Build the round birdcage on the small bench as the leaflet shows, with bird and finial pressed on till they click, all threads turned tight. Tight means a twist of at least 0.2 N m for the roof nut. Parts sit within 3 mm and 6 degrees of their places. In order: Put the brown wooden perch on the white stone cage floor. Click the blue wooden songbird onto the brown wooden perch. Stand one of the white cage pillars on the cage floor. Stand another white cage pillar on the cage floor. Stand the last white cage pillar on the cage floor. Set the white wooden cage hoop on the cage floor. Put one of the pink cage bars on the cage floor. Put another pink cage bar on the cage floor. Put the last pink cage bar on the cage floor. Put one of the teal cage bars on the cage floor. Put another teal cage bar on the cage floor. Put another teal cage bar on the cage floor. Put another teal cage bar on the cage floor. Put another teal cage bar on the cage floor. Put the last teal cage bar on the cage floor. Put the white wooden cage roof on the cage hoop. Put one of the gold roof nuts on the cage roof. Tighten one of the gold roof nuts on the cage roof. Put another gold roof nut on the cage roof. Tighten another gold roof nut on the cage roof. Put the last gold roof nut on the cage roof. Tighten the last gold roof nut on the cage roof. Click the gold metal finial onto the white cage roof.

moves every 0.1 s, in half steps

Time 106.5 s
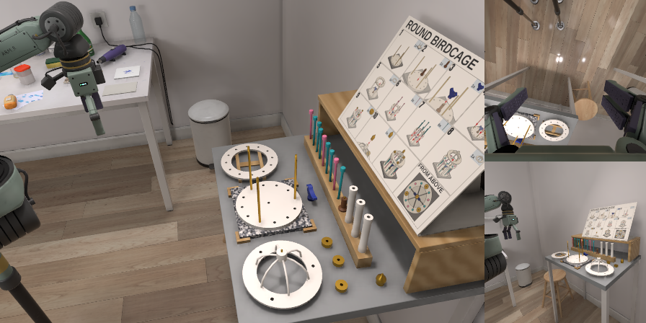C539 R403620451500600500460500592120e320594447

hold
Re506508508
Re509524519
hold
hold
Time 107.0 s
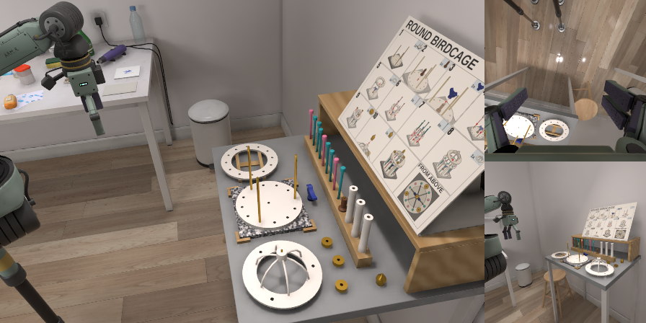C539 R403620451500600500460500592120e321598449

hold
hold
B505504495
B513511486
B524520475
B533527466
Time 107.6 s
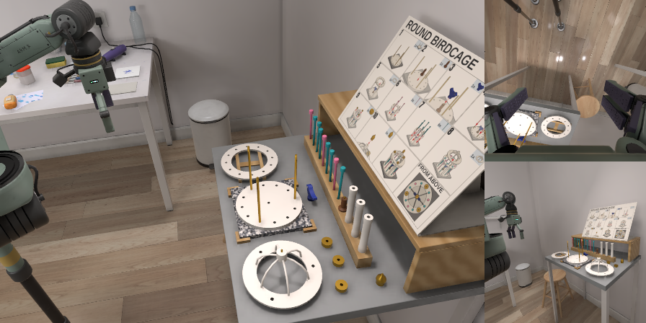C539 R411620454500600500465500594120e327597454

B540533459
B544536455
B546537453
B544535456
B539532460
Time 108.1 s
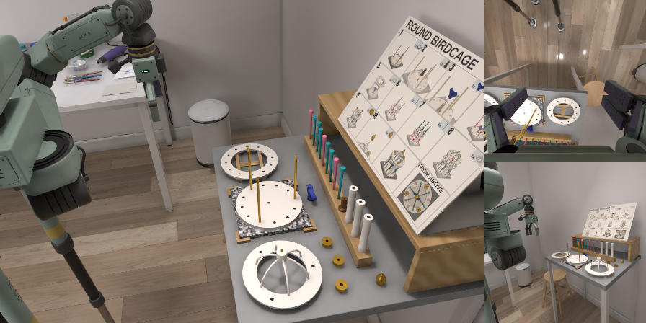C539 R440620464500600500480500598120e356597477

B533527465
B525520473
B514512485
hold
hold
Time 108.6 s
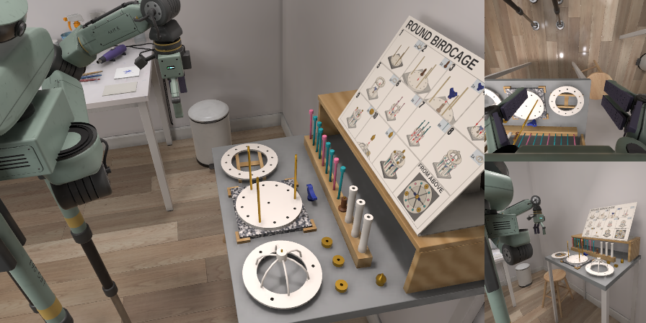C539 R452620467500600500487500599120e373597487

hold
hold
hold
hold
hold
R500498500
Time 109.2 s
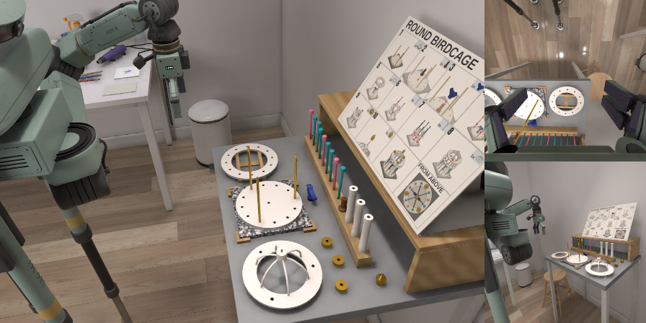C539 R451620466500600500486500599120e372597486

R500486500e500486500
R500472500e500472500
R500468500e500468500
R500478500e500478500
hold
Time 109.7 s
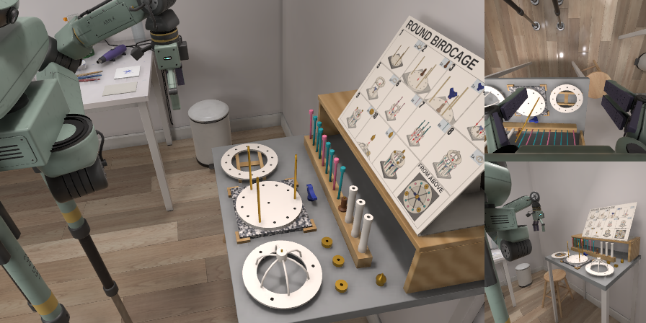C539 R451614466500600500486500599120e372592486

R500500500
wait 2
E501500
E510503
E525507
E533509
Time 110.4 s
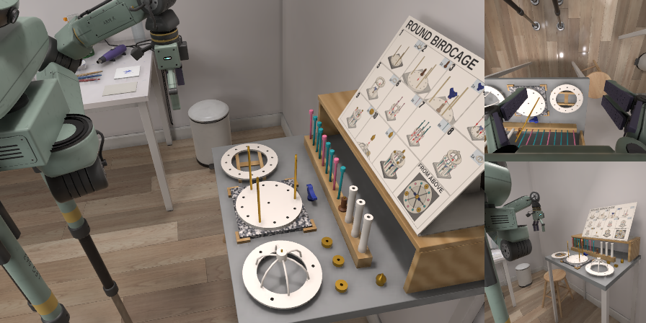C539 R451614466500600500486500599120e372592486

E527507
hold
hold
hold
hold
hold
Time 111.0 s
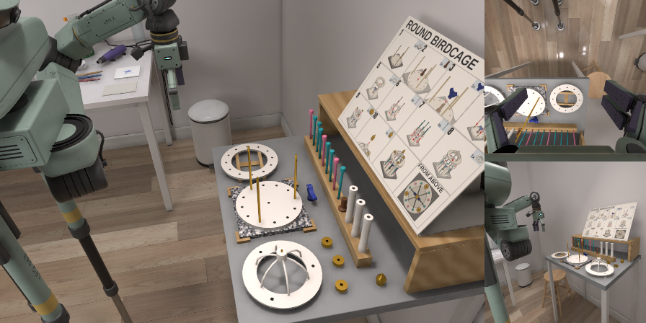C539 R451614466500600500486500599120e372592486

hold
R516500488e505476493
R534500474e523464493
R561502452e565470509
R583504437e606490524
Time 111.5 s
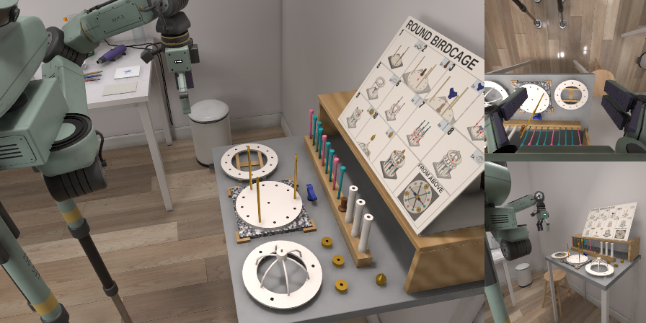C539 R461614459500600500486500599120e379587486

R597504428e630498524
R599506425e633498514
R597508424e627492499
R599510423
R599512423500498498500
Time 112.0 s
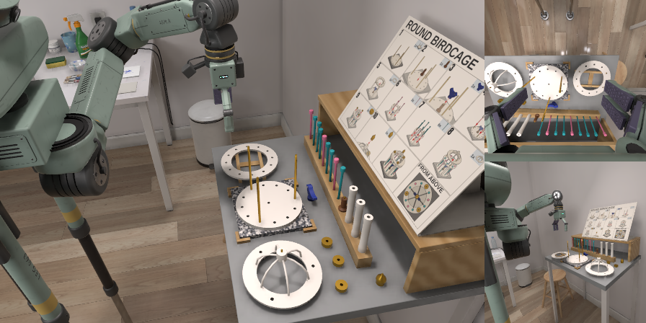C539 R487616440499600500486500599120e413584488

R596514428
R588514433
R576512444e593512472
R554508459e571520481
R533506476
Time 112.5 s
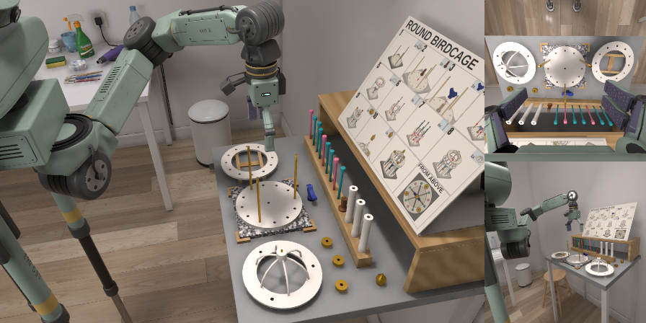C539 R506619425499600500486500599120e438583480

R515504490
hold
R500500500
hold
hold
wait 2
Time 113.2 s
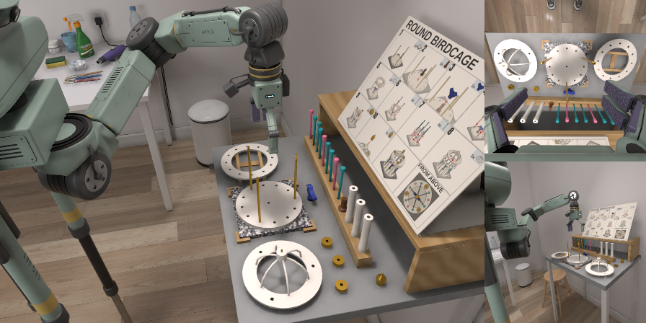C539 R507620424500600500486500599120e440583479

R519506494501500492460
R540516487502500484460
R572528475504500470460
R597536467506500458460e543540496
R612544463507500450460
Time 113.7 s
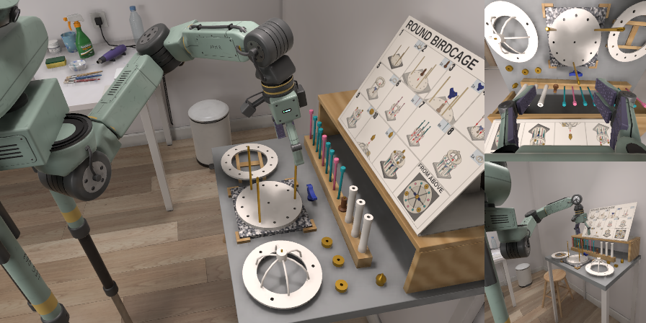C539 R524626419524597504485500599094e445587478

R612552463507500450460
R591566470506500458460
R570584475504500468460e526538500
R548596488501500480460e520542503
R531592496499500492461e513540506
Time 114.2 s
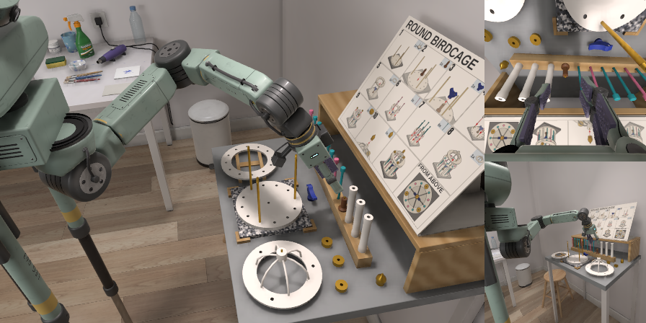C539 R543646413549587507485500599048e454597477

R518568502
R514542502500500498500
R508520501
hold
hold
R500498502
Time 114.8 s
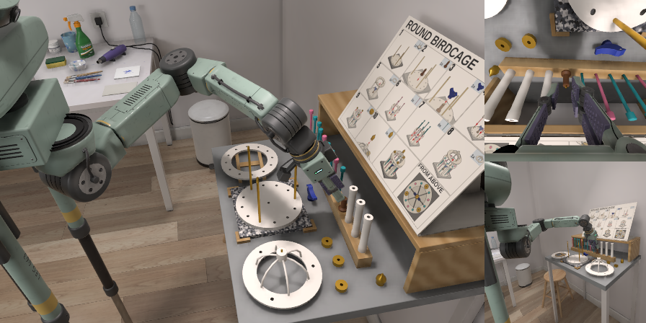C539 R545654413550587507485500599023e456602477

hold
hold
hold
R508512501
R516524504
R522536505
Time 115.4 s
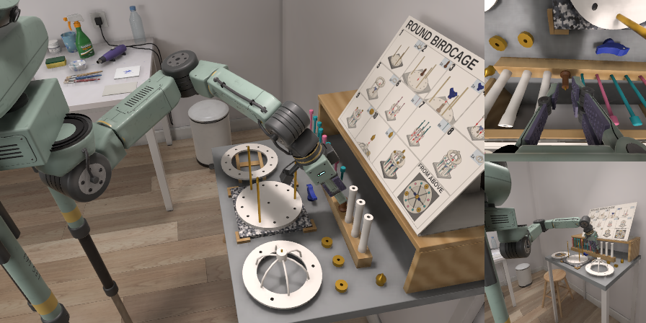C539 R547657414549587507485500599023e457604477

R524542505
R520536503
R514524502
Re502500498
hold
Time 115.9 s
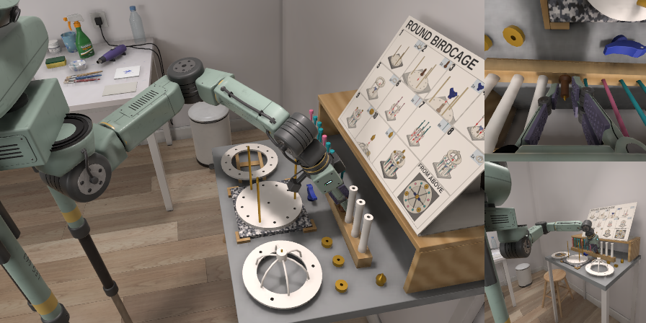C539 R551664414550587507485500599023e459608476

hold
hold
R500502500500500500477
hold
hold
hold
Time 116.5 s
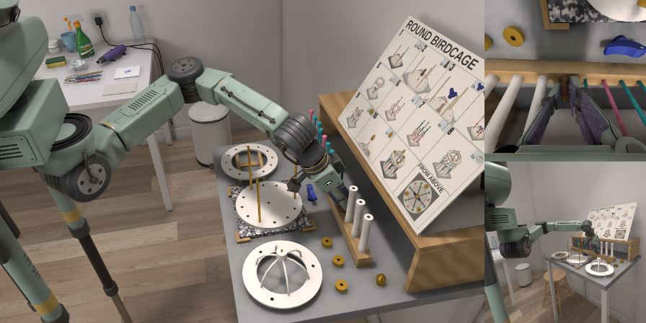C539 R551664414550587507485500599014e459608476

hold
hold
hold
hold
hold
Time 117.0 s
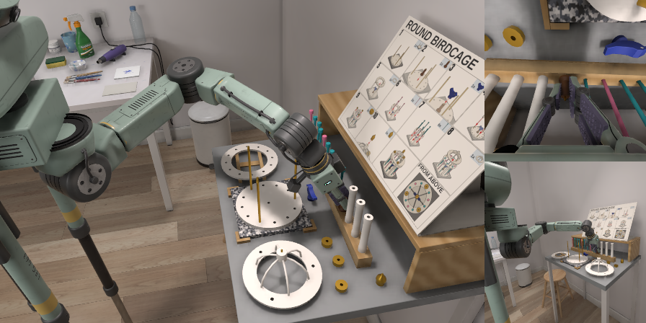C539 R551664414550587507485500599013e459608476

hold
R498478500
R494456499
R478426497e486460500
R464406495e475446503
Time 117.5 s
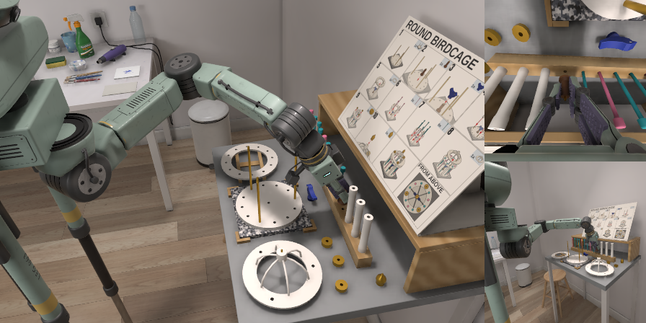C539 R549655414550587507485500599013e458604476

R464390497e474442500
R465384503e472446500
R448400513
R420426523e451498532
R395454532e435520548
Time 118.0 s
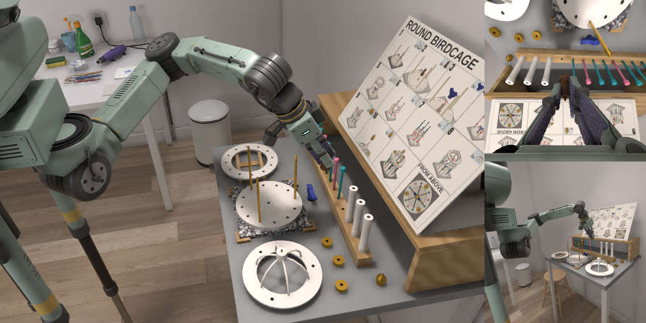C539 R536629416550586507486500599013e448593479

R382482538e418524553
R386518537e410524550
R397550532e413534545
R422586524e432552537
R449612515e456564528
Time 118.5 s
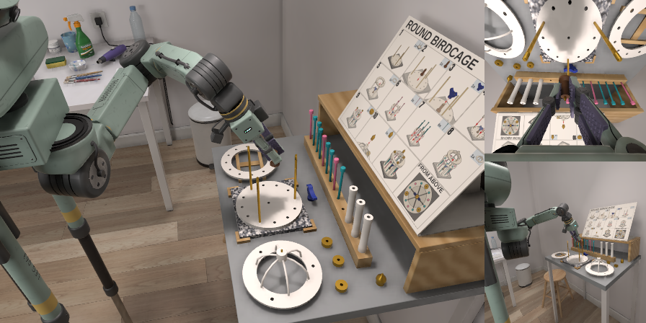C539 R509636425550586507485500599013e427602492

R477616507e477558519
R492604501e492550511
R496576499e497538508
R498548500e500520502
R500522500e500506500
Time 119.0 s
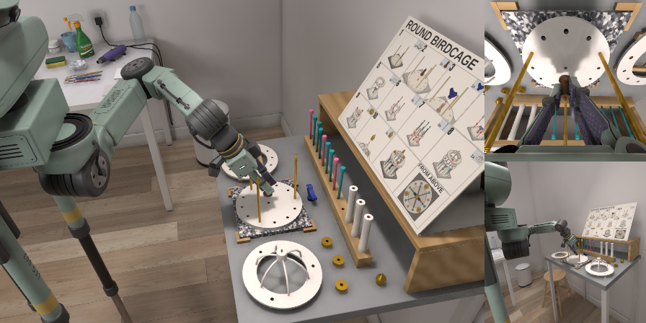C539 R506659425550587507485500599013e424614495

Re500506502
hold
hold
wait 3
R500502500
R500506500
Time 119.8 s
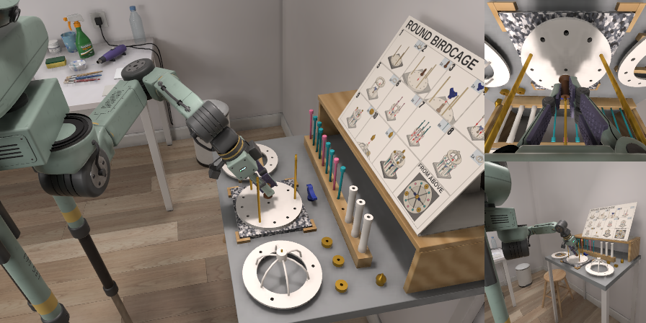C539 R506660425550587507485500599013e424615495

R500510500
R502512502
R502512502
R500510502
R500510500
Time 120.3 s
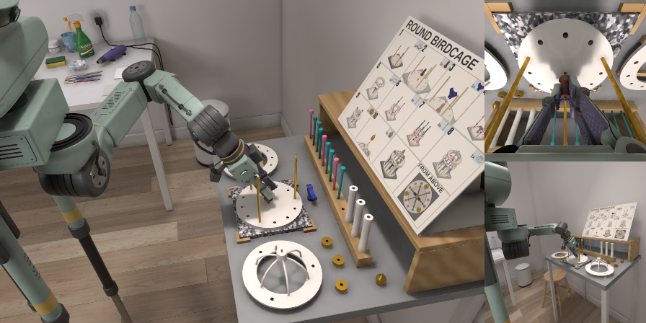C539 R506663426550587507485500599013e424616495

R500510500
R500510500
R500510500
R500510500
R500510500
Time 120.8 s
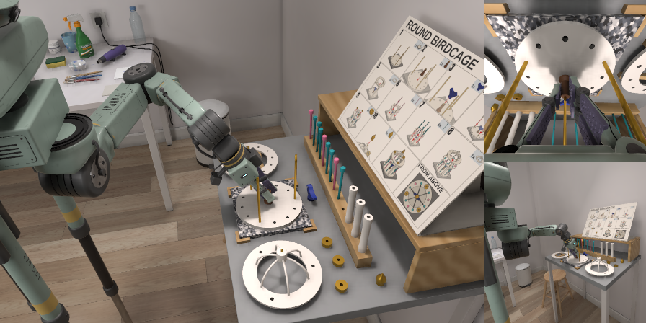C539 R506665426550587507485500599013e424618495

hold
R500502500
hold
hold
R500500500500500500512
hold
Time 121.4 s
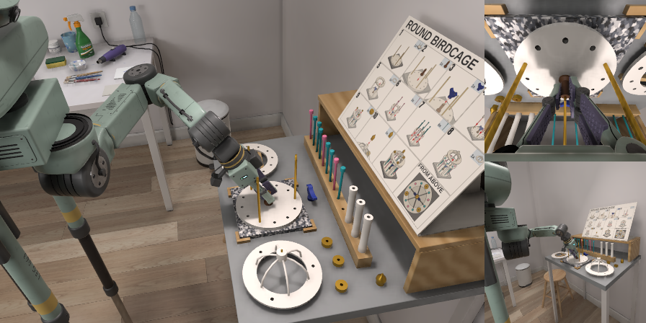C539 R506666426550587507485500599014e424618495

hold
hold
hold
hold
R490486499
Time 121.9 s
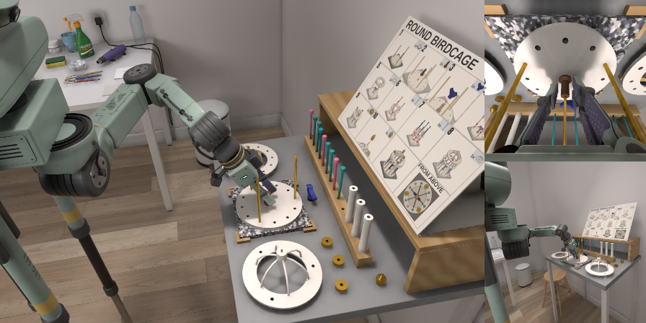C539 R506666426550587507485500599025e424618495

R480466497e486476502
R472442496e479464503
R470422496500502500500e480456497
R484402498504506503500
R506394503507514507500
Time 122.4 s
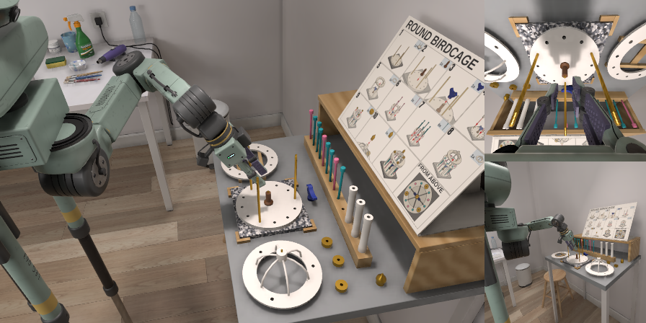C539 R500647425549587507488498599025e420609495

R533396507516534516500
R551410511523554525500
R563428513524568530500
R567446515524574530500e573472466
R568458517522578531500e576472460
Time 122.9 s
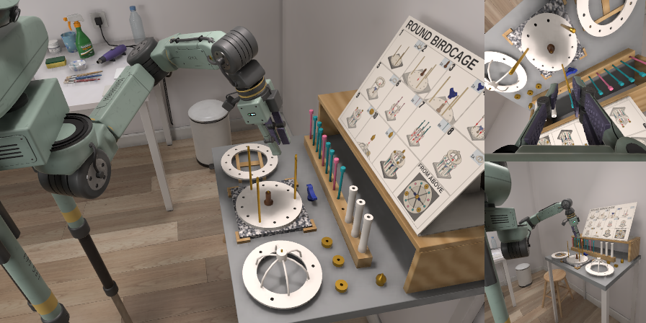C539 R514627428530595503543483589025e434599488

R569462515520580531500
R569468515516580528500
R565478515511578526500e575490450
R559500514507574523500e557480453
R549526513504562519500e543492463
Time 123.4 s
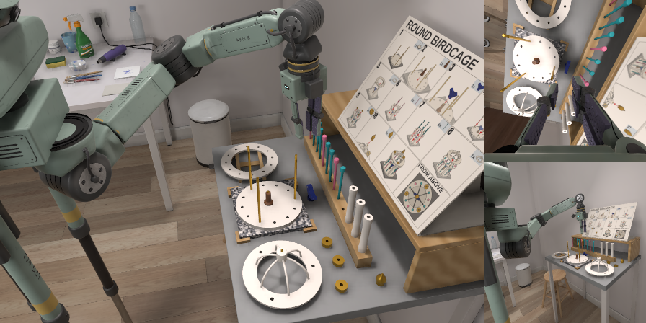C539 R531622432506600500592495538025e454594476

R537562509502546514500e533522482
R525596507501530508500e518530498
R514614504501516504500e498530514
R502614502e493536519
R498604500e491542521
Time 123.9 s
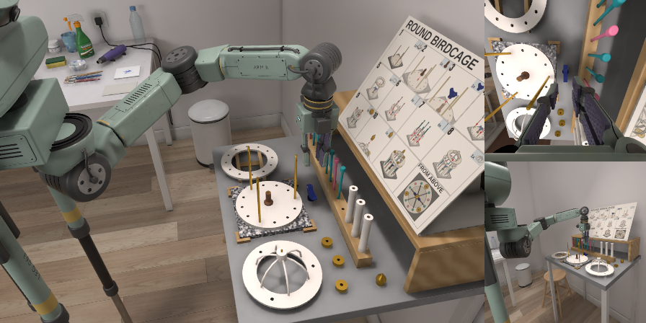C539 R535648433499600500598501519025e458600475

R500594502
R500562500
R500538498
R500516500
hold
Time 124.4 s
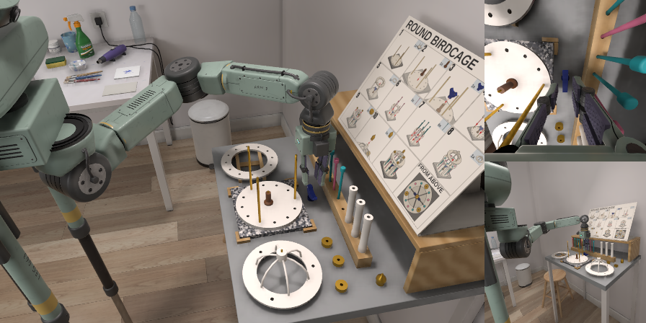C539 R535660433499600500598501520025e458608477

hold
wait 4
R500514500
R500530500500502500500
R500546502e497520506
R498552502500502500500e497520506
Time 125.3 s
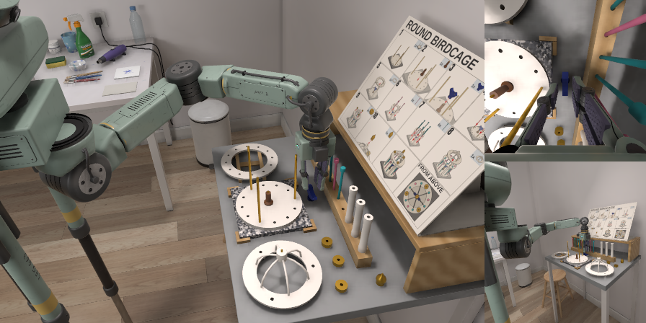C539 R535665433500600500598500519025e457611478

R498546500
R500530500
R500514500
R500504500
hold
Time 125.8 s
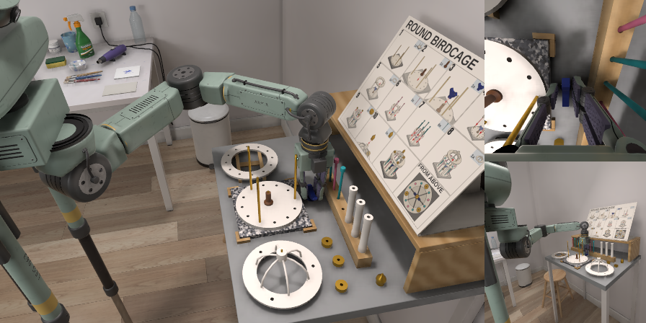C539 R535672433500600500598500518025e457614479

R500500500500500500475
hold
hold
hold
hold
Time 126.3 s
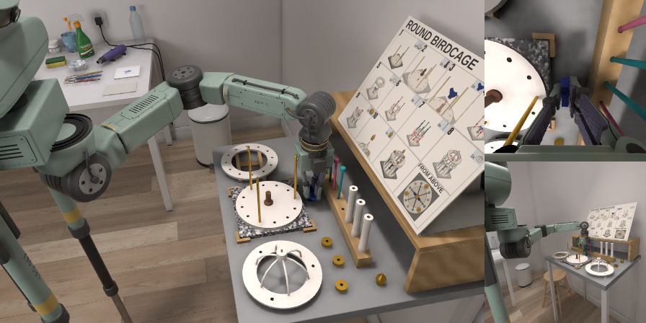C539 R535672433500600500598500518012e457614479

hold
hold
hold
hold
hold
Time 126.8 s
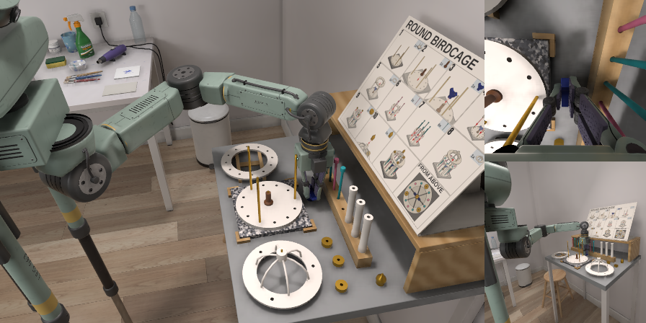C539 R535672433500600500598500518011e457614479

R500480500
R500456500
R500422500e499460494
R500398500e499448490
R502382500e498440486
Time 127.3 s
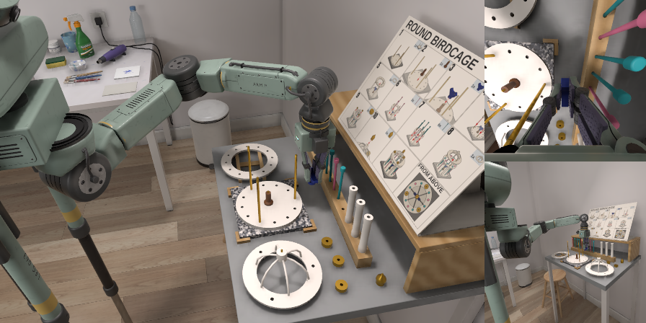C539 R535654433500600500598500518011e457607478

R500378500500496500500e498438482
R496386499500484500500e499440480
R490392497500470500500e494442481
R484414496500450500500e492450485
R479440493500432502500e485456490
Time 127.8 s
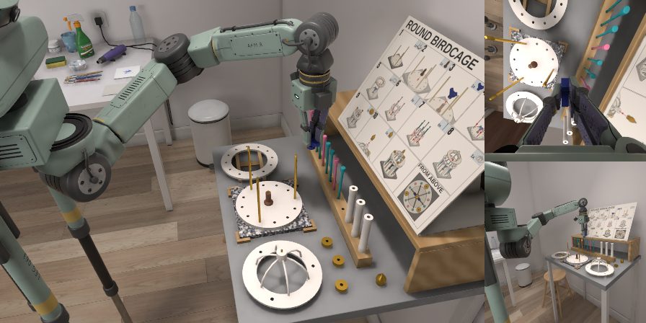C539 R533628433500600500589500545011e456592473

R475468493500420502500e476464499
R471486492500414500500e473470504
R471498494500412500500e471474506
R473500494500410500500e473478506
R473500494498410502500e482496512
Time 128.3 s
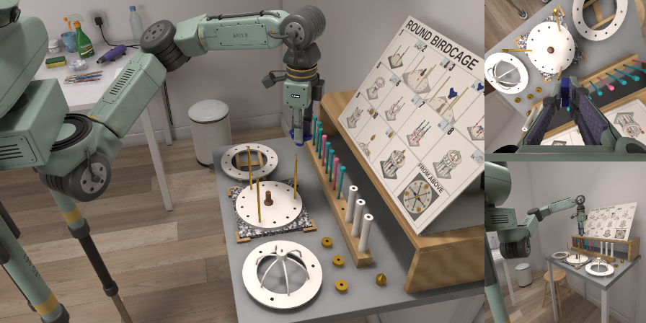C539 R525625431500600500531499595011e449584474

R473500492498410500500e484502512
R471502492500410500500e486510514
R471500492500410502500
R473500494500410502500e486502510
R473498492500408500500e483496510
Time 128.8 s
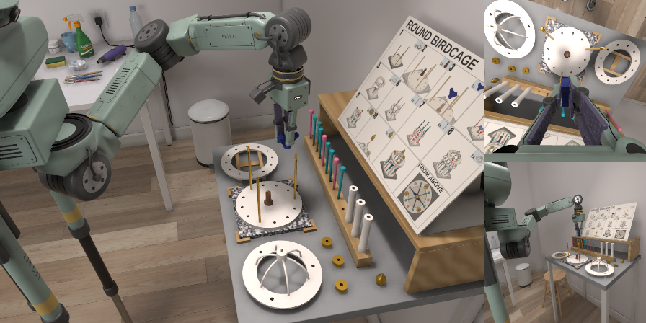C539 R518625429500600500452500588011e445584477

R473500492500410500500e481496509
R471500492498410500500e481498509
R471500492498410500500e483502510
R471500494500410502500e486504510
R473502494500416502500e485498506
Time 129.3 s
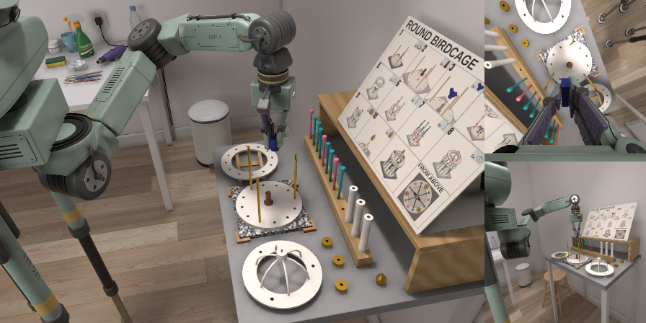C539 R510625427500600500404500527011e440584479

R477508493500422502500e490510511
R482526496500438500500e492516513
R488544496500458500500
R492546499500476500500
R496534499
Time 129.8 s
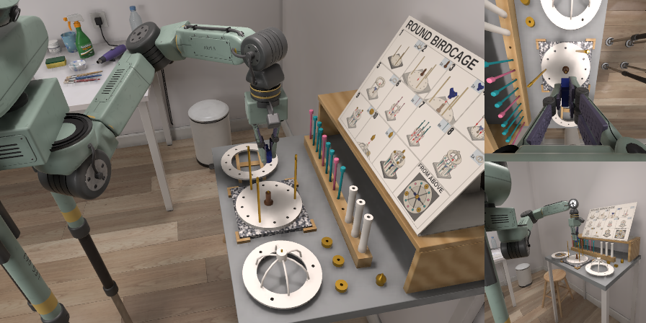C539 R507633426500600500401500485011e438587482

R500520500
hold
R500500500500500500500
hold
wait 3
R500514500
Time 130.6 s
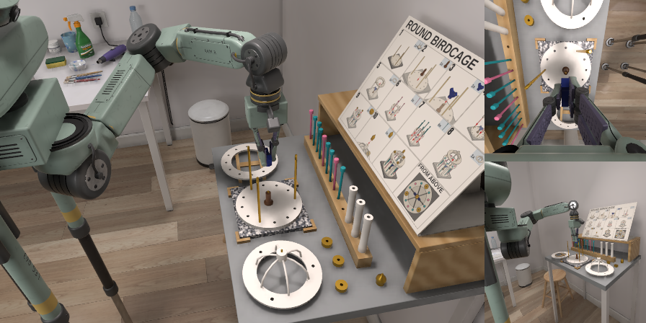C539 R507634426500600500401500485011e438588483

R500532498
R498554498
R498566500e501524510
R498568500e501526510
R500564500e503526508
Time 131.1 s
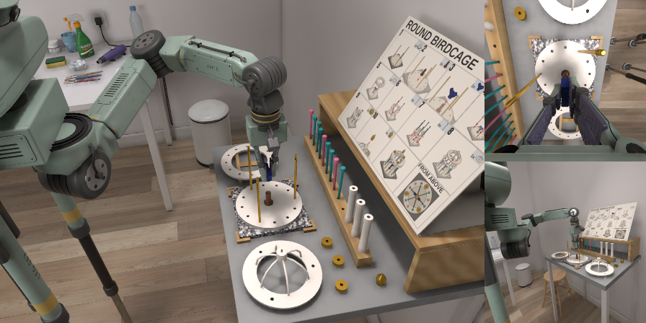C539 R506648426500600500401500485011e438593485

R500550500
R500530500
R500518500
R500512500
R500508500
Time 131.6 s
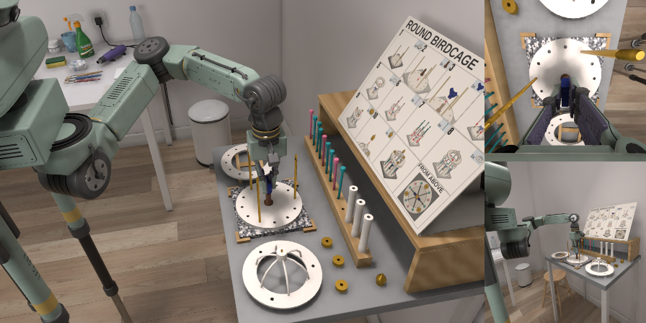C539 R507656426500600500401500485011e439597486

R500506500
R500504500
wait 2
R500506500
R500510500
R500512500
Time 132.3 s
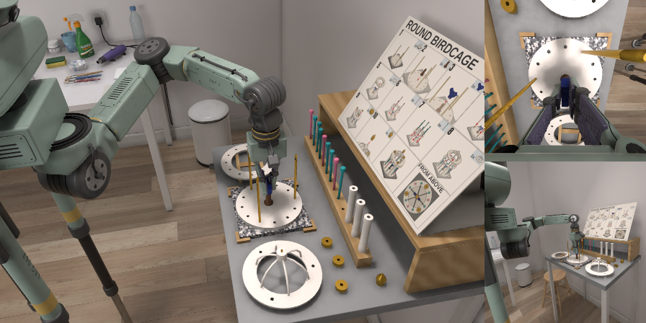C539 R507657426500600500401500485011e439598486

R500516500
R500520500
R500524500
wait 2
R500512502
R500502502500500502518
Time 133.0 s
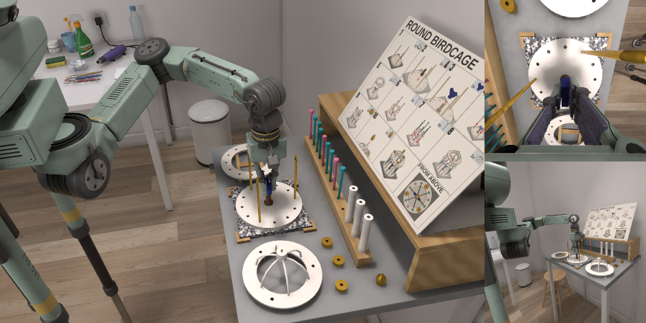C539 R506657426500600500401500485011e439598486

R500500500
hold
hold
hold
hold
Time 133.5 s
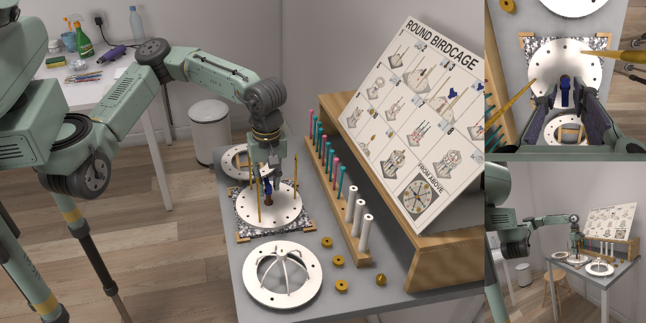C539 R506657426500600500401500485029e439598486

hold
hold
R500484500
R500462500e495478495
R500434500e493466491
R502414500500502500500e494460487
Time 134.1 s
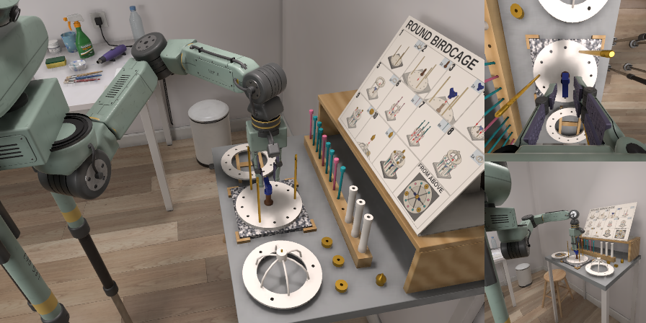C539 R506648426500600500401500485029e438594485

R513400494500514500500e509462479
R528398488500528500500e526466471
R547422478500546500500
R565452468500562500500
R578482462502576500500
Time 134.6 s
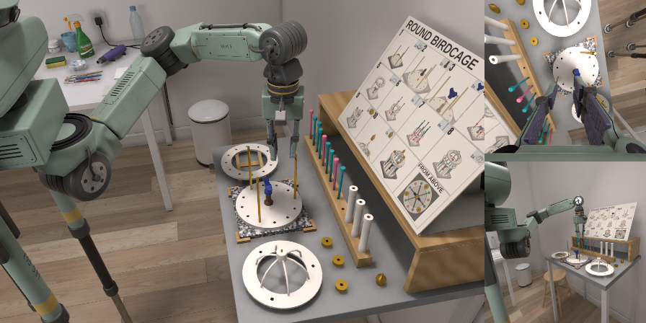C539 R518627421500600499403500523029e448588477

R584504461502584500500e584522449
R586518459500586500500e578526446
R586522459500588498500e574528443
R589524458500588498500e571530439
R586524459500586498500e565526434
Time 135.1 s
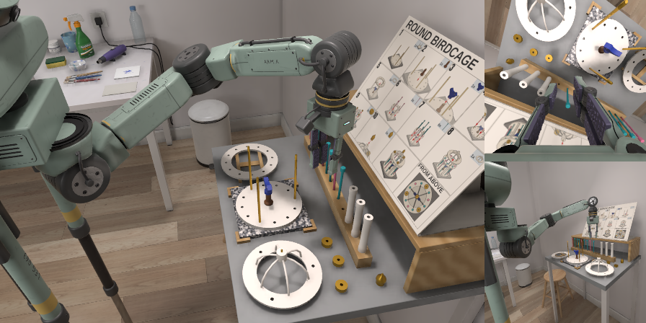C539 R540631410499600500447500585029e468595462

R576522464500576498500e555522437
R565518470500564498500e542516445
R545512478500546498500
R530510486500528498500
R515506494500514498500
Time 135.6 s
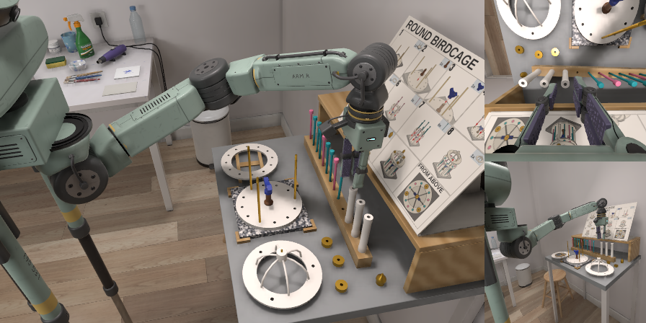C539 R553635404499600500488500599029e479599449

hold
hold
hold
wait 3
R500512500
R500526500
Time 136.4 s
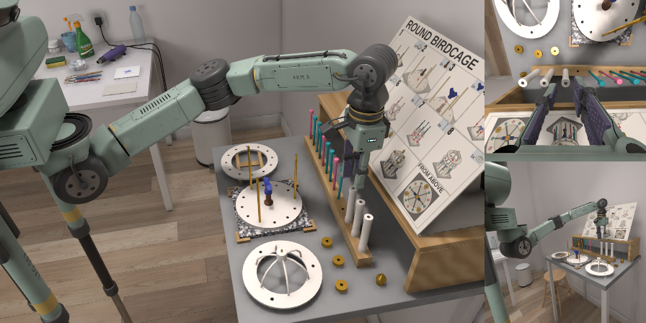C539 R553636404500600500489500599029e479600449

R500542502
R500548502
R500540500
R500528498
hold
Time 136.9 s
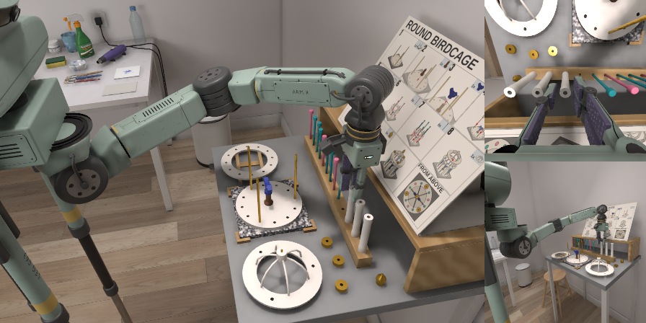C539 R553646404500600500489500599029e479605452

R500504500
R500500500500500500471
hold
hold
hold
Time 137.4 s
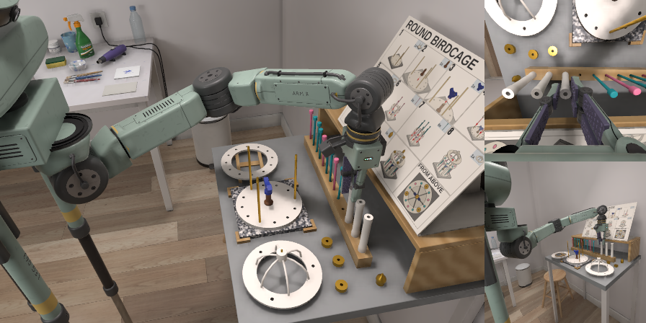C539 R553646404500600500489500599016e479605452

hold
hold
hold
hold
hold
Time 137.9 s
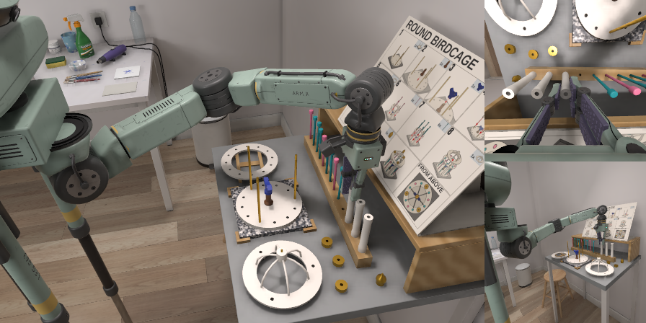C539 R553646404500600500489500599015e479605452

hold
R500480500e496484497
R498458502e495472493
R493432505e493460491
R484418514
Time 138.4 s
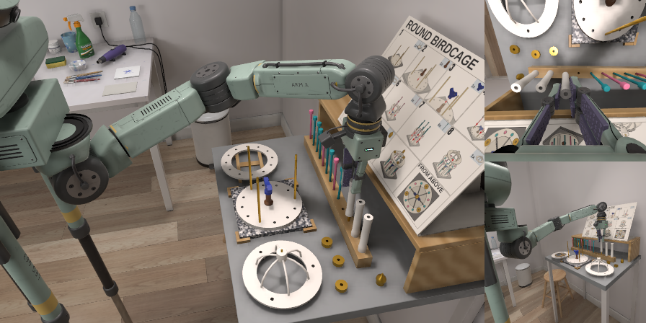C539 R552639405500600500489500599015e478601451

R461412533
R439420550500498500500
R427424563500496500500
R425422564e440462554
R427424561500498502500e443462545
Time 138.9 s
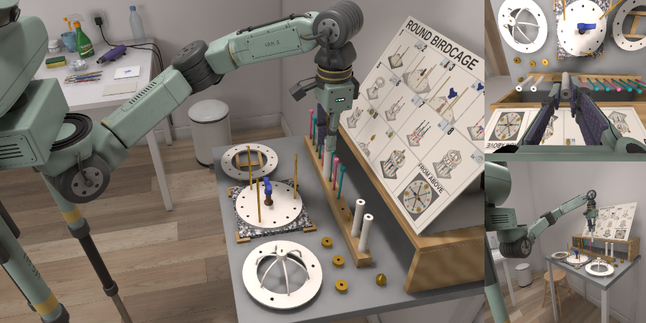C539 R538617417501600500487500599015e467591462

R432430557500498502500e446468539
R443450549e458478531
R457470537501498504500e463482523
R475498521
R489514509
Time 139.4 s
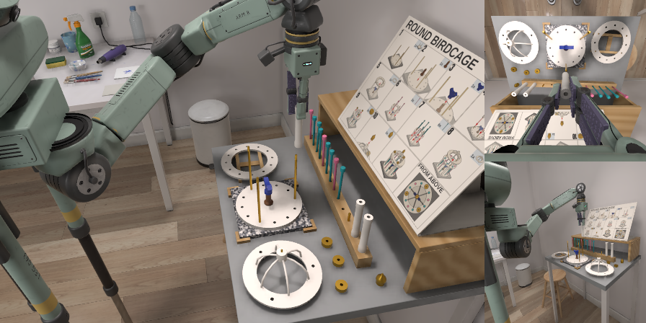C539 R524606428499600500486500599015e456585470

R497516504
hold
hold
R500500500
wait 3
R500502500
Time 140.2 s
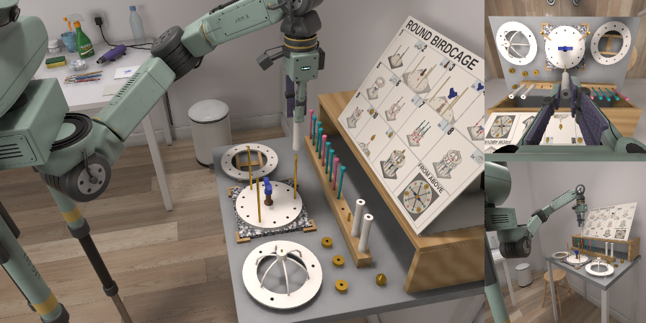C539 R524608428499600500486500599015e455587470

R500508500
R498512500
R498512498
R500512498
R500512500
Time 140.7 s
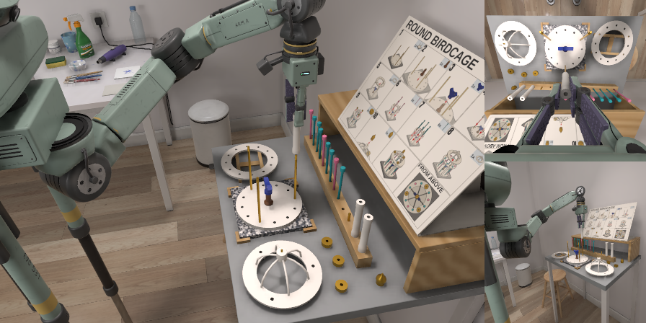C539 R524611428499600500486500599015e455588471

R500512500
R500510500
R500510500
R500510500
R500512500
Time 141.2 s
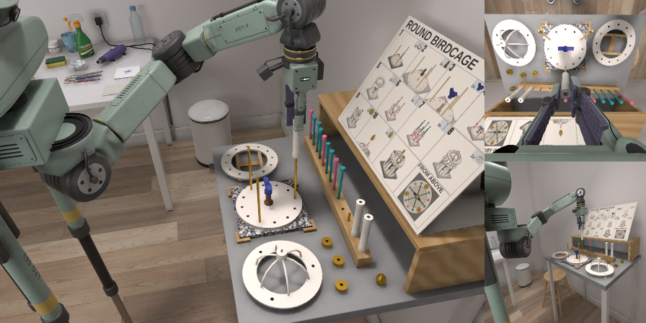C539 R524614428499600500486500599015e455590472

R500512500
R500512500
R500510500
R500510500
R500510500
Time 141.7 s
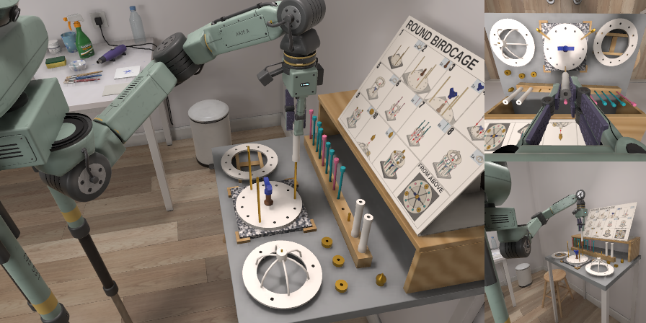C539 R524617428499600500486500599015e455591473

R500510500e496498501
hold
hold
hold
hold
R500510500e495498503
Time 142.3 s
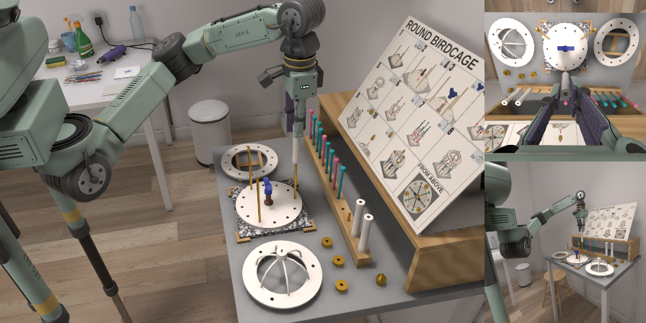C539 R524618428499600500486500599015e455591473

R500522500e491496505
R500538500e487496508
R500546500e488506511
R500550500e494514511
R500552500
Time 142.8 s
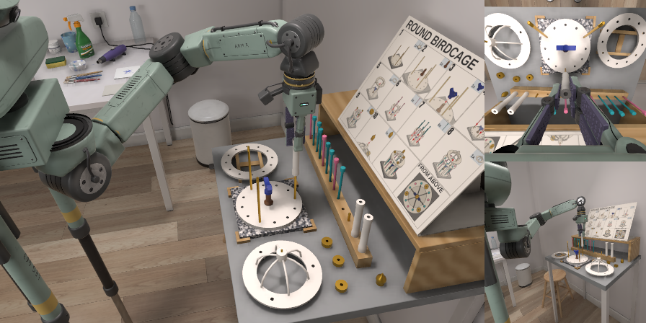C539 R524629428499600501486499599015e453592476

R500550500
R500550500
R500552502
R500550500
R500548500e499520508
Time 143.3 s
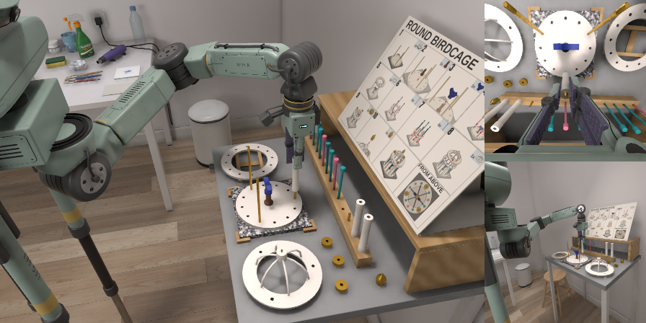C539 R524642428499600500486500599015e452599479

R500546500e497516508
R500534500
R500522500
R500510500
hold
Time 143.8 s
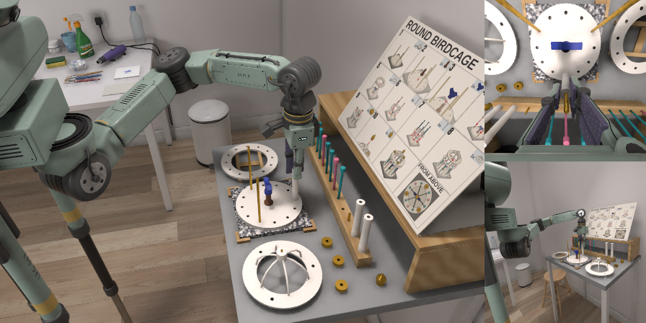C539 R524649428499600500486500599015e452603480

R500500500
hold
R500500500500500500512
hold
hold
hold
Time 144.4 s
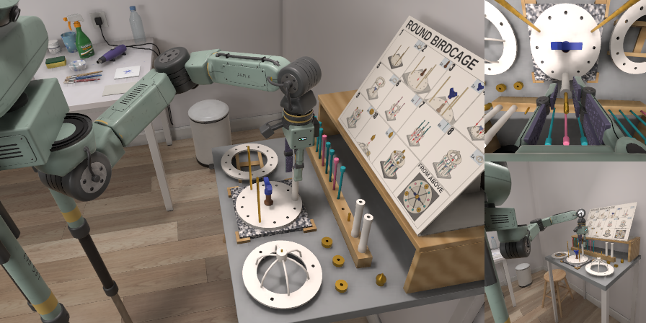C539 R524649428499600500486500599027e452603480

hold
hold
R500482500
R500460500
R500428498
R502406498e503452480
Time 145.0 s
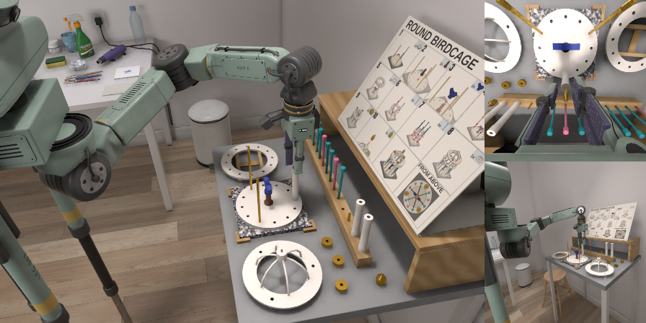C539 R524641428499600500486500599027e452599479

R510396489e510444469
R519402478500500500503e522448459
R534432460e539464449
R548466442500502500500e552480442
R563504426e565496434
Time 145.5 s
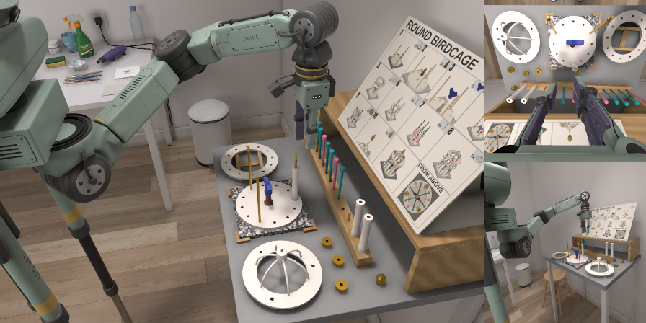C539 R531620420499600500486500599030e460588467

R572532419500502498500e568510432
R572548419500502498500e566522430
R572552419500502498500e562526428
R563550426500502498500e554528433
R553542437e543520439
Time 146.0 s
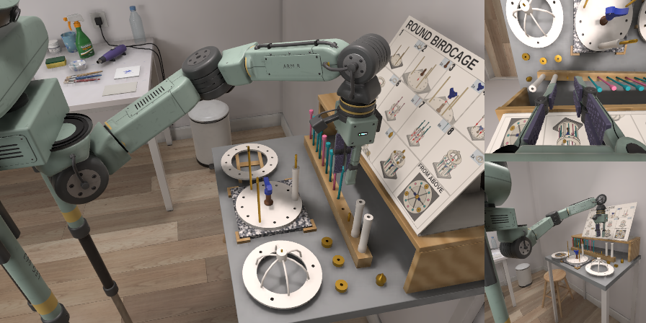C539 R548630399499600500488500599030e477593448

R538530457500502498500
R524520473
R512510489
R505504497
hold
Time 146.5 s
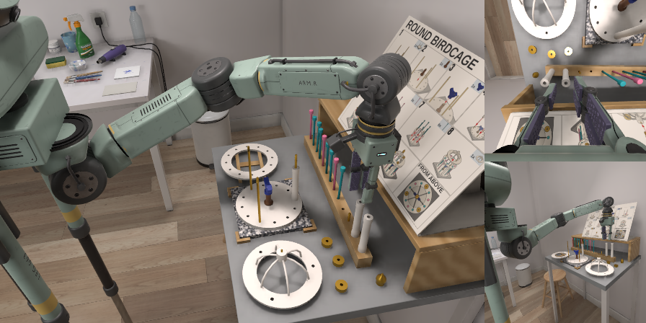C539 R554635393499600500489500599030e481595441

hold
hold
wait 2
R500512502
R499526504
R499542504
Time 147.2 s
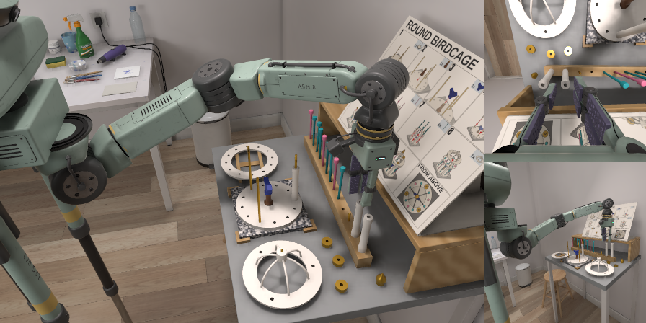C539 R554639393500600500489500599030e481597442

R500550502
R500540500
R500526500
R500512500e497500504
hold
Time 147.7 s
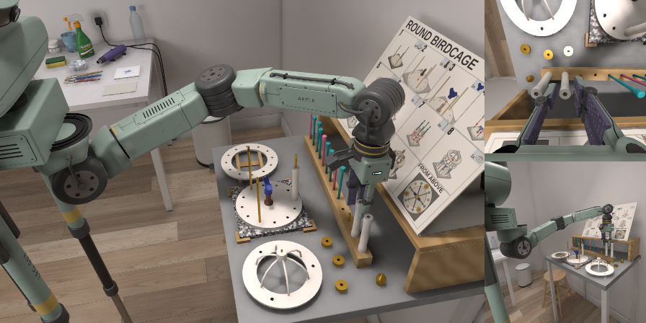C539 R554646393500600500489500599030e482601445

hold
R500500500
R500500500500500500470
hold
hold
hold
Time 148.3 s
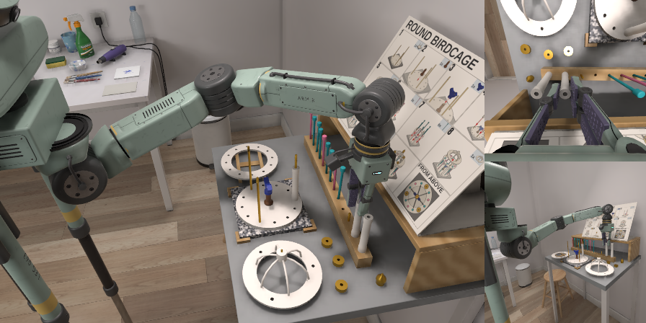C539 R554646393500600500489500599016e481601445

hold
hold
hold
hold
hold
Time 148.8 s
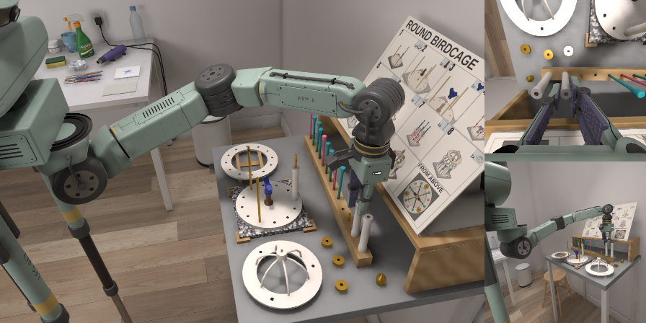C539 R554646393500600500489500599015e481601445

hold
R500480500
R498456500
R490434503
R477422507e481462506
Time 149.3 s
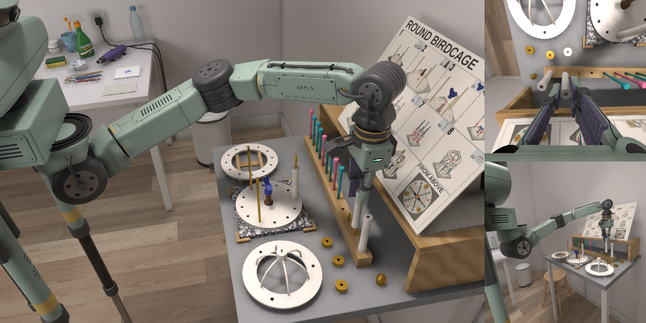C539 R553637394500600500489500599015e481597444

R445426517500498500500e465456534
R414434525e450458560
R395440532e440464573
R390438534500498502500e436468568
R389438533e433468562
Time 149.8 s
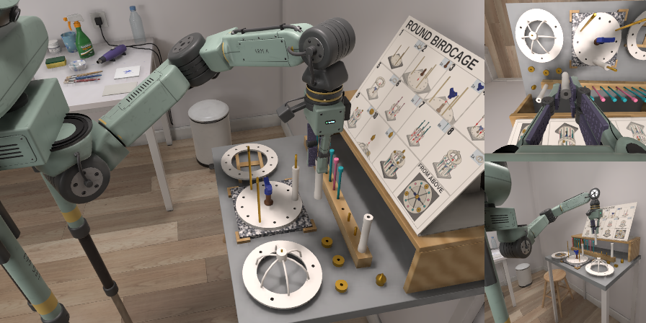C539 R529619401502600500487500599015e468587458

R389440533499498504500e432470555
R393442532499498504500e433472549
R397444530e434476543
R412458526499498504500e445484535
R435478519e458492527
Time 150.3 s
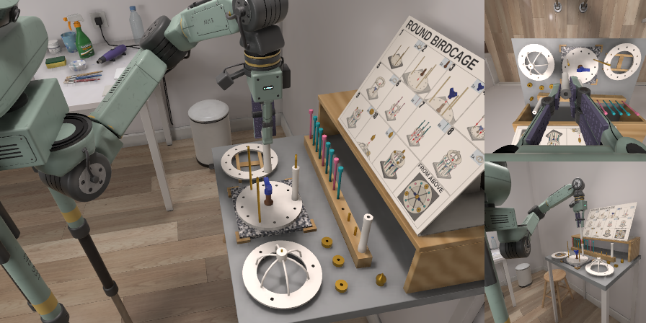C539 R504606408501600500486500599015e450581471

R460502513e475502519
R481518506
R494516501
R500506500
hold
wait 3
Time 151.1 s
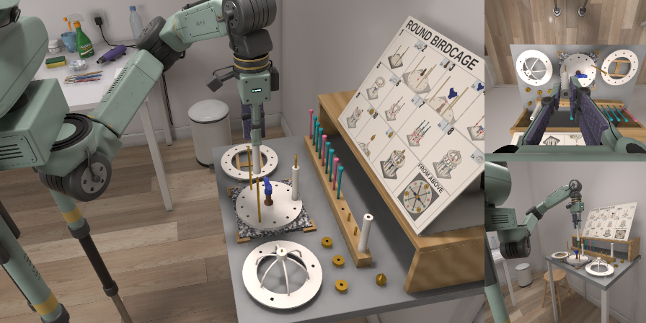C539 R500608409499600500486500599015e447582474

hold
R500502500
R500508500
R500512500502500500500
R500512500
R500510498
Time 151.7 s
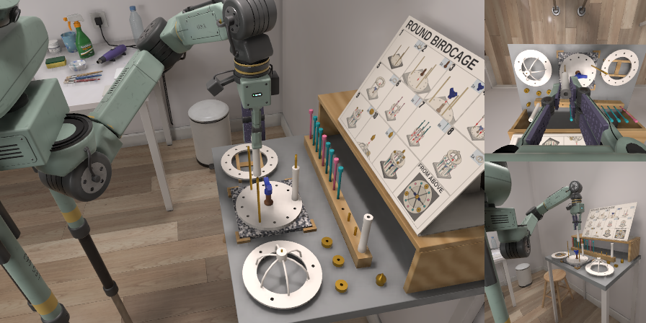C539 R500611409499600501486499599015e447582474

R500512498
R500512500
R500512500
R500510500
R500510500
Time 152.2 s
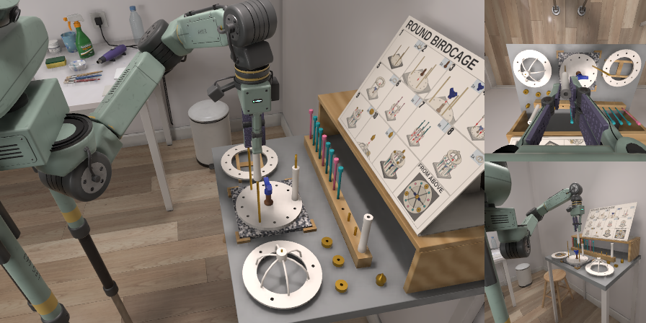C539 R500613409499600501486499599015e447584475

R500510500
R500512500
R500512500
R500512500
R500510500
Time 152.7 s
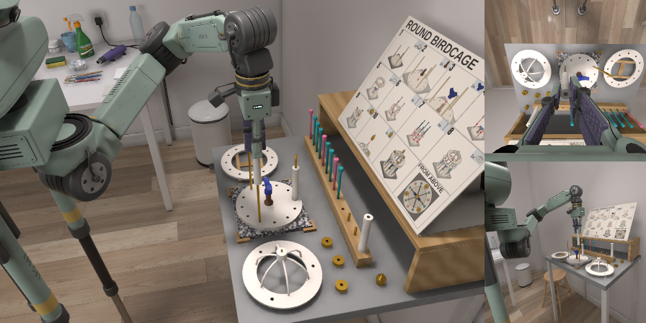C539 R500616409499600501486499599015e448585475

R500510500
R500500500
hold
hold
hold
hold
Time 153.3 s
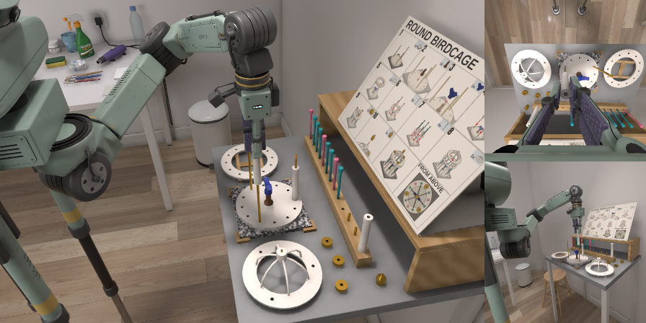C539 R500616409499600501486499599015e448585475

hold
hold
R496500499
R494502499
R498502500
R504502501
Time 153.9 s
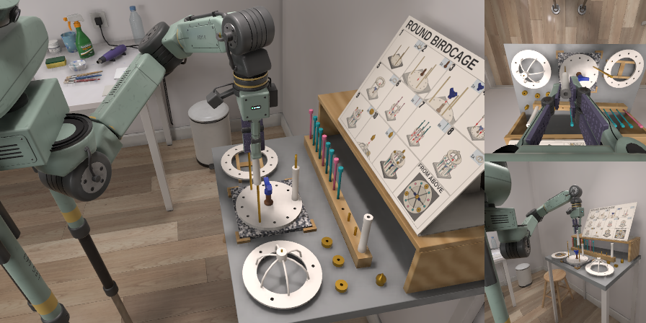C539 R500617409500600501486499599015e447585476

R510500501
R506500501
R500500500
R496502499
R496506499
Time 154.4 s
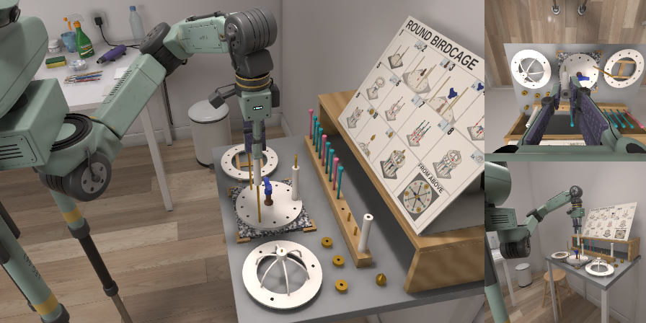C539 R500617409499600501486499599015e448586476

R498508500
hold
hold
R500502500
R500510500
R500522500
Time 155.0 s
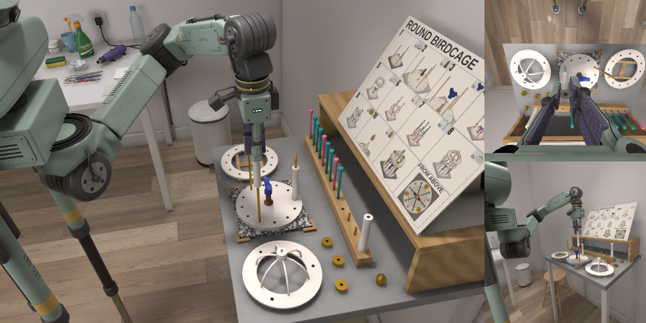C539 R500619409499600501486499599015e448587476

R500534500
R500546500
R500550500e499518510
R500552500
R500550500
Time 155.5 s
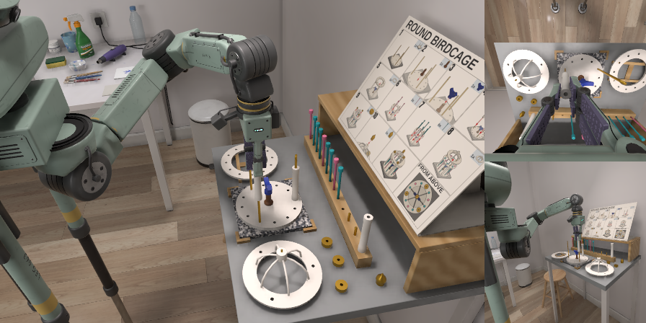C539 R500630409499600501486499599015e448592478

R500552500
R500550500
R500550500
R500548500e501520506
R500546500e499516506
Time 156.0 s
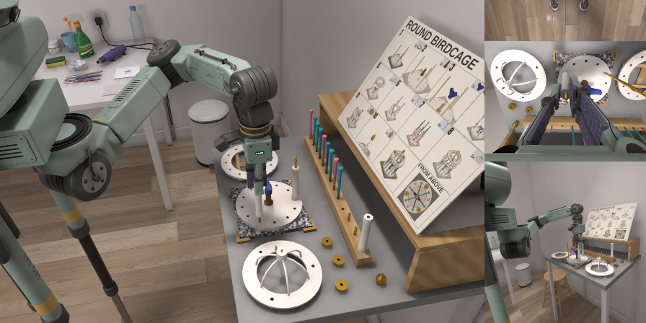C539 R500644409499600501486499599015e449598481

R500532500
R500522500
R500510500
hold
hold
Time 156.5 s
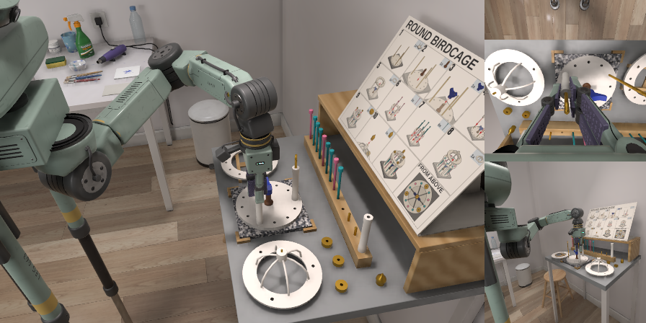C539 R500649409499600501486499599015e449600482

R500500500500500500512
hold
hold
hold
hold
hold
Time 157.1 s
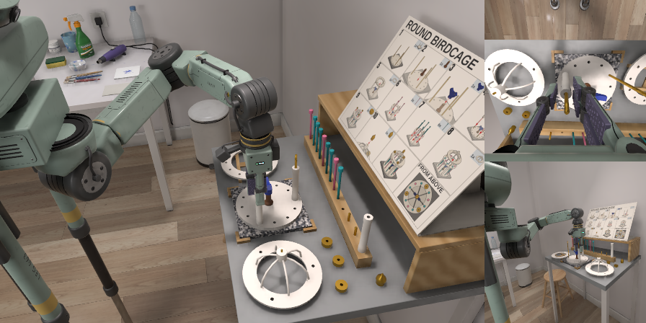C539 R500649409499600501486499599027e449600482

R500482500
R500460500
R500426498
R504404499e498452482
R515392494e506442471
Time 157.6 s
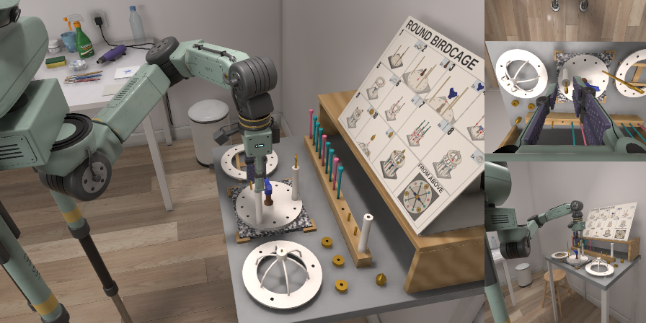C539 R500635409500600501486499599027e448594479

R528400486500500500503
R552426473
R574460464
R593498456500502500500
R602522449e570504433
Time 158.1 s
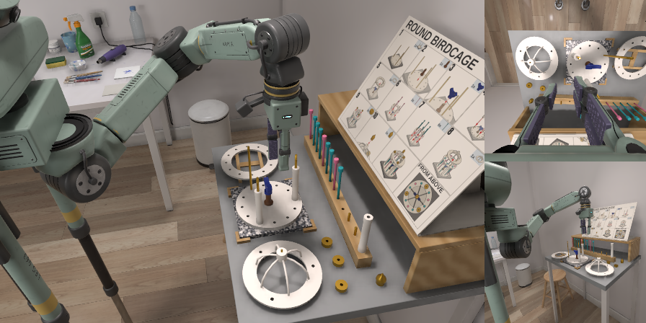C539 R515619402499600500486500599030e460587466

R604538447500502498500e568512430
R602542449e566518428
R602546449500502498500e563524424
R604544449
R593540454499502496500
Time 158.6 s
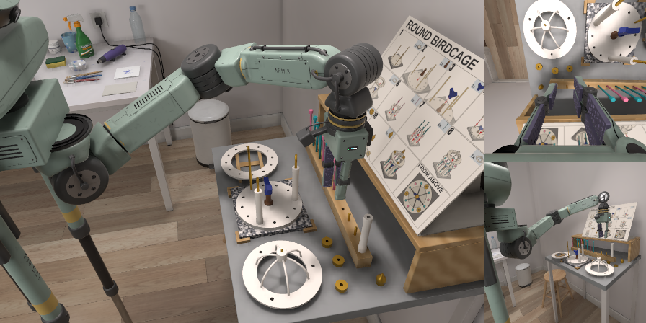C539 R542629388498600500488500599030e477591446

R580536460
R556526473501502496500
R537516483
R519508493
hold
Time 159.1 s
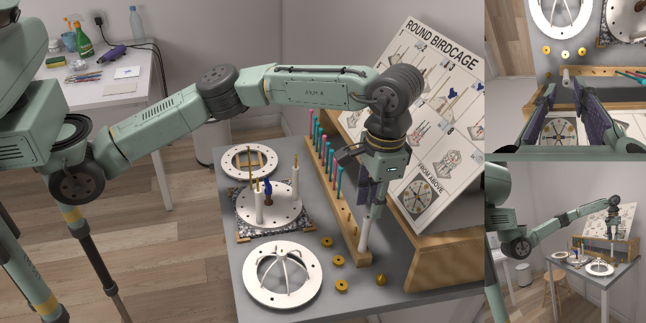C539 R555635382500600500489500599030e484596433

R500502500
hold
hold
hold
hold
R500514502
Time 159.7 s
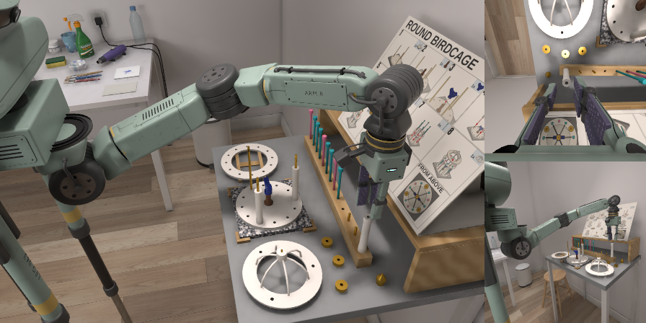C539 R555635382500600500489500599030e484596433

R500528502e499506510
R499542504
R500546502
R500542500
R500528500
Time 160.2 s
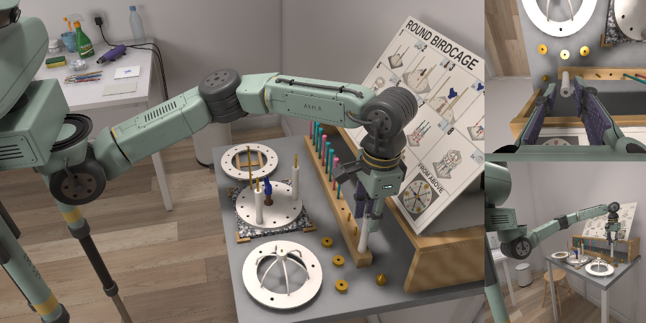C539 R555646382500600500489500599030e485600436

R500512500
hold
hold
R500500500500500500470
hold
hold
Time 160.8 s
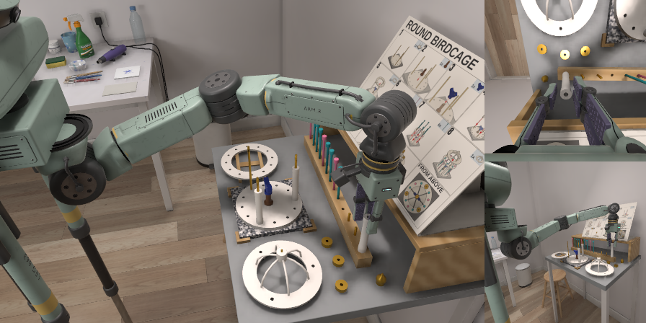C539 R555646382500600500489500599026e485601437

hold
hold
hold
hold
hold
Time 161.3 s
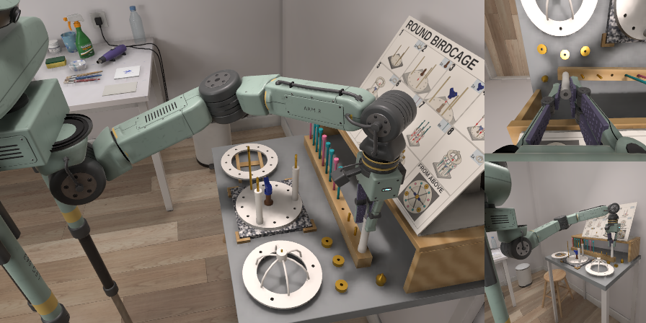C539 R555646382500600500489500599015e485601437

hold
hold
R500480500
R500458502
R493436507e493466493
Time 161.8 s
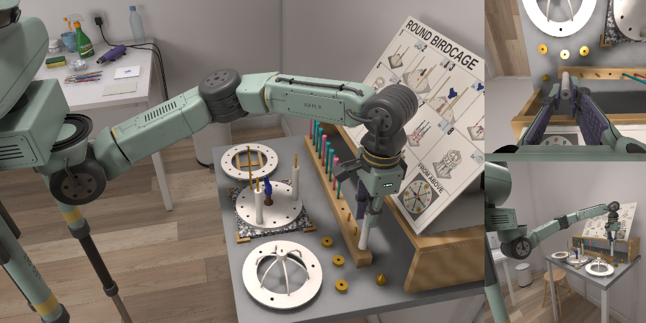C539 R555642382500600500489500599015e484599436

R484430516e485460504
R460436539e472464541
R437452560e458472575
R421456576500498502500e443476593
R414456581e435478592
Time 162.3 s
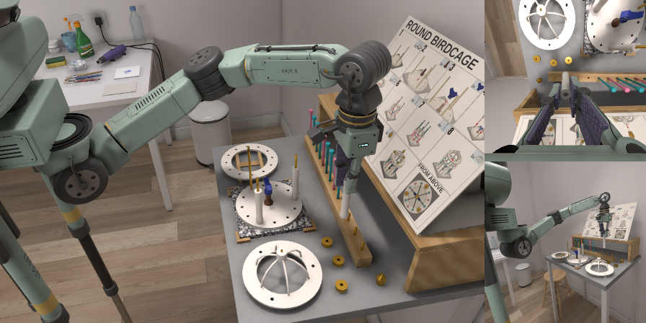C539 R543627394501600500488500599015e475590449

R414458581500498502500e430480585
R412458583e424480583
R412458585e421484576
R414456583500498502500e420486568
R414458585e417492563
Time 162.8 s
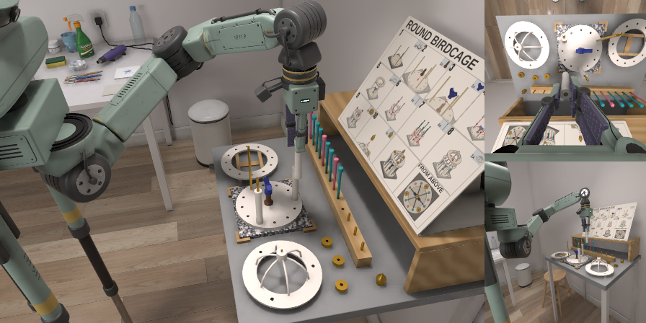C539 R521616415502600500487500599015e455586470

R414458583e416492555
R414458583
R417460580502498502500
R433474564
R449488550e446504525
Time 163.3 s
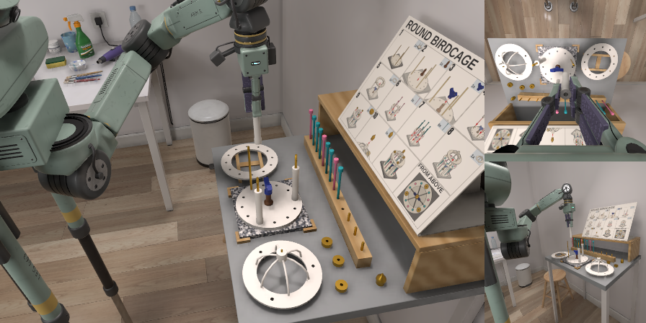C539 R500606435502600500486500599015e434586483

R470508530e454494514
R486520514e463486505
R495516503e480488501
hold
hold
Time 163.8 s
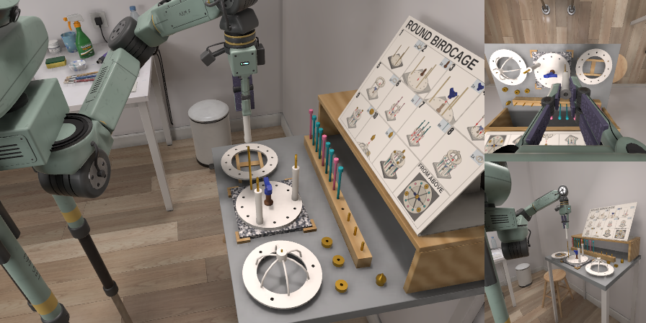C539 R496608439501600500486500599015e426584485

hold
R500500500
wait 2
R500502500
R500508500
R500512498
R500512498
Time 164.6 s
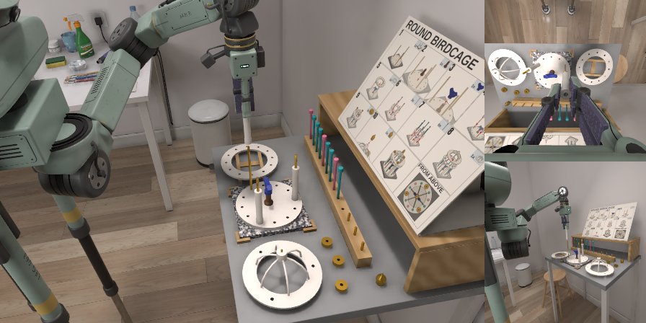C539 R496610439501600501486500599015e426584485

R500512498
R500512500
R500510500
R500510500
R500512500
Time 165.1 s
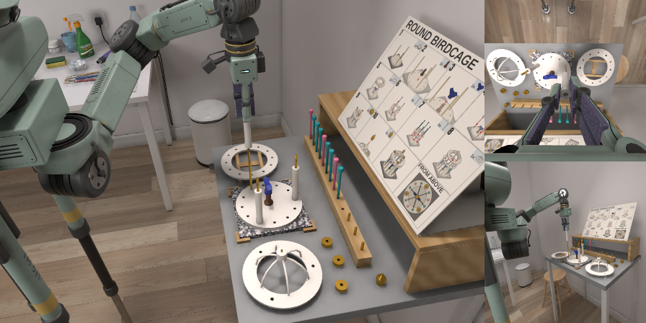C539 R496613439501600500486500599015e426586486

R500512500
R500510500
R500510500
R500510500
R500512500
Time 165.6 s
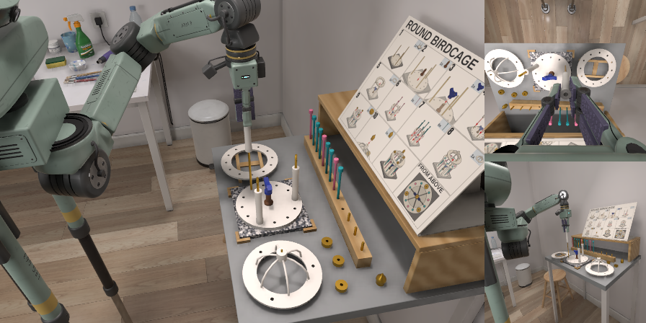C539 R496616439501600500486500599015e426588487

R500512500
R500510500
R500508500
hold
hold
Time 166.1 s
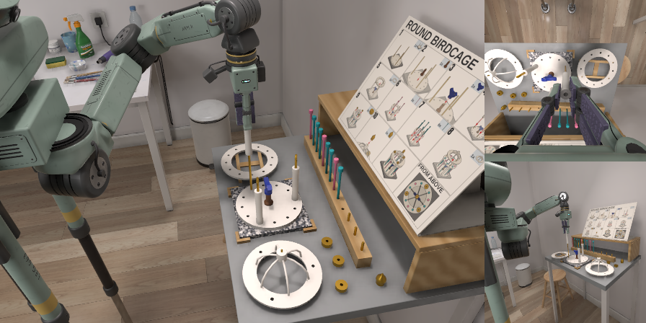C539 R496618439501600500486500599015e426589487

R500500500
R500510500
R500522500e495504503
R500536500
R500546500
R500550500
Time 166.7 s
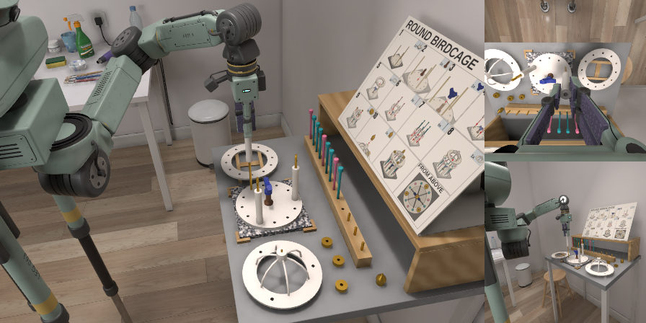C539 R496625439501600500486500599015e426592489

R500552500
R500550500
R500550500e495520507
R500550500e493518507
R500550500
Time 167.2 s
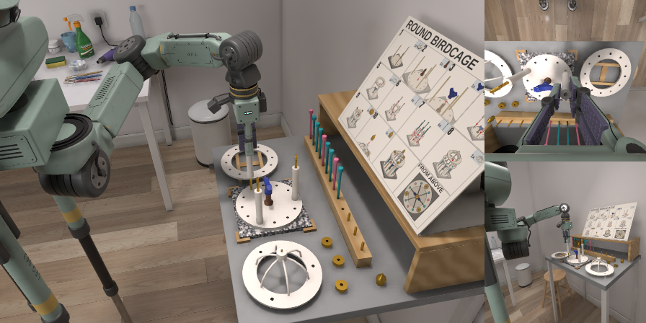C539 R496638439500600501486500599015e425598491

R500548500
R500546500
R500536500
R500522500
R500510500
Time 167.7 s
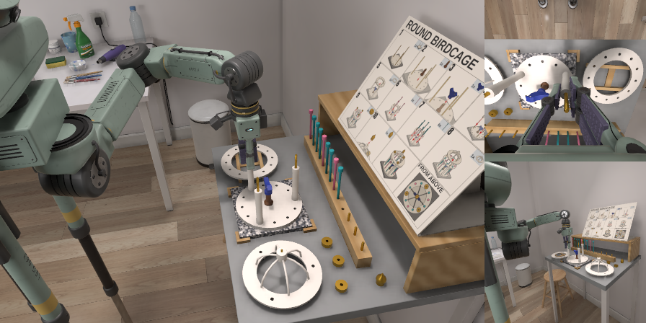C539 R496648439501600500486500599015e425603493

hold
hold
R500500500500500502512
hold
hold
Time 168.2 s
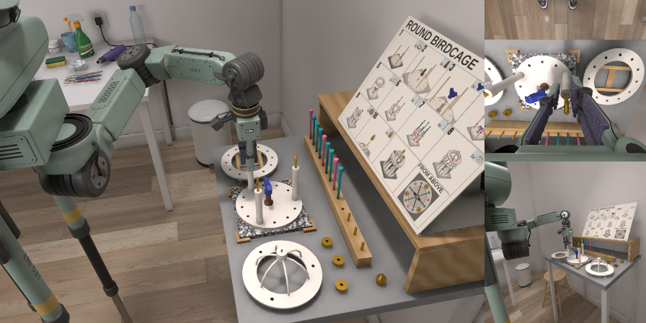C539 R496649439500600500486500599023e425604493

hold
hold
hold
hold
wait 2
R500480500
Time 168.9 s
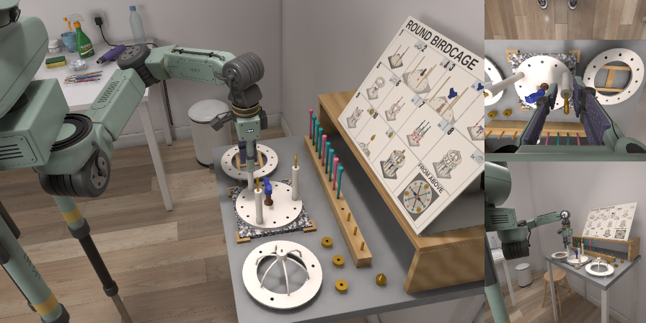C539 R496649439500600500486500599027e425603493

R500456500e499474494
R500424502e497458490
R499400504500500500518e498450486
R500396516e498456486
R500414528500502500500e493468489
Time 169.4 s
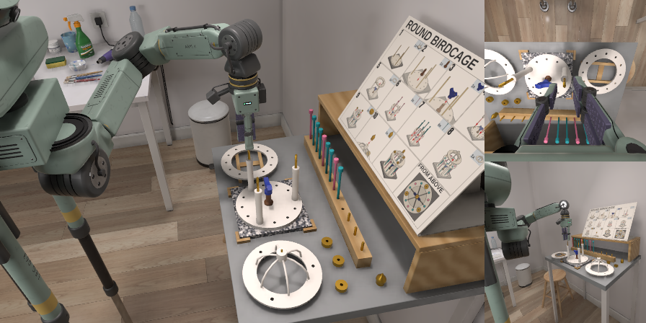C539 R496629440500600500486500599031e425594490

R502454547500504500500e486490500
R502500561500506500500e469496506
R503554565500506500500e460510513
R502594557500506500500e463534519
R501616536e477556523
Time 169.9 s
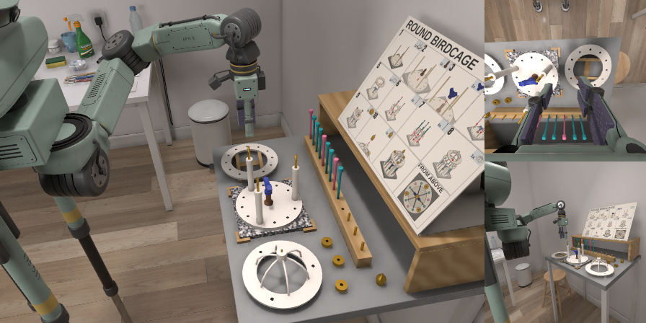C539 R496633454500600500490500600045e417595492

R499622520500502500500e485562520
R499612506e492556515
R500598502e494548511
R500570500
R500542500
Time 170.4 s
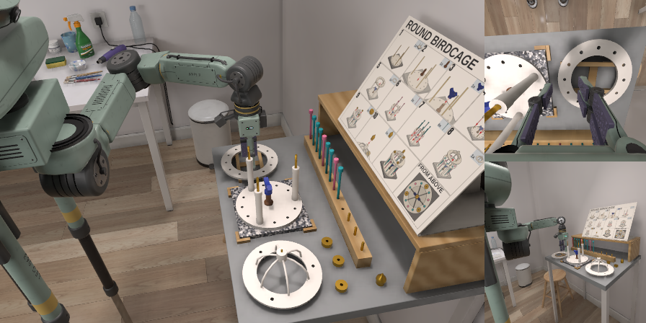C539 R496660457500600500491500600045e415609496

R500520500
hold
hold
hold
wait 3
R500512500
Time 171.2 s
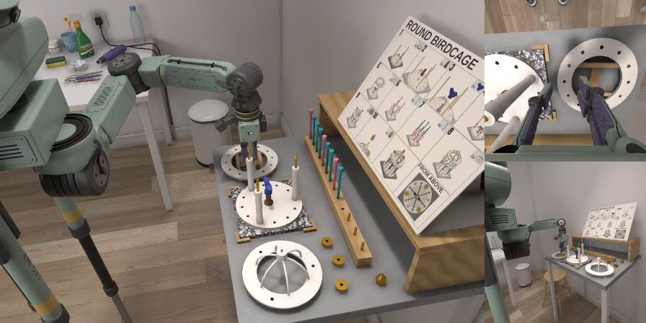C539 R496663457500600500491500600045e415610496

R502526500
R502542500
R500548500
R500540500e500516502
R500526500e498508502
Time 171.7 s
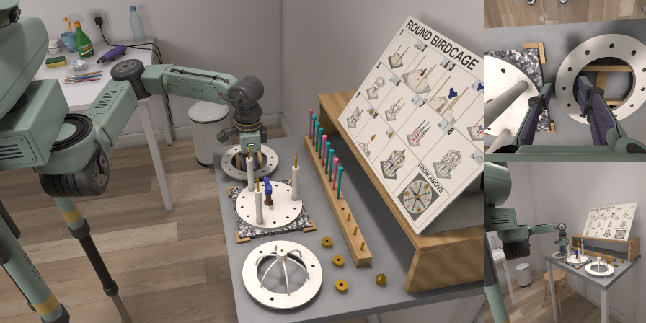C539 R496672457500600500491500600045e415615497

R500512500e500502500
hold
hold
R500500500500500500460
R500500500500500500460
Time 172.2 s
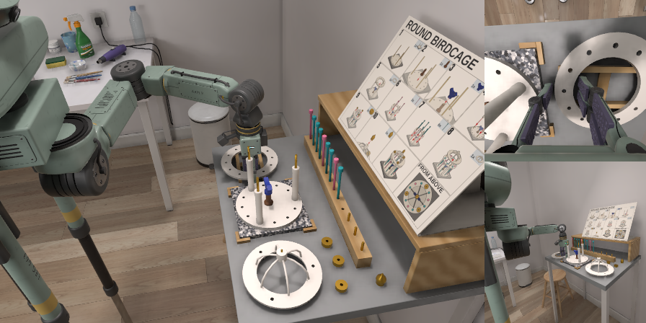C539 R496674457500600500491500600042e415615497

R500500500500500500460
R500500500500500500461
hold
hold
hold
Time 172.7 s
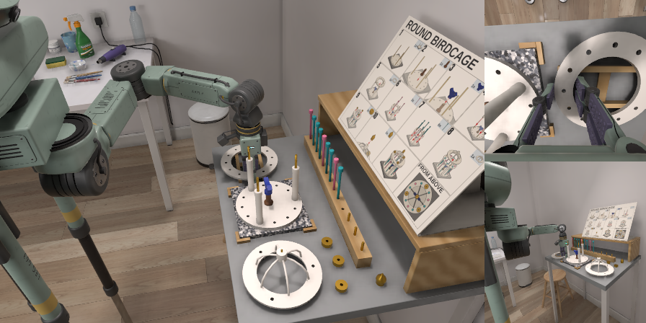C539 R496674457500600500491500600035e415615497

hold
hold
hold
R500480500
R500454500
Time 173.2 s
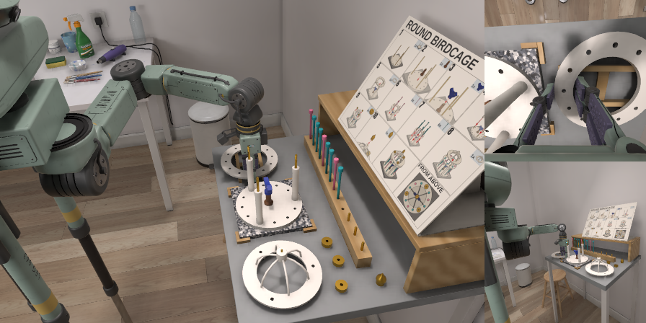C539 R496671457500600500491500600035e415615497

R500416500
R500392500e503444490
R500376500e504434486
R500370498e506432483
R504376488e515436480
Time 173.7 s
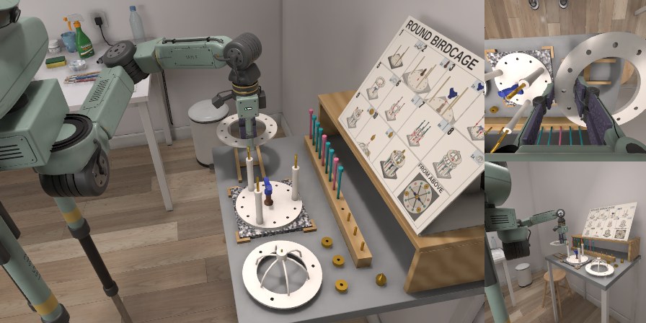C539 R496642457500600500491500600035e416601494

R508380473e526436475
R516400444500498500500e540440471
R524430414500496500500e557446465
R529468393500496500500e568456463
R532494381500496500500e574468460
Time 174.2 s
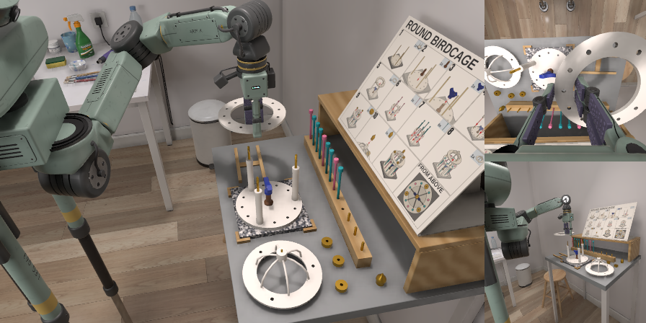C539 R502623437500600500489500599035e427587486

R533510377500496500500e577474456
R532514379498494500500e585494457
R528518395e583516465
R521524420498496500500e566520473
R513528451e536514485
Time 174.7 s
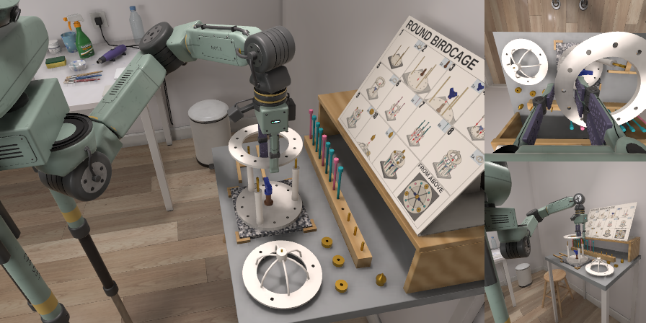C539 R509627410499600500485500599035e448585476

R505528478
R501520496
R500508500
hold
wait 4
R500502500
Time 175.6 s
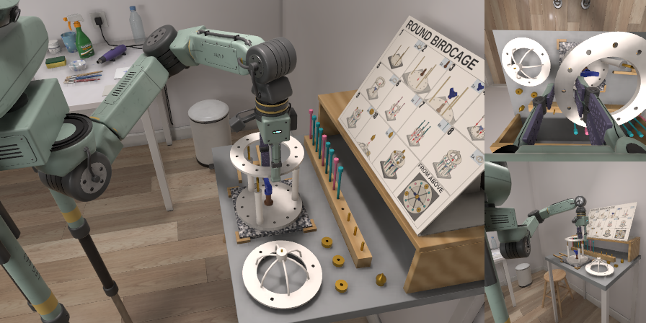C539 R509631409500600499485501599035e450587475

R500506500
R500510500502502500500
R500512500
R500512500
R500512500
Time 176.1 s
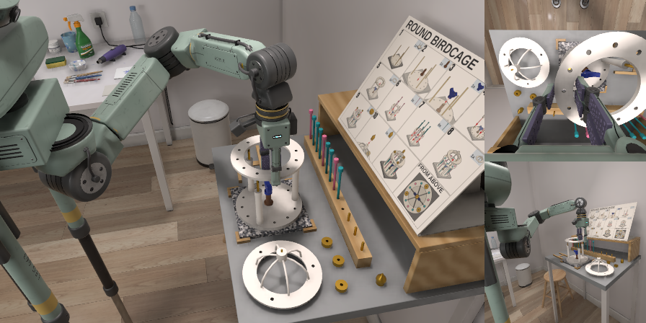C539 R509633409500600500486500599035e450588475

R500512500
R500510500
R500510500
R500510500
R500512500
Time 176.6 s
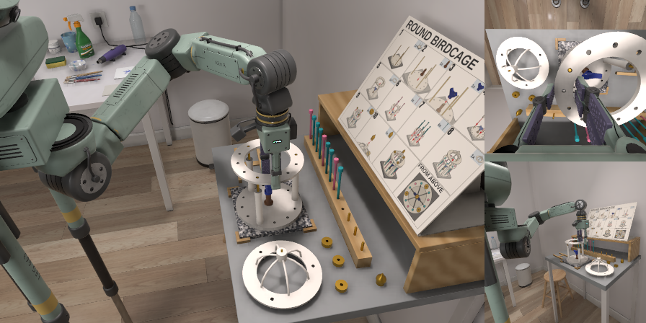C539 R509636409500600500485500599035e450590476

R500512500
R500510500
R500510500
R500510500
R500512500
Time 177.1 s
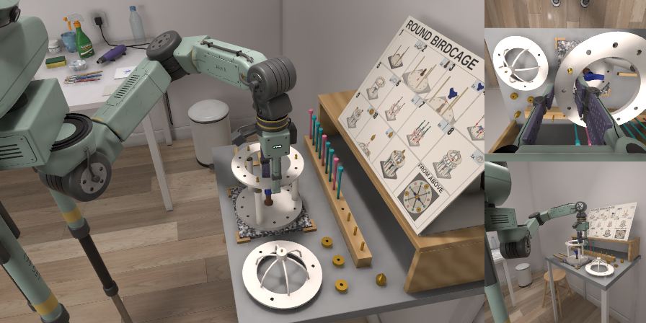C539 R509639409500600500485500599035e451591476

R500512500e498500502
R500512500e498500502
R500510500e498500502
R500510500
R500510500
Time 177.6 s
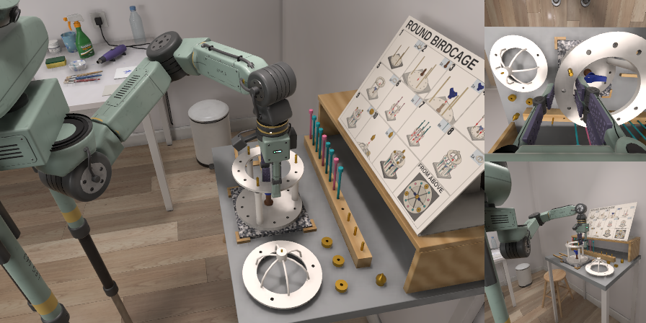C539 R509642409500600500485500599035e451592477

R498510500
R500510500
R500510500
hold
hold
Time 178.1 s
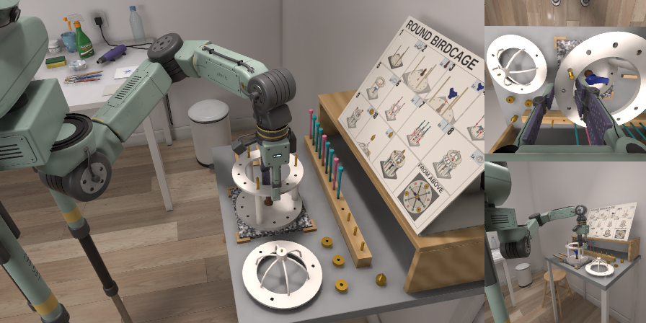C539 R509645409500600500485500599035e451593477

R500500500500500500513
hold
hold
hold
hold
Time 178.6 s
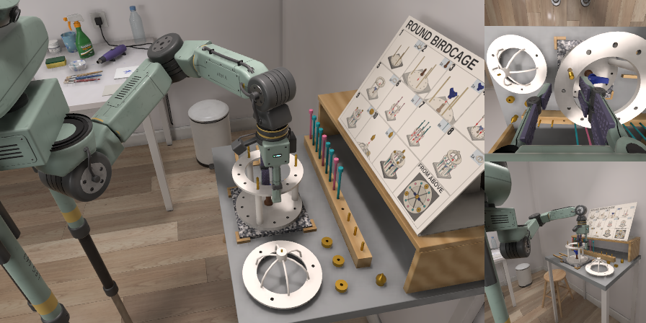C539 R509645409500600500485500599048e451593477

hold
R500480500
R502456500
R509432505
R521420511500500500473e500468484
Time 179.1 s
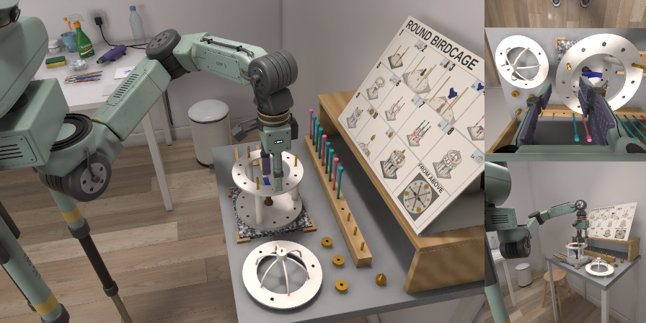C539 R510634410500600500485500599048e451590476

R549434529500502500500e511476479
R577458543e523492477
R601482556500502500500e536506475
R613492562e545510468
R612498566502502498500e550512462
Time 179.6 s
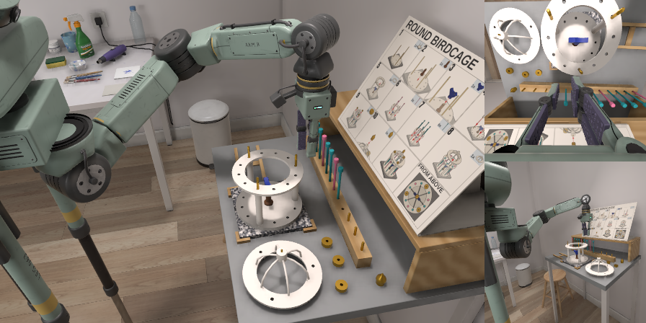C539 R533626422499600499487501599021e458588469

R607502563502504498500e550514458
R586522550e543520467
R564544535e531526480
R536550519
R515538508
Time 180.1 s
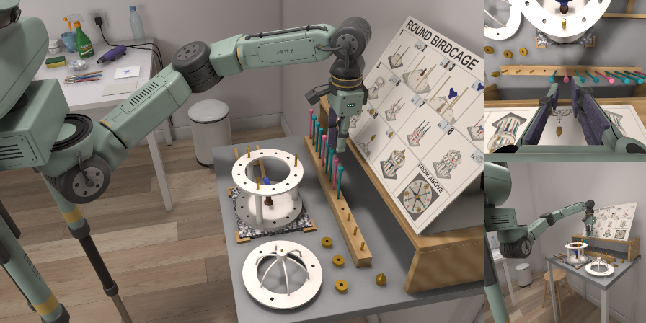C539 R550633432499600500489500599021e468593462

R504522503
hold
R500502500
hold
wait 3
R498520502
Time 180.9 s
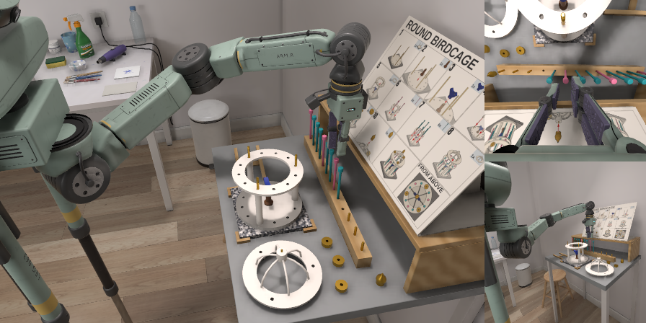C539 R550635432500600500489500599021e468595463

R496538501
R496544501
R498536500
R500520500
hold
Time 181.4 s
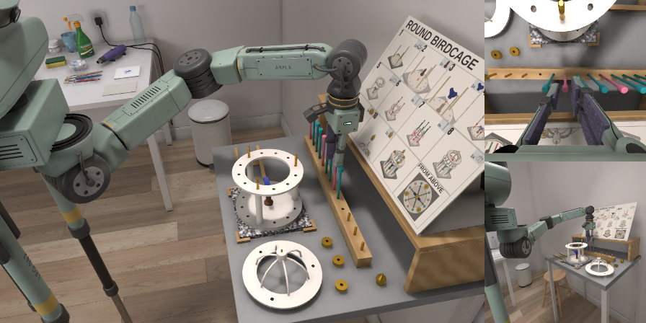C539 R549644432500600500489500599021e467599466

R500500500
R500500500500500500479
R500500500
hold
hold
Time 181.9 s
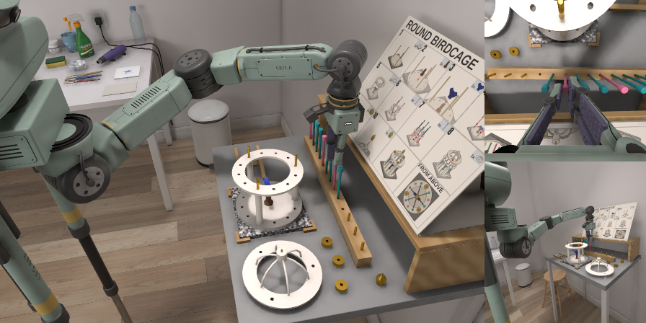C539 R549644432500600500488500599010e467600466

hold
hold
hold
hold
hold
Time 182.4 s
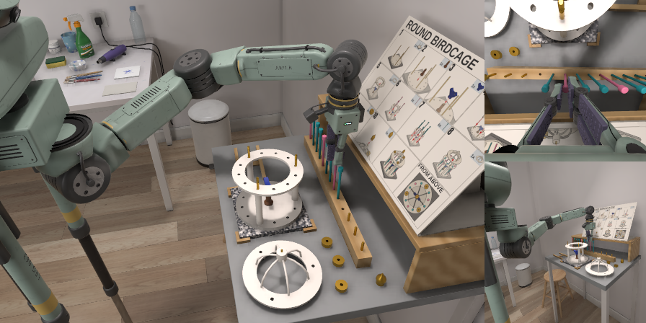C539 R549644432500600500489500599009e467600466

hold
R500480500e497484495
R500454500e500472488
R498422500e501462480
R494400497e502454474
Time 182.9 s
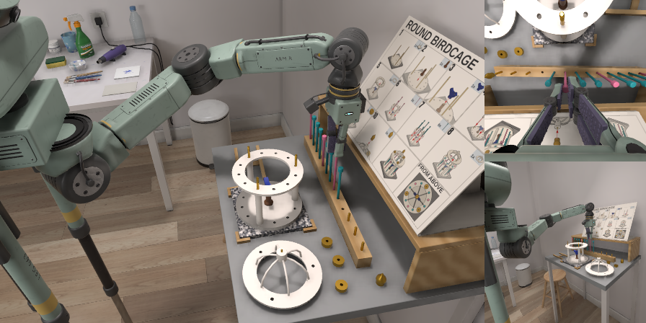C539 R549635432500600500488500599009e467595463

R482386487e496446473
R465388475e487444478
R441400462500498502500e475446491
R420418451e465454505
R407446443499498504500e460464515
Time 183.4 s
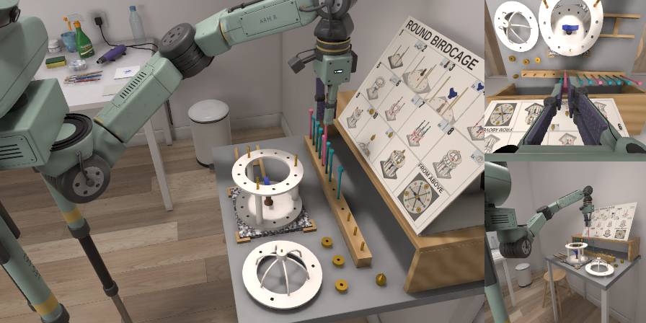C539 R537608425500600500488500599009e462581460

R403464438501496504500e459470517
R413482444e466478516
R433496457499498504500e476488515
R459514474
R481524489
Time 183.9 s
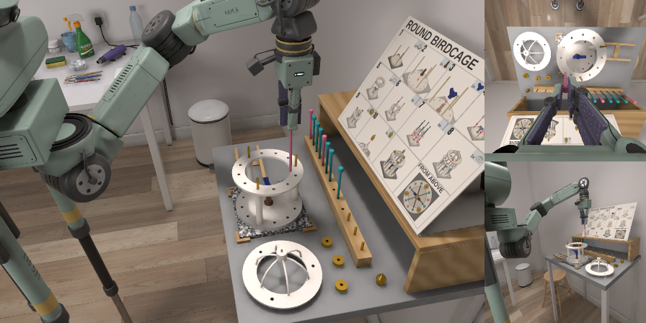C539 R518604412498600501486498599009e454576464

R494522497
hold
hold
hold
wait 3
R500502500
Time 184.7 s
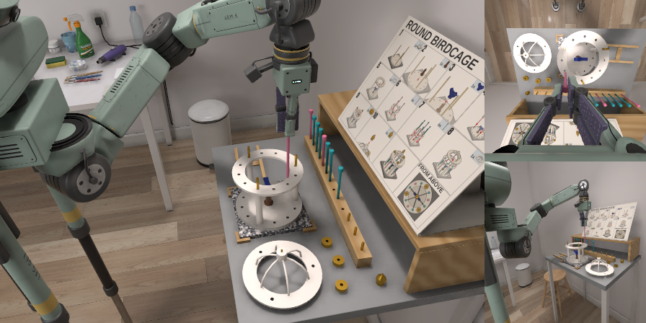C539 R517606412498600501486499599009e454577465

R500506498
R500510498
R500512498
R500512500
R500512500
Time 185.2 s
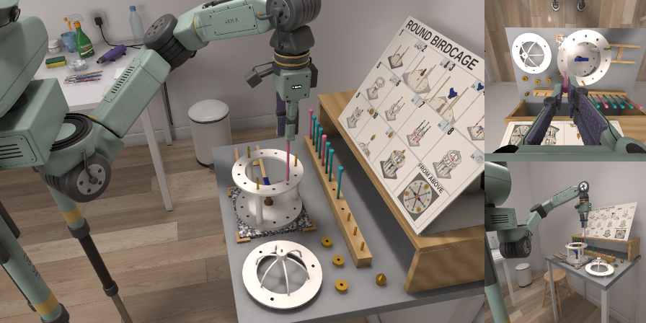C539 R517609412498600501486499599009e454578466

R500512500
R500512500
R500512500
R500512500
R500510500
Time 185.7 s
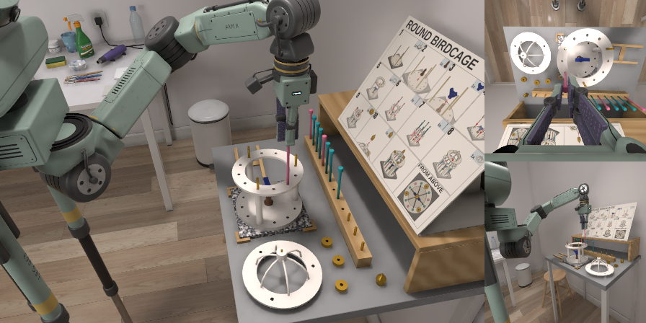C539 R517612412498600501486499599009e454580467

R500506500
hold
hold
R500514500
R500532500e497510510
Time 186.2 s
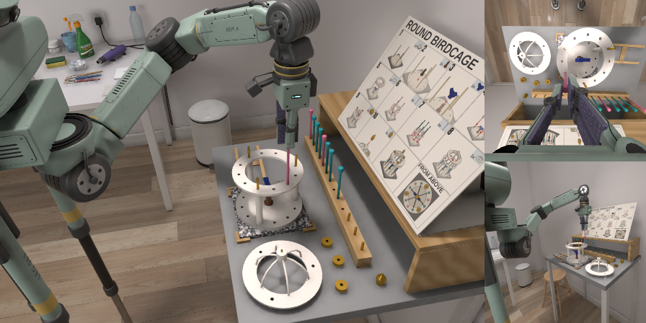C539 R517615412498600501486499599009e454581468

R500558500e496520516
R500576500e497528520
R500584500
R500578500
R500564500
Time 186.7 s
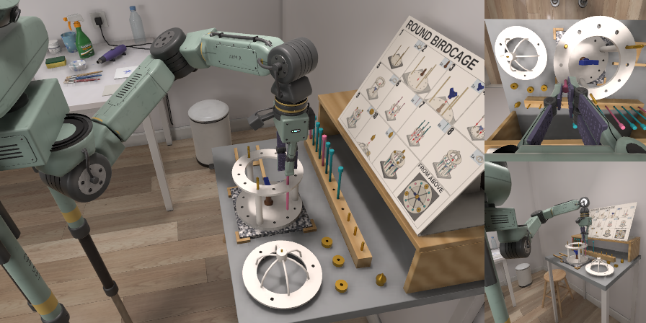C539 R517634412498600501486499599009e454588472

R500546500
R500530500
R500520500
R500510500e496496501
R500504500e496496501
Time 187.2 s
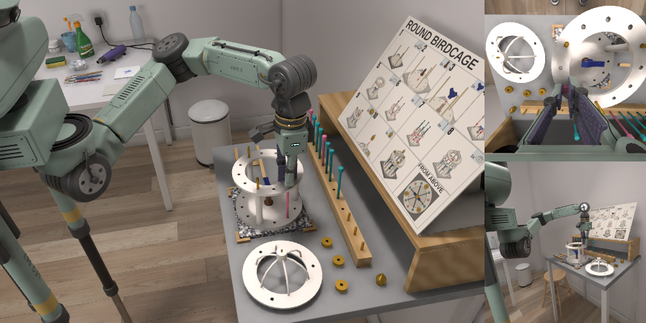C539 R517640412498600501486499599009e455592474

hold
hold
R500502500
R500504500
R500504500
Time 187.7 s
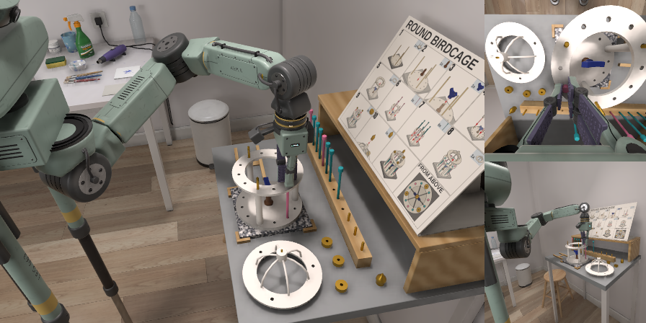C539 R517641412498600501486499599009e455592474

R500502500500500500511
hold
hold
hold
hold
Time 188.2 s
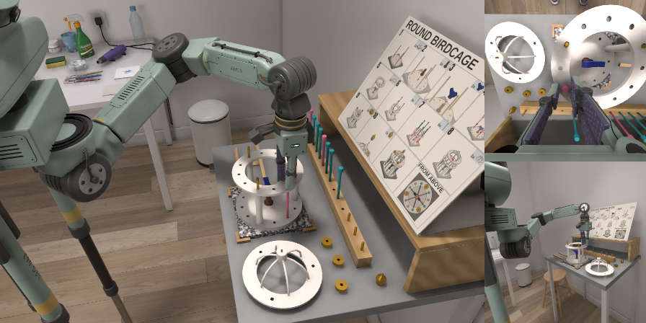C539 R517641412498600501486499599020e455592474

hold
hold
R500484500
R502464502
R505444507
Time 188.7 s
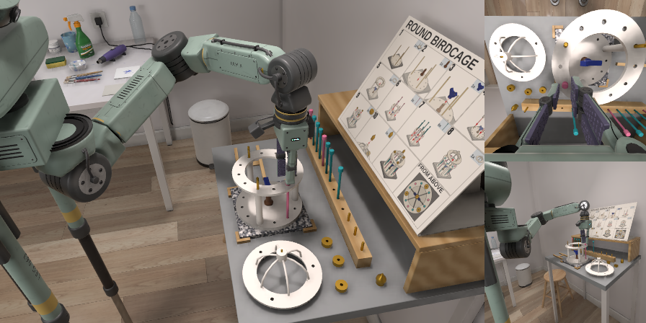C539 R518636412498600501486499599020e455591473

R512436518e493474491
R527450540e493482495
R542470564500500498500e496496501
R553494582500502498500e499512508
R560506595e505518507
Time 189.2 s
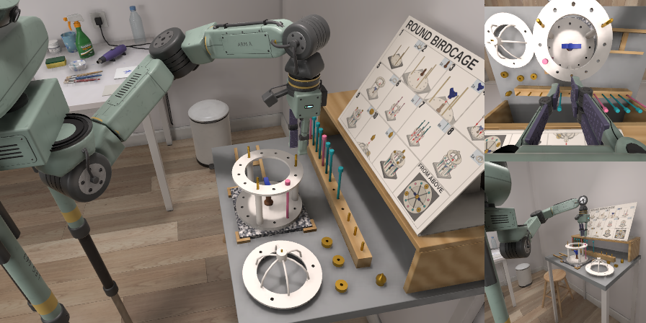C539 R527627426499600500487500599020e454588473

R562510597500502498500e508518503
R565510600500502498500e514518498
R562510593500502498500e519516493
R560512591500502498500e522514489
R550518577
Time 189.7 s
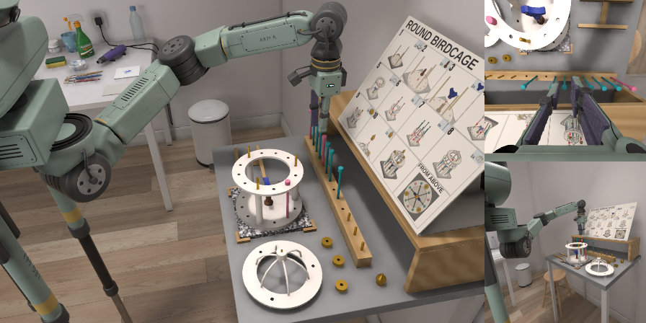C539 R543630451499600499488501599020e458593471

R538524560502502498500
R522526533
R511524512
R502516500
R500508500500500498500
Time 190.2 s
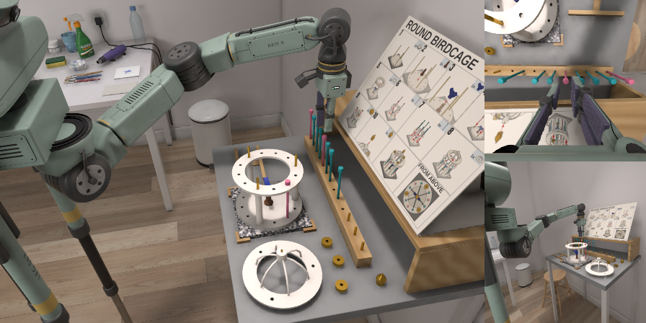C539 R547635457499600500489500599020e461597471

hold
hold
hold
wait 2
R498518500
R498536500
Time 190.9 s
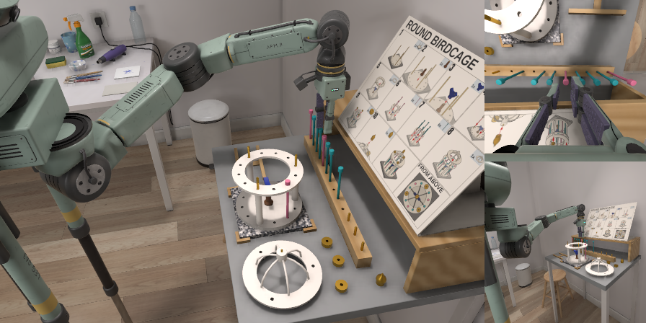C539 R547637457500600500489500599020e460597472

R498542502
R498536500e497510508
R500520500
R500506500
R500500500
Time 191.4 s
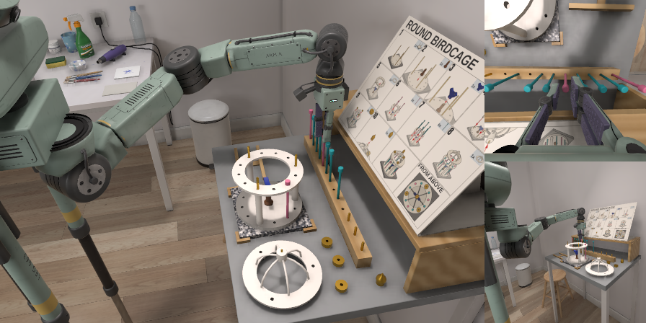C539 R546643457500600500489500599020e459600473

R500500500500500500480
hold
hold
hold
hold
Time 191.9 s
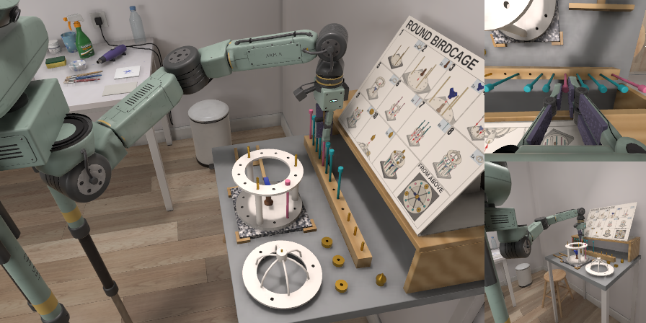C539 R547643457500600500489500599010e459600473

hold
hold
hold
hold
hold
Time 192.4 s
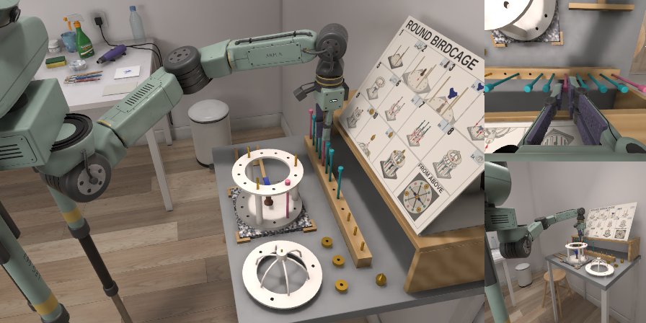C539 R547643457500600500489500599009e459600473

R500482500
R500460500
R498430498
R493408495
R478394487e493444479
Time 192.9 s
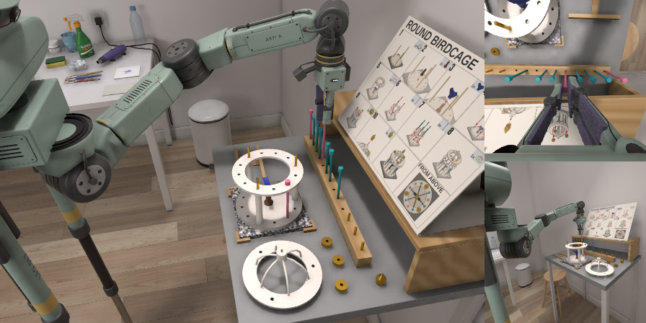C539 R545627457500600500489500599009e460595470

R461396477e482442487
R440406466e466448501
R423422455500498502500e454456512
R410442447e445464521
R405454443499498504500e445470521
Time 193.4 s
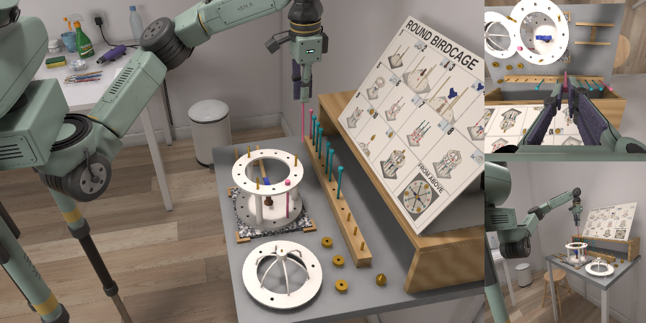C539 R527607446501600501488499599009e450582472

R399460440e443472520
R399462440497498504500e446474515
R401462440e448474511
R403464440499498504500e451474505
R407476443499498504500e455478506
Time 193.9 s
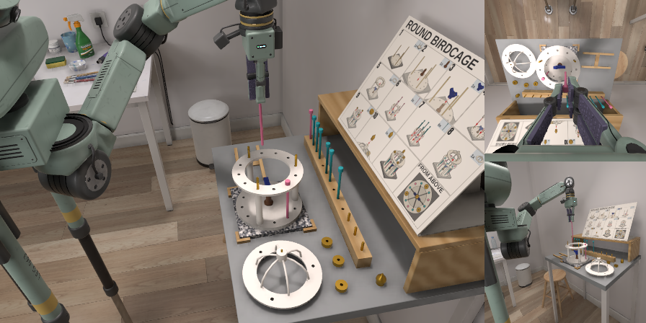C539 R501596430499600501486499599009e435574475

R416496450e460488509
R438526463
R461552477498498502500
R480554487
R493540495
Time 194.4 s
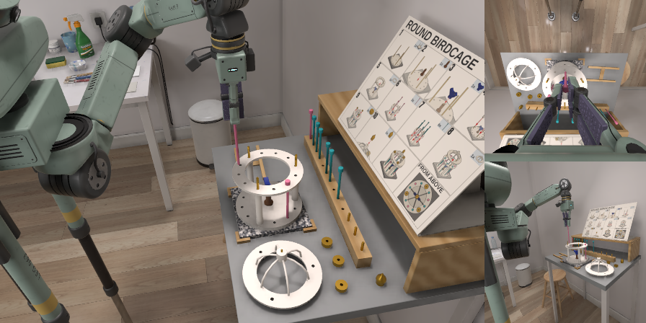C539 R489605423498600501485499599009e428575479

R498520500
hold
R500500500
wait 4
R500502500
R500508500
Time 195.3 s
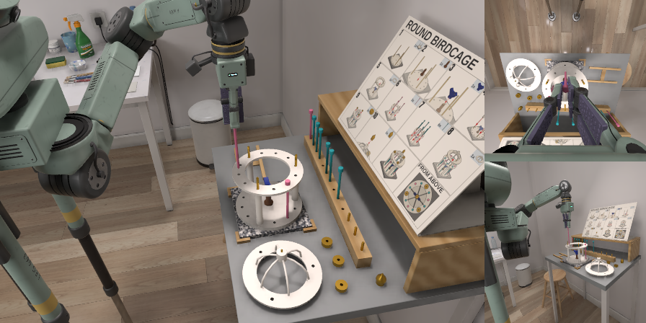C539 R489606423498600500485500599009e428577480

R500512500
R500512500
R500512498
R500512498
R500512500e494500503
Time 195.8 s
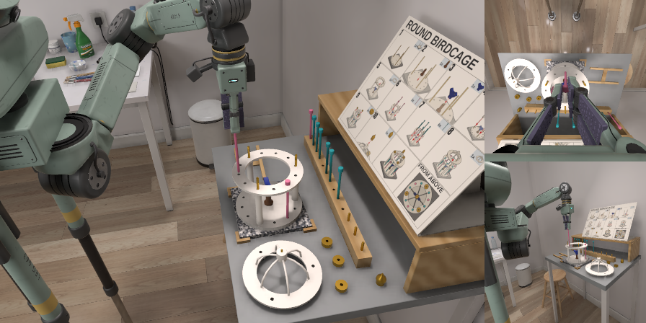C539 R489610423498600500485499599009e428578481

R500512500
R498510500
R500510500
R500508500
hold
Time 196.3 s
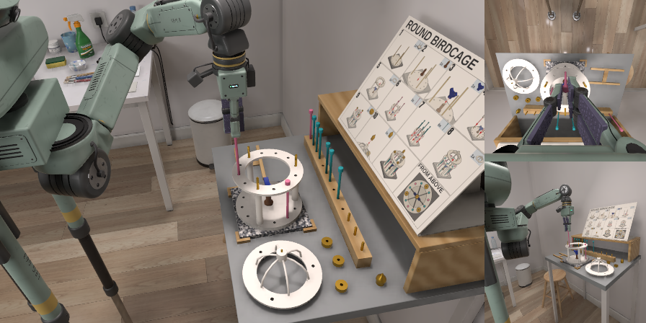C539 R489612423498600500485499599009e427579481

hold
R500502500
R500514500
R500532500
R500556500
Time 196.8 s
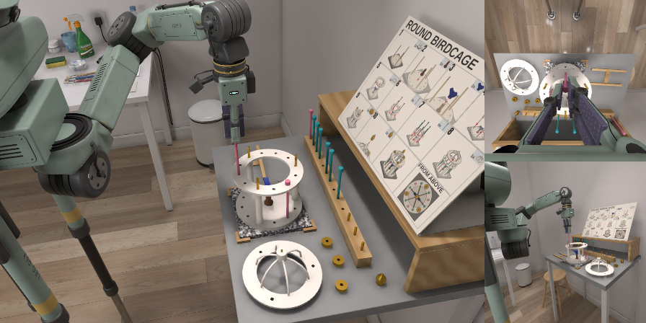C539 R489617423498600500485499599009e428580482

R500576502e498530518
R500582500498500500500e498532518
R500576500e498530516
R500564500
R500548500
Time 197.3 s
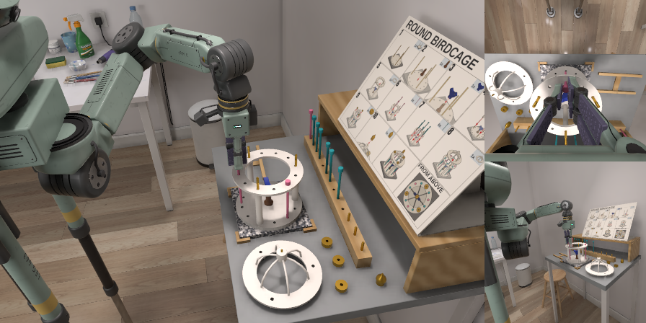C539 R489636423498600500485500599009e428588486

R500530500
R500522500
hold
R500504500
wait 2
R500502500
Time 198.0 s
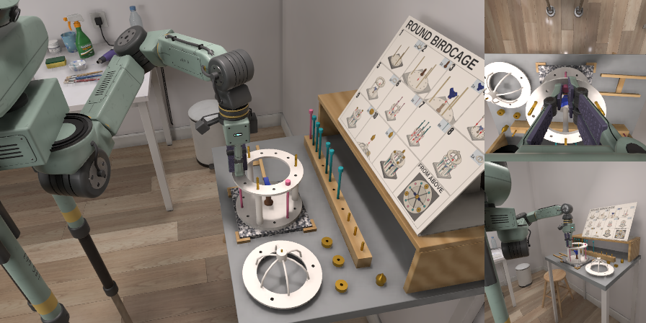C539 R489640423498600500485500599009e428590487

R500504500
hold
R500502500500500500511
hold
hold
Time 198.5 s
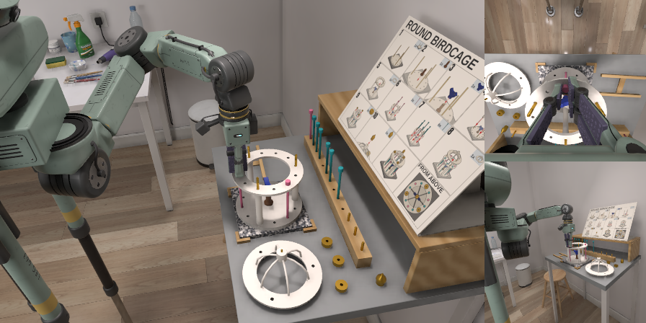C539 R489641423498600500485500599012e428591487

hold
hold
hold
hold
hold
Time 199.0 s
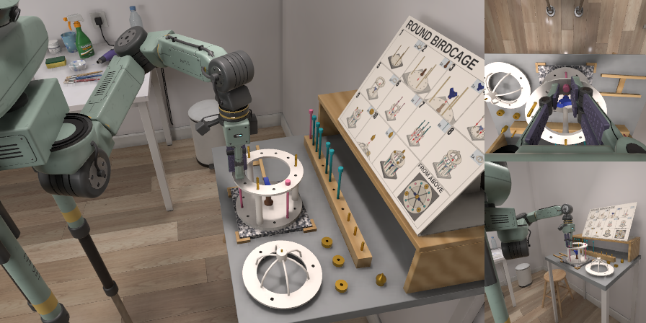C539 R489641423498600500485500599020e428591487

R500482500
R502462502
R509442509e495474489
R517434521
R535450543
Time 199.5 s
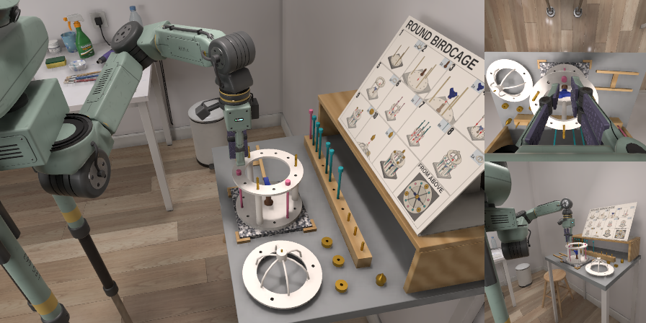C539 R491630425498600499485500599020e427586486

R552478566500502500500
R565500584
R571510588502502498500e514518504
R572514593e518516500
R574514593e522518499
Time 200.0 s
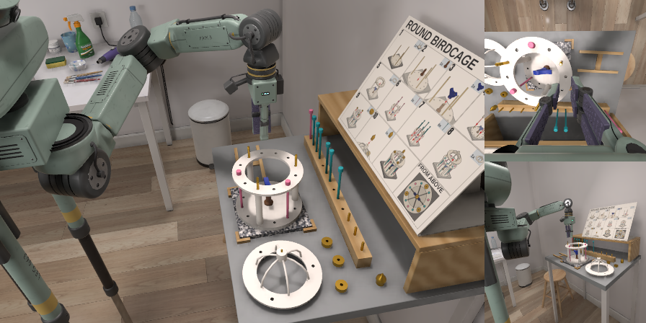C539 R507628445498600500487500599020e431590486

R576514595500502498500e531520496
R574514595e535518493
R576514595e540516489
R574516593e547514484
R576516595503502496500e553516479
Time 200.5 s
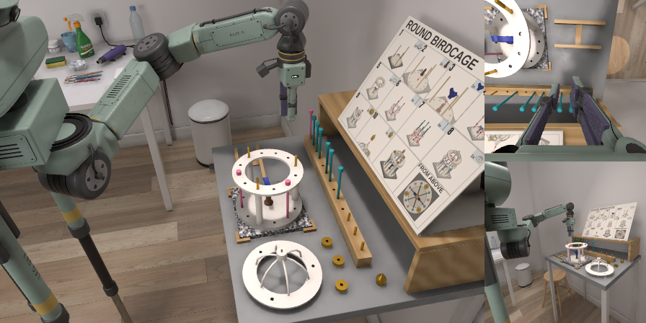C539 R526632470499600499488501599020e441595484

R574516595e558514472
R566512582e561506466
R557510570
R542508550
R526506530
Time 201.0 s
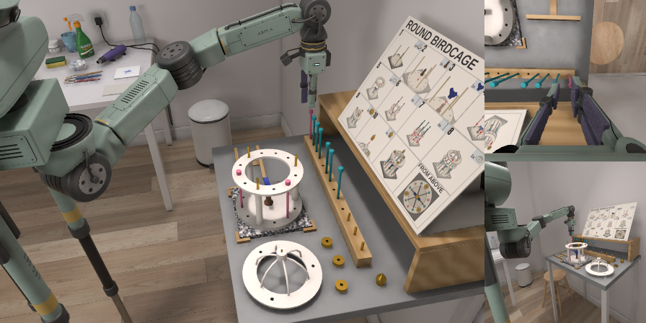C539 R542635489499600499488501599020e456598475

R514502514
R505500505502502498500
hold
hold
hold
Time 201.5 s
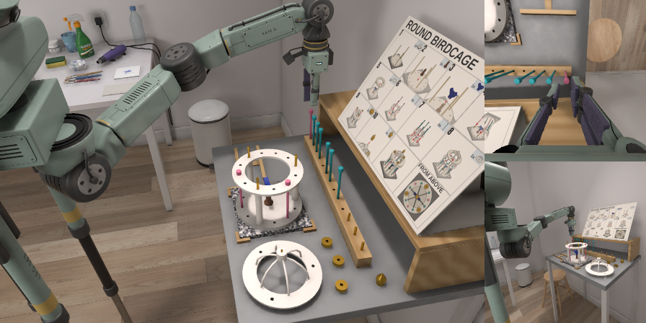C539 R543635491500600500489500599020e458598474

hold
hold
R498520502
R497538504
R497544504
R500534500
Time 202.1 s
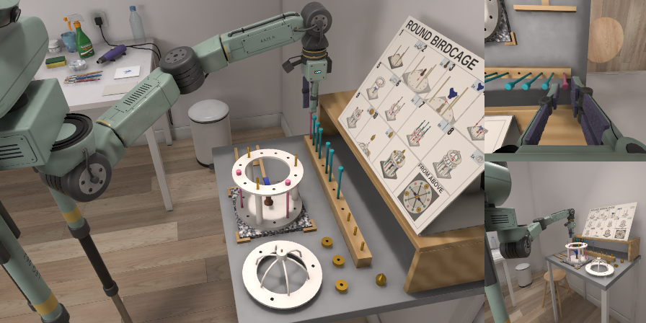C539 R543642492500600500489500599020e456601476

R500520500
hold
hold
R500500498500500500480
hold
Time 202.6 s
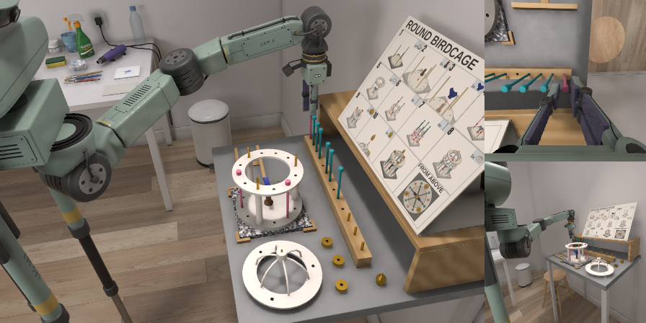C539 R543644492500600500489500599016e456603477

R500500500
hold
hold
hold
hold
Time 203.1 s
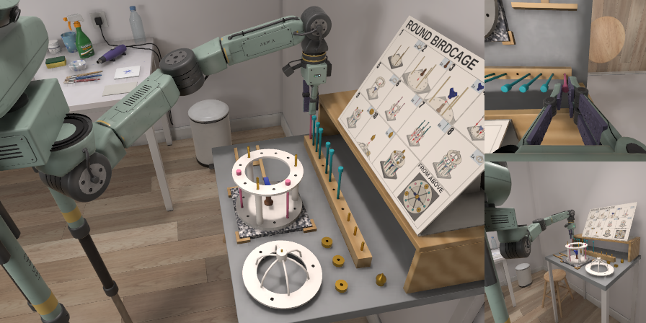C539 R543644492500600500489500599010e456603477

hold
hold
hold
R500482500
R500460500
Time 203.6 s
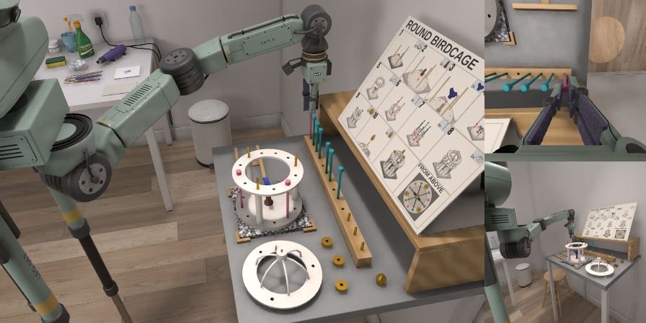C539 R543641492500600500489501599010e456602477

R500430500e513460476
R500410500
R500390498
R498388498
R495404493
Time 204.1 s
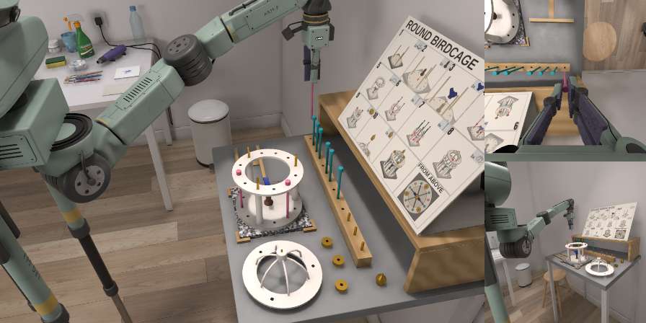C539 R543616492501600499489501599010e463591466

R494424487
R492438487502498502500
R489444478e505462460
R481452463e465460505
R472460456e443464533
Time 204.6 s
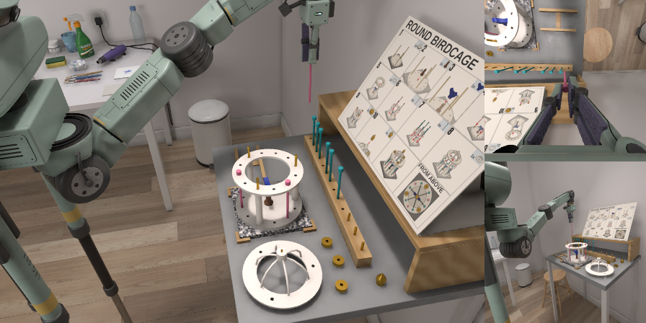C539 R539601485500600501488499599010e465580457

R465470447
R457484430500498500500
R447498412500498502500
R441508401
R439512397498498502500
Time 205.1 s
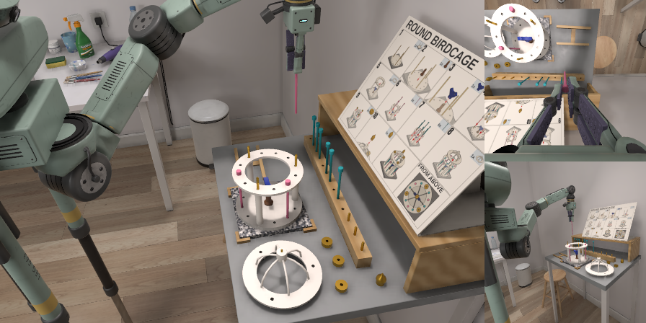C539 R526599464499600502487498599010e446574469

R437512397
R441514401498498502500
R451518417500498502500e483514520
R460524434500498502500e495524522
R477528463
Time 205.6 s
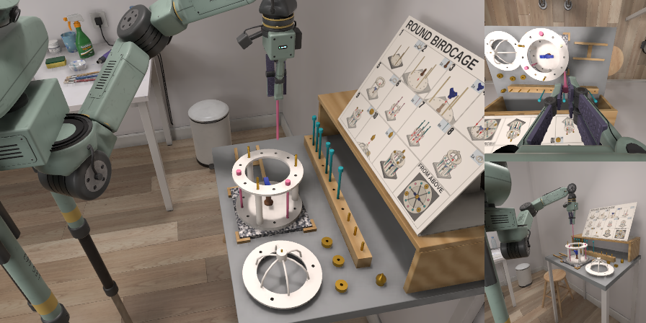C539 R514603443498600503486497599009e438575474

R488528482
R497516494
R500506498
hold
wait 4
R500502500
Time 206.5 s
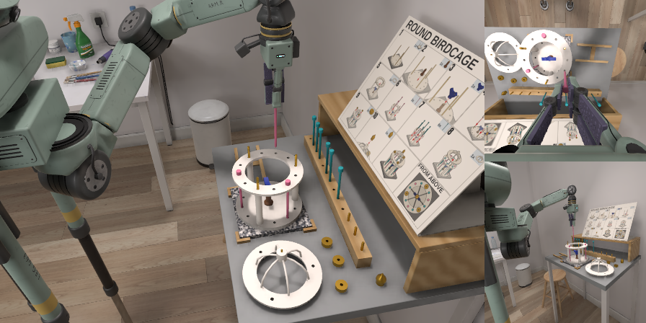C539 R513606442498600502486498599009e437577476

R500508500
R500512500498500500500
R500512500
R500512500
R500512500
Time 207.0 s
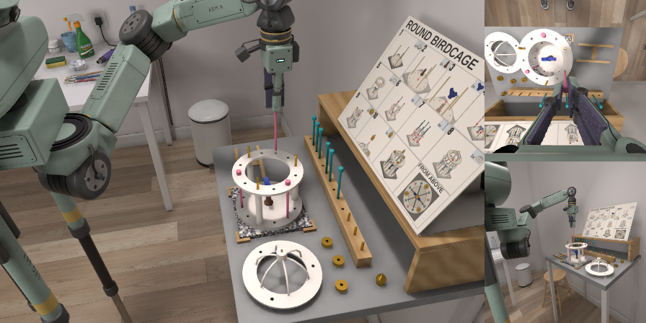C539 R513609442498600501486499599009e437578477

R500512500
R500512500
R500512500
R500512500
R500510500
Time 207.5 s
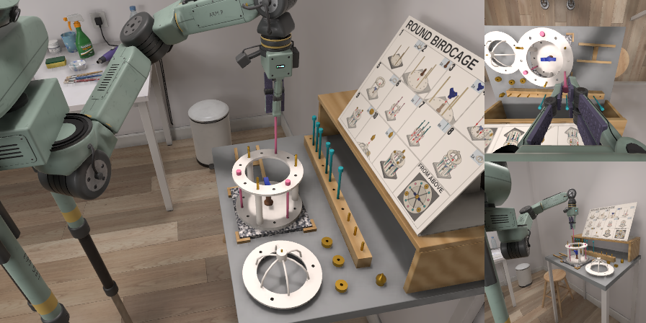C539 R513612442498600501486499599009e437580478

hold
hold
hold
R500514500
R500532500e493510509
R500558500e492520515
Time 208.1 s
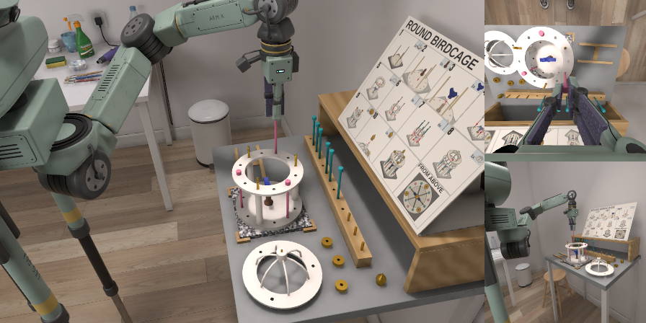C539 R513616441498600501486499599009e437581479

R500574500e493530519
R500582500e493534521
R500578500
R500562500
R500544500
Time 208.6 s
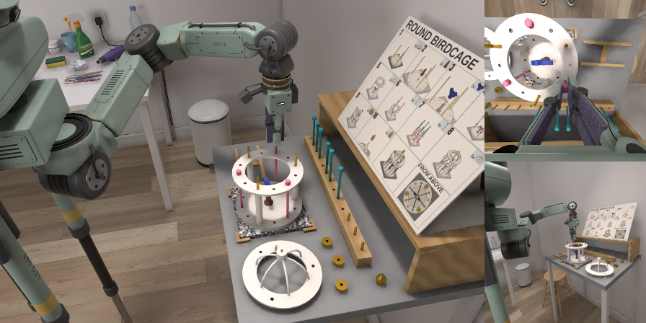C539 R513635442498600501486498599009e436589484

R500532500
R500522500
R500510500
hold
hold
R500502500
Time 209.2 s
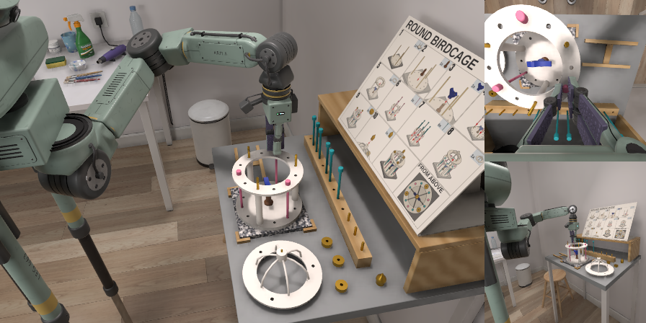C539 R513640442498600501486498599009e436592485

R500506500
hold
R500502500500500500511
hold
hold
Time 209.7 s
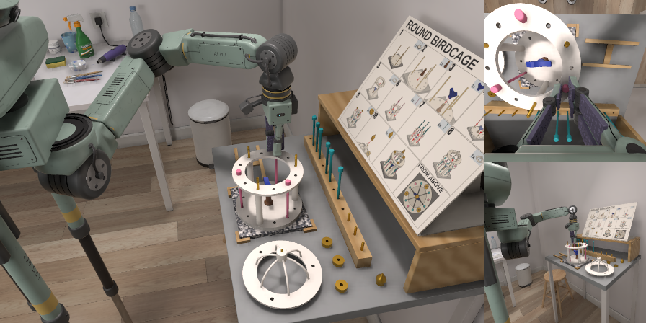C539 R513641441498600501486498599014e436592485

hold
hold
hold
R500484500
R502464500e499480492
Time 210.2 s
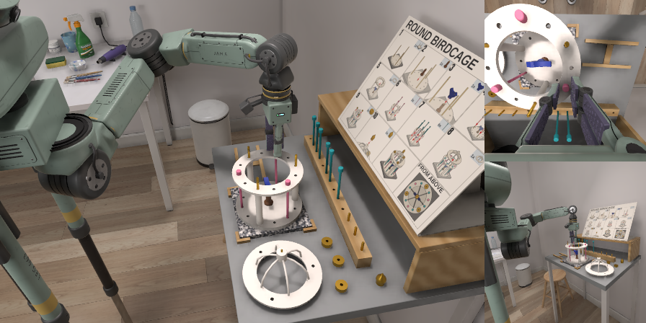C539 R513640442498600501486498599020e436592485

R509444495e504470484
R519434491e517468476
R543450478500502500500e541478469
R569474467500502498500e562488460
R589496458500502498500e581500450
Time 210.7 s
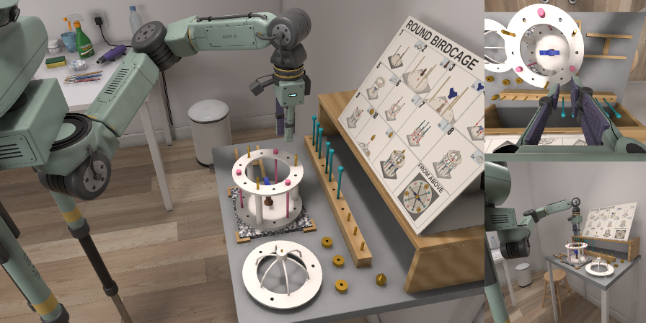C539 R522627437499600501486499599020e444586478

R599506453498502498500e589510441
R602512449498504498500e592514434
R598516451e584516431
R582520459e567516440
R563526470500502498500e549518454
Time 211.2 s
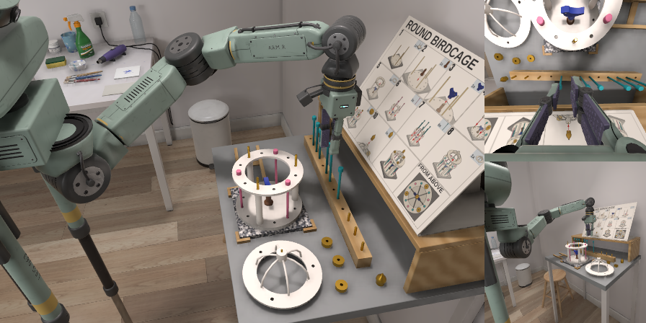C539 R546630425499600500488500599020e466589461

R536528485
R515526494
R504516499
hold
hold
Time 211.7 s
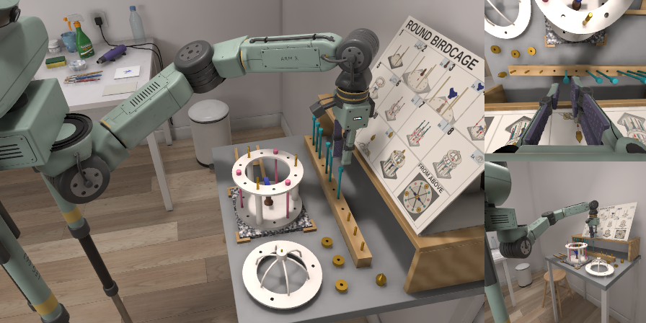C539 R551635423500600500489500599020e470592458

hold
hold
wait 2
R498520502
R495538503
R495544503
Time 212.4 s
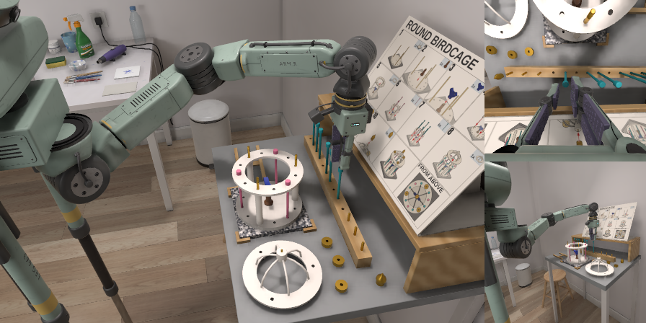C539 R550640424500600500489500599020e469594460

R498536502
R498520498
R500506498
hold
R500500500500500500480
hold
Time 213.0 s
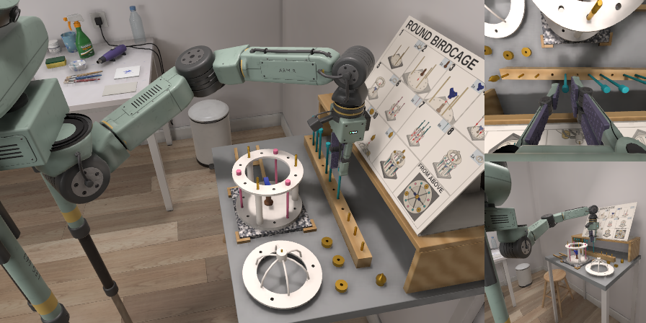C539 R550643423500600500489500599020e469596461

hold
hold
hold
hold
hold
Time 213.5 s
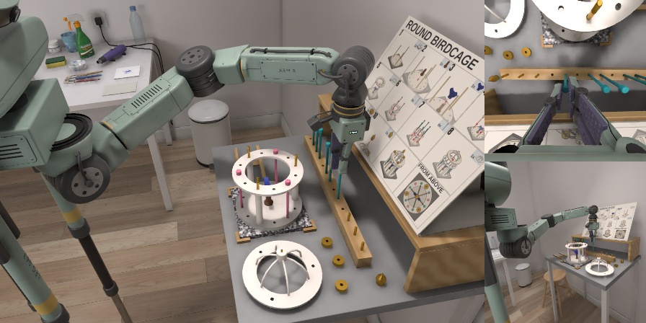C539 R550643423500600500489500599009e469596461

hold
hold
hold
R500482500e497486495
R500458500e497476490
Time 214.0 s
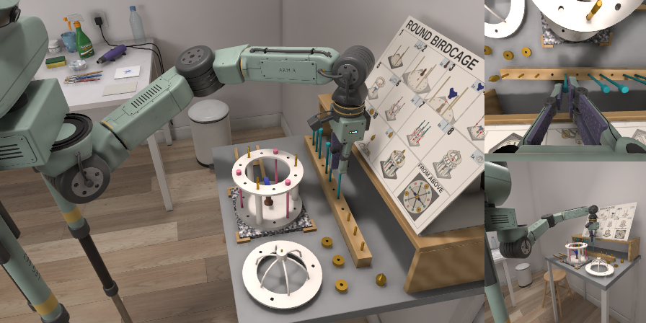C539 R550642424500600500489500599009e469595461

R498428500e496466483
R494406497e495458477
R477394491e489450480
R458392484500498500500e477448489
R436406477e465450503
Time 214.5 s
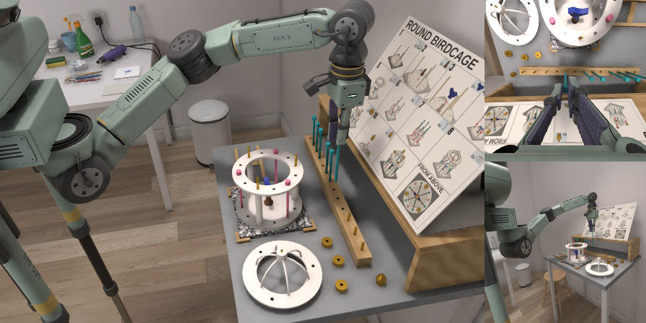C539 R545618422500600500489500599009e466584457

R419422471500498502500e458454512
R404436465499498504500e453460520
R394446459499498504500e460482527
R398458462499498504500e468492526
R406470465499496506500e467490522
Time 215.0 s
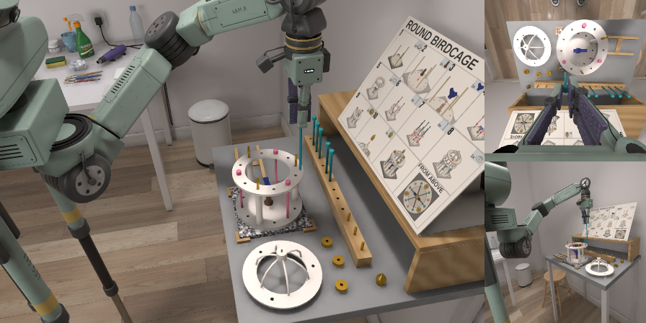C539 R521602413500600500487500599009e455576463

R425496474
R446522481
R473534490
R489534494
R498520498
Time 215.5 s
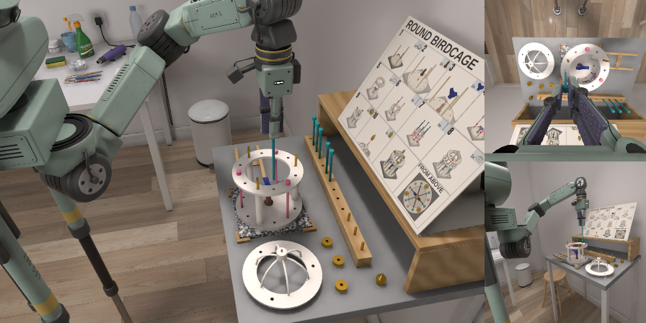C539 R509605408497600500486500599009e451577467

R500508500
hold
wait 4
R500502500
R500506500
R500510500
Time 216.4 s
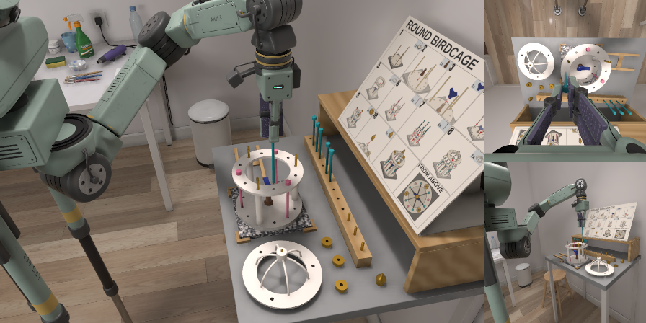C539 R509607408497600500486500599009e451577468

R500512500
R500512500
R500512500
R500512500
R500512500e495500505
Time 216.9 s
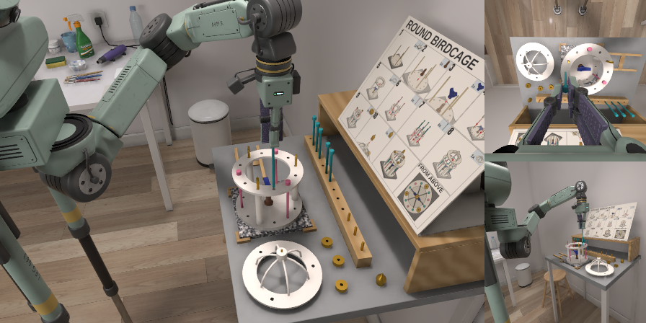C539 R509610408497600500486500599009e451579469

R500512500
R500512500
R500510500
hold
R500500500500500498500
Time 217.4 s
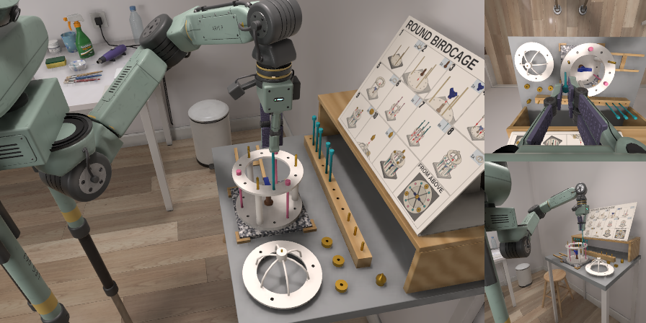C539 R509613408497600500486500599009e451579470

hold
hold
R500508500
R500522500
R500546500
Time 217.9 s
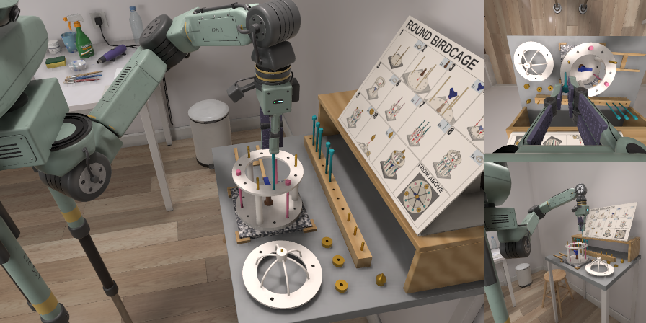C539 R509615408498600500486500599009e450580470

R500568500e500526516
R500582500e500530518
R500582500
R500572500
R500552500
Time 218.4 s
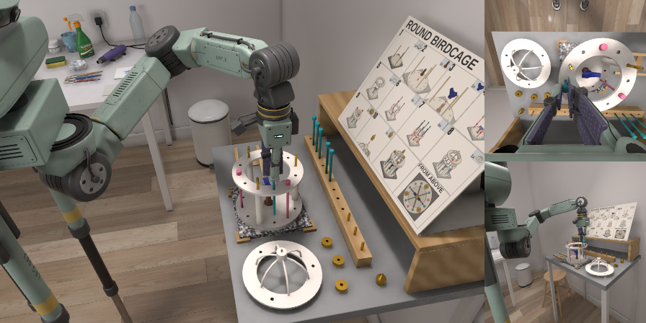C539 R509634408498600500486500599009e451588475

R500536500
R500526500
R500516500
hold
hold
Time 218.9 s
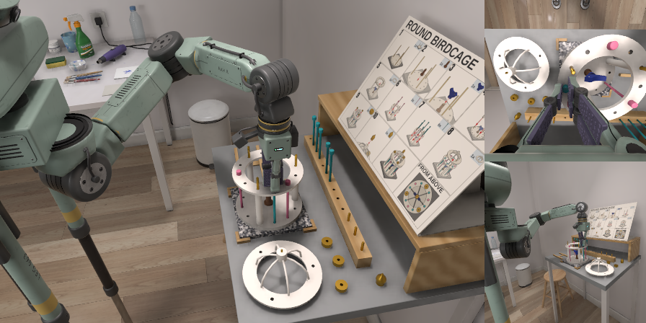C539 R509640408498600500486500599009e452591476

hold
R500502500
R500504500
R500504500
R500502500500500500511
hold
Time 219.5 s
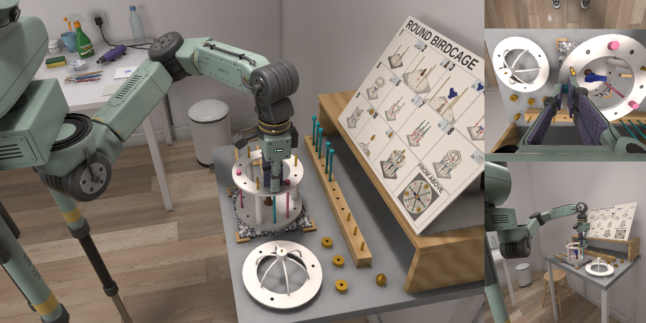C539 R509641408498600500486500599011e452592476

hold
hold
hold
hold
hold
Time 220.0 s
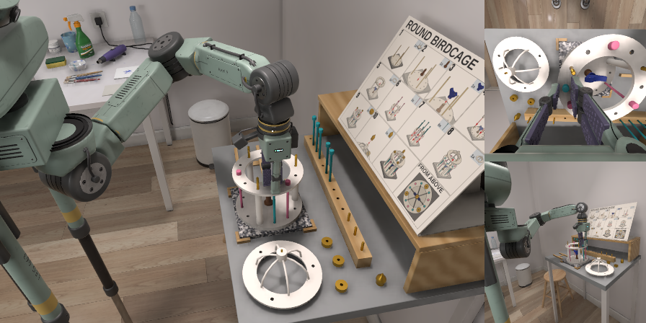C539 R509641408498600500486500599020e452592476

R500484500e496488497
R502464502e495480493
R507444507e495474489
R516434514e498474488
R538444529e506484487
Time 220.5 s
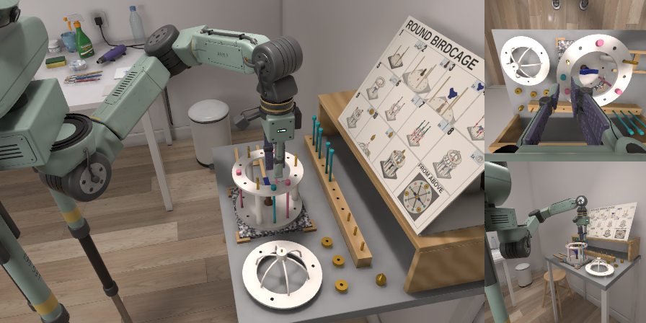C539 R512629410498600500486500599020e451587474

R560464547500502500500e514498490
R578484563e519510491
R585496570500502498500e524512487
R589500575e528514484
R591500575501502496500e533512478
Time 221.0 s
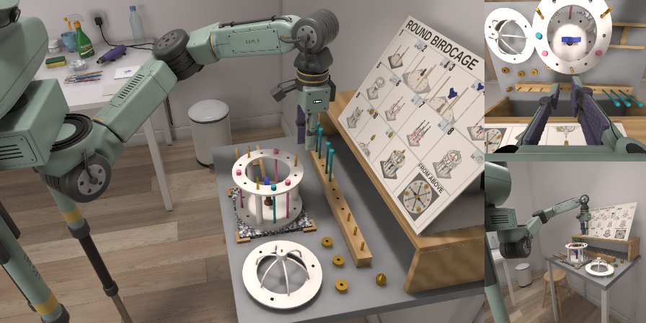C539 R532625427498600499487501599020e457589470

R587504570503504496500e536512475
R580512565e538514473
R562530551e529520482
R542548536e517526496
R522546517e508520503
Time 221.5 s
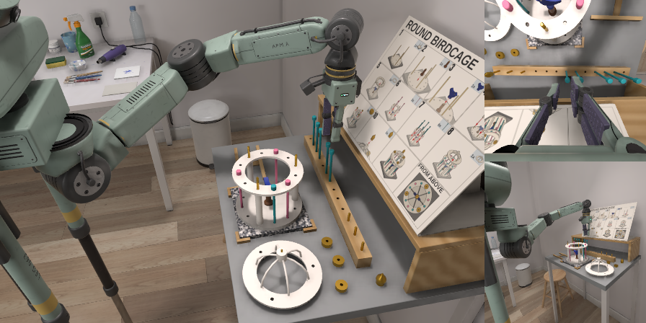C539 R548632440499600500489500599020e465593465

R509534507e499516508
R502518500
R500506500
hold
hold
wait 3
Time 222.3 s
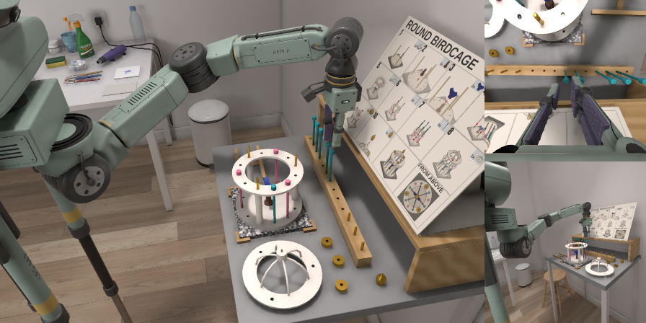C539 R549635441500600500489500599020e465595466

R498520502
R495538503
R497544504
R498534502
R500520500
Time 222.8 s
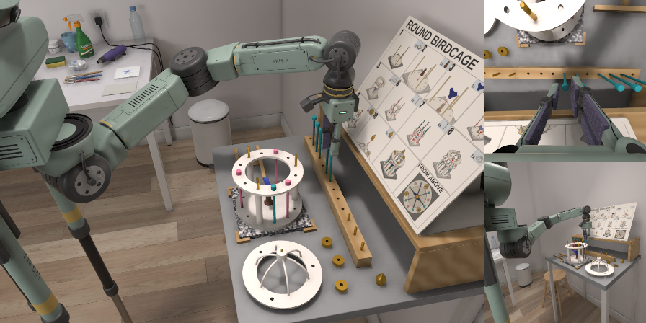C539 R548643441500600500489500599020e464599469

hold
R500500500
R500498500500500500480
hold
hold
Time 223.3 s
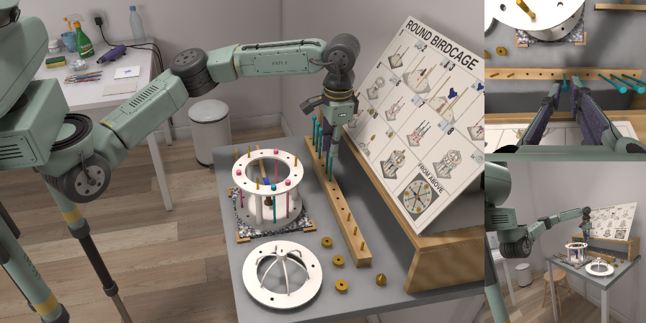C539 R548643441500600500489500599014e464600469

hold
hold
hold
hold
hold
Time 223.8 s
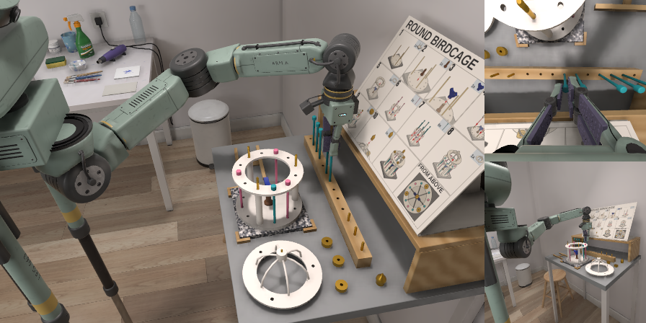C539 R548643441500600500489500599009e464600469

hold
hold
R498480500
R498456500e499474490
R497424495e498460482
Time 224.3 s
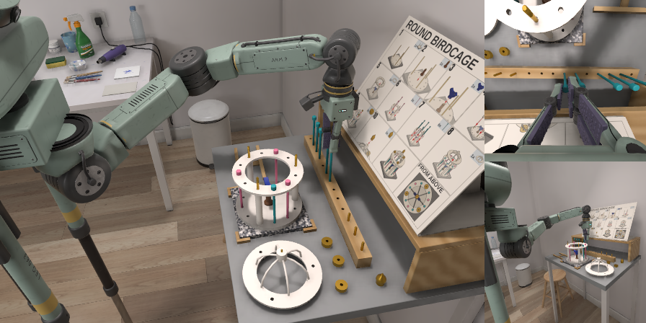C539 R548639441500600500489500599009e464598468

R489404490e499450476
R470396472e493448481
R450398455502498502500e482446487
R435406443e475446491
R429416440501498504500e473450490
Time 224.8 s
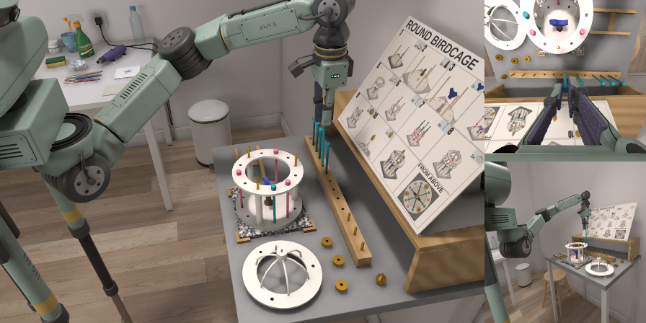C539 R539614433500600501488499599009e460584464

R431426440501496504500e475456489
R435436443e479462489
R448468455e484478498
R462502467499498504500e489494507
R480526483
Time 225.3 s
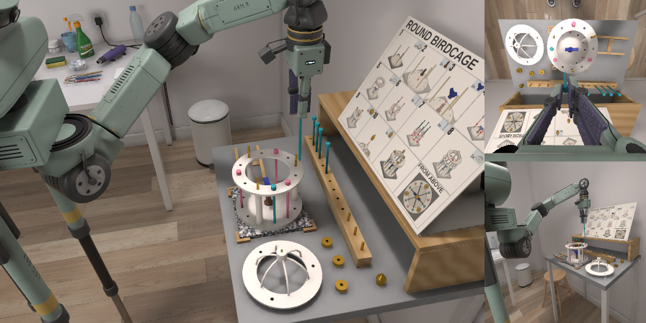C539 R524602420498600503486497599009e455576463

R493530493
R498522498
hold
hold
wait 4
R500502500
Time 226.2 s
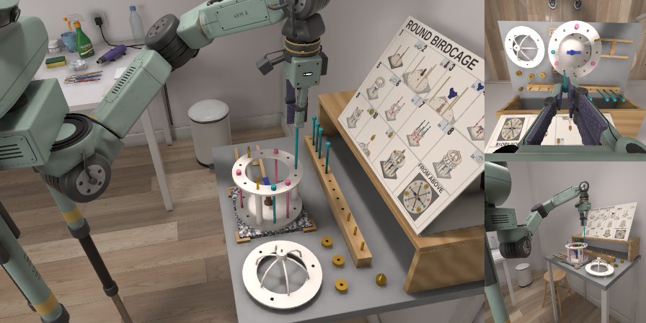C539 R523606419497600502485498599009e455578465

R500508500
R500512500
R500512500
R500510498
R500512498
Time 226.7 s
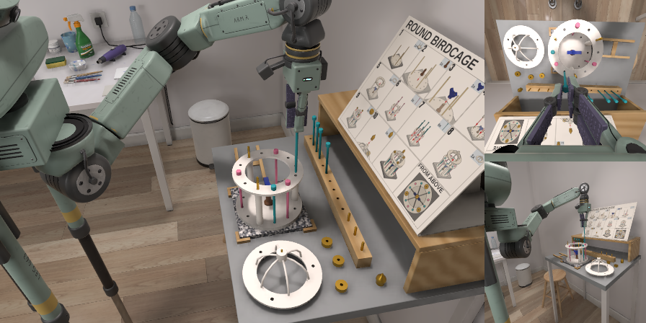C539 R523609419497600502485497599009e455579466

R500512500
R500512500
R500512500
R500512500
R500510502
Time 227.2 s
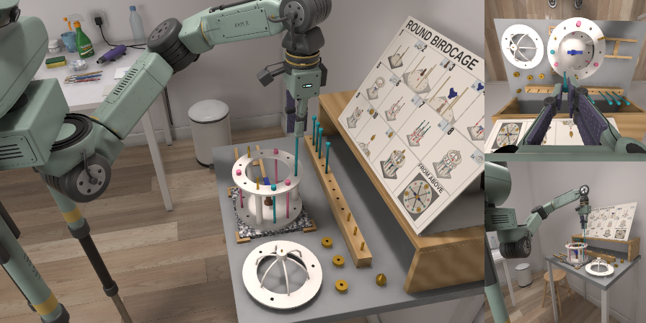C539 R523612419497600502485498599009e455581467

hold
R500502500
hold
hold
R500514500e495500503
R500532500
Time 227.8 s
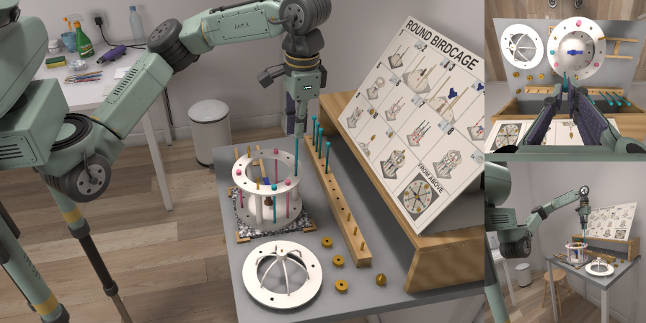C539 R523614419497600502485497599009e455581467

R500556500
R500576500
R500584500e499534522
R500578500e500530518
R500562500e500524514
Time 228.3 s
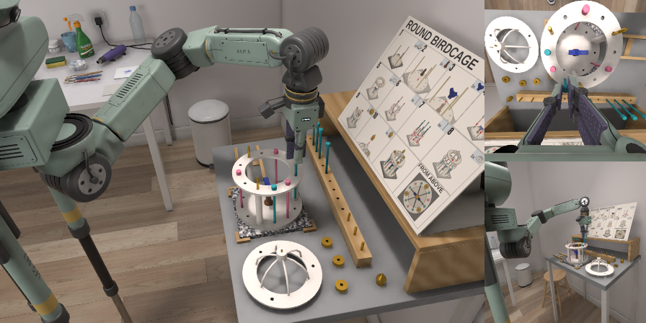C539 R523632419497600502485497599009e455589472

R500546500
R500532500
R500520500
R500510500
hold
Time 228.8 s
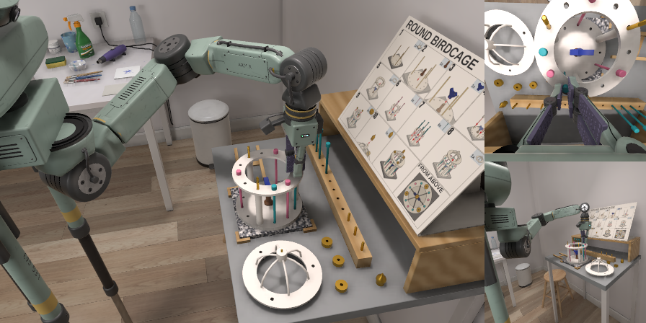C539 R523640419497600502485497599009e455593474

hold
hold
R500502500
R500504500
R500504500
R500502500500500500511
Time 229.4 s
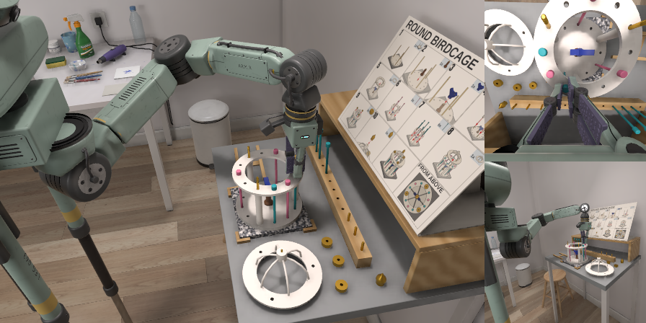C539 R523641419497600502485498599009e455593474

hold
hold
hold
hold
hold
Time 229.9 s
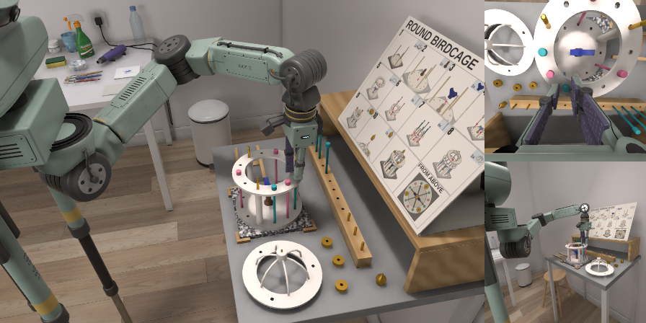C539 R523641419497600502485498599020e455593474

R500484500
R502466500
R504446503
R507438507e498470486
R519440523500502498500
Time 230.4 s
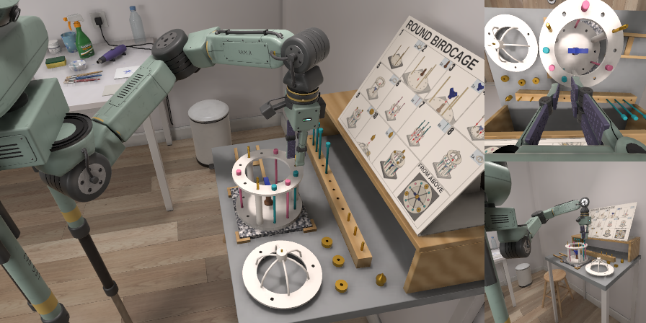C539 R524629420497600502485498599020e455589472

R531456539
R549486559498502498500
R561514573
R566532580498502498500e516524498
R566538580e519524494
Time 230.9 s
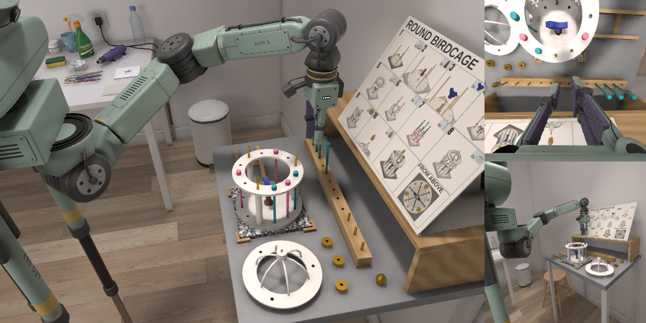C539 R538629437498600500487499599020e458591471

R559534573500504498500e517524494
R548528561
R537522543500502498500
R523514525
R511508512
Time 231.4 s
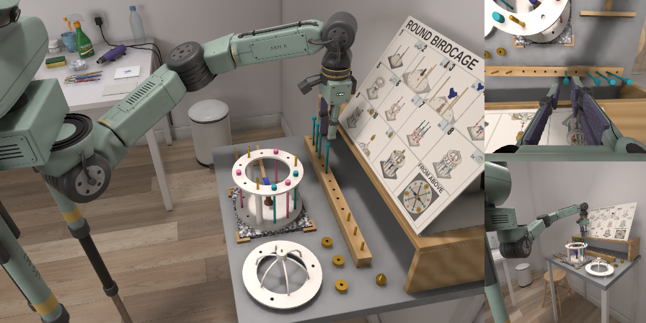C539 R548635449499600500489500599020e463596468

R503504505500500498500
hold
R500500500
hold
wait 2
R498518498
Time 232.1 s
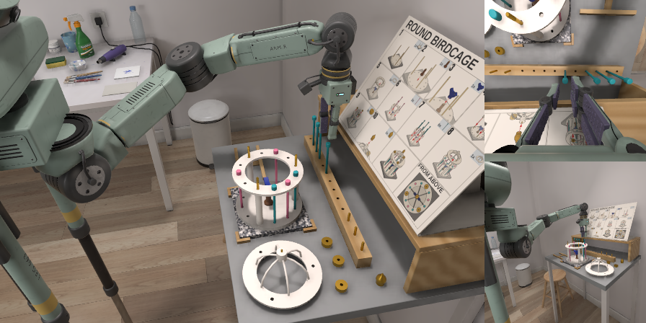C539 R548635449500600500489500599020e463596469

R496536497
R496544499
R498536500
R500522500
hold
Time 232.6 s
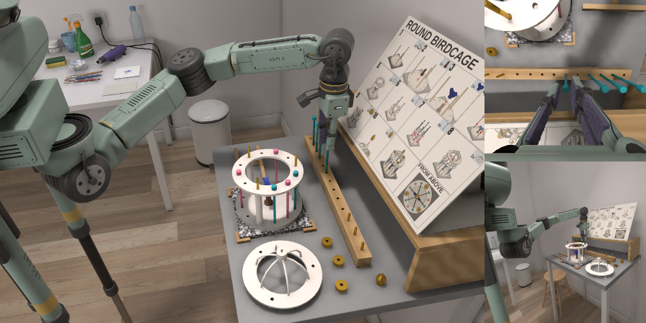C539 R547644449500600500489500599020e462601471

hold
R500500500500500500480
Re496492499
hold
hold
hold
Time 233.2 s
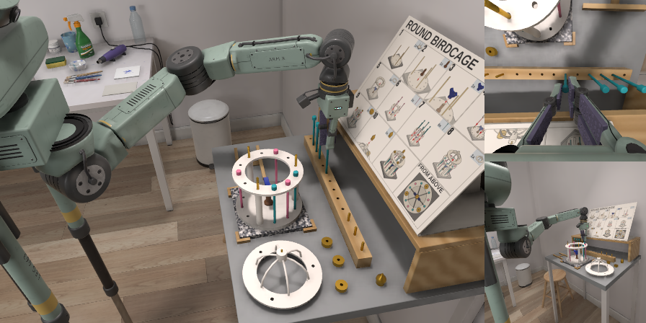C539 R547644449500600500489500599010e462600471

hold
hold
hold
hold
hold
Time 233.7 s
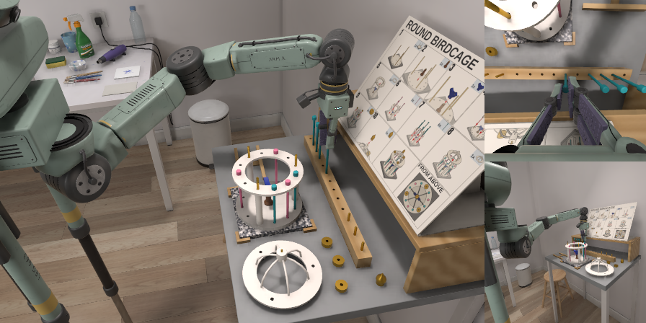C539 R547644449500600500489500599009e462600471

R500480500
R500456500
R500426500
R500404500e504454472
R496386497e507442463
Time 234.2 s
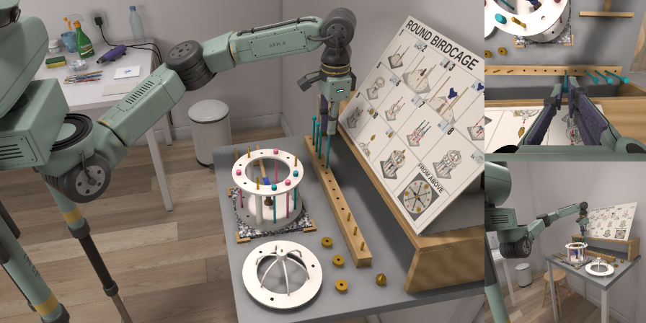C539 R548630449500600500489500599009e463593468

R491380495e503444460
R474382482e492446469
R454396470e480448485
R428420454500498502500e458456509
R409446445e444466527
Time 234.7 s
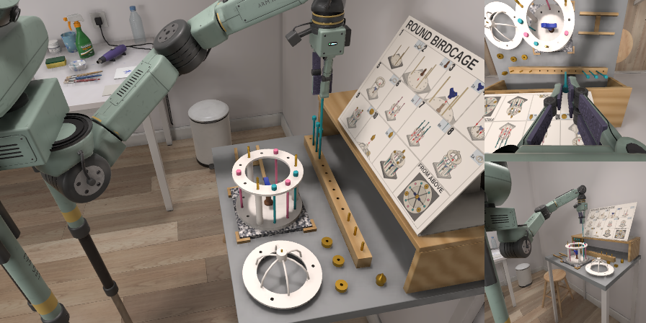C539 R538602443500600500489500599009e459579462

R399474438500498502500e439478536
R394486433e439482536
R394494433497498504500e443486533
R394496435e448486527
R396498435497498504500e453486520
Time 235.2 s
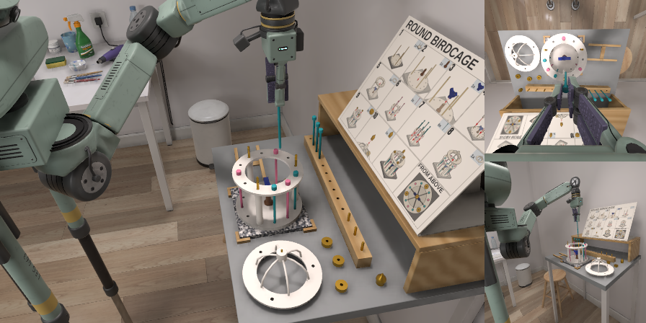C539 R511597426500600500487500599009e443574471

R401504438497496504500e458488514
R420524451e475508519
R446544466e500536526
R472548482497500504500e511540524
R489538492
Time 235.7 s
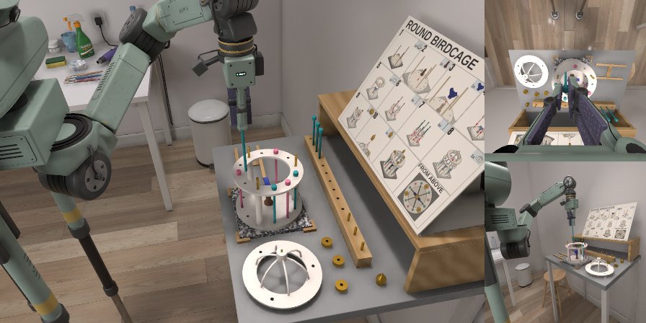C539 R493604415499600500486500599009e438577476

R496520497
hold
hold
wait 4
R500502500
R500508500
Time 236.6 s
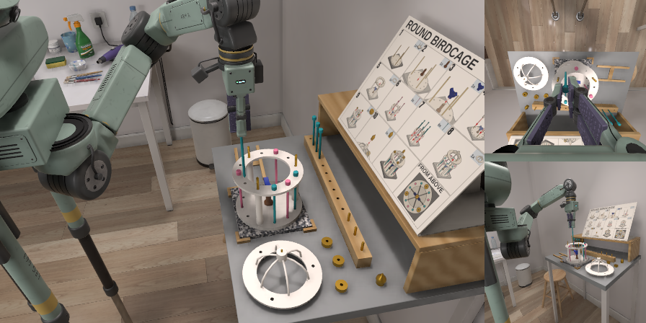C539 R493607415498600499486501599009e438579477

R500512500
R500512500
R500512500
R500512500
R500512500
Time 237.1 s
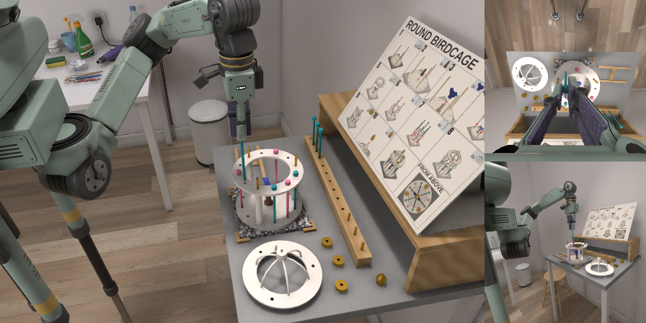C539 R493610415498600499486501599009e438581478

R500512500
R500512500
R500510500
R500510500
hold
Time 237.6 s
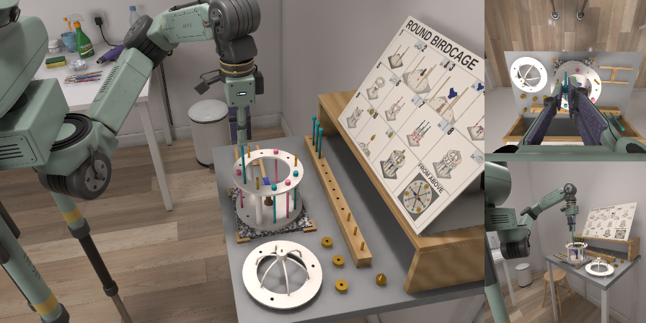C539 R493613415498600499486500599009e438582479

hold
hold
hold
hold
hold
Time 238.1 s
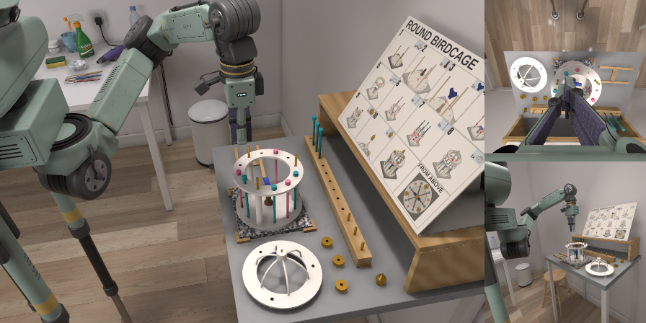C539 R493613415498600499486501599000e438582479

R500516500500500500521
R500534500
R500556502500500498500
R497570504
R498574502501500496500e494530517
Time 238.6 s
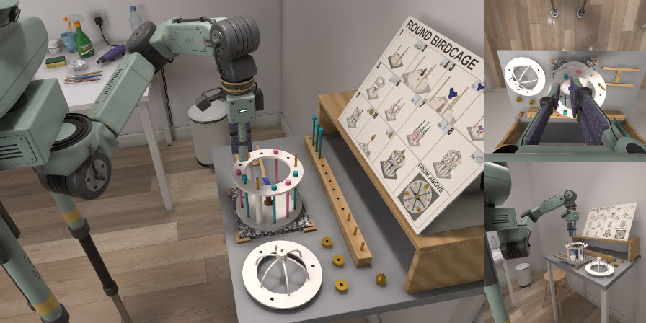C539 R493624415499600499485500599021e438587482

R500566502e494524513
R500552500e497518510
R500540500
R498530500
R498522500
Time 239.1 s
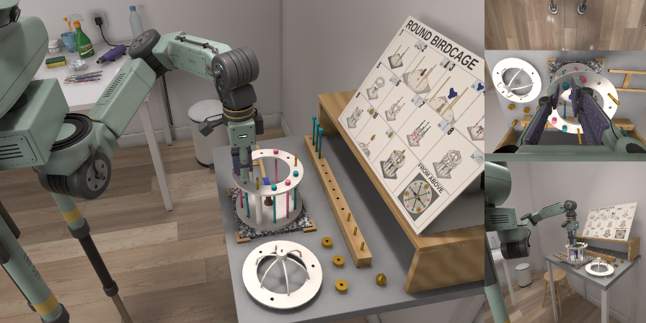C539 R493637415500600500485500599021e437592485

R500512500
hold
hold
R500500500500500500479
hold
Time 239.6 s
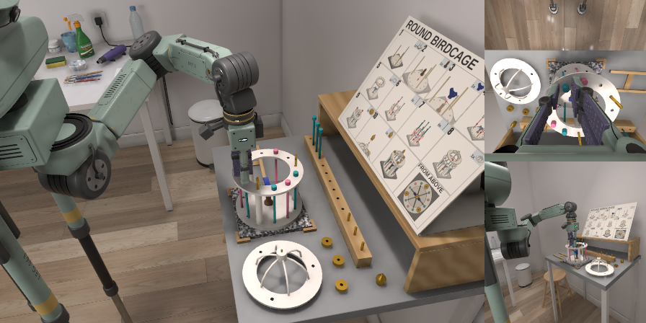C539 R493638415500600500485500599019e437593485

hold
hold
hold
hold
hold
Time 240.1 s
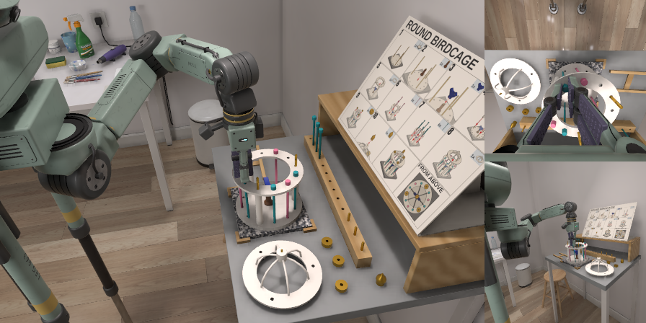C539 R493638415500600500485500599009e437593485

hold
hold
hold
R500496498504500503500
R500494498508500503500
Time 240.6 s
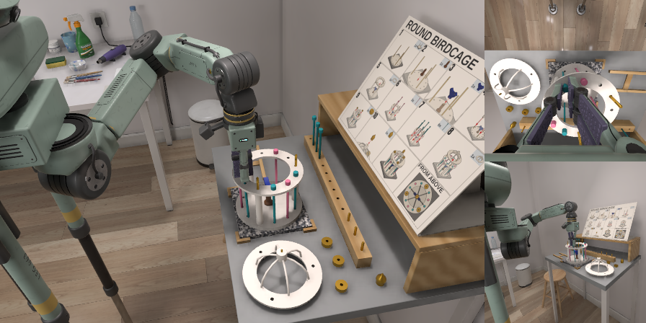C539 R493638415499600501485499599009e438593484

R502498498510500503500
R502504498508500503500
R500510498
R500510500
R500506500
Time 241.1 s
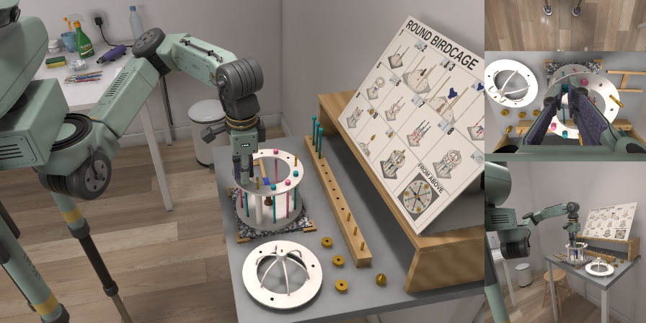C539 R493639414497600506486494599009e441591482

R500502500
hold
hold
R500506500
R500510500
hold
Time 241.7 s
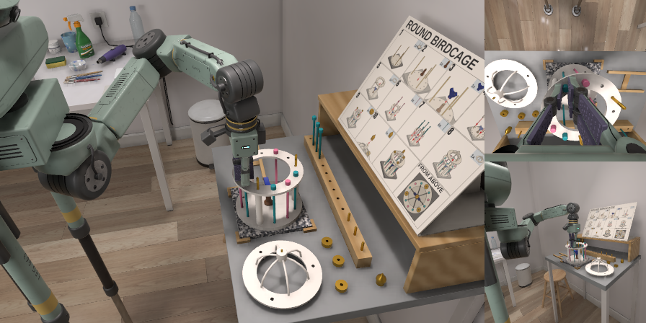C539 R493641414498600505486494599009e441592483

R500502500500500500511
hold
hold
hold
hold
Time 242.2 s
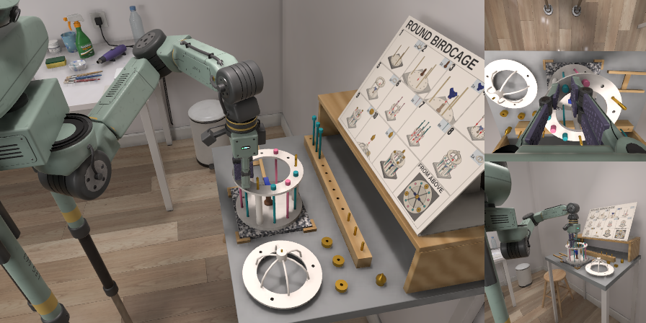C539 R493641414498600506486494599020e441592483

hold
hold
R500484500
R500464498
R504444501
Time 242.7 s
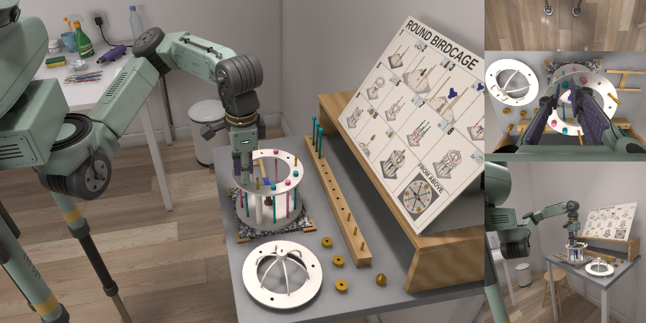C539 R493636414498600505486494599020e441590482

R511434510e496470487
R529436526
R546448545
R568476566498502500500
R582504580e511522506
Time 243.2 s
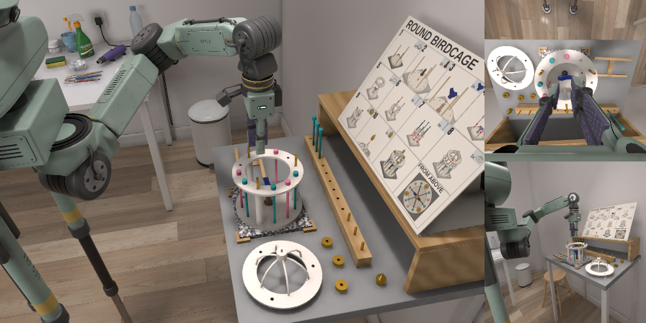C539 R504624425497600504486495599020e441587480

R589520585498502498500e516526504
R591524587498502498500e522528501
R589526585498502498500e527528498
R589526585499502496500e529528494
R589526587499502496500e534522486
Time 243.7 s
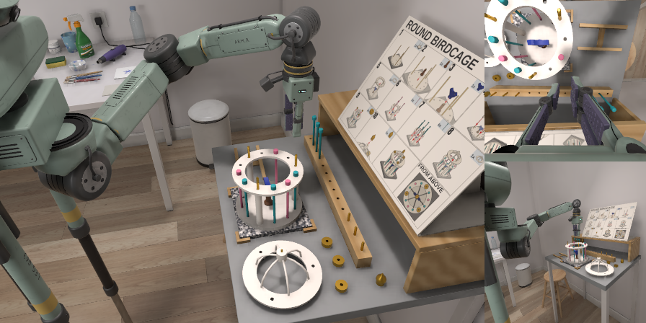C539 R527630448498600501488498599020e448594480

R589526587e541520479
R582524580499502496500e546514476
R572522566
R552516547
R532510529
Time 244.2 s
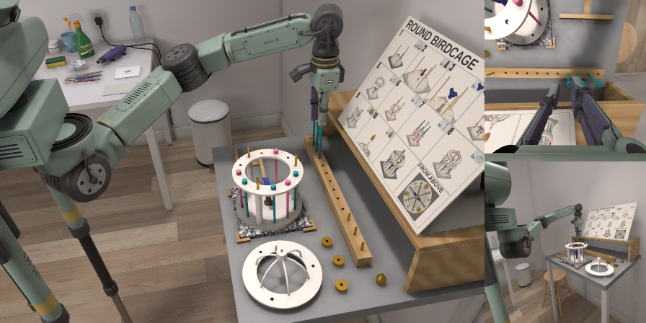C539 R545635465499600499489501599020e458598474

R514504514
R505502505
hold
hold
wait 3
R498518500
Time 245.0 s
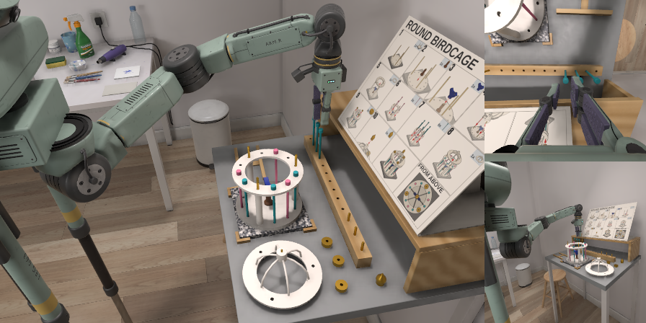C539 R546635466500600500489500599020e460599473

R496536499
R496544501
R498536500
R500520500
hold
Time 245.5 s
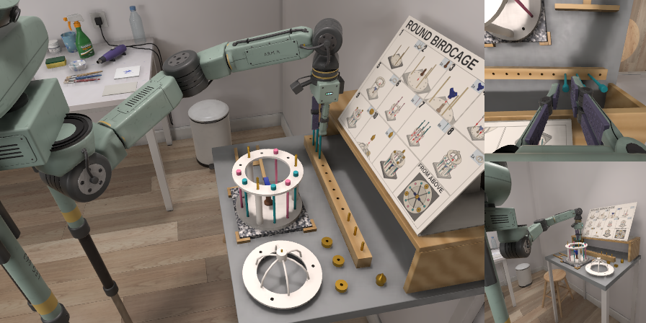C539 R546643466500600500489500599020e458604476

hold
R500500500500500500480
hold
hold
hold
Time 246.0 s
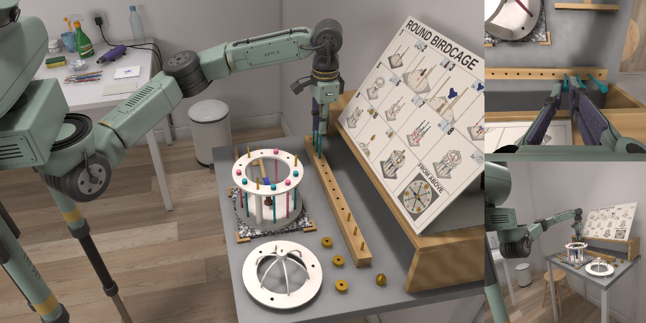C539 R546643466500600500489500599010e458604476

hold
hold
hold
hold
hold
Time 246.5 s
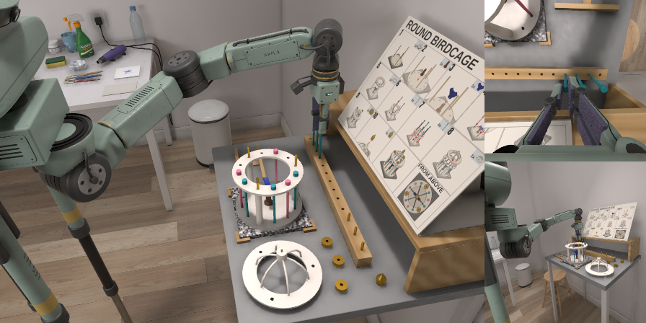C539 R546643466500600500489500599009e458604476

hold
R500480500
R498458498e501474490
R495428495500502500500e504456482
R489406488500506500500e503450478
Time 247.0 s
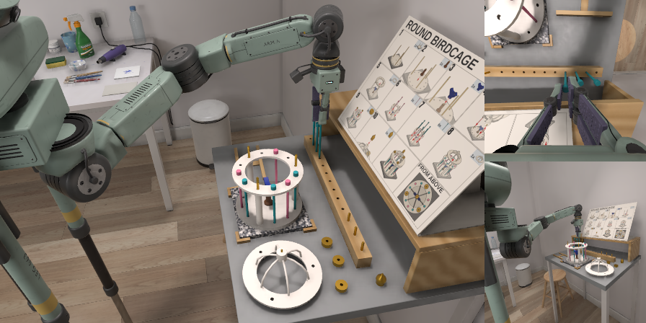C539 R545633465500600500490500599009e459599474

R472400466500514500500e492454487
R453412445502522502500e480456495
R437422429502528502500e471460504
R432432422500530502500e473464504
R432438420499530504500e474466500
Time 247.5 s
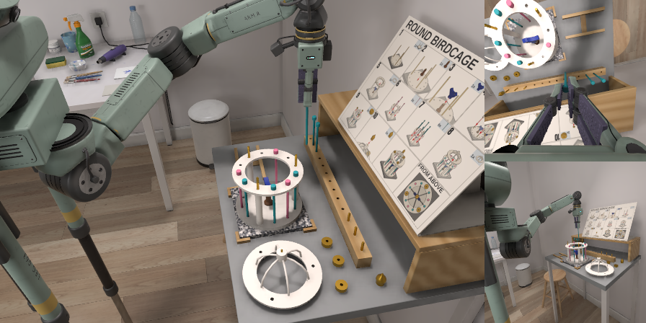C539 R531611449500600501512499599009e453588473

R436444425499528504500
R444458436499524504500
R460478454500518502500e486484500
R475502472500512502500
R488518486
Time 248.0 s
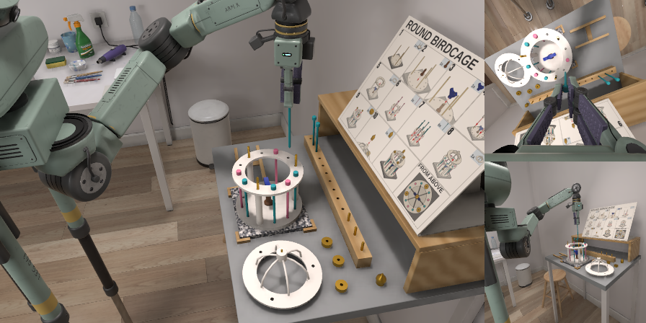C539 R520605436499600502528498596009e449582473

R497518495498502502500
hold
hold
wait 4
R500502500
R500506500
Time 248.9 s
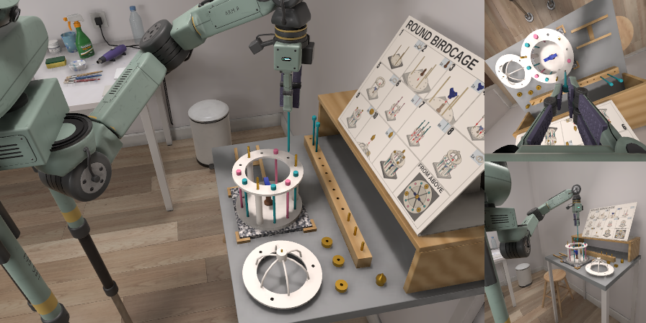C539 R520606436498600501529499596009e449584474

R500512500500500502500
R500512500
R502512500500500502500
R502512500
R500512500
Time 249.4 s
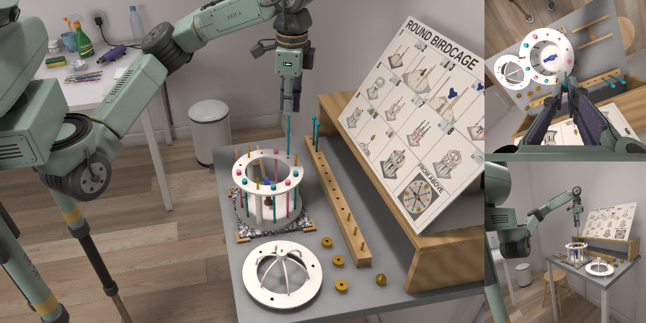C539 R520609436497600501529500596009e449585474

R500512500
R500512500
R500512500
R500510500
hold
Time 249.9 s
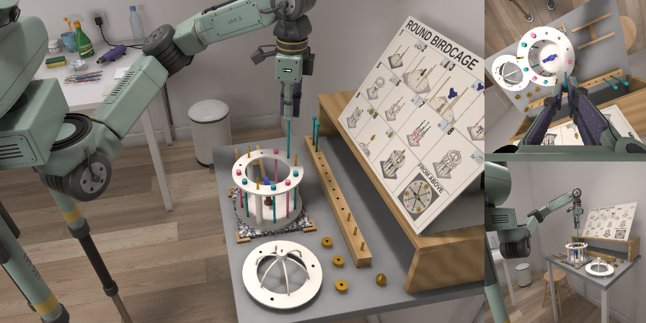C539 R520612436497600501529500596009e449587475

hold
hold
R500514500
R500532500e495510509
R500558500e494522515
R500576500e493536521
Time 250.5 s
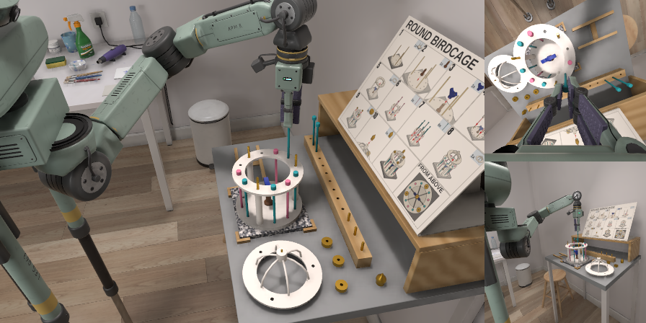C539 R520619436497600501529499596009e449589477

R500584500e495542522
R500580500e495540520
R500564500e496532516
R500544500
R500530500
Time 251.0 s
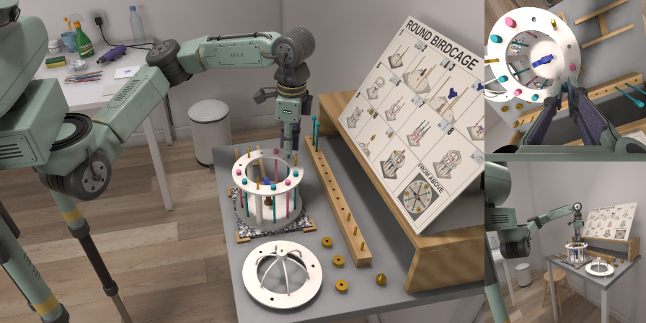C539 R520637436497600501529500596009e448599482

R500522500
R500512500
hold
hold
R500502500
R500504500
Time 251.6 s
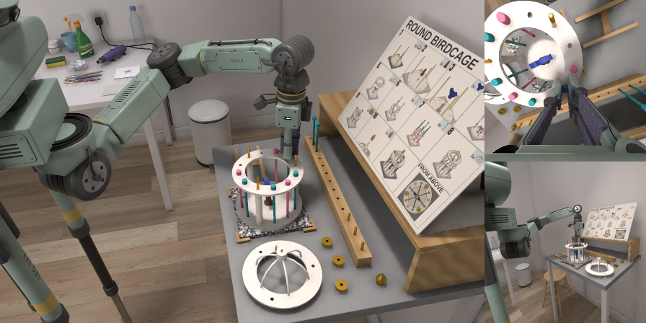C539 R520640436497600501529500596009e448600482

hold
R500500500500500500511
hold
hold
hold
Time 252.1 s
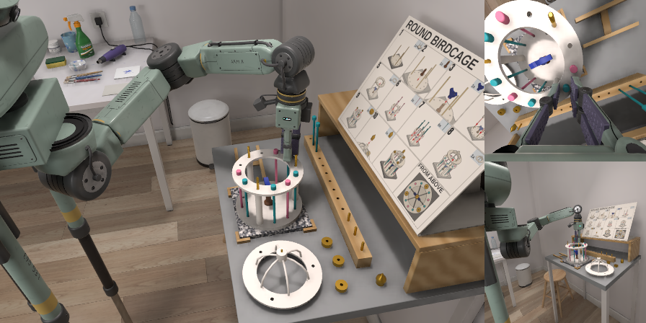C539 R520641436497600501529500596020e448601482

hold
hold
hold
hold
R502482500
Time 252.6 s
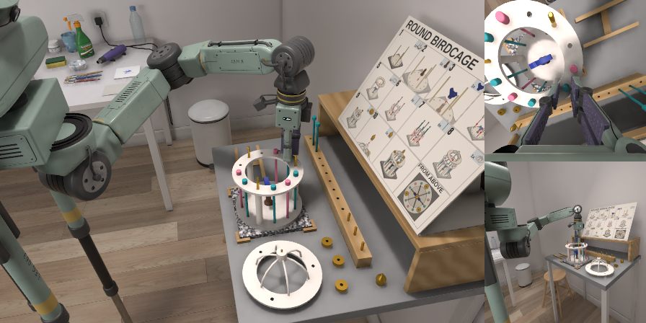C539 R520641436497600501529500596020e448601482

R504462503
R508452513500496500500
R518460529500490500500e501476490
R540480560500482498500e503486492
R559500587500474498500e509500493
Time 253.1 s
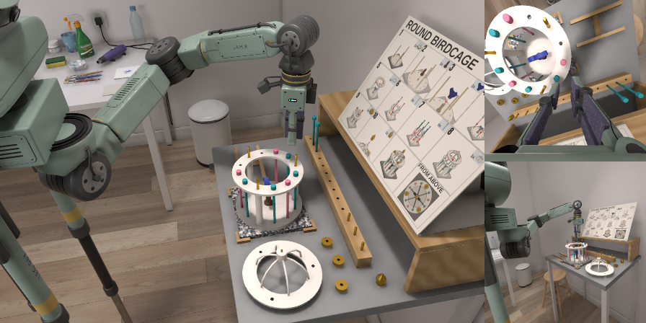C539 R525631442497600501522500597020e449596480

R568512606500468498500e515508492
R570514608501466496500e524508487
R567512604501468496500e531508482
R560510593501472496500e533508478
R543508568501480496500e527504481
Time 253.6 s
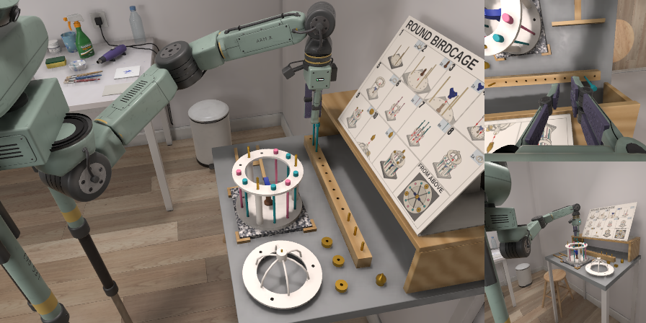C539 R541634469499600499495501600020e456598476

R527508542502488498500
R514504518502494498500
R505502507
hold
R500500500
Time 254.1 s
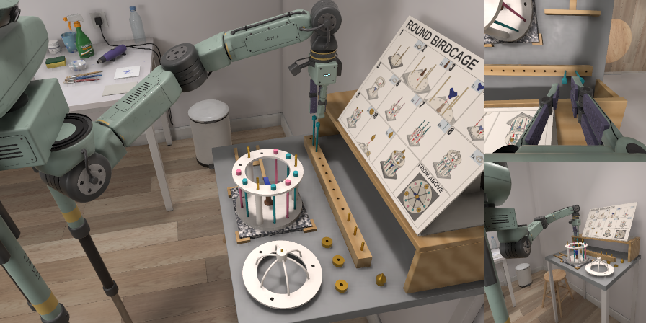C539 R545635474500600500489500599020e458598474

hold
hold
hold
R498518498
R499536496
R499544496
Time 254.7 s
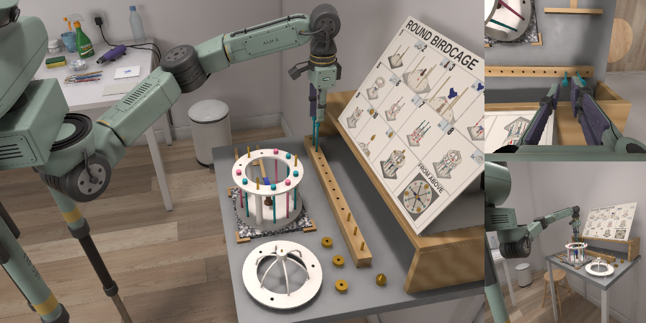C539 R545639474500600500489500599020e458600475

R500536498
R500520500
hold
hold
R500500498500500500480
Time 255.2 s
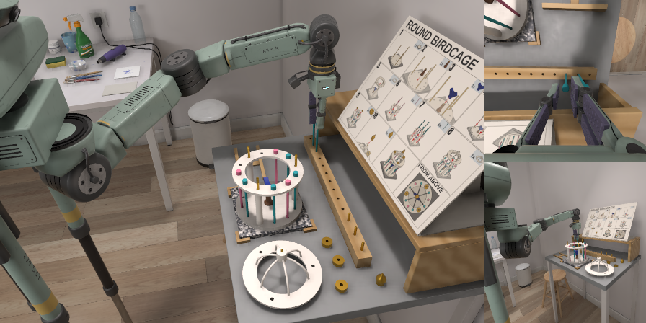C539 R545643474500600500489500599020e457603476

hold
R500500500
hold
hold
hold
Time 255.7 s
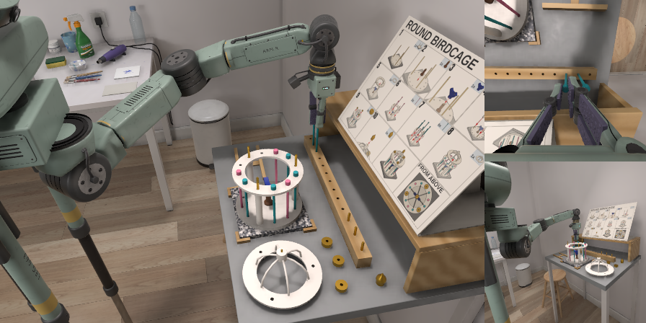C539 R545643474500600500489500599010e457603476

hold
hold
hold
hold
R500482500
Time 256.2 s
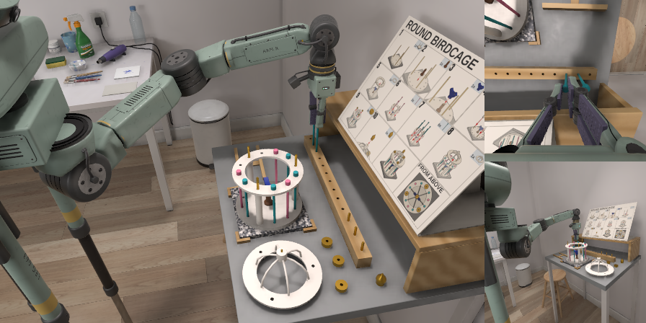C539 R545643474500600500489500599009e457603476

R500460500
R497432495e506462483
R489412490500502500500e501450480
R469408478500504500500e483452494
R445418460500506500500e462460511
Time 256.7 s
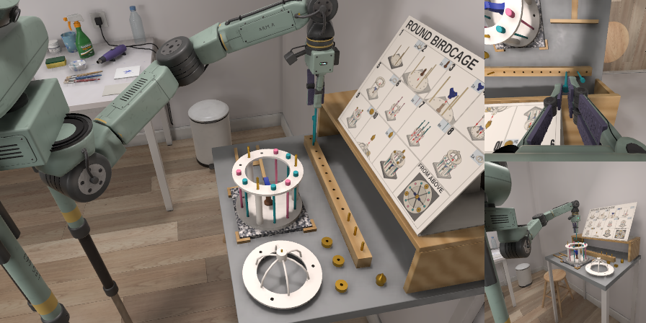C539 R541624470500600500491500600009e457594473

R425432445500508502500e446466523
R416442436498510502500e440470526
R410446433498512502500
R412448436497512504500
R410446431497510504500e454472510
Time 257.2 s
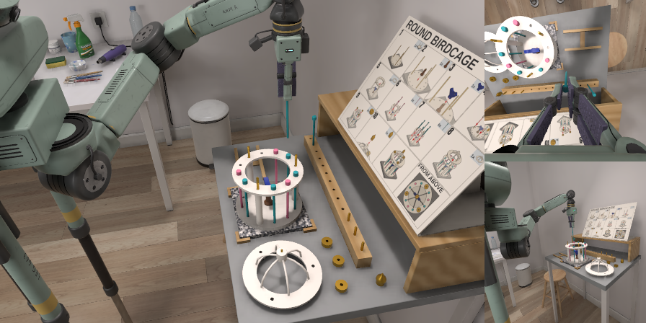C539 R519609454500600500500500600009e442586479

R410446431497510504500e455470506
R410448433497510504500e457472504
R414452436497510504500e462472501
R418464438498510502500e461478503
R425484443498510502500e467488506
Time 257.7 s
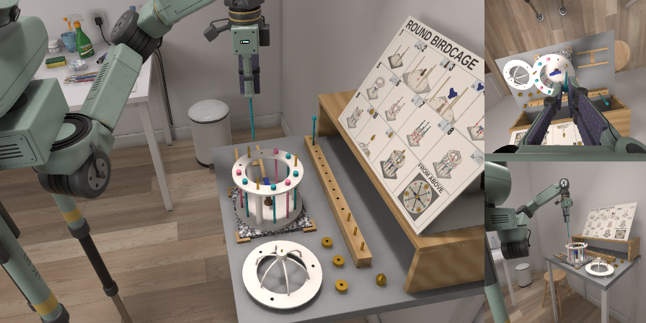C539 R497597437500600499509501600009e431578480

R447520461e476508513
R465546473497504504500e483520518
R482550485
R493536495
R500520500
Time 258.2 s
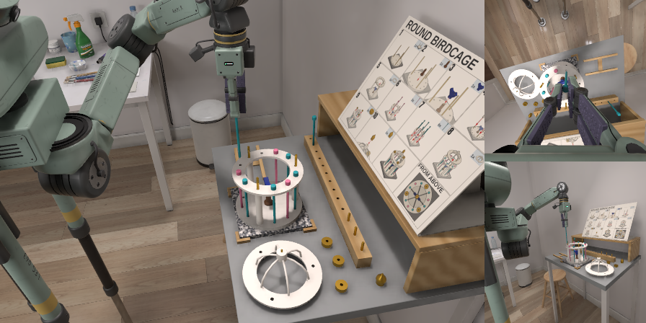C539 R490606432498600498512502599009e427582484

hold
hold
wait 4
R500504500
R498508500
R498510500
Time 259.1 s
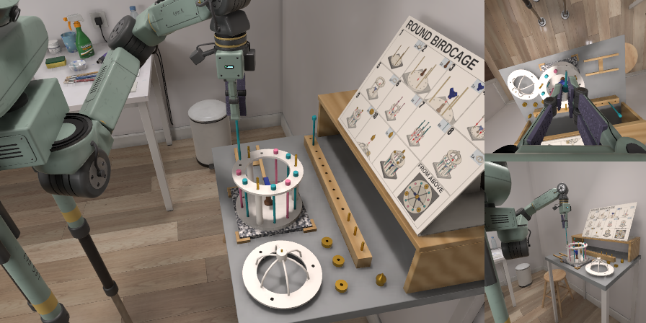C539 R490607432498600498512502599009e427583484

R500512500
R500512498
R500512498
R500512500
R500512500
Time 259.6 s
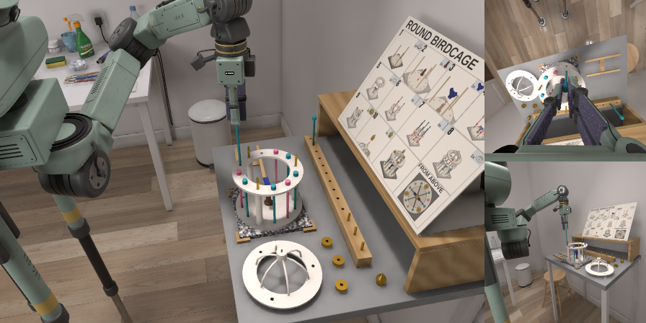C539 R490611432498600498512502599009e427584485

R500512500
R500512500
R500510500
hold
hold
hold
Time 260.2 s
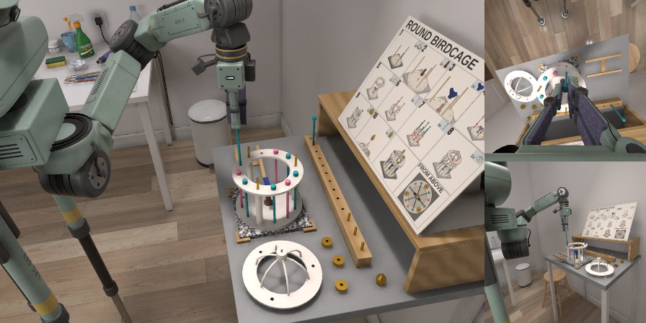C539 R490613432498600498512502599009e426586486

R500514500
R500532500e495510505
R500556502e492522511
R502574500e494534517
R502582500e498540518
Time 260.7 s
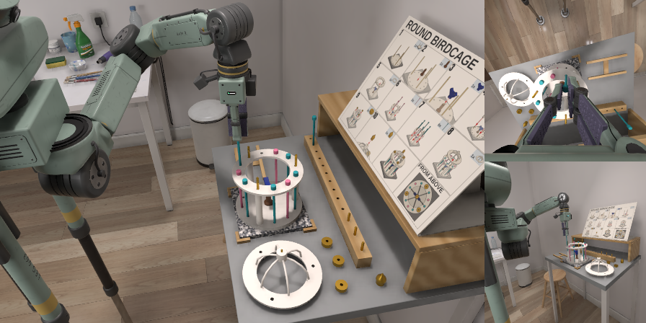C539 R490623432498600498512502599009e426590488

R500580500e496538516
R500564500
R500544500
R500530500
R500522500
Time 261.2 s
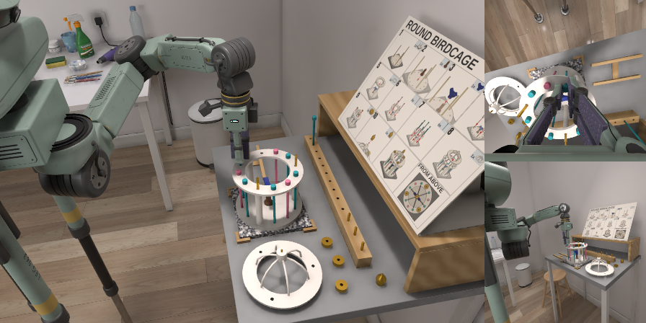C539 R490639432498600498512502599009e425598491

hold
hold
R500500500
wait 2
R500502500
R500504500
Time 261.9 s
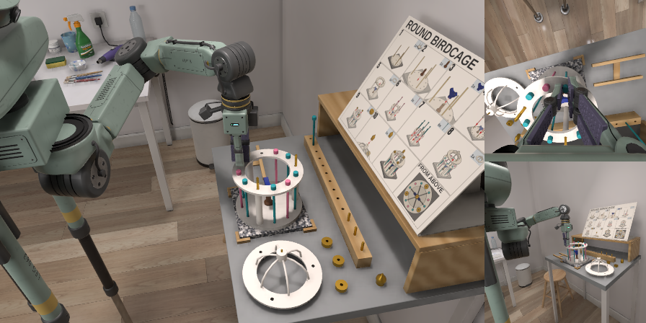C539 R490640432498600498512502599009e425599491

hold
R500502500500500500511
R500500500
hold
hold
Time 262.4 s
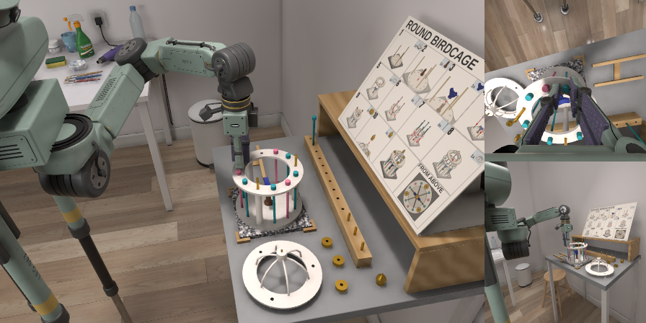C539 R490641432498600498512502599020e425599491

hold
hold
hold
R500482500
R502462502
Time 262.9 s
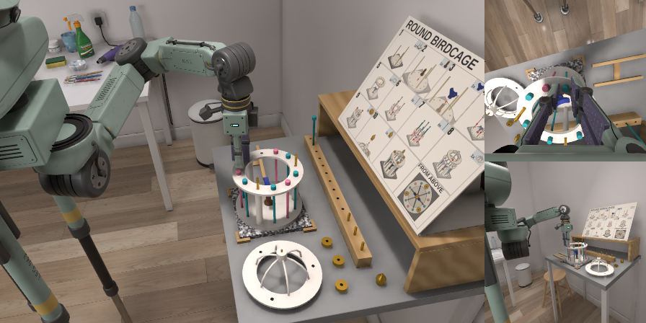C539 R490639432498600498512502599020e425599491

R507438507e504468488
R514426514500498500500e502460486
R532436531500496500500
R552456547500494500500
R572488566502492500500
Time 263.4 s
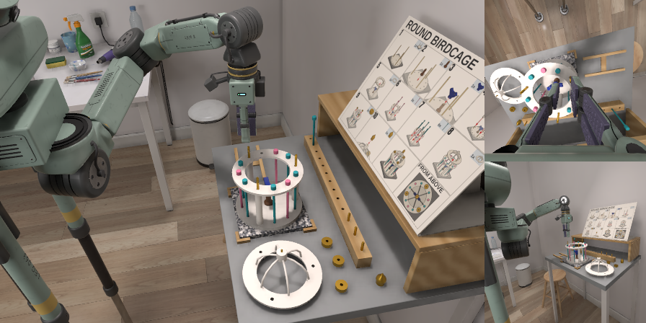C539 R497624438498600498509502600020e427592488

R584510578502490498500e531506492
R590522583502488498500e536510491
R590524583502488498500e542512488
R590526583502490498500e544514486
R590526583503490496500
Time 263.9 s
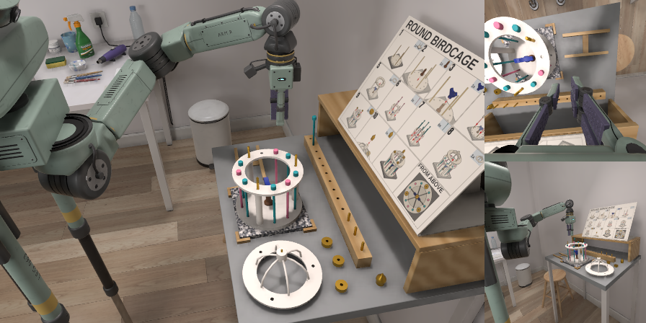C539 R519628458498600498500502600020e438594485

R591526585505488497500
R590526583505488497500
R581524574503490496500e559510468
R568520562503492496500e555506465
R550514547e540504471
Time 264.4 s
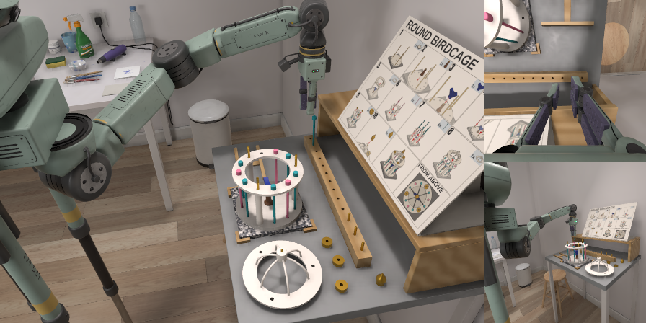C539 R540634478500600499491501600020e454598477

R530510528504496499500
R514506514
hold
hold
hold
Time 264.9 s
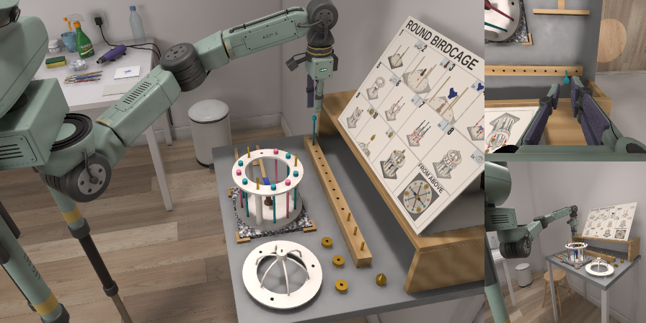C539 R544635482500600500489500599020e458598474

hold
hold
hold
R498518502
R495536503
R497544504
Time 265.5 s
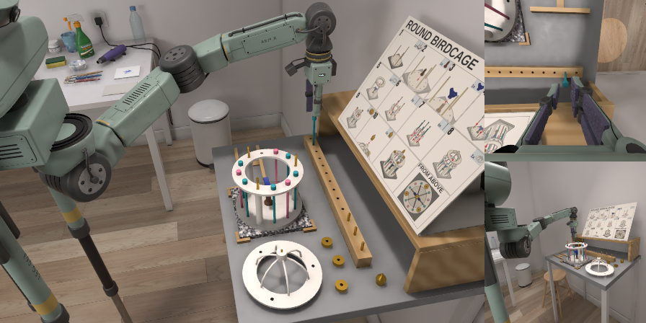C539 R544640483500600501489499599020e457600476

R500536500
R500520500
R500506500
hold
R500500500498500500480
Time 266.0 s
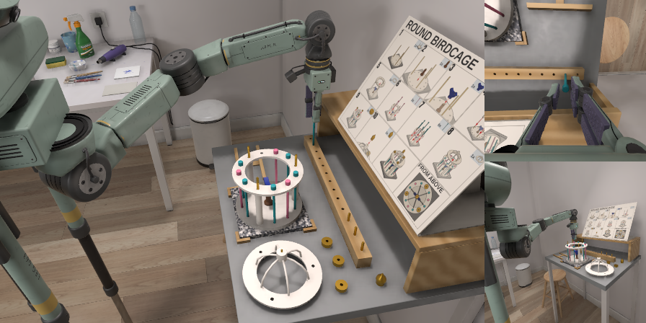C539 R544643482500600500489500599020e456603477

hold
R500500500500500500500
hold
hold
hold
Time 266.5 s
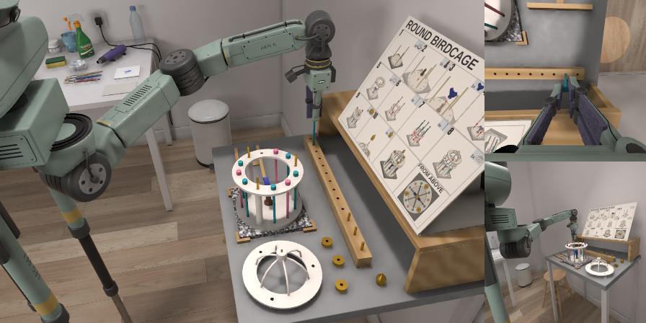C539 R544643482500600500489500599009e456603477

hold
hold
hold
hold
R500480500
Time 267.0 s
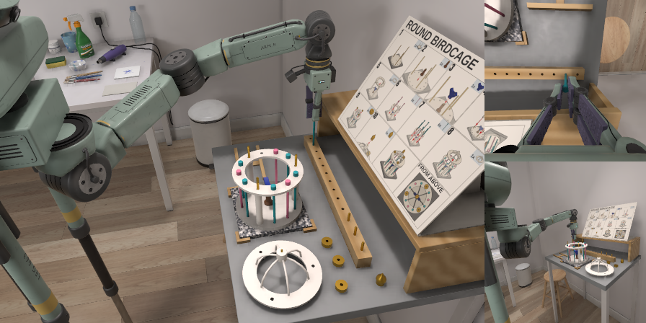C539 R544643482500600500489500599009e456603477

R498456500
R493434493e502462486
R484422484e494456487
R463426463e473460504
R440436439500498502500e451464520
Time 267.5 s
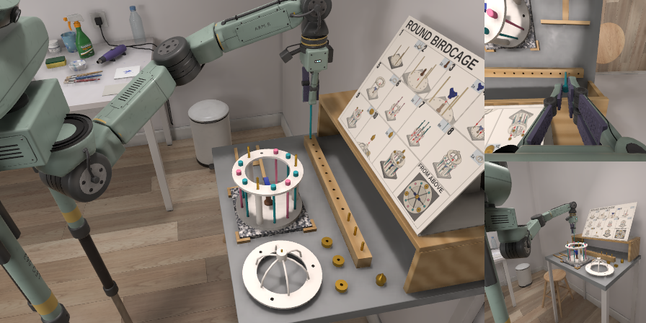C539 R538626477501600501489499599009e454595476

R423442427
R418442420497498504500
R418444418
R418444418497498504500e453466508
R416442418e453460502
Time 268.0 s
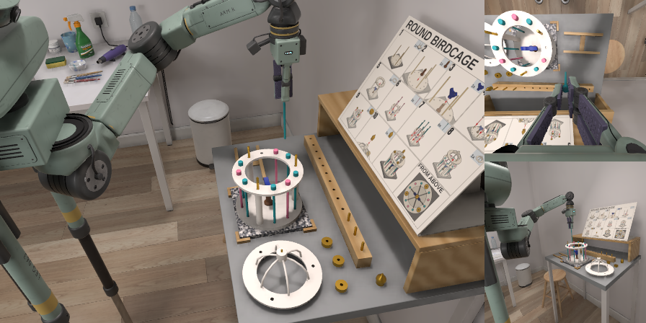C539 R518611456500600501487499599009e440586481

R422446423497498504500e462464499
R434460435
R452478451497498504500
R472502470
R486518486
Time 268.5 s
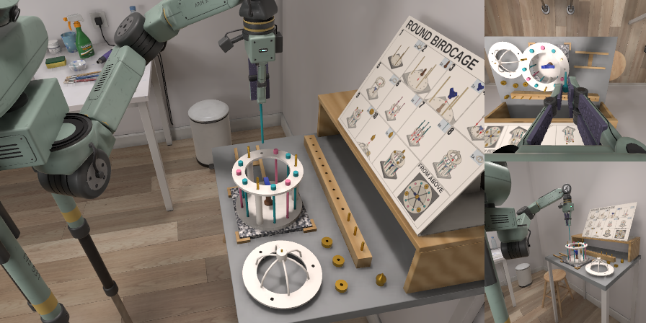C539 R504605443498600500486500599009e432580481

R495518495
hold
hold
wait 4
R500502500
R500508500
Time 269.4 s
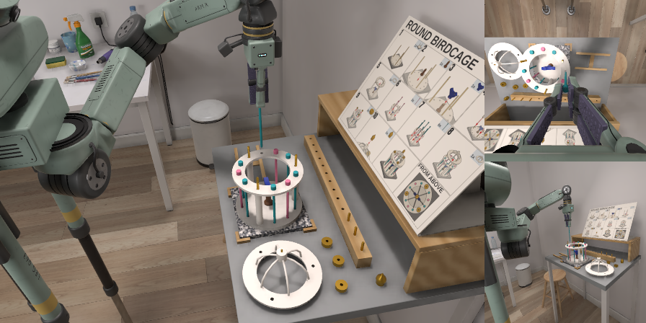C539 R504607443498600499486500599009e432582482

R500512500
R500512500
R500512500
R500512500
R500512500
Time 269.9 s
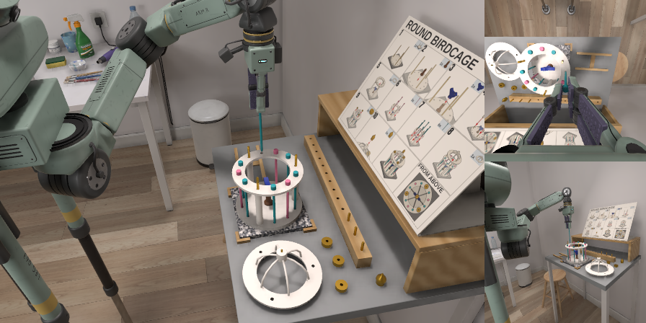C539 R504610443498600499486500599009e432583483

R500512500
R500512500e496500501
R500512500
R500508500
hold
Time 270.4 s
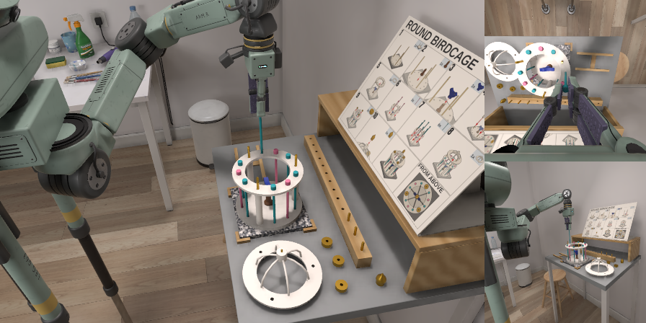C539 R504613443498600499486500599009e431584483

hold
hold
R500514500
R500532500
R500558500
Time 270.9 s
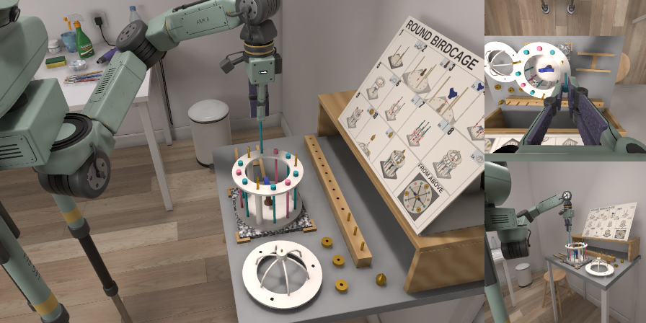C539 R504617443498600499486500599009e431586484

R500576500e494534517
R500582500e494536517
R500578500e494536517
R500562500498500500500e496530514
R500546500e495520509
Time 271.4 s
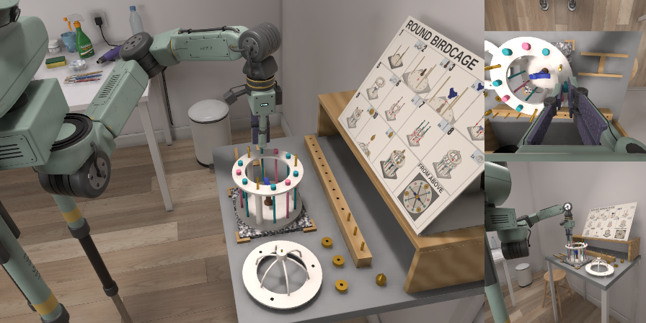C539 R504636443498600499486501599009e430595488

R500532500e497514506
R500522500
R500510500
hold
hold
R500502500
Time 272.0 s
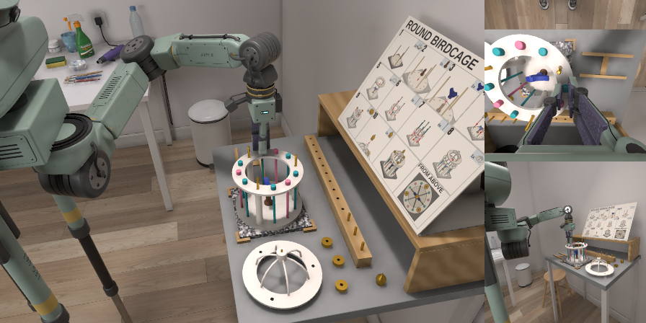C539 R504640443498600499486501599009e430597489

R500504500
R500504500
R500502500500500500511
hold
hold
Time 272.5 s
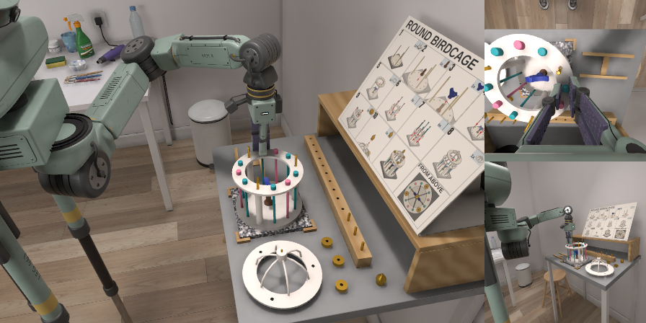C539 R504641443498600499486501599016e430598489

hold
hold
hold
hold
R500480500
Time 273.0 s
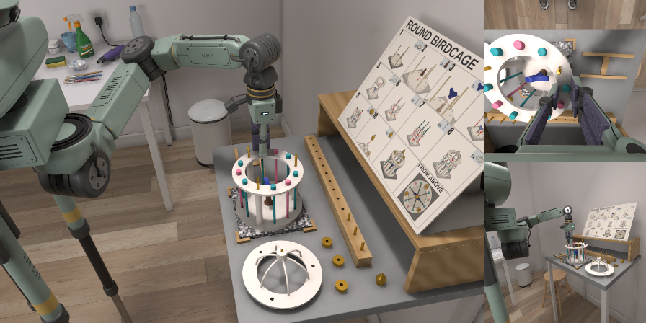C539 R504641443498600499486501599020e430597489

R502460498
R502440486
R504432470500500500516
R506448438e530458472
R509472406e545460464
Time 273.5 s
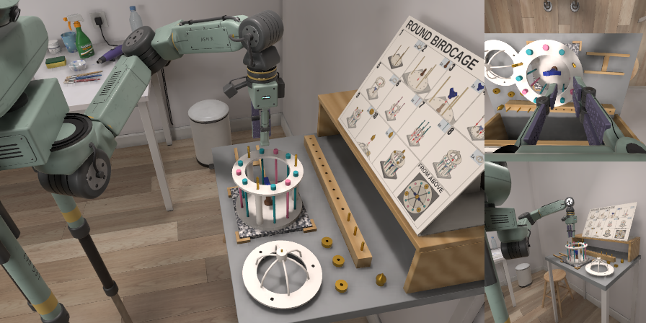C539 R505627434498600499486501599031e434590485

R509492386502500498500e556468457
R511498372e565474452
R509500372e570478447
R511502374e582502445
R511504372498500498500e585508437
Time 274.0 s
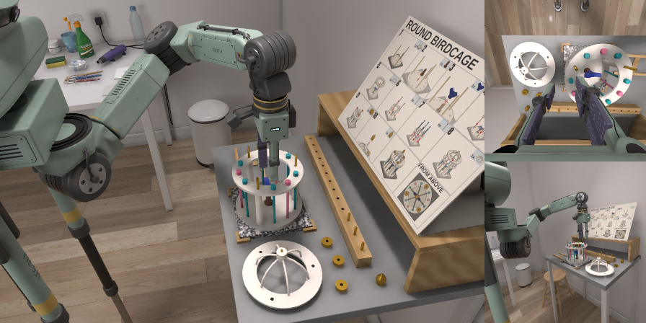C539 R508626401499600500486500599036e452584472

R511510372e578500430
R510528380e574508431
R508550396500502498500e573536439
R508574426
R504584454
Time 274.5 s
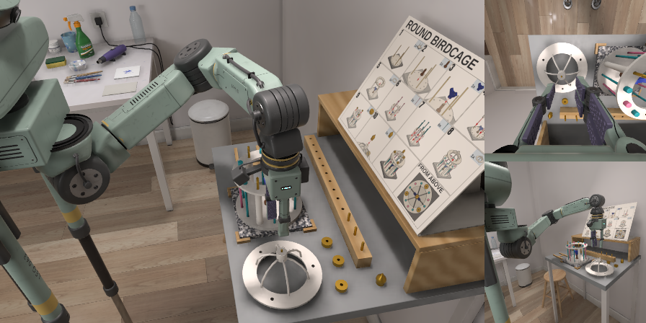C539 R510638375500600501487499599036e471590455

R503568480
R501546494
R502522500
hold
hold
hold
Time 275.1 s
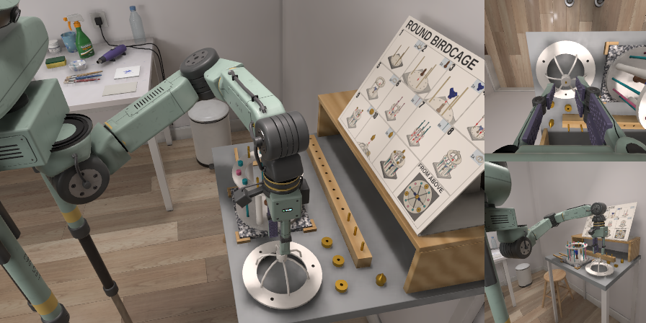C539 R510647373500600500487500599036e473595455

hold
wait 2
R500510502
R500522502500498500500
R500538502
R500544502e503518506
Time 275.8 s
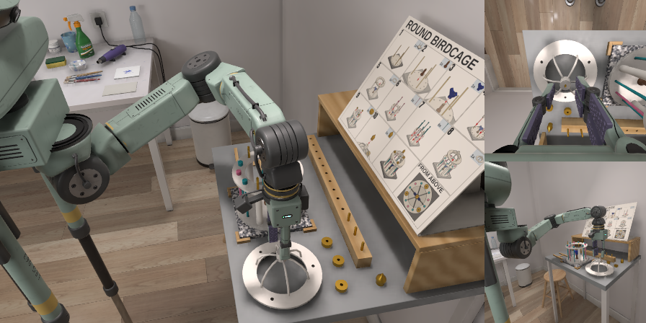C539 R510652374500600500486500599036e474597456

R500536502e501510504
R500524500
R500512500
hold
hold
R500498500500500500464
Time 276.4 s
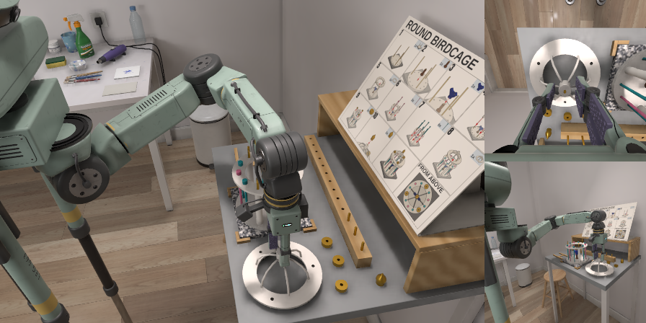C539 R510657374500600500486500599036e474599456

hold
hold
hold
hold
hold
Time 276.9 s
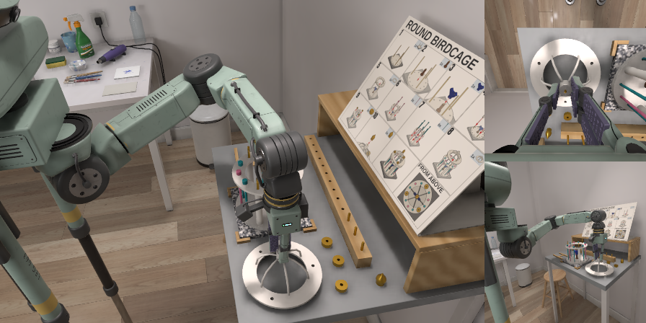C539 R510656374500600500486500599020e474599456

hold
hold
hold
hold
R500482500
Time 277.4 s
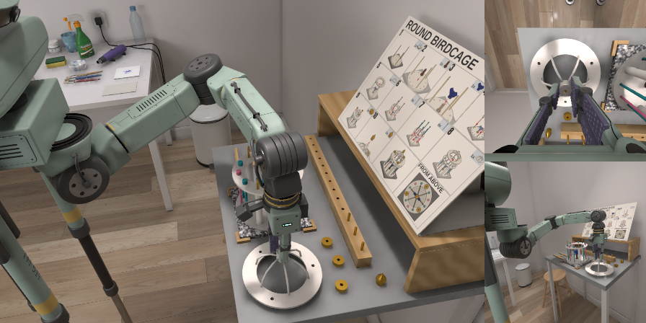C539 R510656374500600500486500599020e474599456

R500460500
R500424500
R500398500e487452488
R499382504e484444488
R498382512e481448491
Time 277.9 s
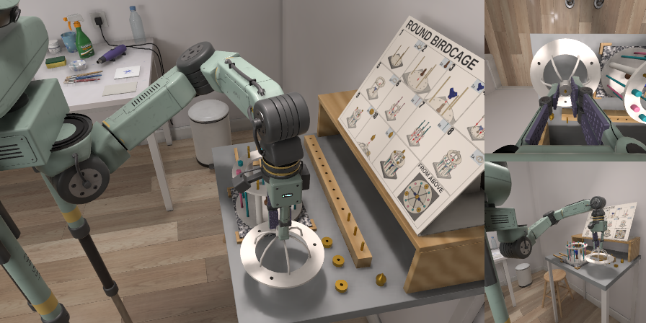C539 R510636374500600500486500599020e472590454

R497388534e473456504
R496398558e463464519
R495418584e454478538
R494442600e451492552
R493462614e447504561
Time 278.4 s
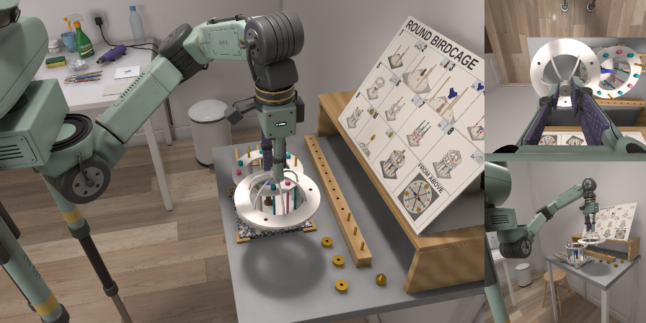C539 R509612391500600500486500599020e462582461

R492476618e445512563
R492482620e446516559
R492484616e447516551
R493492598e450508542
R494504572e450490528
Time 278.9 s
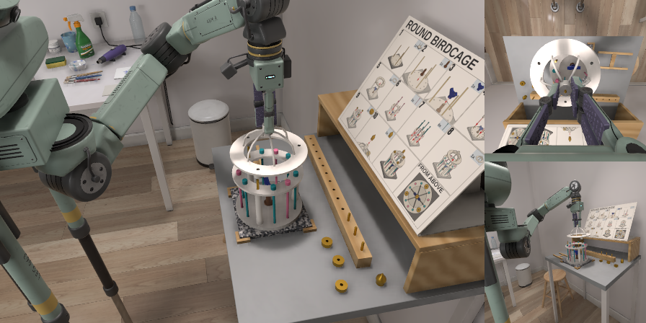C539 R507607420500600499486501599020e448586476

R498516542e461490519
R500522518
R501518506
hold
hold
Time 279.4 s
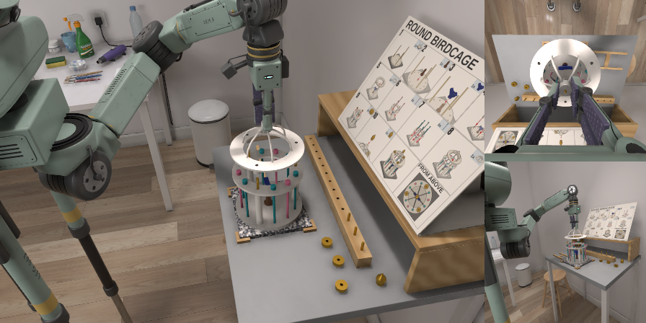C539 R507610426500600500486500599020e443585479

hold
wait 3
R500502498
R500506498
R500510500
R500512500
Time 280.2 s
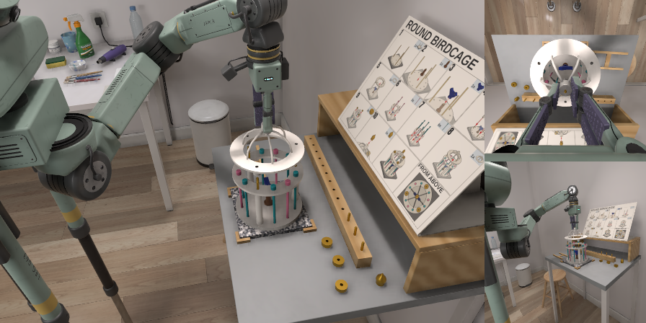C539 R507611426500600500486500599020e443586479

R500512500
R500510500
R498510500
R498510500
R500510500
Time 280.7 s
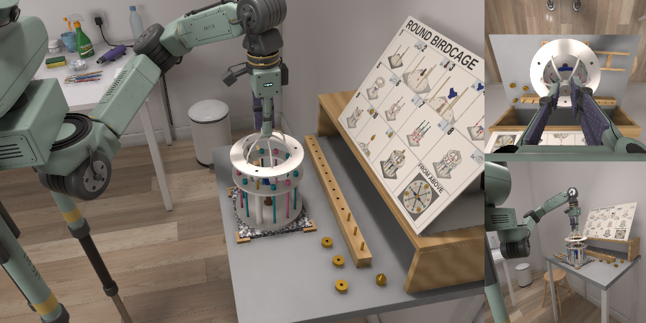C539 R506614426500600500486500599020e443588480

R500510500
R500512500
R500512500
R500510500
R500510500
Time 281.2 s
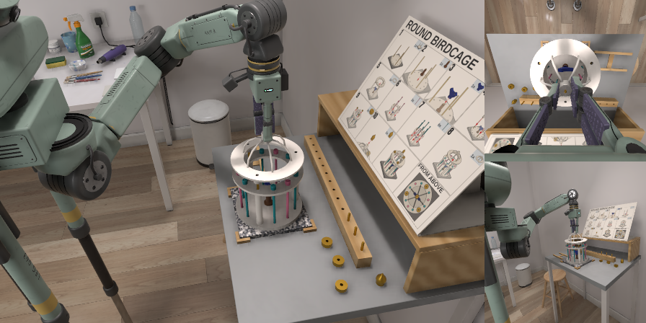C539 R506617425500600500486500599020e443589480

R500510500
R500510500
R500514500
R500516502
R499520504
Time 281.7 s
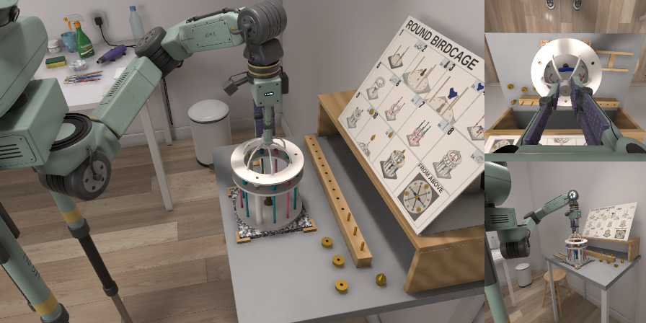C539 R507619425501600501486499599020e443590481

R499522504
R502500502500500500500
R500482500
hold
hold
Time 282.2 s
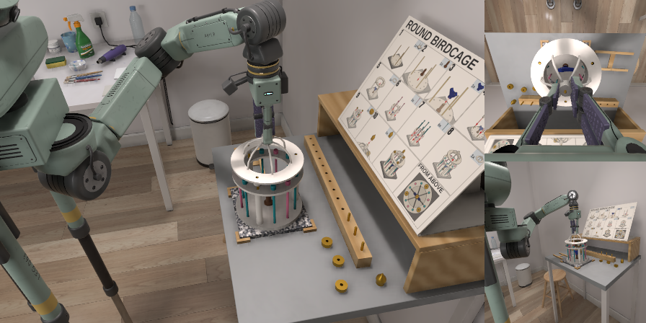C539 R506619425501600501486500599020e443590481

hold
hold
R500500502
R500504502
R500506502
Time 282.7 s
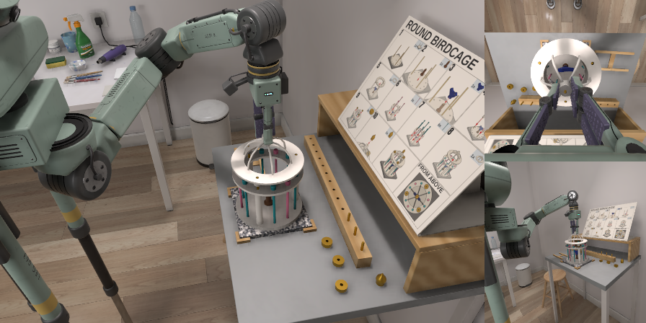C539 R507619425501600500486500599020e443591481

R500506502
R500506502
R500506500
R500506500
R500506500
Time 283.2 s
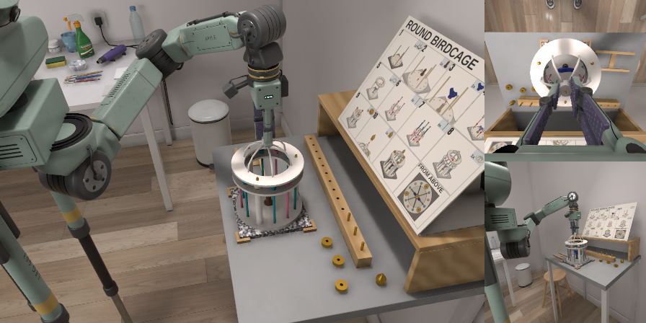C539 R507621426501600500486500599020e443591481

R500506500
R500506500
R500506500
R500506500
R500504500
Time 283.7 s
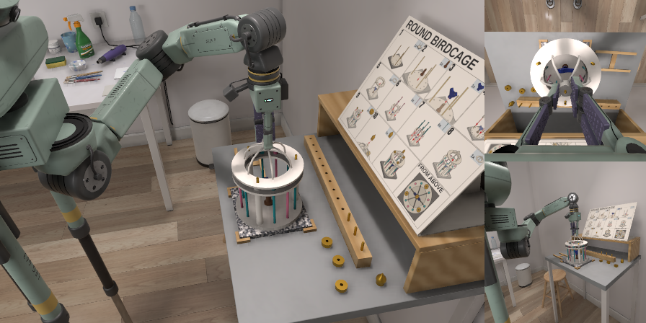C539 R507623425501600500486500599020e443592482

hold
R500502500
hold
hold
R500502500500500500513
hold
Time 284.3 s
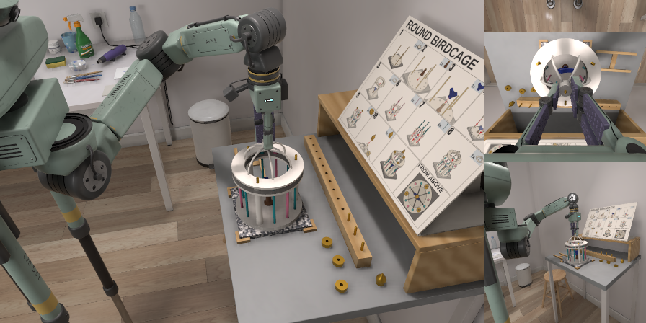C539 R507623426501600500486500599020e443593482

hold
hold
hold
hold
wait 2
R498482500
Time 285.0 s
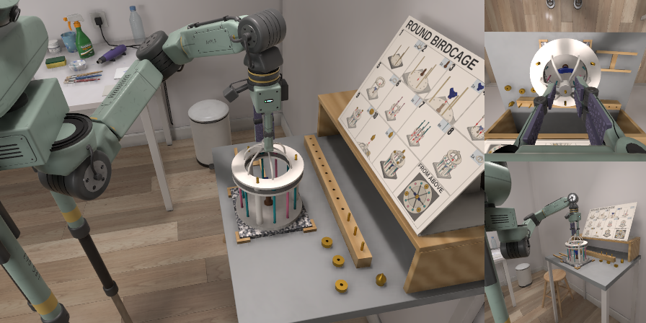C539 R507623426501600500486500599033e443593482

R500460500
R503440496e505464480
R506436489500502500500e509460475
R514456472500504500500
R524494455500504500500
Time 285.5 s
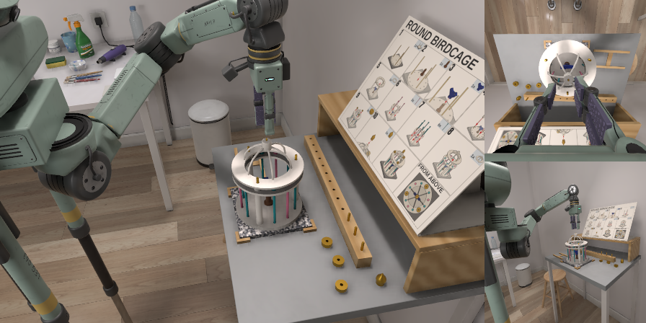C539 R508610423501600500487500599033e445586477

R537532434502504500500
R545558419500506500500e562512462
R548570414500508500500e564518458
R550572412500508500500e565520452
R550572412498506500500
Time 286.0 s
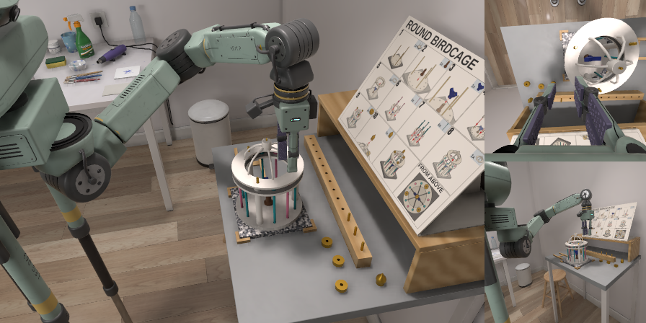C539 R519624403500600501492499600033e461588466

R548572412498506500500
R548574412498508498500
R548574412498508498500e557530439
R550574412498508498500e556530431
R550572414500506498500e552532426
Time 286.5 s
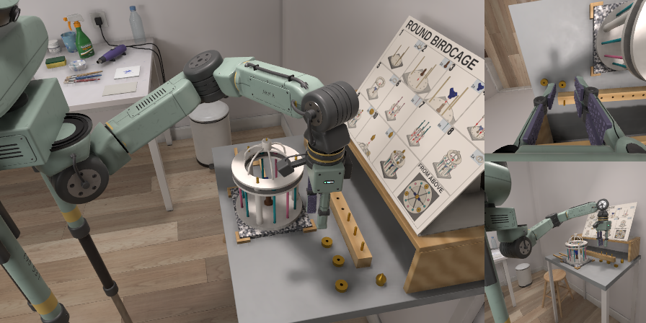C539 R532642380500600500499500600033e477596450

R545566419500506498500e546534430
R538556430498506498500e536530440
R527538453
R518524472
R510512487
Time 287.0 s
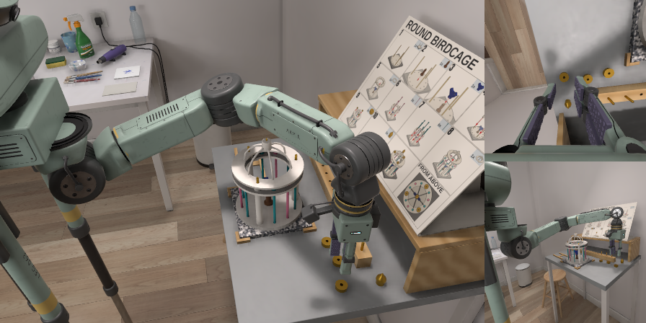C539 R540655365500600500502500600033e486603436

R503504496
R500500500500502500500
hold
hold
hold
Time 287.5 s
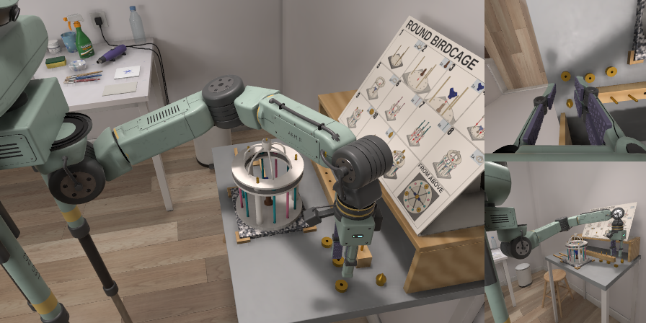C539 R541655364500600500503500600033e486603436

Re494478499
Re488458496
Re487450494
Re487456494
hold
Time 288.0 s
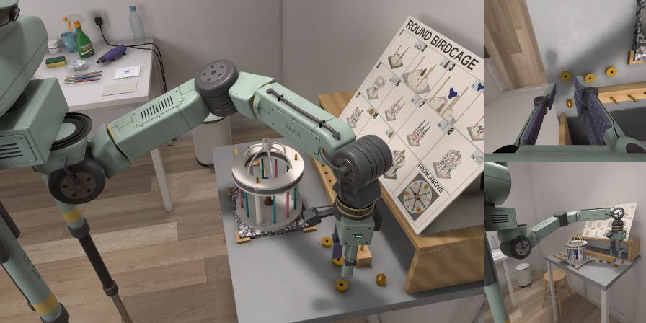C539 R541655364500600500503500600033e484594434

hold
hold
R500516500
R500534500
R500540500
R500530502
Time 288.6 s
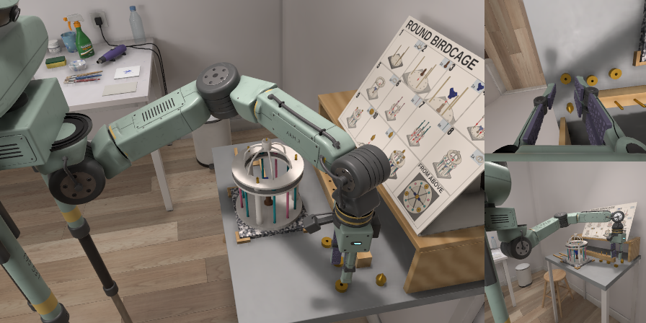C539 R541661364500600500503500600033e484597435

R498516500
hold
hold
hold
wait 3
R502514502
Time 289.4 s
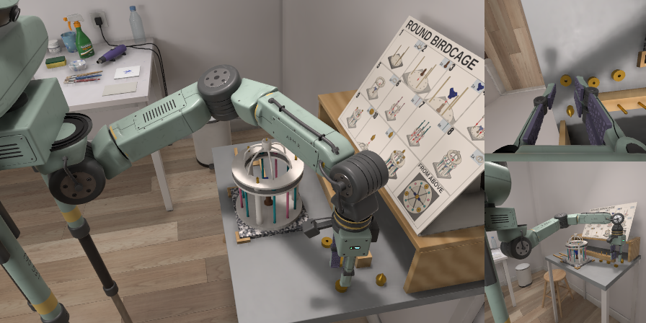C539 R540663364500600500503500600033e484598435

R504528503e502508500
R502544502e504516503
R500548500e506520501
R500542500e504518503
R500528500
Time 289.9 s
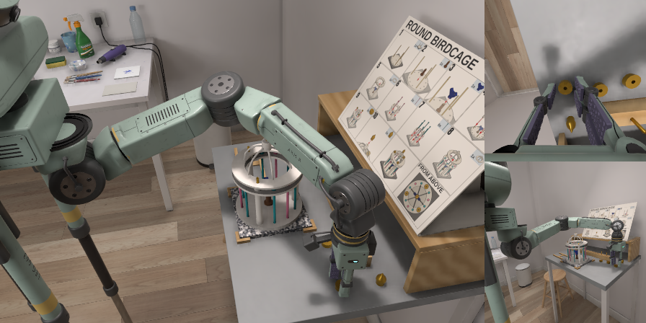C539 R541673365500600500503500600033e485602435

hold
hold
R502500500
R500500500500500500467
hold
R500500500
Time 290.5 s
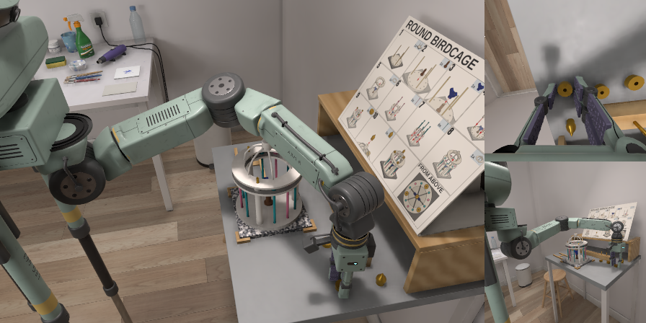C539 R541674365500600500503500600028e486602436

hold
hold
hold
hold
hold
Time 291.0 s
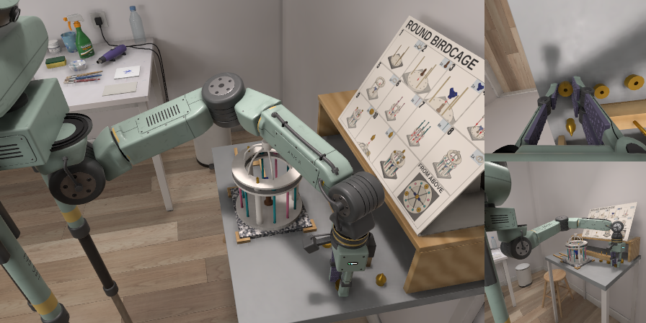C539 R541674365500600500503500600023e486602436

hold
hold
R500480500
R499456504
R496422516500502500500e484460512
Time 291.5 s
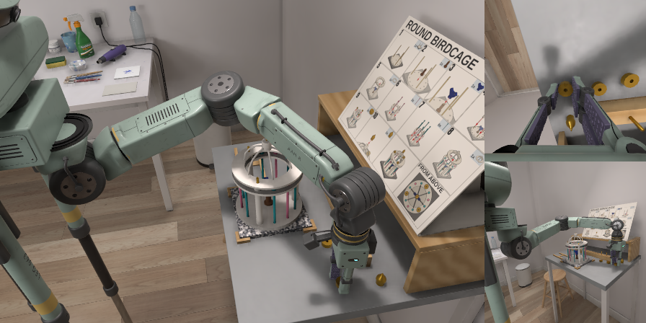C539 R541670365500600500503500600023e485601436

R491400533500504500500e476454525
R484398558500510500500e471474549
R477412580500514502500
R475422597500516502500
R472428605502516500500
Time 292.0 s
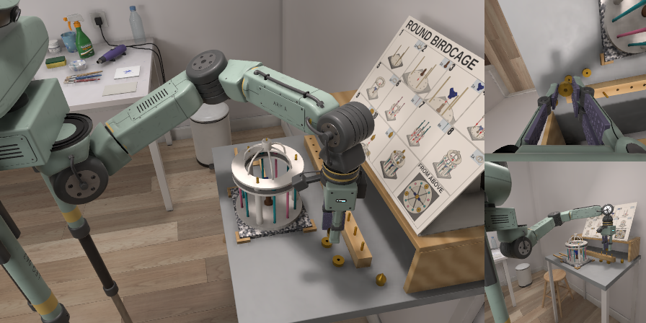C539 R536646381501600499512500599023e476593449

R471434607502518500500e442472569
R474436605502518502500e441474563
R474436605500518502500e442478557
R471434607500518502500e440482554
R472436605502516500500e443484547
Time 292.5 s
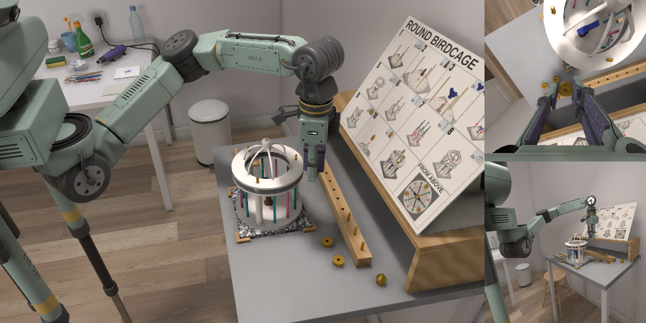C539 R529629409501600499528500596023e461587466

R474440599502516500500e448488539
R479458582502514502500e460492529
R484476560500510502500e471498522
R491500535
R498518516500502500500
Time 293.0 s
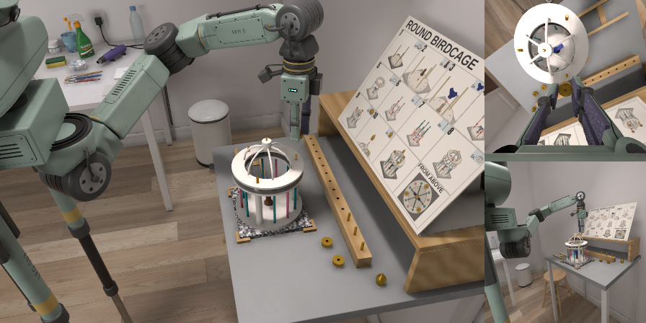C539 R524620428500600499538500593023e451586474

R499518506502502500500
hold
hold
hold
hold
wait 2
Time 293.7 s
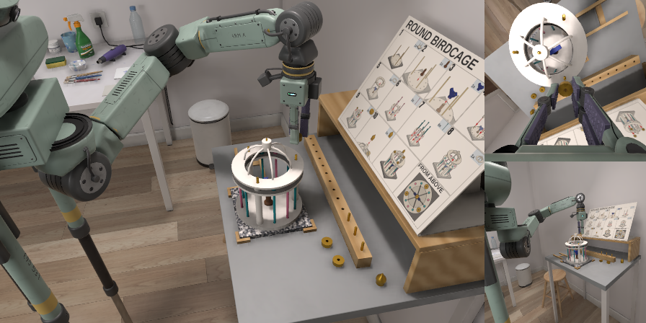C539 R524622428500600500538500592023e451587474

R500520498
R500540498
R500548500
R500538500e499514508
R500522500e497504504
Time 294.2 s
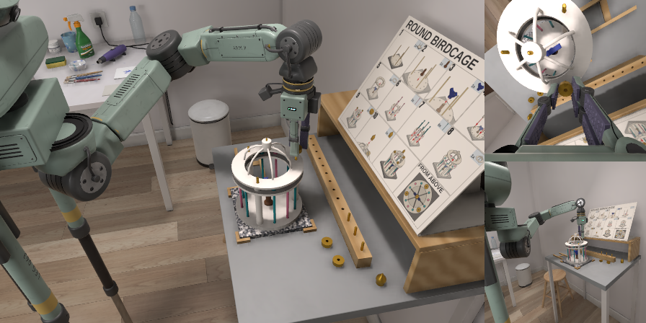C539 R524631428500600500538500592023e451591476

hold
R500500500
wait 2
R500502500
R500504500
R500506500
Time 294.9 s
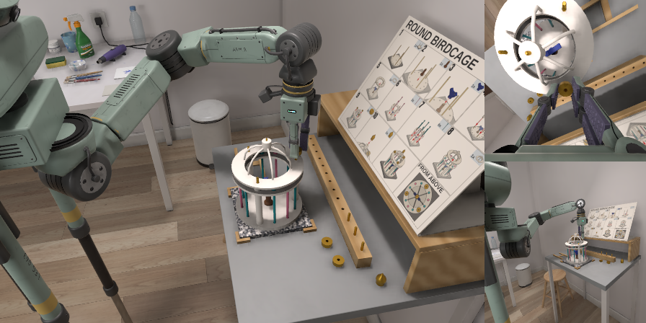C539 R524632428500600500538500592023e450591477

R500506500
R500506500
R500508500
R500508500
R500506500
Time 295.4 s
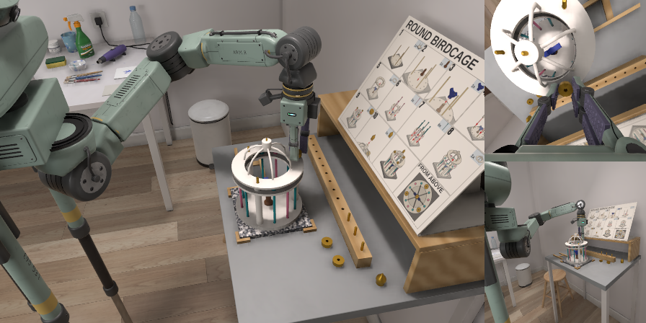C539 R524634428500600500538499592023e451592477

R500506500
R500506500
R500506500
R500506500
hold
hold
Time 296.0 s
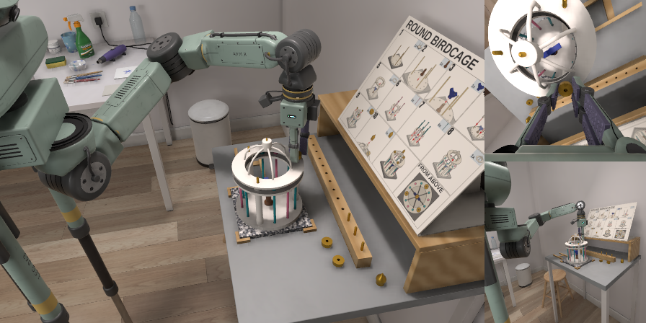C539 R524635428500600500538500592023e451593477

R500500500
hold
hold
hold
R500500500500500500510
hold
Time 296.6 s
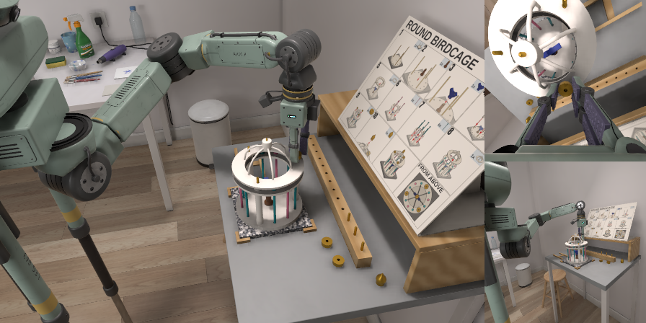C539 R524635428500600500538500592025e451593477

hold
hold
hold
R502502500
R502502502
hold
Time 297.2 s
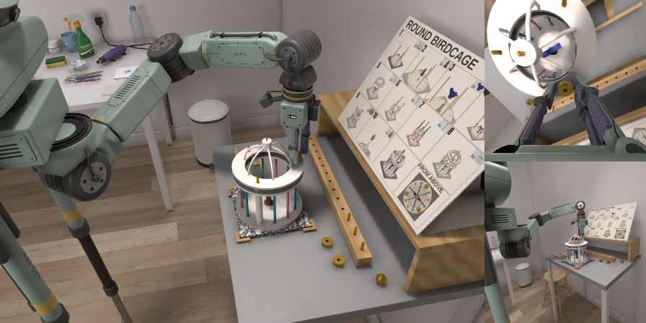C539 R524635428500600500538500592033e451593477

R500500500500516500467
R500500500500556500500
R500500500500590500500e510524503
R500502500500604500500
R500500500502608500500e504508501
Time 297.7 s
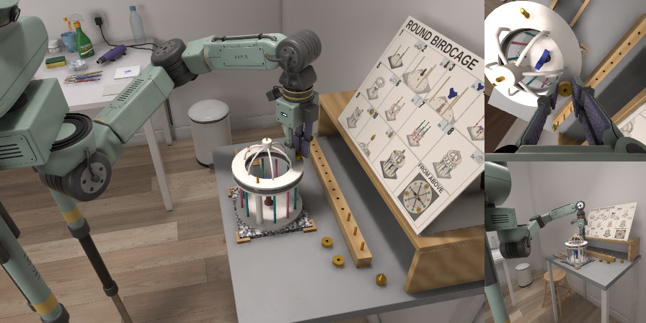C539 R524635428500600500581500559024e452598478

R502500500500608500500e498492498
R502500502500606500500
R502500502500606500500e500500500
R502500500500606500500e496490499
R502500500500608498500
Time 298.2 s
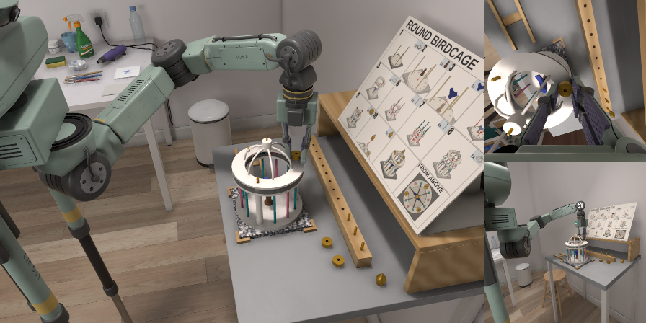C539 R524635428500600500594500467023e452597478

R502500500500606498500e500500500
R502500500500606500500e498490498
R502500500500590498500
R502500500500552498500
R502500500500500500511
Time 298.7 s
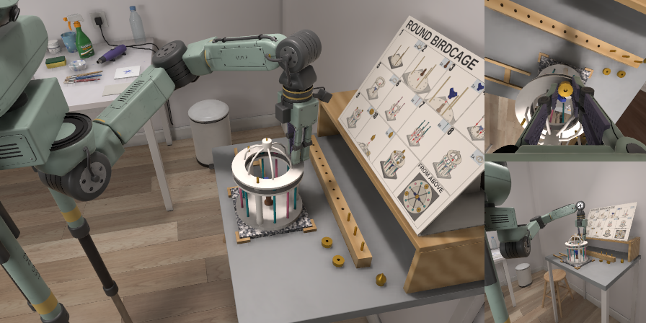C539 R524635428500600500542500409023e453598478

R502500500500440500500e492480497
R502500500500398498500
R500498500500380498500e484464496
R500498500500382500500e487464494
R500500500500384500500e487464492
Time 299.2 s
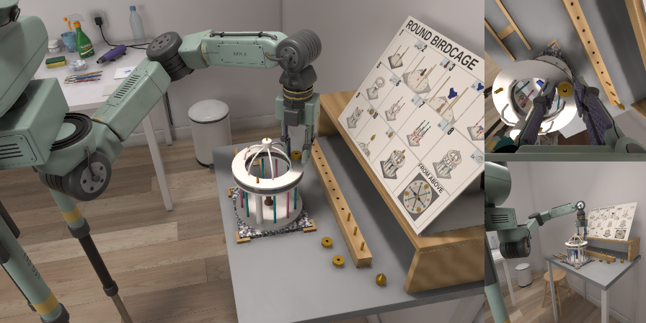C539 R524635428500600500595500468034e450591477

R500502500500380500500
R500500500498380500500e496492497
R500500500498382500500e500502502
R500500500500380500500e502508502
R500500500500380500500
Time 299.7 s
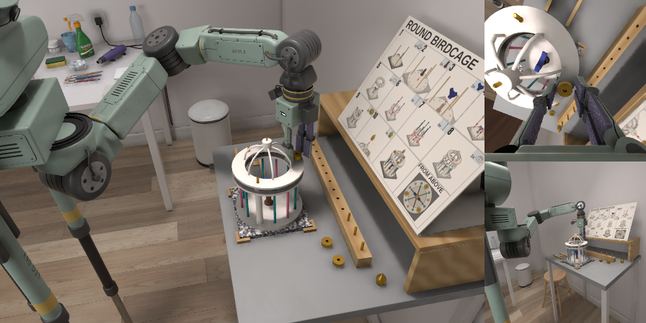C539 R524635428500600500573500569034e449588476

R500500500500382500500e500502500
R500498502500396500500
R500500500500440500500
R500500500500498500466
R500500500500560500500
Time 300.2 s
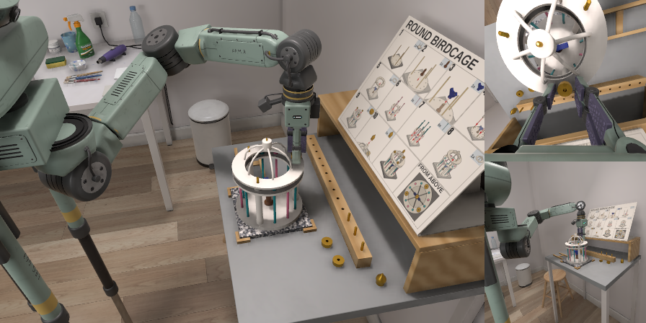C539 R524635428500600500517500599033e449588476

R500502500500602500500e513532508
R500502498500620500500
R500502502500618500500e511532506
R500502502500622500500
R502502502500620500500e508518501
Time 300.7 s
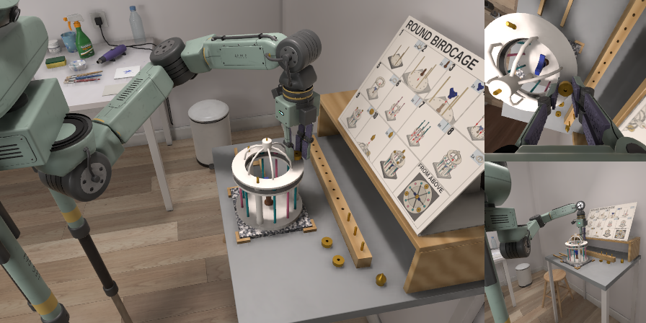C539 R524635428500600500592500540023e452597478

R502502500500622500500e500498500
R502502500502618498500e500500500
R502502500502620500500e498496500
R502502500500618500500e498496500
R502502500500620500500e500504502
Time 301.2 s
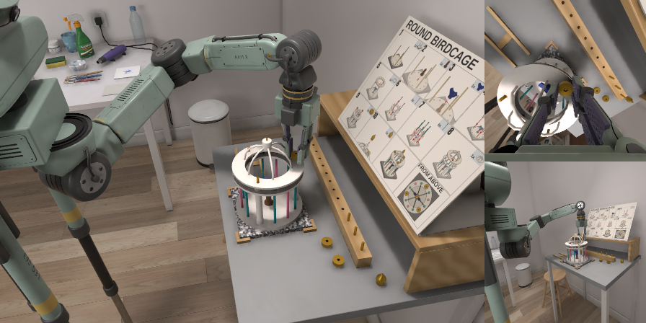C539 R524635428500600500578500437023e452597478

R502500500500600500500e496492499
R502500500500556500500
R502500500500502500511e494484497
R502500500500442500500e492478497
R502500500500398500500
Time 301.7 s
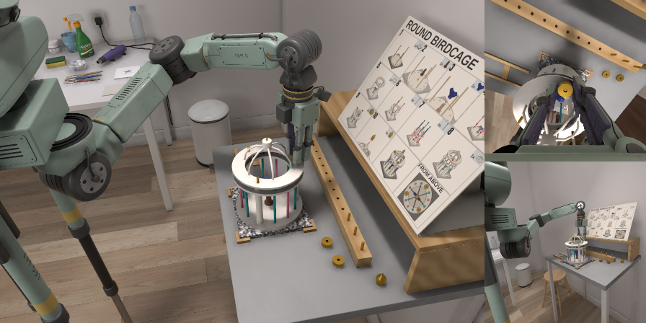C539 R524635428500600500557500418030e451594478

R500500500500384500500e487466494
R500500500500382500500
R500500500500382500500e490482497
R500500500500382500500
R500500500500380500500e500504502
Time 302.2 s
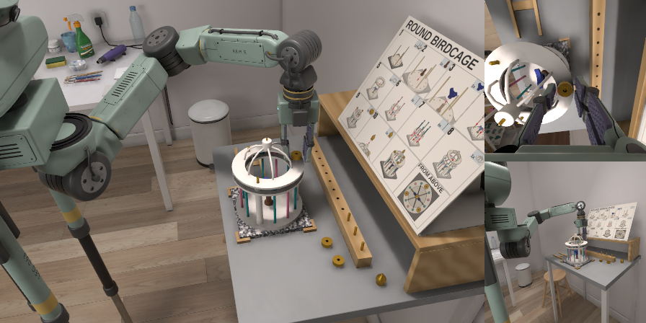C539 R524635428500600500599500510034e449588476

R500500500500380500500
R500502500500382500500e500502500
R500500500500382500500e500500500
R500498500500382500500e500504502
R500500500500398500500e504508503
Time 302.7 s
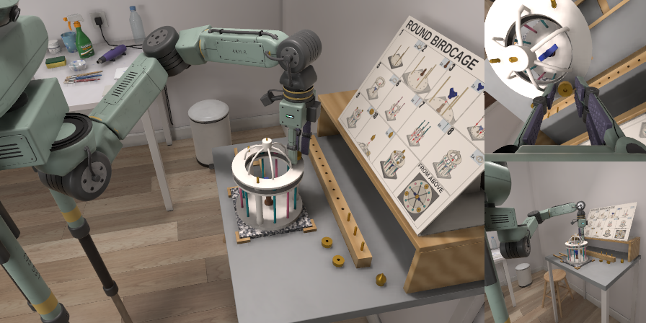C539 R524635428500600500539500592034e449588476

R500500500500440500500
R500500500500500500466
R500500500500560500500
R500502498500600500500e511530506
R500502500500616500500
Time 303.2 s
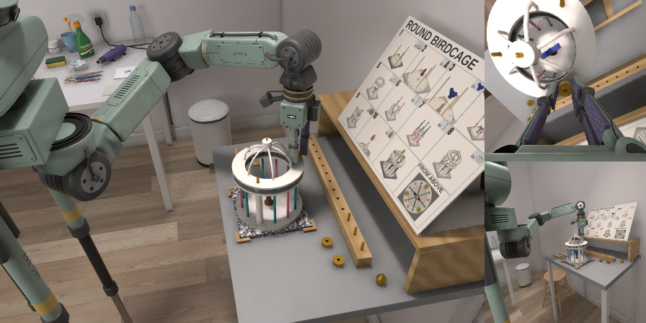C539 R524635428500600500549500587024e451593477

R500502502500620500500e511532506
R500502502500620500500e510524503
R502502500500618500500e500500500
R502502500500620500500e500500500
R502502500500620498500e502504500
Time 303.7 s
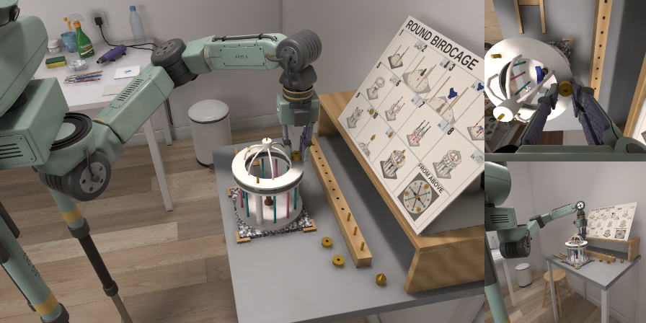C539 R524635428500600500600500497023e452597478

R502502500500620498500e500500500
R502502500500618498500e502504500
R502500500500620498500e498494500
R502500500500604500500e496492499
R502500500500560498500
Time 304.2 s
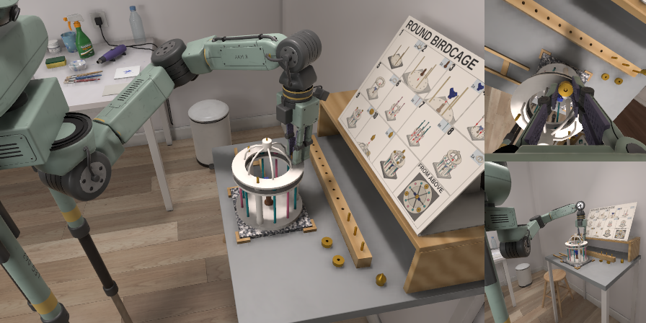C539 R524635428500600500549500413023e452597478

hold
hold
R502500498500452500510e494484497
R502500498500404500500
R502500500500380500500e487466494
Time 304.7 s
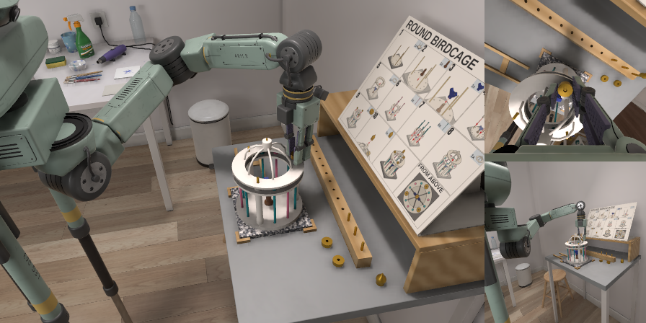C539 R524635428500600500567500426028e451594478

R500500500500378500500
R500500500500378500500e485462492
R500500500500380498500e494486497
R500500500500382498500
R500500500500380500500e500500500
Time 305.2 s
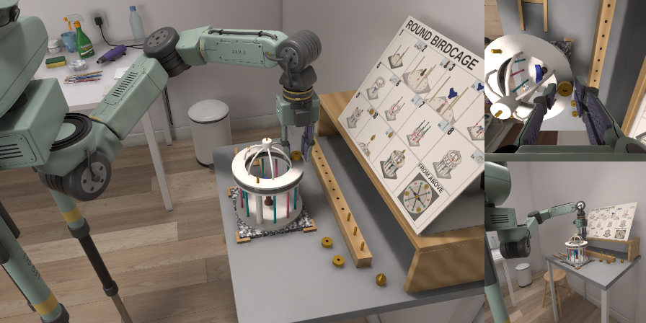C539 R524635428500600500597499526033e449589476

R500500500500380500500
R500500500498380500500e502506502
R500500502498382500500
R500500502500388500500
R500500500500428500500
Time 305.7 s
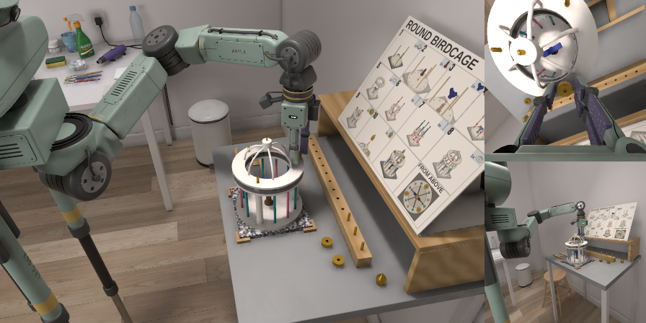C539 R524635429500600500525500597033e448587476

R500500498500480500467
R500500500500544500500
R500500500500592500500e513532508
R500500500500614500500
R500500502500620500500e513534506
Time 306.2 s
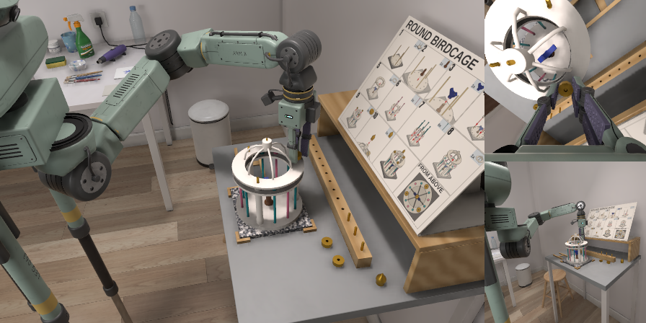C539 R524635428500600500562500579024e450592477

R500500502500622500500
R502500500500620500500e512528504
R502500500500618500500e506512501
R502500500500620500500e498496500
R502500500500620500500
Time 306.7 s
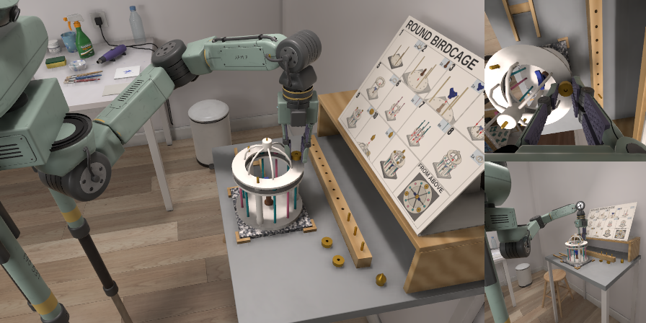C539 R524635428500600500598500482023e452597478

R502500500500620500500e500500500
R502500500500620498500e498494500
R502500500500612498500e502504500
R502500500500570500500
R502500498500520500510
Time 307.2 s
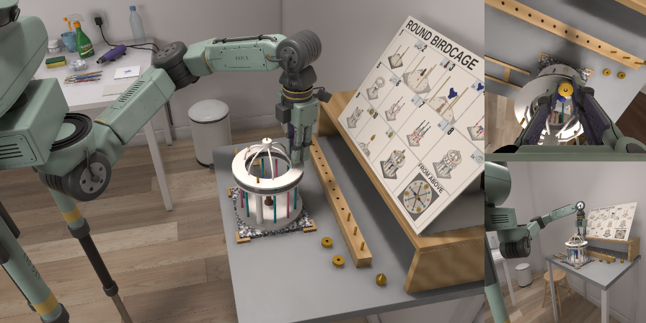C539 R524635428500600500543500410023e453599478

R502500498500458498500e494486499
R502500498500410498500
R500500500500386500500e486468496
R500502500500380500500
R500500500500382500500e487464494
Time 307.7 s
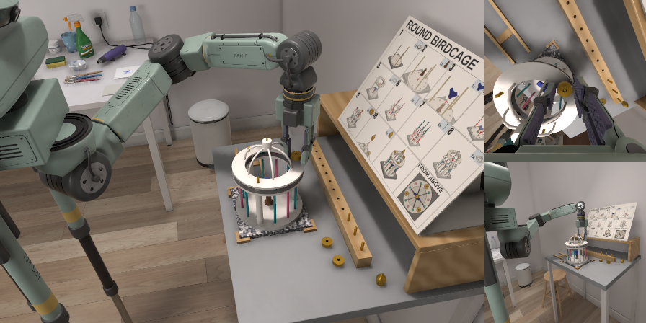C539 R524635428500600500593500463033e451593477

R498500500500382500500e485462492
R500498502498380500500e492482497
R500500500498380500500
R500500500500380500500e500500500
R500500500500380500500e502502500
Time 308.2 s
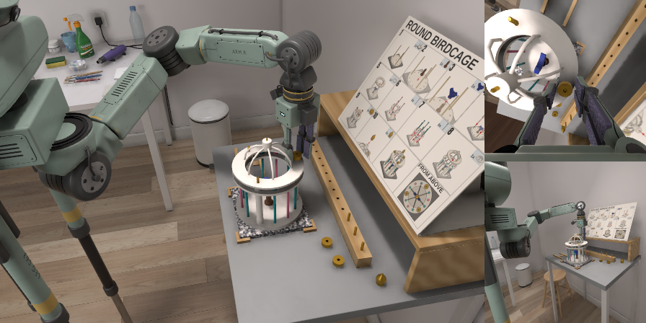C539 R524635428500600500577500564033e449588476

R500500500500382500500
R500500500500388500500e502504500
R500500500500428500500
R500500500500480500467
R500500500500542500500
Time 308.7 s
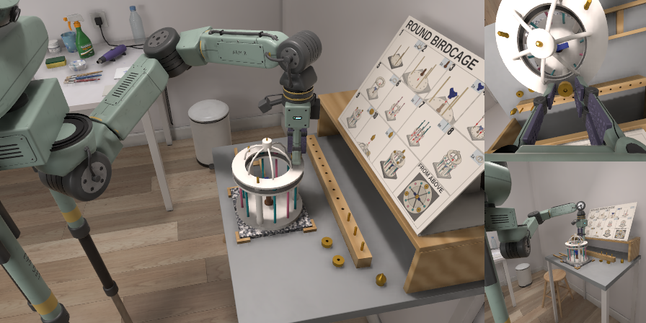C539 R524635428500600500515500599033e449589477

R500500500500592500500e511530508
R500500500500616500500
R500500500500620500500e511532506
R502500500500620500500
R502500500500620500500e504508501
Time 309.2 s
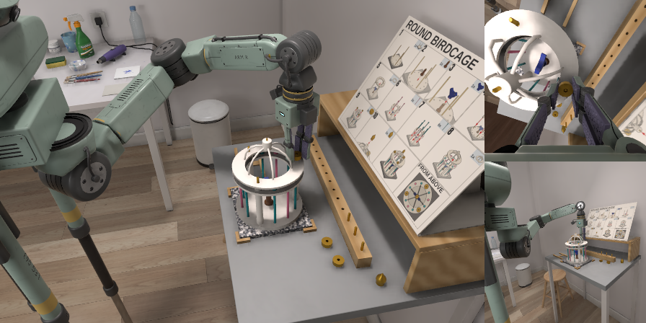C539 R524635428500600500589500546023e452597478

R502500500500622500500e498496500
R502500500500620500500e500502500
R502500500500618500500e498496500
R502500500500620500500e500498500
R502500500500620500500e502504500
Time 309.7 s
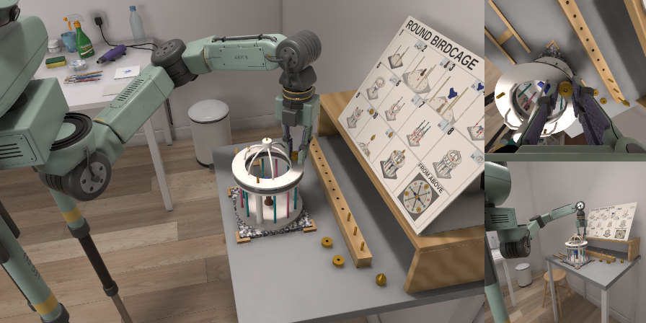C539 R524635428500600500582500442023e452597478

R502500498500610500500e498494498
R502500498500572500500
R502500498500520500510
R502500498500458500500e494482497
R500500500500408500500
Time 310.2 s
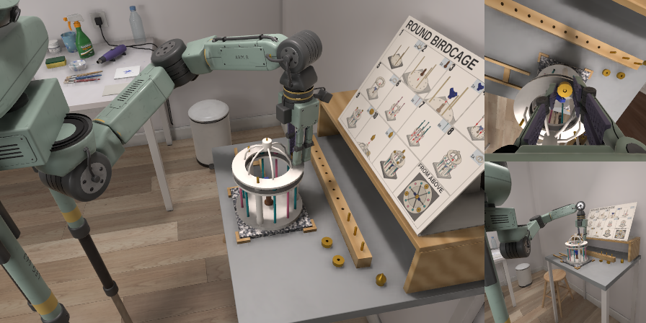C539 R524636428500600500552500415031e452596478

R498500500500384500500e487464494
R500502500500382500500
R500500500500380500500e487466492
R500500502500380500500e494488497
R500498500500382500500
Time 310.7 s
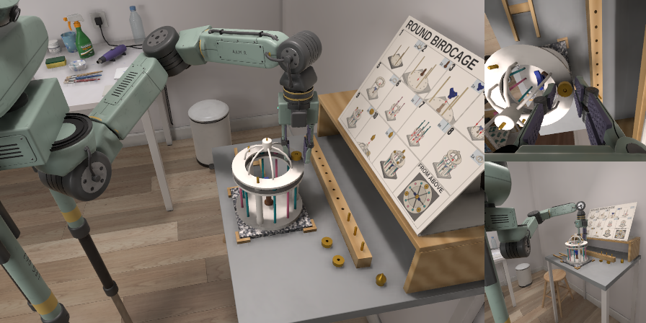C539 R524636428500600500600500504033e449589476

R500500500500380500500e502506502
R500500500500378500500
R500500500500378500500e500502502
R500500500500382500500
R500500500500388500500e498498500
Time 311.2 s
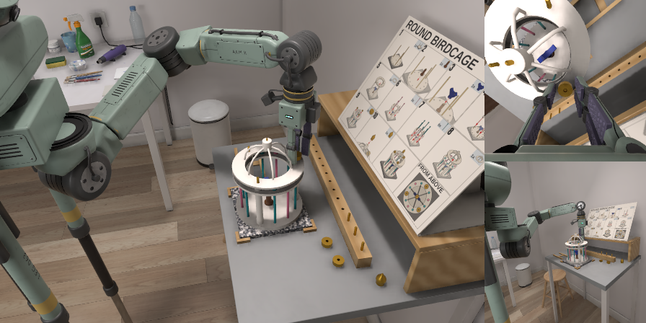C539 R524636428500600500543500590033e449588476

R500500500500430500500
R500500500500472500500
hold
R500500500500500500500
R500500500500508500467
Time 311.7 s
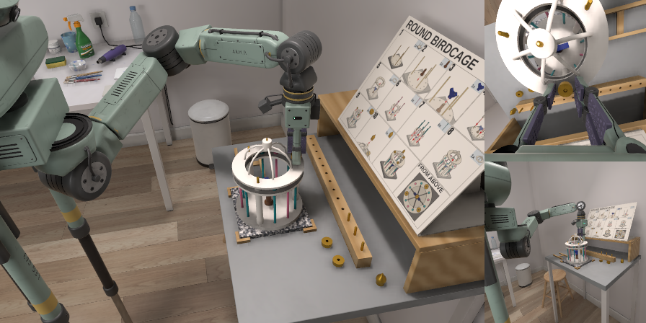C539 R524636428500600500513500599033e449588476

R500500500500548500500
R500500500500592500500
R500500500500614500500e513536508
R500500500500618500500
R500500500500620500500e512528504
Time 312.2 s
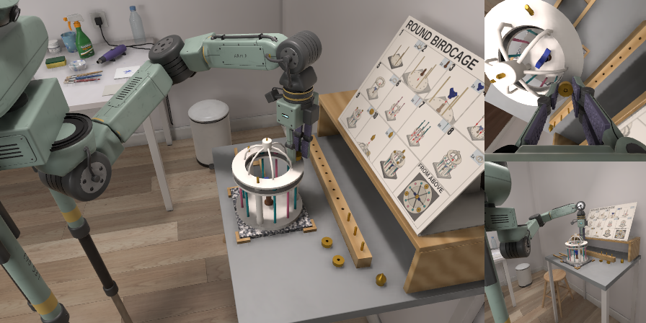C539 R524635428500600500577500563024e452595478

R502500500500620500500e506518503
R502500500500620500500e500500500
R502500500500618500500e502504500
R502500500500618500500e498494500
R502500500500618500500e498496500
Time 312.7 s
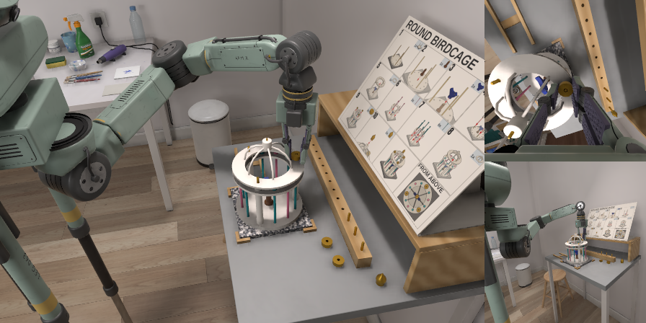C539 R524636428500600500593500462023e452597478

R502500500500622500500e504510501
R502500500500612500500e500496498
R502500498500572500500e494482497
R502500498500520500510
R502500498500458500500
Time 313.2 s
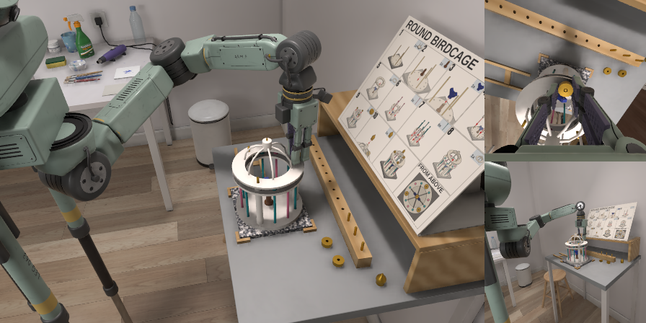C539 R524636428500600500543500410025e452596478

R502500498500408500500e491474495
R500500500500386500500
R498500502500380500500e485462492
R500500500500382500500e489472494
R500500500500378500500e496490497
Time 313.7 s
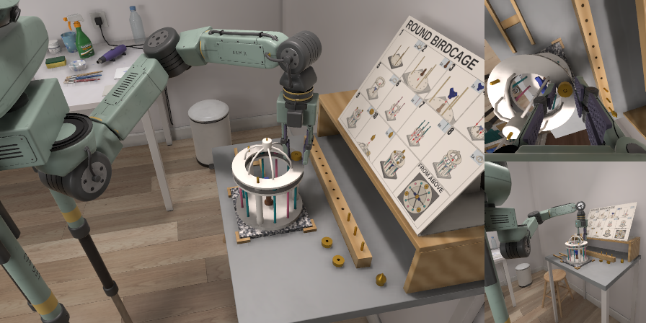C539 R524636428500600500599500483033e449589476

R500500500500382500500
R500500502500382500500e500502502
R500498500500380500500
R500500500500382500500e500504502
R500500500500382500500
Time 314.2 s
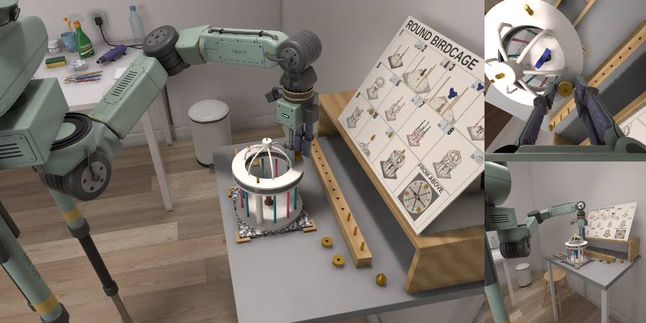C539 R524635428500600500562500578033e449588476

R500500500500388500500e502508502
R500500500500426500500e505516505
R500502500500480500467
R500502500500542500500
R500500500500592500500e509526505
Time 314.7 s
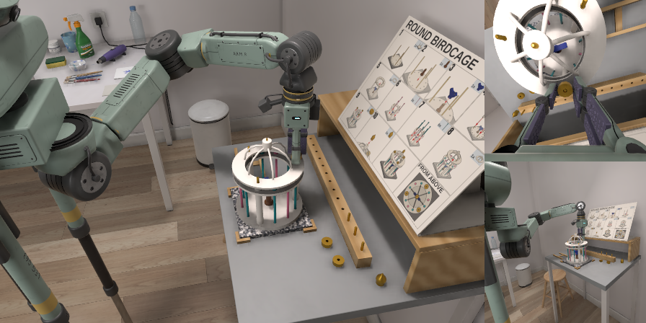C539 R524636428500600500525500597025e450592477

R500500500500616500500
R500500500500620500500e512528504
R500500500500622500500e508522503
R500500500500622500500e500500500
R502500500500622500500e500502500
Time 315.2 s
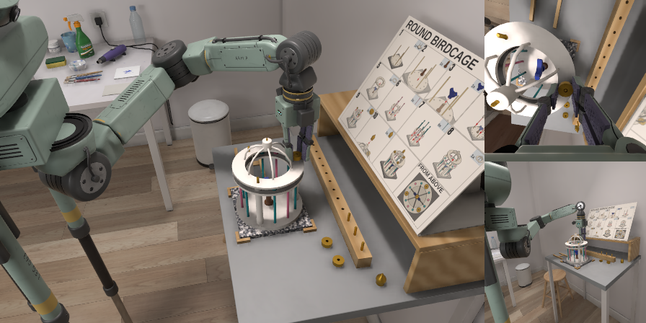C539 R524636428500600500597500525023e452597478

R502500500500620500500e502504500
R502500500500618500500e500498500
R502500500500620500500e502502500
R502500500500618500500e500496498
R502500500500614500500e498494498
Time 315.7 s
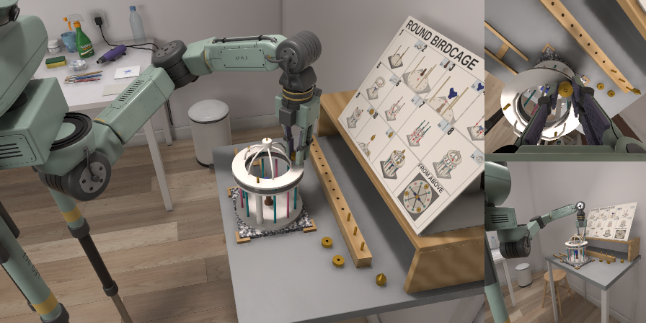C539 R524636428500600500568500427023e452597478

R502500498500572500500
R502500498500522500511
R502500498500458500500
R502500498500408500500e490474497
R500500500500384500500
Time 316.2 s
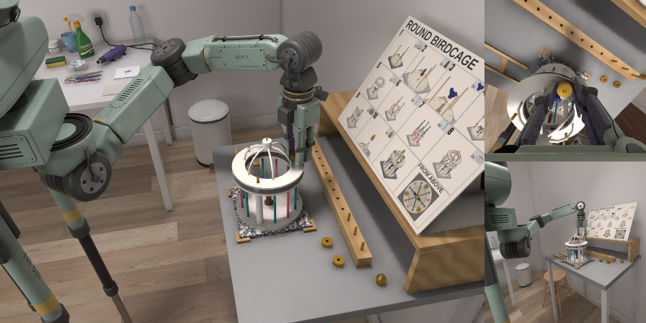C539 R524636428500600500568500427034e451595478

R498498500500380500500e485462494
R500500500500380500500
R500500500500382500500
R500500500500380500500e494492499
R500500502500380500500
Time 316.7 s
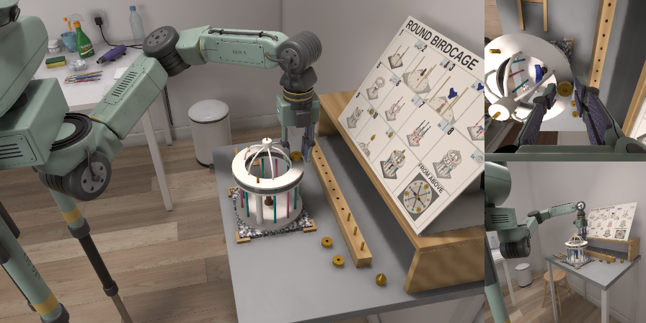C539 R524636428500600500597500525034e449588476

R500500500500380500500e500504502
R500498500500380500500
R500500500500382500500e502508502
R500500500500388500500
R500502500498426500500
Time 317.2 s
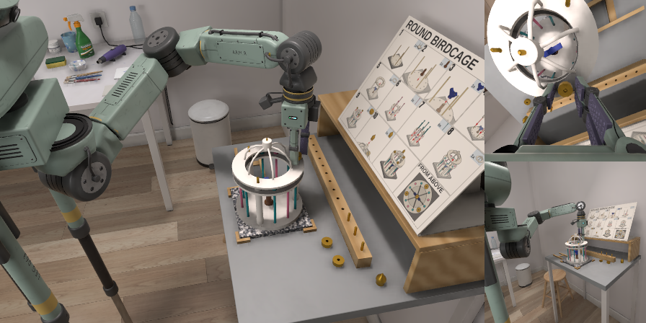C539 R524636428500600500526500597034e449589476

R500500500500480500466
R500500500500544500500e503512505
R500500498500592500500
R500500500500614500500e511532508
R500500500500620500500
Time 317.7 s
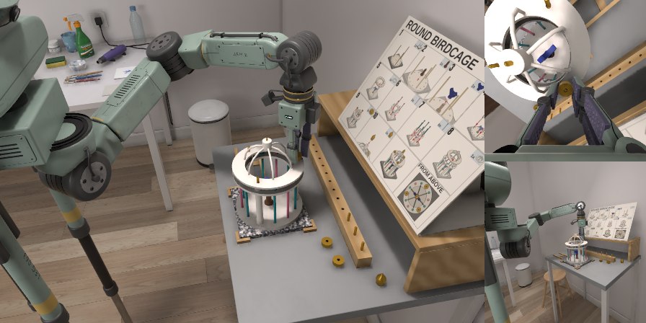C539 R524636428500600500563500578024e450593477

R500500500500618500500e511530506
R500500500500618500500
R502500500500618500500e502504500
R502500500500616500500e496494499
R502500500500588500500
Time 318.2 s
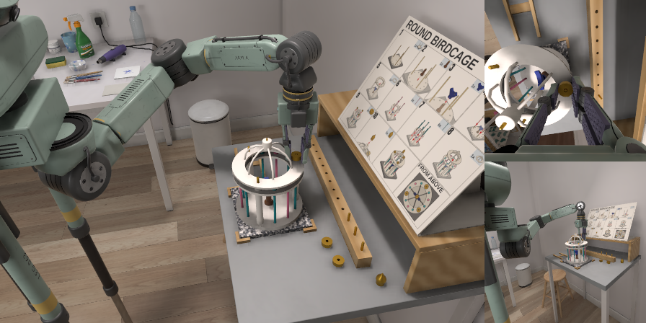C539 R524636428500600500599500484023e452597478

R502500500500560500500
R502500500500542500500
R502500500500540500500e502504500
R502500500500540500500e496490499
R502500500500544500500e492478497
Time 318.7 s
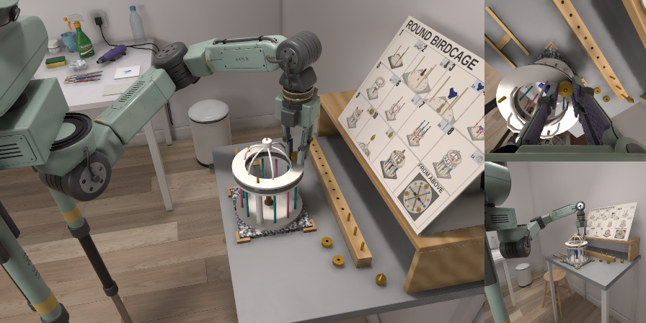C539 R524636428500600500582500443023e453598478

R502500500500570500500e496492499
R502500498500592500500
R502500498500570500500
hold
hold
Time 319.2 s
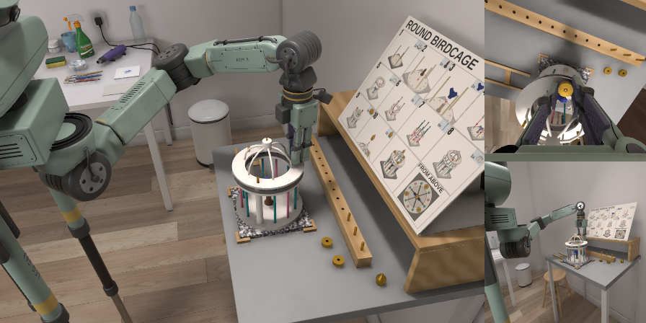C539 R524636428500600500541500409023e453600478

hold
R500500500500500500500
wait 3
R502500498500452500510e484460496
R502500498500404500500e479444493
R500500498500380500500
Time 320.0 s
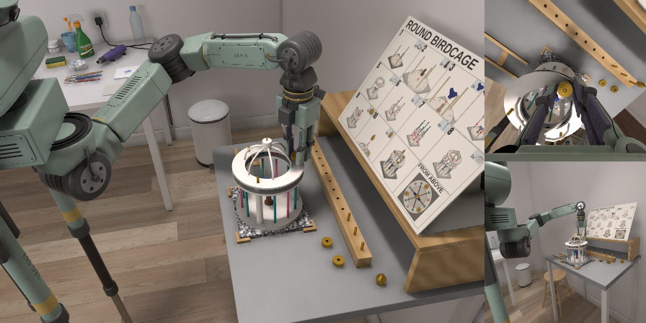C539 R524636428500600500576500435033e451594478

R500500500500380500500
R500500500500382500500
R500500502500382500500
R500500500500382500500
R500500500500380500500e498498500
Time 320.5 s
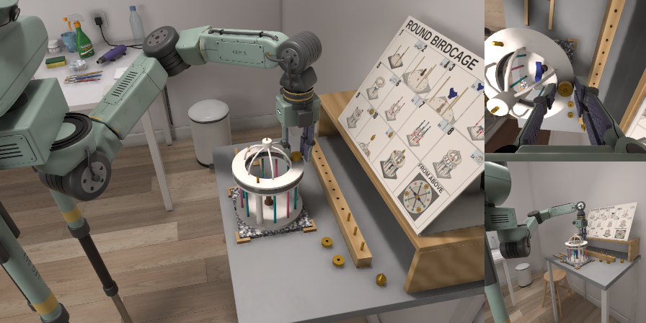C539 R524636428500600500594500535033e449588476

R500500500500380500500
R500500500500380500500e502506502
R500500500500378500500
R500500500500390500500e504510503
R500500500500430500500
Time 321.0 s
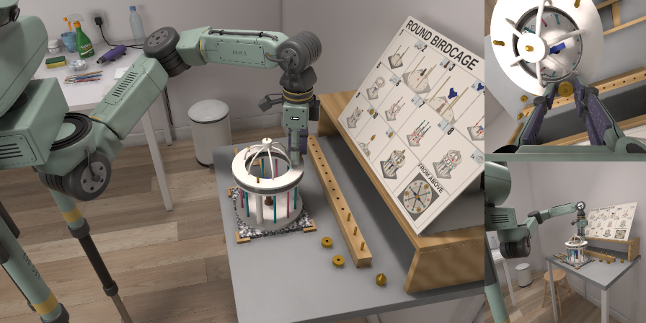C539 R524636428500600500519500598033e449589477

R500500500500480500467
R500500500500542500500
R500500500500592500500
R500500500500616500500e513536506
R500500500500618500500
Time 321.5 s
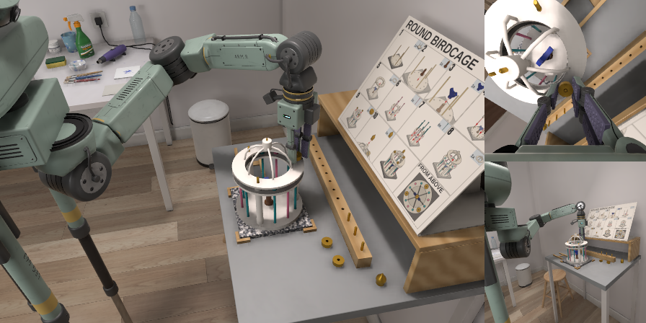C539 R524636428500600500571500571024e451595478

R500500500500618500500e510524503
R502500500500618500500e500498500
R502500500500622500500e500498500
R502500500500622500500e502504500
R502500500500618500500e498496500
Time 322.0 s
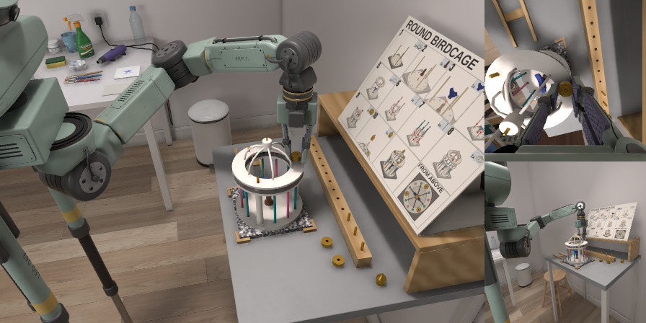C539 R524636428500600500596500472023e452598478

R502500500500620500500e500502500
R502500498500620500500e496494499
R502500498500614500500e498496500
R502500498500570500500
R502500498500528500500
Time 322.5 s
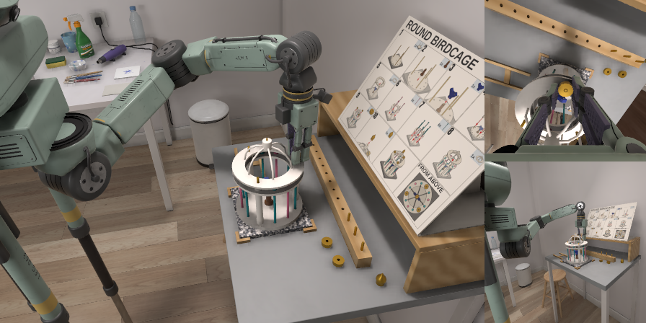C539 R524636428500600500542500409023e452597478

hold
hold
hold
R502500498500492500510
R502500498500452500500e494482497
R500500498500408500500
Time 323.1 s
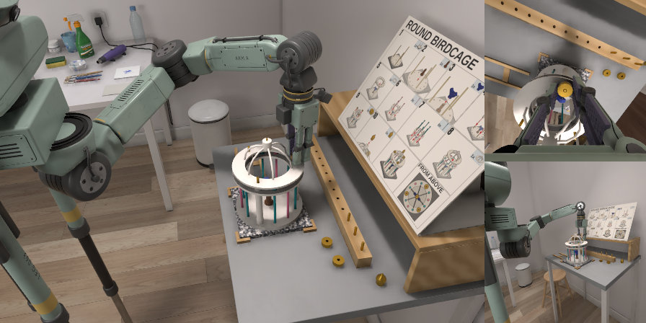C539 R524636428500600500553500415029e452596478

R500500500500386500500e486468496
R500500500500382500500
R500500502500380500500e485462492
R500500500500380500500e490480497
R500500500500380500500
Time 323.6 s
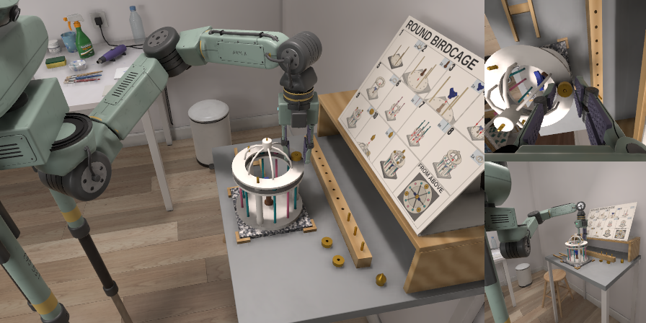C539 R524636428500600500600500504033e449589476

R500500500500380500500e498496500
R500500500500380500500e500504502
R500498500500382500500
R500500500500382500500e500506502
R500500500500388500500
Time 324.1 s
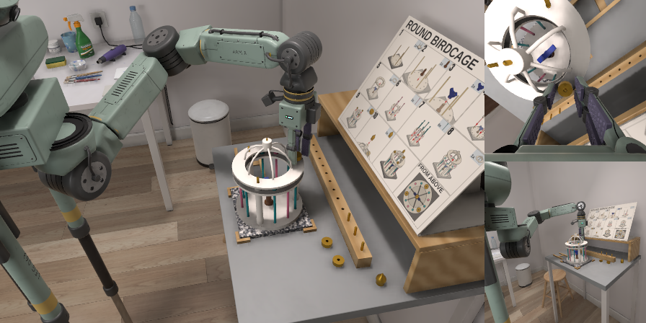C539 R524636428500600500544500590033e449588476

R500502500500428500500
R500500500500478500467
R500500500500542500500
R500500500500592500500e507524507
R500500500500616500500
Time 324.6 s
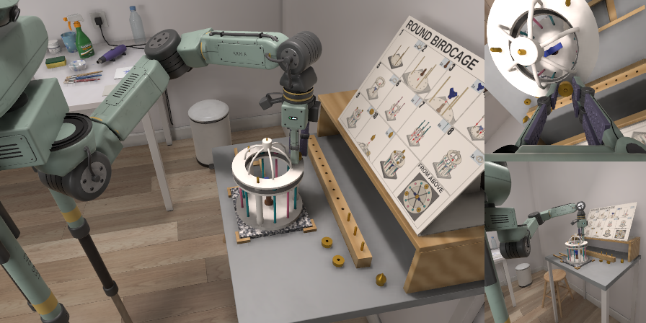C539 R524636428500600500544500590024e450591477

R500500500500620500500e511532508
R500500500500622500500
R500500500500622500500e512530504
R502500500500618500500e502506500
R502500500500620500500e498496500
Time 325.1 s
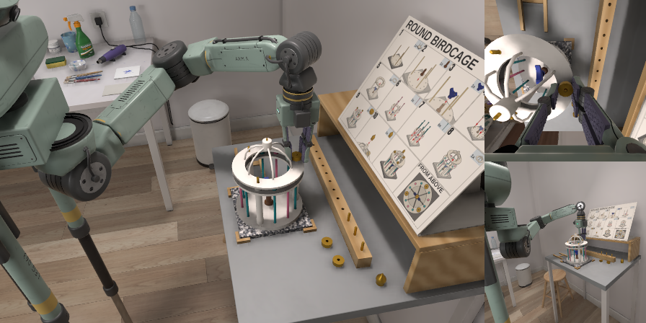C539 R524636428500600500600500503023e452598478

R502500500500620500500e502506500
R502500500500620500500e498498500
R502500500500618500500e498496500
R502500498500610500500
R502500498500570500500
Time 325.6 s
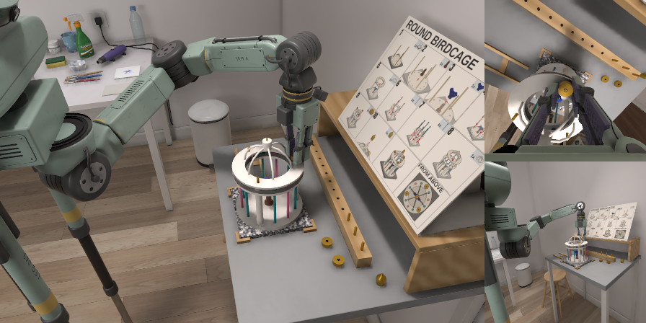C539 R524636428500600500552500414023e453599478

R502500498500518500511e500500500
R502500498500456500500
R502500498500408500500e490474497
R500500500500386500500
R500500502500382500500e486466496
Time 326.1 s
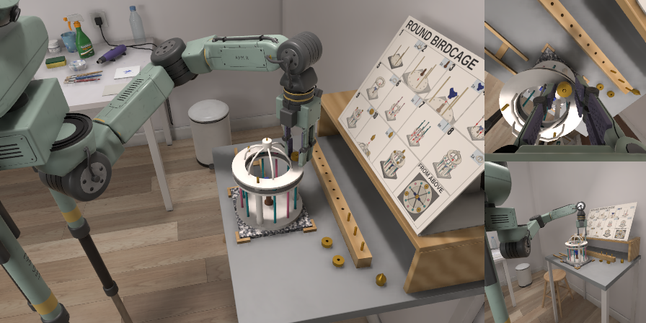C539 R524636428500600500582500443034e452596478

R498500500500380500500
R500500500500380500500e485464494
R500500500500380500500
R500500502500382500500e494490497
R500500500500380500500
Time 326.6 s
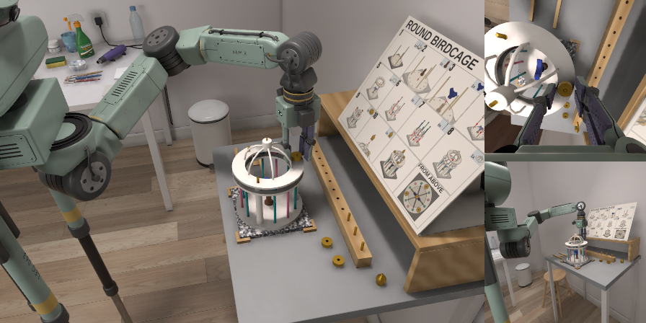C539 R524636428500600500589500545034e449588476

R500500500500380500500e502508502
R500498500500380498500
R500500500500388498500e501508504
R500500500500430500500
R500502498498474500500
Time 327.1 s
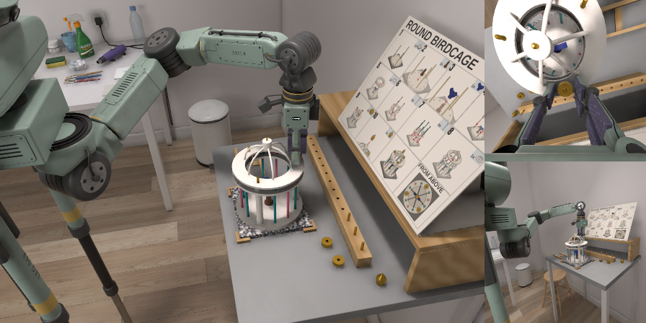C539 R524636428500600501515499599034e449589477

hold
R500500500500500500500
R500500500500508502466
R500500500500548500500
R500500500500592500500
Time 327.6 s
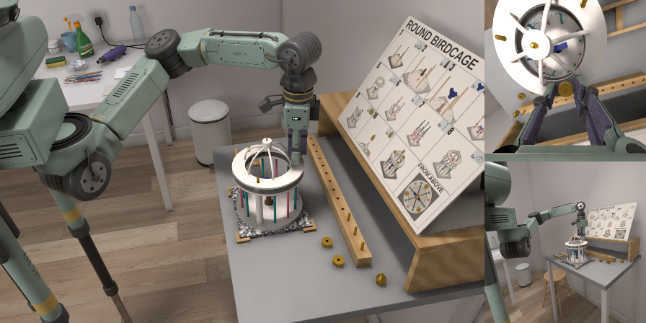C539 R524636428500600500527500596030e450591477

R500500500500614500500e514530504
R500500500502620500500
R500500500500618500500e510526503
R500500500500620500500e502506500
R502500500500620500500e500500500
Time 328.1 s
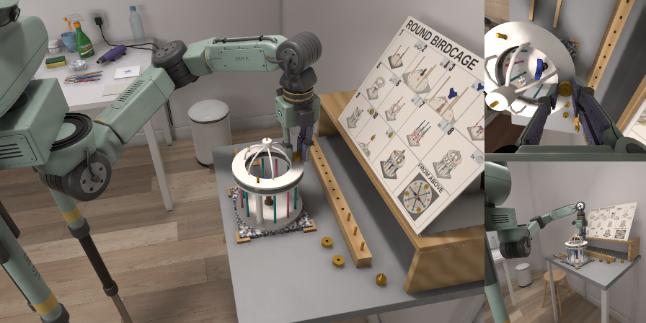C539 R524636428500600500597500524023e452597478

R502500500500618500500e500500500
R502500500500618500500e498494500
R502500500500620500500e500502500
R502500500500618500500e502504500
R502500498500614498500e498496500
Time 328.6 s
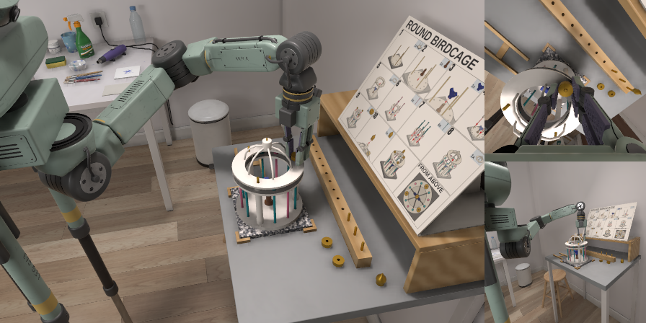C539 R524636428500600500568500427023e452598478

R502500498500572498500
R500500500500484500500e502504500
hold
hold
hold
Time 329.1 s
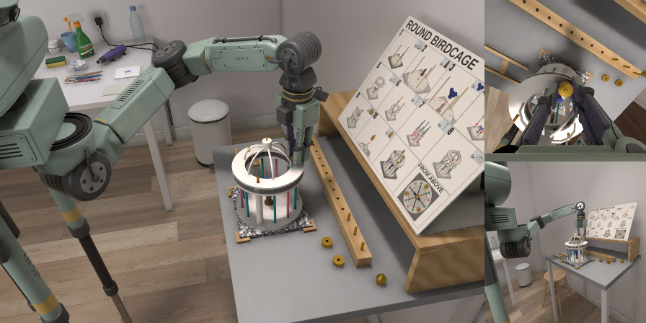C539 R524636428500600500557500418023e452598478

hold
hold
R500500500500498500510
hold
hold
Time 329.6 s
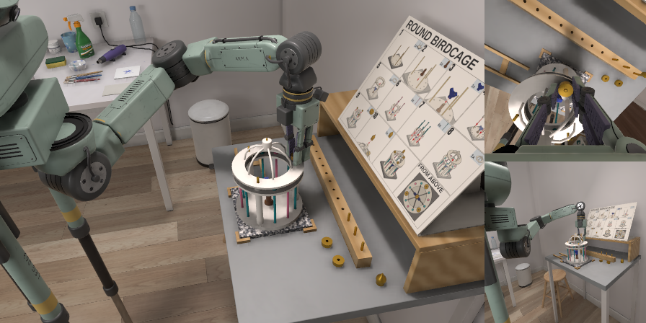C539 R524636428500600500558500419027e452598478

hold
R500500500500494500500
R500500498500466500500
R500500498500434500500e494482497
R500500500500420500500
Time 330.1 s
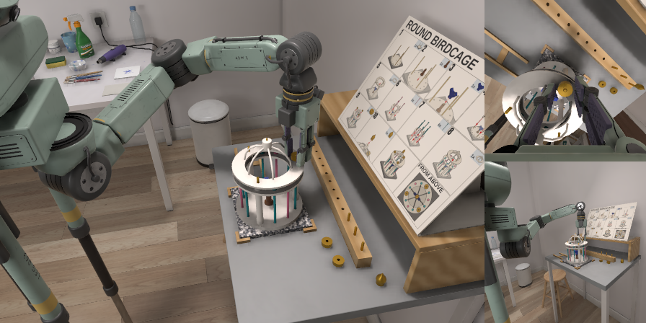C539 R524636428500600500576500435033e452596478

R500498500500422500500e490476497
R500500500500450500500
R500500500500480500467
hold
hold
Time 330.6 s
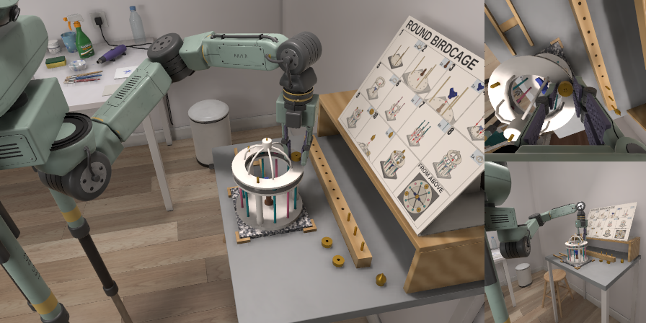C539 R524636428500600500595500468025e451593477

hold
hold
hold
hold
hold
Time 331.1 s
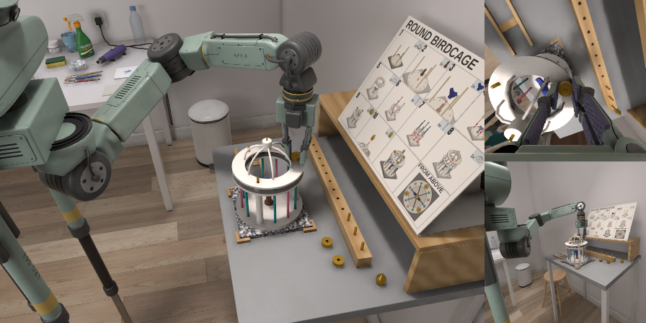C539 R524636428500600500594500467024e451593478

R502498500500504500500
R502498500500524500500
R502498500500546500500e504512503
R500498498500556498500
R500498498500552498500
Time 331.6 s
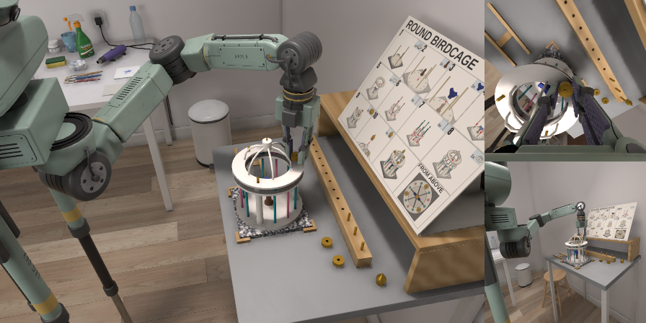C539 R524636428500600500583500445023e451595478

R500500498498534500500
hold
hold
R498498498500502500510
hold
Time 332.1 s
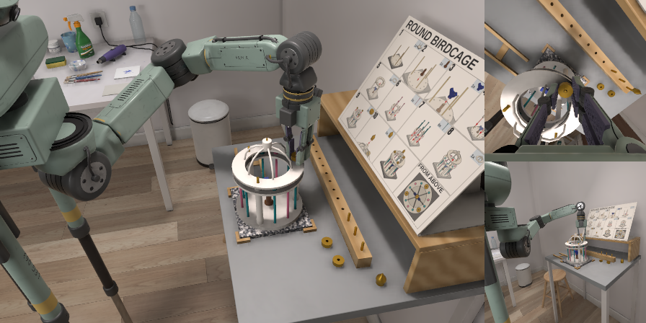C539 R524636428500600500575500434025e452597478

hold
R500502500
hold
hold
hold
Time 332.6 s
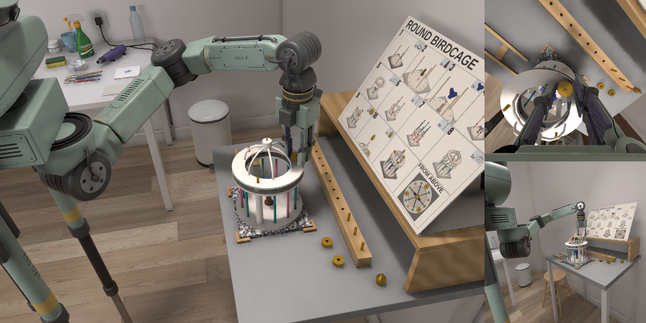C539 R524636428500600500574500433033e452597478

R500482500e497484495
R500464498
R503446492500504500500
R509444479500506500500
R520464458500512500500e531478466
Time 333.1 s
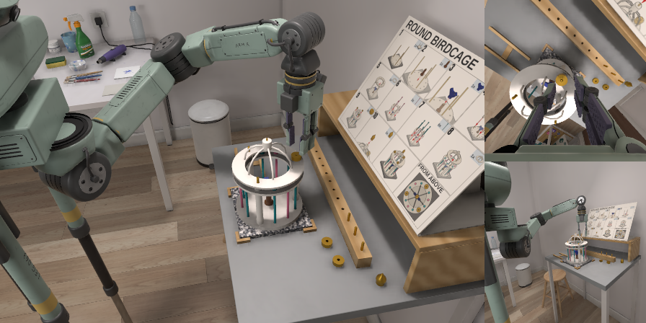C539 R525625425500600500572500431033e453592475

R529498435500518500500e544492460
R535530418500522500500e557508453
R541548407500526500500e564520448
R538562410500526500500e561530450
R533574420500522498500e554538457
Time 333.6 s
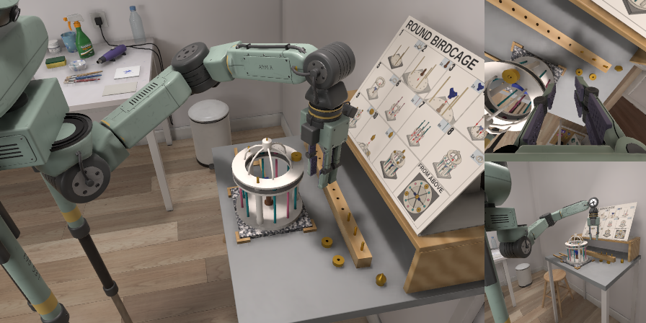C539 R535635404499600500556500417033e468594463

R527592433500518498500e543544467
R521600450500514500500e531546480
R512596469498508500500e519548494
R506588485498504498500e512544502
R503562496e503530506
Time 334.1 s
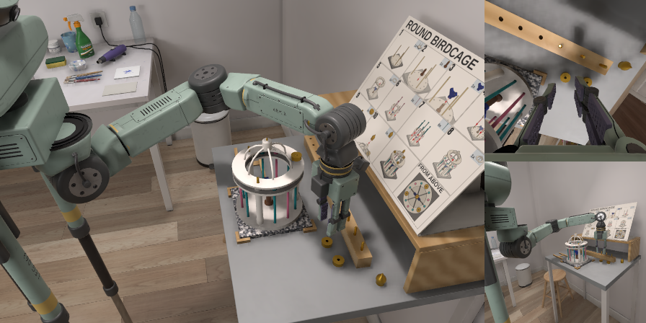C539 R539659394500600500549500413033e476606458

R502536500
R500516500
hold
R500500500
hold
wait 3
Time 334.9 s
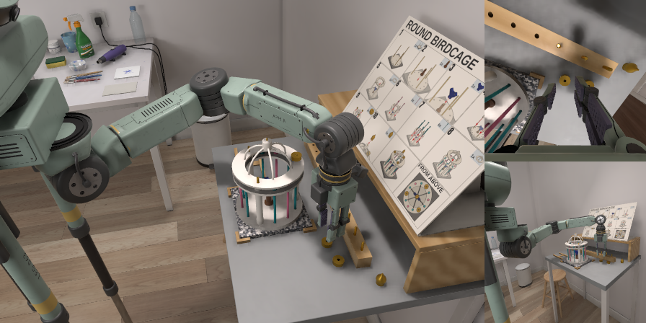C539 R539663394500600500549500413033e476609458

Re498486498
Re495464495
Re491446493
Re489440488
Re490444486
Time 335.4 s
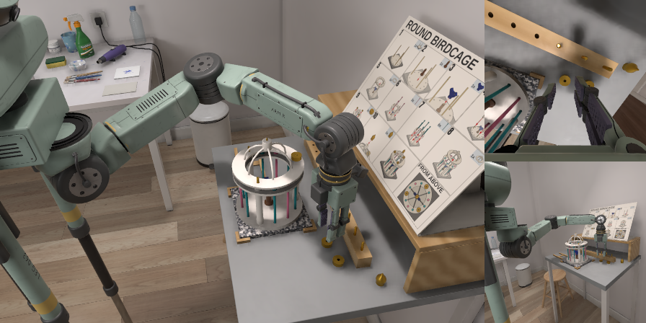C539 R539663394500600500549500413033e474599457

hold
Re496486497
hold
hold
R500514502500502500500
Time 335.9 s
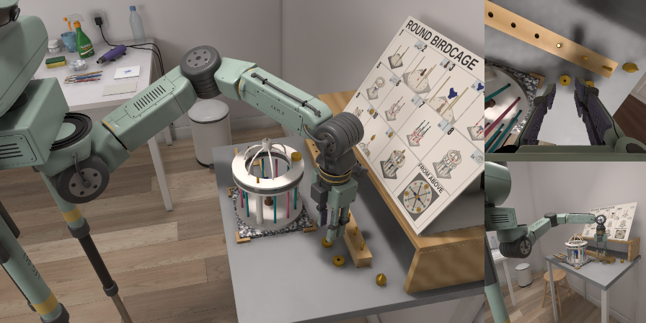C539 R539663394500600500549500413033e473594456

R500528502
R500544502
R500548502e506518501
R500542502
R500528500
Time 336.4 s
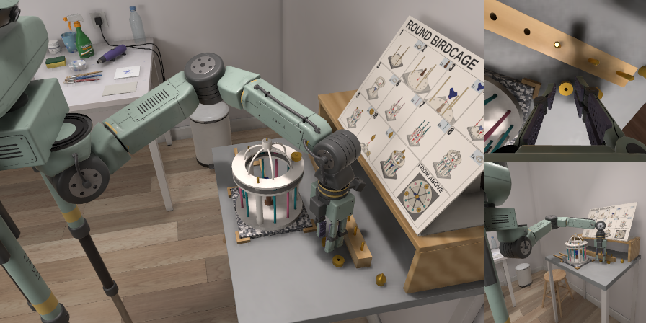C539 R539673394500600500548500412033e474599456

R498512500
hold
R500500500
hold
R500500500500500500467
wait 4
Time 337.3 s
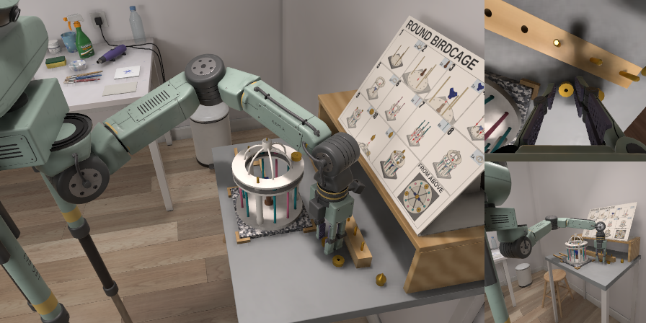C539 R539674394500600500548500412033e474600457

hold
hold
hold
hold
hold
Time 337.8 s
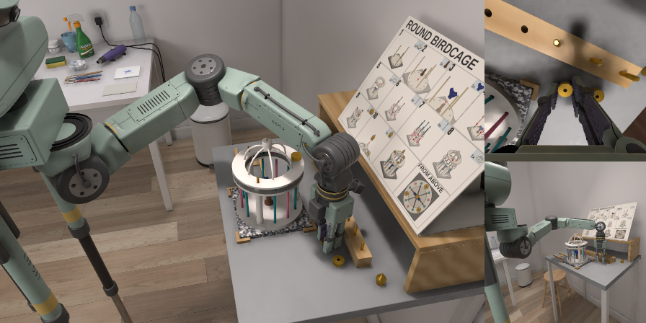C539 R539674394500600500548500412024e474600457

hold
hold
hold
hold
R500480500
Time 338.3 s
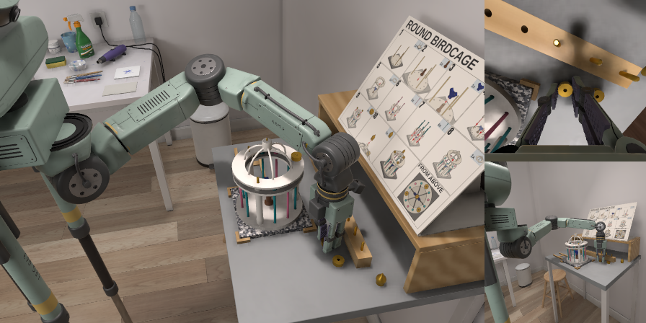C539 R538674394500600500548500412023e474600457

R502456500
R500418500
R498392500e492472497
R487378504e490476503
R475378509e485480510
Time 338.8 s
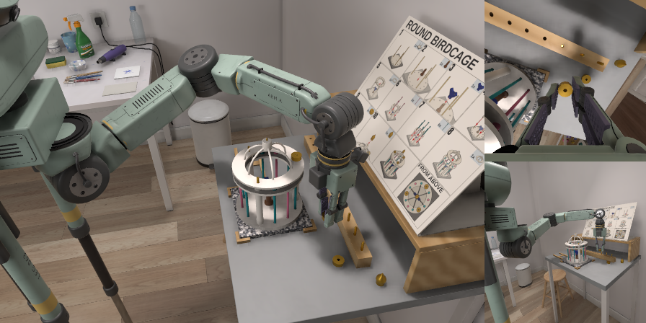C539 R537649395501600500548499412023e472594457

R455384518500498502500e471468518
R436396526500496502500e456456528
R415412533502494502500e438454542
R402428539502494502500e429462549
R398440541500496502500e422470552
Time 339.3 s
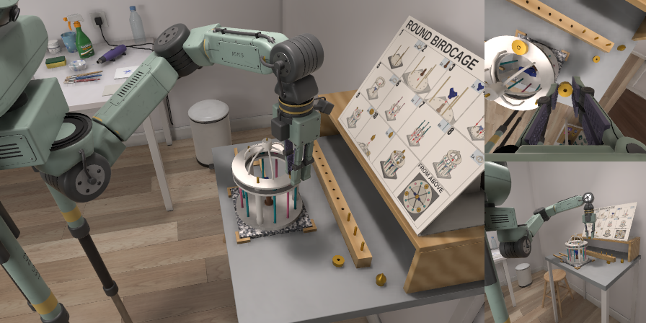C539 R517626403501600500551500414023e459584466

R400450539500496502500e423476548
R417466533500496502500e436484538
R434482525499496504500e450492529
R460504515
R481518507500498502500
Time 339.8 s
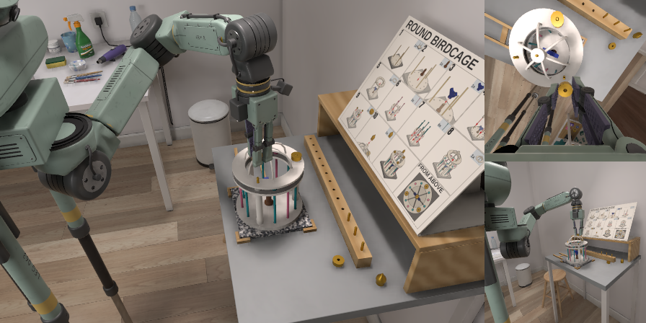C539 R500620409500600499553500415023e443581476

R494518503
hold
hold
hold
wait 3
R502520498502500500500
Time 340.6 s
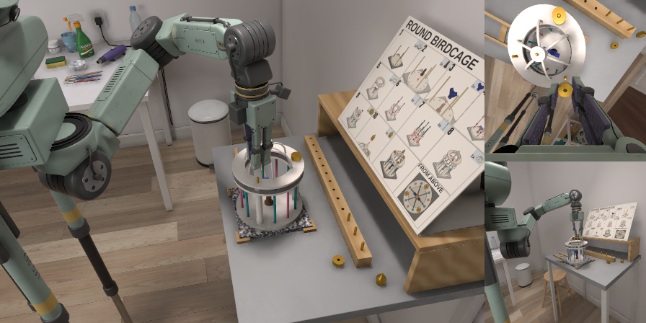C539 R500622410500600500554500416023e443582477

R502540498
R502546500
R500536502e499512508
R500520500e497504504
Re498500502
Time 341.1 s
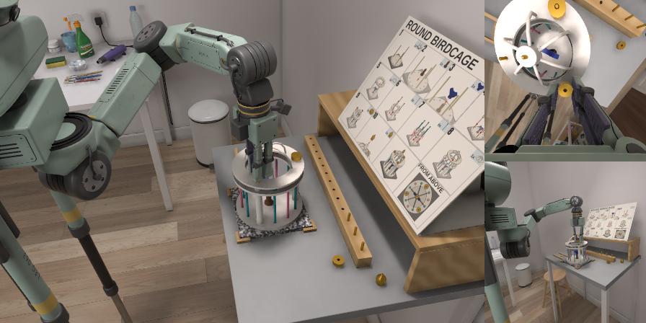C539 R500631409500600500554500416023e444585478

R500500500
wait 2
R500502500
R500504500
R500506500
R500506500
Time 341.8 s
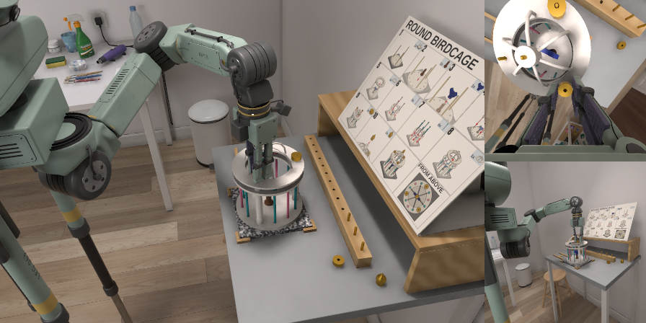C539 R500632410500600500554500416023e444586478

R500506500
R500506500
R500506500
R500506500
R500508500
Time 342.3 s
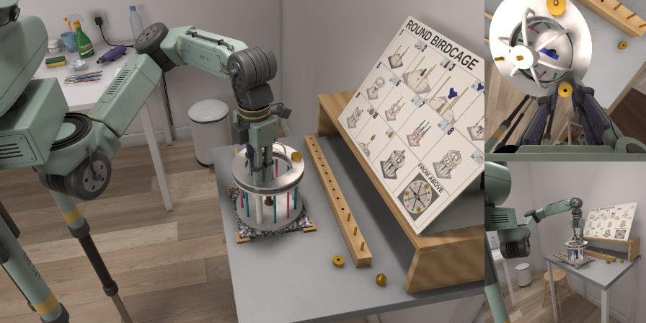C539 R500633410500600500554500416023e444587479

R500508500
R500506500
R500504500
R500504500
hold
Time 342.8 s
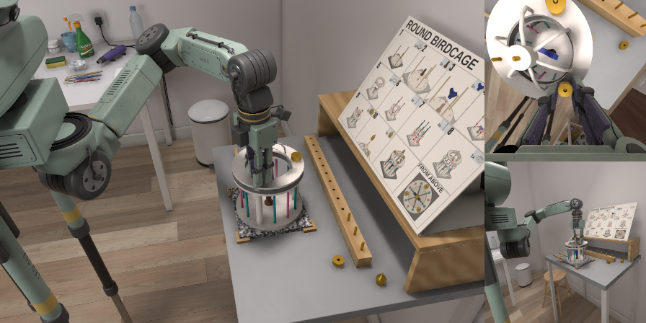C539 R500635410500600500554500416023e444587479

hold
R500502500500548500500e510520503
R500502500500596500500e519542509
R500502500500620500500e527554508
R500502500500620500500e522544505
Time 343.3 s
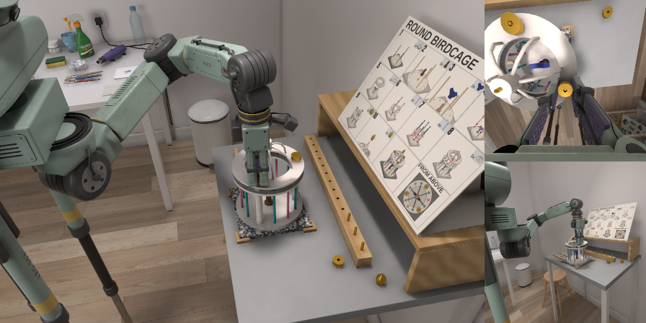C539 R500635409500600500492500400023e448594480

R502502500500620500500e510520501
R502502500500614502500e510520501
R502502502500572500500
R502502502500522500510
R502502502500460500500e490482499
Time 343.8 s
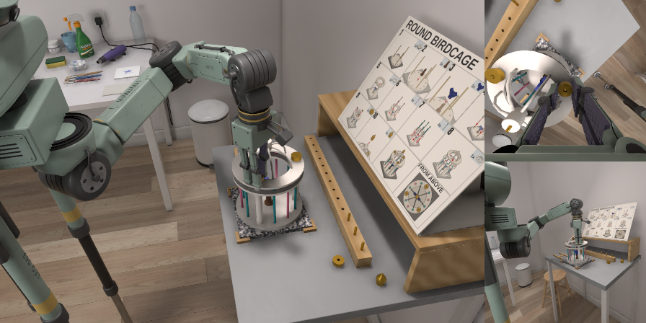C539 R500635409500600500437500422025e450599480

R502502502500414500500
R500500500500390500500e474450497
R498498500500386500500
R498500500500384500500
R500500500500384500500e488480496
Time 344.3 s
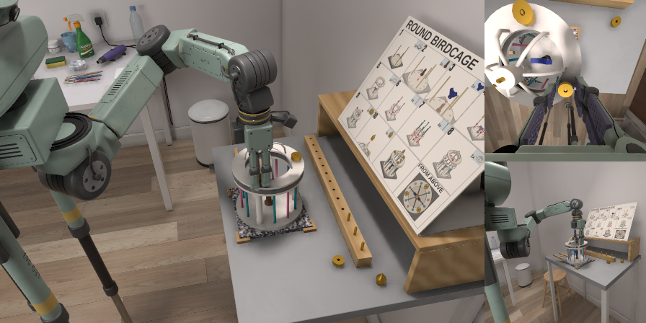C539 R500635410500600500529500404033e445588479

R502500500500386500500e500502500
R500500500500392500500
R500500500500434500500
R500500500500482500467
R500500500500542500500
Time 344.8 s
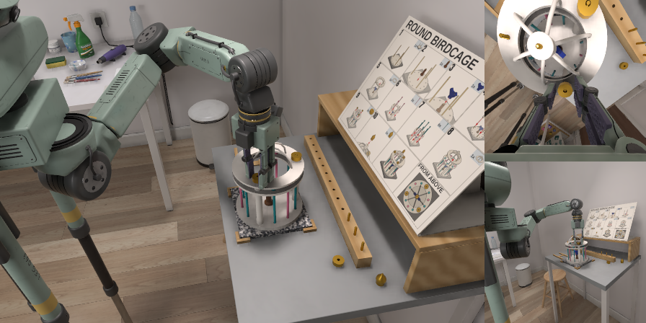C539 R500635410500600500576500435030e444587479

R500500500500588500500e521542509
R500500500500610500500
R500500500500612500500e522542505
R500500500500614500500e508514501
R500500500500612500500e506512501
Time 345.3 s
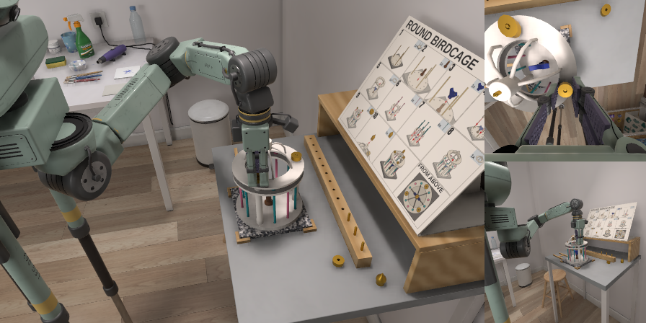C539 R500635409500600500489500401024e449596480

R500500500500614500500e506514501
R500500502500608500500e504510501
R500500502500570500500
R500500502500518500510
R502500502500458500500e490480499
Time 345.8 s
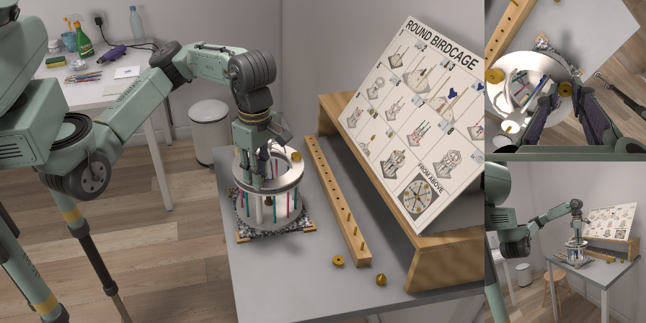C539 R500635410500600500437500422026e450599480

R502500502500412500500e478456497
R500500500500390500500e475448495
R498500500500388500500e475450493
R500500500500386500500e486474496
R500500500500386500500e494490497
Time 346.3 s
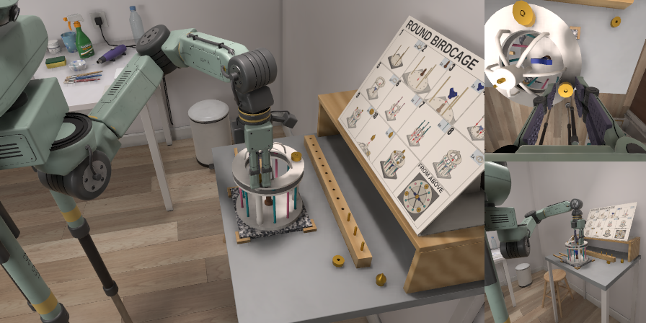C539 R500635410500600500529500404034e445588479

R500500500500386500500e500502500
R500500500500394500500e500500500
R500500500500430500500
R500500500500482500466
R500500500500540500500
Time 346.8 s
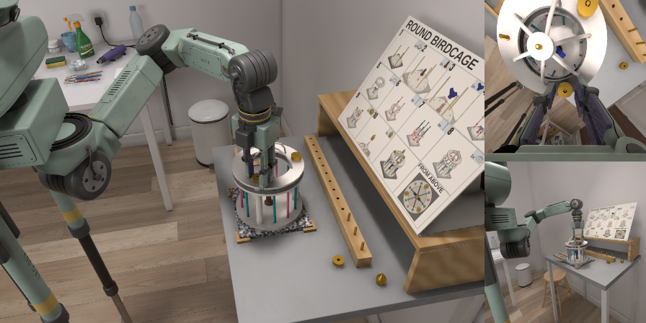C539 R500635410500600500576500435034e445588479

R500500500500588500500e523546507
R500502500500612500500e527552506
R500500498500614500500e516528502
R500500498500614500500e508512499
R500500500500614500500e498494498
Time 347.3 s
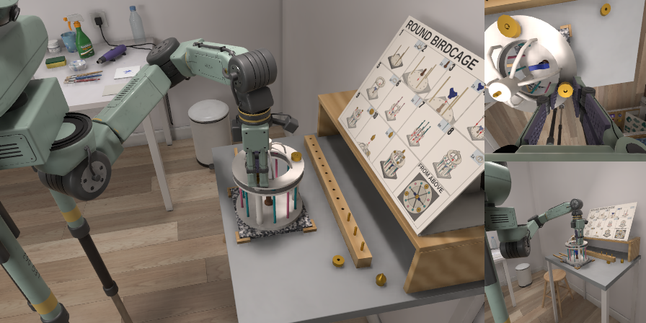C539 R500635409500600500487500401025e449597480

R500500500500612500500e502506500
R500500502500604500500e510522501
R500500500500568500500
R502500500500518500510
R502500500500458500500
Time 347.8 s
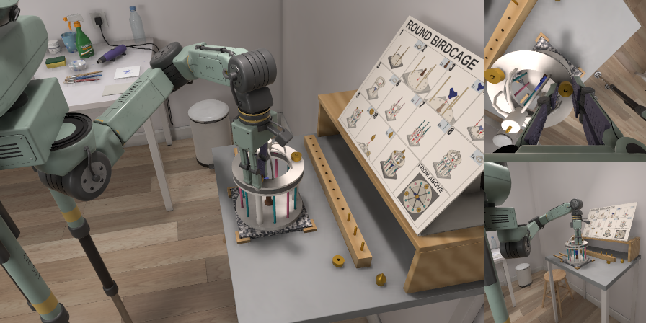C539 R500635410500600500437500422027e450599480

R500500500500412500500e482462498
R500500500500390500500e474448497
R500500500500388500500e473448494
R500500500500388500500
R500500500500386500500e488480496
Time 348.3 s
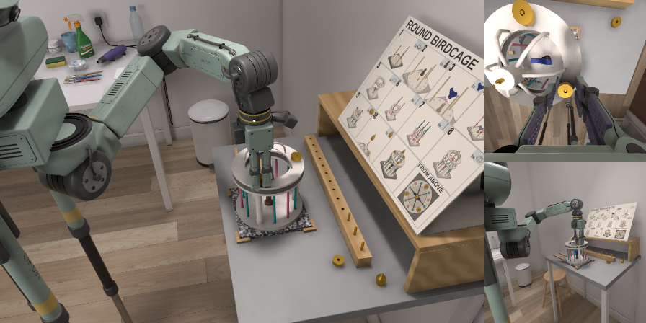C539 R501635410500600500530501405034e445588479

R500498500500388498500e498500502
R500500500500394500500e500502502
R498500500500432500500
R500500500500482500466
R500500500500542500500
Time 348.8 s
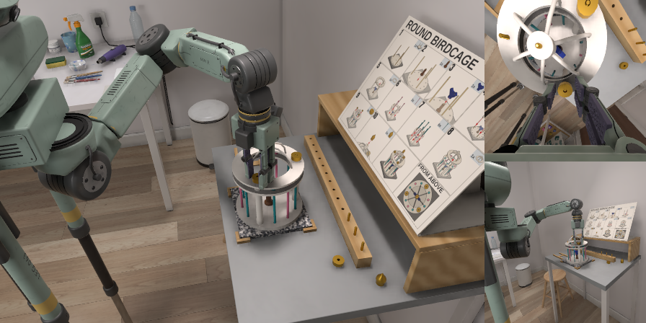C539 R500635410500600500576500435033e444588479

R500500500500588500500e521542507
R500502500500608500500
R502500498500614500500e516528502
R502500500500612500500e506512501
R500500500500614500500e500500500
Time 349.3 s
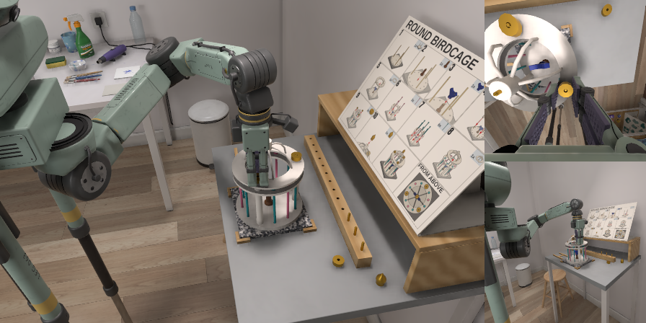C539 R500635410500600500488500401024e449596480

R500500500500616500500e502504500
R500500500500606500500e510518499
R500500500500568500500
R500500500500518500510
R500500500500460500500e492482499
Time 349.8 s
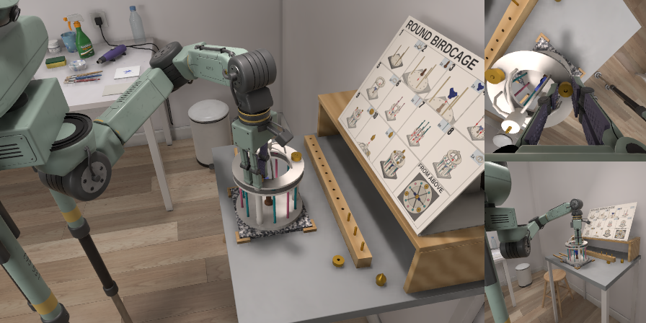C539 R500635410500600500437500423024e450599480

R500500500500414500500e480460499
R500500500500388500500e474450497
R500500500500386500500e473450494
R500500502500384500500e482468496
R500500500498388500500
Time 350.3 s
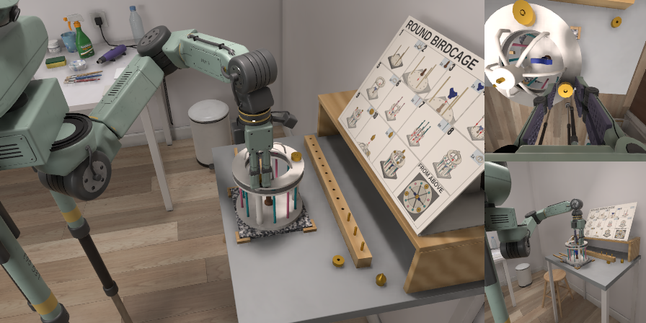C539 R500635410500600501530501404033e445589479

R500500500498388500500e494494501
R500500500500392500500e498496500
R500500500500432500500
R500500500500474500500
hold
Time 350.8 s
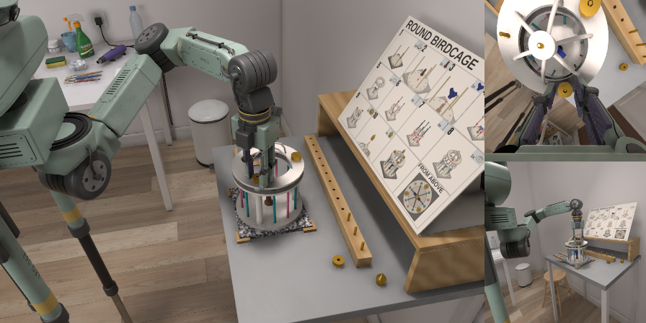C539 R500635410500600500580500439033e444587479

hold
R500500500500548500467
R500500500500592500500e523546507
R500502500500610500500e525550505
R500500500500612500500e520538503
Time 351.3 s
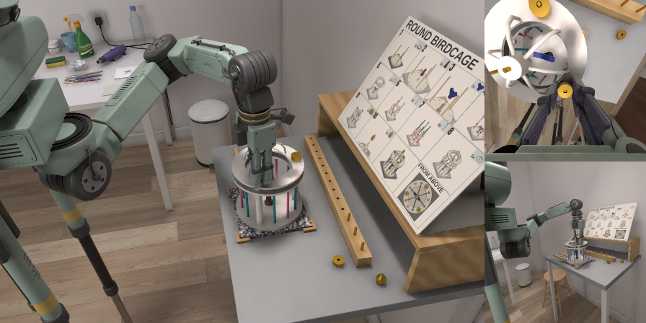C539 R501635410500600500529500404024e448594480

R500500500500614500500e510516499
R500500500500616500500e508516501
R500500500500616500500e502504500
R500500502500606500500e504506499
R500500502500568500500
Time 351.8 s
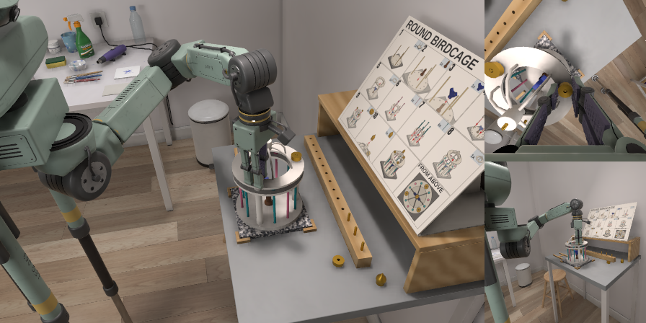C539 R500635409500600500437500422023e449598480

hold
R500500502500504500500
hold
hold
R500500502500492500510
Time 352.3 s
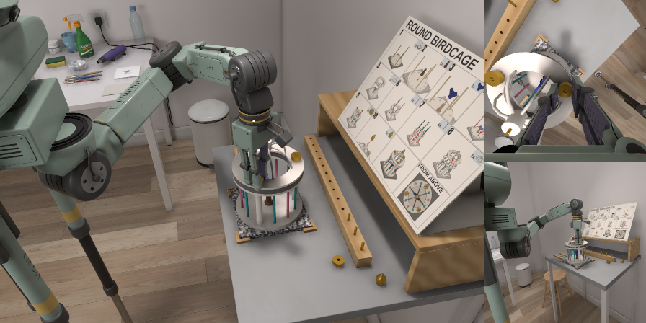C539 R500635409500600500433500426023e450599480

R500500502500454500500e488476498
R500500502500412500500
R500500502502388500500e474450497
R500500502500384500500e473446492
R500500500500382500500e481462493
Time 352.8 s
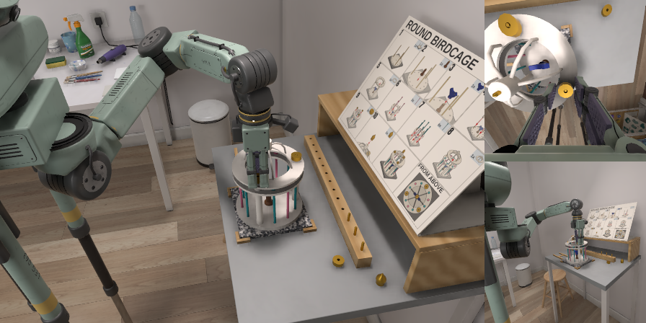C539 R500635410500600500509500400033e445589479

R500500500500386500500e490482497
R500500500500386500500e500500500
R500500500500394500500
R500500500500432500500
R500500500500482500467
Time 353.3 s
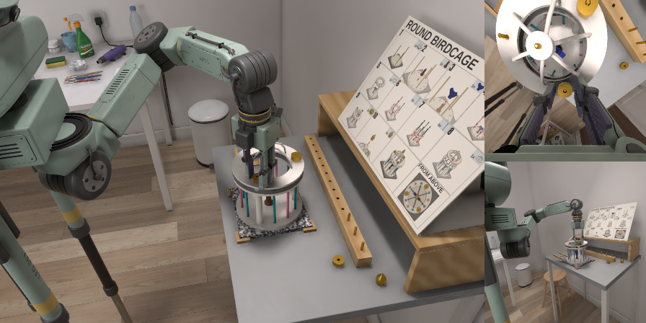C539 R500635410500600500579500438033e444586479

R500500500500542500500
R500500500500588500500e521544509
R500500500500608500500e525550507
R502500498500614500500e525548505
R502500500500616500500e512522502
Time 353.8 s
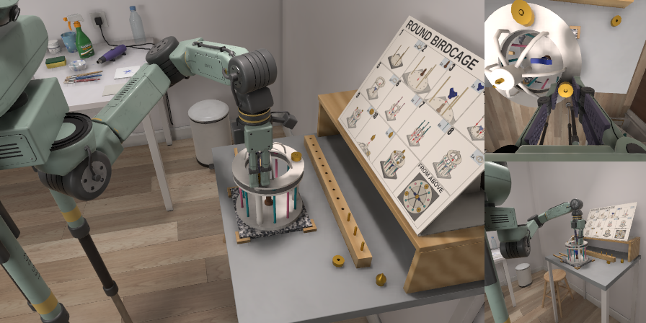C539 R500635410500600500509501400024e449596480

R502500500500614500500e506514501
R500500500500614500500e512526502
R500500500500606500500e506512501
R500500500500570500500e496492499
R500500500500520500510
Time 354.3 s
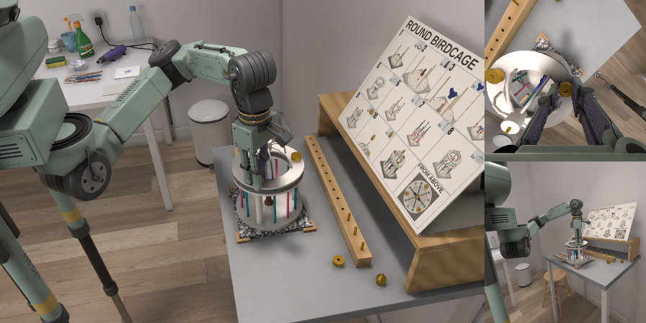C539 R500635410500600500434500425023e450598480

R500500500500458500500e488478500
R500500500500412500500e480460497
R500498500500390500500e475448495
R500498500500386500500
R500500500500388500500e486476496
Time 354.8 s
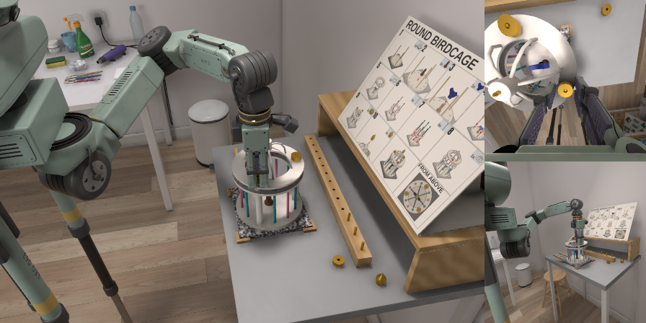C539 R500635410500600501509501400033e445589479

R500500500500384500500e492488499
R500500500500386500500e498500502
R500500500500396498500e498500502
R500502500500432500500
R500500500500482500467
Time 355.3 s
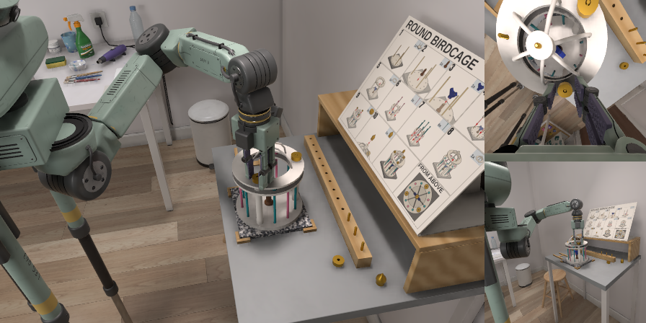C539 R500635410499600500579501439033e444587479

R500500500500542500500
R500500500500588500500e521544509
R500502500500610500500
R500500500500614500500e516530502
R500500500500616500500e506512501
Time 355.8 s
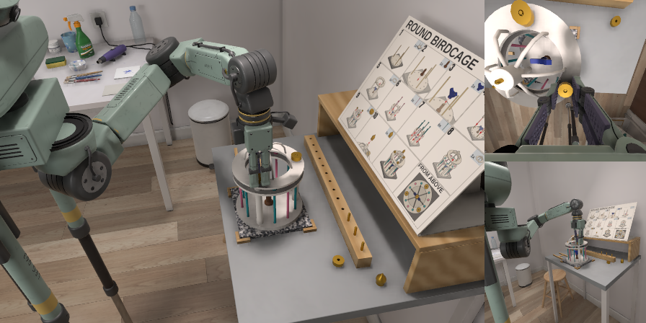C539 R500635410500600500509500400024e449596480

R500500500500614500500e500500500
R500500500500614500500e504508501
R500500500500606500500e510520501
R500500500500568502500
R500500502500520502510
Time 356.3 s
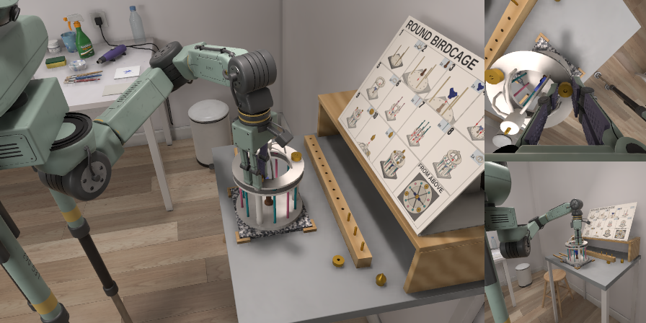C539 R500635409500600500434500425023e450599480

R500500502500458500500e490482499
R500500502500412500500e478460499
R500500500500392500500e476450495
R500500500500388500500e475448493
R500500500500386500500e485468494
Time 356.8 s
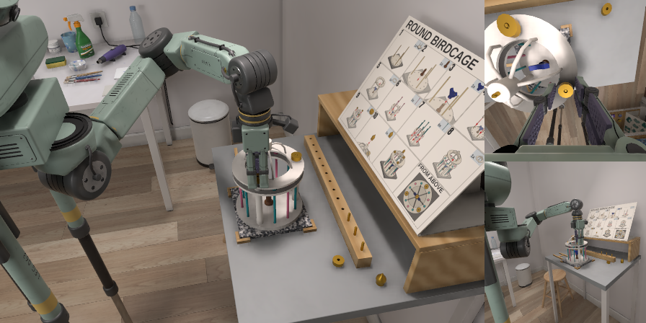C539 R500635410500600501509501400033e446590479

R500498500500384500500e490482497
R500500500498386500500e496494499
R500500500500392500500e496494499
R500500500500430500500
R500500500500482500467
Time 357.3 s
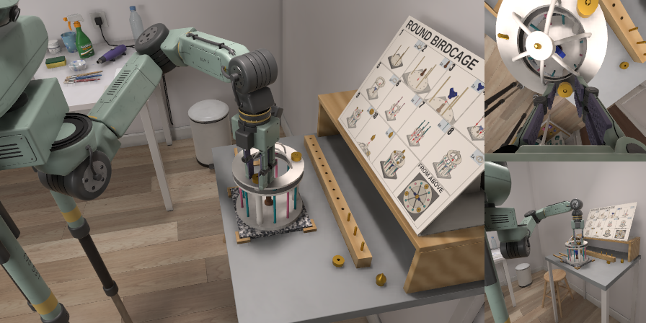C539 R500635410499600500579500438033e444587479

R500500500500540500500
R500500500500588500500e521542507
R500502500500612500500e525550507
R500502500500616500500e520540505
R500502500500616500500e510518501
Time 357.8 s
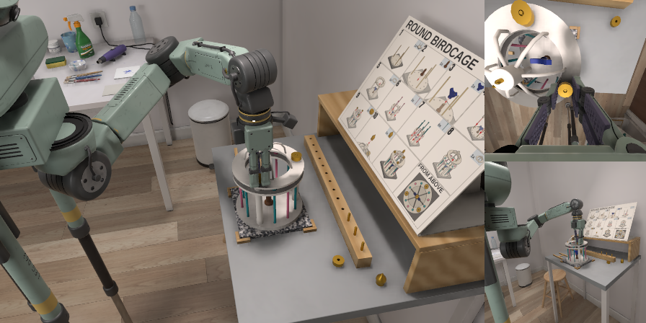C539 R500635410500600500509500400024e449596480

R500500500500614500500e508518501
R500502500500614500500e502506500
R500502502500608500500e504510501
R500502502500570500500
R500502502500520500510
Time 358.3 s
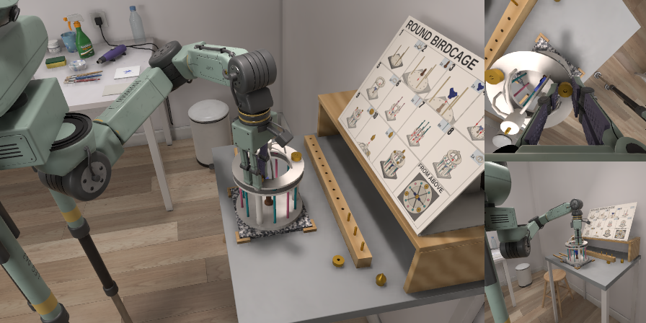C539 R500635409500600500434500425023e450599480

R500502502500458500500e490480499
R500502502500412500500e478458497
R500502502500390500500e475448495
R500502502500384500500e473446492
R500502502500382500500e483466494
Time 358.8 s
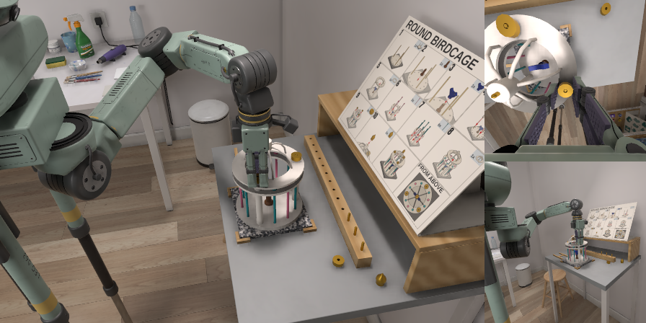C539 R500636410500600500508500400029e445590479

R500500500500382500500e491482495
R500498500500384500500e500498500
R500498500500394500500
R500500500500430500500
hold
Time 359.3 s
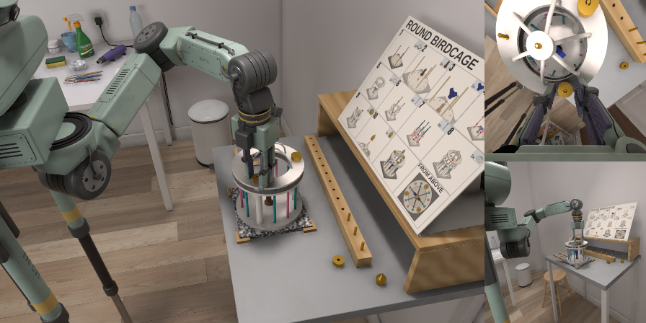C539 R500635410500600500579500439033e444586479

R500500500500496500500
hold
R500500500500508500467
R500500500500546500500
R502500500500588500500e521542507
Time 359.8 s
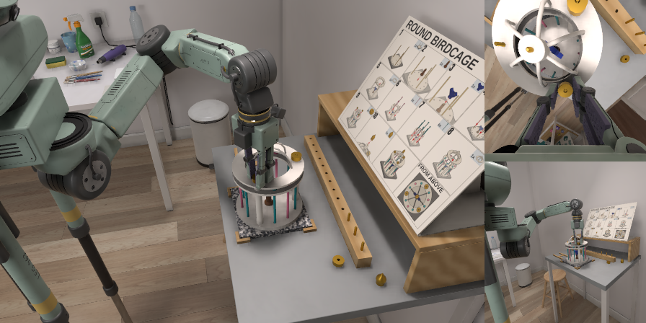C539 R500635410500600500564500423024e445588479

R502500500500608500500
R502500500500614500500e524548505
R500500500500614500500e510520501
R500500500500614500500e506512501
R500500500500614500500e512526502
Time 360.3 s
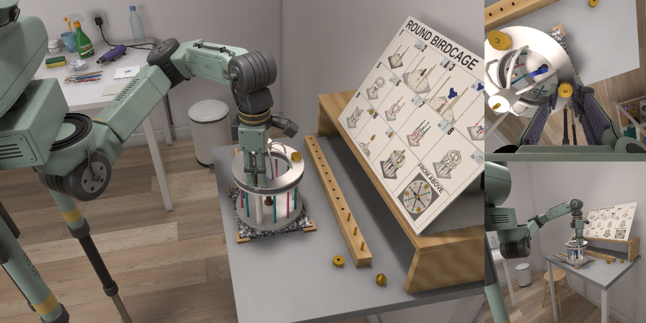C539 R500635409500600500468500405023e449597480

R500500500500606500500e506512501
R500500500500568500500e496492499
R500500502500520500510
R500500502500460500500e488478500
R500500500500412500500e480460497
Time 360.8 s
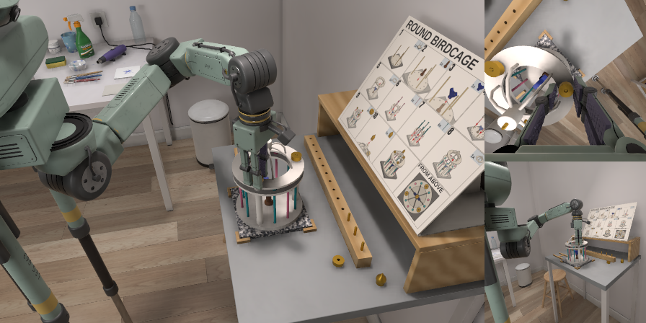C539 R500635410500600500450500413033e449596480

R500500500500390500500e475450495
R500500500500386500500
R500500500500386500500e486474496
R500500500500386500500e492488499
R500500500500388500500e498500502
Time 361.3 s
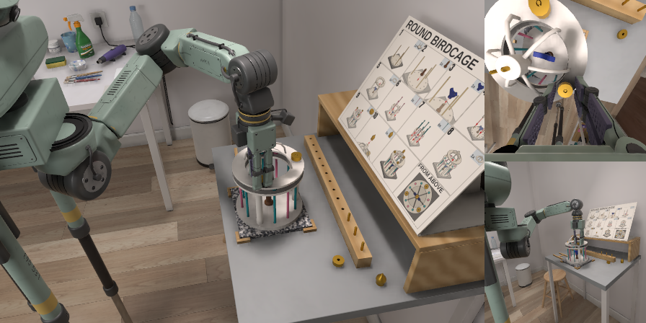C539 R500635410499600500549501413033e444587479

R500500500500392500500e500502502
R500500500500432500500
R500500500500482500467
R500500500500542500500
R500500500500588500500e521542507
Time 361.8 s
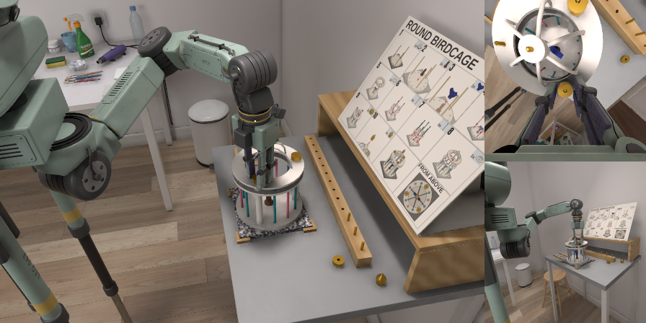C539 R500635410499600500565500424026e445589479

R500502500500610500500
R500500500500616500500e516532504
R500500500500614500500e506512501
R500500500500612500500e500500500
R500500500500614500500e502506500
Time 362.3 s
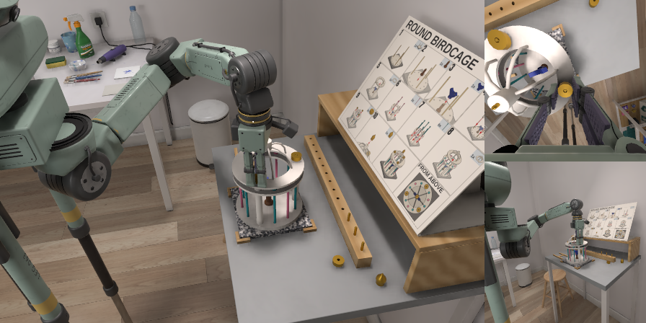C539 R500635409500600500468500405024e449596480

R500500500500608500500e510520501
R502500502500568500500
R502500502500518500510
R502500502500458500500e490480499
R500500500500412500500
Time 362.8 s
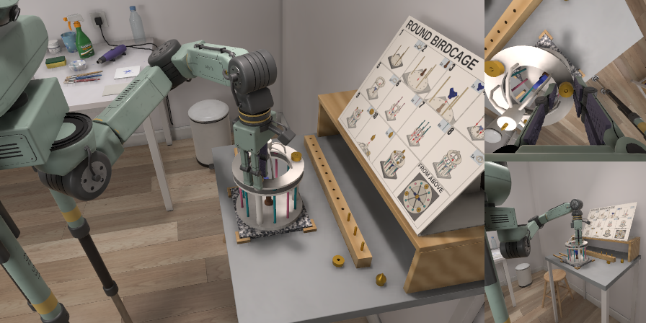C539 R501636410500600501450500413033e449598480

R500500500500392500500e474452497
R500500500500386500500e473446494
R500500500500386500500e482466496
R500498500498384500500e490484499
R500500500498386500500e498502502
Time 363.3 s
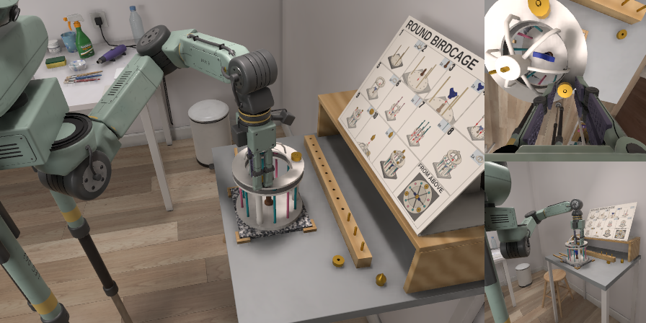C539 R501635410500600500549500413034e445588479

R500500500500394500500
R498502500500432500500
R500500500500480500467
R500500500500540500500
R500500500500588500500e523544507
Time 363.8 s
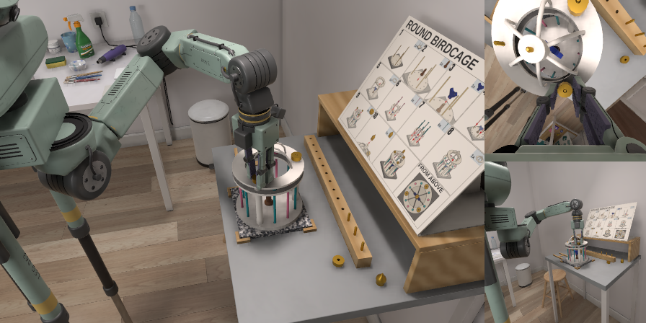C539 R500635410500600500565500424025e445589479

R500500500500612500500
R500500500500616500500e522540503
R500500500500614500500e508516501
R500500500500612500500e506514501
R500500500500612500500e502504500
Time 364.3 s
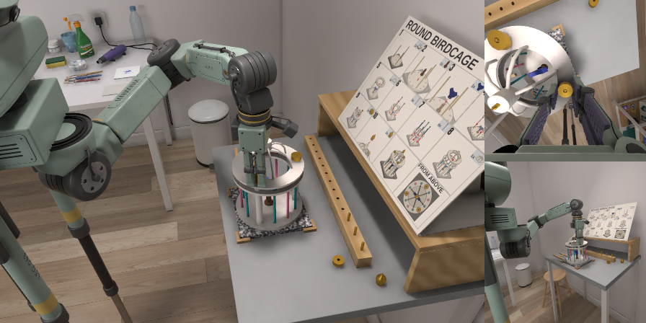C539 R500635409500600500468500405024e449597480

R500500500500606500500e504508501
R500500500500568500500
R502500502500526500510
R502500502500490500500e496492499
R502500502500470500500e492482499
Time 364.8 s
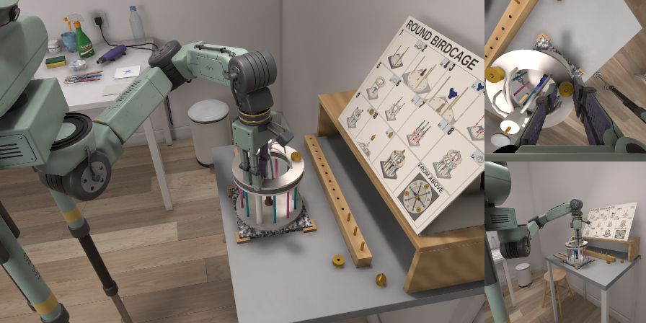C539 R501635410500600500438500421032e450598480

R500500498500462500500
R498500498500460500500
R498500500500462500500e490484499
R500500500500458500500
R500500500500432500500e482468498
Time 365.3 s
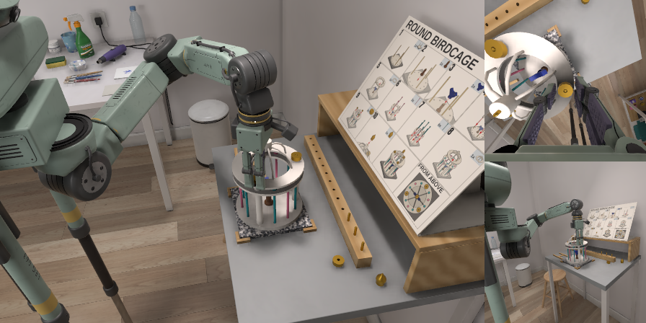C539 R500636409500600500472500404034e448594480

R500500500500406500500e476454495
R500500500500390500500e482466496
R500500500500386500500e490484499
R500500502500388500500e500502502
R500500500500394500500
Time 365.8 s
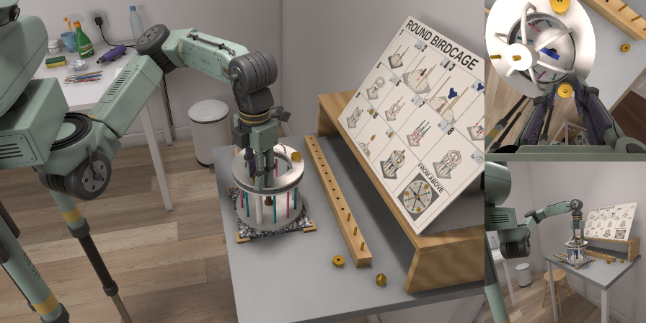C539 R500635410500600500565501424034e444588479

R500500500500432500500
R500500500500482500466
R500500500500542500500
R500500500500588500500e521544509
R500500500500610500500e523550507
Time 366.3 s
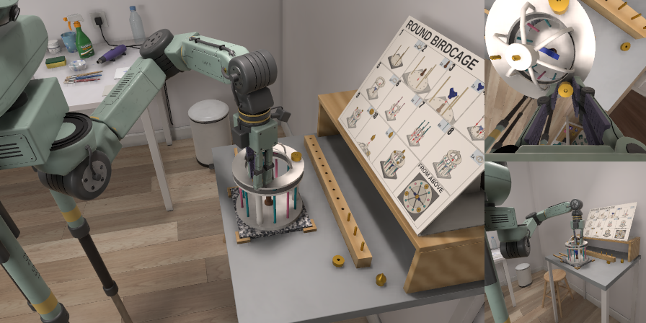C539 R500636410499600500548501412024e446591480

R502500498500612500500e524548505
R502500498500616500500e512522502
R502500500498616500500e506514503
R502500500498614500500e512526502
R500500500500608500500e506512501
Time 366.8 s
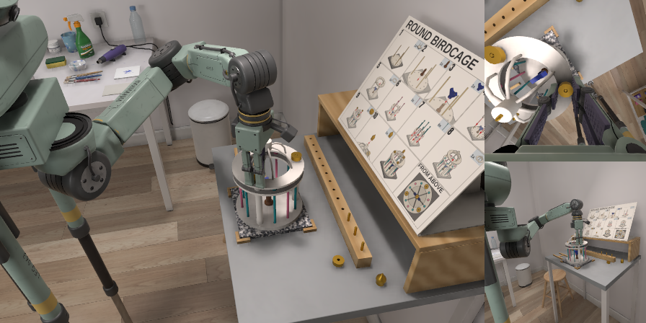C539 R500636410500600500450500413023e450599480

R500500500500570500500e496494499
R500500500500518500510
R500500500500460500500e488476498
R500500500500414500500
R500500500500392500500e476452495
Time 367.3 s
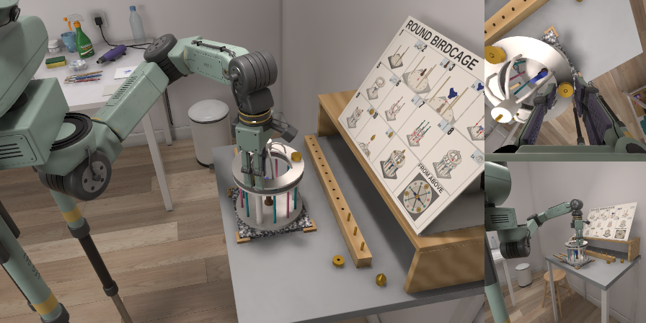C539 R500636409500600500468500405034e448594480

R500500500500386500500
R500500500500384500500e484472496
R500500500500388498500e492488499
R500500500500388500500e498498502
R500500500500394500500e500500500
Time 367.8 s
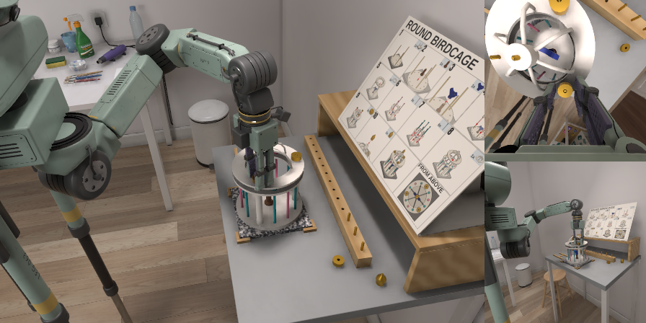C539 R500636410500600500565500424033e444587479

R500500500500430500500
hold
hold
hold
R500500500500546500467
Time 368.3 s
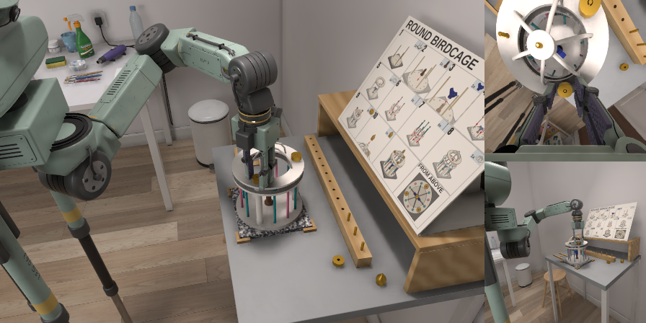C539 R500636410500600500577501437033e444587479

R500500500500592500500e523548509
R500502500500612500500e525552507
R500500500500614500500e514528504
R500500500500612500500e508514501
R500500500500612500500e502504500
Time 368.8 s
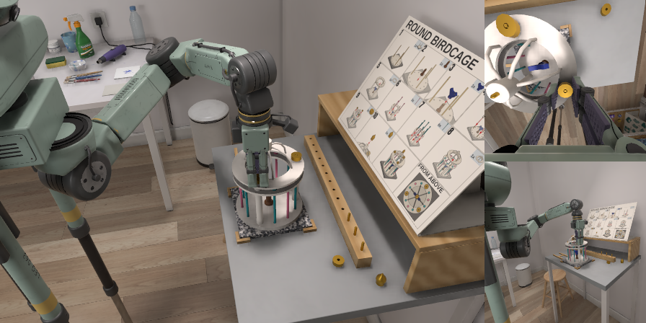C539 R500636410500600500488500401024e449596480

R500500500500612500500e502504500
R500500500500606500500e510518499
R500500502500568500500
R500500502500518500510
R500500502500458500500e492484499
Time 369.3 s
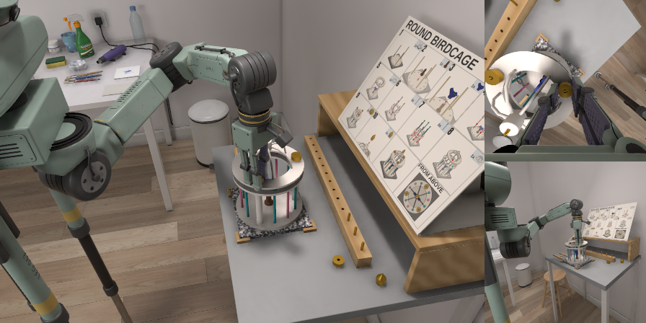C539 R500636409500600500437500422025e450599480

R500500502500412500500e480460497
R500500500500390500500e475448495
R500500500500386500500
R500500500500388500500
R500500500500388500500e490480497
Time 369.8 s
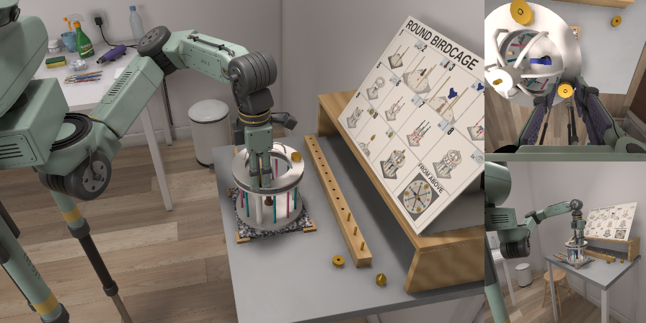C539 R500636410500600501529501404033e445589479

R500500500500386500500e500502502
R500500500500392500500
R500500500500432500500
R500498500500480500467
R500500500500542500500
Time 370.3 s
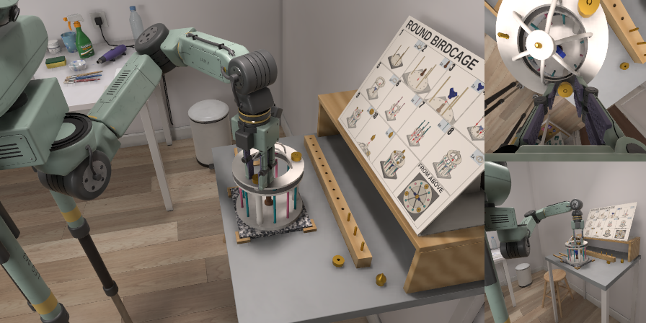C539 R500636410500600500577501436030e444587479

R502500500500588500500e521544509
R500502500500612500500e525552507
R500502500500614500500e520540505
R500502500500614500500e508516501
R500502500500614500500e508518501
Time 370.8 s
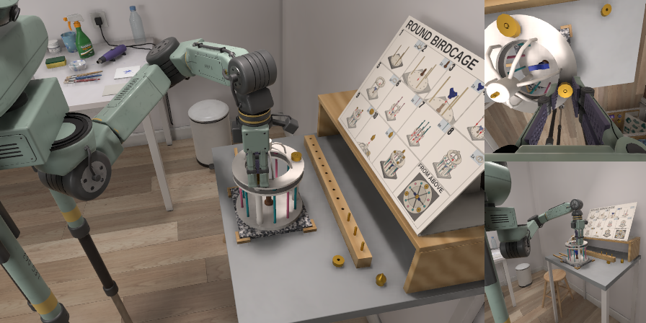C539 R501636409500600500489500401023e449596480

R500502500500614500500e502506500
R500502502500610502500e504508501
R500502502500568500500
R500502502500518500510
R500502502500458500500e492482497
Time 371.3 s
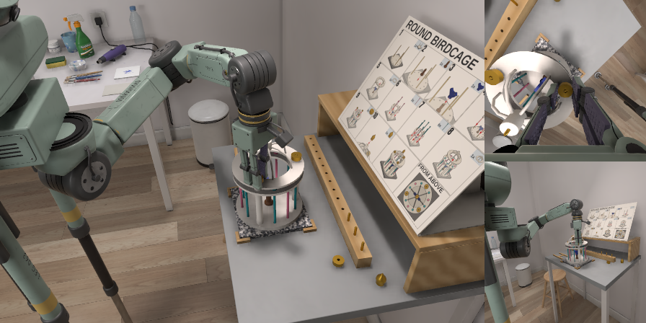C539 R500636410500600500437500422027e450599480

R500500502500412500500e480460497
R500498500500392500500e476450495
R500500500500384500500e475448493
R500502500500388500500e485470494
R500500500500386500500e490484497
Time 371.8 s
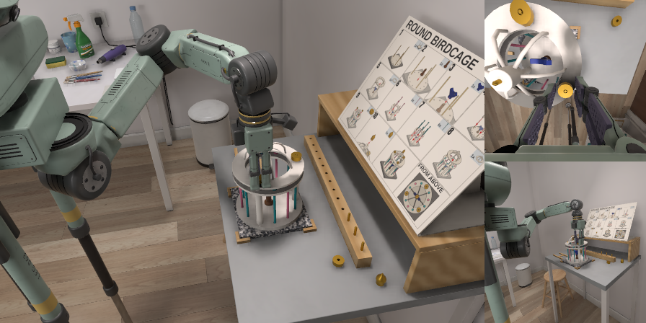C539 R500636410500600501530501404033e445588479

R500498500498384500500e500504502
R500498500500394500500
R500500500500432500500
R500500500500482500467
R500500500500542500500
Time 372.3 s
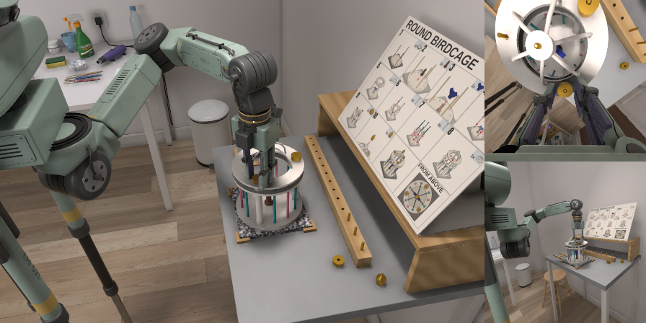C539 R500636410500600500576500435031e444587479

R500500500500588500500e521540507
R500502500500610500500
R500502500500614500500e524548505
R500502500500616500500e510520501
R502502500500612500500e506512501
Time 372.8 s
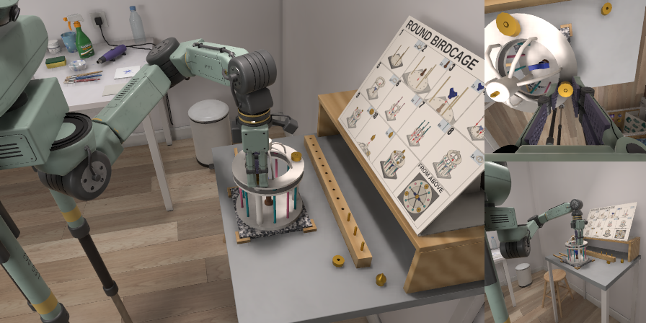C539 R500636410500600500488500401023e449597480

R502502500500614500500e512526502
R502502500500608500500e506514501
R502502500500566500500e496492499
R502502500500518500510
R502502500500460500500e488476498
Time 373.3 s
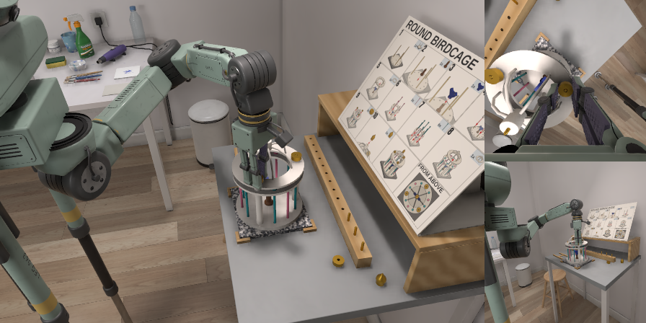C539 R500636410500600500437500422025e449598480

R502502500500414500500
R500498500500390500500e475450495
R498498500500384500500
R500500500500386500500e484470496
R500500500500386500500e492488499
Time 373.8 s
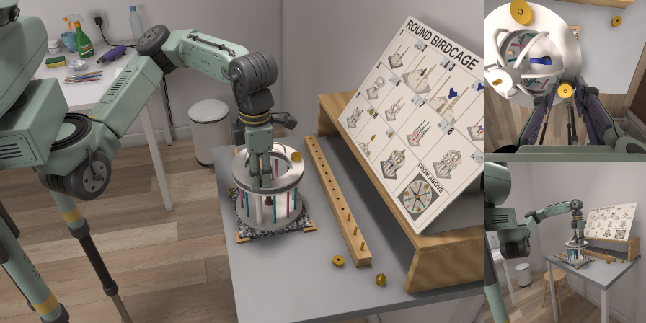C539 R501636410499600500529501404033e445588479

R500500500500386500500e498500502
R500500500500392498500e500500500
R500500500500432498500
R500500500500482500467
R500500500500542500500
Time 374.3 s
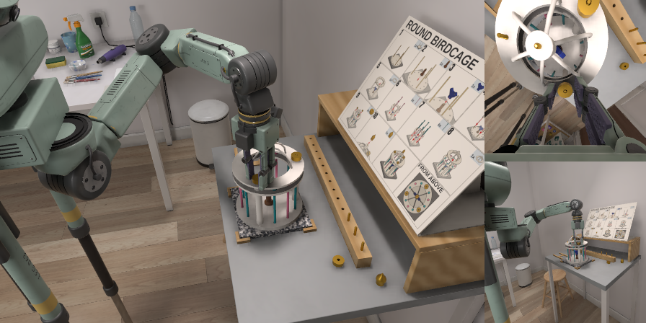C539 R500636410500600500576500435030e444588479

R500500498500588500500e523546507
R500502500500608500500e525550505
R502500498500616500500e516530502
R502500498500616500500e508516501
R500500500500614500500e502504500
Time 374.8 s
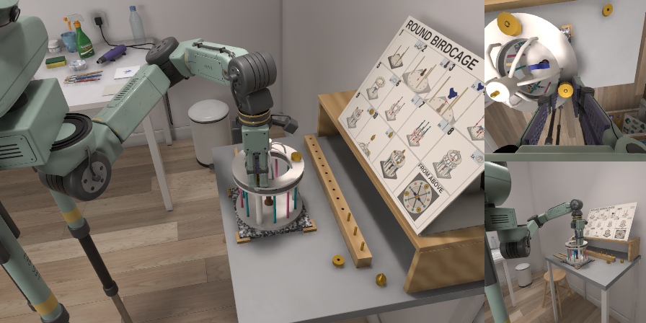C539 R500636410500600500489500401024e449596480

R500500500500616500500e504506501
R500500500500608500500e510520501
R500500500500570500500
R500500500500518502510
R500500500500458500500e490480499
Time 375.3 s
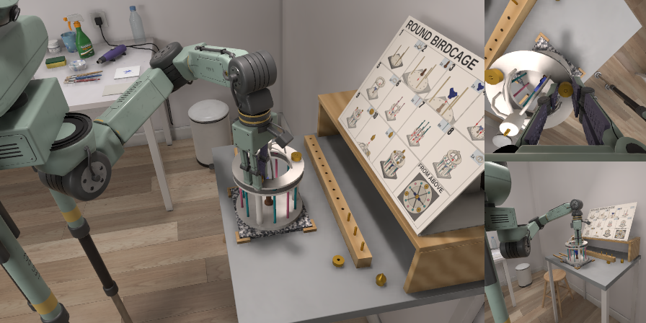C539 R500636410500600500437500422026e450600480

R500500500500412500500e480460497
R500500500500392500500e474450497
R500500500500388500500
R500500500500384500500
R500500500500386500500e488482498
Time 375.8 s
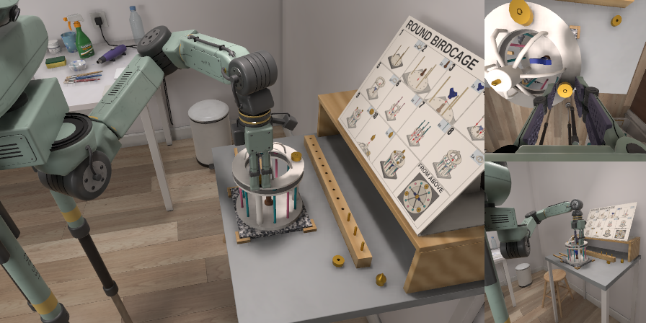C539 R500636409500600501530501405034e445589479

R500500502500384500500e500504502
R500500500500396500500
R500500500500434500500
R500500500500474498500
hold
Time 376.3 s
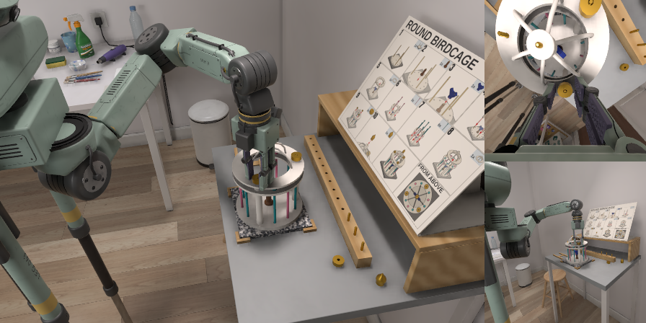C539 R500636410500600500580500439033e444587479

hold
R500500500500546500467
R500500500500592502500e523544507
R500500500500612502500
R500500500500614500500e520538503
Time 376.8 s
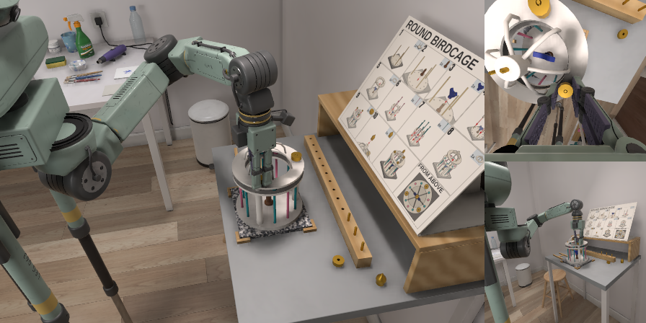C539 R500636410499600500529500404024e448595480

R500500500500614500500e506514503
R500500500500614500500e506514503
R500500500500614500500e502504500
R500500500500606500500e504508501
R500500500500570500500
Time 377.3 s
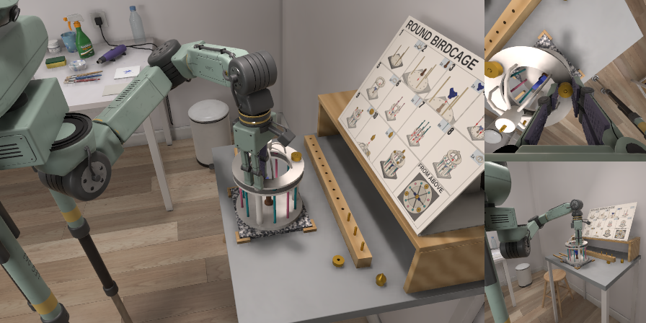C539 R500636409500600500437500422023e449598480

R500500502500520500511
R500500502500458500500e490480499
R500500502500412500500e478458497
R500498500500390500500e475448495
R500498500500386500500e475448493
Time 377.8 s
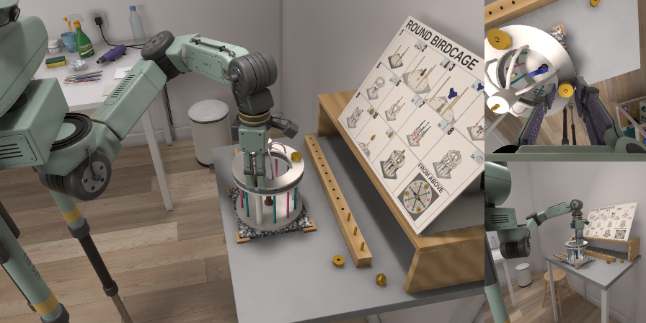C539 R500636410500600501489500401034e447592480

R500500500500386500500e484470496
R500500500500386500500e490484499
R500500500500386500500e498500502
R500500500500394498500
R500500498500430498500
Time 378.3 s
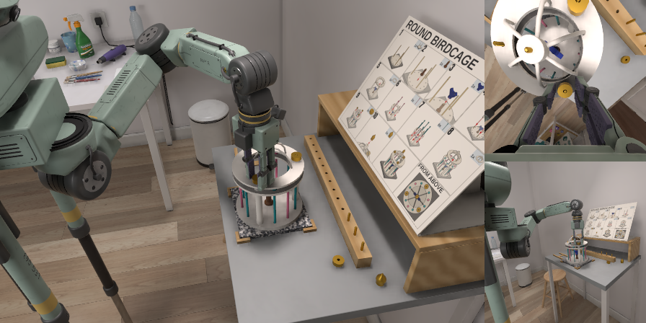C539 R500636410500600500576500435034e444587479

R500500500500480500466
R500500500500542500500
R500500500500588500500e523546509
R500500498500608500500e525550507
R500500500500614500500e524548505
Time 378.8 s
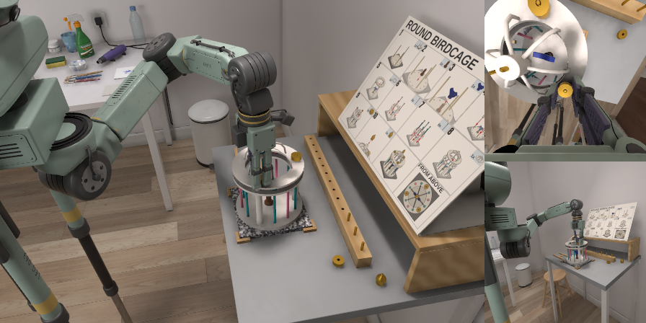C539 R500636410500600500530500405024e447593480

R500500500500614502500e510522503
R500500500500616502500e508514501
R500500500500616500500e512526502
R500500500500606500500e506512501
R500500502500570500500e496494499
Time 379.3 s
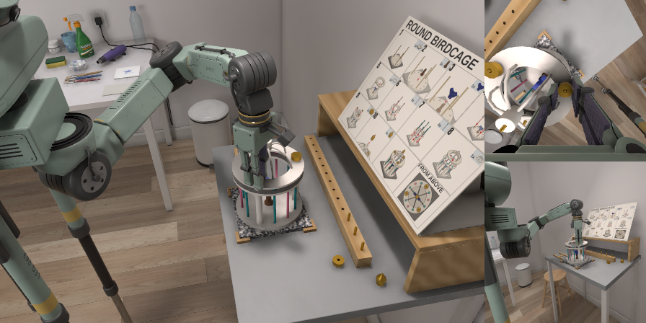C539 R500636409500600500437500423023e450599480

R500500502500520500510
R500500502500458500500e488478498
R500500502500412500500e480460497
R500500500500388500500e475448495
R500500500500388500500
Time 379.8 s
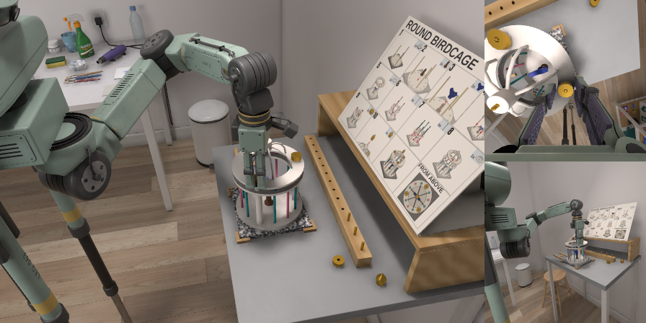C539 R500636410500600501489500401033e446591480

R500500500500386500500e486476496
R500500500500386500500e492488499
R500500500500386500500e498496500
R500500500500392500500e500498500
R500500500500434500500
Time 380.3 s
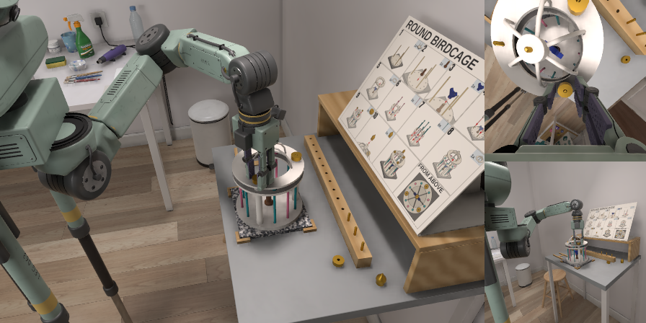C539 R500636410499600500576501435033e444588479

R500500500500480500467
R500500500500540500500
R500500498500588500500e523546507
R500500500500612500500
R500500500500616500500e513532506
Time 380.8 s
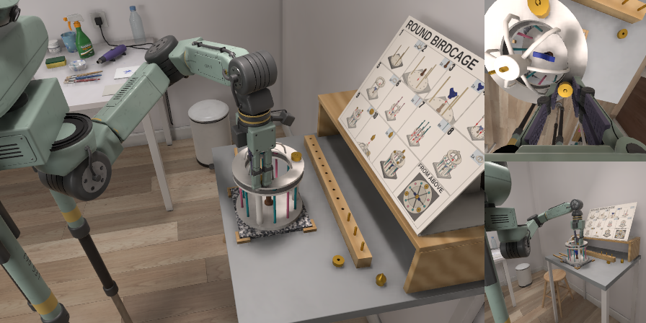C539 R500636410500600500528500404024e448595480

R500500500500614500500e504512503
R500500500500612500500e506512501
R500500500500616500500e504508501
R500500502500606500500e506512501
R500500502500568500500
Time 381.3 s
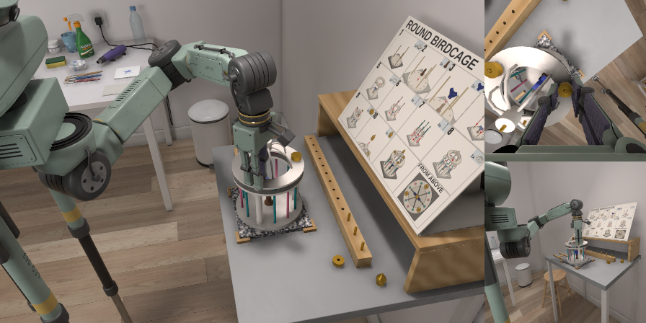C539 R500636409500600500437500422023e450598480

R500500502500524500510
R500500502500490500500
R500500500500472500500e492484499
R498500500500462500500
R500500500500462500500
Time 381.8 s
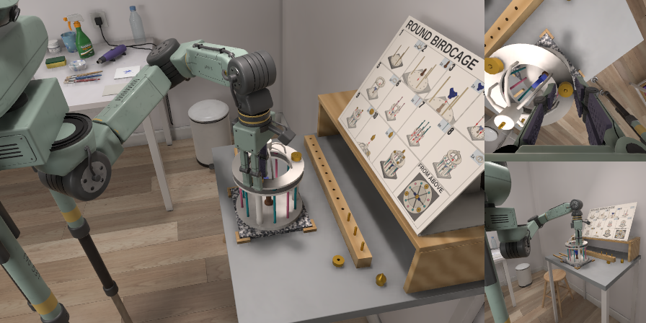C539 R500636410500600500450500413034e449597480

R500500500500462500500
R500500500500456500500e490480499
R500500500500432500500e482466498
R500500500500406500500e476454495
R500500500500390500500e484470496
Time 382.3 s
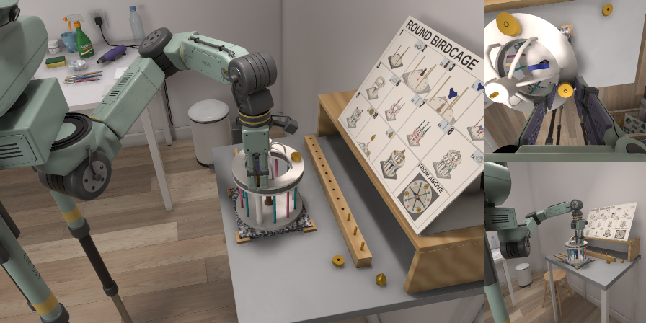C539 R500636410500600501509501400034e446590479

R500500500498386500500e492486497
R502500500498386500500e500504502
R500500500500392500500
R500500500500434500500
R500500500500482500467
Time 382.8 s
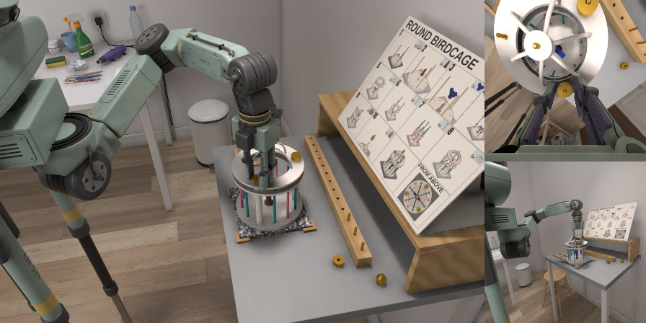C539 R500636410500600500579500438033e444587479

R500498500500540500500
R500500500500588500500e521542507
R500500500500610500500
R502502500500614500500e522540503
R502502500500614500500e508514501
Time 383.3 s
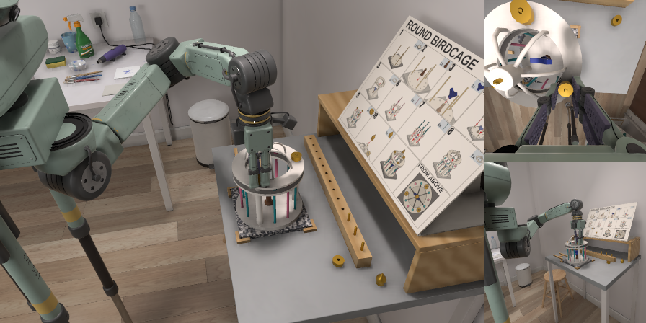C539 R500636410499600500509500400024e449596480

R502502498500610500500e506514503
R498500500500458500500e500500500
hold
hold
hold
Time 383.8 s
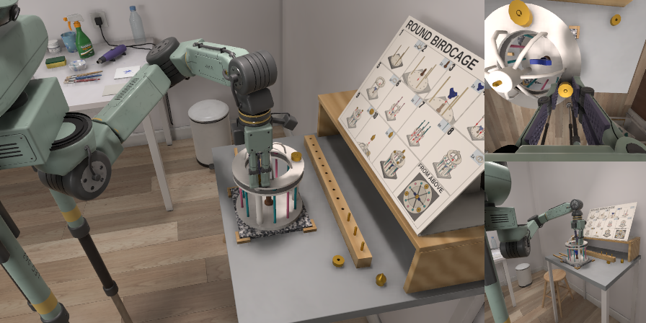C539 R500636410500600500518500402023e449596480

hold
R498500500500524500500e502506500
R498500500500548500500e494490499
R498500500500556502500e494488499
R498500500500550502500
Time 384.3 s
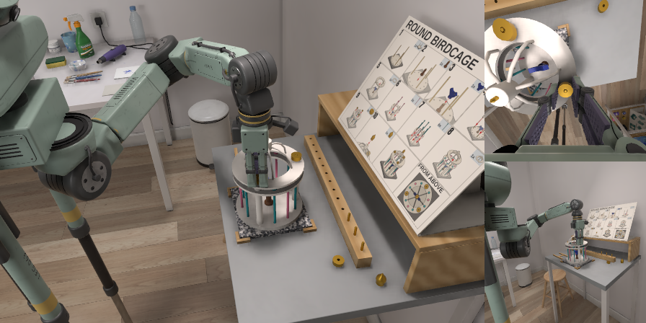C539 R500636410500600500488500401023e448595480

R498500500500532502500
R498500500500514500500
hold
hold
R498500502500510502500
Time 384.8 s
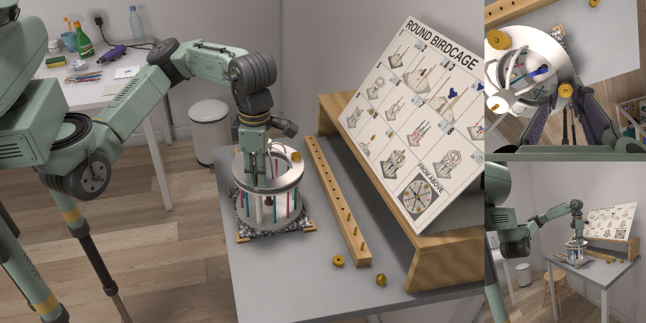C539 R500636410500600500478500402023e449597480

R498500502500518502500
R498500500500520500500
R498500500500518500500
hold
R498500500500506502500
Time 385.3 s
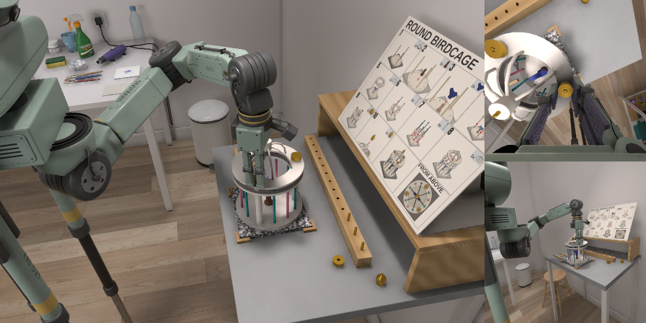C539 R500636410500600500467500406023e450599480

hold
hold
R498500502500502500510
hold
hold
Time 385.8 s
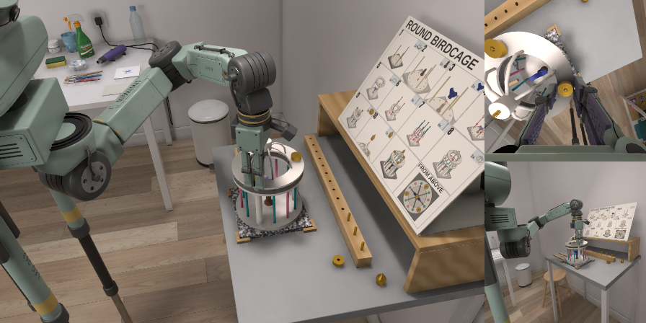C539 R500636410500600500466500406033e450599480

hold
hold
hold
R500480500e499486496
R502458498e499472490
R503434496500494500500e500460484
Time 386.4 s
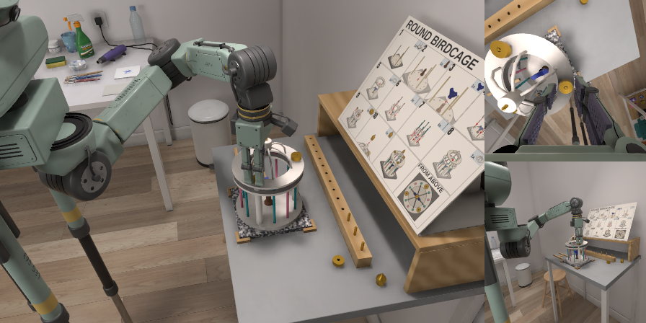C539 R500632410500600500466500406033e450596480

R507426495500484500500e501454480
R513436492500464500500e501450476
R520462487500446500500e501454476
R527496481500430500500e501460476
R529516478500416500500e503464476
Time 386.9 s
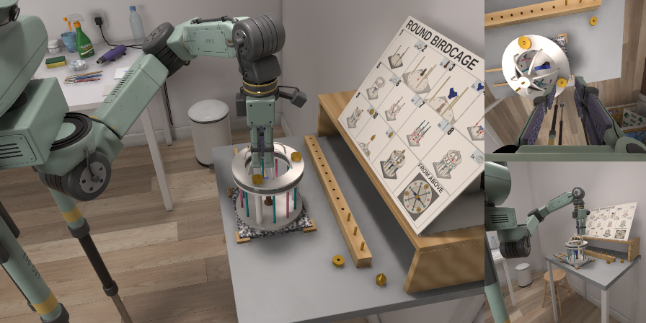C539 R504620407499600500503500400033e450584474

R531526478500412500500e519490480
R533528478500410498500e528508484
R533530478500410498500e534522484
R533530476500408500500
R532530476500408500500e531512480
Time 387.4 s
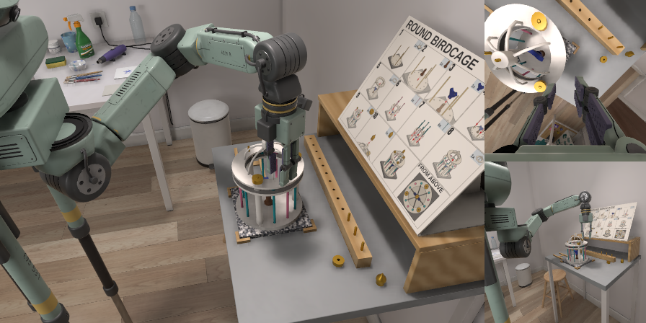C539 R513627401499600500574501433033e457585468

R532528476500410498500e527508481
R532528476500410498500e527510481
R533528478500410498500e529516480
R531530478500410500500e525510477
R533530476500410500500e527514477
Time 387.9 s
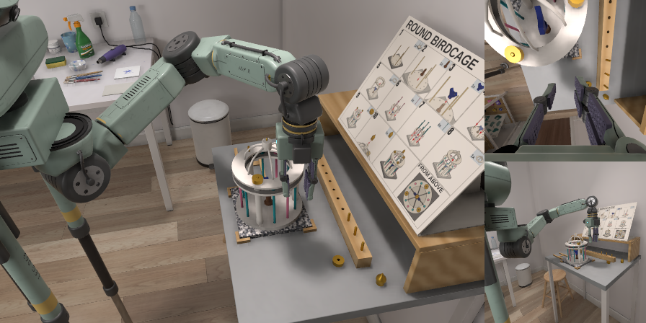C539 R521635395499600500600501508033e464588463

R532528476500408498500e529516478
R533528476500408498500e525510477
R533530478500408500500e520500474
R532528476500410500500e526516475
R532528476500410498500e525522477
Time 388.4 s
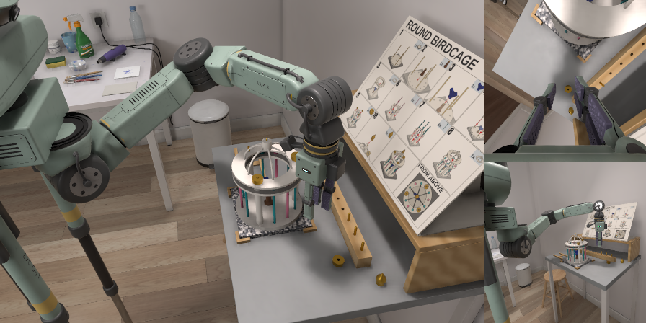C539 R530642389499600500562500579033e471591456

R532528476500410498500e522510475
R531528478500410498500e516498472
R531528478498410498500e516494470
R531530478498412500500e521520477
R529532480500422500500e525532479
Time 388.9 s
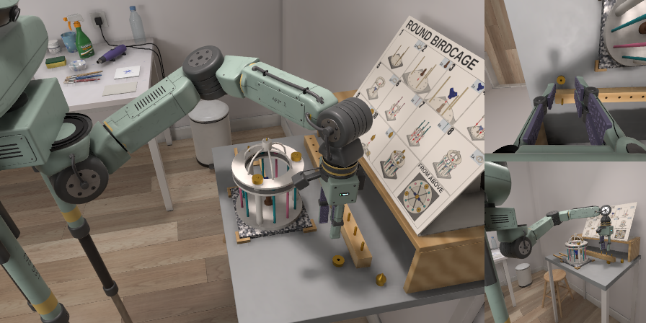C539 R538649383500600500486500599033e477593449

R523548483500438500500
R515558490500456498500
R507552495500476498500
R502536498
R500520500
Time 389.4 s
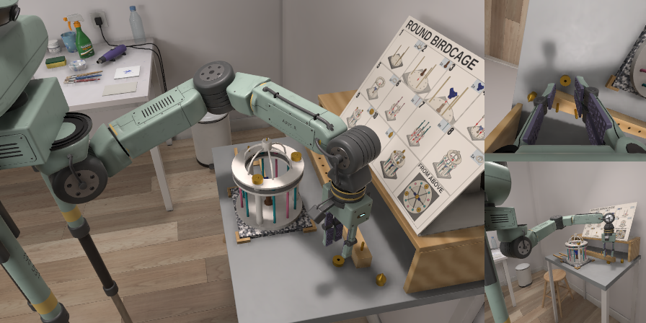C539 R542662380500600500453500588033e481600446

hold
hold
hold
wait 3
Re499488496
Re495474493
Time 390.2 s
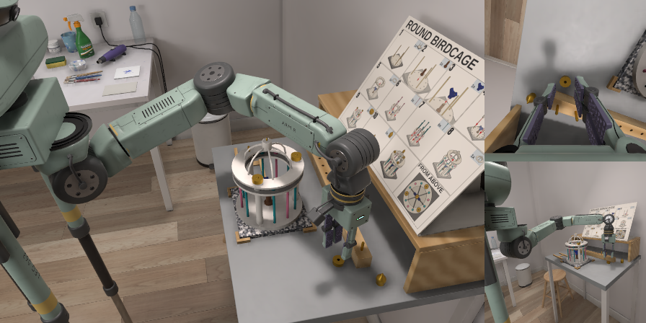C539 R542663380500600500453500588033e480600447

hold
hold
hold
R504514501
R506528503500498500500e504508499
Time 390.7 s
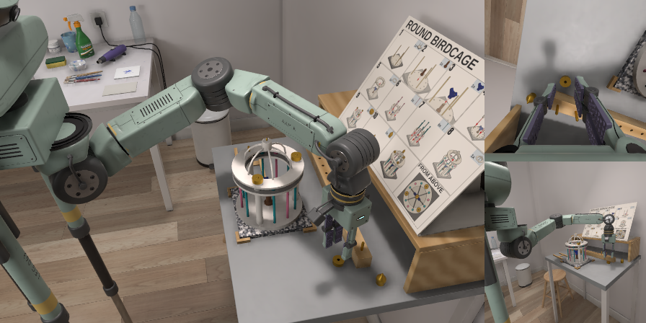C539 R542663380500600500453500588033e480598446

R504542503e506516499
R502548500e506520501
R500542500e506520501
R500528500e504512501
R500512500
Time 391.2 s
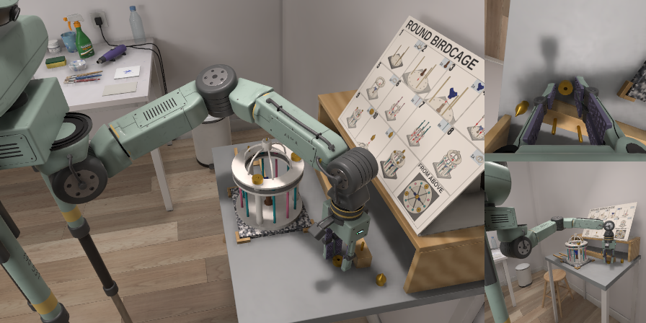C539 R543674380500600500452500588033e481602446

hold
hold
R500500500500500500467
hold
hold
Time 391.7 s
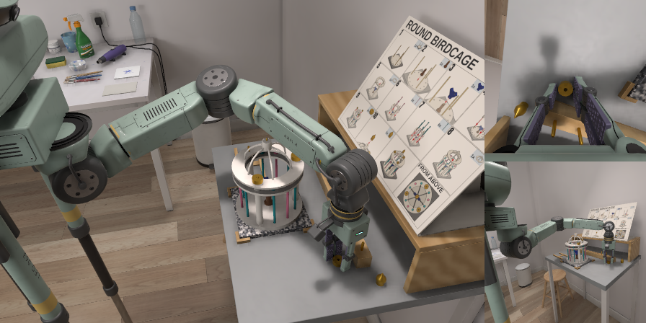C539 R543674380500600500452500588026e481602446

hold
hold
hold
hold
hold
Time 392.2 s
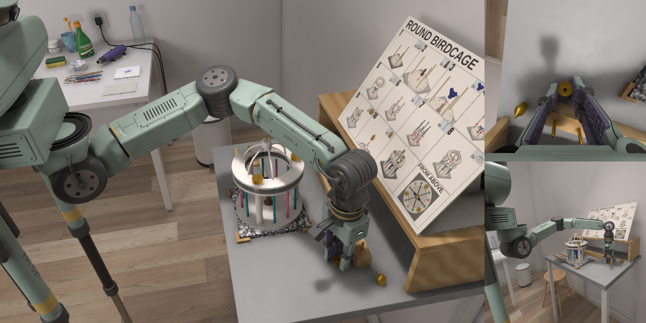C539 R543674380500600500452500588023e481602446

hold
hold
R500482500
R500460500
R500426500
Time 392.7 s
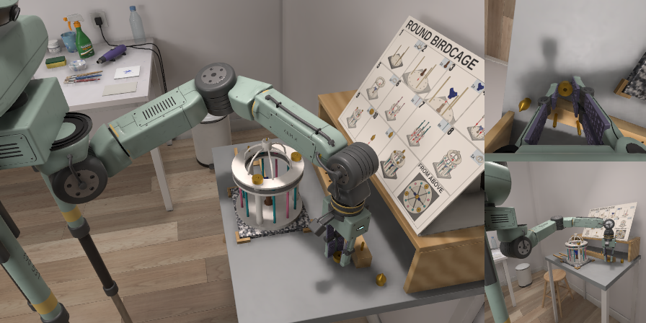C539 R543669380500600500452500588023e481601446

R500400500e487452492
R498382502e489460492
R493378509500496500500e490468497
R485384522500488502500e481462507
R473394537500480502500e467450518
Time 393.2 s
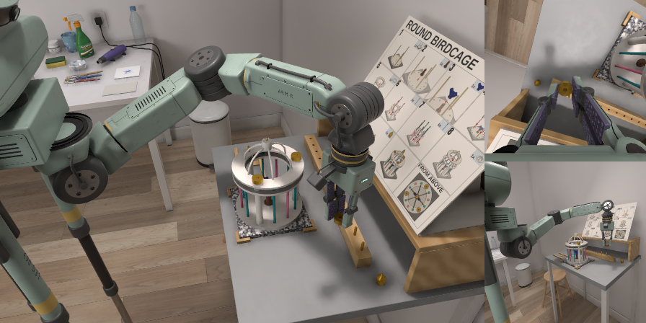C539 R540639383500600499447500585023e477591446

R458404555500470500500e460466541
R446420567502464500500e454480556
R438436582502458502500e441476567
R434448586500454502500e428470567
R432454588500452502500e426480567
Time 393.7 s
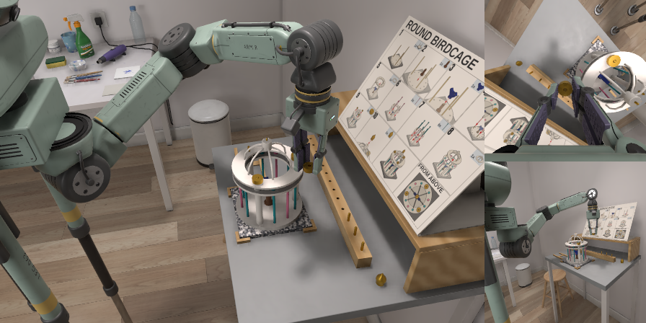C539 R525620403501600500421501561023e463582461

R431456590500452502500e431498565
R429458591500450502500
R429458591500450502500
R429460589502452502500
R432468588502452502500
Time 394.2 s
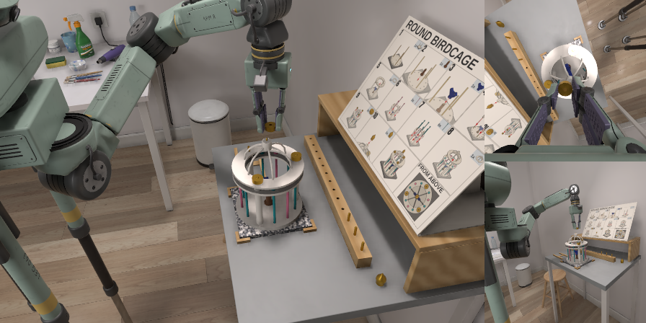C539 R507609426501600500402501522023e441580476

R436490582500454502500e410492538
R446518571500462502500e419504535
R461550551500474502500
R478568529500484500500
R490558513500492500500
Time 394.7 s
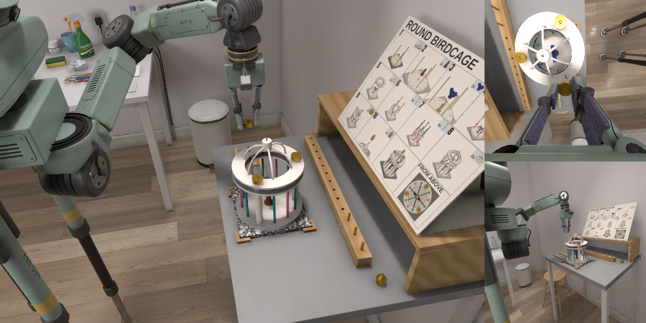C539 R496619439500600500400500496023e423582485

R497538506
R500518502
hold
hold
hold
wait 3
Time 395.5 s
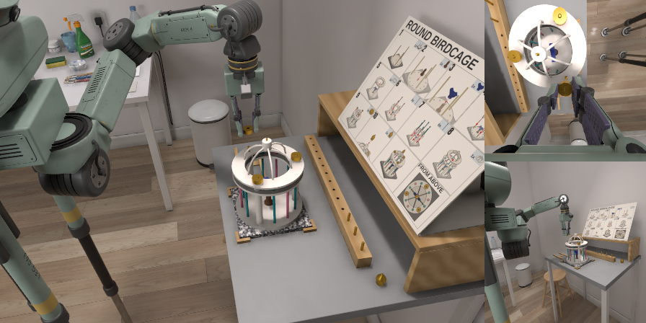C539 R496622440500600500400500496023e422585487

R498518500
R496538499
R498544500
R498536500e497510506
R500520500
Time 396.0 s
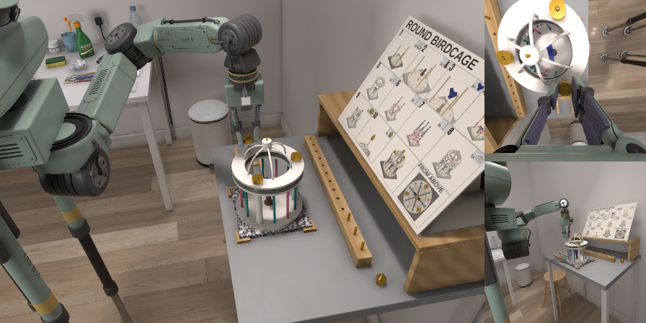C539 R496630440500600500400500496023e422588488

R500508500
hold
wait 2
R500500500
R500504500
R500506500
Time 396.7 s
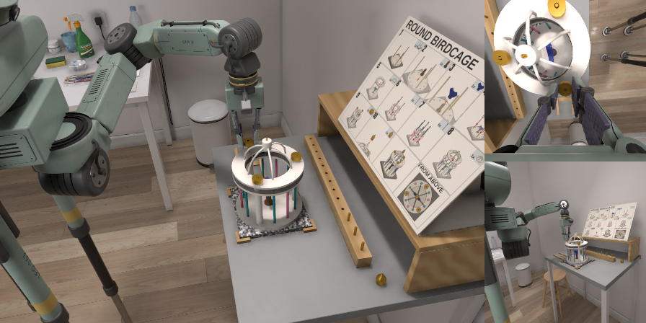C539 R496631440500600500400500496023e422589489

R500506500
R500506500
R500508500
R500508500
R500506500
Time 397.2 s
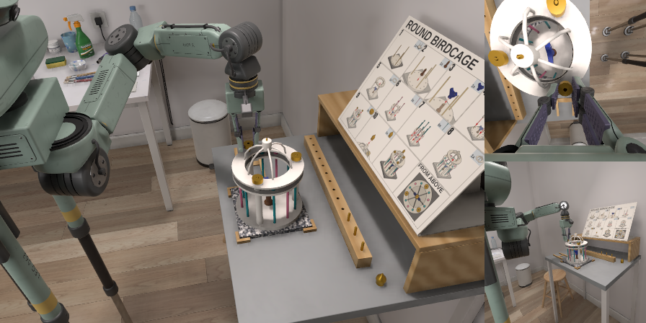C539 R496633440500600500400500496023e422590489

R500506500
R500506500
R500506500
R500504500
R500502500
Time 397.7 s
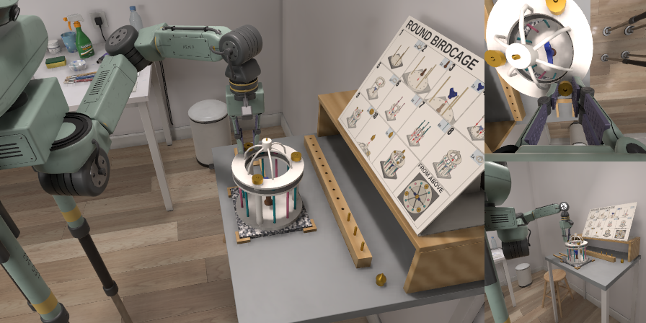C539 R496635440500600500400500496023e422590489

hold
hold
R500502498500542500500
R500502498500582502500e519536509
R500502498500600502500
R500502498500602500500e508514503
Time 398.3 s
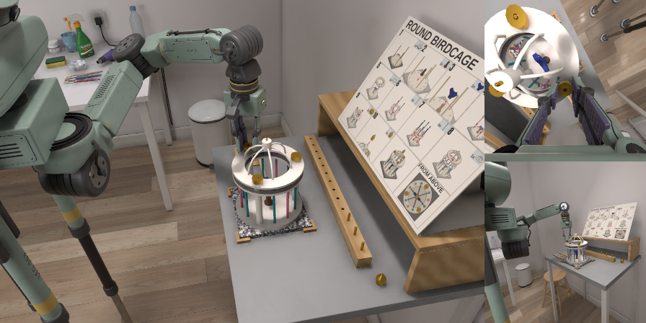C539 R496635440500600500413500549023e425596491

R500502498500606500500e504506501
R500502498500604500500e498492498
R500502498500602500500e502504500
R498502498500602500500e498496500
R498502500500604500500e502504500
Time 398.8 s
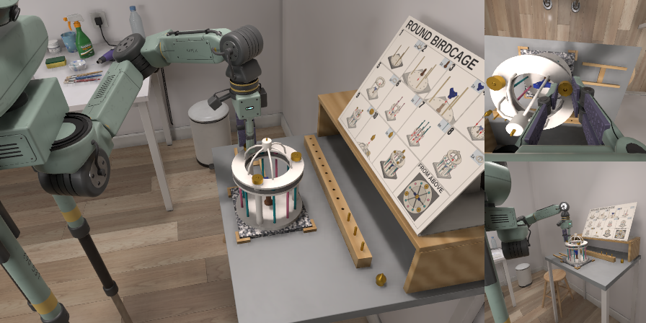C539 R496635440500600500488500599023e425596491

R498502500500602500500e496496499
R498502500500604500500e504504499
R498502500500596500500e498494498
R500502500500562500500e494488497
R500502500500516500510
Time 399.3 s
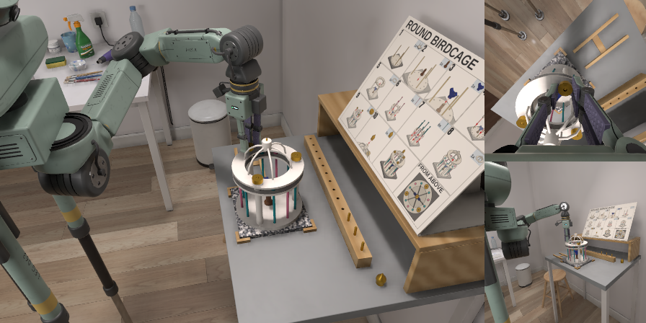C539 R496635439500600500557500582024e424595490

R500502500500456500500
R500500500500408500500e482458487
R498498502500386500500e482458487
R498498500500382500500e491476493
R500500500500382500500e500498500
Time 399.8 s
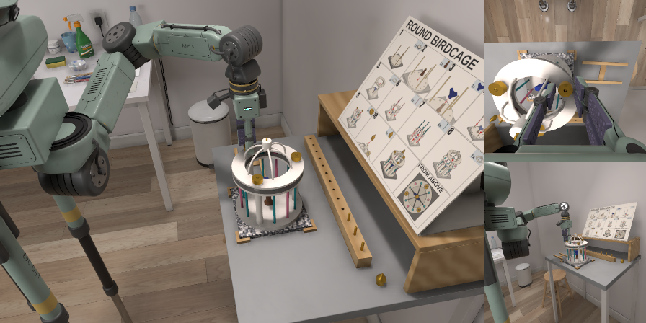C539 R496635439500600500477500597033e421588488

R502502500500380500500e502502500
R500500500500378500500e502502500
R500500500500380500500e500502500
R500500500500382500500e496494497
R500500500500380500500e500500500
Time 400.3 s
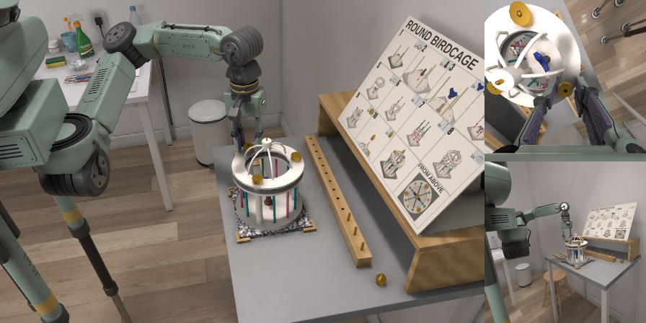C539 R496635439500600500403500525033e421588488

R500498500500380500500
R500500500500388500500e498498500
R500500500500426500500e504508503
R500500500500478500467
R500500500500542500500
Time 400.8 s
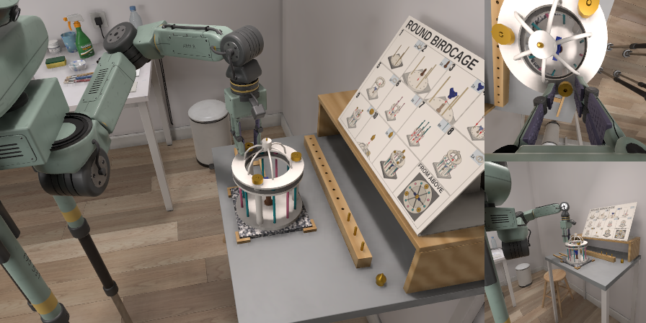C539 R496635440500600500406500467032e421588488

R500500500500592500500
R502502500500614500500e522550513
R500500500500622500500e509522505
R500500500500622500500e504508503
R500500500500618500500e498498500
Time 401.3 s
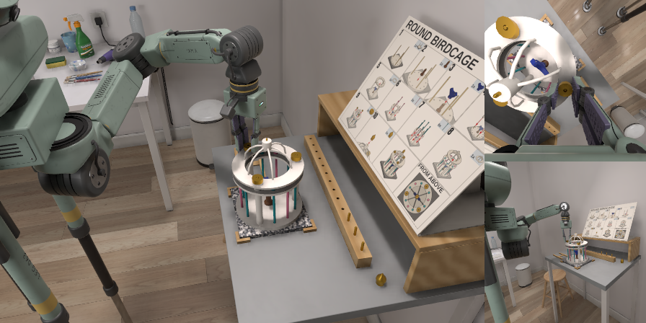C539 R496635440500600500422500563024e425596491

R500500500500620500500e498498500
R500500500500620500500e500500500
R500500500500620500500e504506501
R500500500500620500500e504506501
R500500500500618500500e500500500
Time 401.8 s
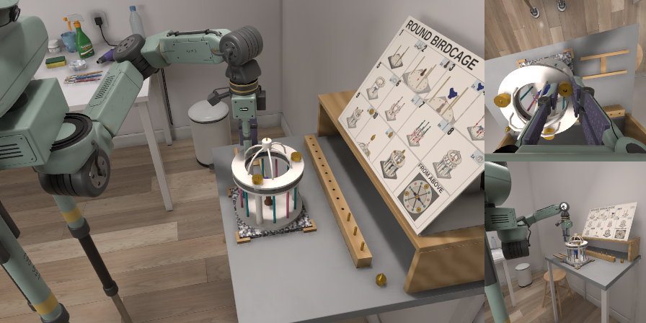C539 R496635440500600500519500598023e425596491

R500502500500614500500e500500500
R500502500500572500500
R500500500500520500510
R500500500500456500500
R500502500500408500500e483458490
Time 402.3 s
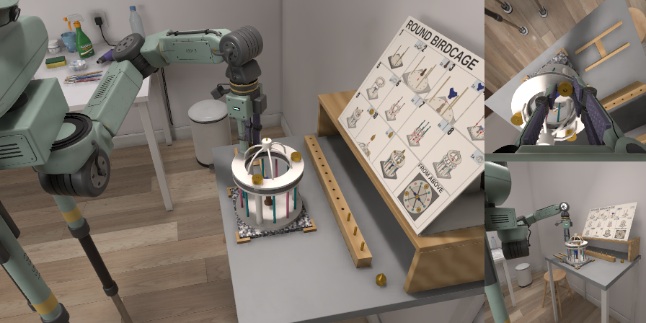C539 R496635440500600500538500592033e425596491

R500500500500384500500
R500500500500382500500e483464490
R500500500500380500500e489478492
R502500500500382500500e498496498
R500498500500382500500e496496499
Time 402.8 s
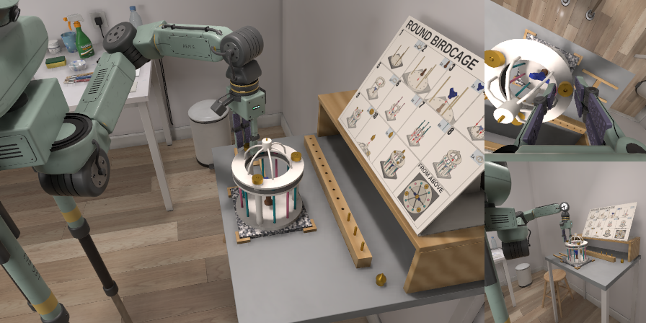C539 R496635439500600500437500578033e421588488

R500500500500382500500e498500502
R500500500500382500500e501506504
R500500500500378500500e498500502
R500500500500380500500e498502502
R500500500500388500500
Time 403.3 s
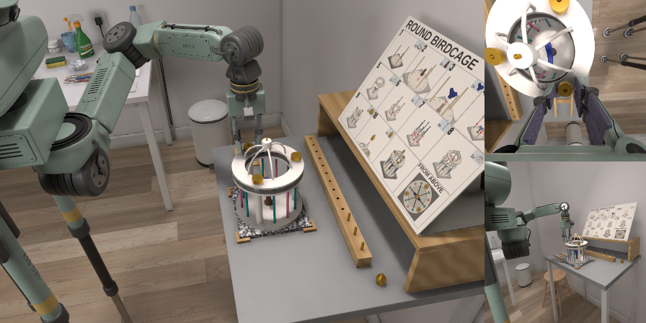C539 R496635439500600500402500483033e421588488

R500500500500430500500
R500500500500478500467
R500500500500542500500
R500500500500592500500
R500500500500614500500e522554517
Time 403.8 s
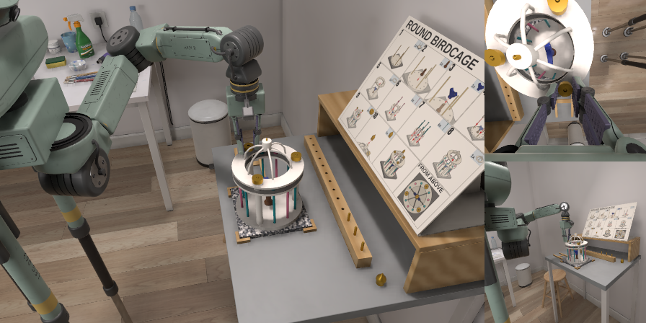C539 R496635440500600500400500504024e422591489

R500500500500618500500e520548513
R500502500500620500500e509522505
R500502500500620500500e502508502
R500502500500618500500e498498500
R500500500500618500500e498496500
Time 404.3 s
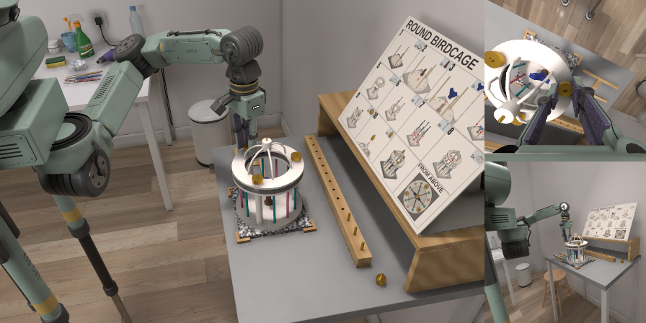C539 R496635440500600500457500590023e425596491

R500500500500620500500e500500500
R500500500500618500500e498498500
R500500500500620500500e502504500
R500502500500614500500e498494498
R500502500500572500500
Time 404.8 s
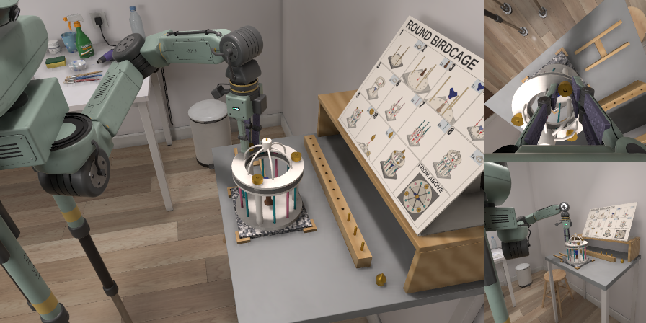C539 R496635440500600500554500584023e425596491

R500502500500526500500e498494498
hold
hold
R500500500500452500510
R500500500500404500500e481458489
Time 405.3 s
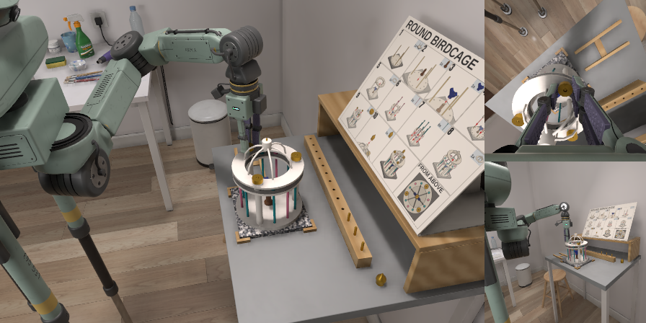C539 R496635440500600500540500592026e424594490

R500500500500380500500
R500500500500378500500e489472490
R500500500500380500500e496494497
R500500500498382500500e498498500
R500500500500382500500e502504502
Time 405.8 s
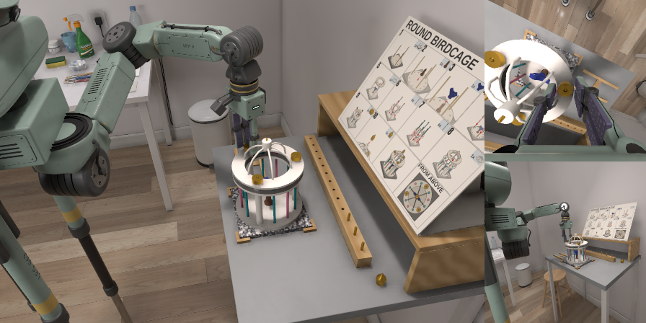C539 R496635440500600500438500578034e421588488

R500500500500380500500e500500500
R500502500500378500500e500500500
R500500500500378500500e500500500
R500500500500382500500e498494498
R500500500500390500500e495488495
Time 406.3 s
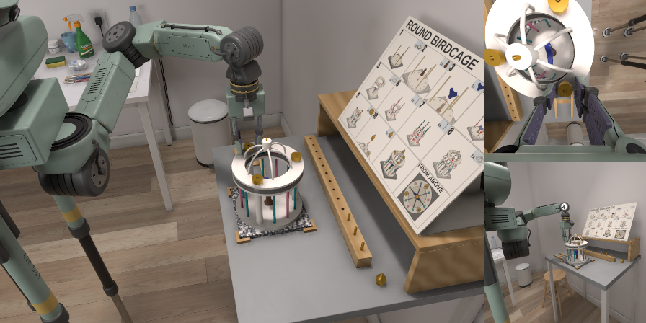C539 R496635440500600500401500483034e421587488

R500500500500428500500
R500500500500478500467
R500500500500542500500
R500500500500592500500
R502500500500616500500
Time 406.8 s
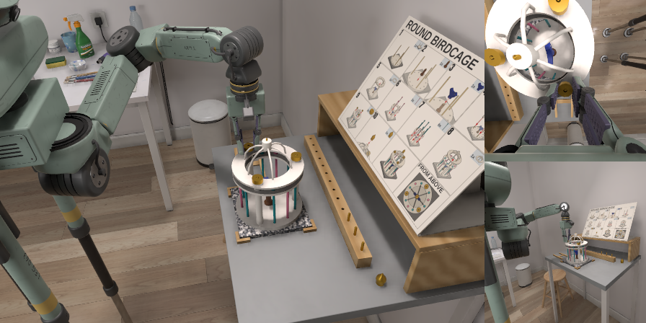C539 R496635440500600500400500503024e422591489

R500500500500620500500e519542511
R500500500500622500500e507518505
R500500500500620500500e500498500
R500500500500620500500e500500500
R500500500500618500500e496496499
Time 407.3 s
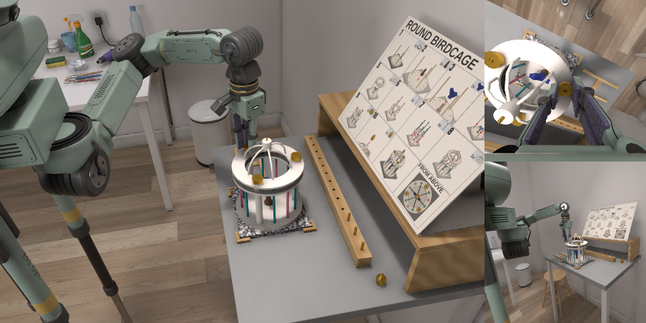C539 R496635440500600500456500590023e425596491

R500500500500618500500e502508502
R500500500500622500500e500500500
R500500500500620500500e504506501
R500500500500610500500e498496500
R500500500500570500500e498494498
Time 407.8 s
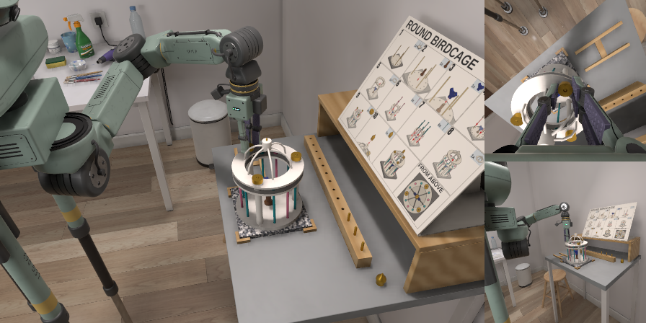C539 R496635440500600500554500584023e425596491

R500500500500522500510
R500500500500458500500e491478495
R500500500500408500500
R500500500500386500500
R500500500500380500500e487474492
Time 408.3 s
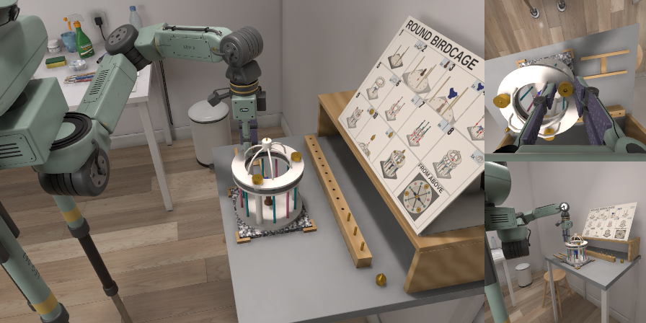C539 R496635439500600500497500600033e422589489

R500500500500382500500e495488495
R500500500500380500500e496494497
R500500500500380500500e500500500
R500500500500380500500e500502502
R500500500500380500500e500502502
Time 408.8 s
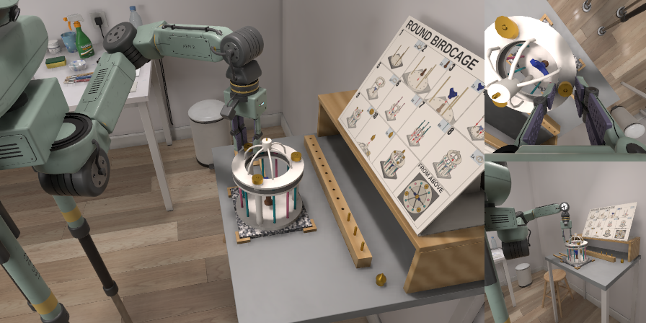C539 R496635440500600500410500544034e421588488

R500500500500380500500e500502502
R500500500500382500500e496496499
R500500500500386500500
R500500500500428500500
R500498500500480498467
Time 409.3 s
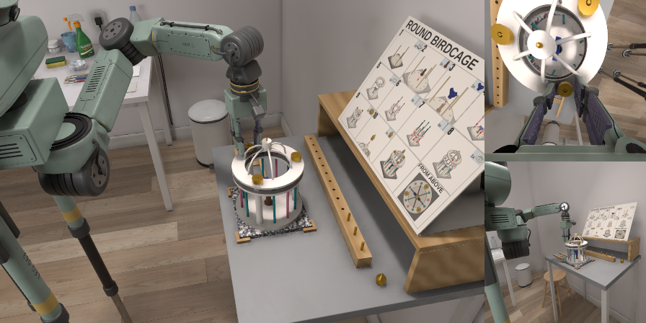C539 R496635439500600500407500462033e420585487

R500500500500544500500
R500500500500592500500e516540514
R502502500500614500500
R500500500500620500500
R500500500500618500500e511528508
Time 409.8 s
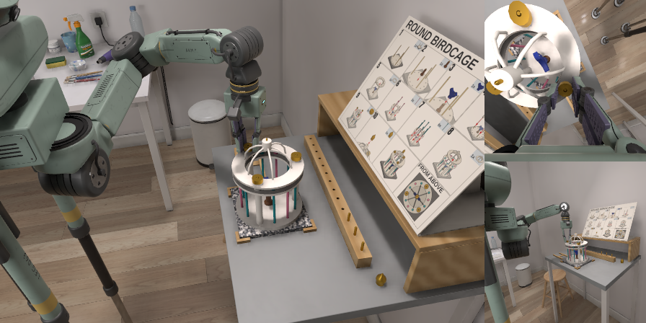C539 R496635440500600500411500545024e424595490

R500502500500620500500e506514503
R500502500500622500500e500500500
R500500500500620500500e504506501
R500500500500618500500e498498500
R500500500500618500500e500500500
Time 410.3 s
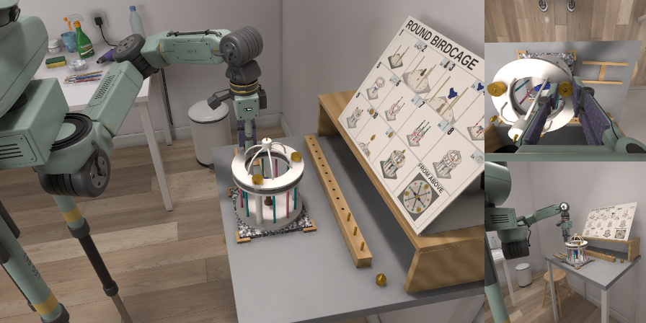C539 R496635440500600500497500600023e425596491

R500500500500618500500e500498500
R500502500500614500500e502502500
R500502500500572500500e498498500
R500500500500520500510
R500500500500458500500
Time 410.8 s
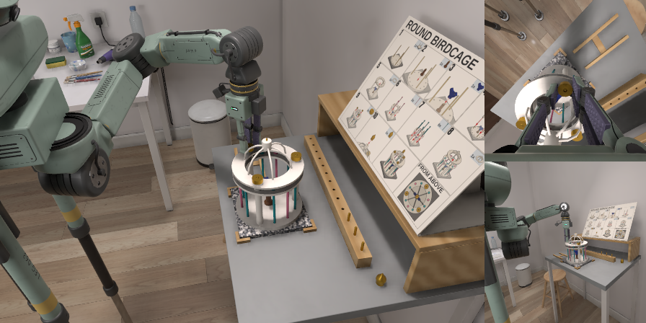C539 R496635440500600500554500584028e425596491

R500500500500408500500e483460490
R500500500500386500500
R500500500500380500500e487470490
R500500500500382500500e493484495
R500500500500382500500e498498500
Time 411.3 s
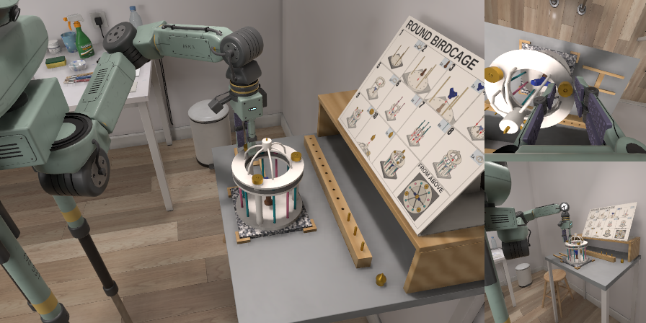C539 R496635440500600500455499589033e421588488

R500500500500382500500e504508503
R500500500500382500500e498500500
R502500500500378500500e498500502
R500500500500380500500e496496499
R500500500500382500500e498498500
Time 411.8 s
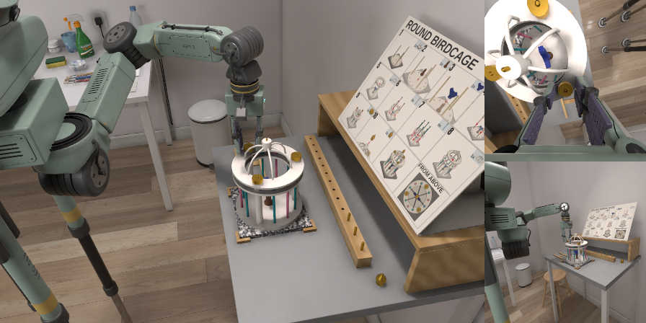C539 R496635440499600500400499504033e421588488

R500500500500388500500
R500500500500428498500
R500500500500472498500
hold
hold
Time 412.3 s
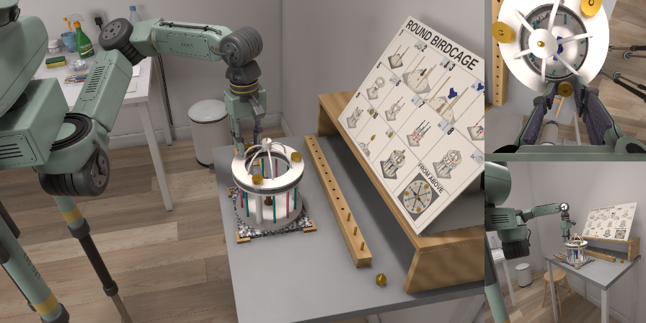C539 R496635440500600500408500461033e420585487

R500500500500550500467
R500500500500596500500
R500500500500618500500e524552515
R500500500500620500500
R500500500502620500500e513524506
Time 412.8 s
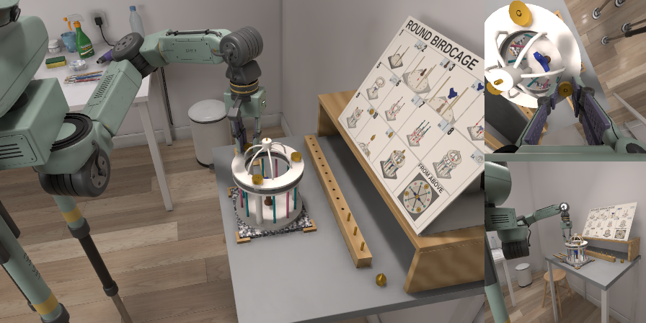C539 R496635440500600500411500546024e424595491

R500500500500620500500e508510501
R500500500500620500500e500496498
R500500500500618500500e500500500
R500500500500620500500e498496500
R500500500500620500500e498496500
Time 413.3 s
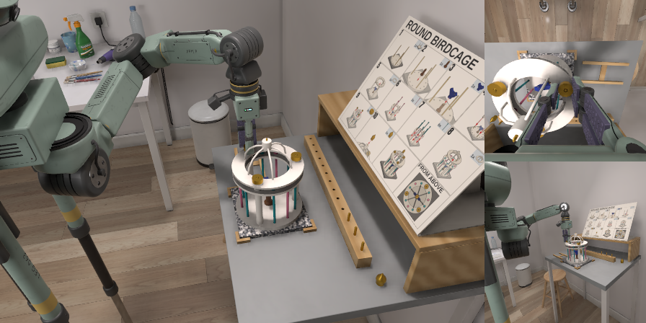C539 R496635439500600500498500600023e425596491

R500500500500620500500e502502500
R500500502500612500500e498494498
R500500502500570500500e492486497
R500500502500520500510
R500500500500458500500
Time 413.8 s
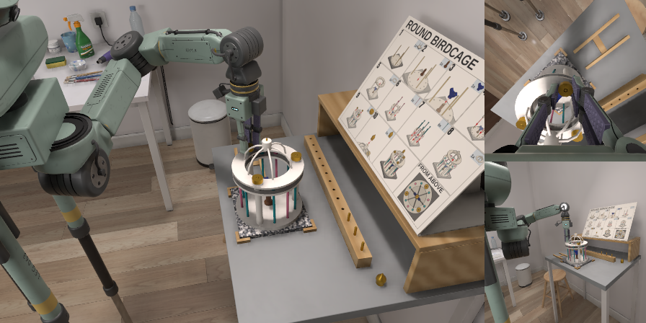C539 R496635439500600500554500584025e424594490

R500500500500410500500e482458487
R500500500500384500500e482458487
R500498500500382500500e491478493
R500500500500382500500e502504502
R500500500500380500500e500502500
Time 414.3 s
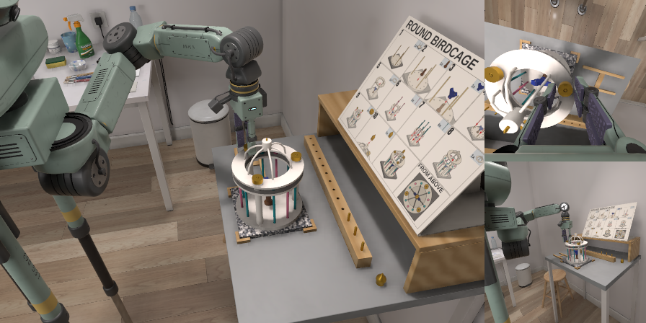C539 R496635439500600500456500590033e421588488

R500500500500382500500e498498500
R500500500500380500500e500500500
R500500500500380500500e500500500
R500500500500380500500e500504502
R500500500500380500500e496492497
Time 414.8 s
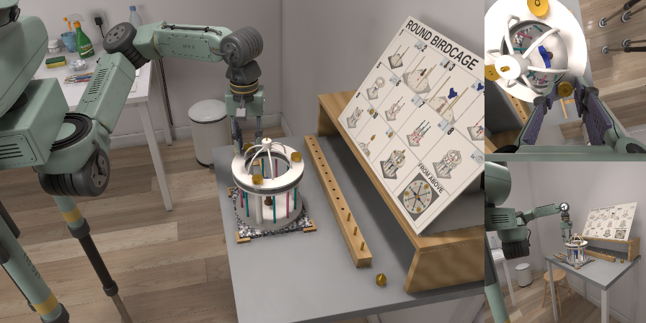C539 R496635439500600500400500503033e421588488

R500500500500390500500e500498500
R500500500500428500500
R500500500500480500467
R500500500500544500500
R500500500500592500500
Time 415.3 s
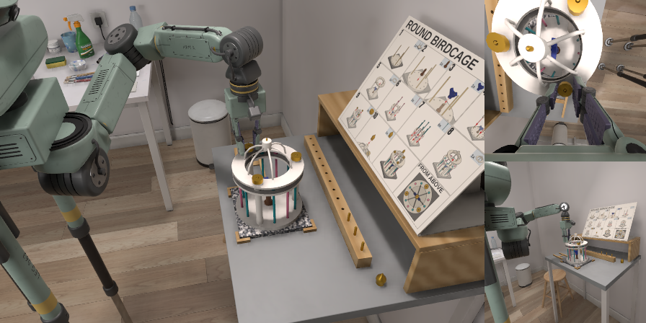C539 R496635440500600500402500482025e422589489

R502500500500616500500
R500500500500622500500e513532508
R500502500500622500500e506514503
R500502500500620500500e498498500
R500502500500620500500e502502500
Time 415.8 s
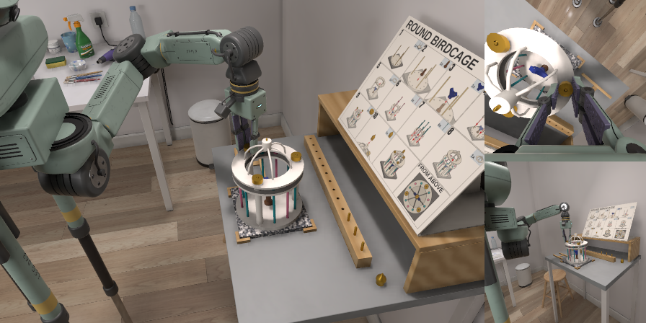C539 R496635439500600500438500579023e425596491

R500500500500620500500e498496500
R500500500500618500500e498498500
R500500500500620500500e500500500
R500500500500618500500e498496500
R500502502500612500500e500500500
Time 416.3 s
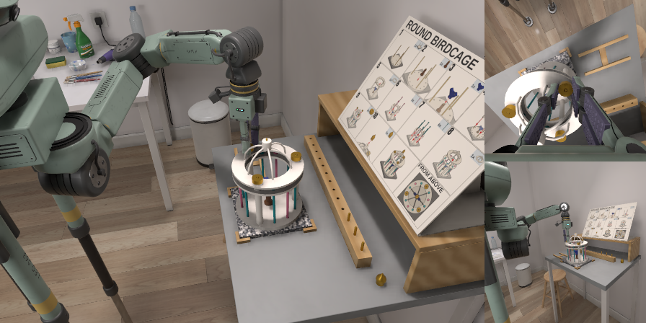C539 R496635439500600500539500592023e425596491

R500502502500574500500
R502500502500522500510
R502500500500456500500
R500502500500408500500e481458489
R498500500500384500500
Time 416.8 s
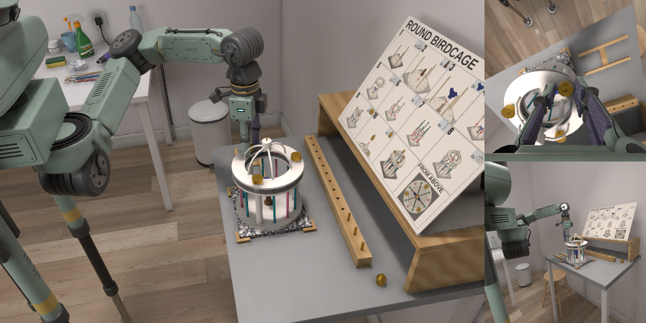C539 R496636440500600500519500598033e423593490

R500500502500382500500e483464490
R500500500500380500500e491478493
R500500500500380500500e498496498
R500498500500380500500e502506502
R500500500500382500500e502502500
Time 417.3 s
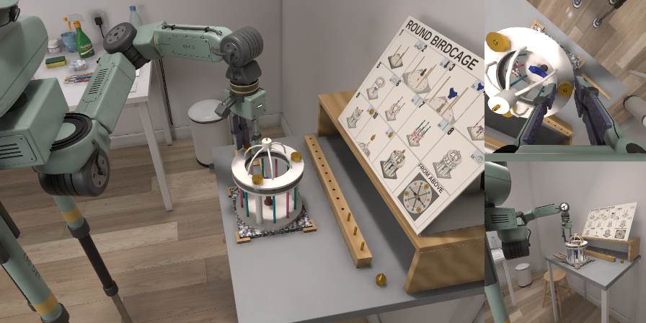C539 R496635440500600500422500563033e421588488

R500500500500382500500e502502500
R500500500500380500500e496494497
R500500500500382500500e498498500
R500500500500388500500
R500500500500430500500
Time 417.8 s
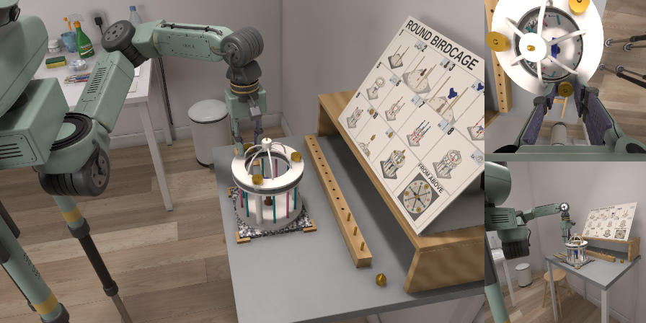C539 R496635439500600500406500466033e421586488

R500500500500482500467
R500500500500544500500
R500500500500592500500
R500500500500614500500
R500500500500620500500e522550513
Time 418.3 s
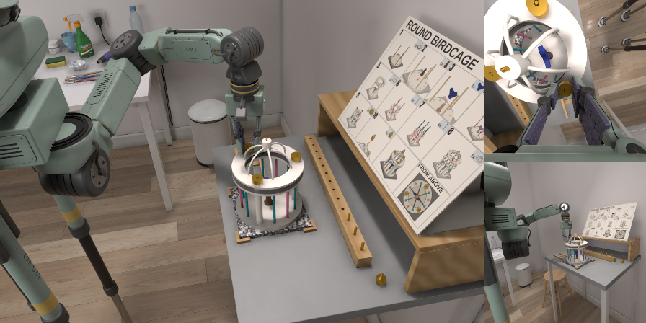C539 R496635440500600500403500525024e424593490

R500500500500618500500e507518505
R500500500500622500500e502506502
R500500500500618500500e500500500
R500500500500620500500e496496499
R500500500500618500500e498502502
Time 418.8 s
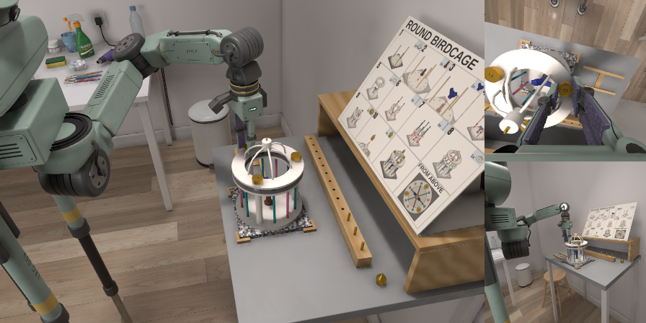C539 R496635439500600500476500597023e425596491

R500500500500622500500e496498501
R500500500500620500500e502508502
R500500502500610500500e498498500
R500500502500570500500e494488497
hold
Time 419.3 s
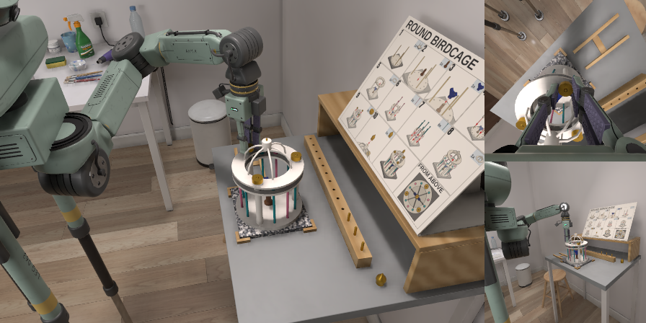C539 R496635439500600500558500582023e424595490

R502500502500504500500
hold
hold
R500500500500500500500
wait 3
R500500502500450500510
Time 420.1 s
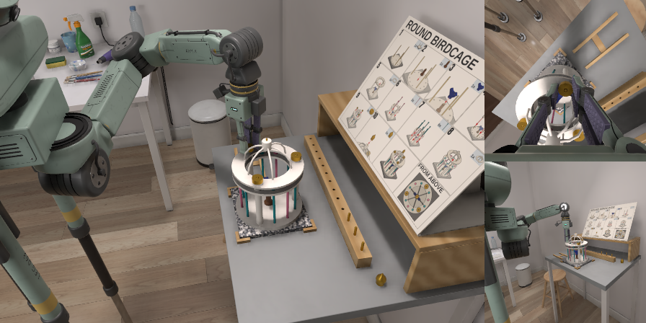C539 R496635439500600500556500583024e424595490

R502500502500402500500e481458489
R500500502500384500500
R500500500500382500500e489474492
R500500500500380500500e500502500
R500500500498380500500e498500500
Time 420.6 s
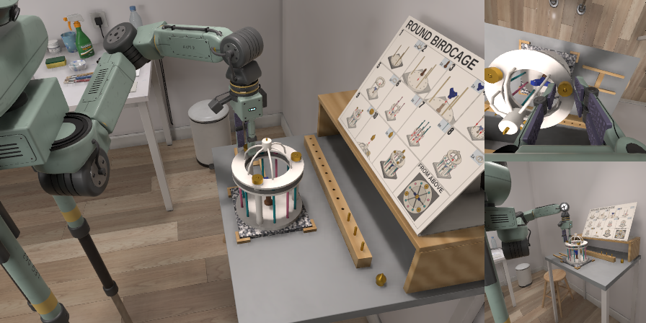C539 R496636440500600500455500589033e421588488

R500500500500380500500e500502500
R500500500500382500500e498496500
R500500498500382500500e500498500
R500500500500382500500e502506502
R500500500500382500500
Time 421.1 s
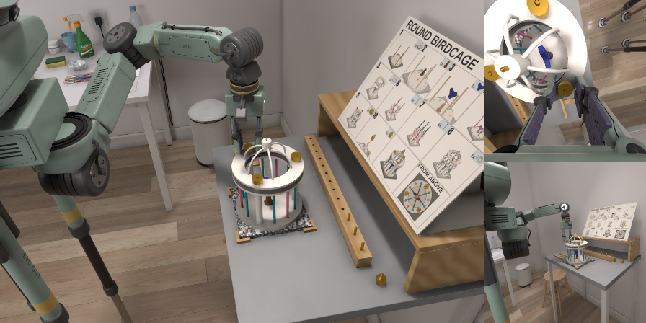C539 R496636440500600500400500504033e421588488

R500500500500390500500e493484495
R500500500500426500500
R500500500500480500467
R500500500500542500500
R500500500500592500500
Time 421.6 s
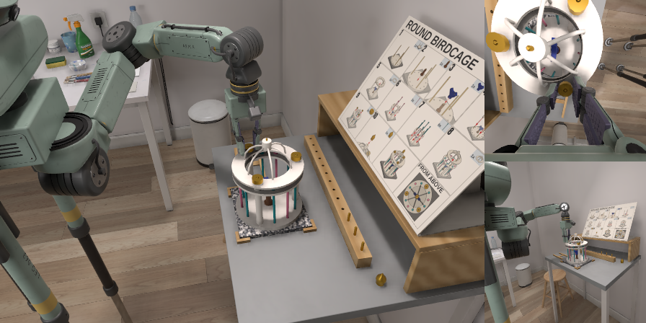C539 R496635440500600500401500483024e421587488

R500502500500616500500
R500502500500620500500e519544511
R500502500500622500500e505518505
R500502500500614500500e506514503
R500502500500588500500e502502500
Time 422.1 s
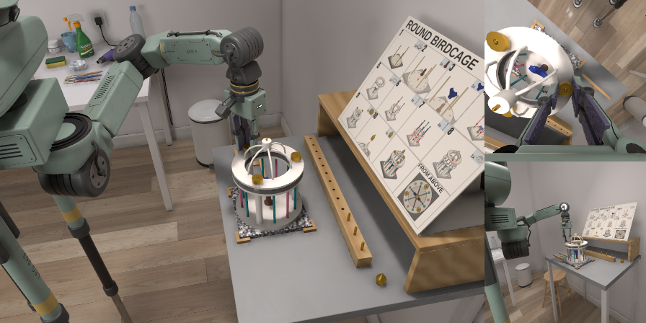C539 R496635439500600500435500576023e425596491

R500502500500560500500e496494499
R500502500500542500500
R500500500500540500500
R500500500500540500500e504510503
R500500500500544500500e494490499
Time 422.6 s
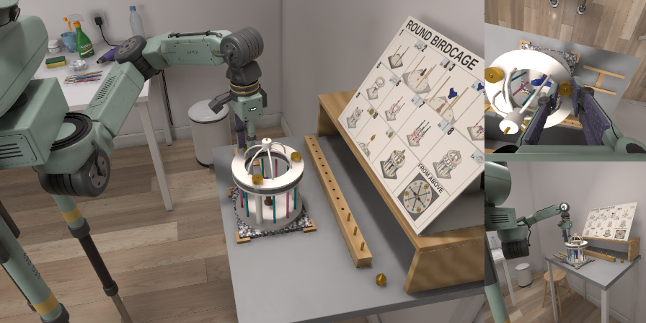C539 R496636439500600500470500595023e425598491

R500502500500570500500e496494499
R500502502500600500500e496496499
R500502502500616500500e500502500
R500502502500610500500e496494499
R500502502500570500500
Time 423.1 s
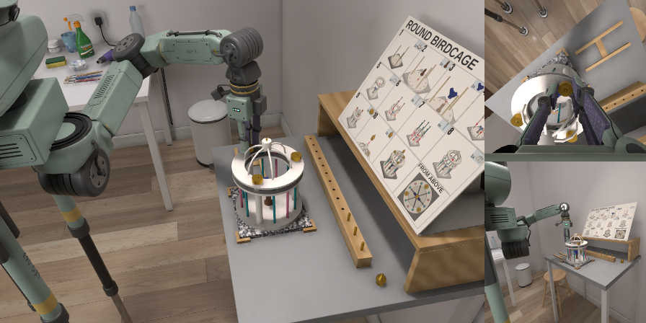C539 R496636439500600500554500584023e425596491

R500502502500520500510e496492497
R500502502500456500500
R500500500500408500500e482456487
R500498500500384500500
R500498500500382500500e489476492
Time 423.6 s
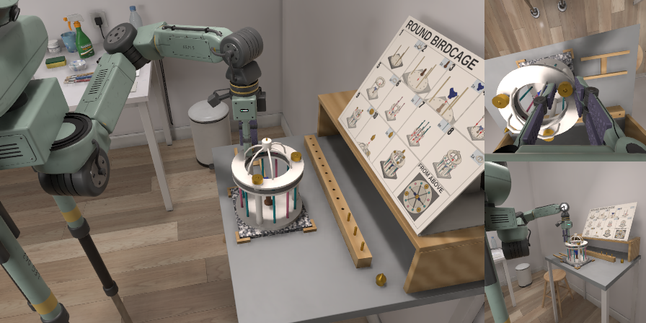C539 R496636440500600500496500600033e421588489

R500500500500384500500e498496498
R502500500500384500500e500498500
R500500500500382500500e502504502
R500500500500382500500e500502502
R500502500500378500500e498500500
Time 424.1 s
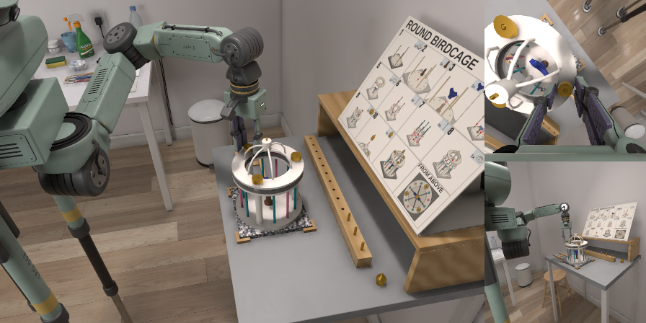C539 R496636440500600500411500546033e421588488

R500500500500380500500e498500500
R500500500500378500500e496494497
R500498500500388500500
R500500500500428500500
R500500500500480500467
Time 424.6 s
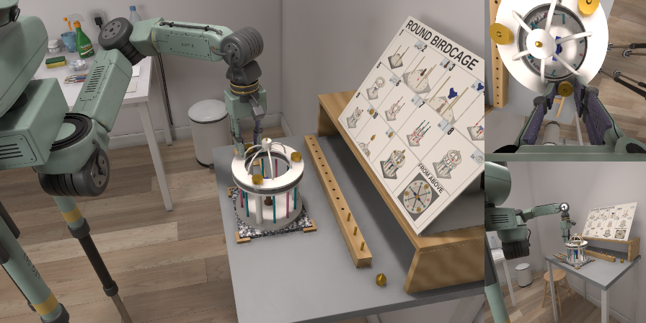C539 R496636440500600500407500462033e420585487

R500500500500542500500
R500500500500592500500
R500502500500616500500e522552517
R500502500500622500500
R500502500500620500500e515532508
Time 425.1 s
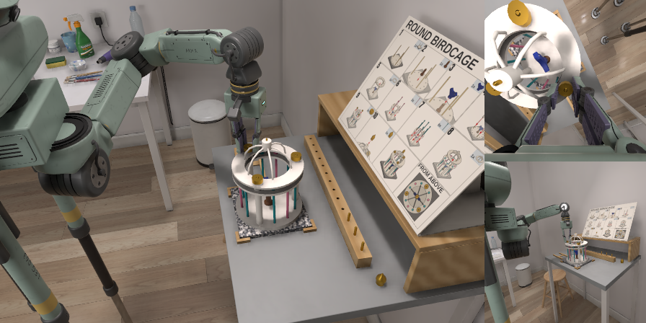C539 R496636440500600500411500546024e424594490

R500502500500618500500e505516505
R500502500500618500500e498498500
R500502500500618500500e500504502
R500502500500620500500e498498500
R500502500500620500500e500500500
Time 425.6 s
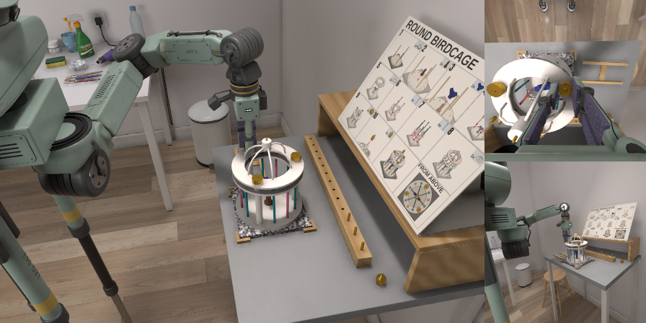C539 R496636439500600500498500600023e425596491

R500502502500618500500e498498500
R500502502500612500500e506514503
R500502502500572500500
R500502502500520500510
R502502502500456500500
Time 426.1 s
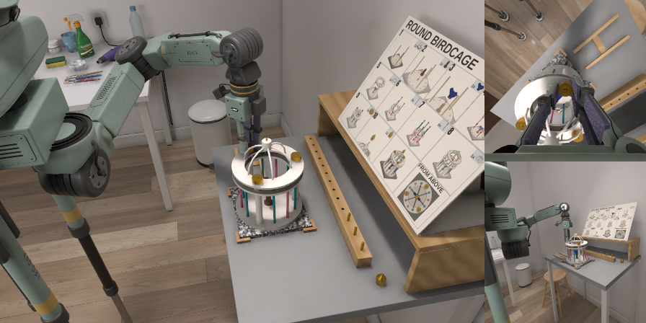C539 R496636440500600500554500584026e426598491

R502500502500408500500e481460491
R500498500500384500500
R498498498500380500500e476444485
R500500500500380500500e487472492
R500500500500380500500e498498500
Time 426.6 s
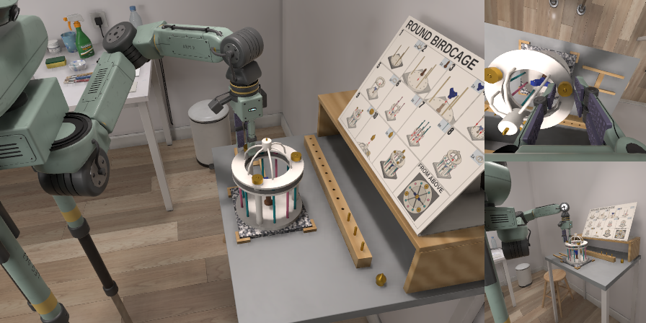C539 R496636440499600500456499590033e421588488

R500500500498380498500e496502501
R500500500500380498500e498502502
R500500500500380500500e498494498
R502500500500382500500e502500500
R500500500500378500500e500500500
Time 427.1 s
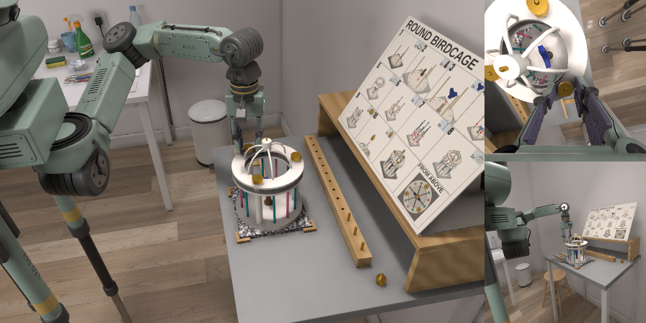C539 R496636440500600500400500503033e421588488

R500500500500388500500e500500500
R500500500500428500500
hold
hold
hold
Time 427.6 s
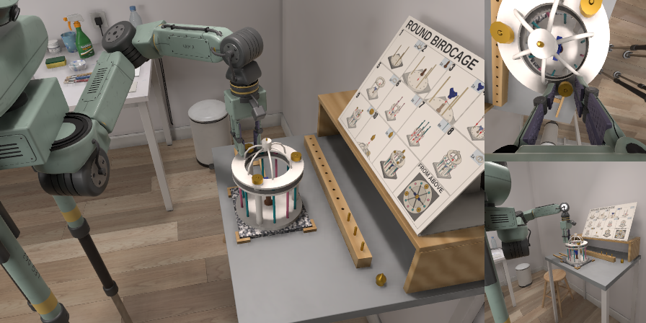C539 R496636440500600500408500462033e421587488

R500500500500548500467
R500500500500596500500
R500502500500620500500e524556515
R500502500500620500500e513530508
R500500500500620500500e508516503
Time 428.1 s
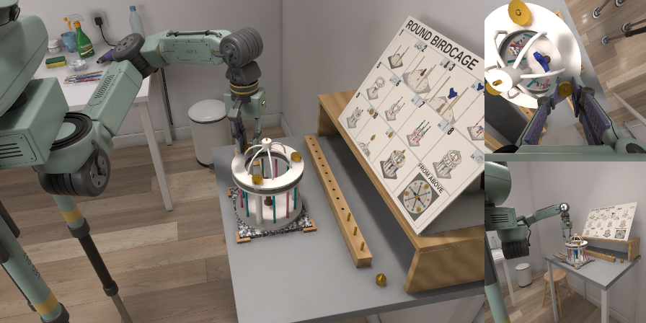C539 R496636440500600500411500545024e424596491

R500500500500620500500e500498498
R500500500500620500500e502500498
R500500500500620500500e498492498
R500500500500620500500e504506501
R500500502500620500500e502502500
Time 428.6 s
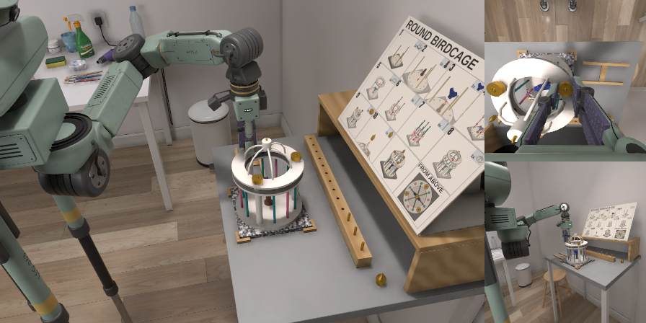C539 R496636439500600499498501600023e425596491

R500500502500622500500e500500500
R500500502500610500500e498496500
R500500502500572500500
R502500502500526500510
R500500500500492500500
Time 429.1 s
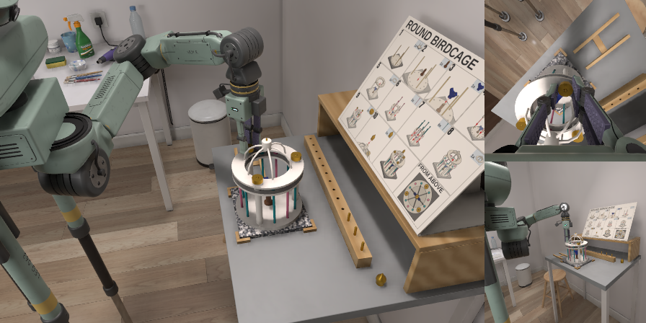C539 R496636440500600500557501582027e425597491

hold
hold
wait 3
R500500500500494500500
R502500500500460500500
R502500502502422500500e485464492
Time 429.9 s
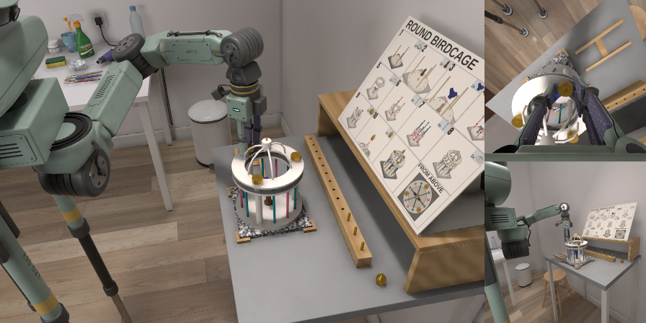C539 R496636439499600500544501590033e424595491

R502500502502400498500
R500500500500404498500e480454485
R500500500500438500500
R500500500500476500467
R500500500
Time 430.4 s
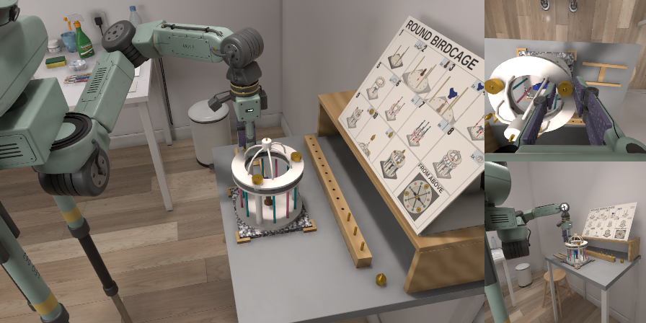C539 R496636440500600501482499598032e421587488

hold
hold
hold
hold
hold
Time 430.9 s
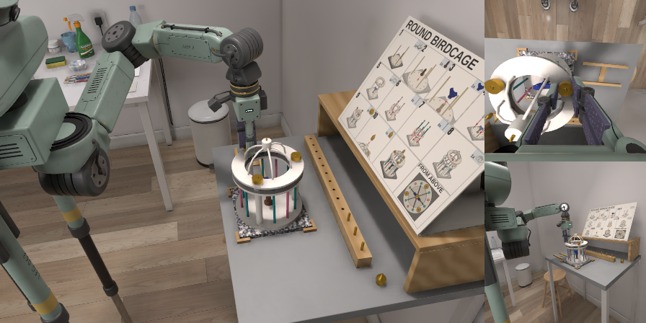C539 R496636439500600500482500598024e421587488

hold
R500500502500504500500
R500500502500524500500
R500500502500546500500
R500500502500556500500e511522506
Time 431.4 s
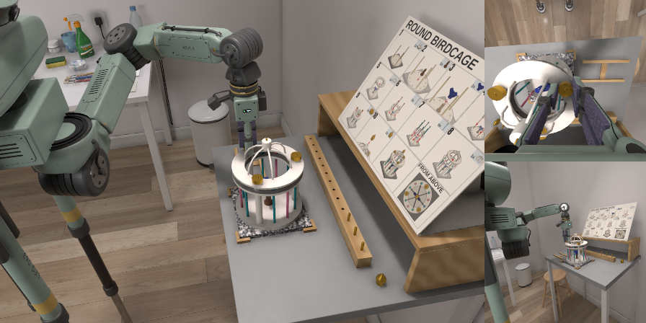C539 R496636439500600500497500600023e422590489

R502500500500552500500
R502500500500532500500
hold
hold
R500500500500500500500
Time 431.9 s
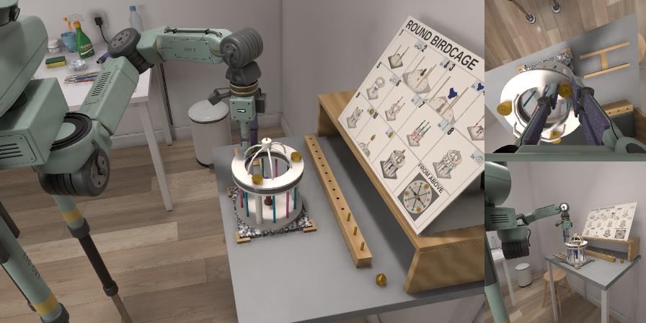C539 R495636440499600500520500598023e423592490

hold
hold
hold
R500500500500500500511
hold
hold
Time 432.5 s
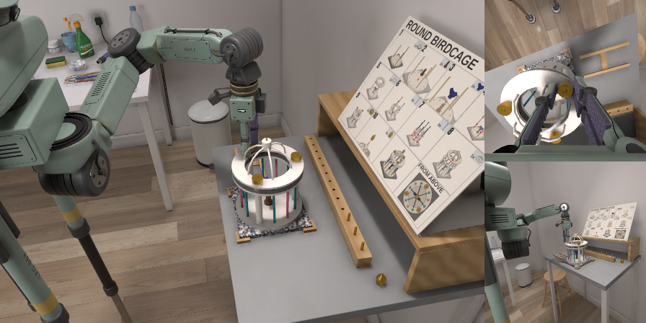C539 R495636440499600500520500598033e423592490

hold
hold
hold
R502480498500504498500
R504454499
R504418499e506462483
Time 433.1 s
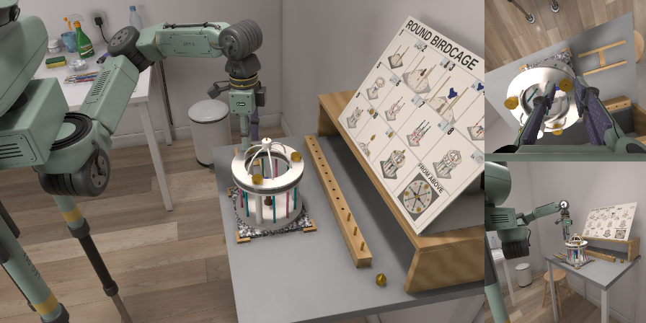C539 R496630439500600500522500598034e423591489

R505392495e510446473
R515390480500498500500e523442465
R531410464500494498500e540446457
R554450441501490496500e563462454
R569488421501488494500e589494457
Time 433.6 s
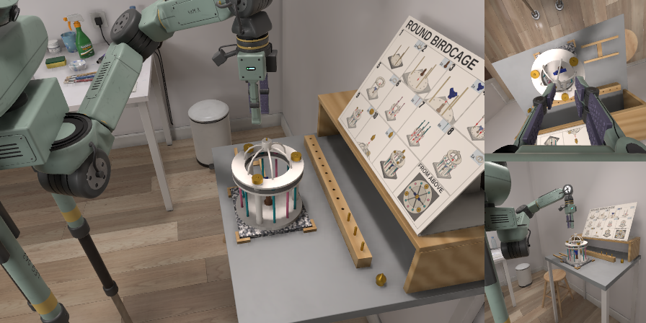C539 R504608430502600500517499599034e431578480

R577522411501488494500e596510459
R581542406501488494500e595514454
R579550410501486492500e595528454
R579552408499486492500
R579552408499486492500
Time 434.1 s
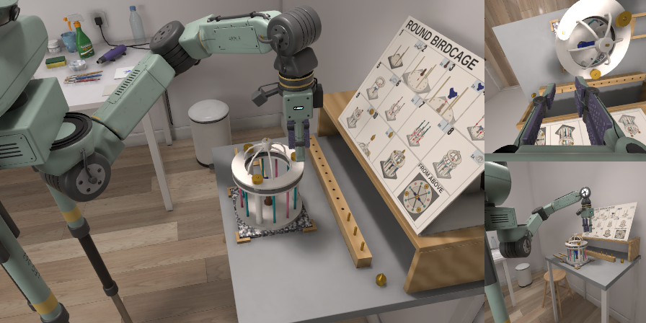C539 R525619406507600501505498600034e456583467

R579552408499488492500
R579552408499488492500
R579552410499486492500e565516424
R579552408499486492500e560516417
R579552410499488490500e556522415
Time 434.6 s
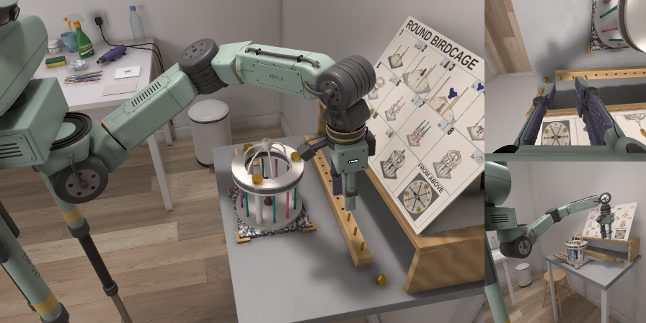C539 R545632382512599502493498600034e475587447

R576562413499488492500e552534416
R571572421499488492500e547540422
R553586439499490494500e536546444
R533588462499494494500e522542473
R517574482
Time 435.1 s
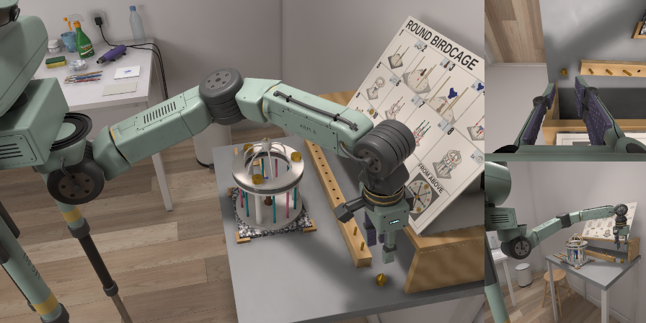C539 R559651367516599503485499599034e486597430

R507550495
R500522500
R500508502
hold
hold
hold
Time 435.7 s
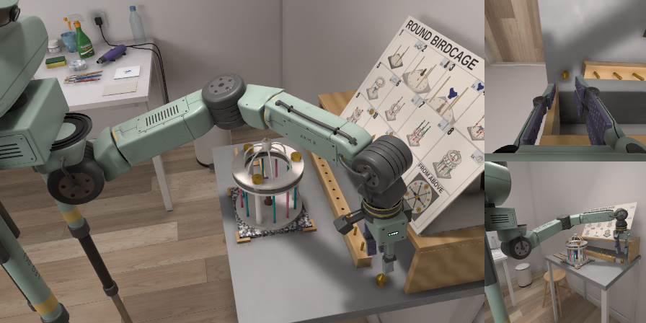C539 R559656367517598503485500599034e487600430

Re497480495
Re491462493
Re487454488
Re491466489
hold
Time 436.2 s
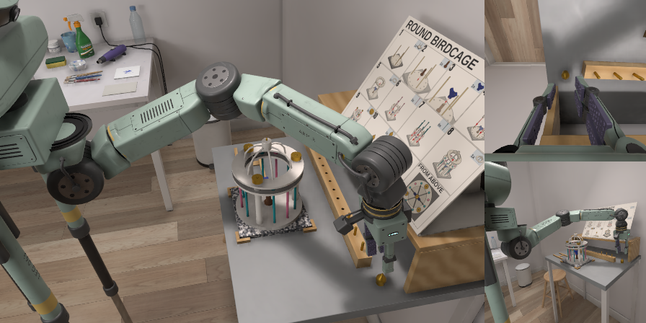C539 R559656366517598503485499599034e485593428

hold
hold
R500512500
R500522500
R500526500e507526507
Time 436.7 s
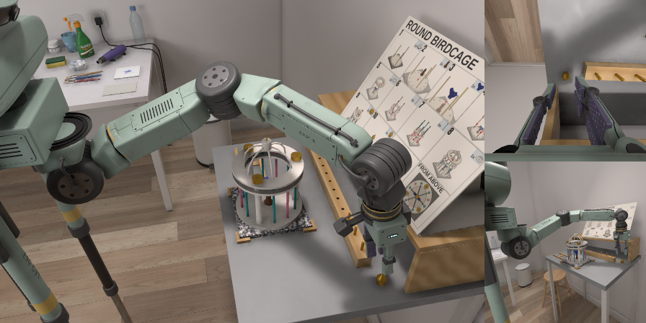C539 R559658366517598503485500599034e485593429

R500520500e507528509
R500512500
hold
hold
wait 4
R502514500
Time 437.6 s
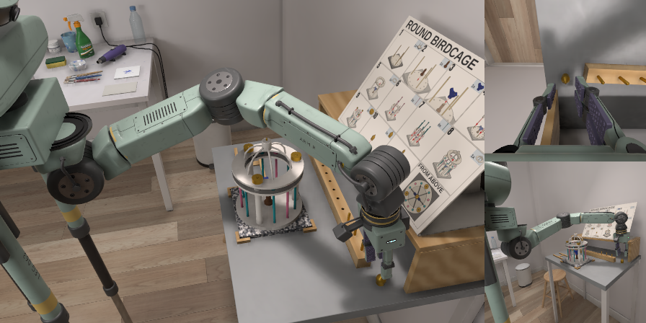C539 R559661366517598503485500599034e486597430

R504530501
R508548503
R510552503
R508544501
R504530501e502510498
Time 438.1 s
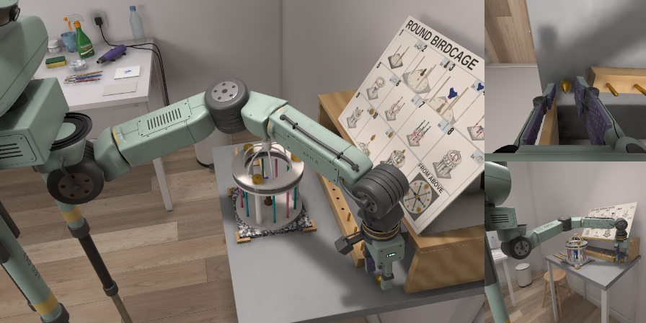C539 R561671367517598503485500599034e488603429

R502516500
hold
hold
R500500500500500500466
hold
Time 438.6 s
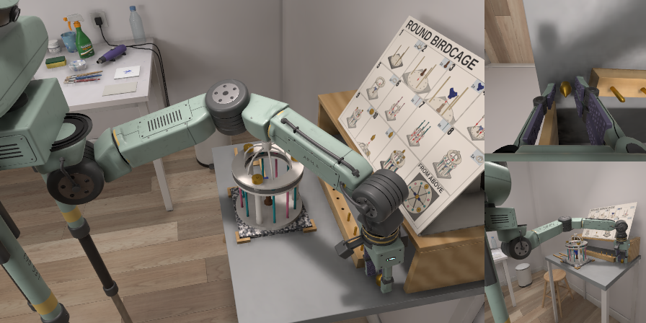C539 R561673367517598503485500599032e488603429

hold
hold
hold
hold
hold
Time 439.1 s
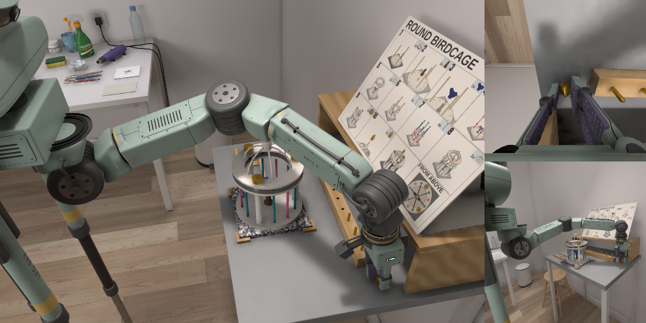C539 R561673367517598503485500599019e488604429

hold
hold
hold
R500482502
R497460504
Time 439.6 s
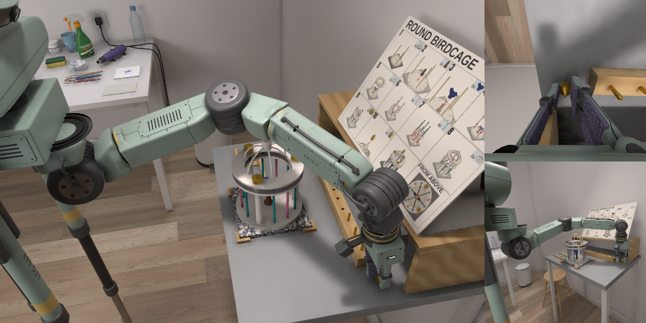C539 R561671367517598503485500599019e488603429

R488428515
R474410529e476446531
R455408546e466456560
R441420561e465486580
R436430570e460498587
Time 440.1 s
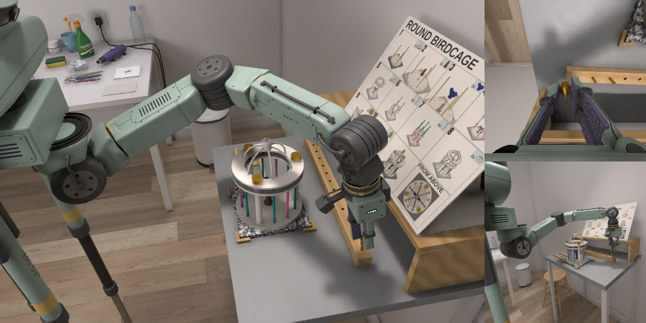C539 R551650378518598503485500599019e481594441

R434430572
R432428571e452488574
R432430571e452496570
R434430574e444488567
R434430574e437476560
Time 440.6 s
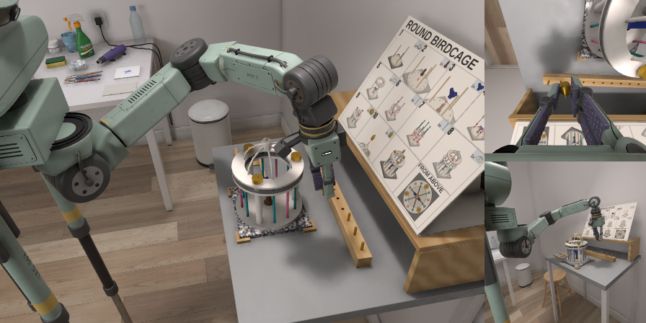C539 R534631397518598503485500599019e467591461

R432430571e434474554
R432428571e431476551
R434430572e431478547
R434430572e432480541
R436432570e432482537
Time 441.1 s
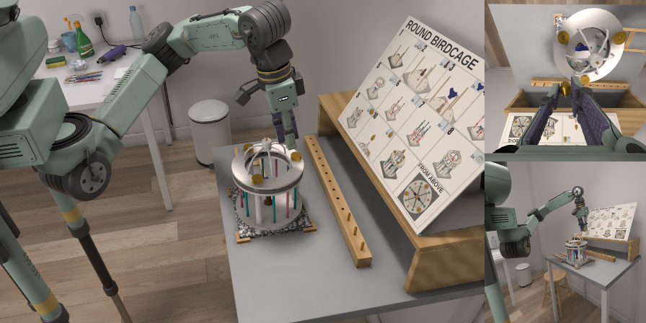C539 R516613415518598503485500599019e449585474

R441440563e437484530
R453456552e442482522
R464476540e453488518
R479500521e474500513
R490516511e488508511
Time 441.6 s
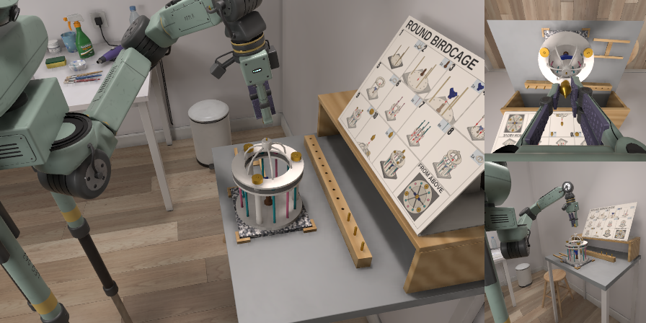C539 R506606425517598503485500599019e436582480

R497516504
hold
hold
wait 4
R500518500
R500534500
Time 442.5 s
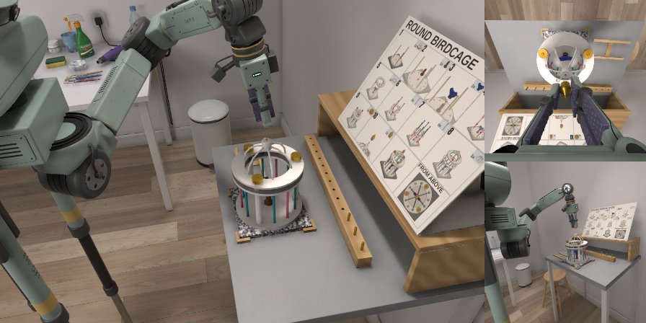C539 R506609426517598503485500599019e436584481

R500542500
R500536500
R500526500
R500516500
R500510500
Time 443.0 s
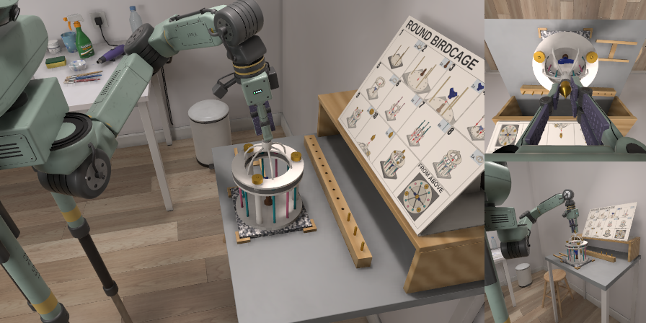C539 R506617426517598503485500599019e436588484

R500508500
R500506500
hold
hold
R500506500
R500508500
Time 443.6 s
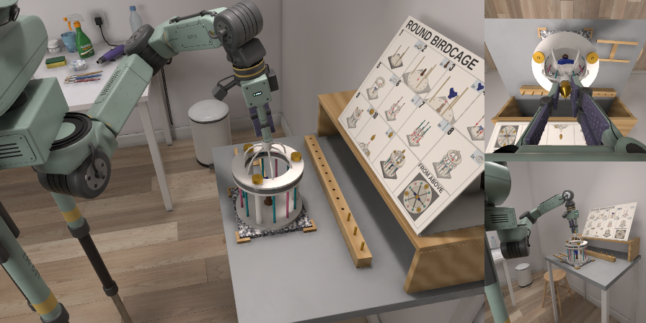C539 R506618426518598503485500599019e436589484

R500512500e496500501
R500514500
R500516500
R500520500
R502522500
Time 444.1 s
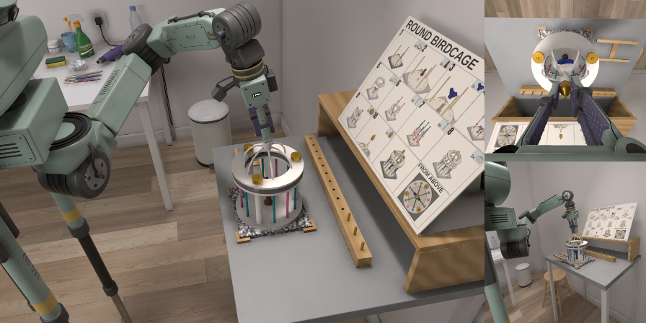C539 R506618426519598503485500599019e435588484

R502524500
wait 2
R500512500
R500502500
R500500500
R500498500
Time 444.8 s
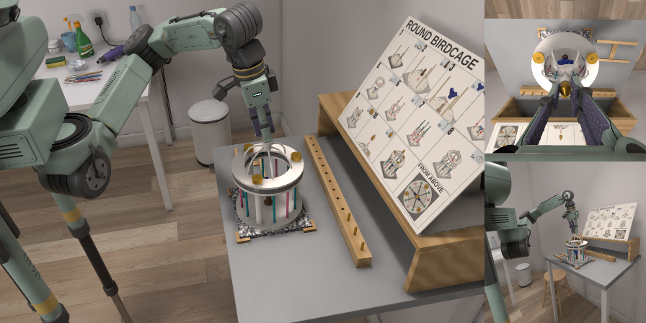C539 R506618426517598503485500599019e435589484

hold
R500496500
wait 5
R500498500
R500500500500500500513
hold
hold
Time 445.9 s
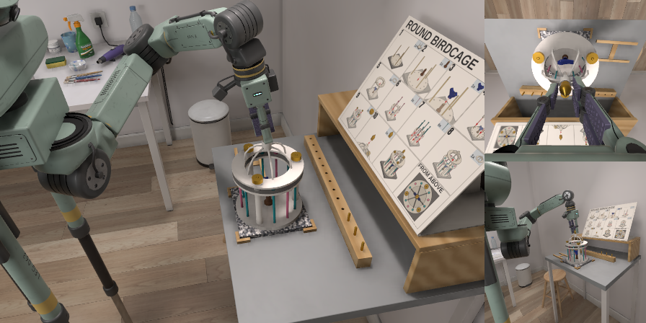C539 R506618426517598503485500599030e435588484

hold
hold
hold
R498486500
R494468499
R484448500e489474492
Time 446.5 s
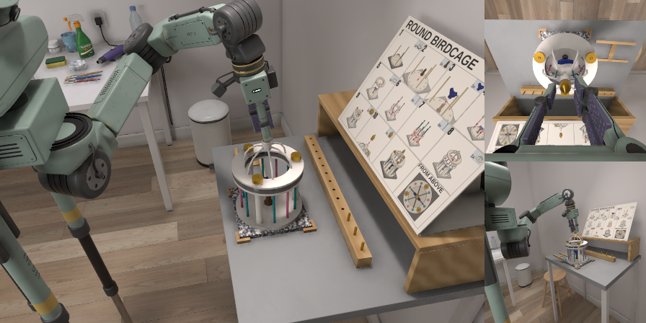C539 R505615426517598503485500599032e435587483

R471438502500500500540e479470493
R444446509500500500540e461480505
R420464511500500500540e445494517
R401478515500500500540e432506525
R397484516500500500540e430512525
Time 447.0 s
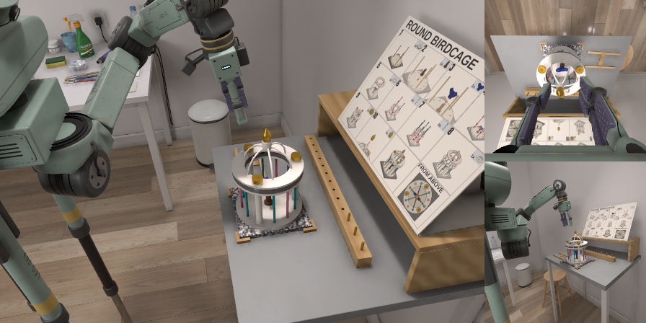C539 R489603428518598503486500599054e424584486

R407488516500500502540e435512521
R423490514500500502540e432498511
R444494509500500502540e437490504
R467498504500500502539e456488498
R484500502e478492497
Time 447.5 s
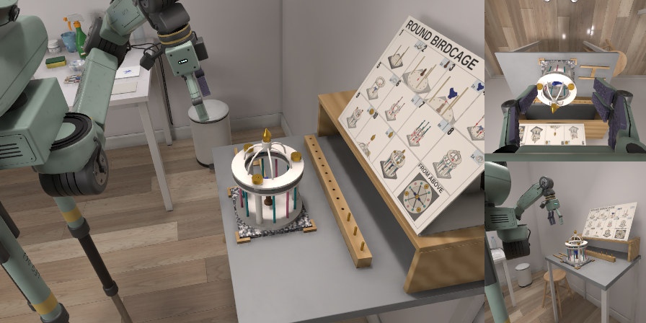C539 R472601430518598503486500599098e408583488

hold
hold
hold
hold
hold
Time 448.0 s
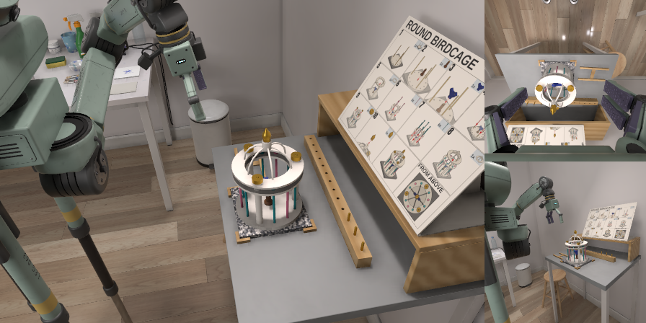C539 R471601431518598503485500599120e407583488

hold
hold
hold
hold
hold
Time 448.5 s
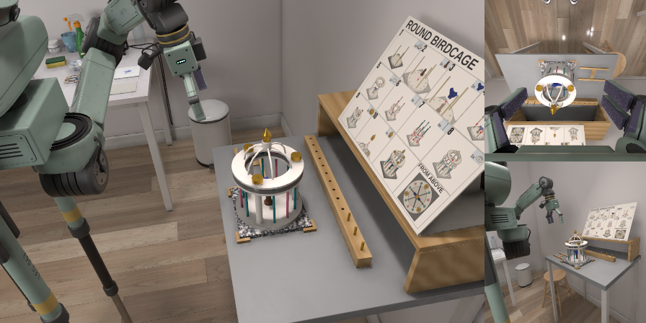C539 R471601431518598503485500599120e407583488

done
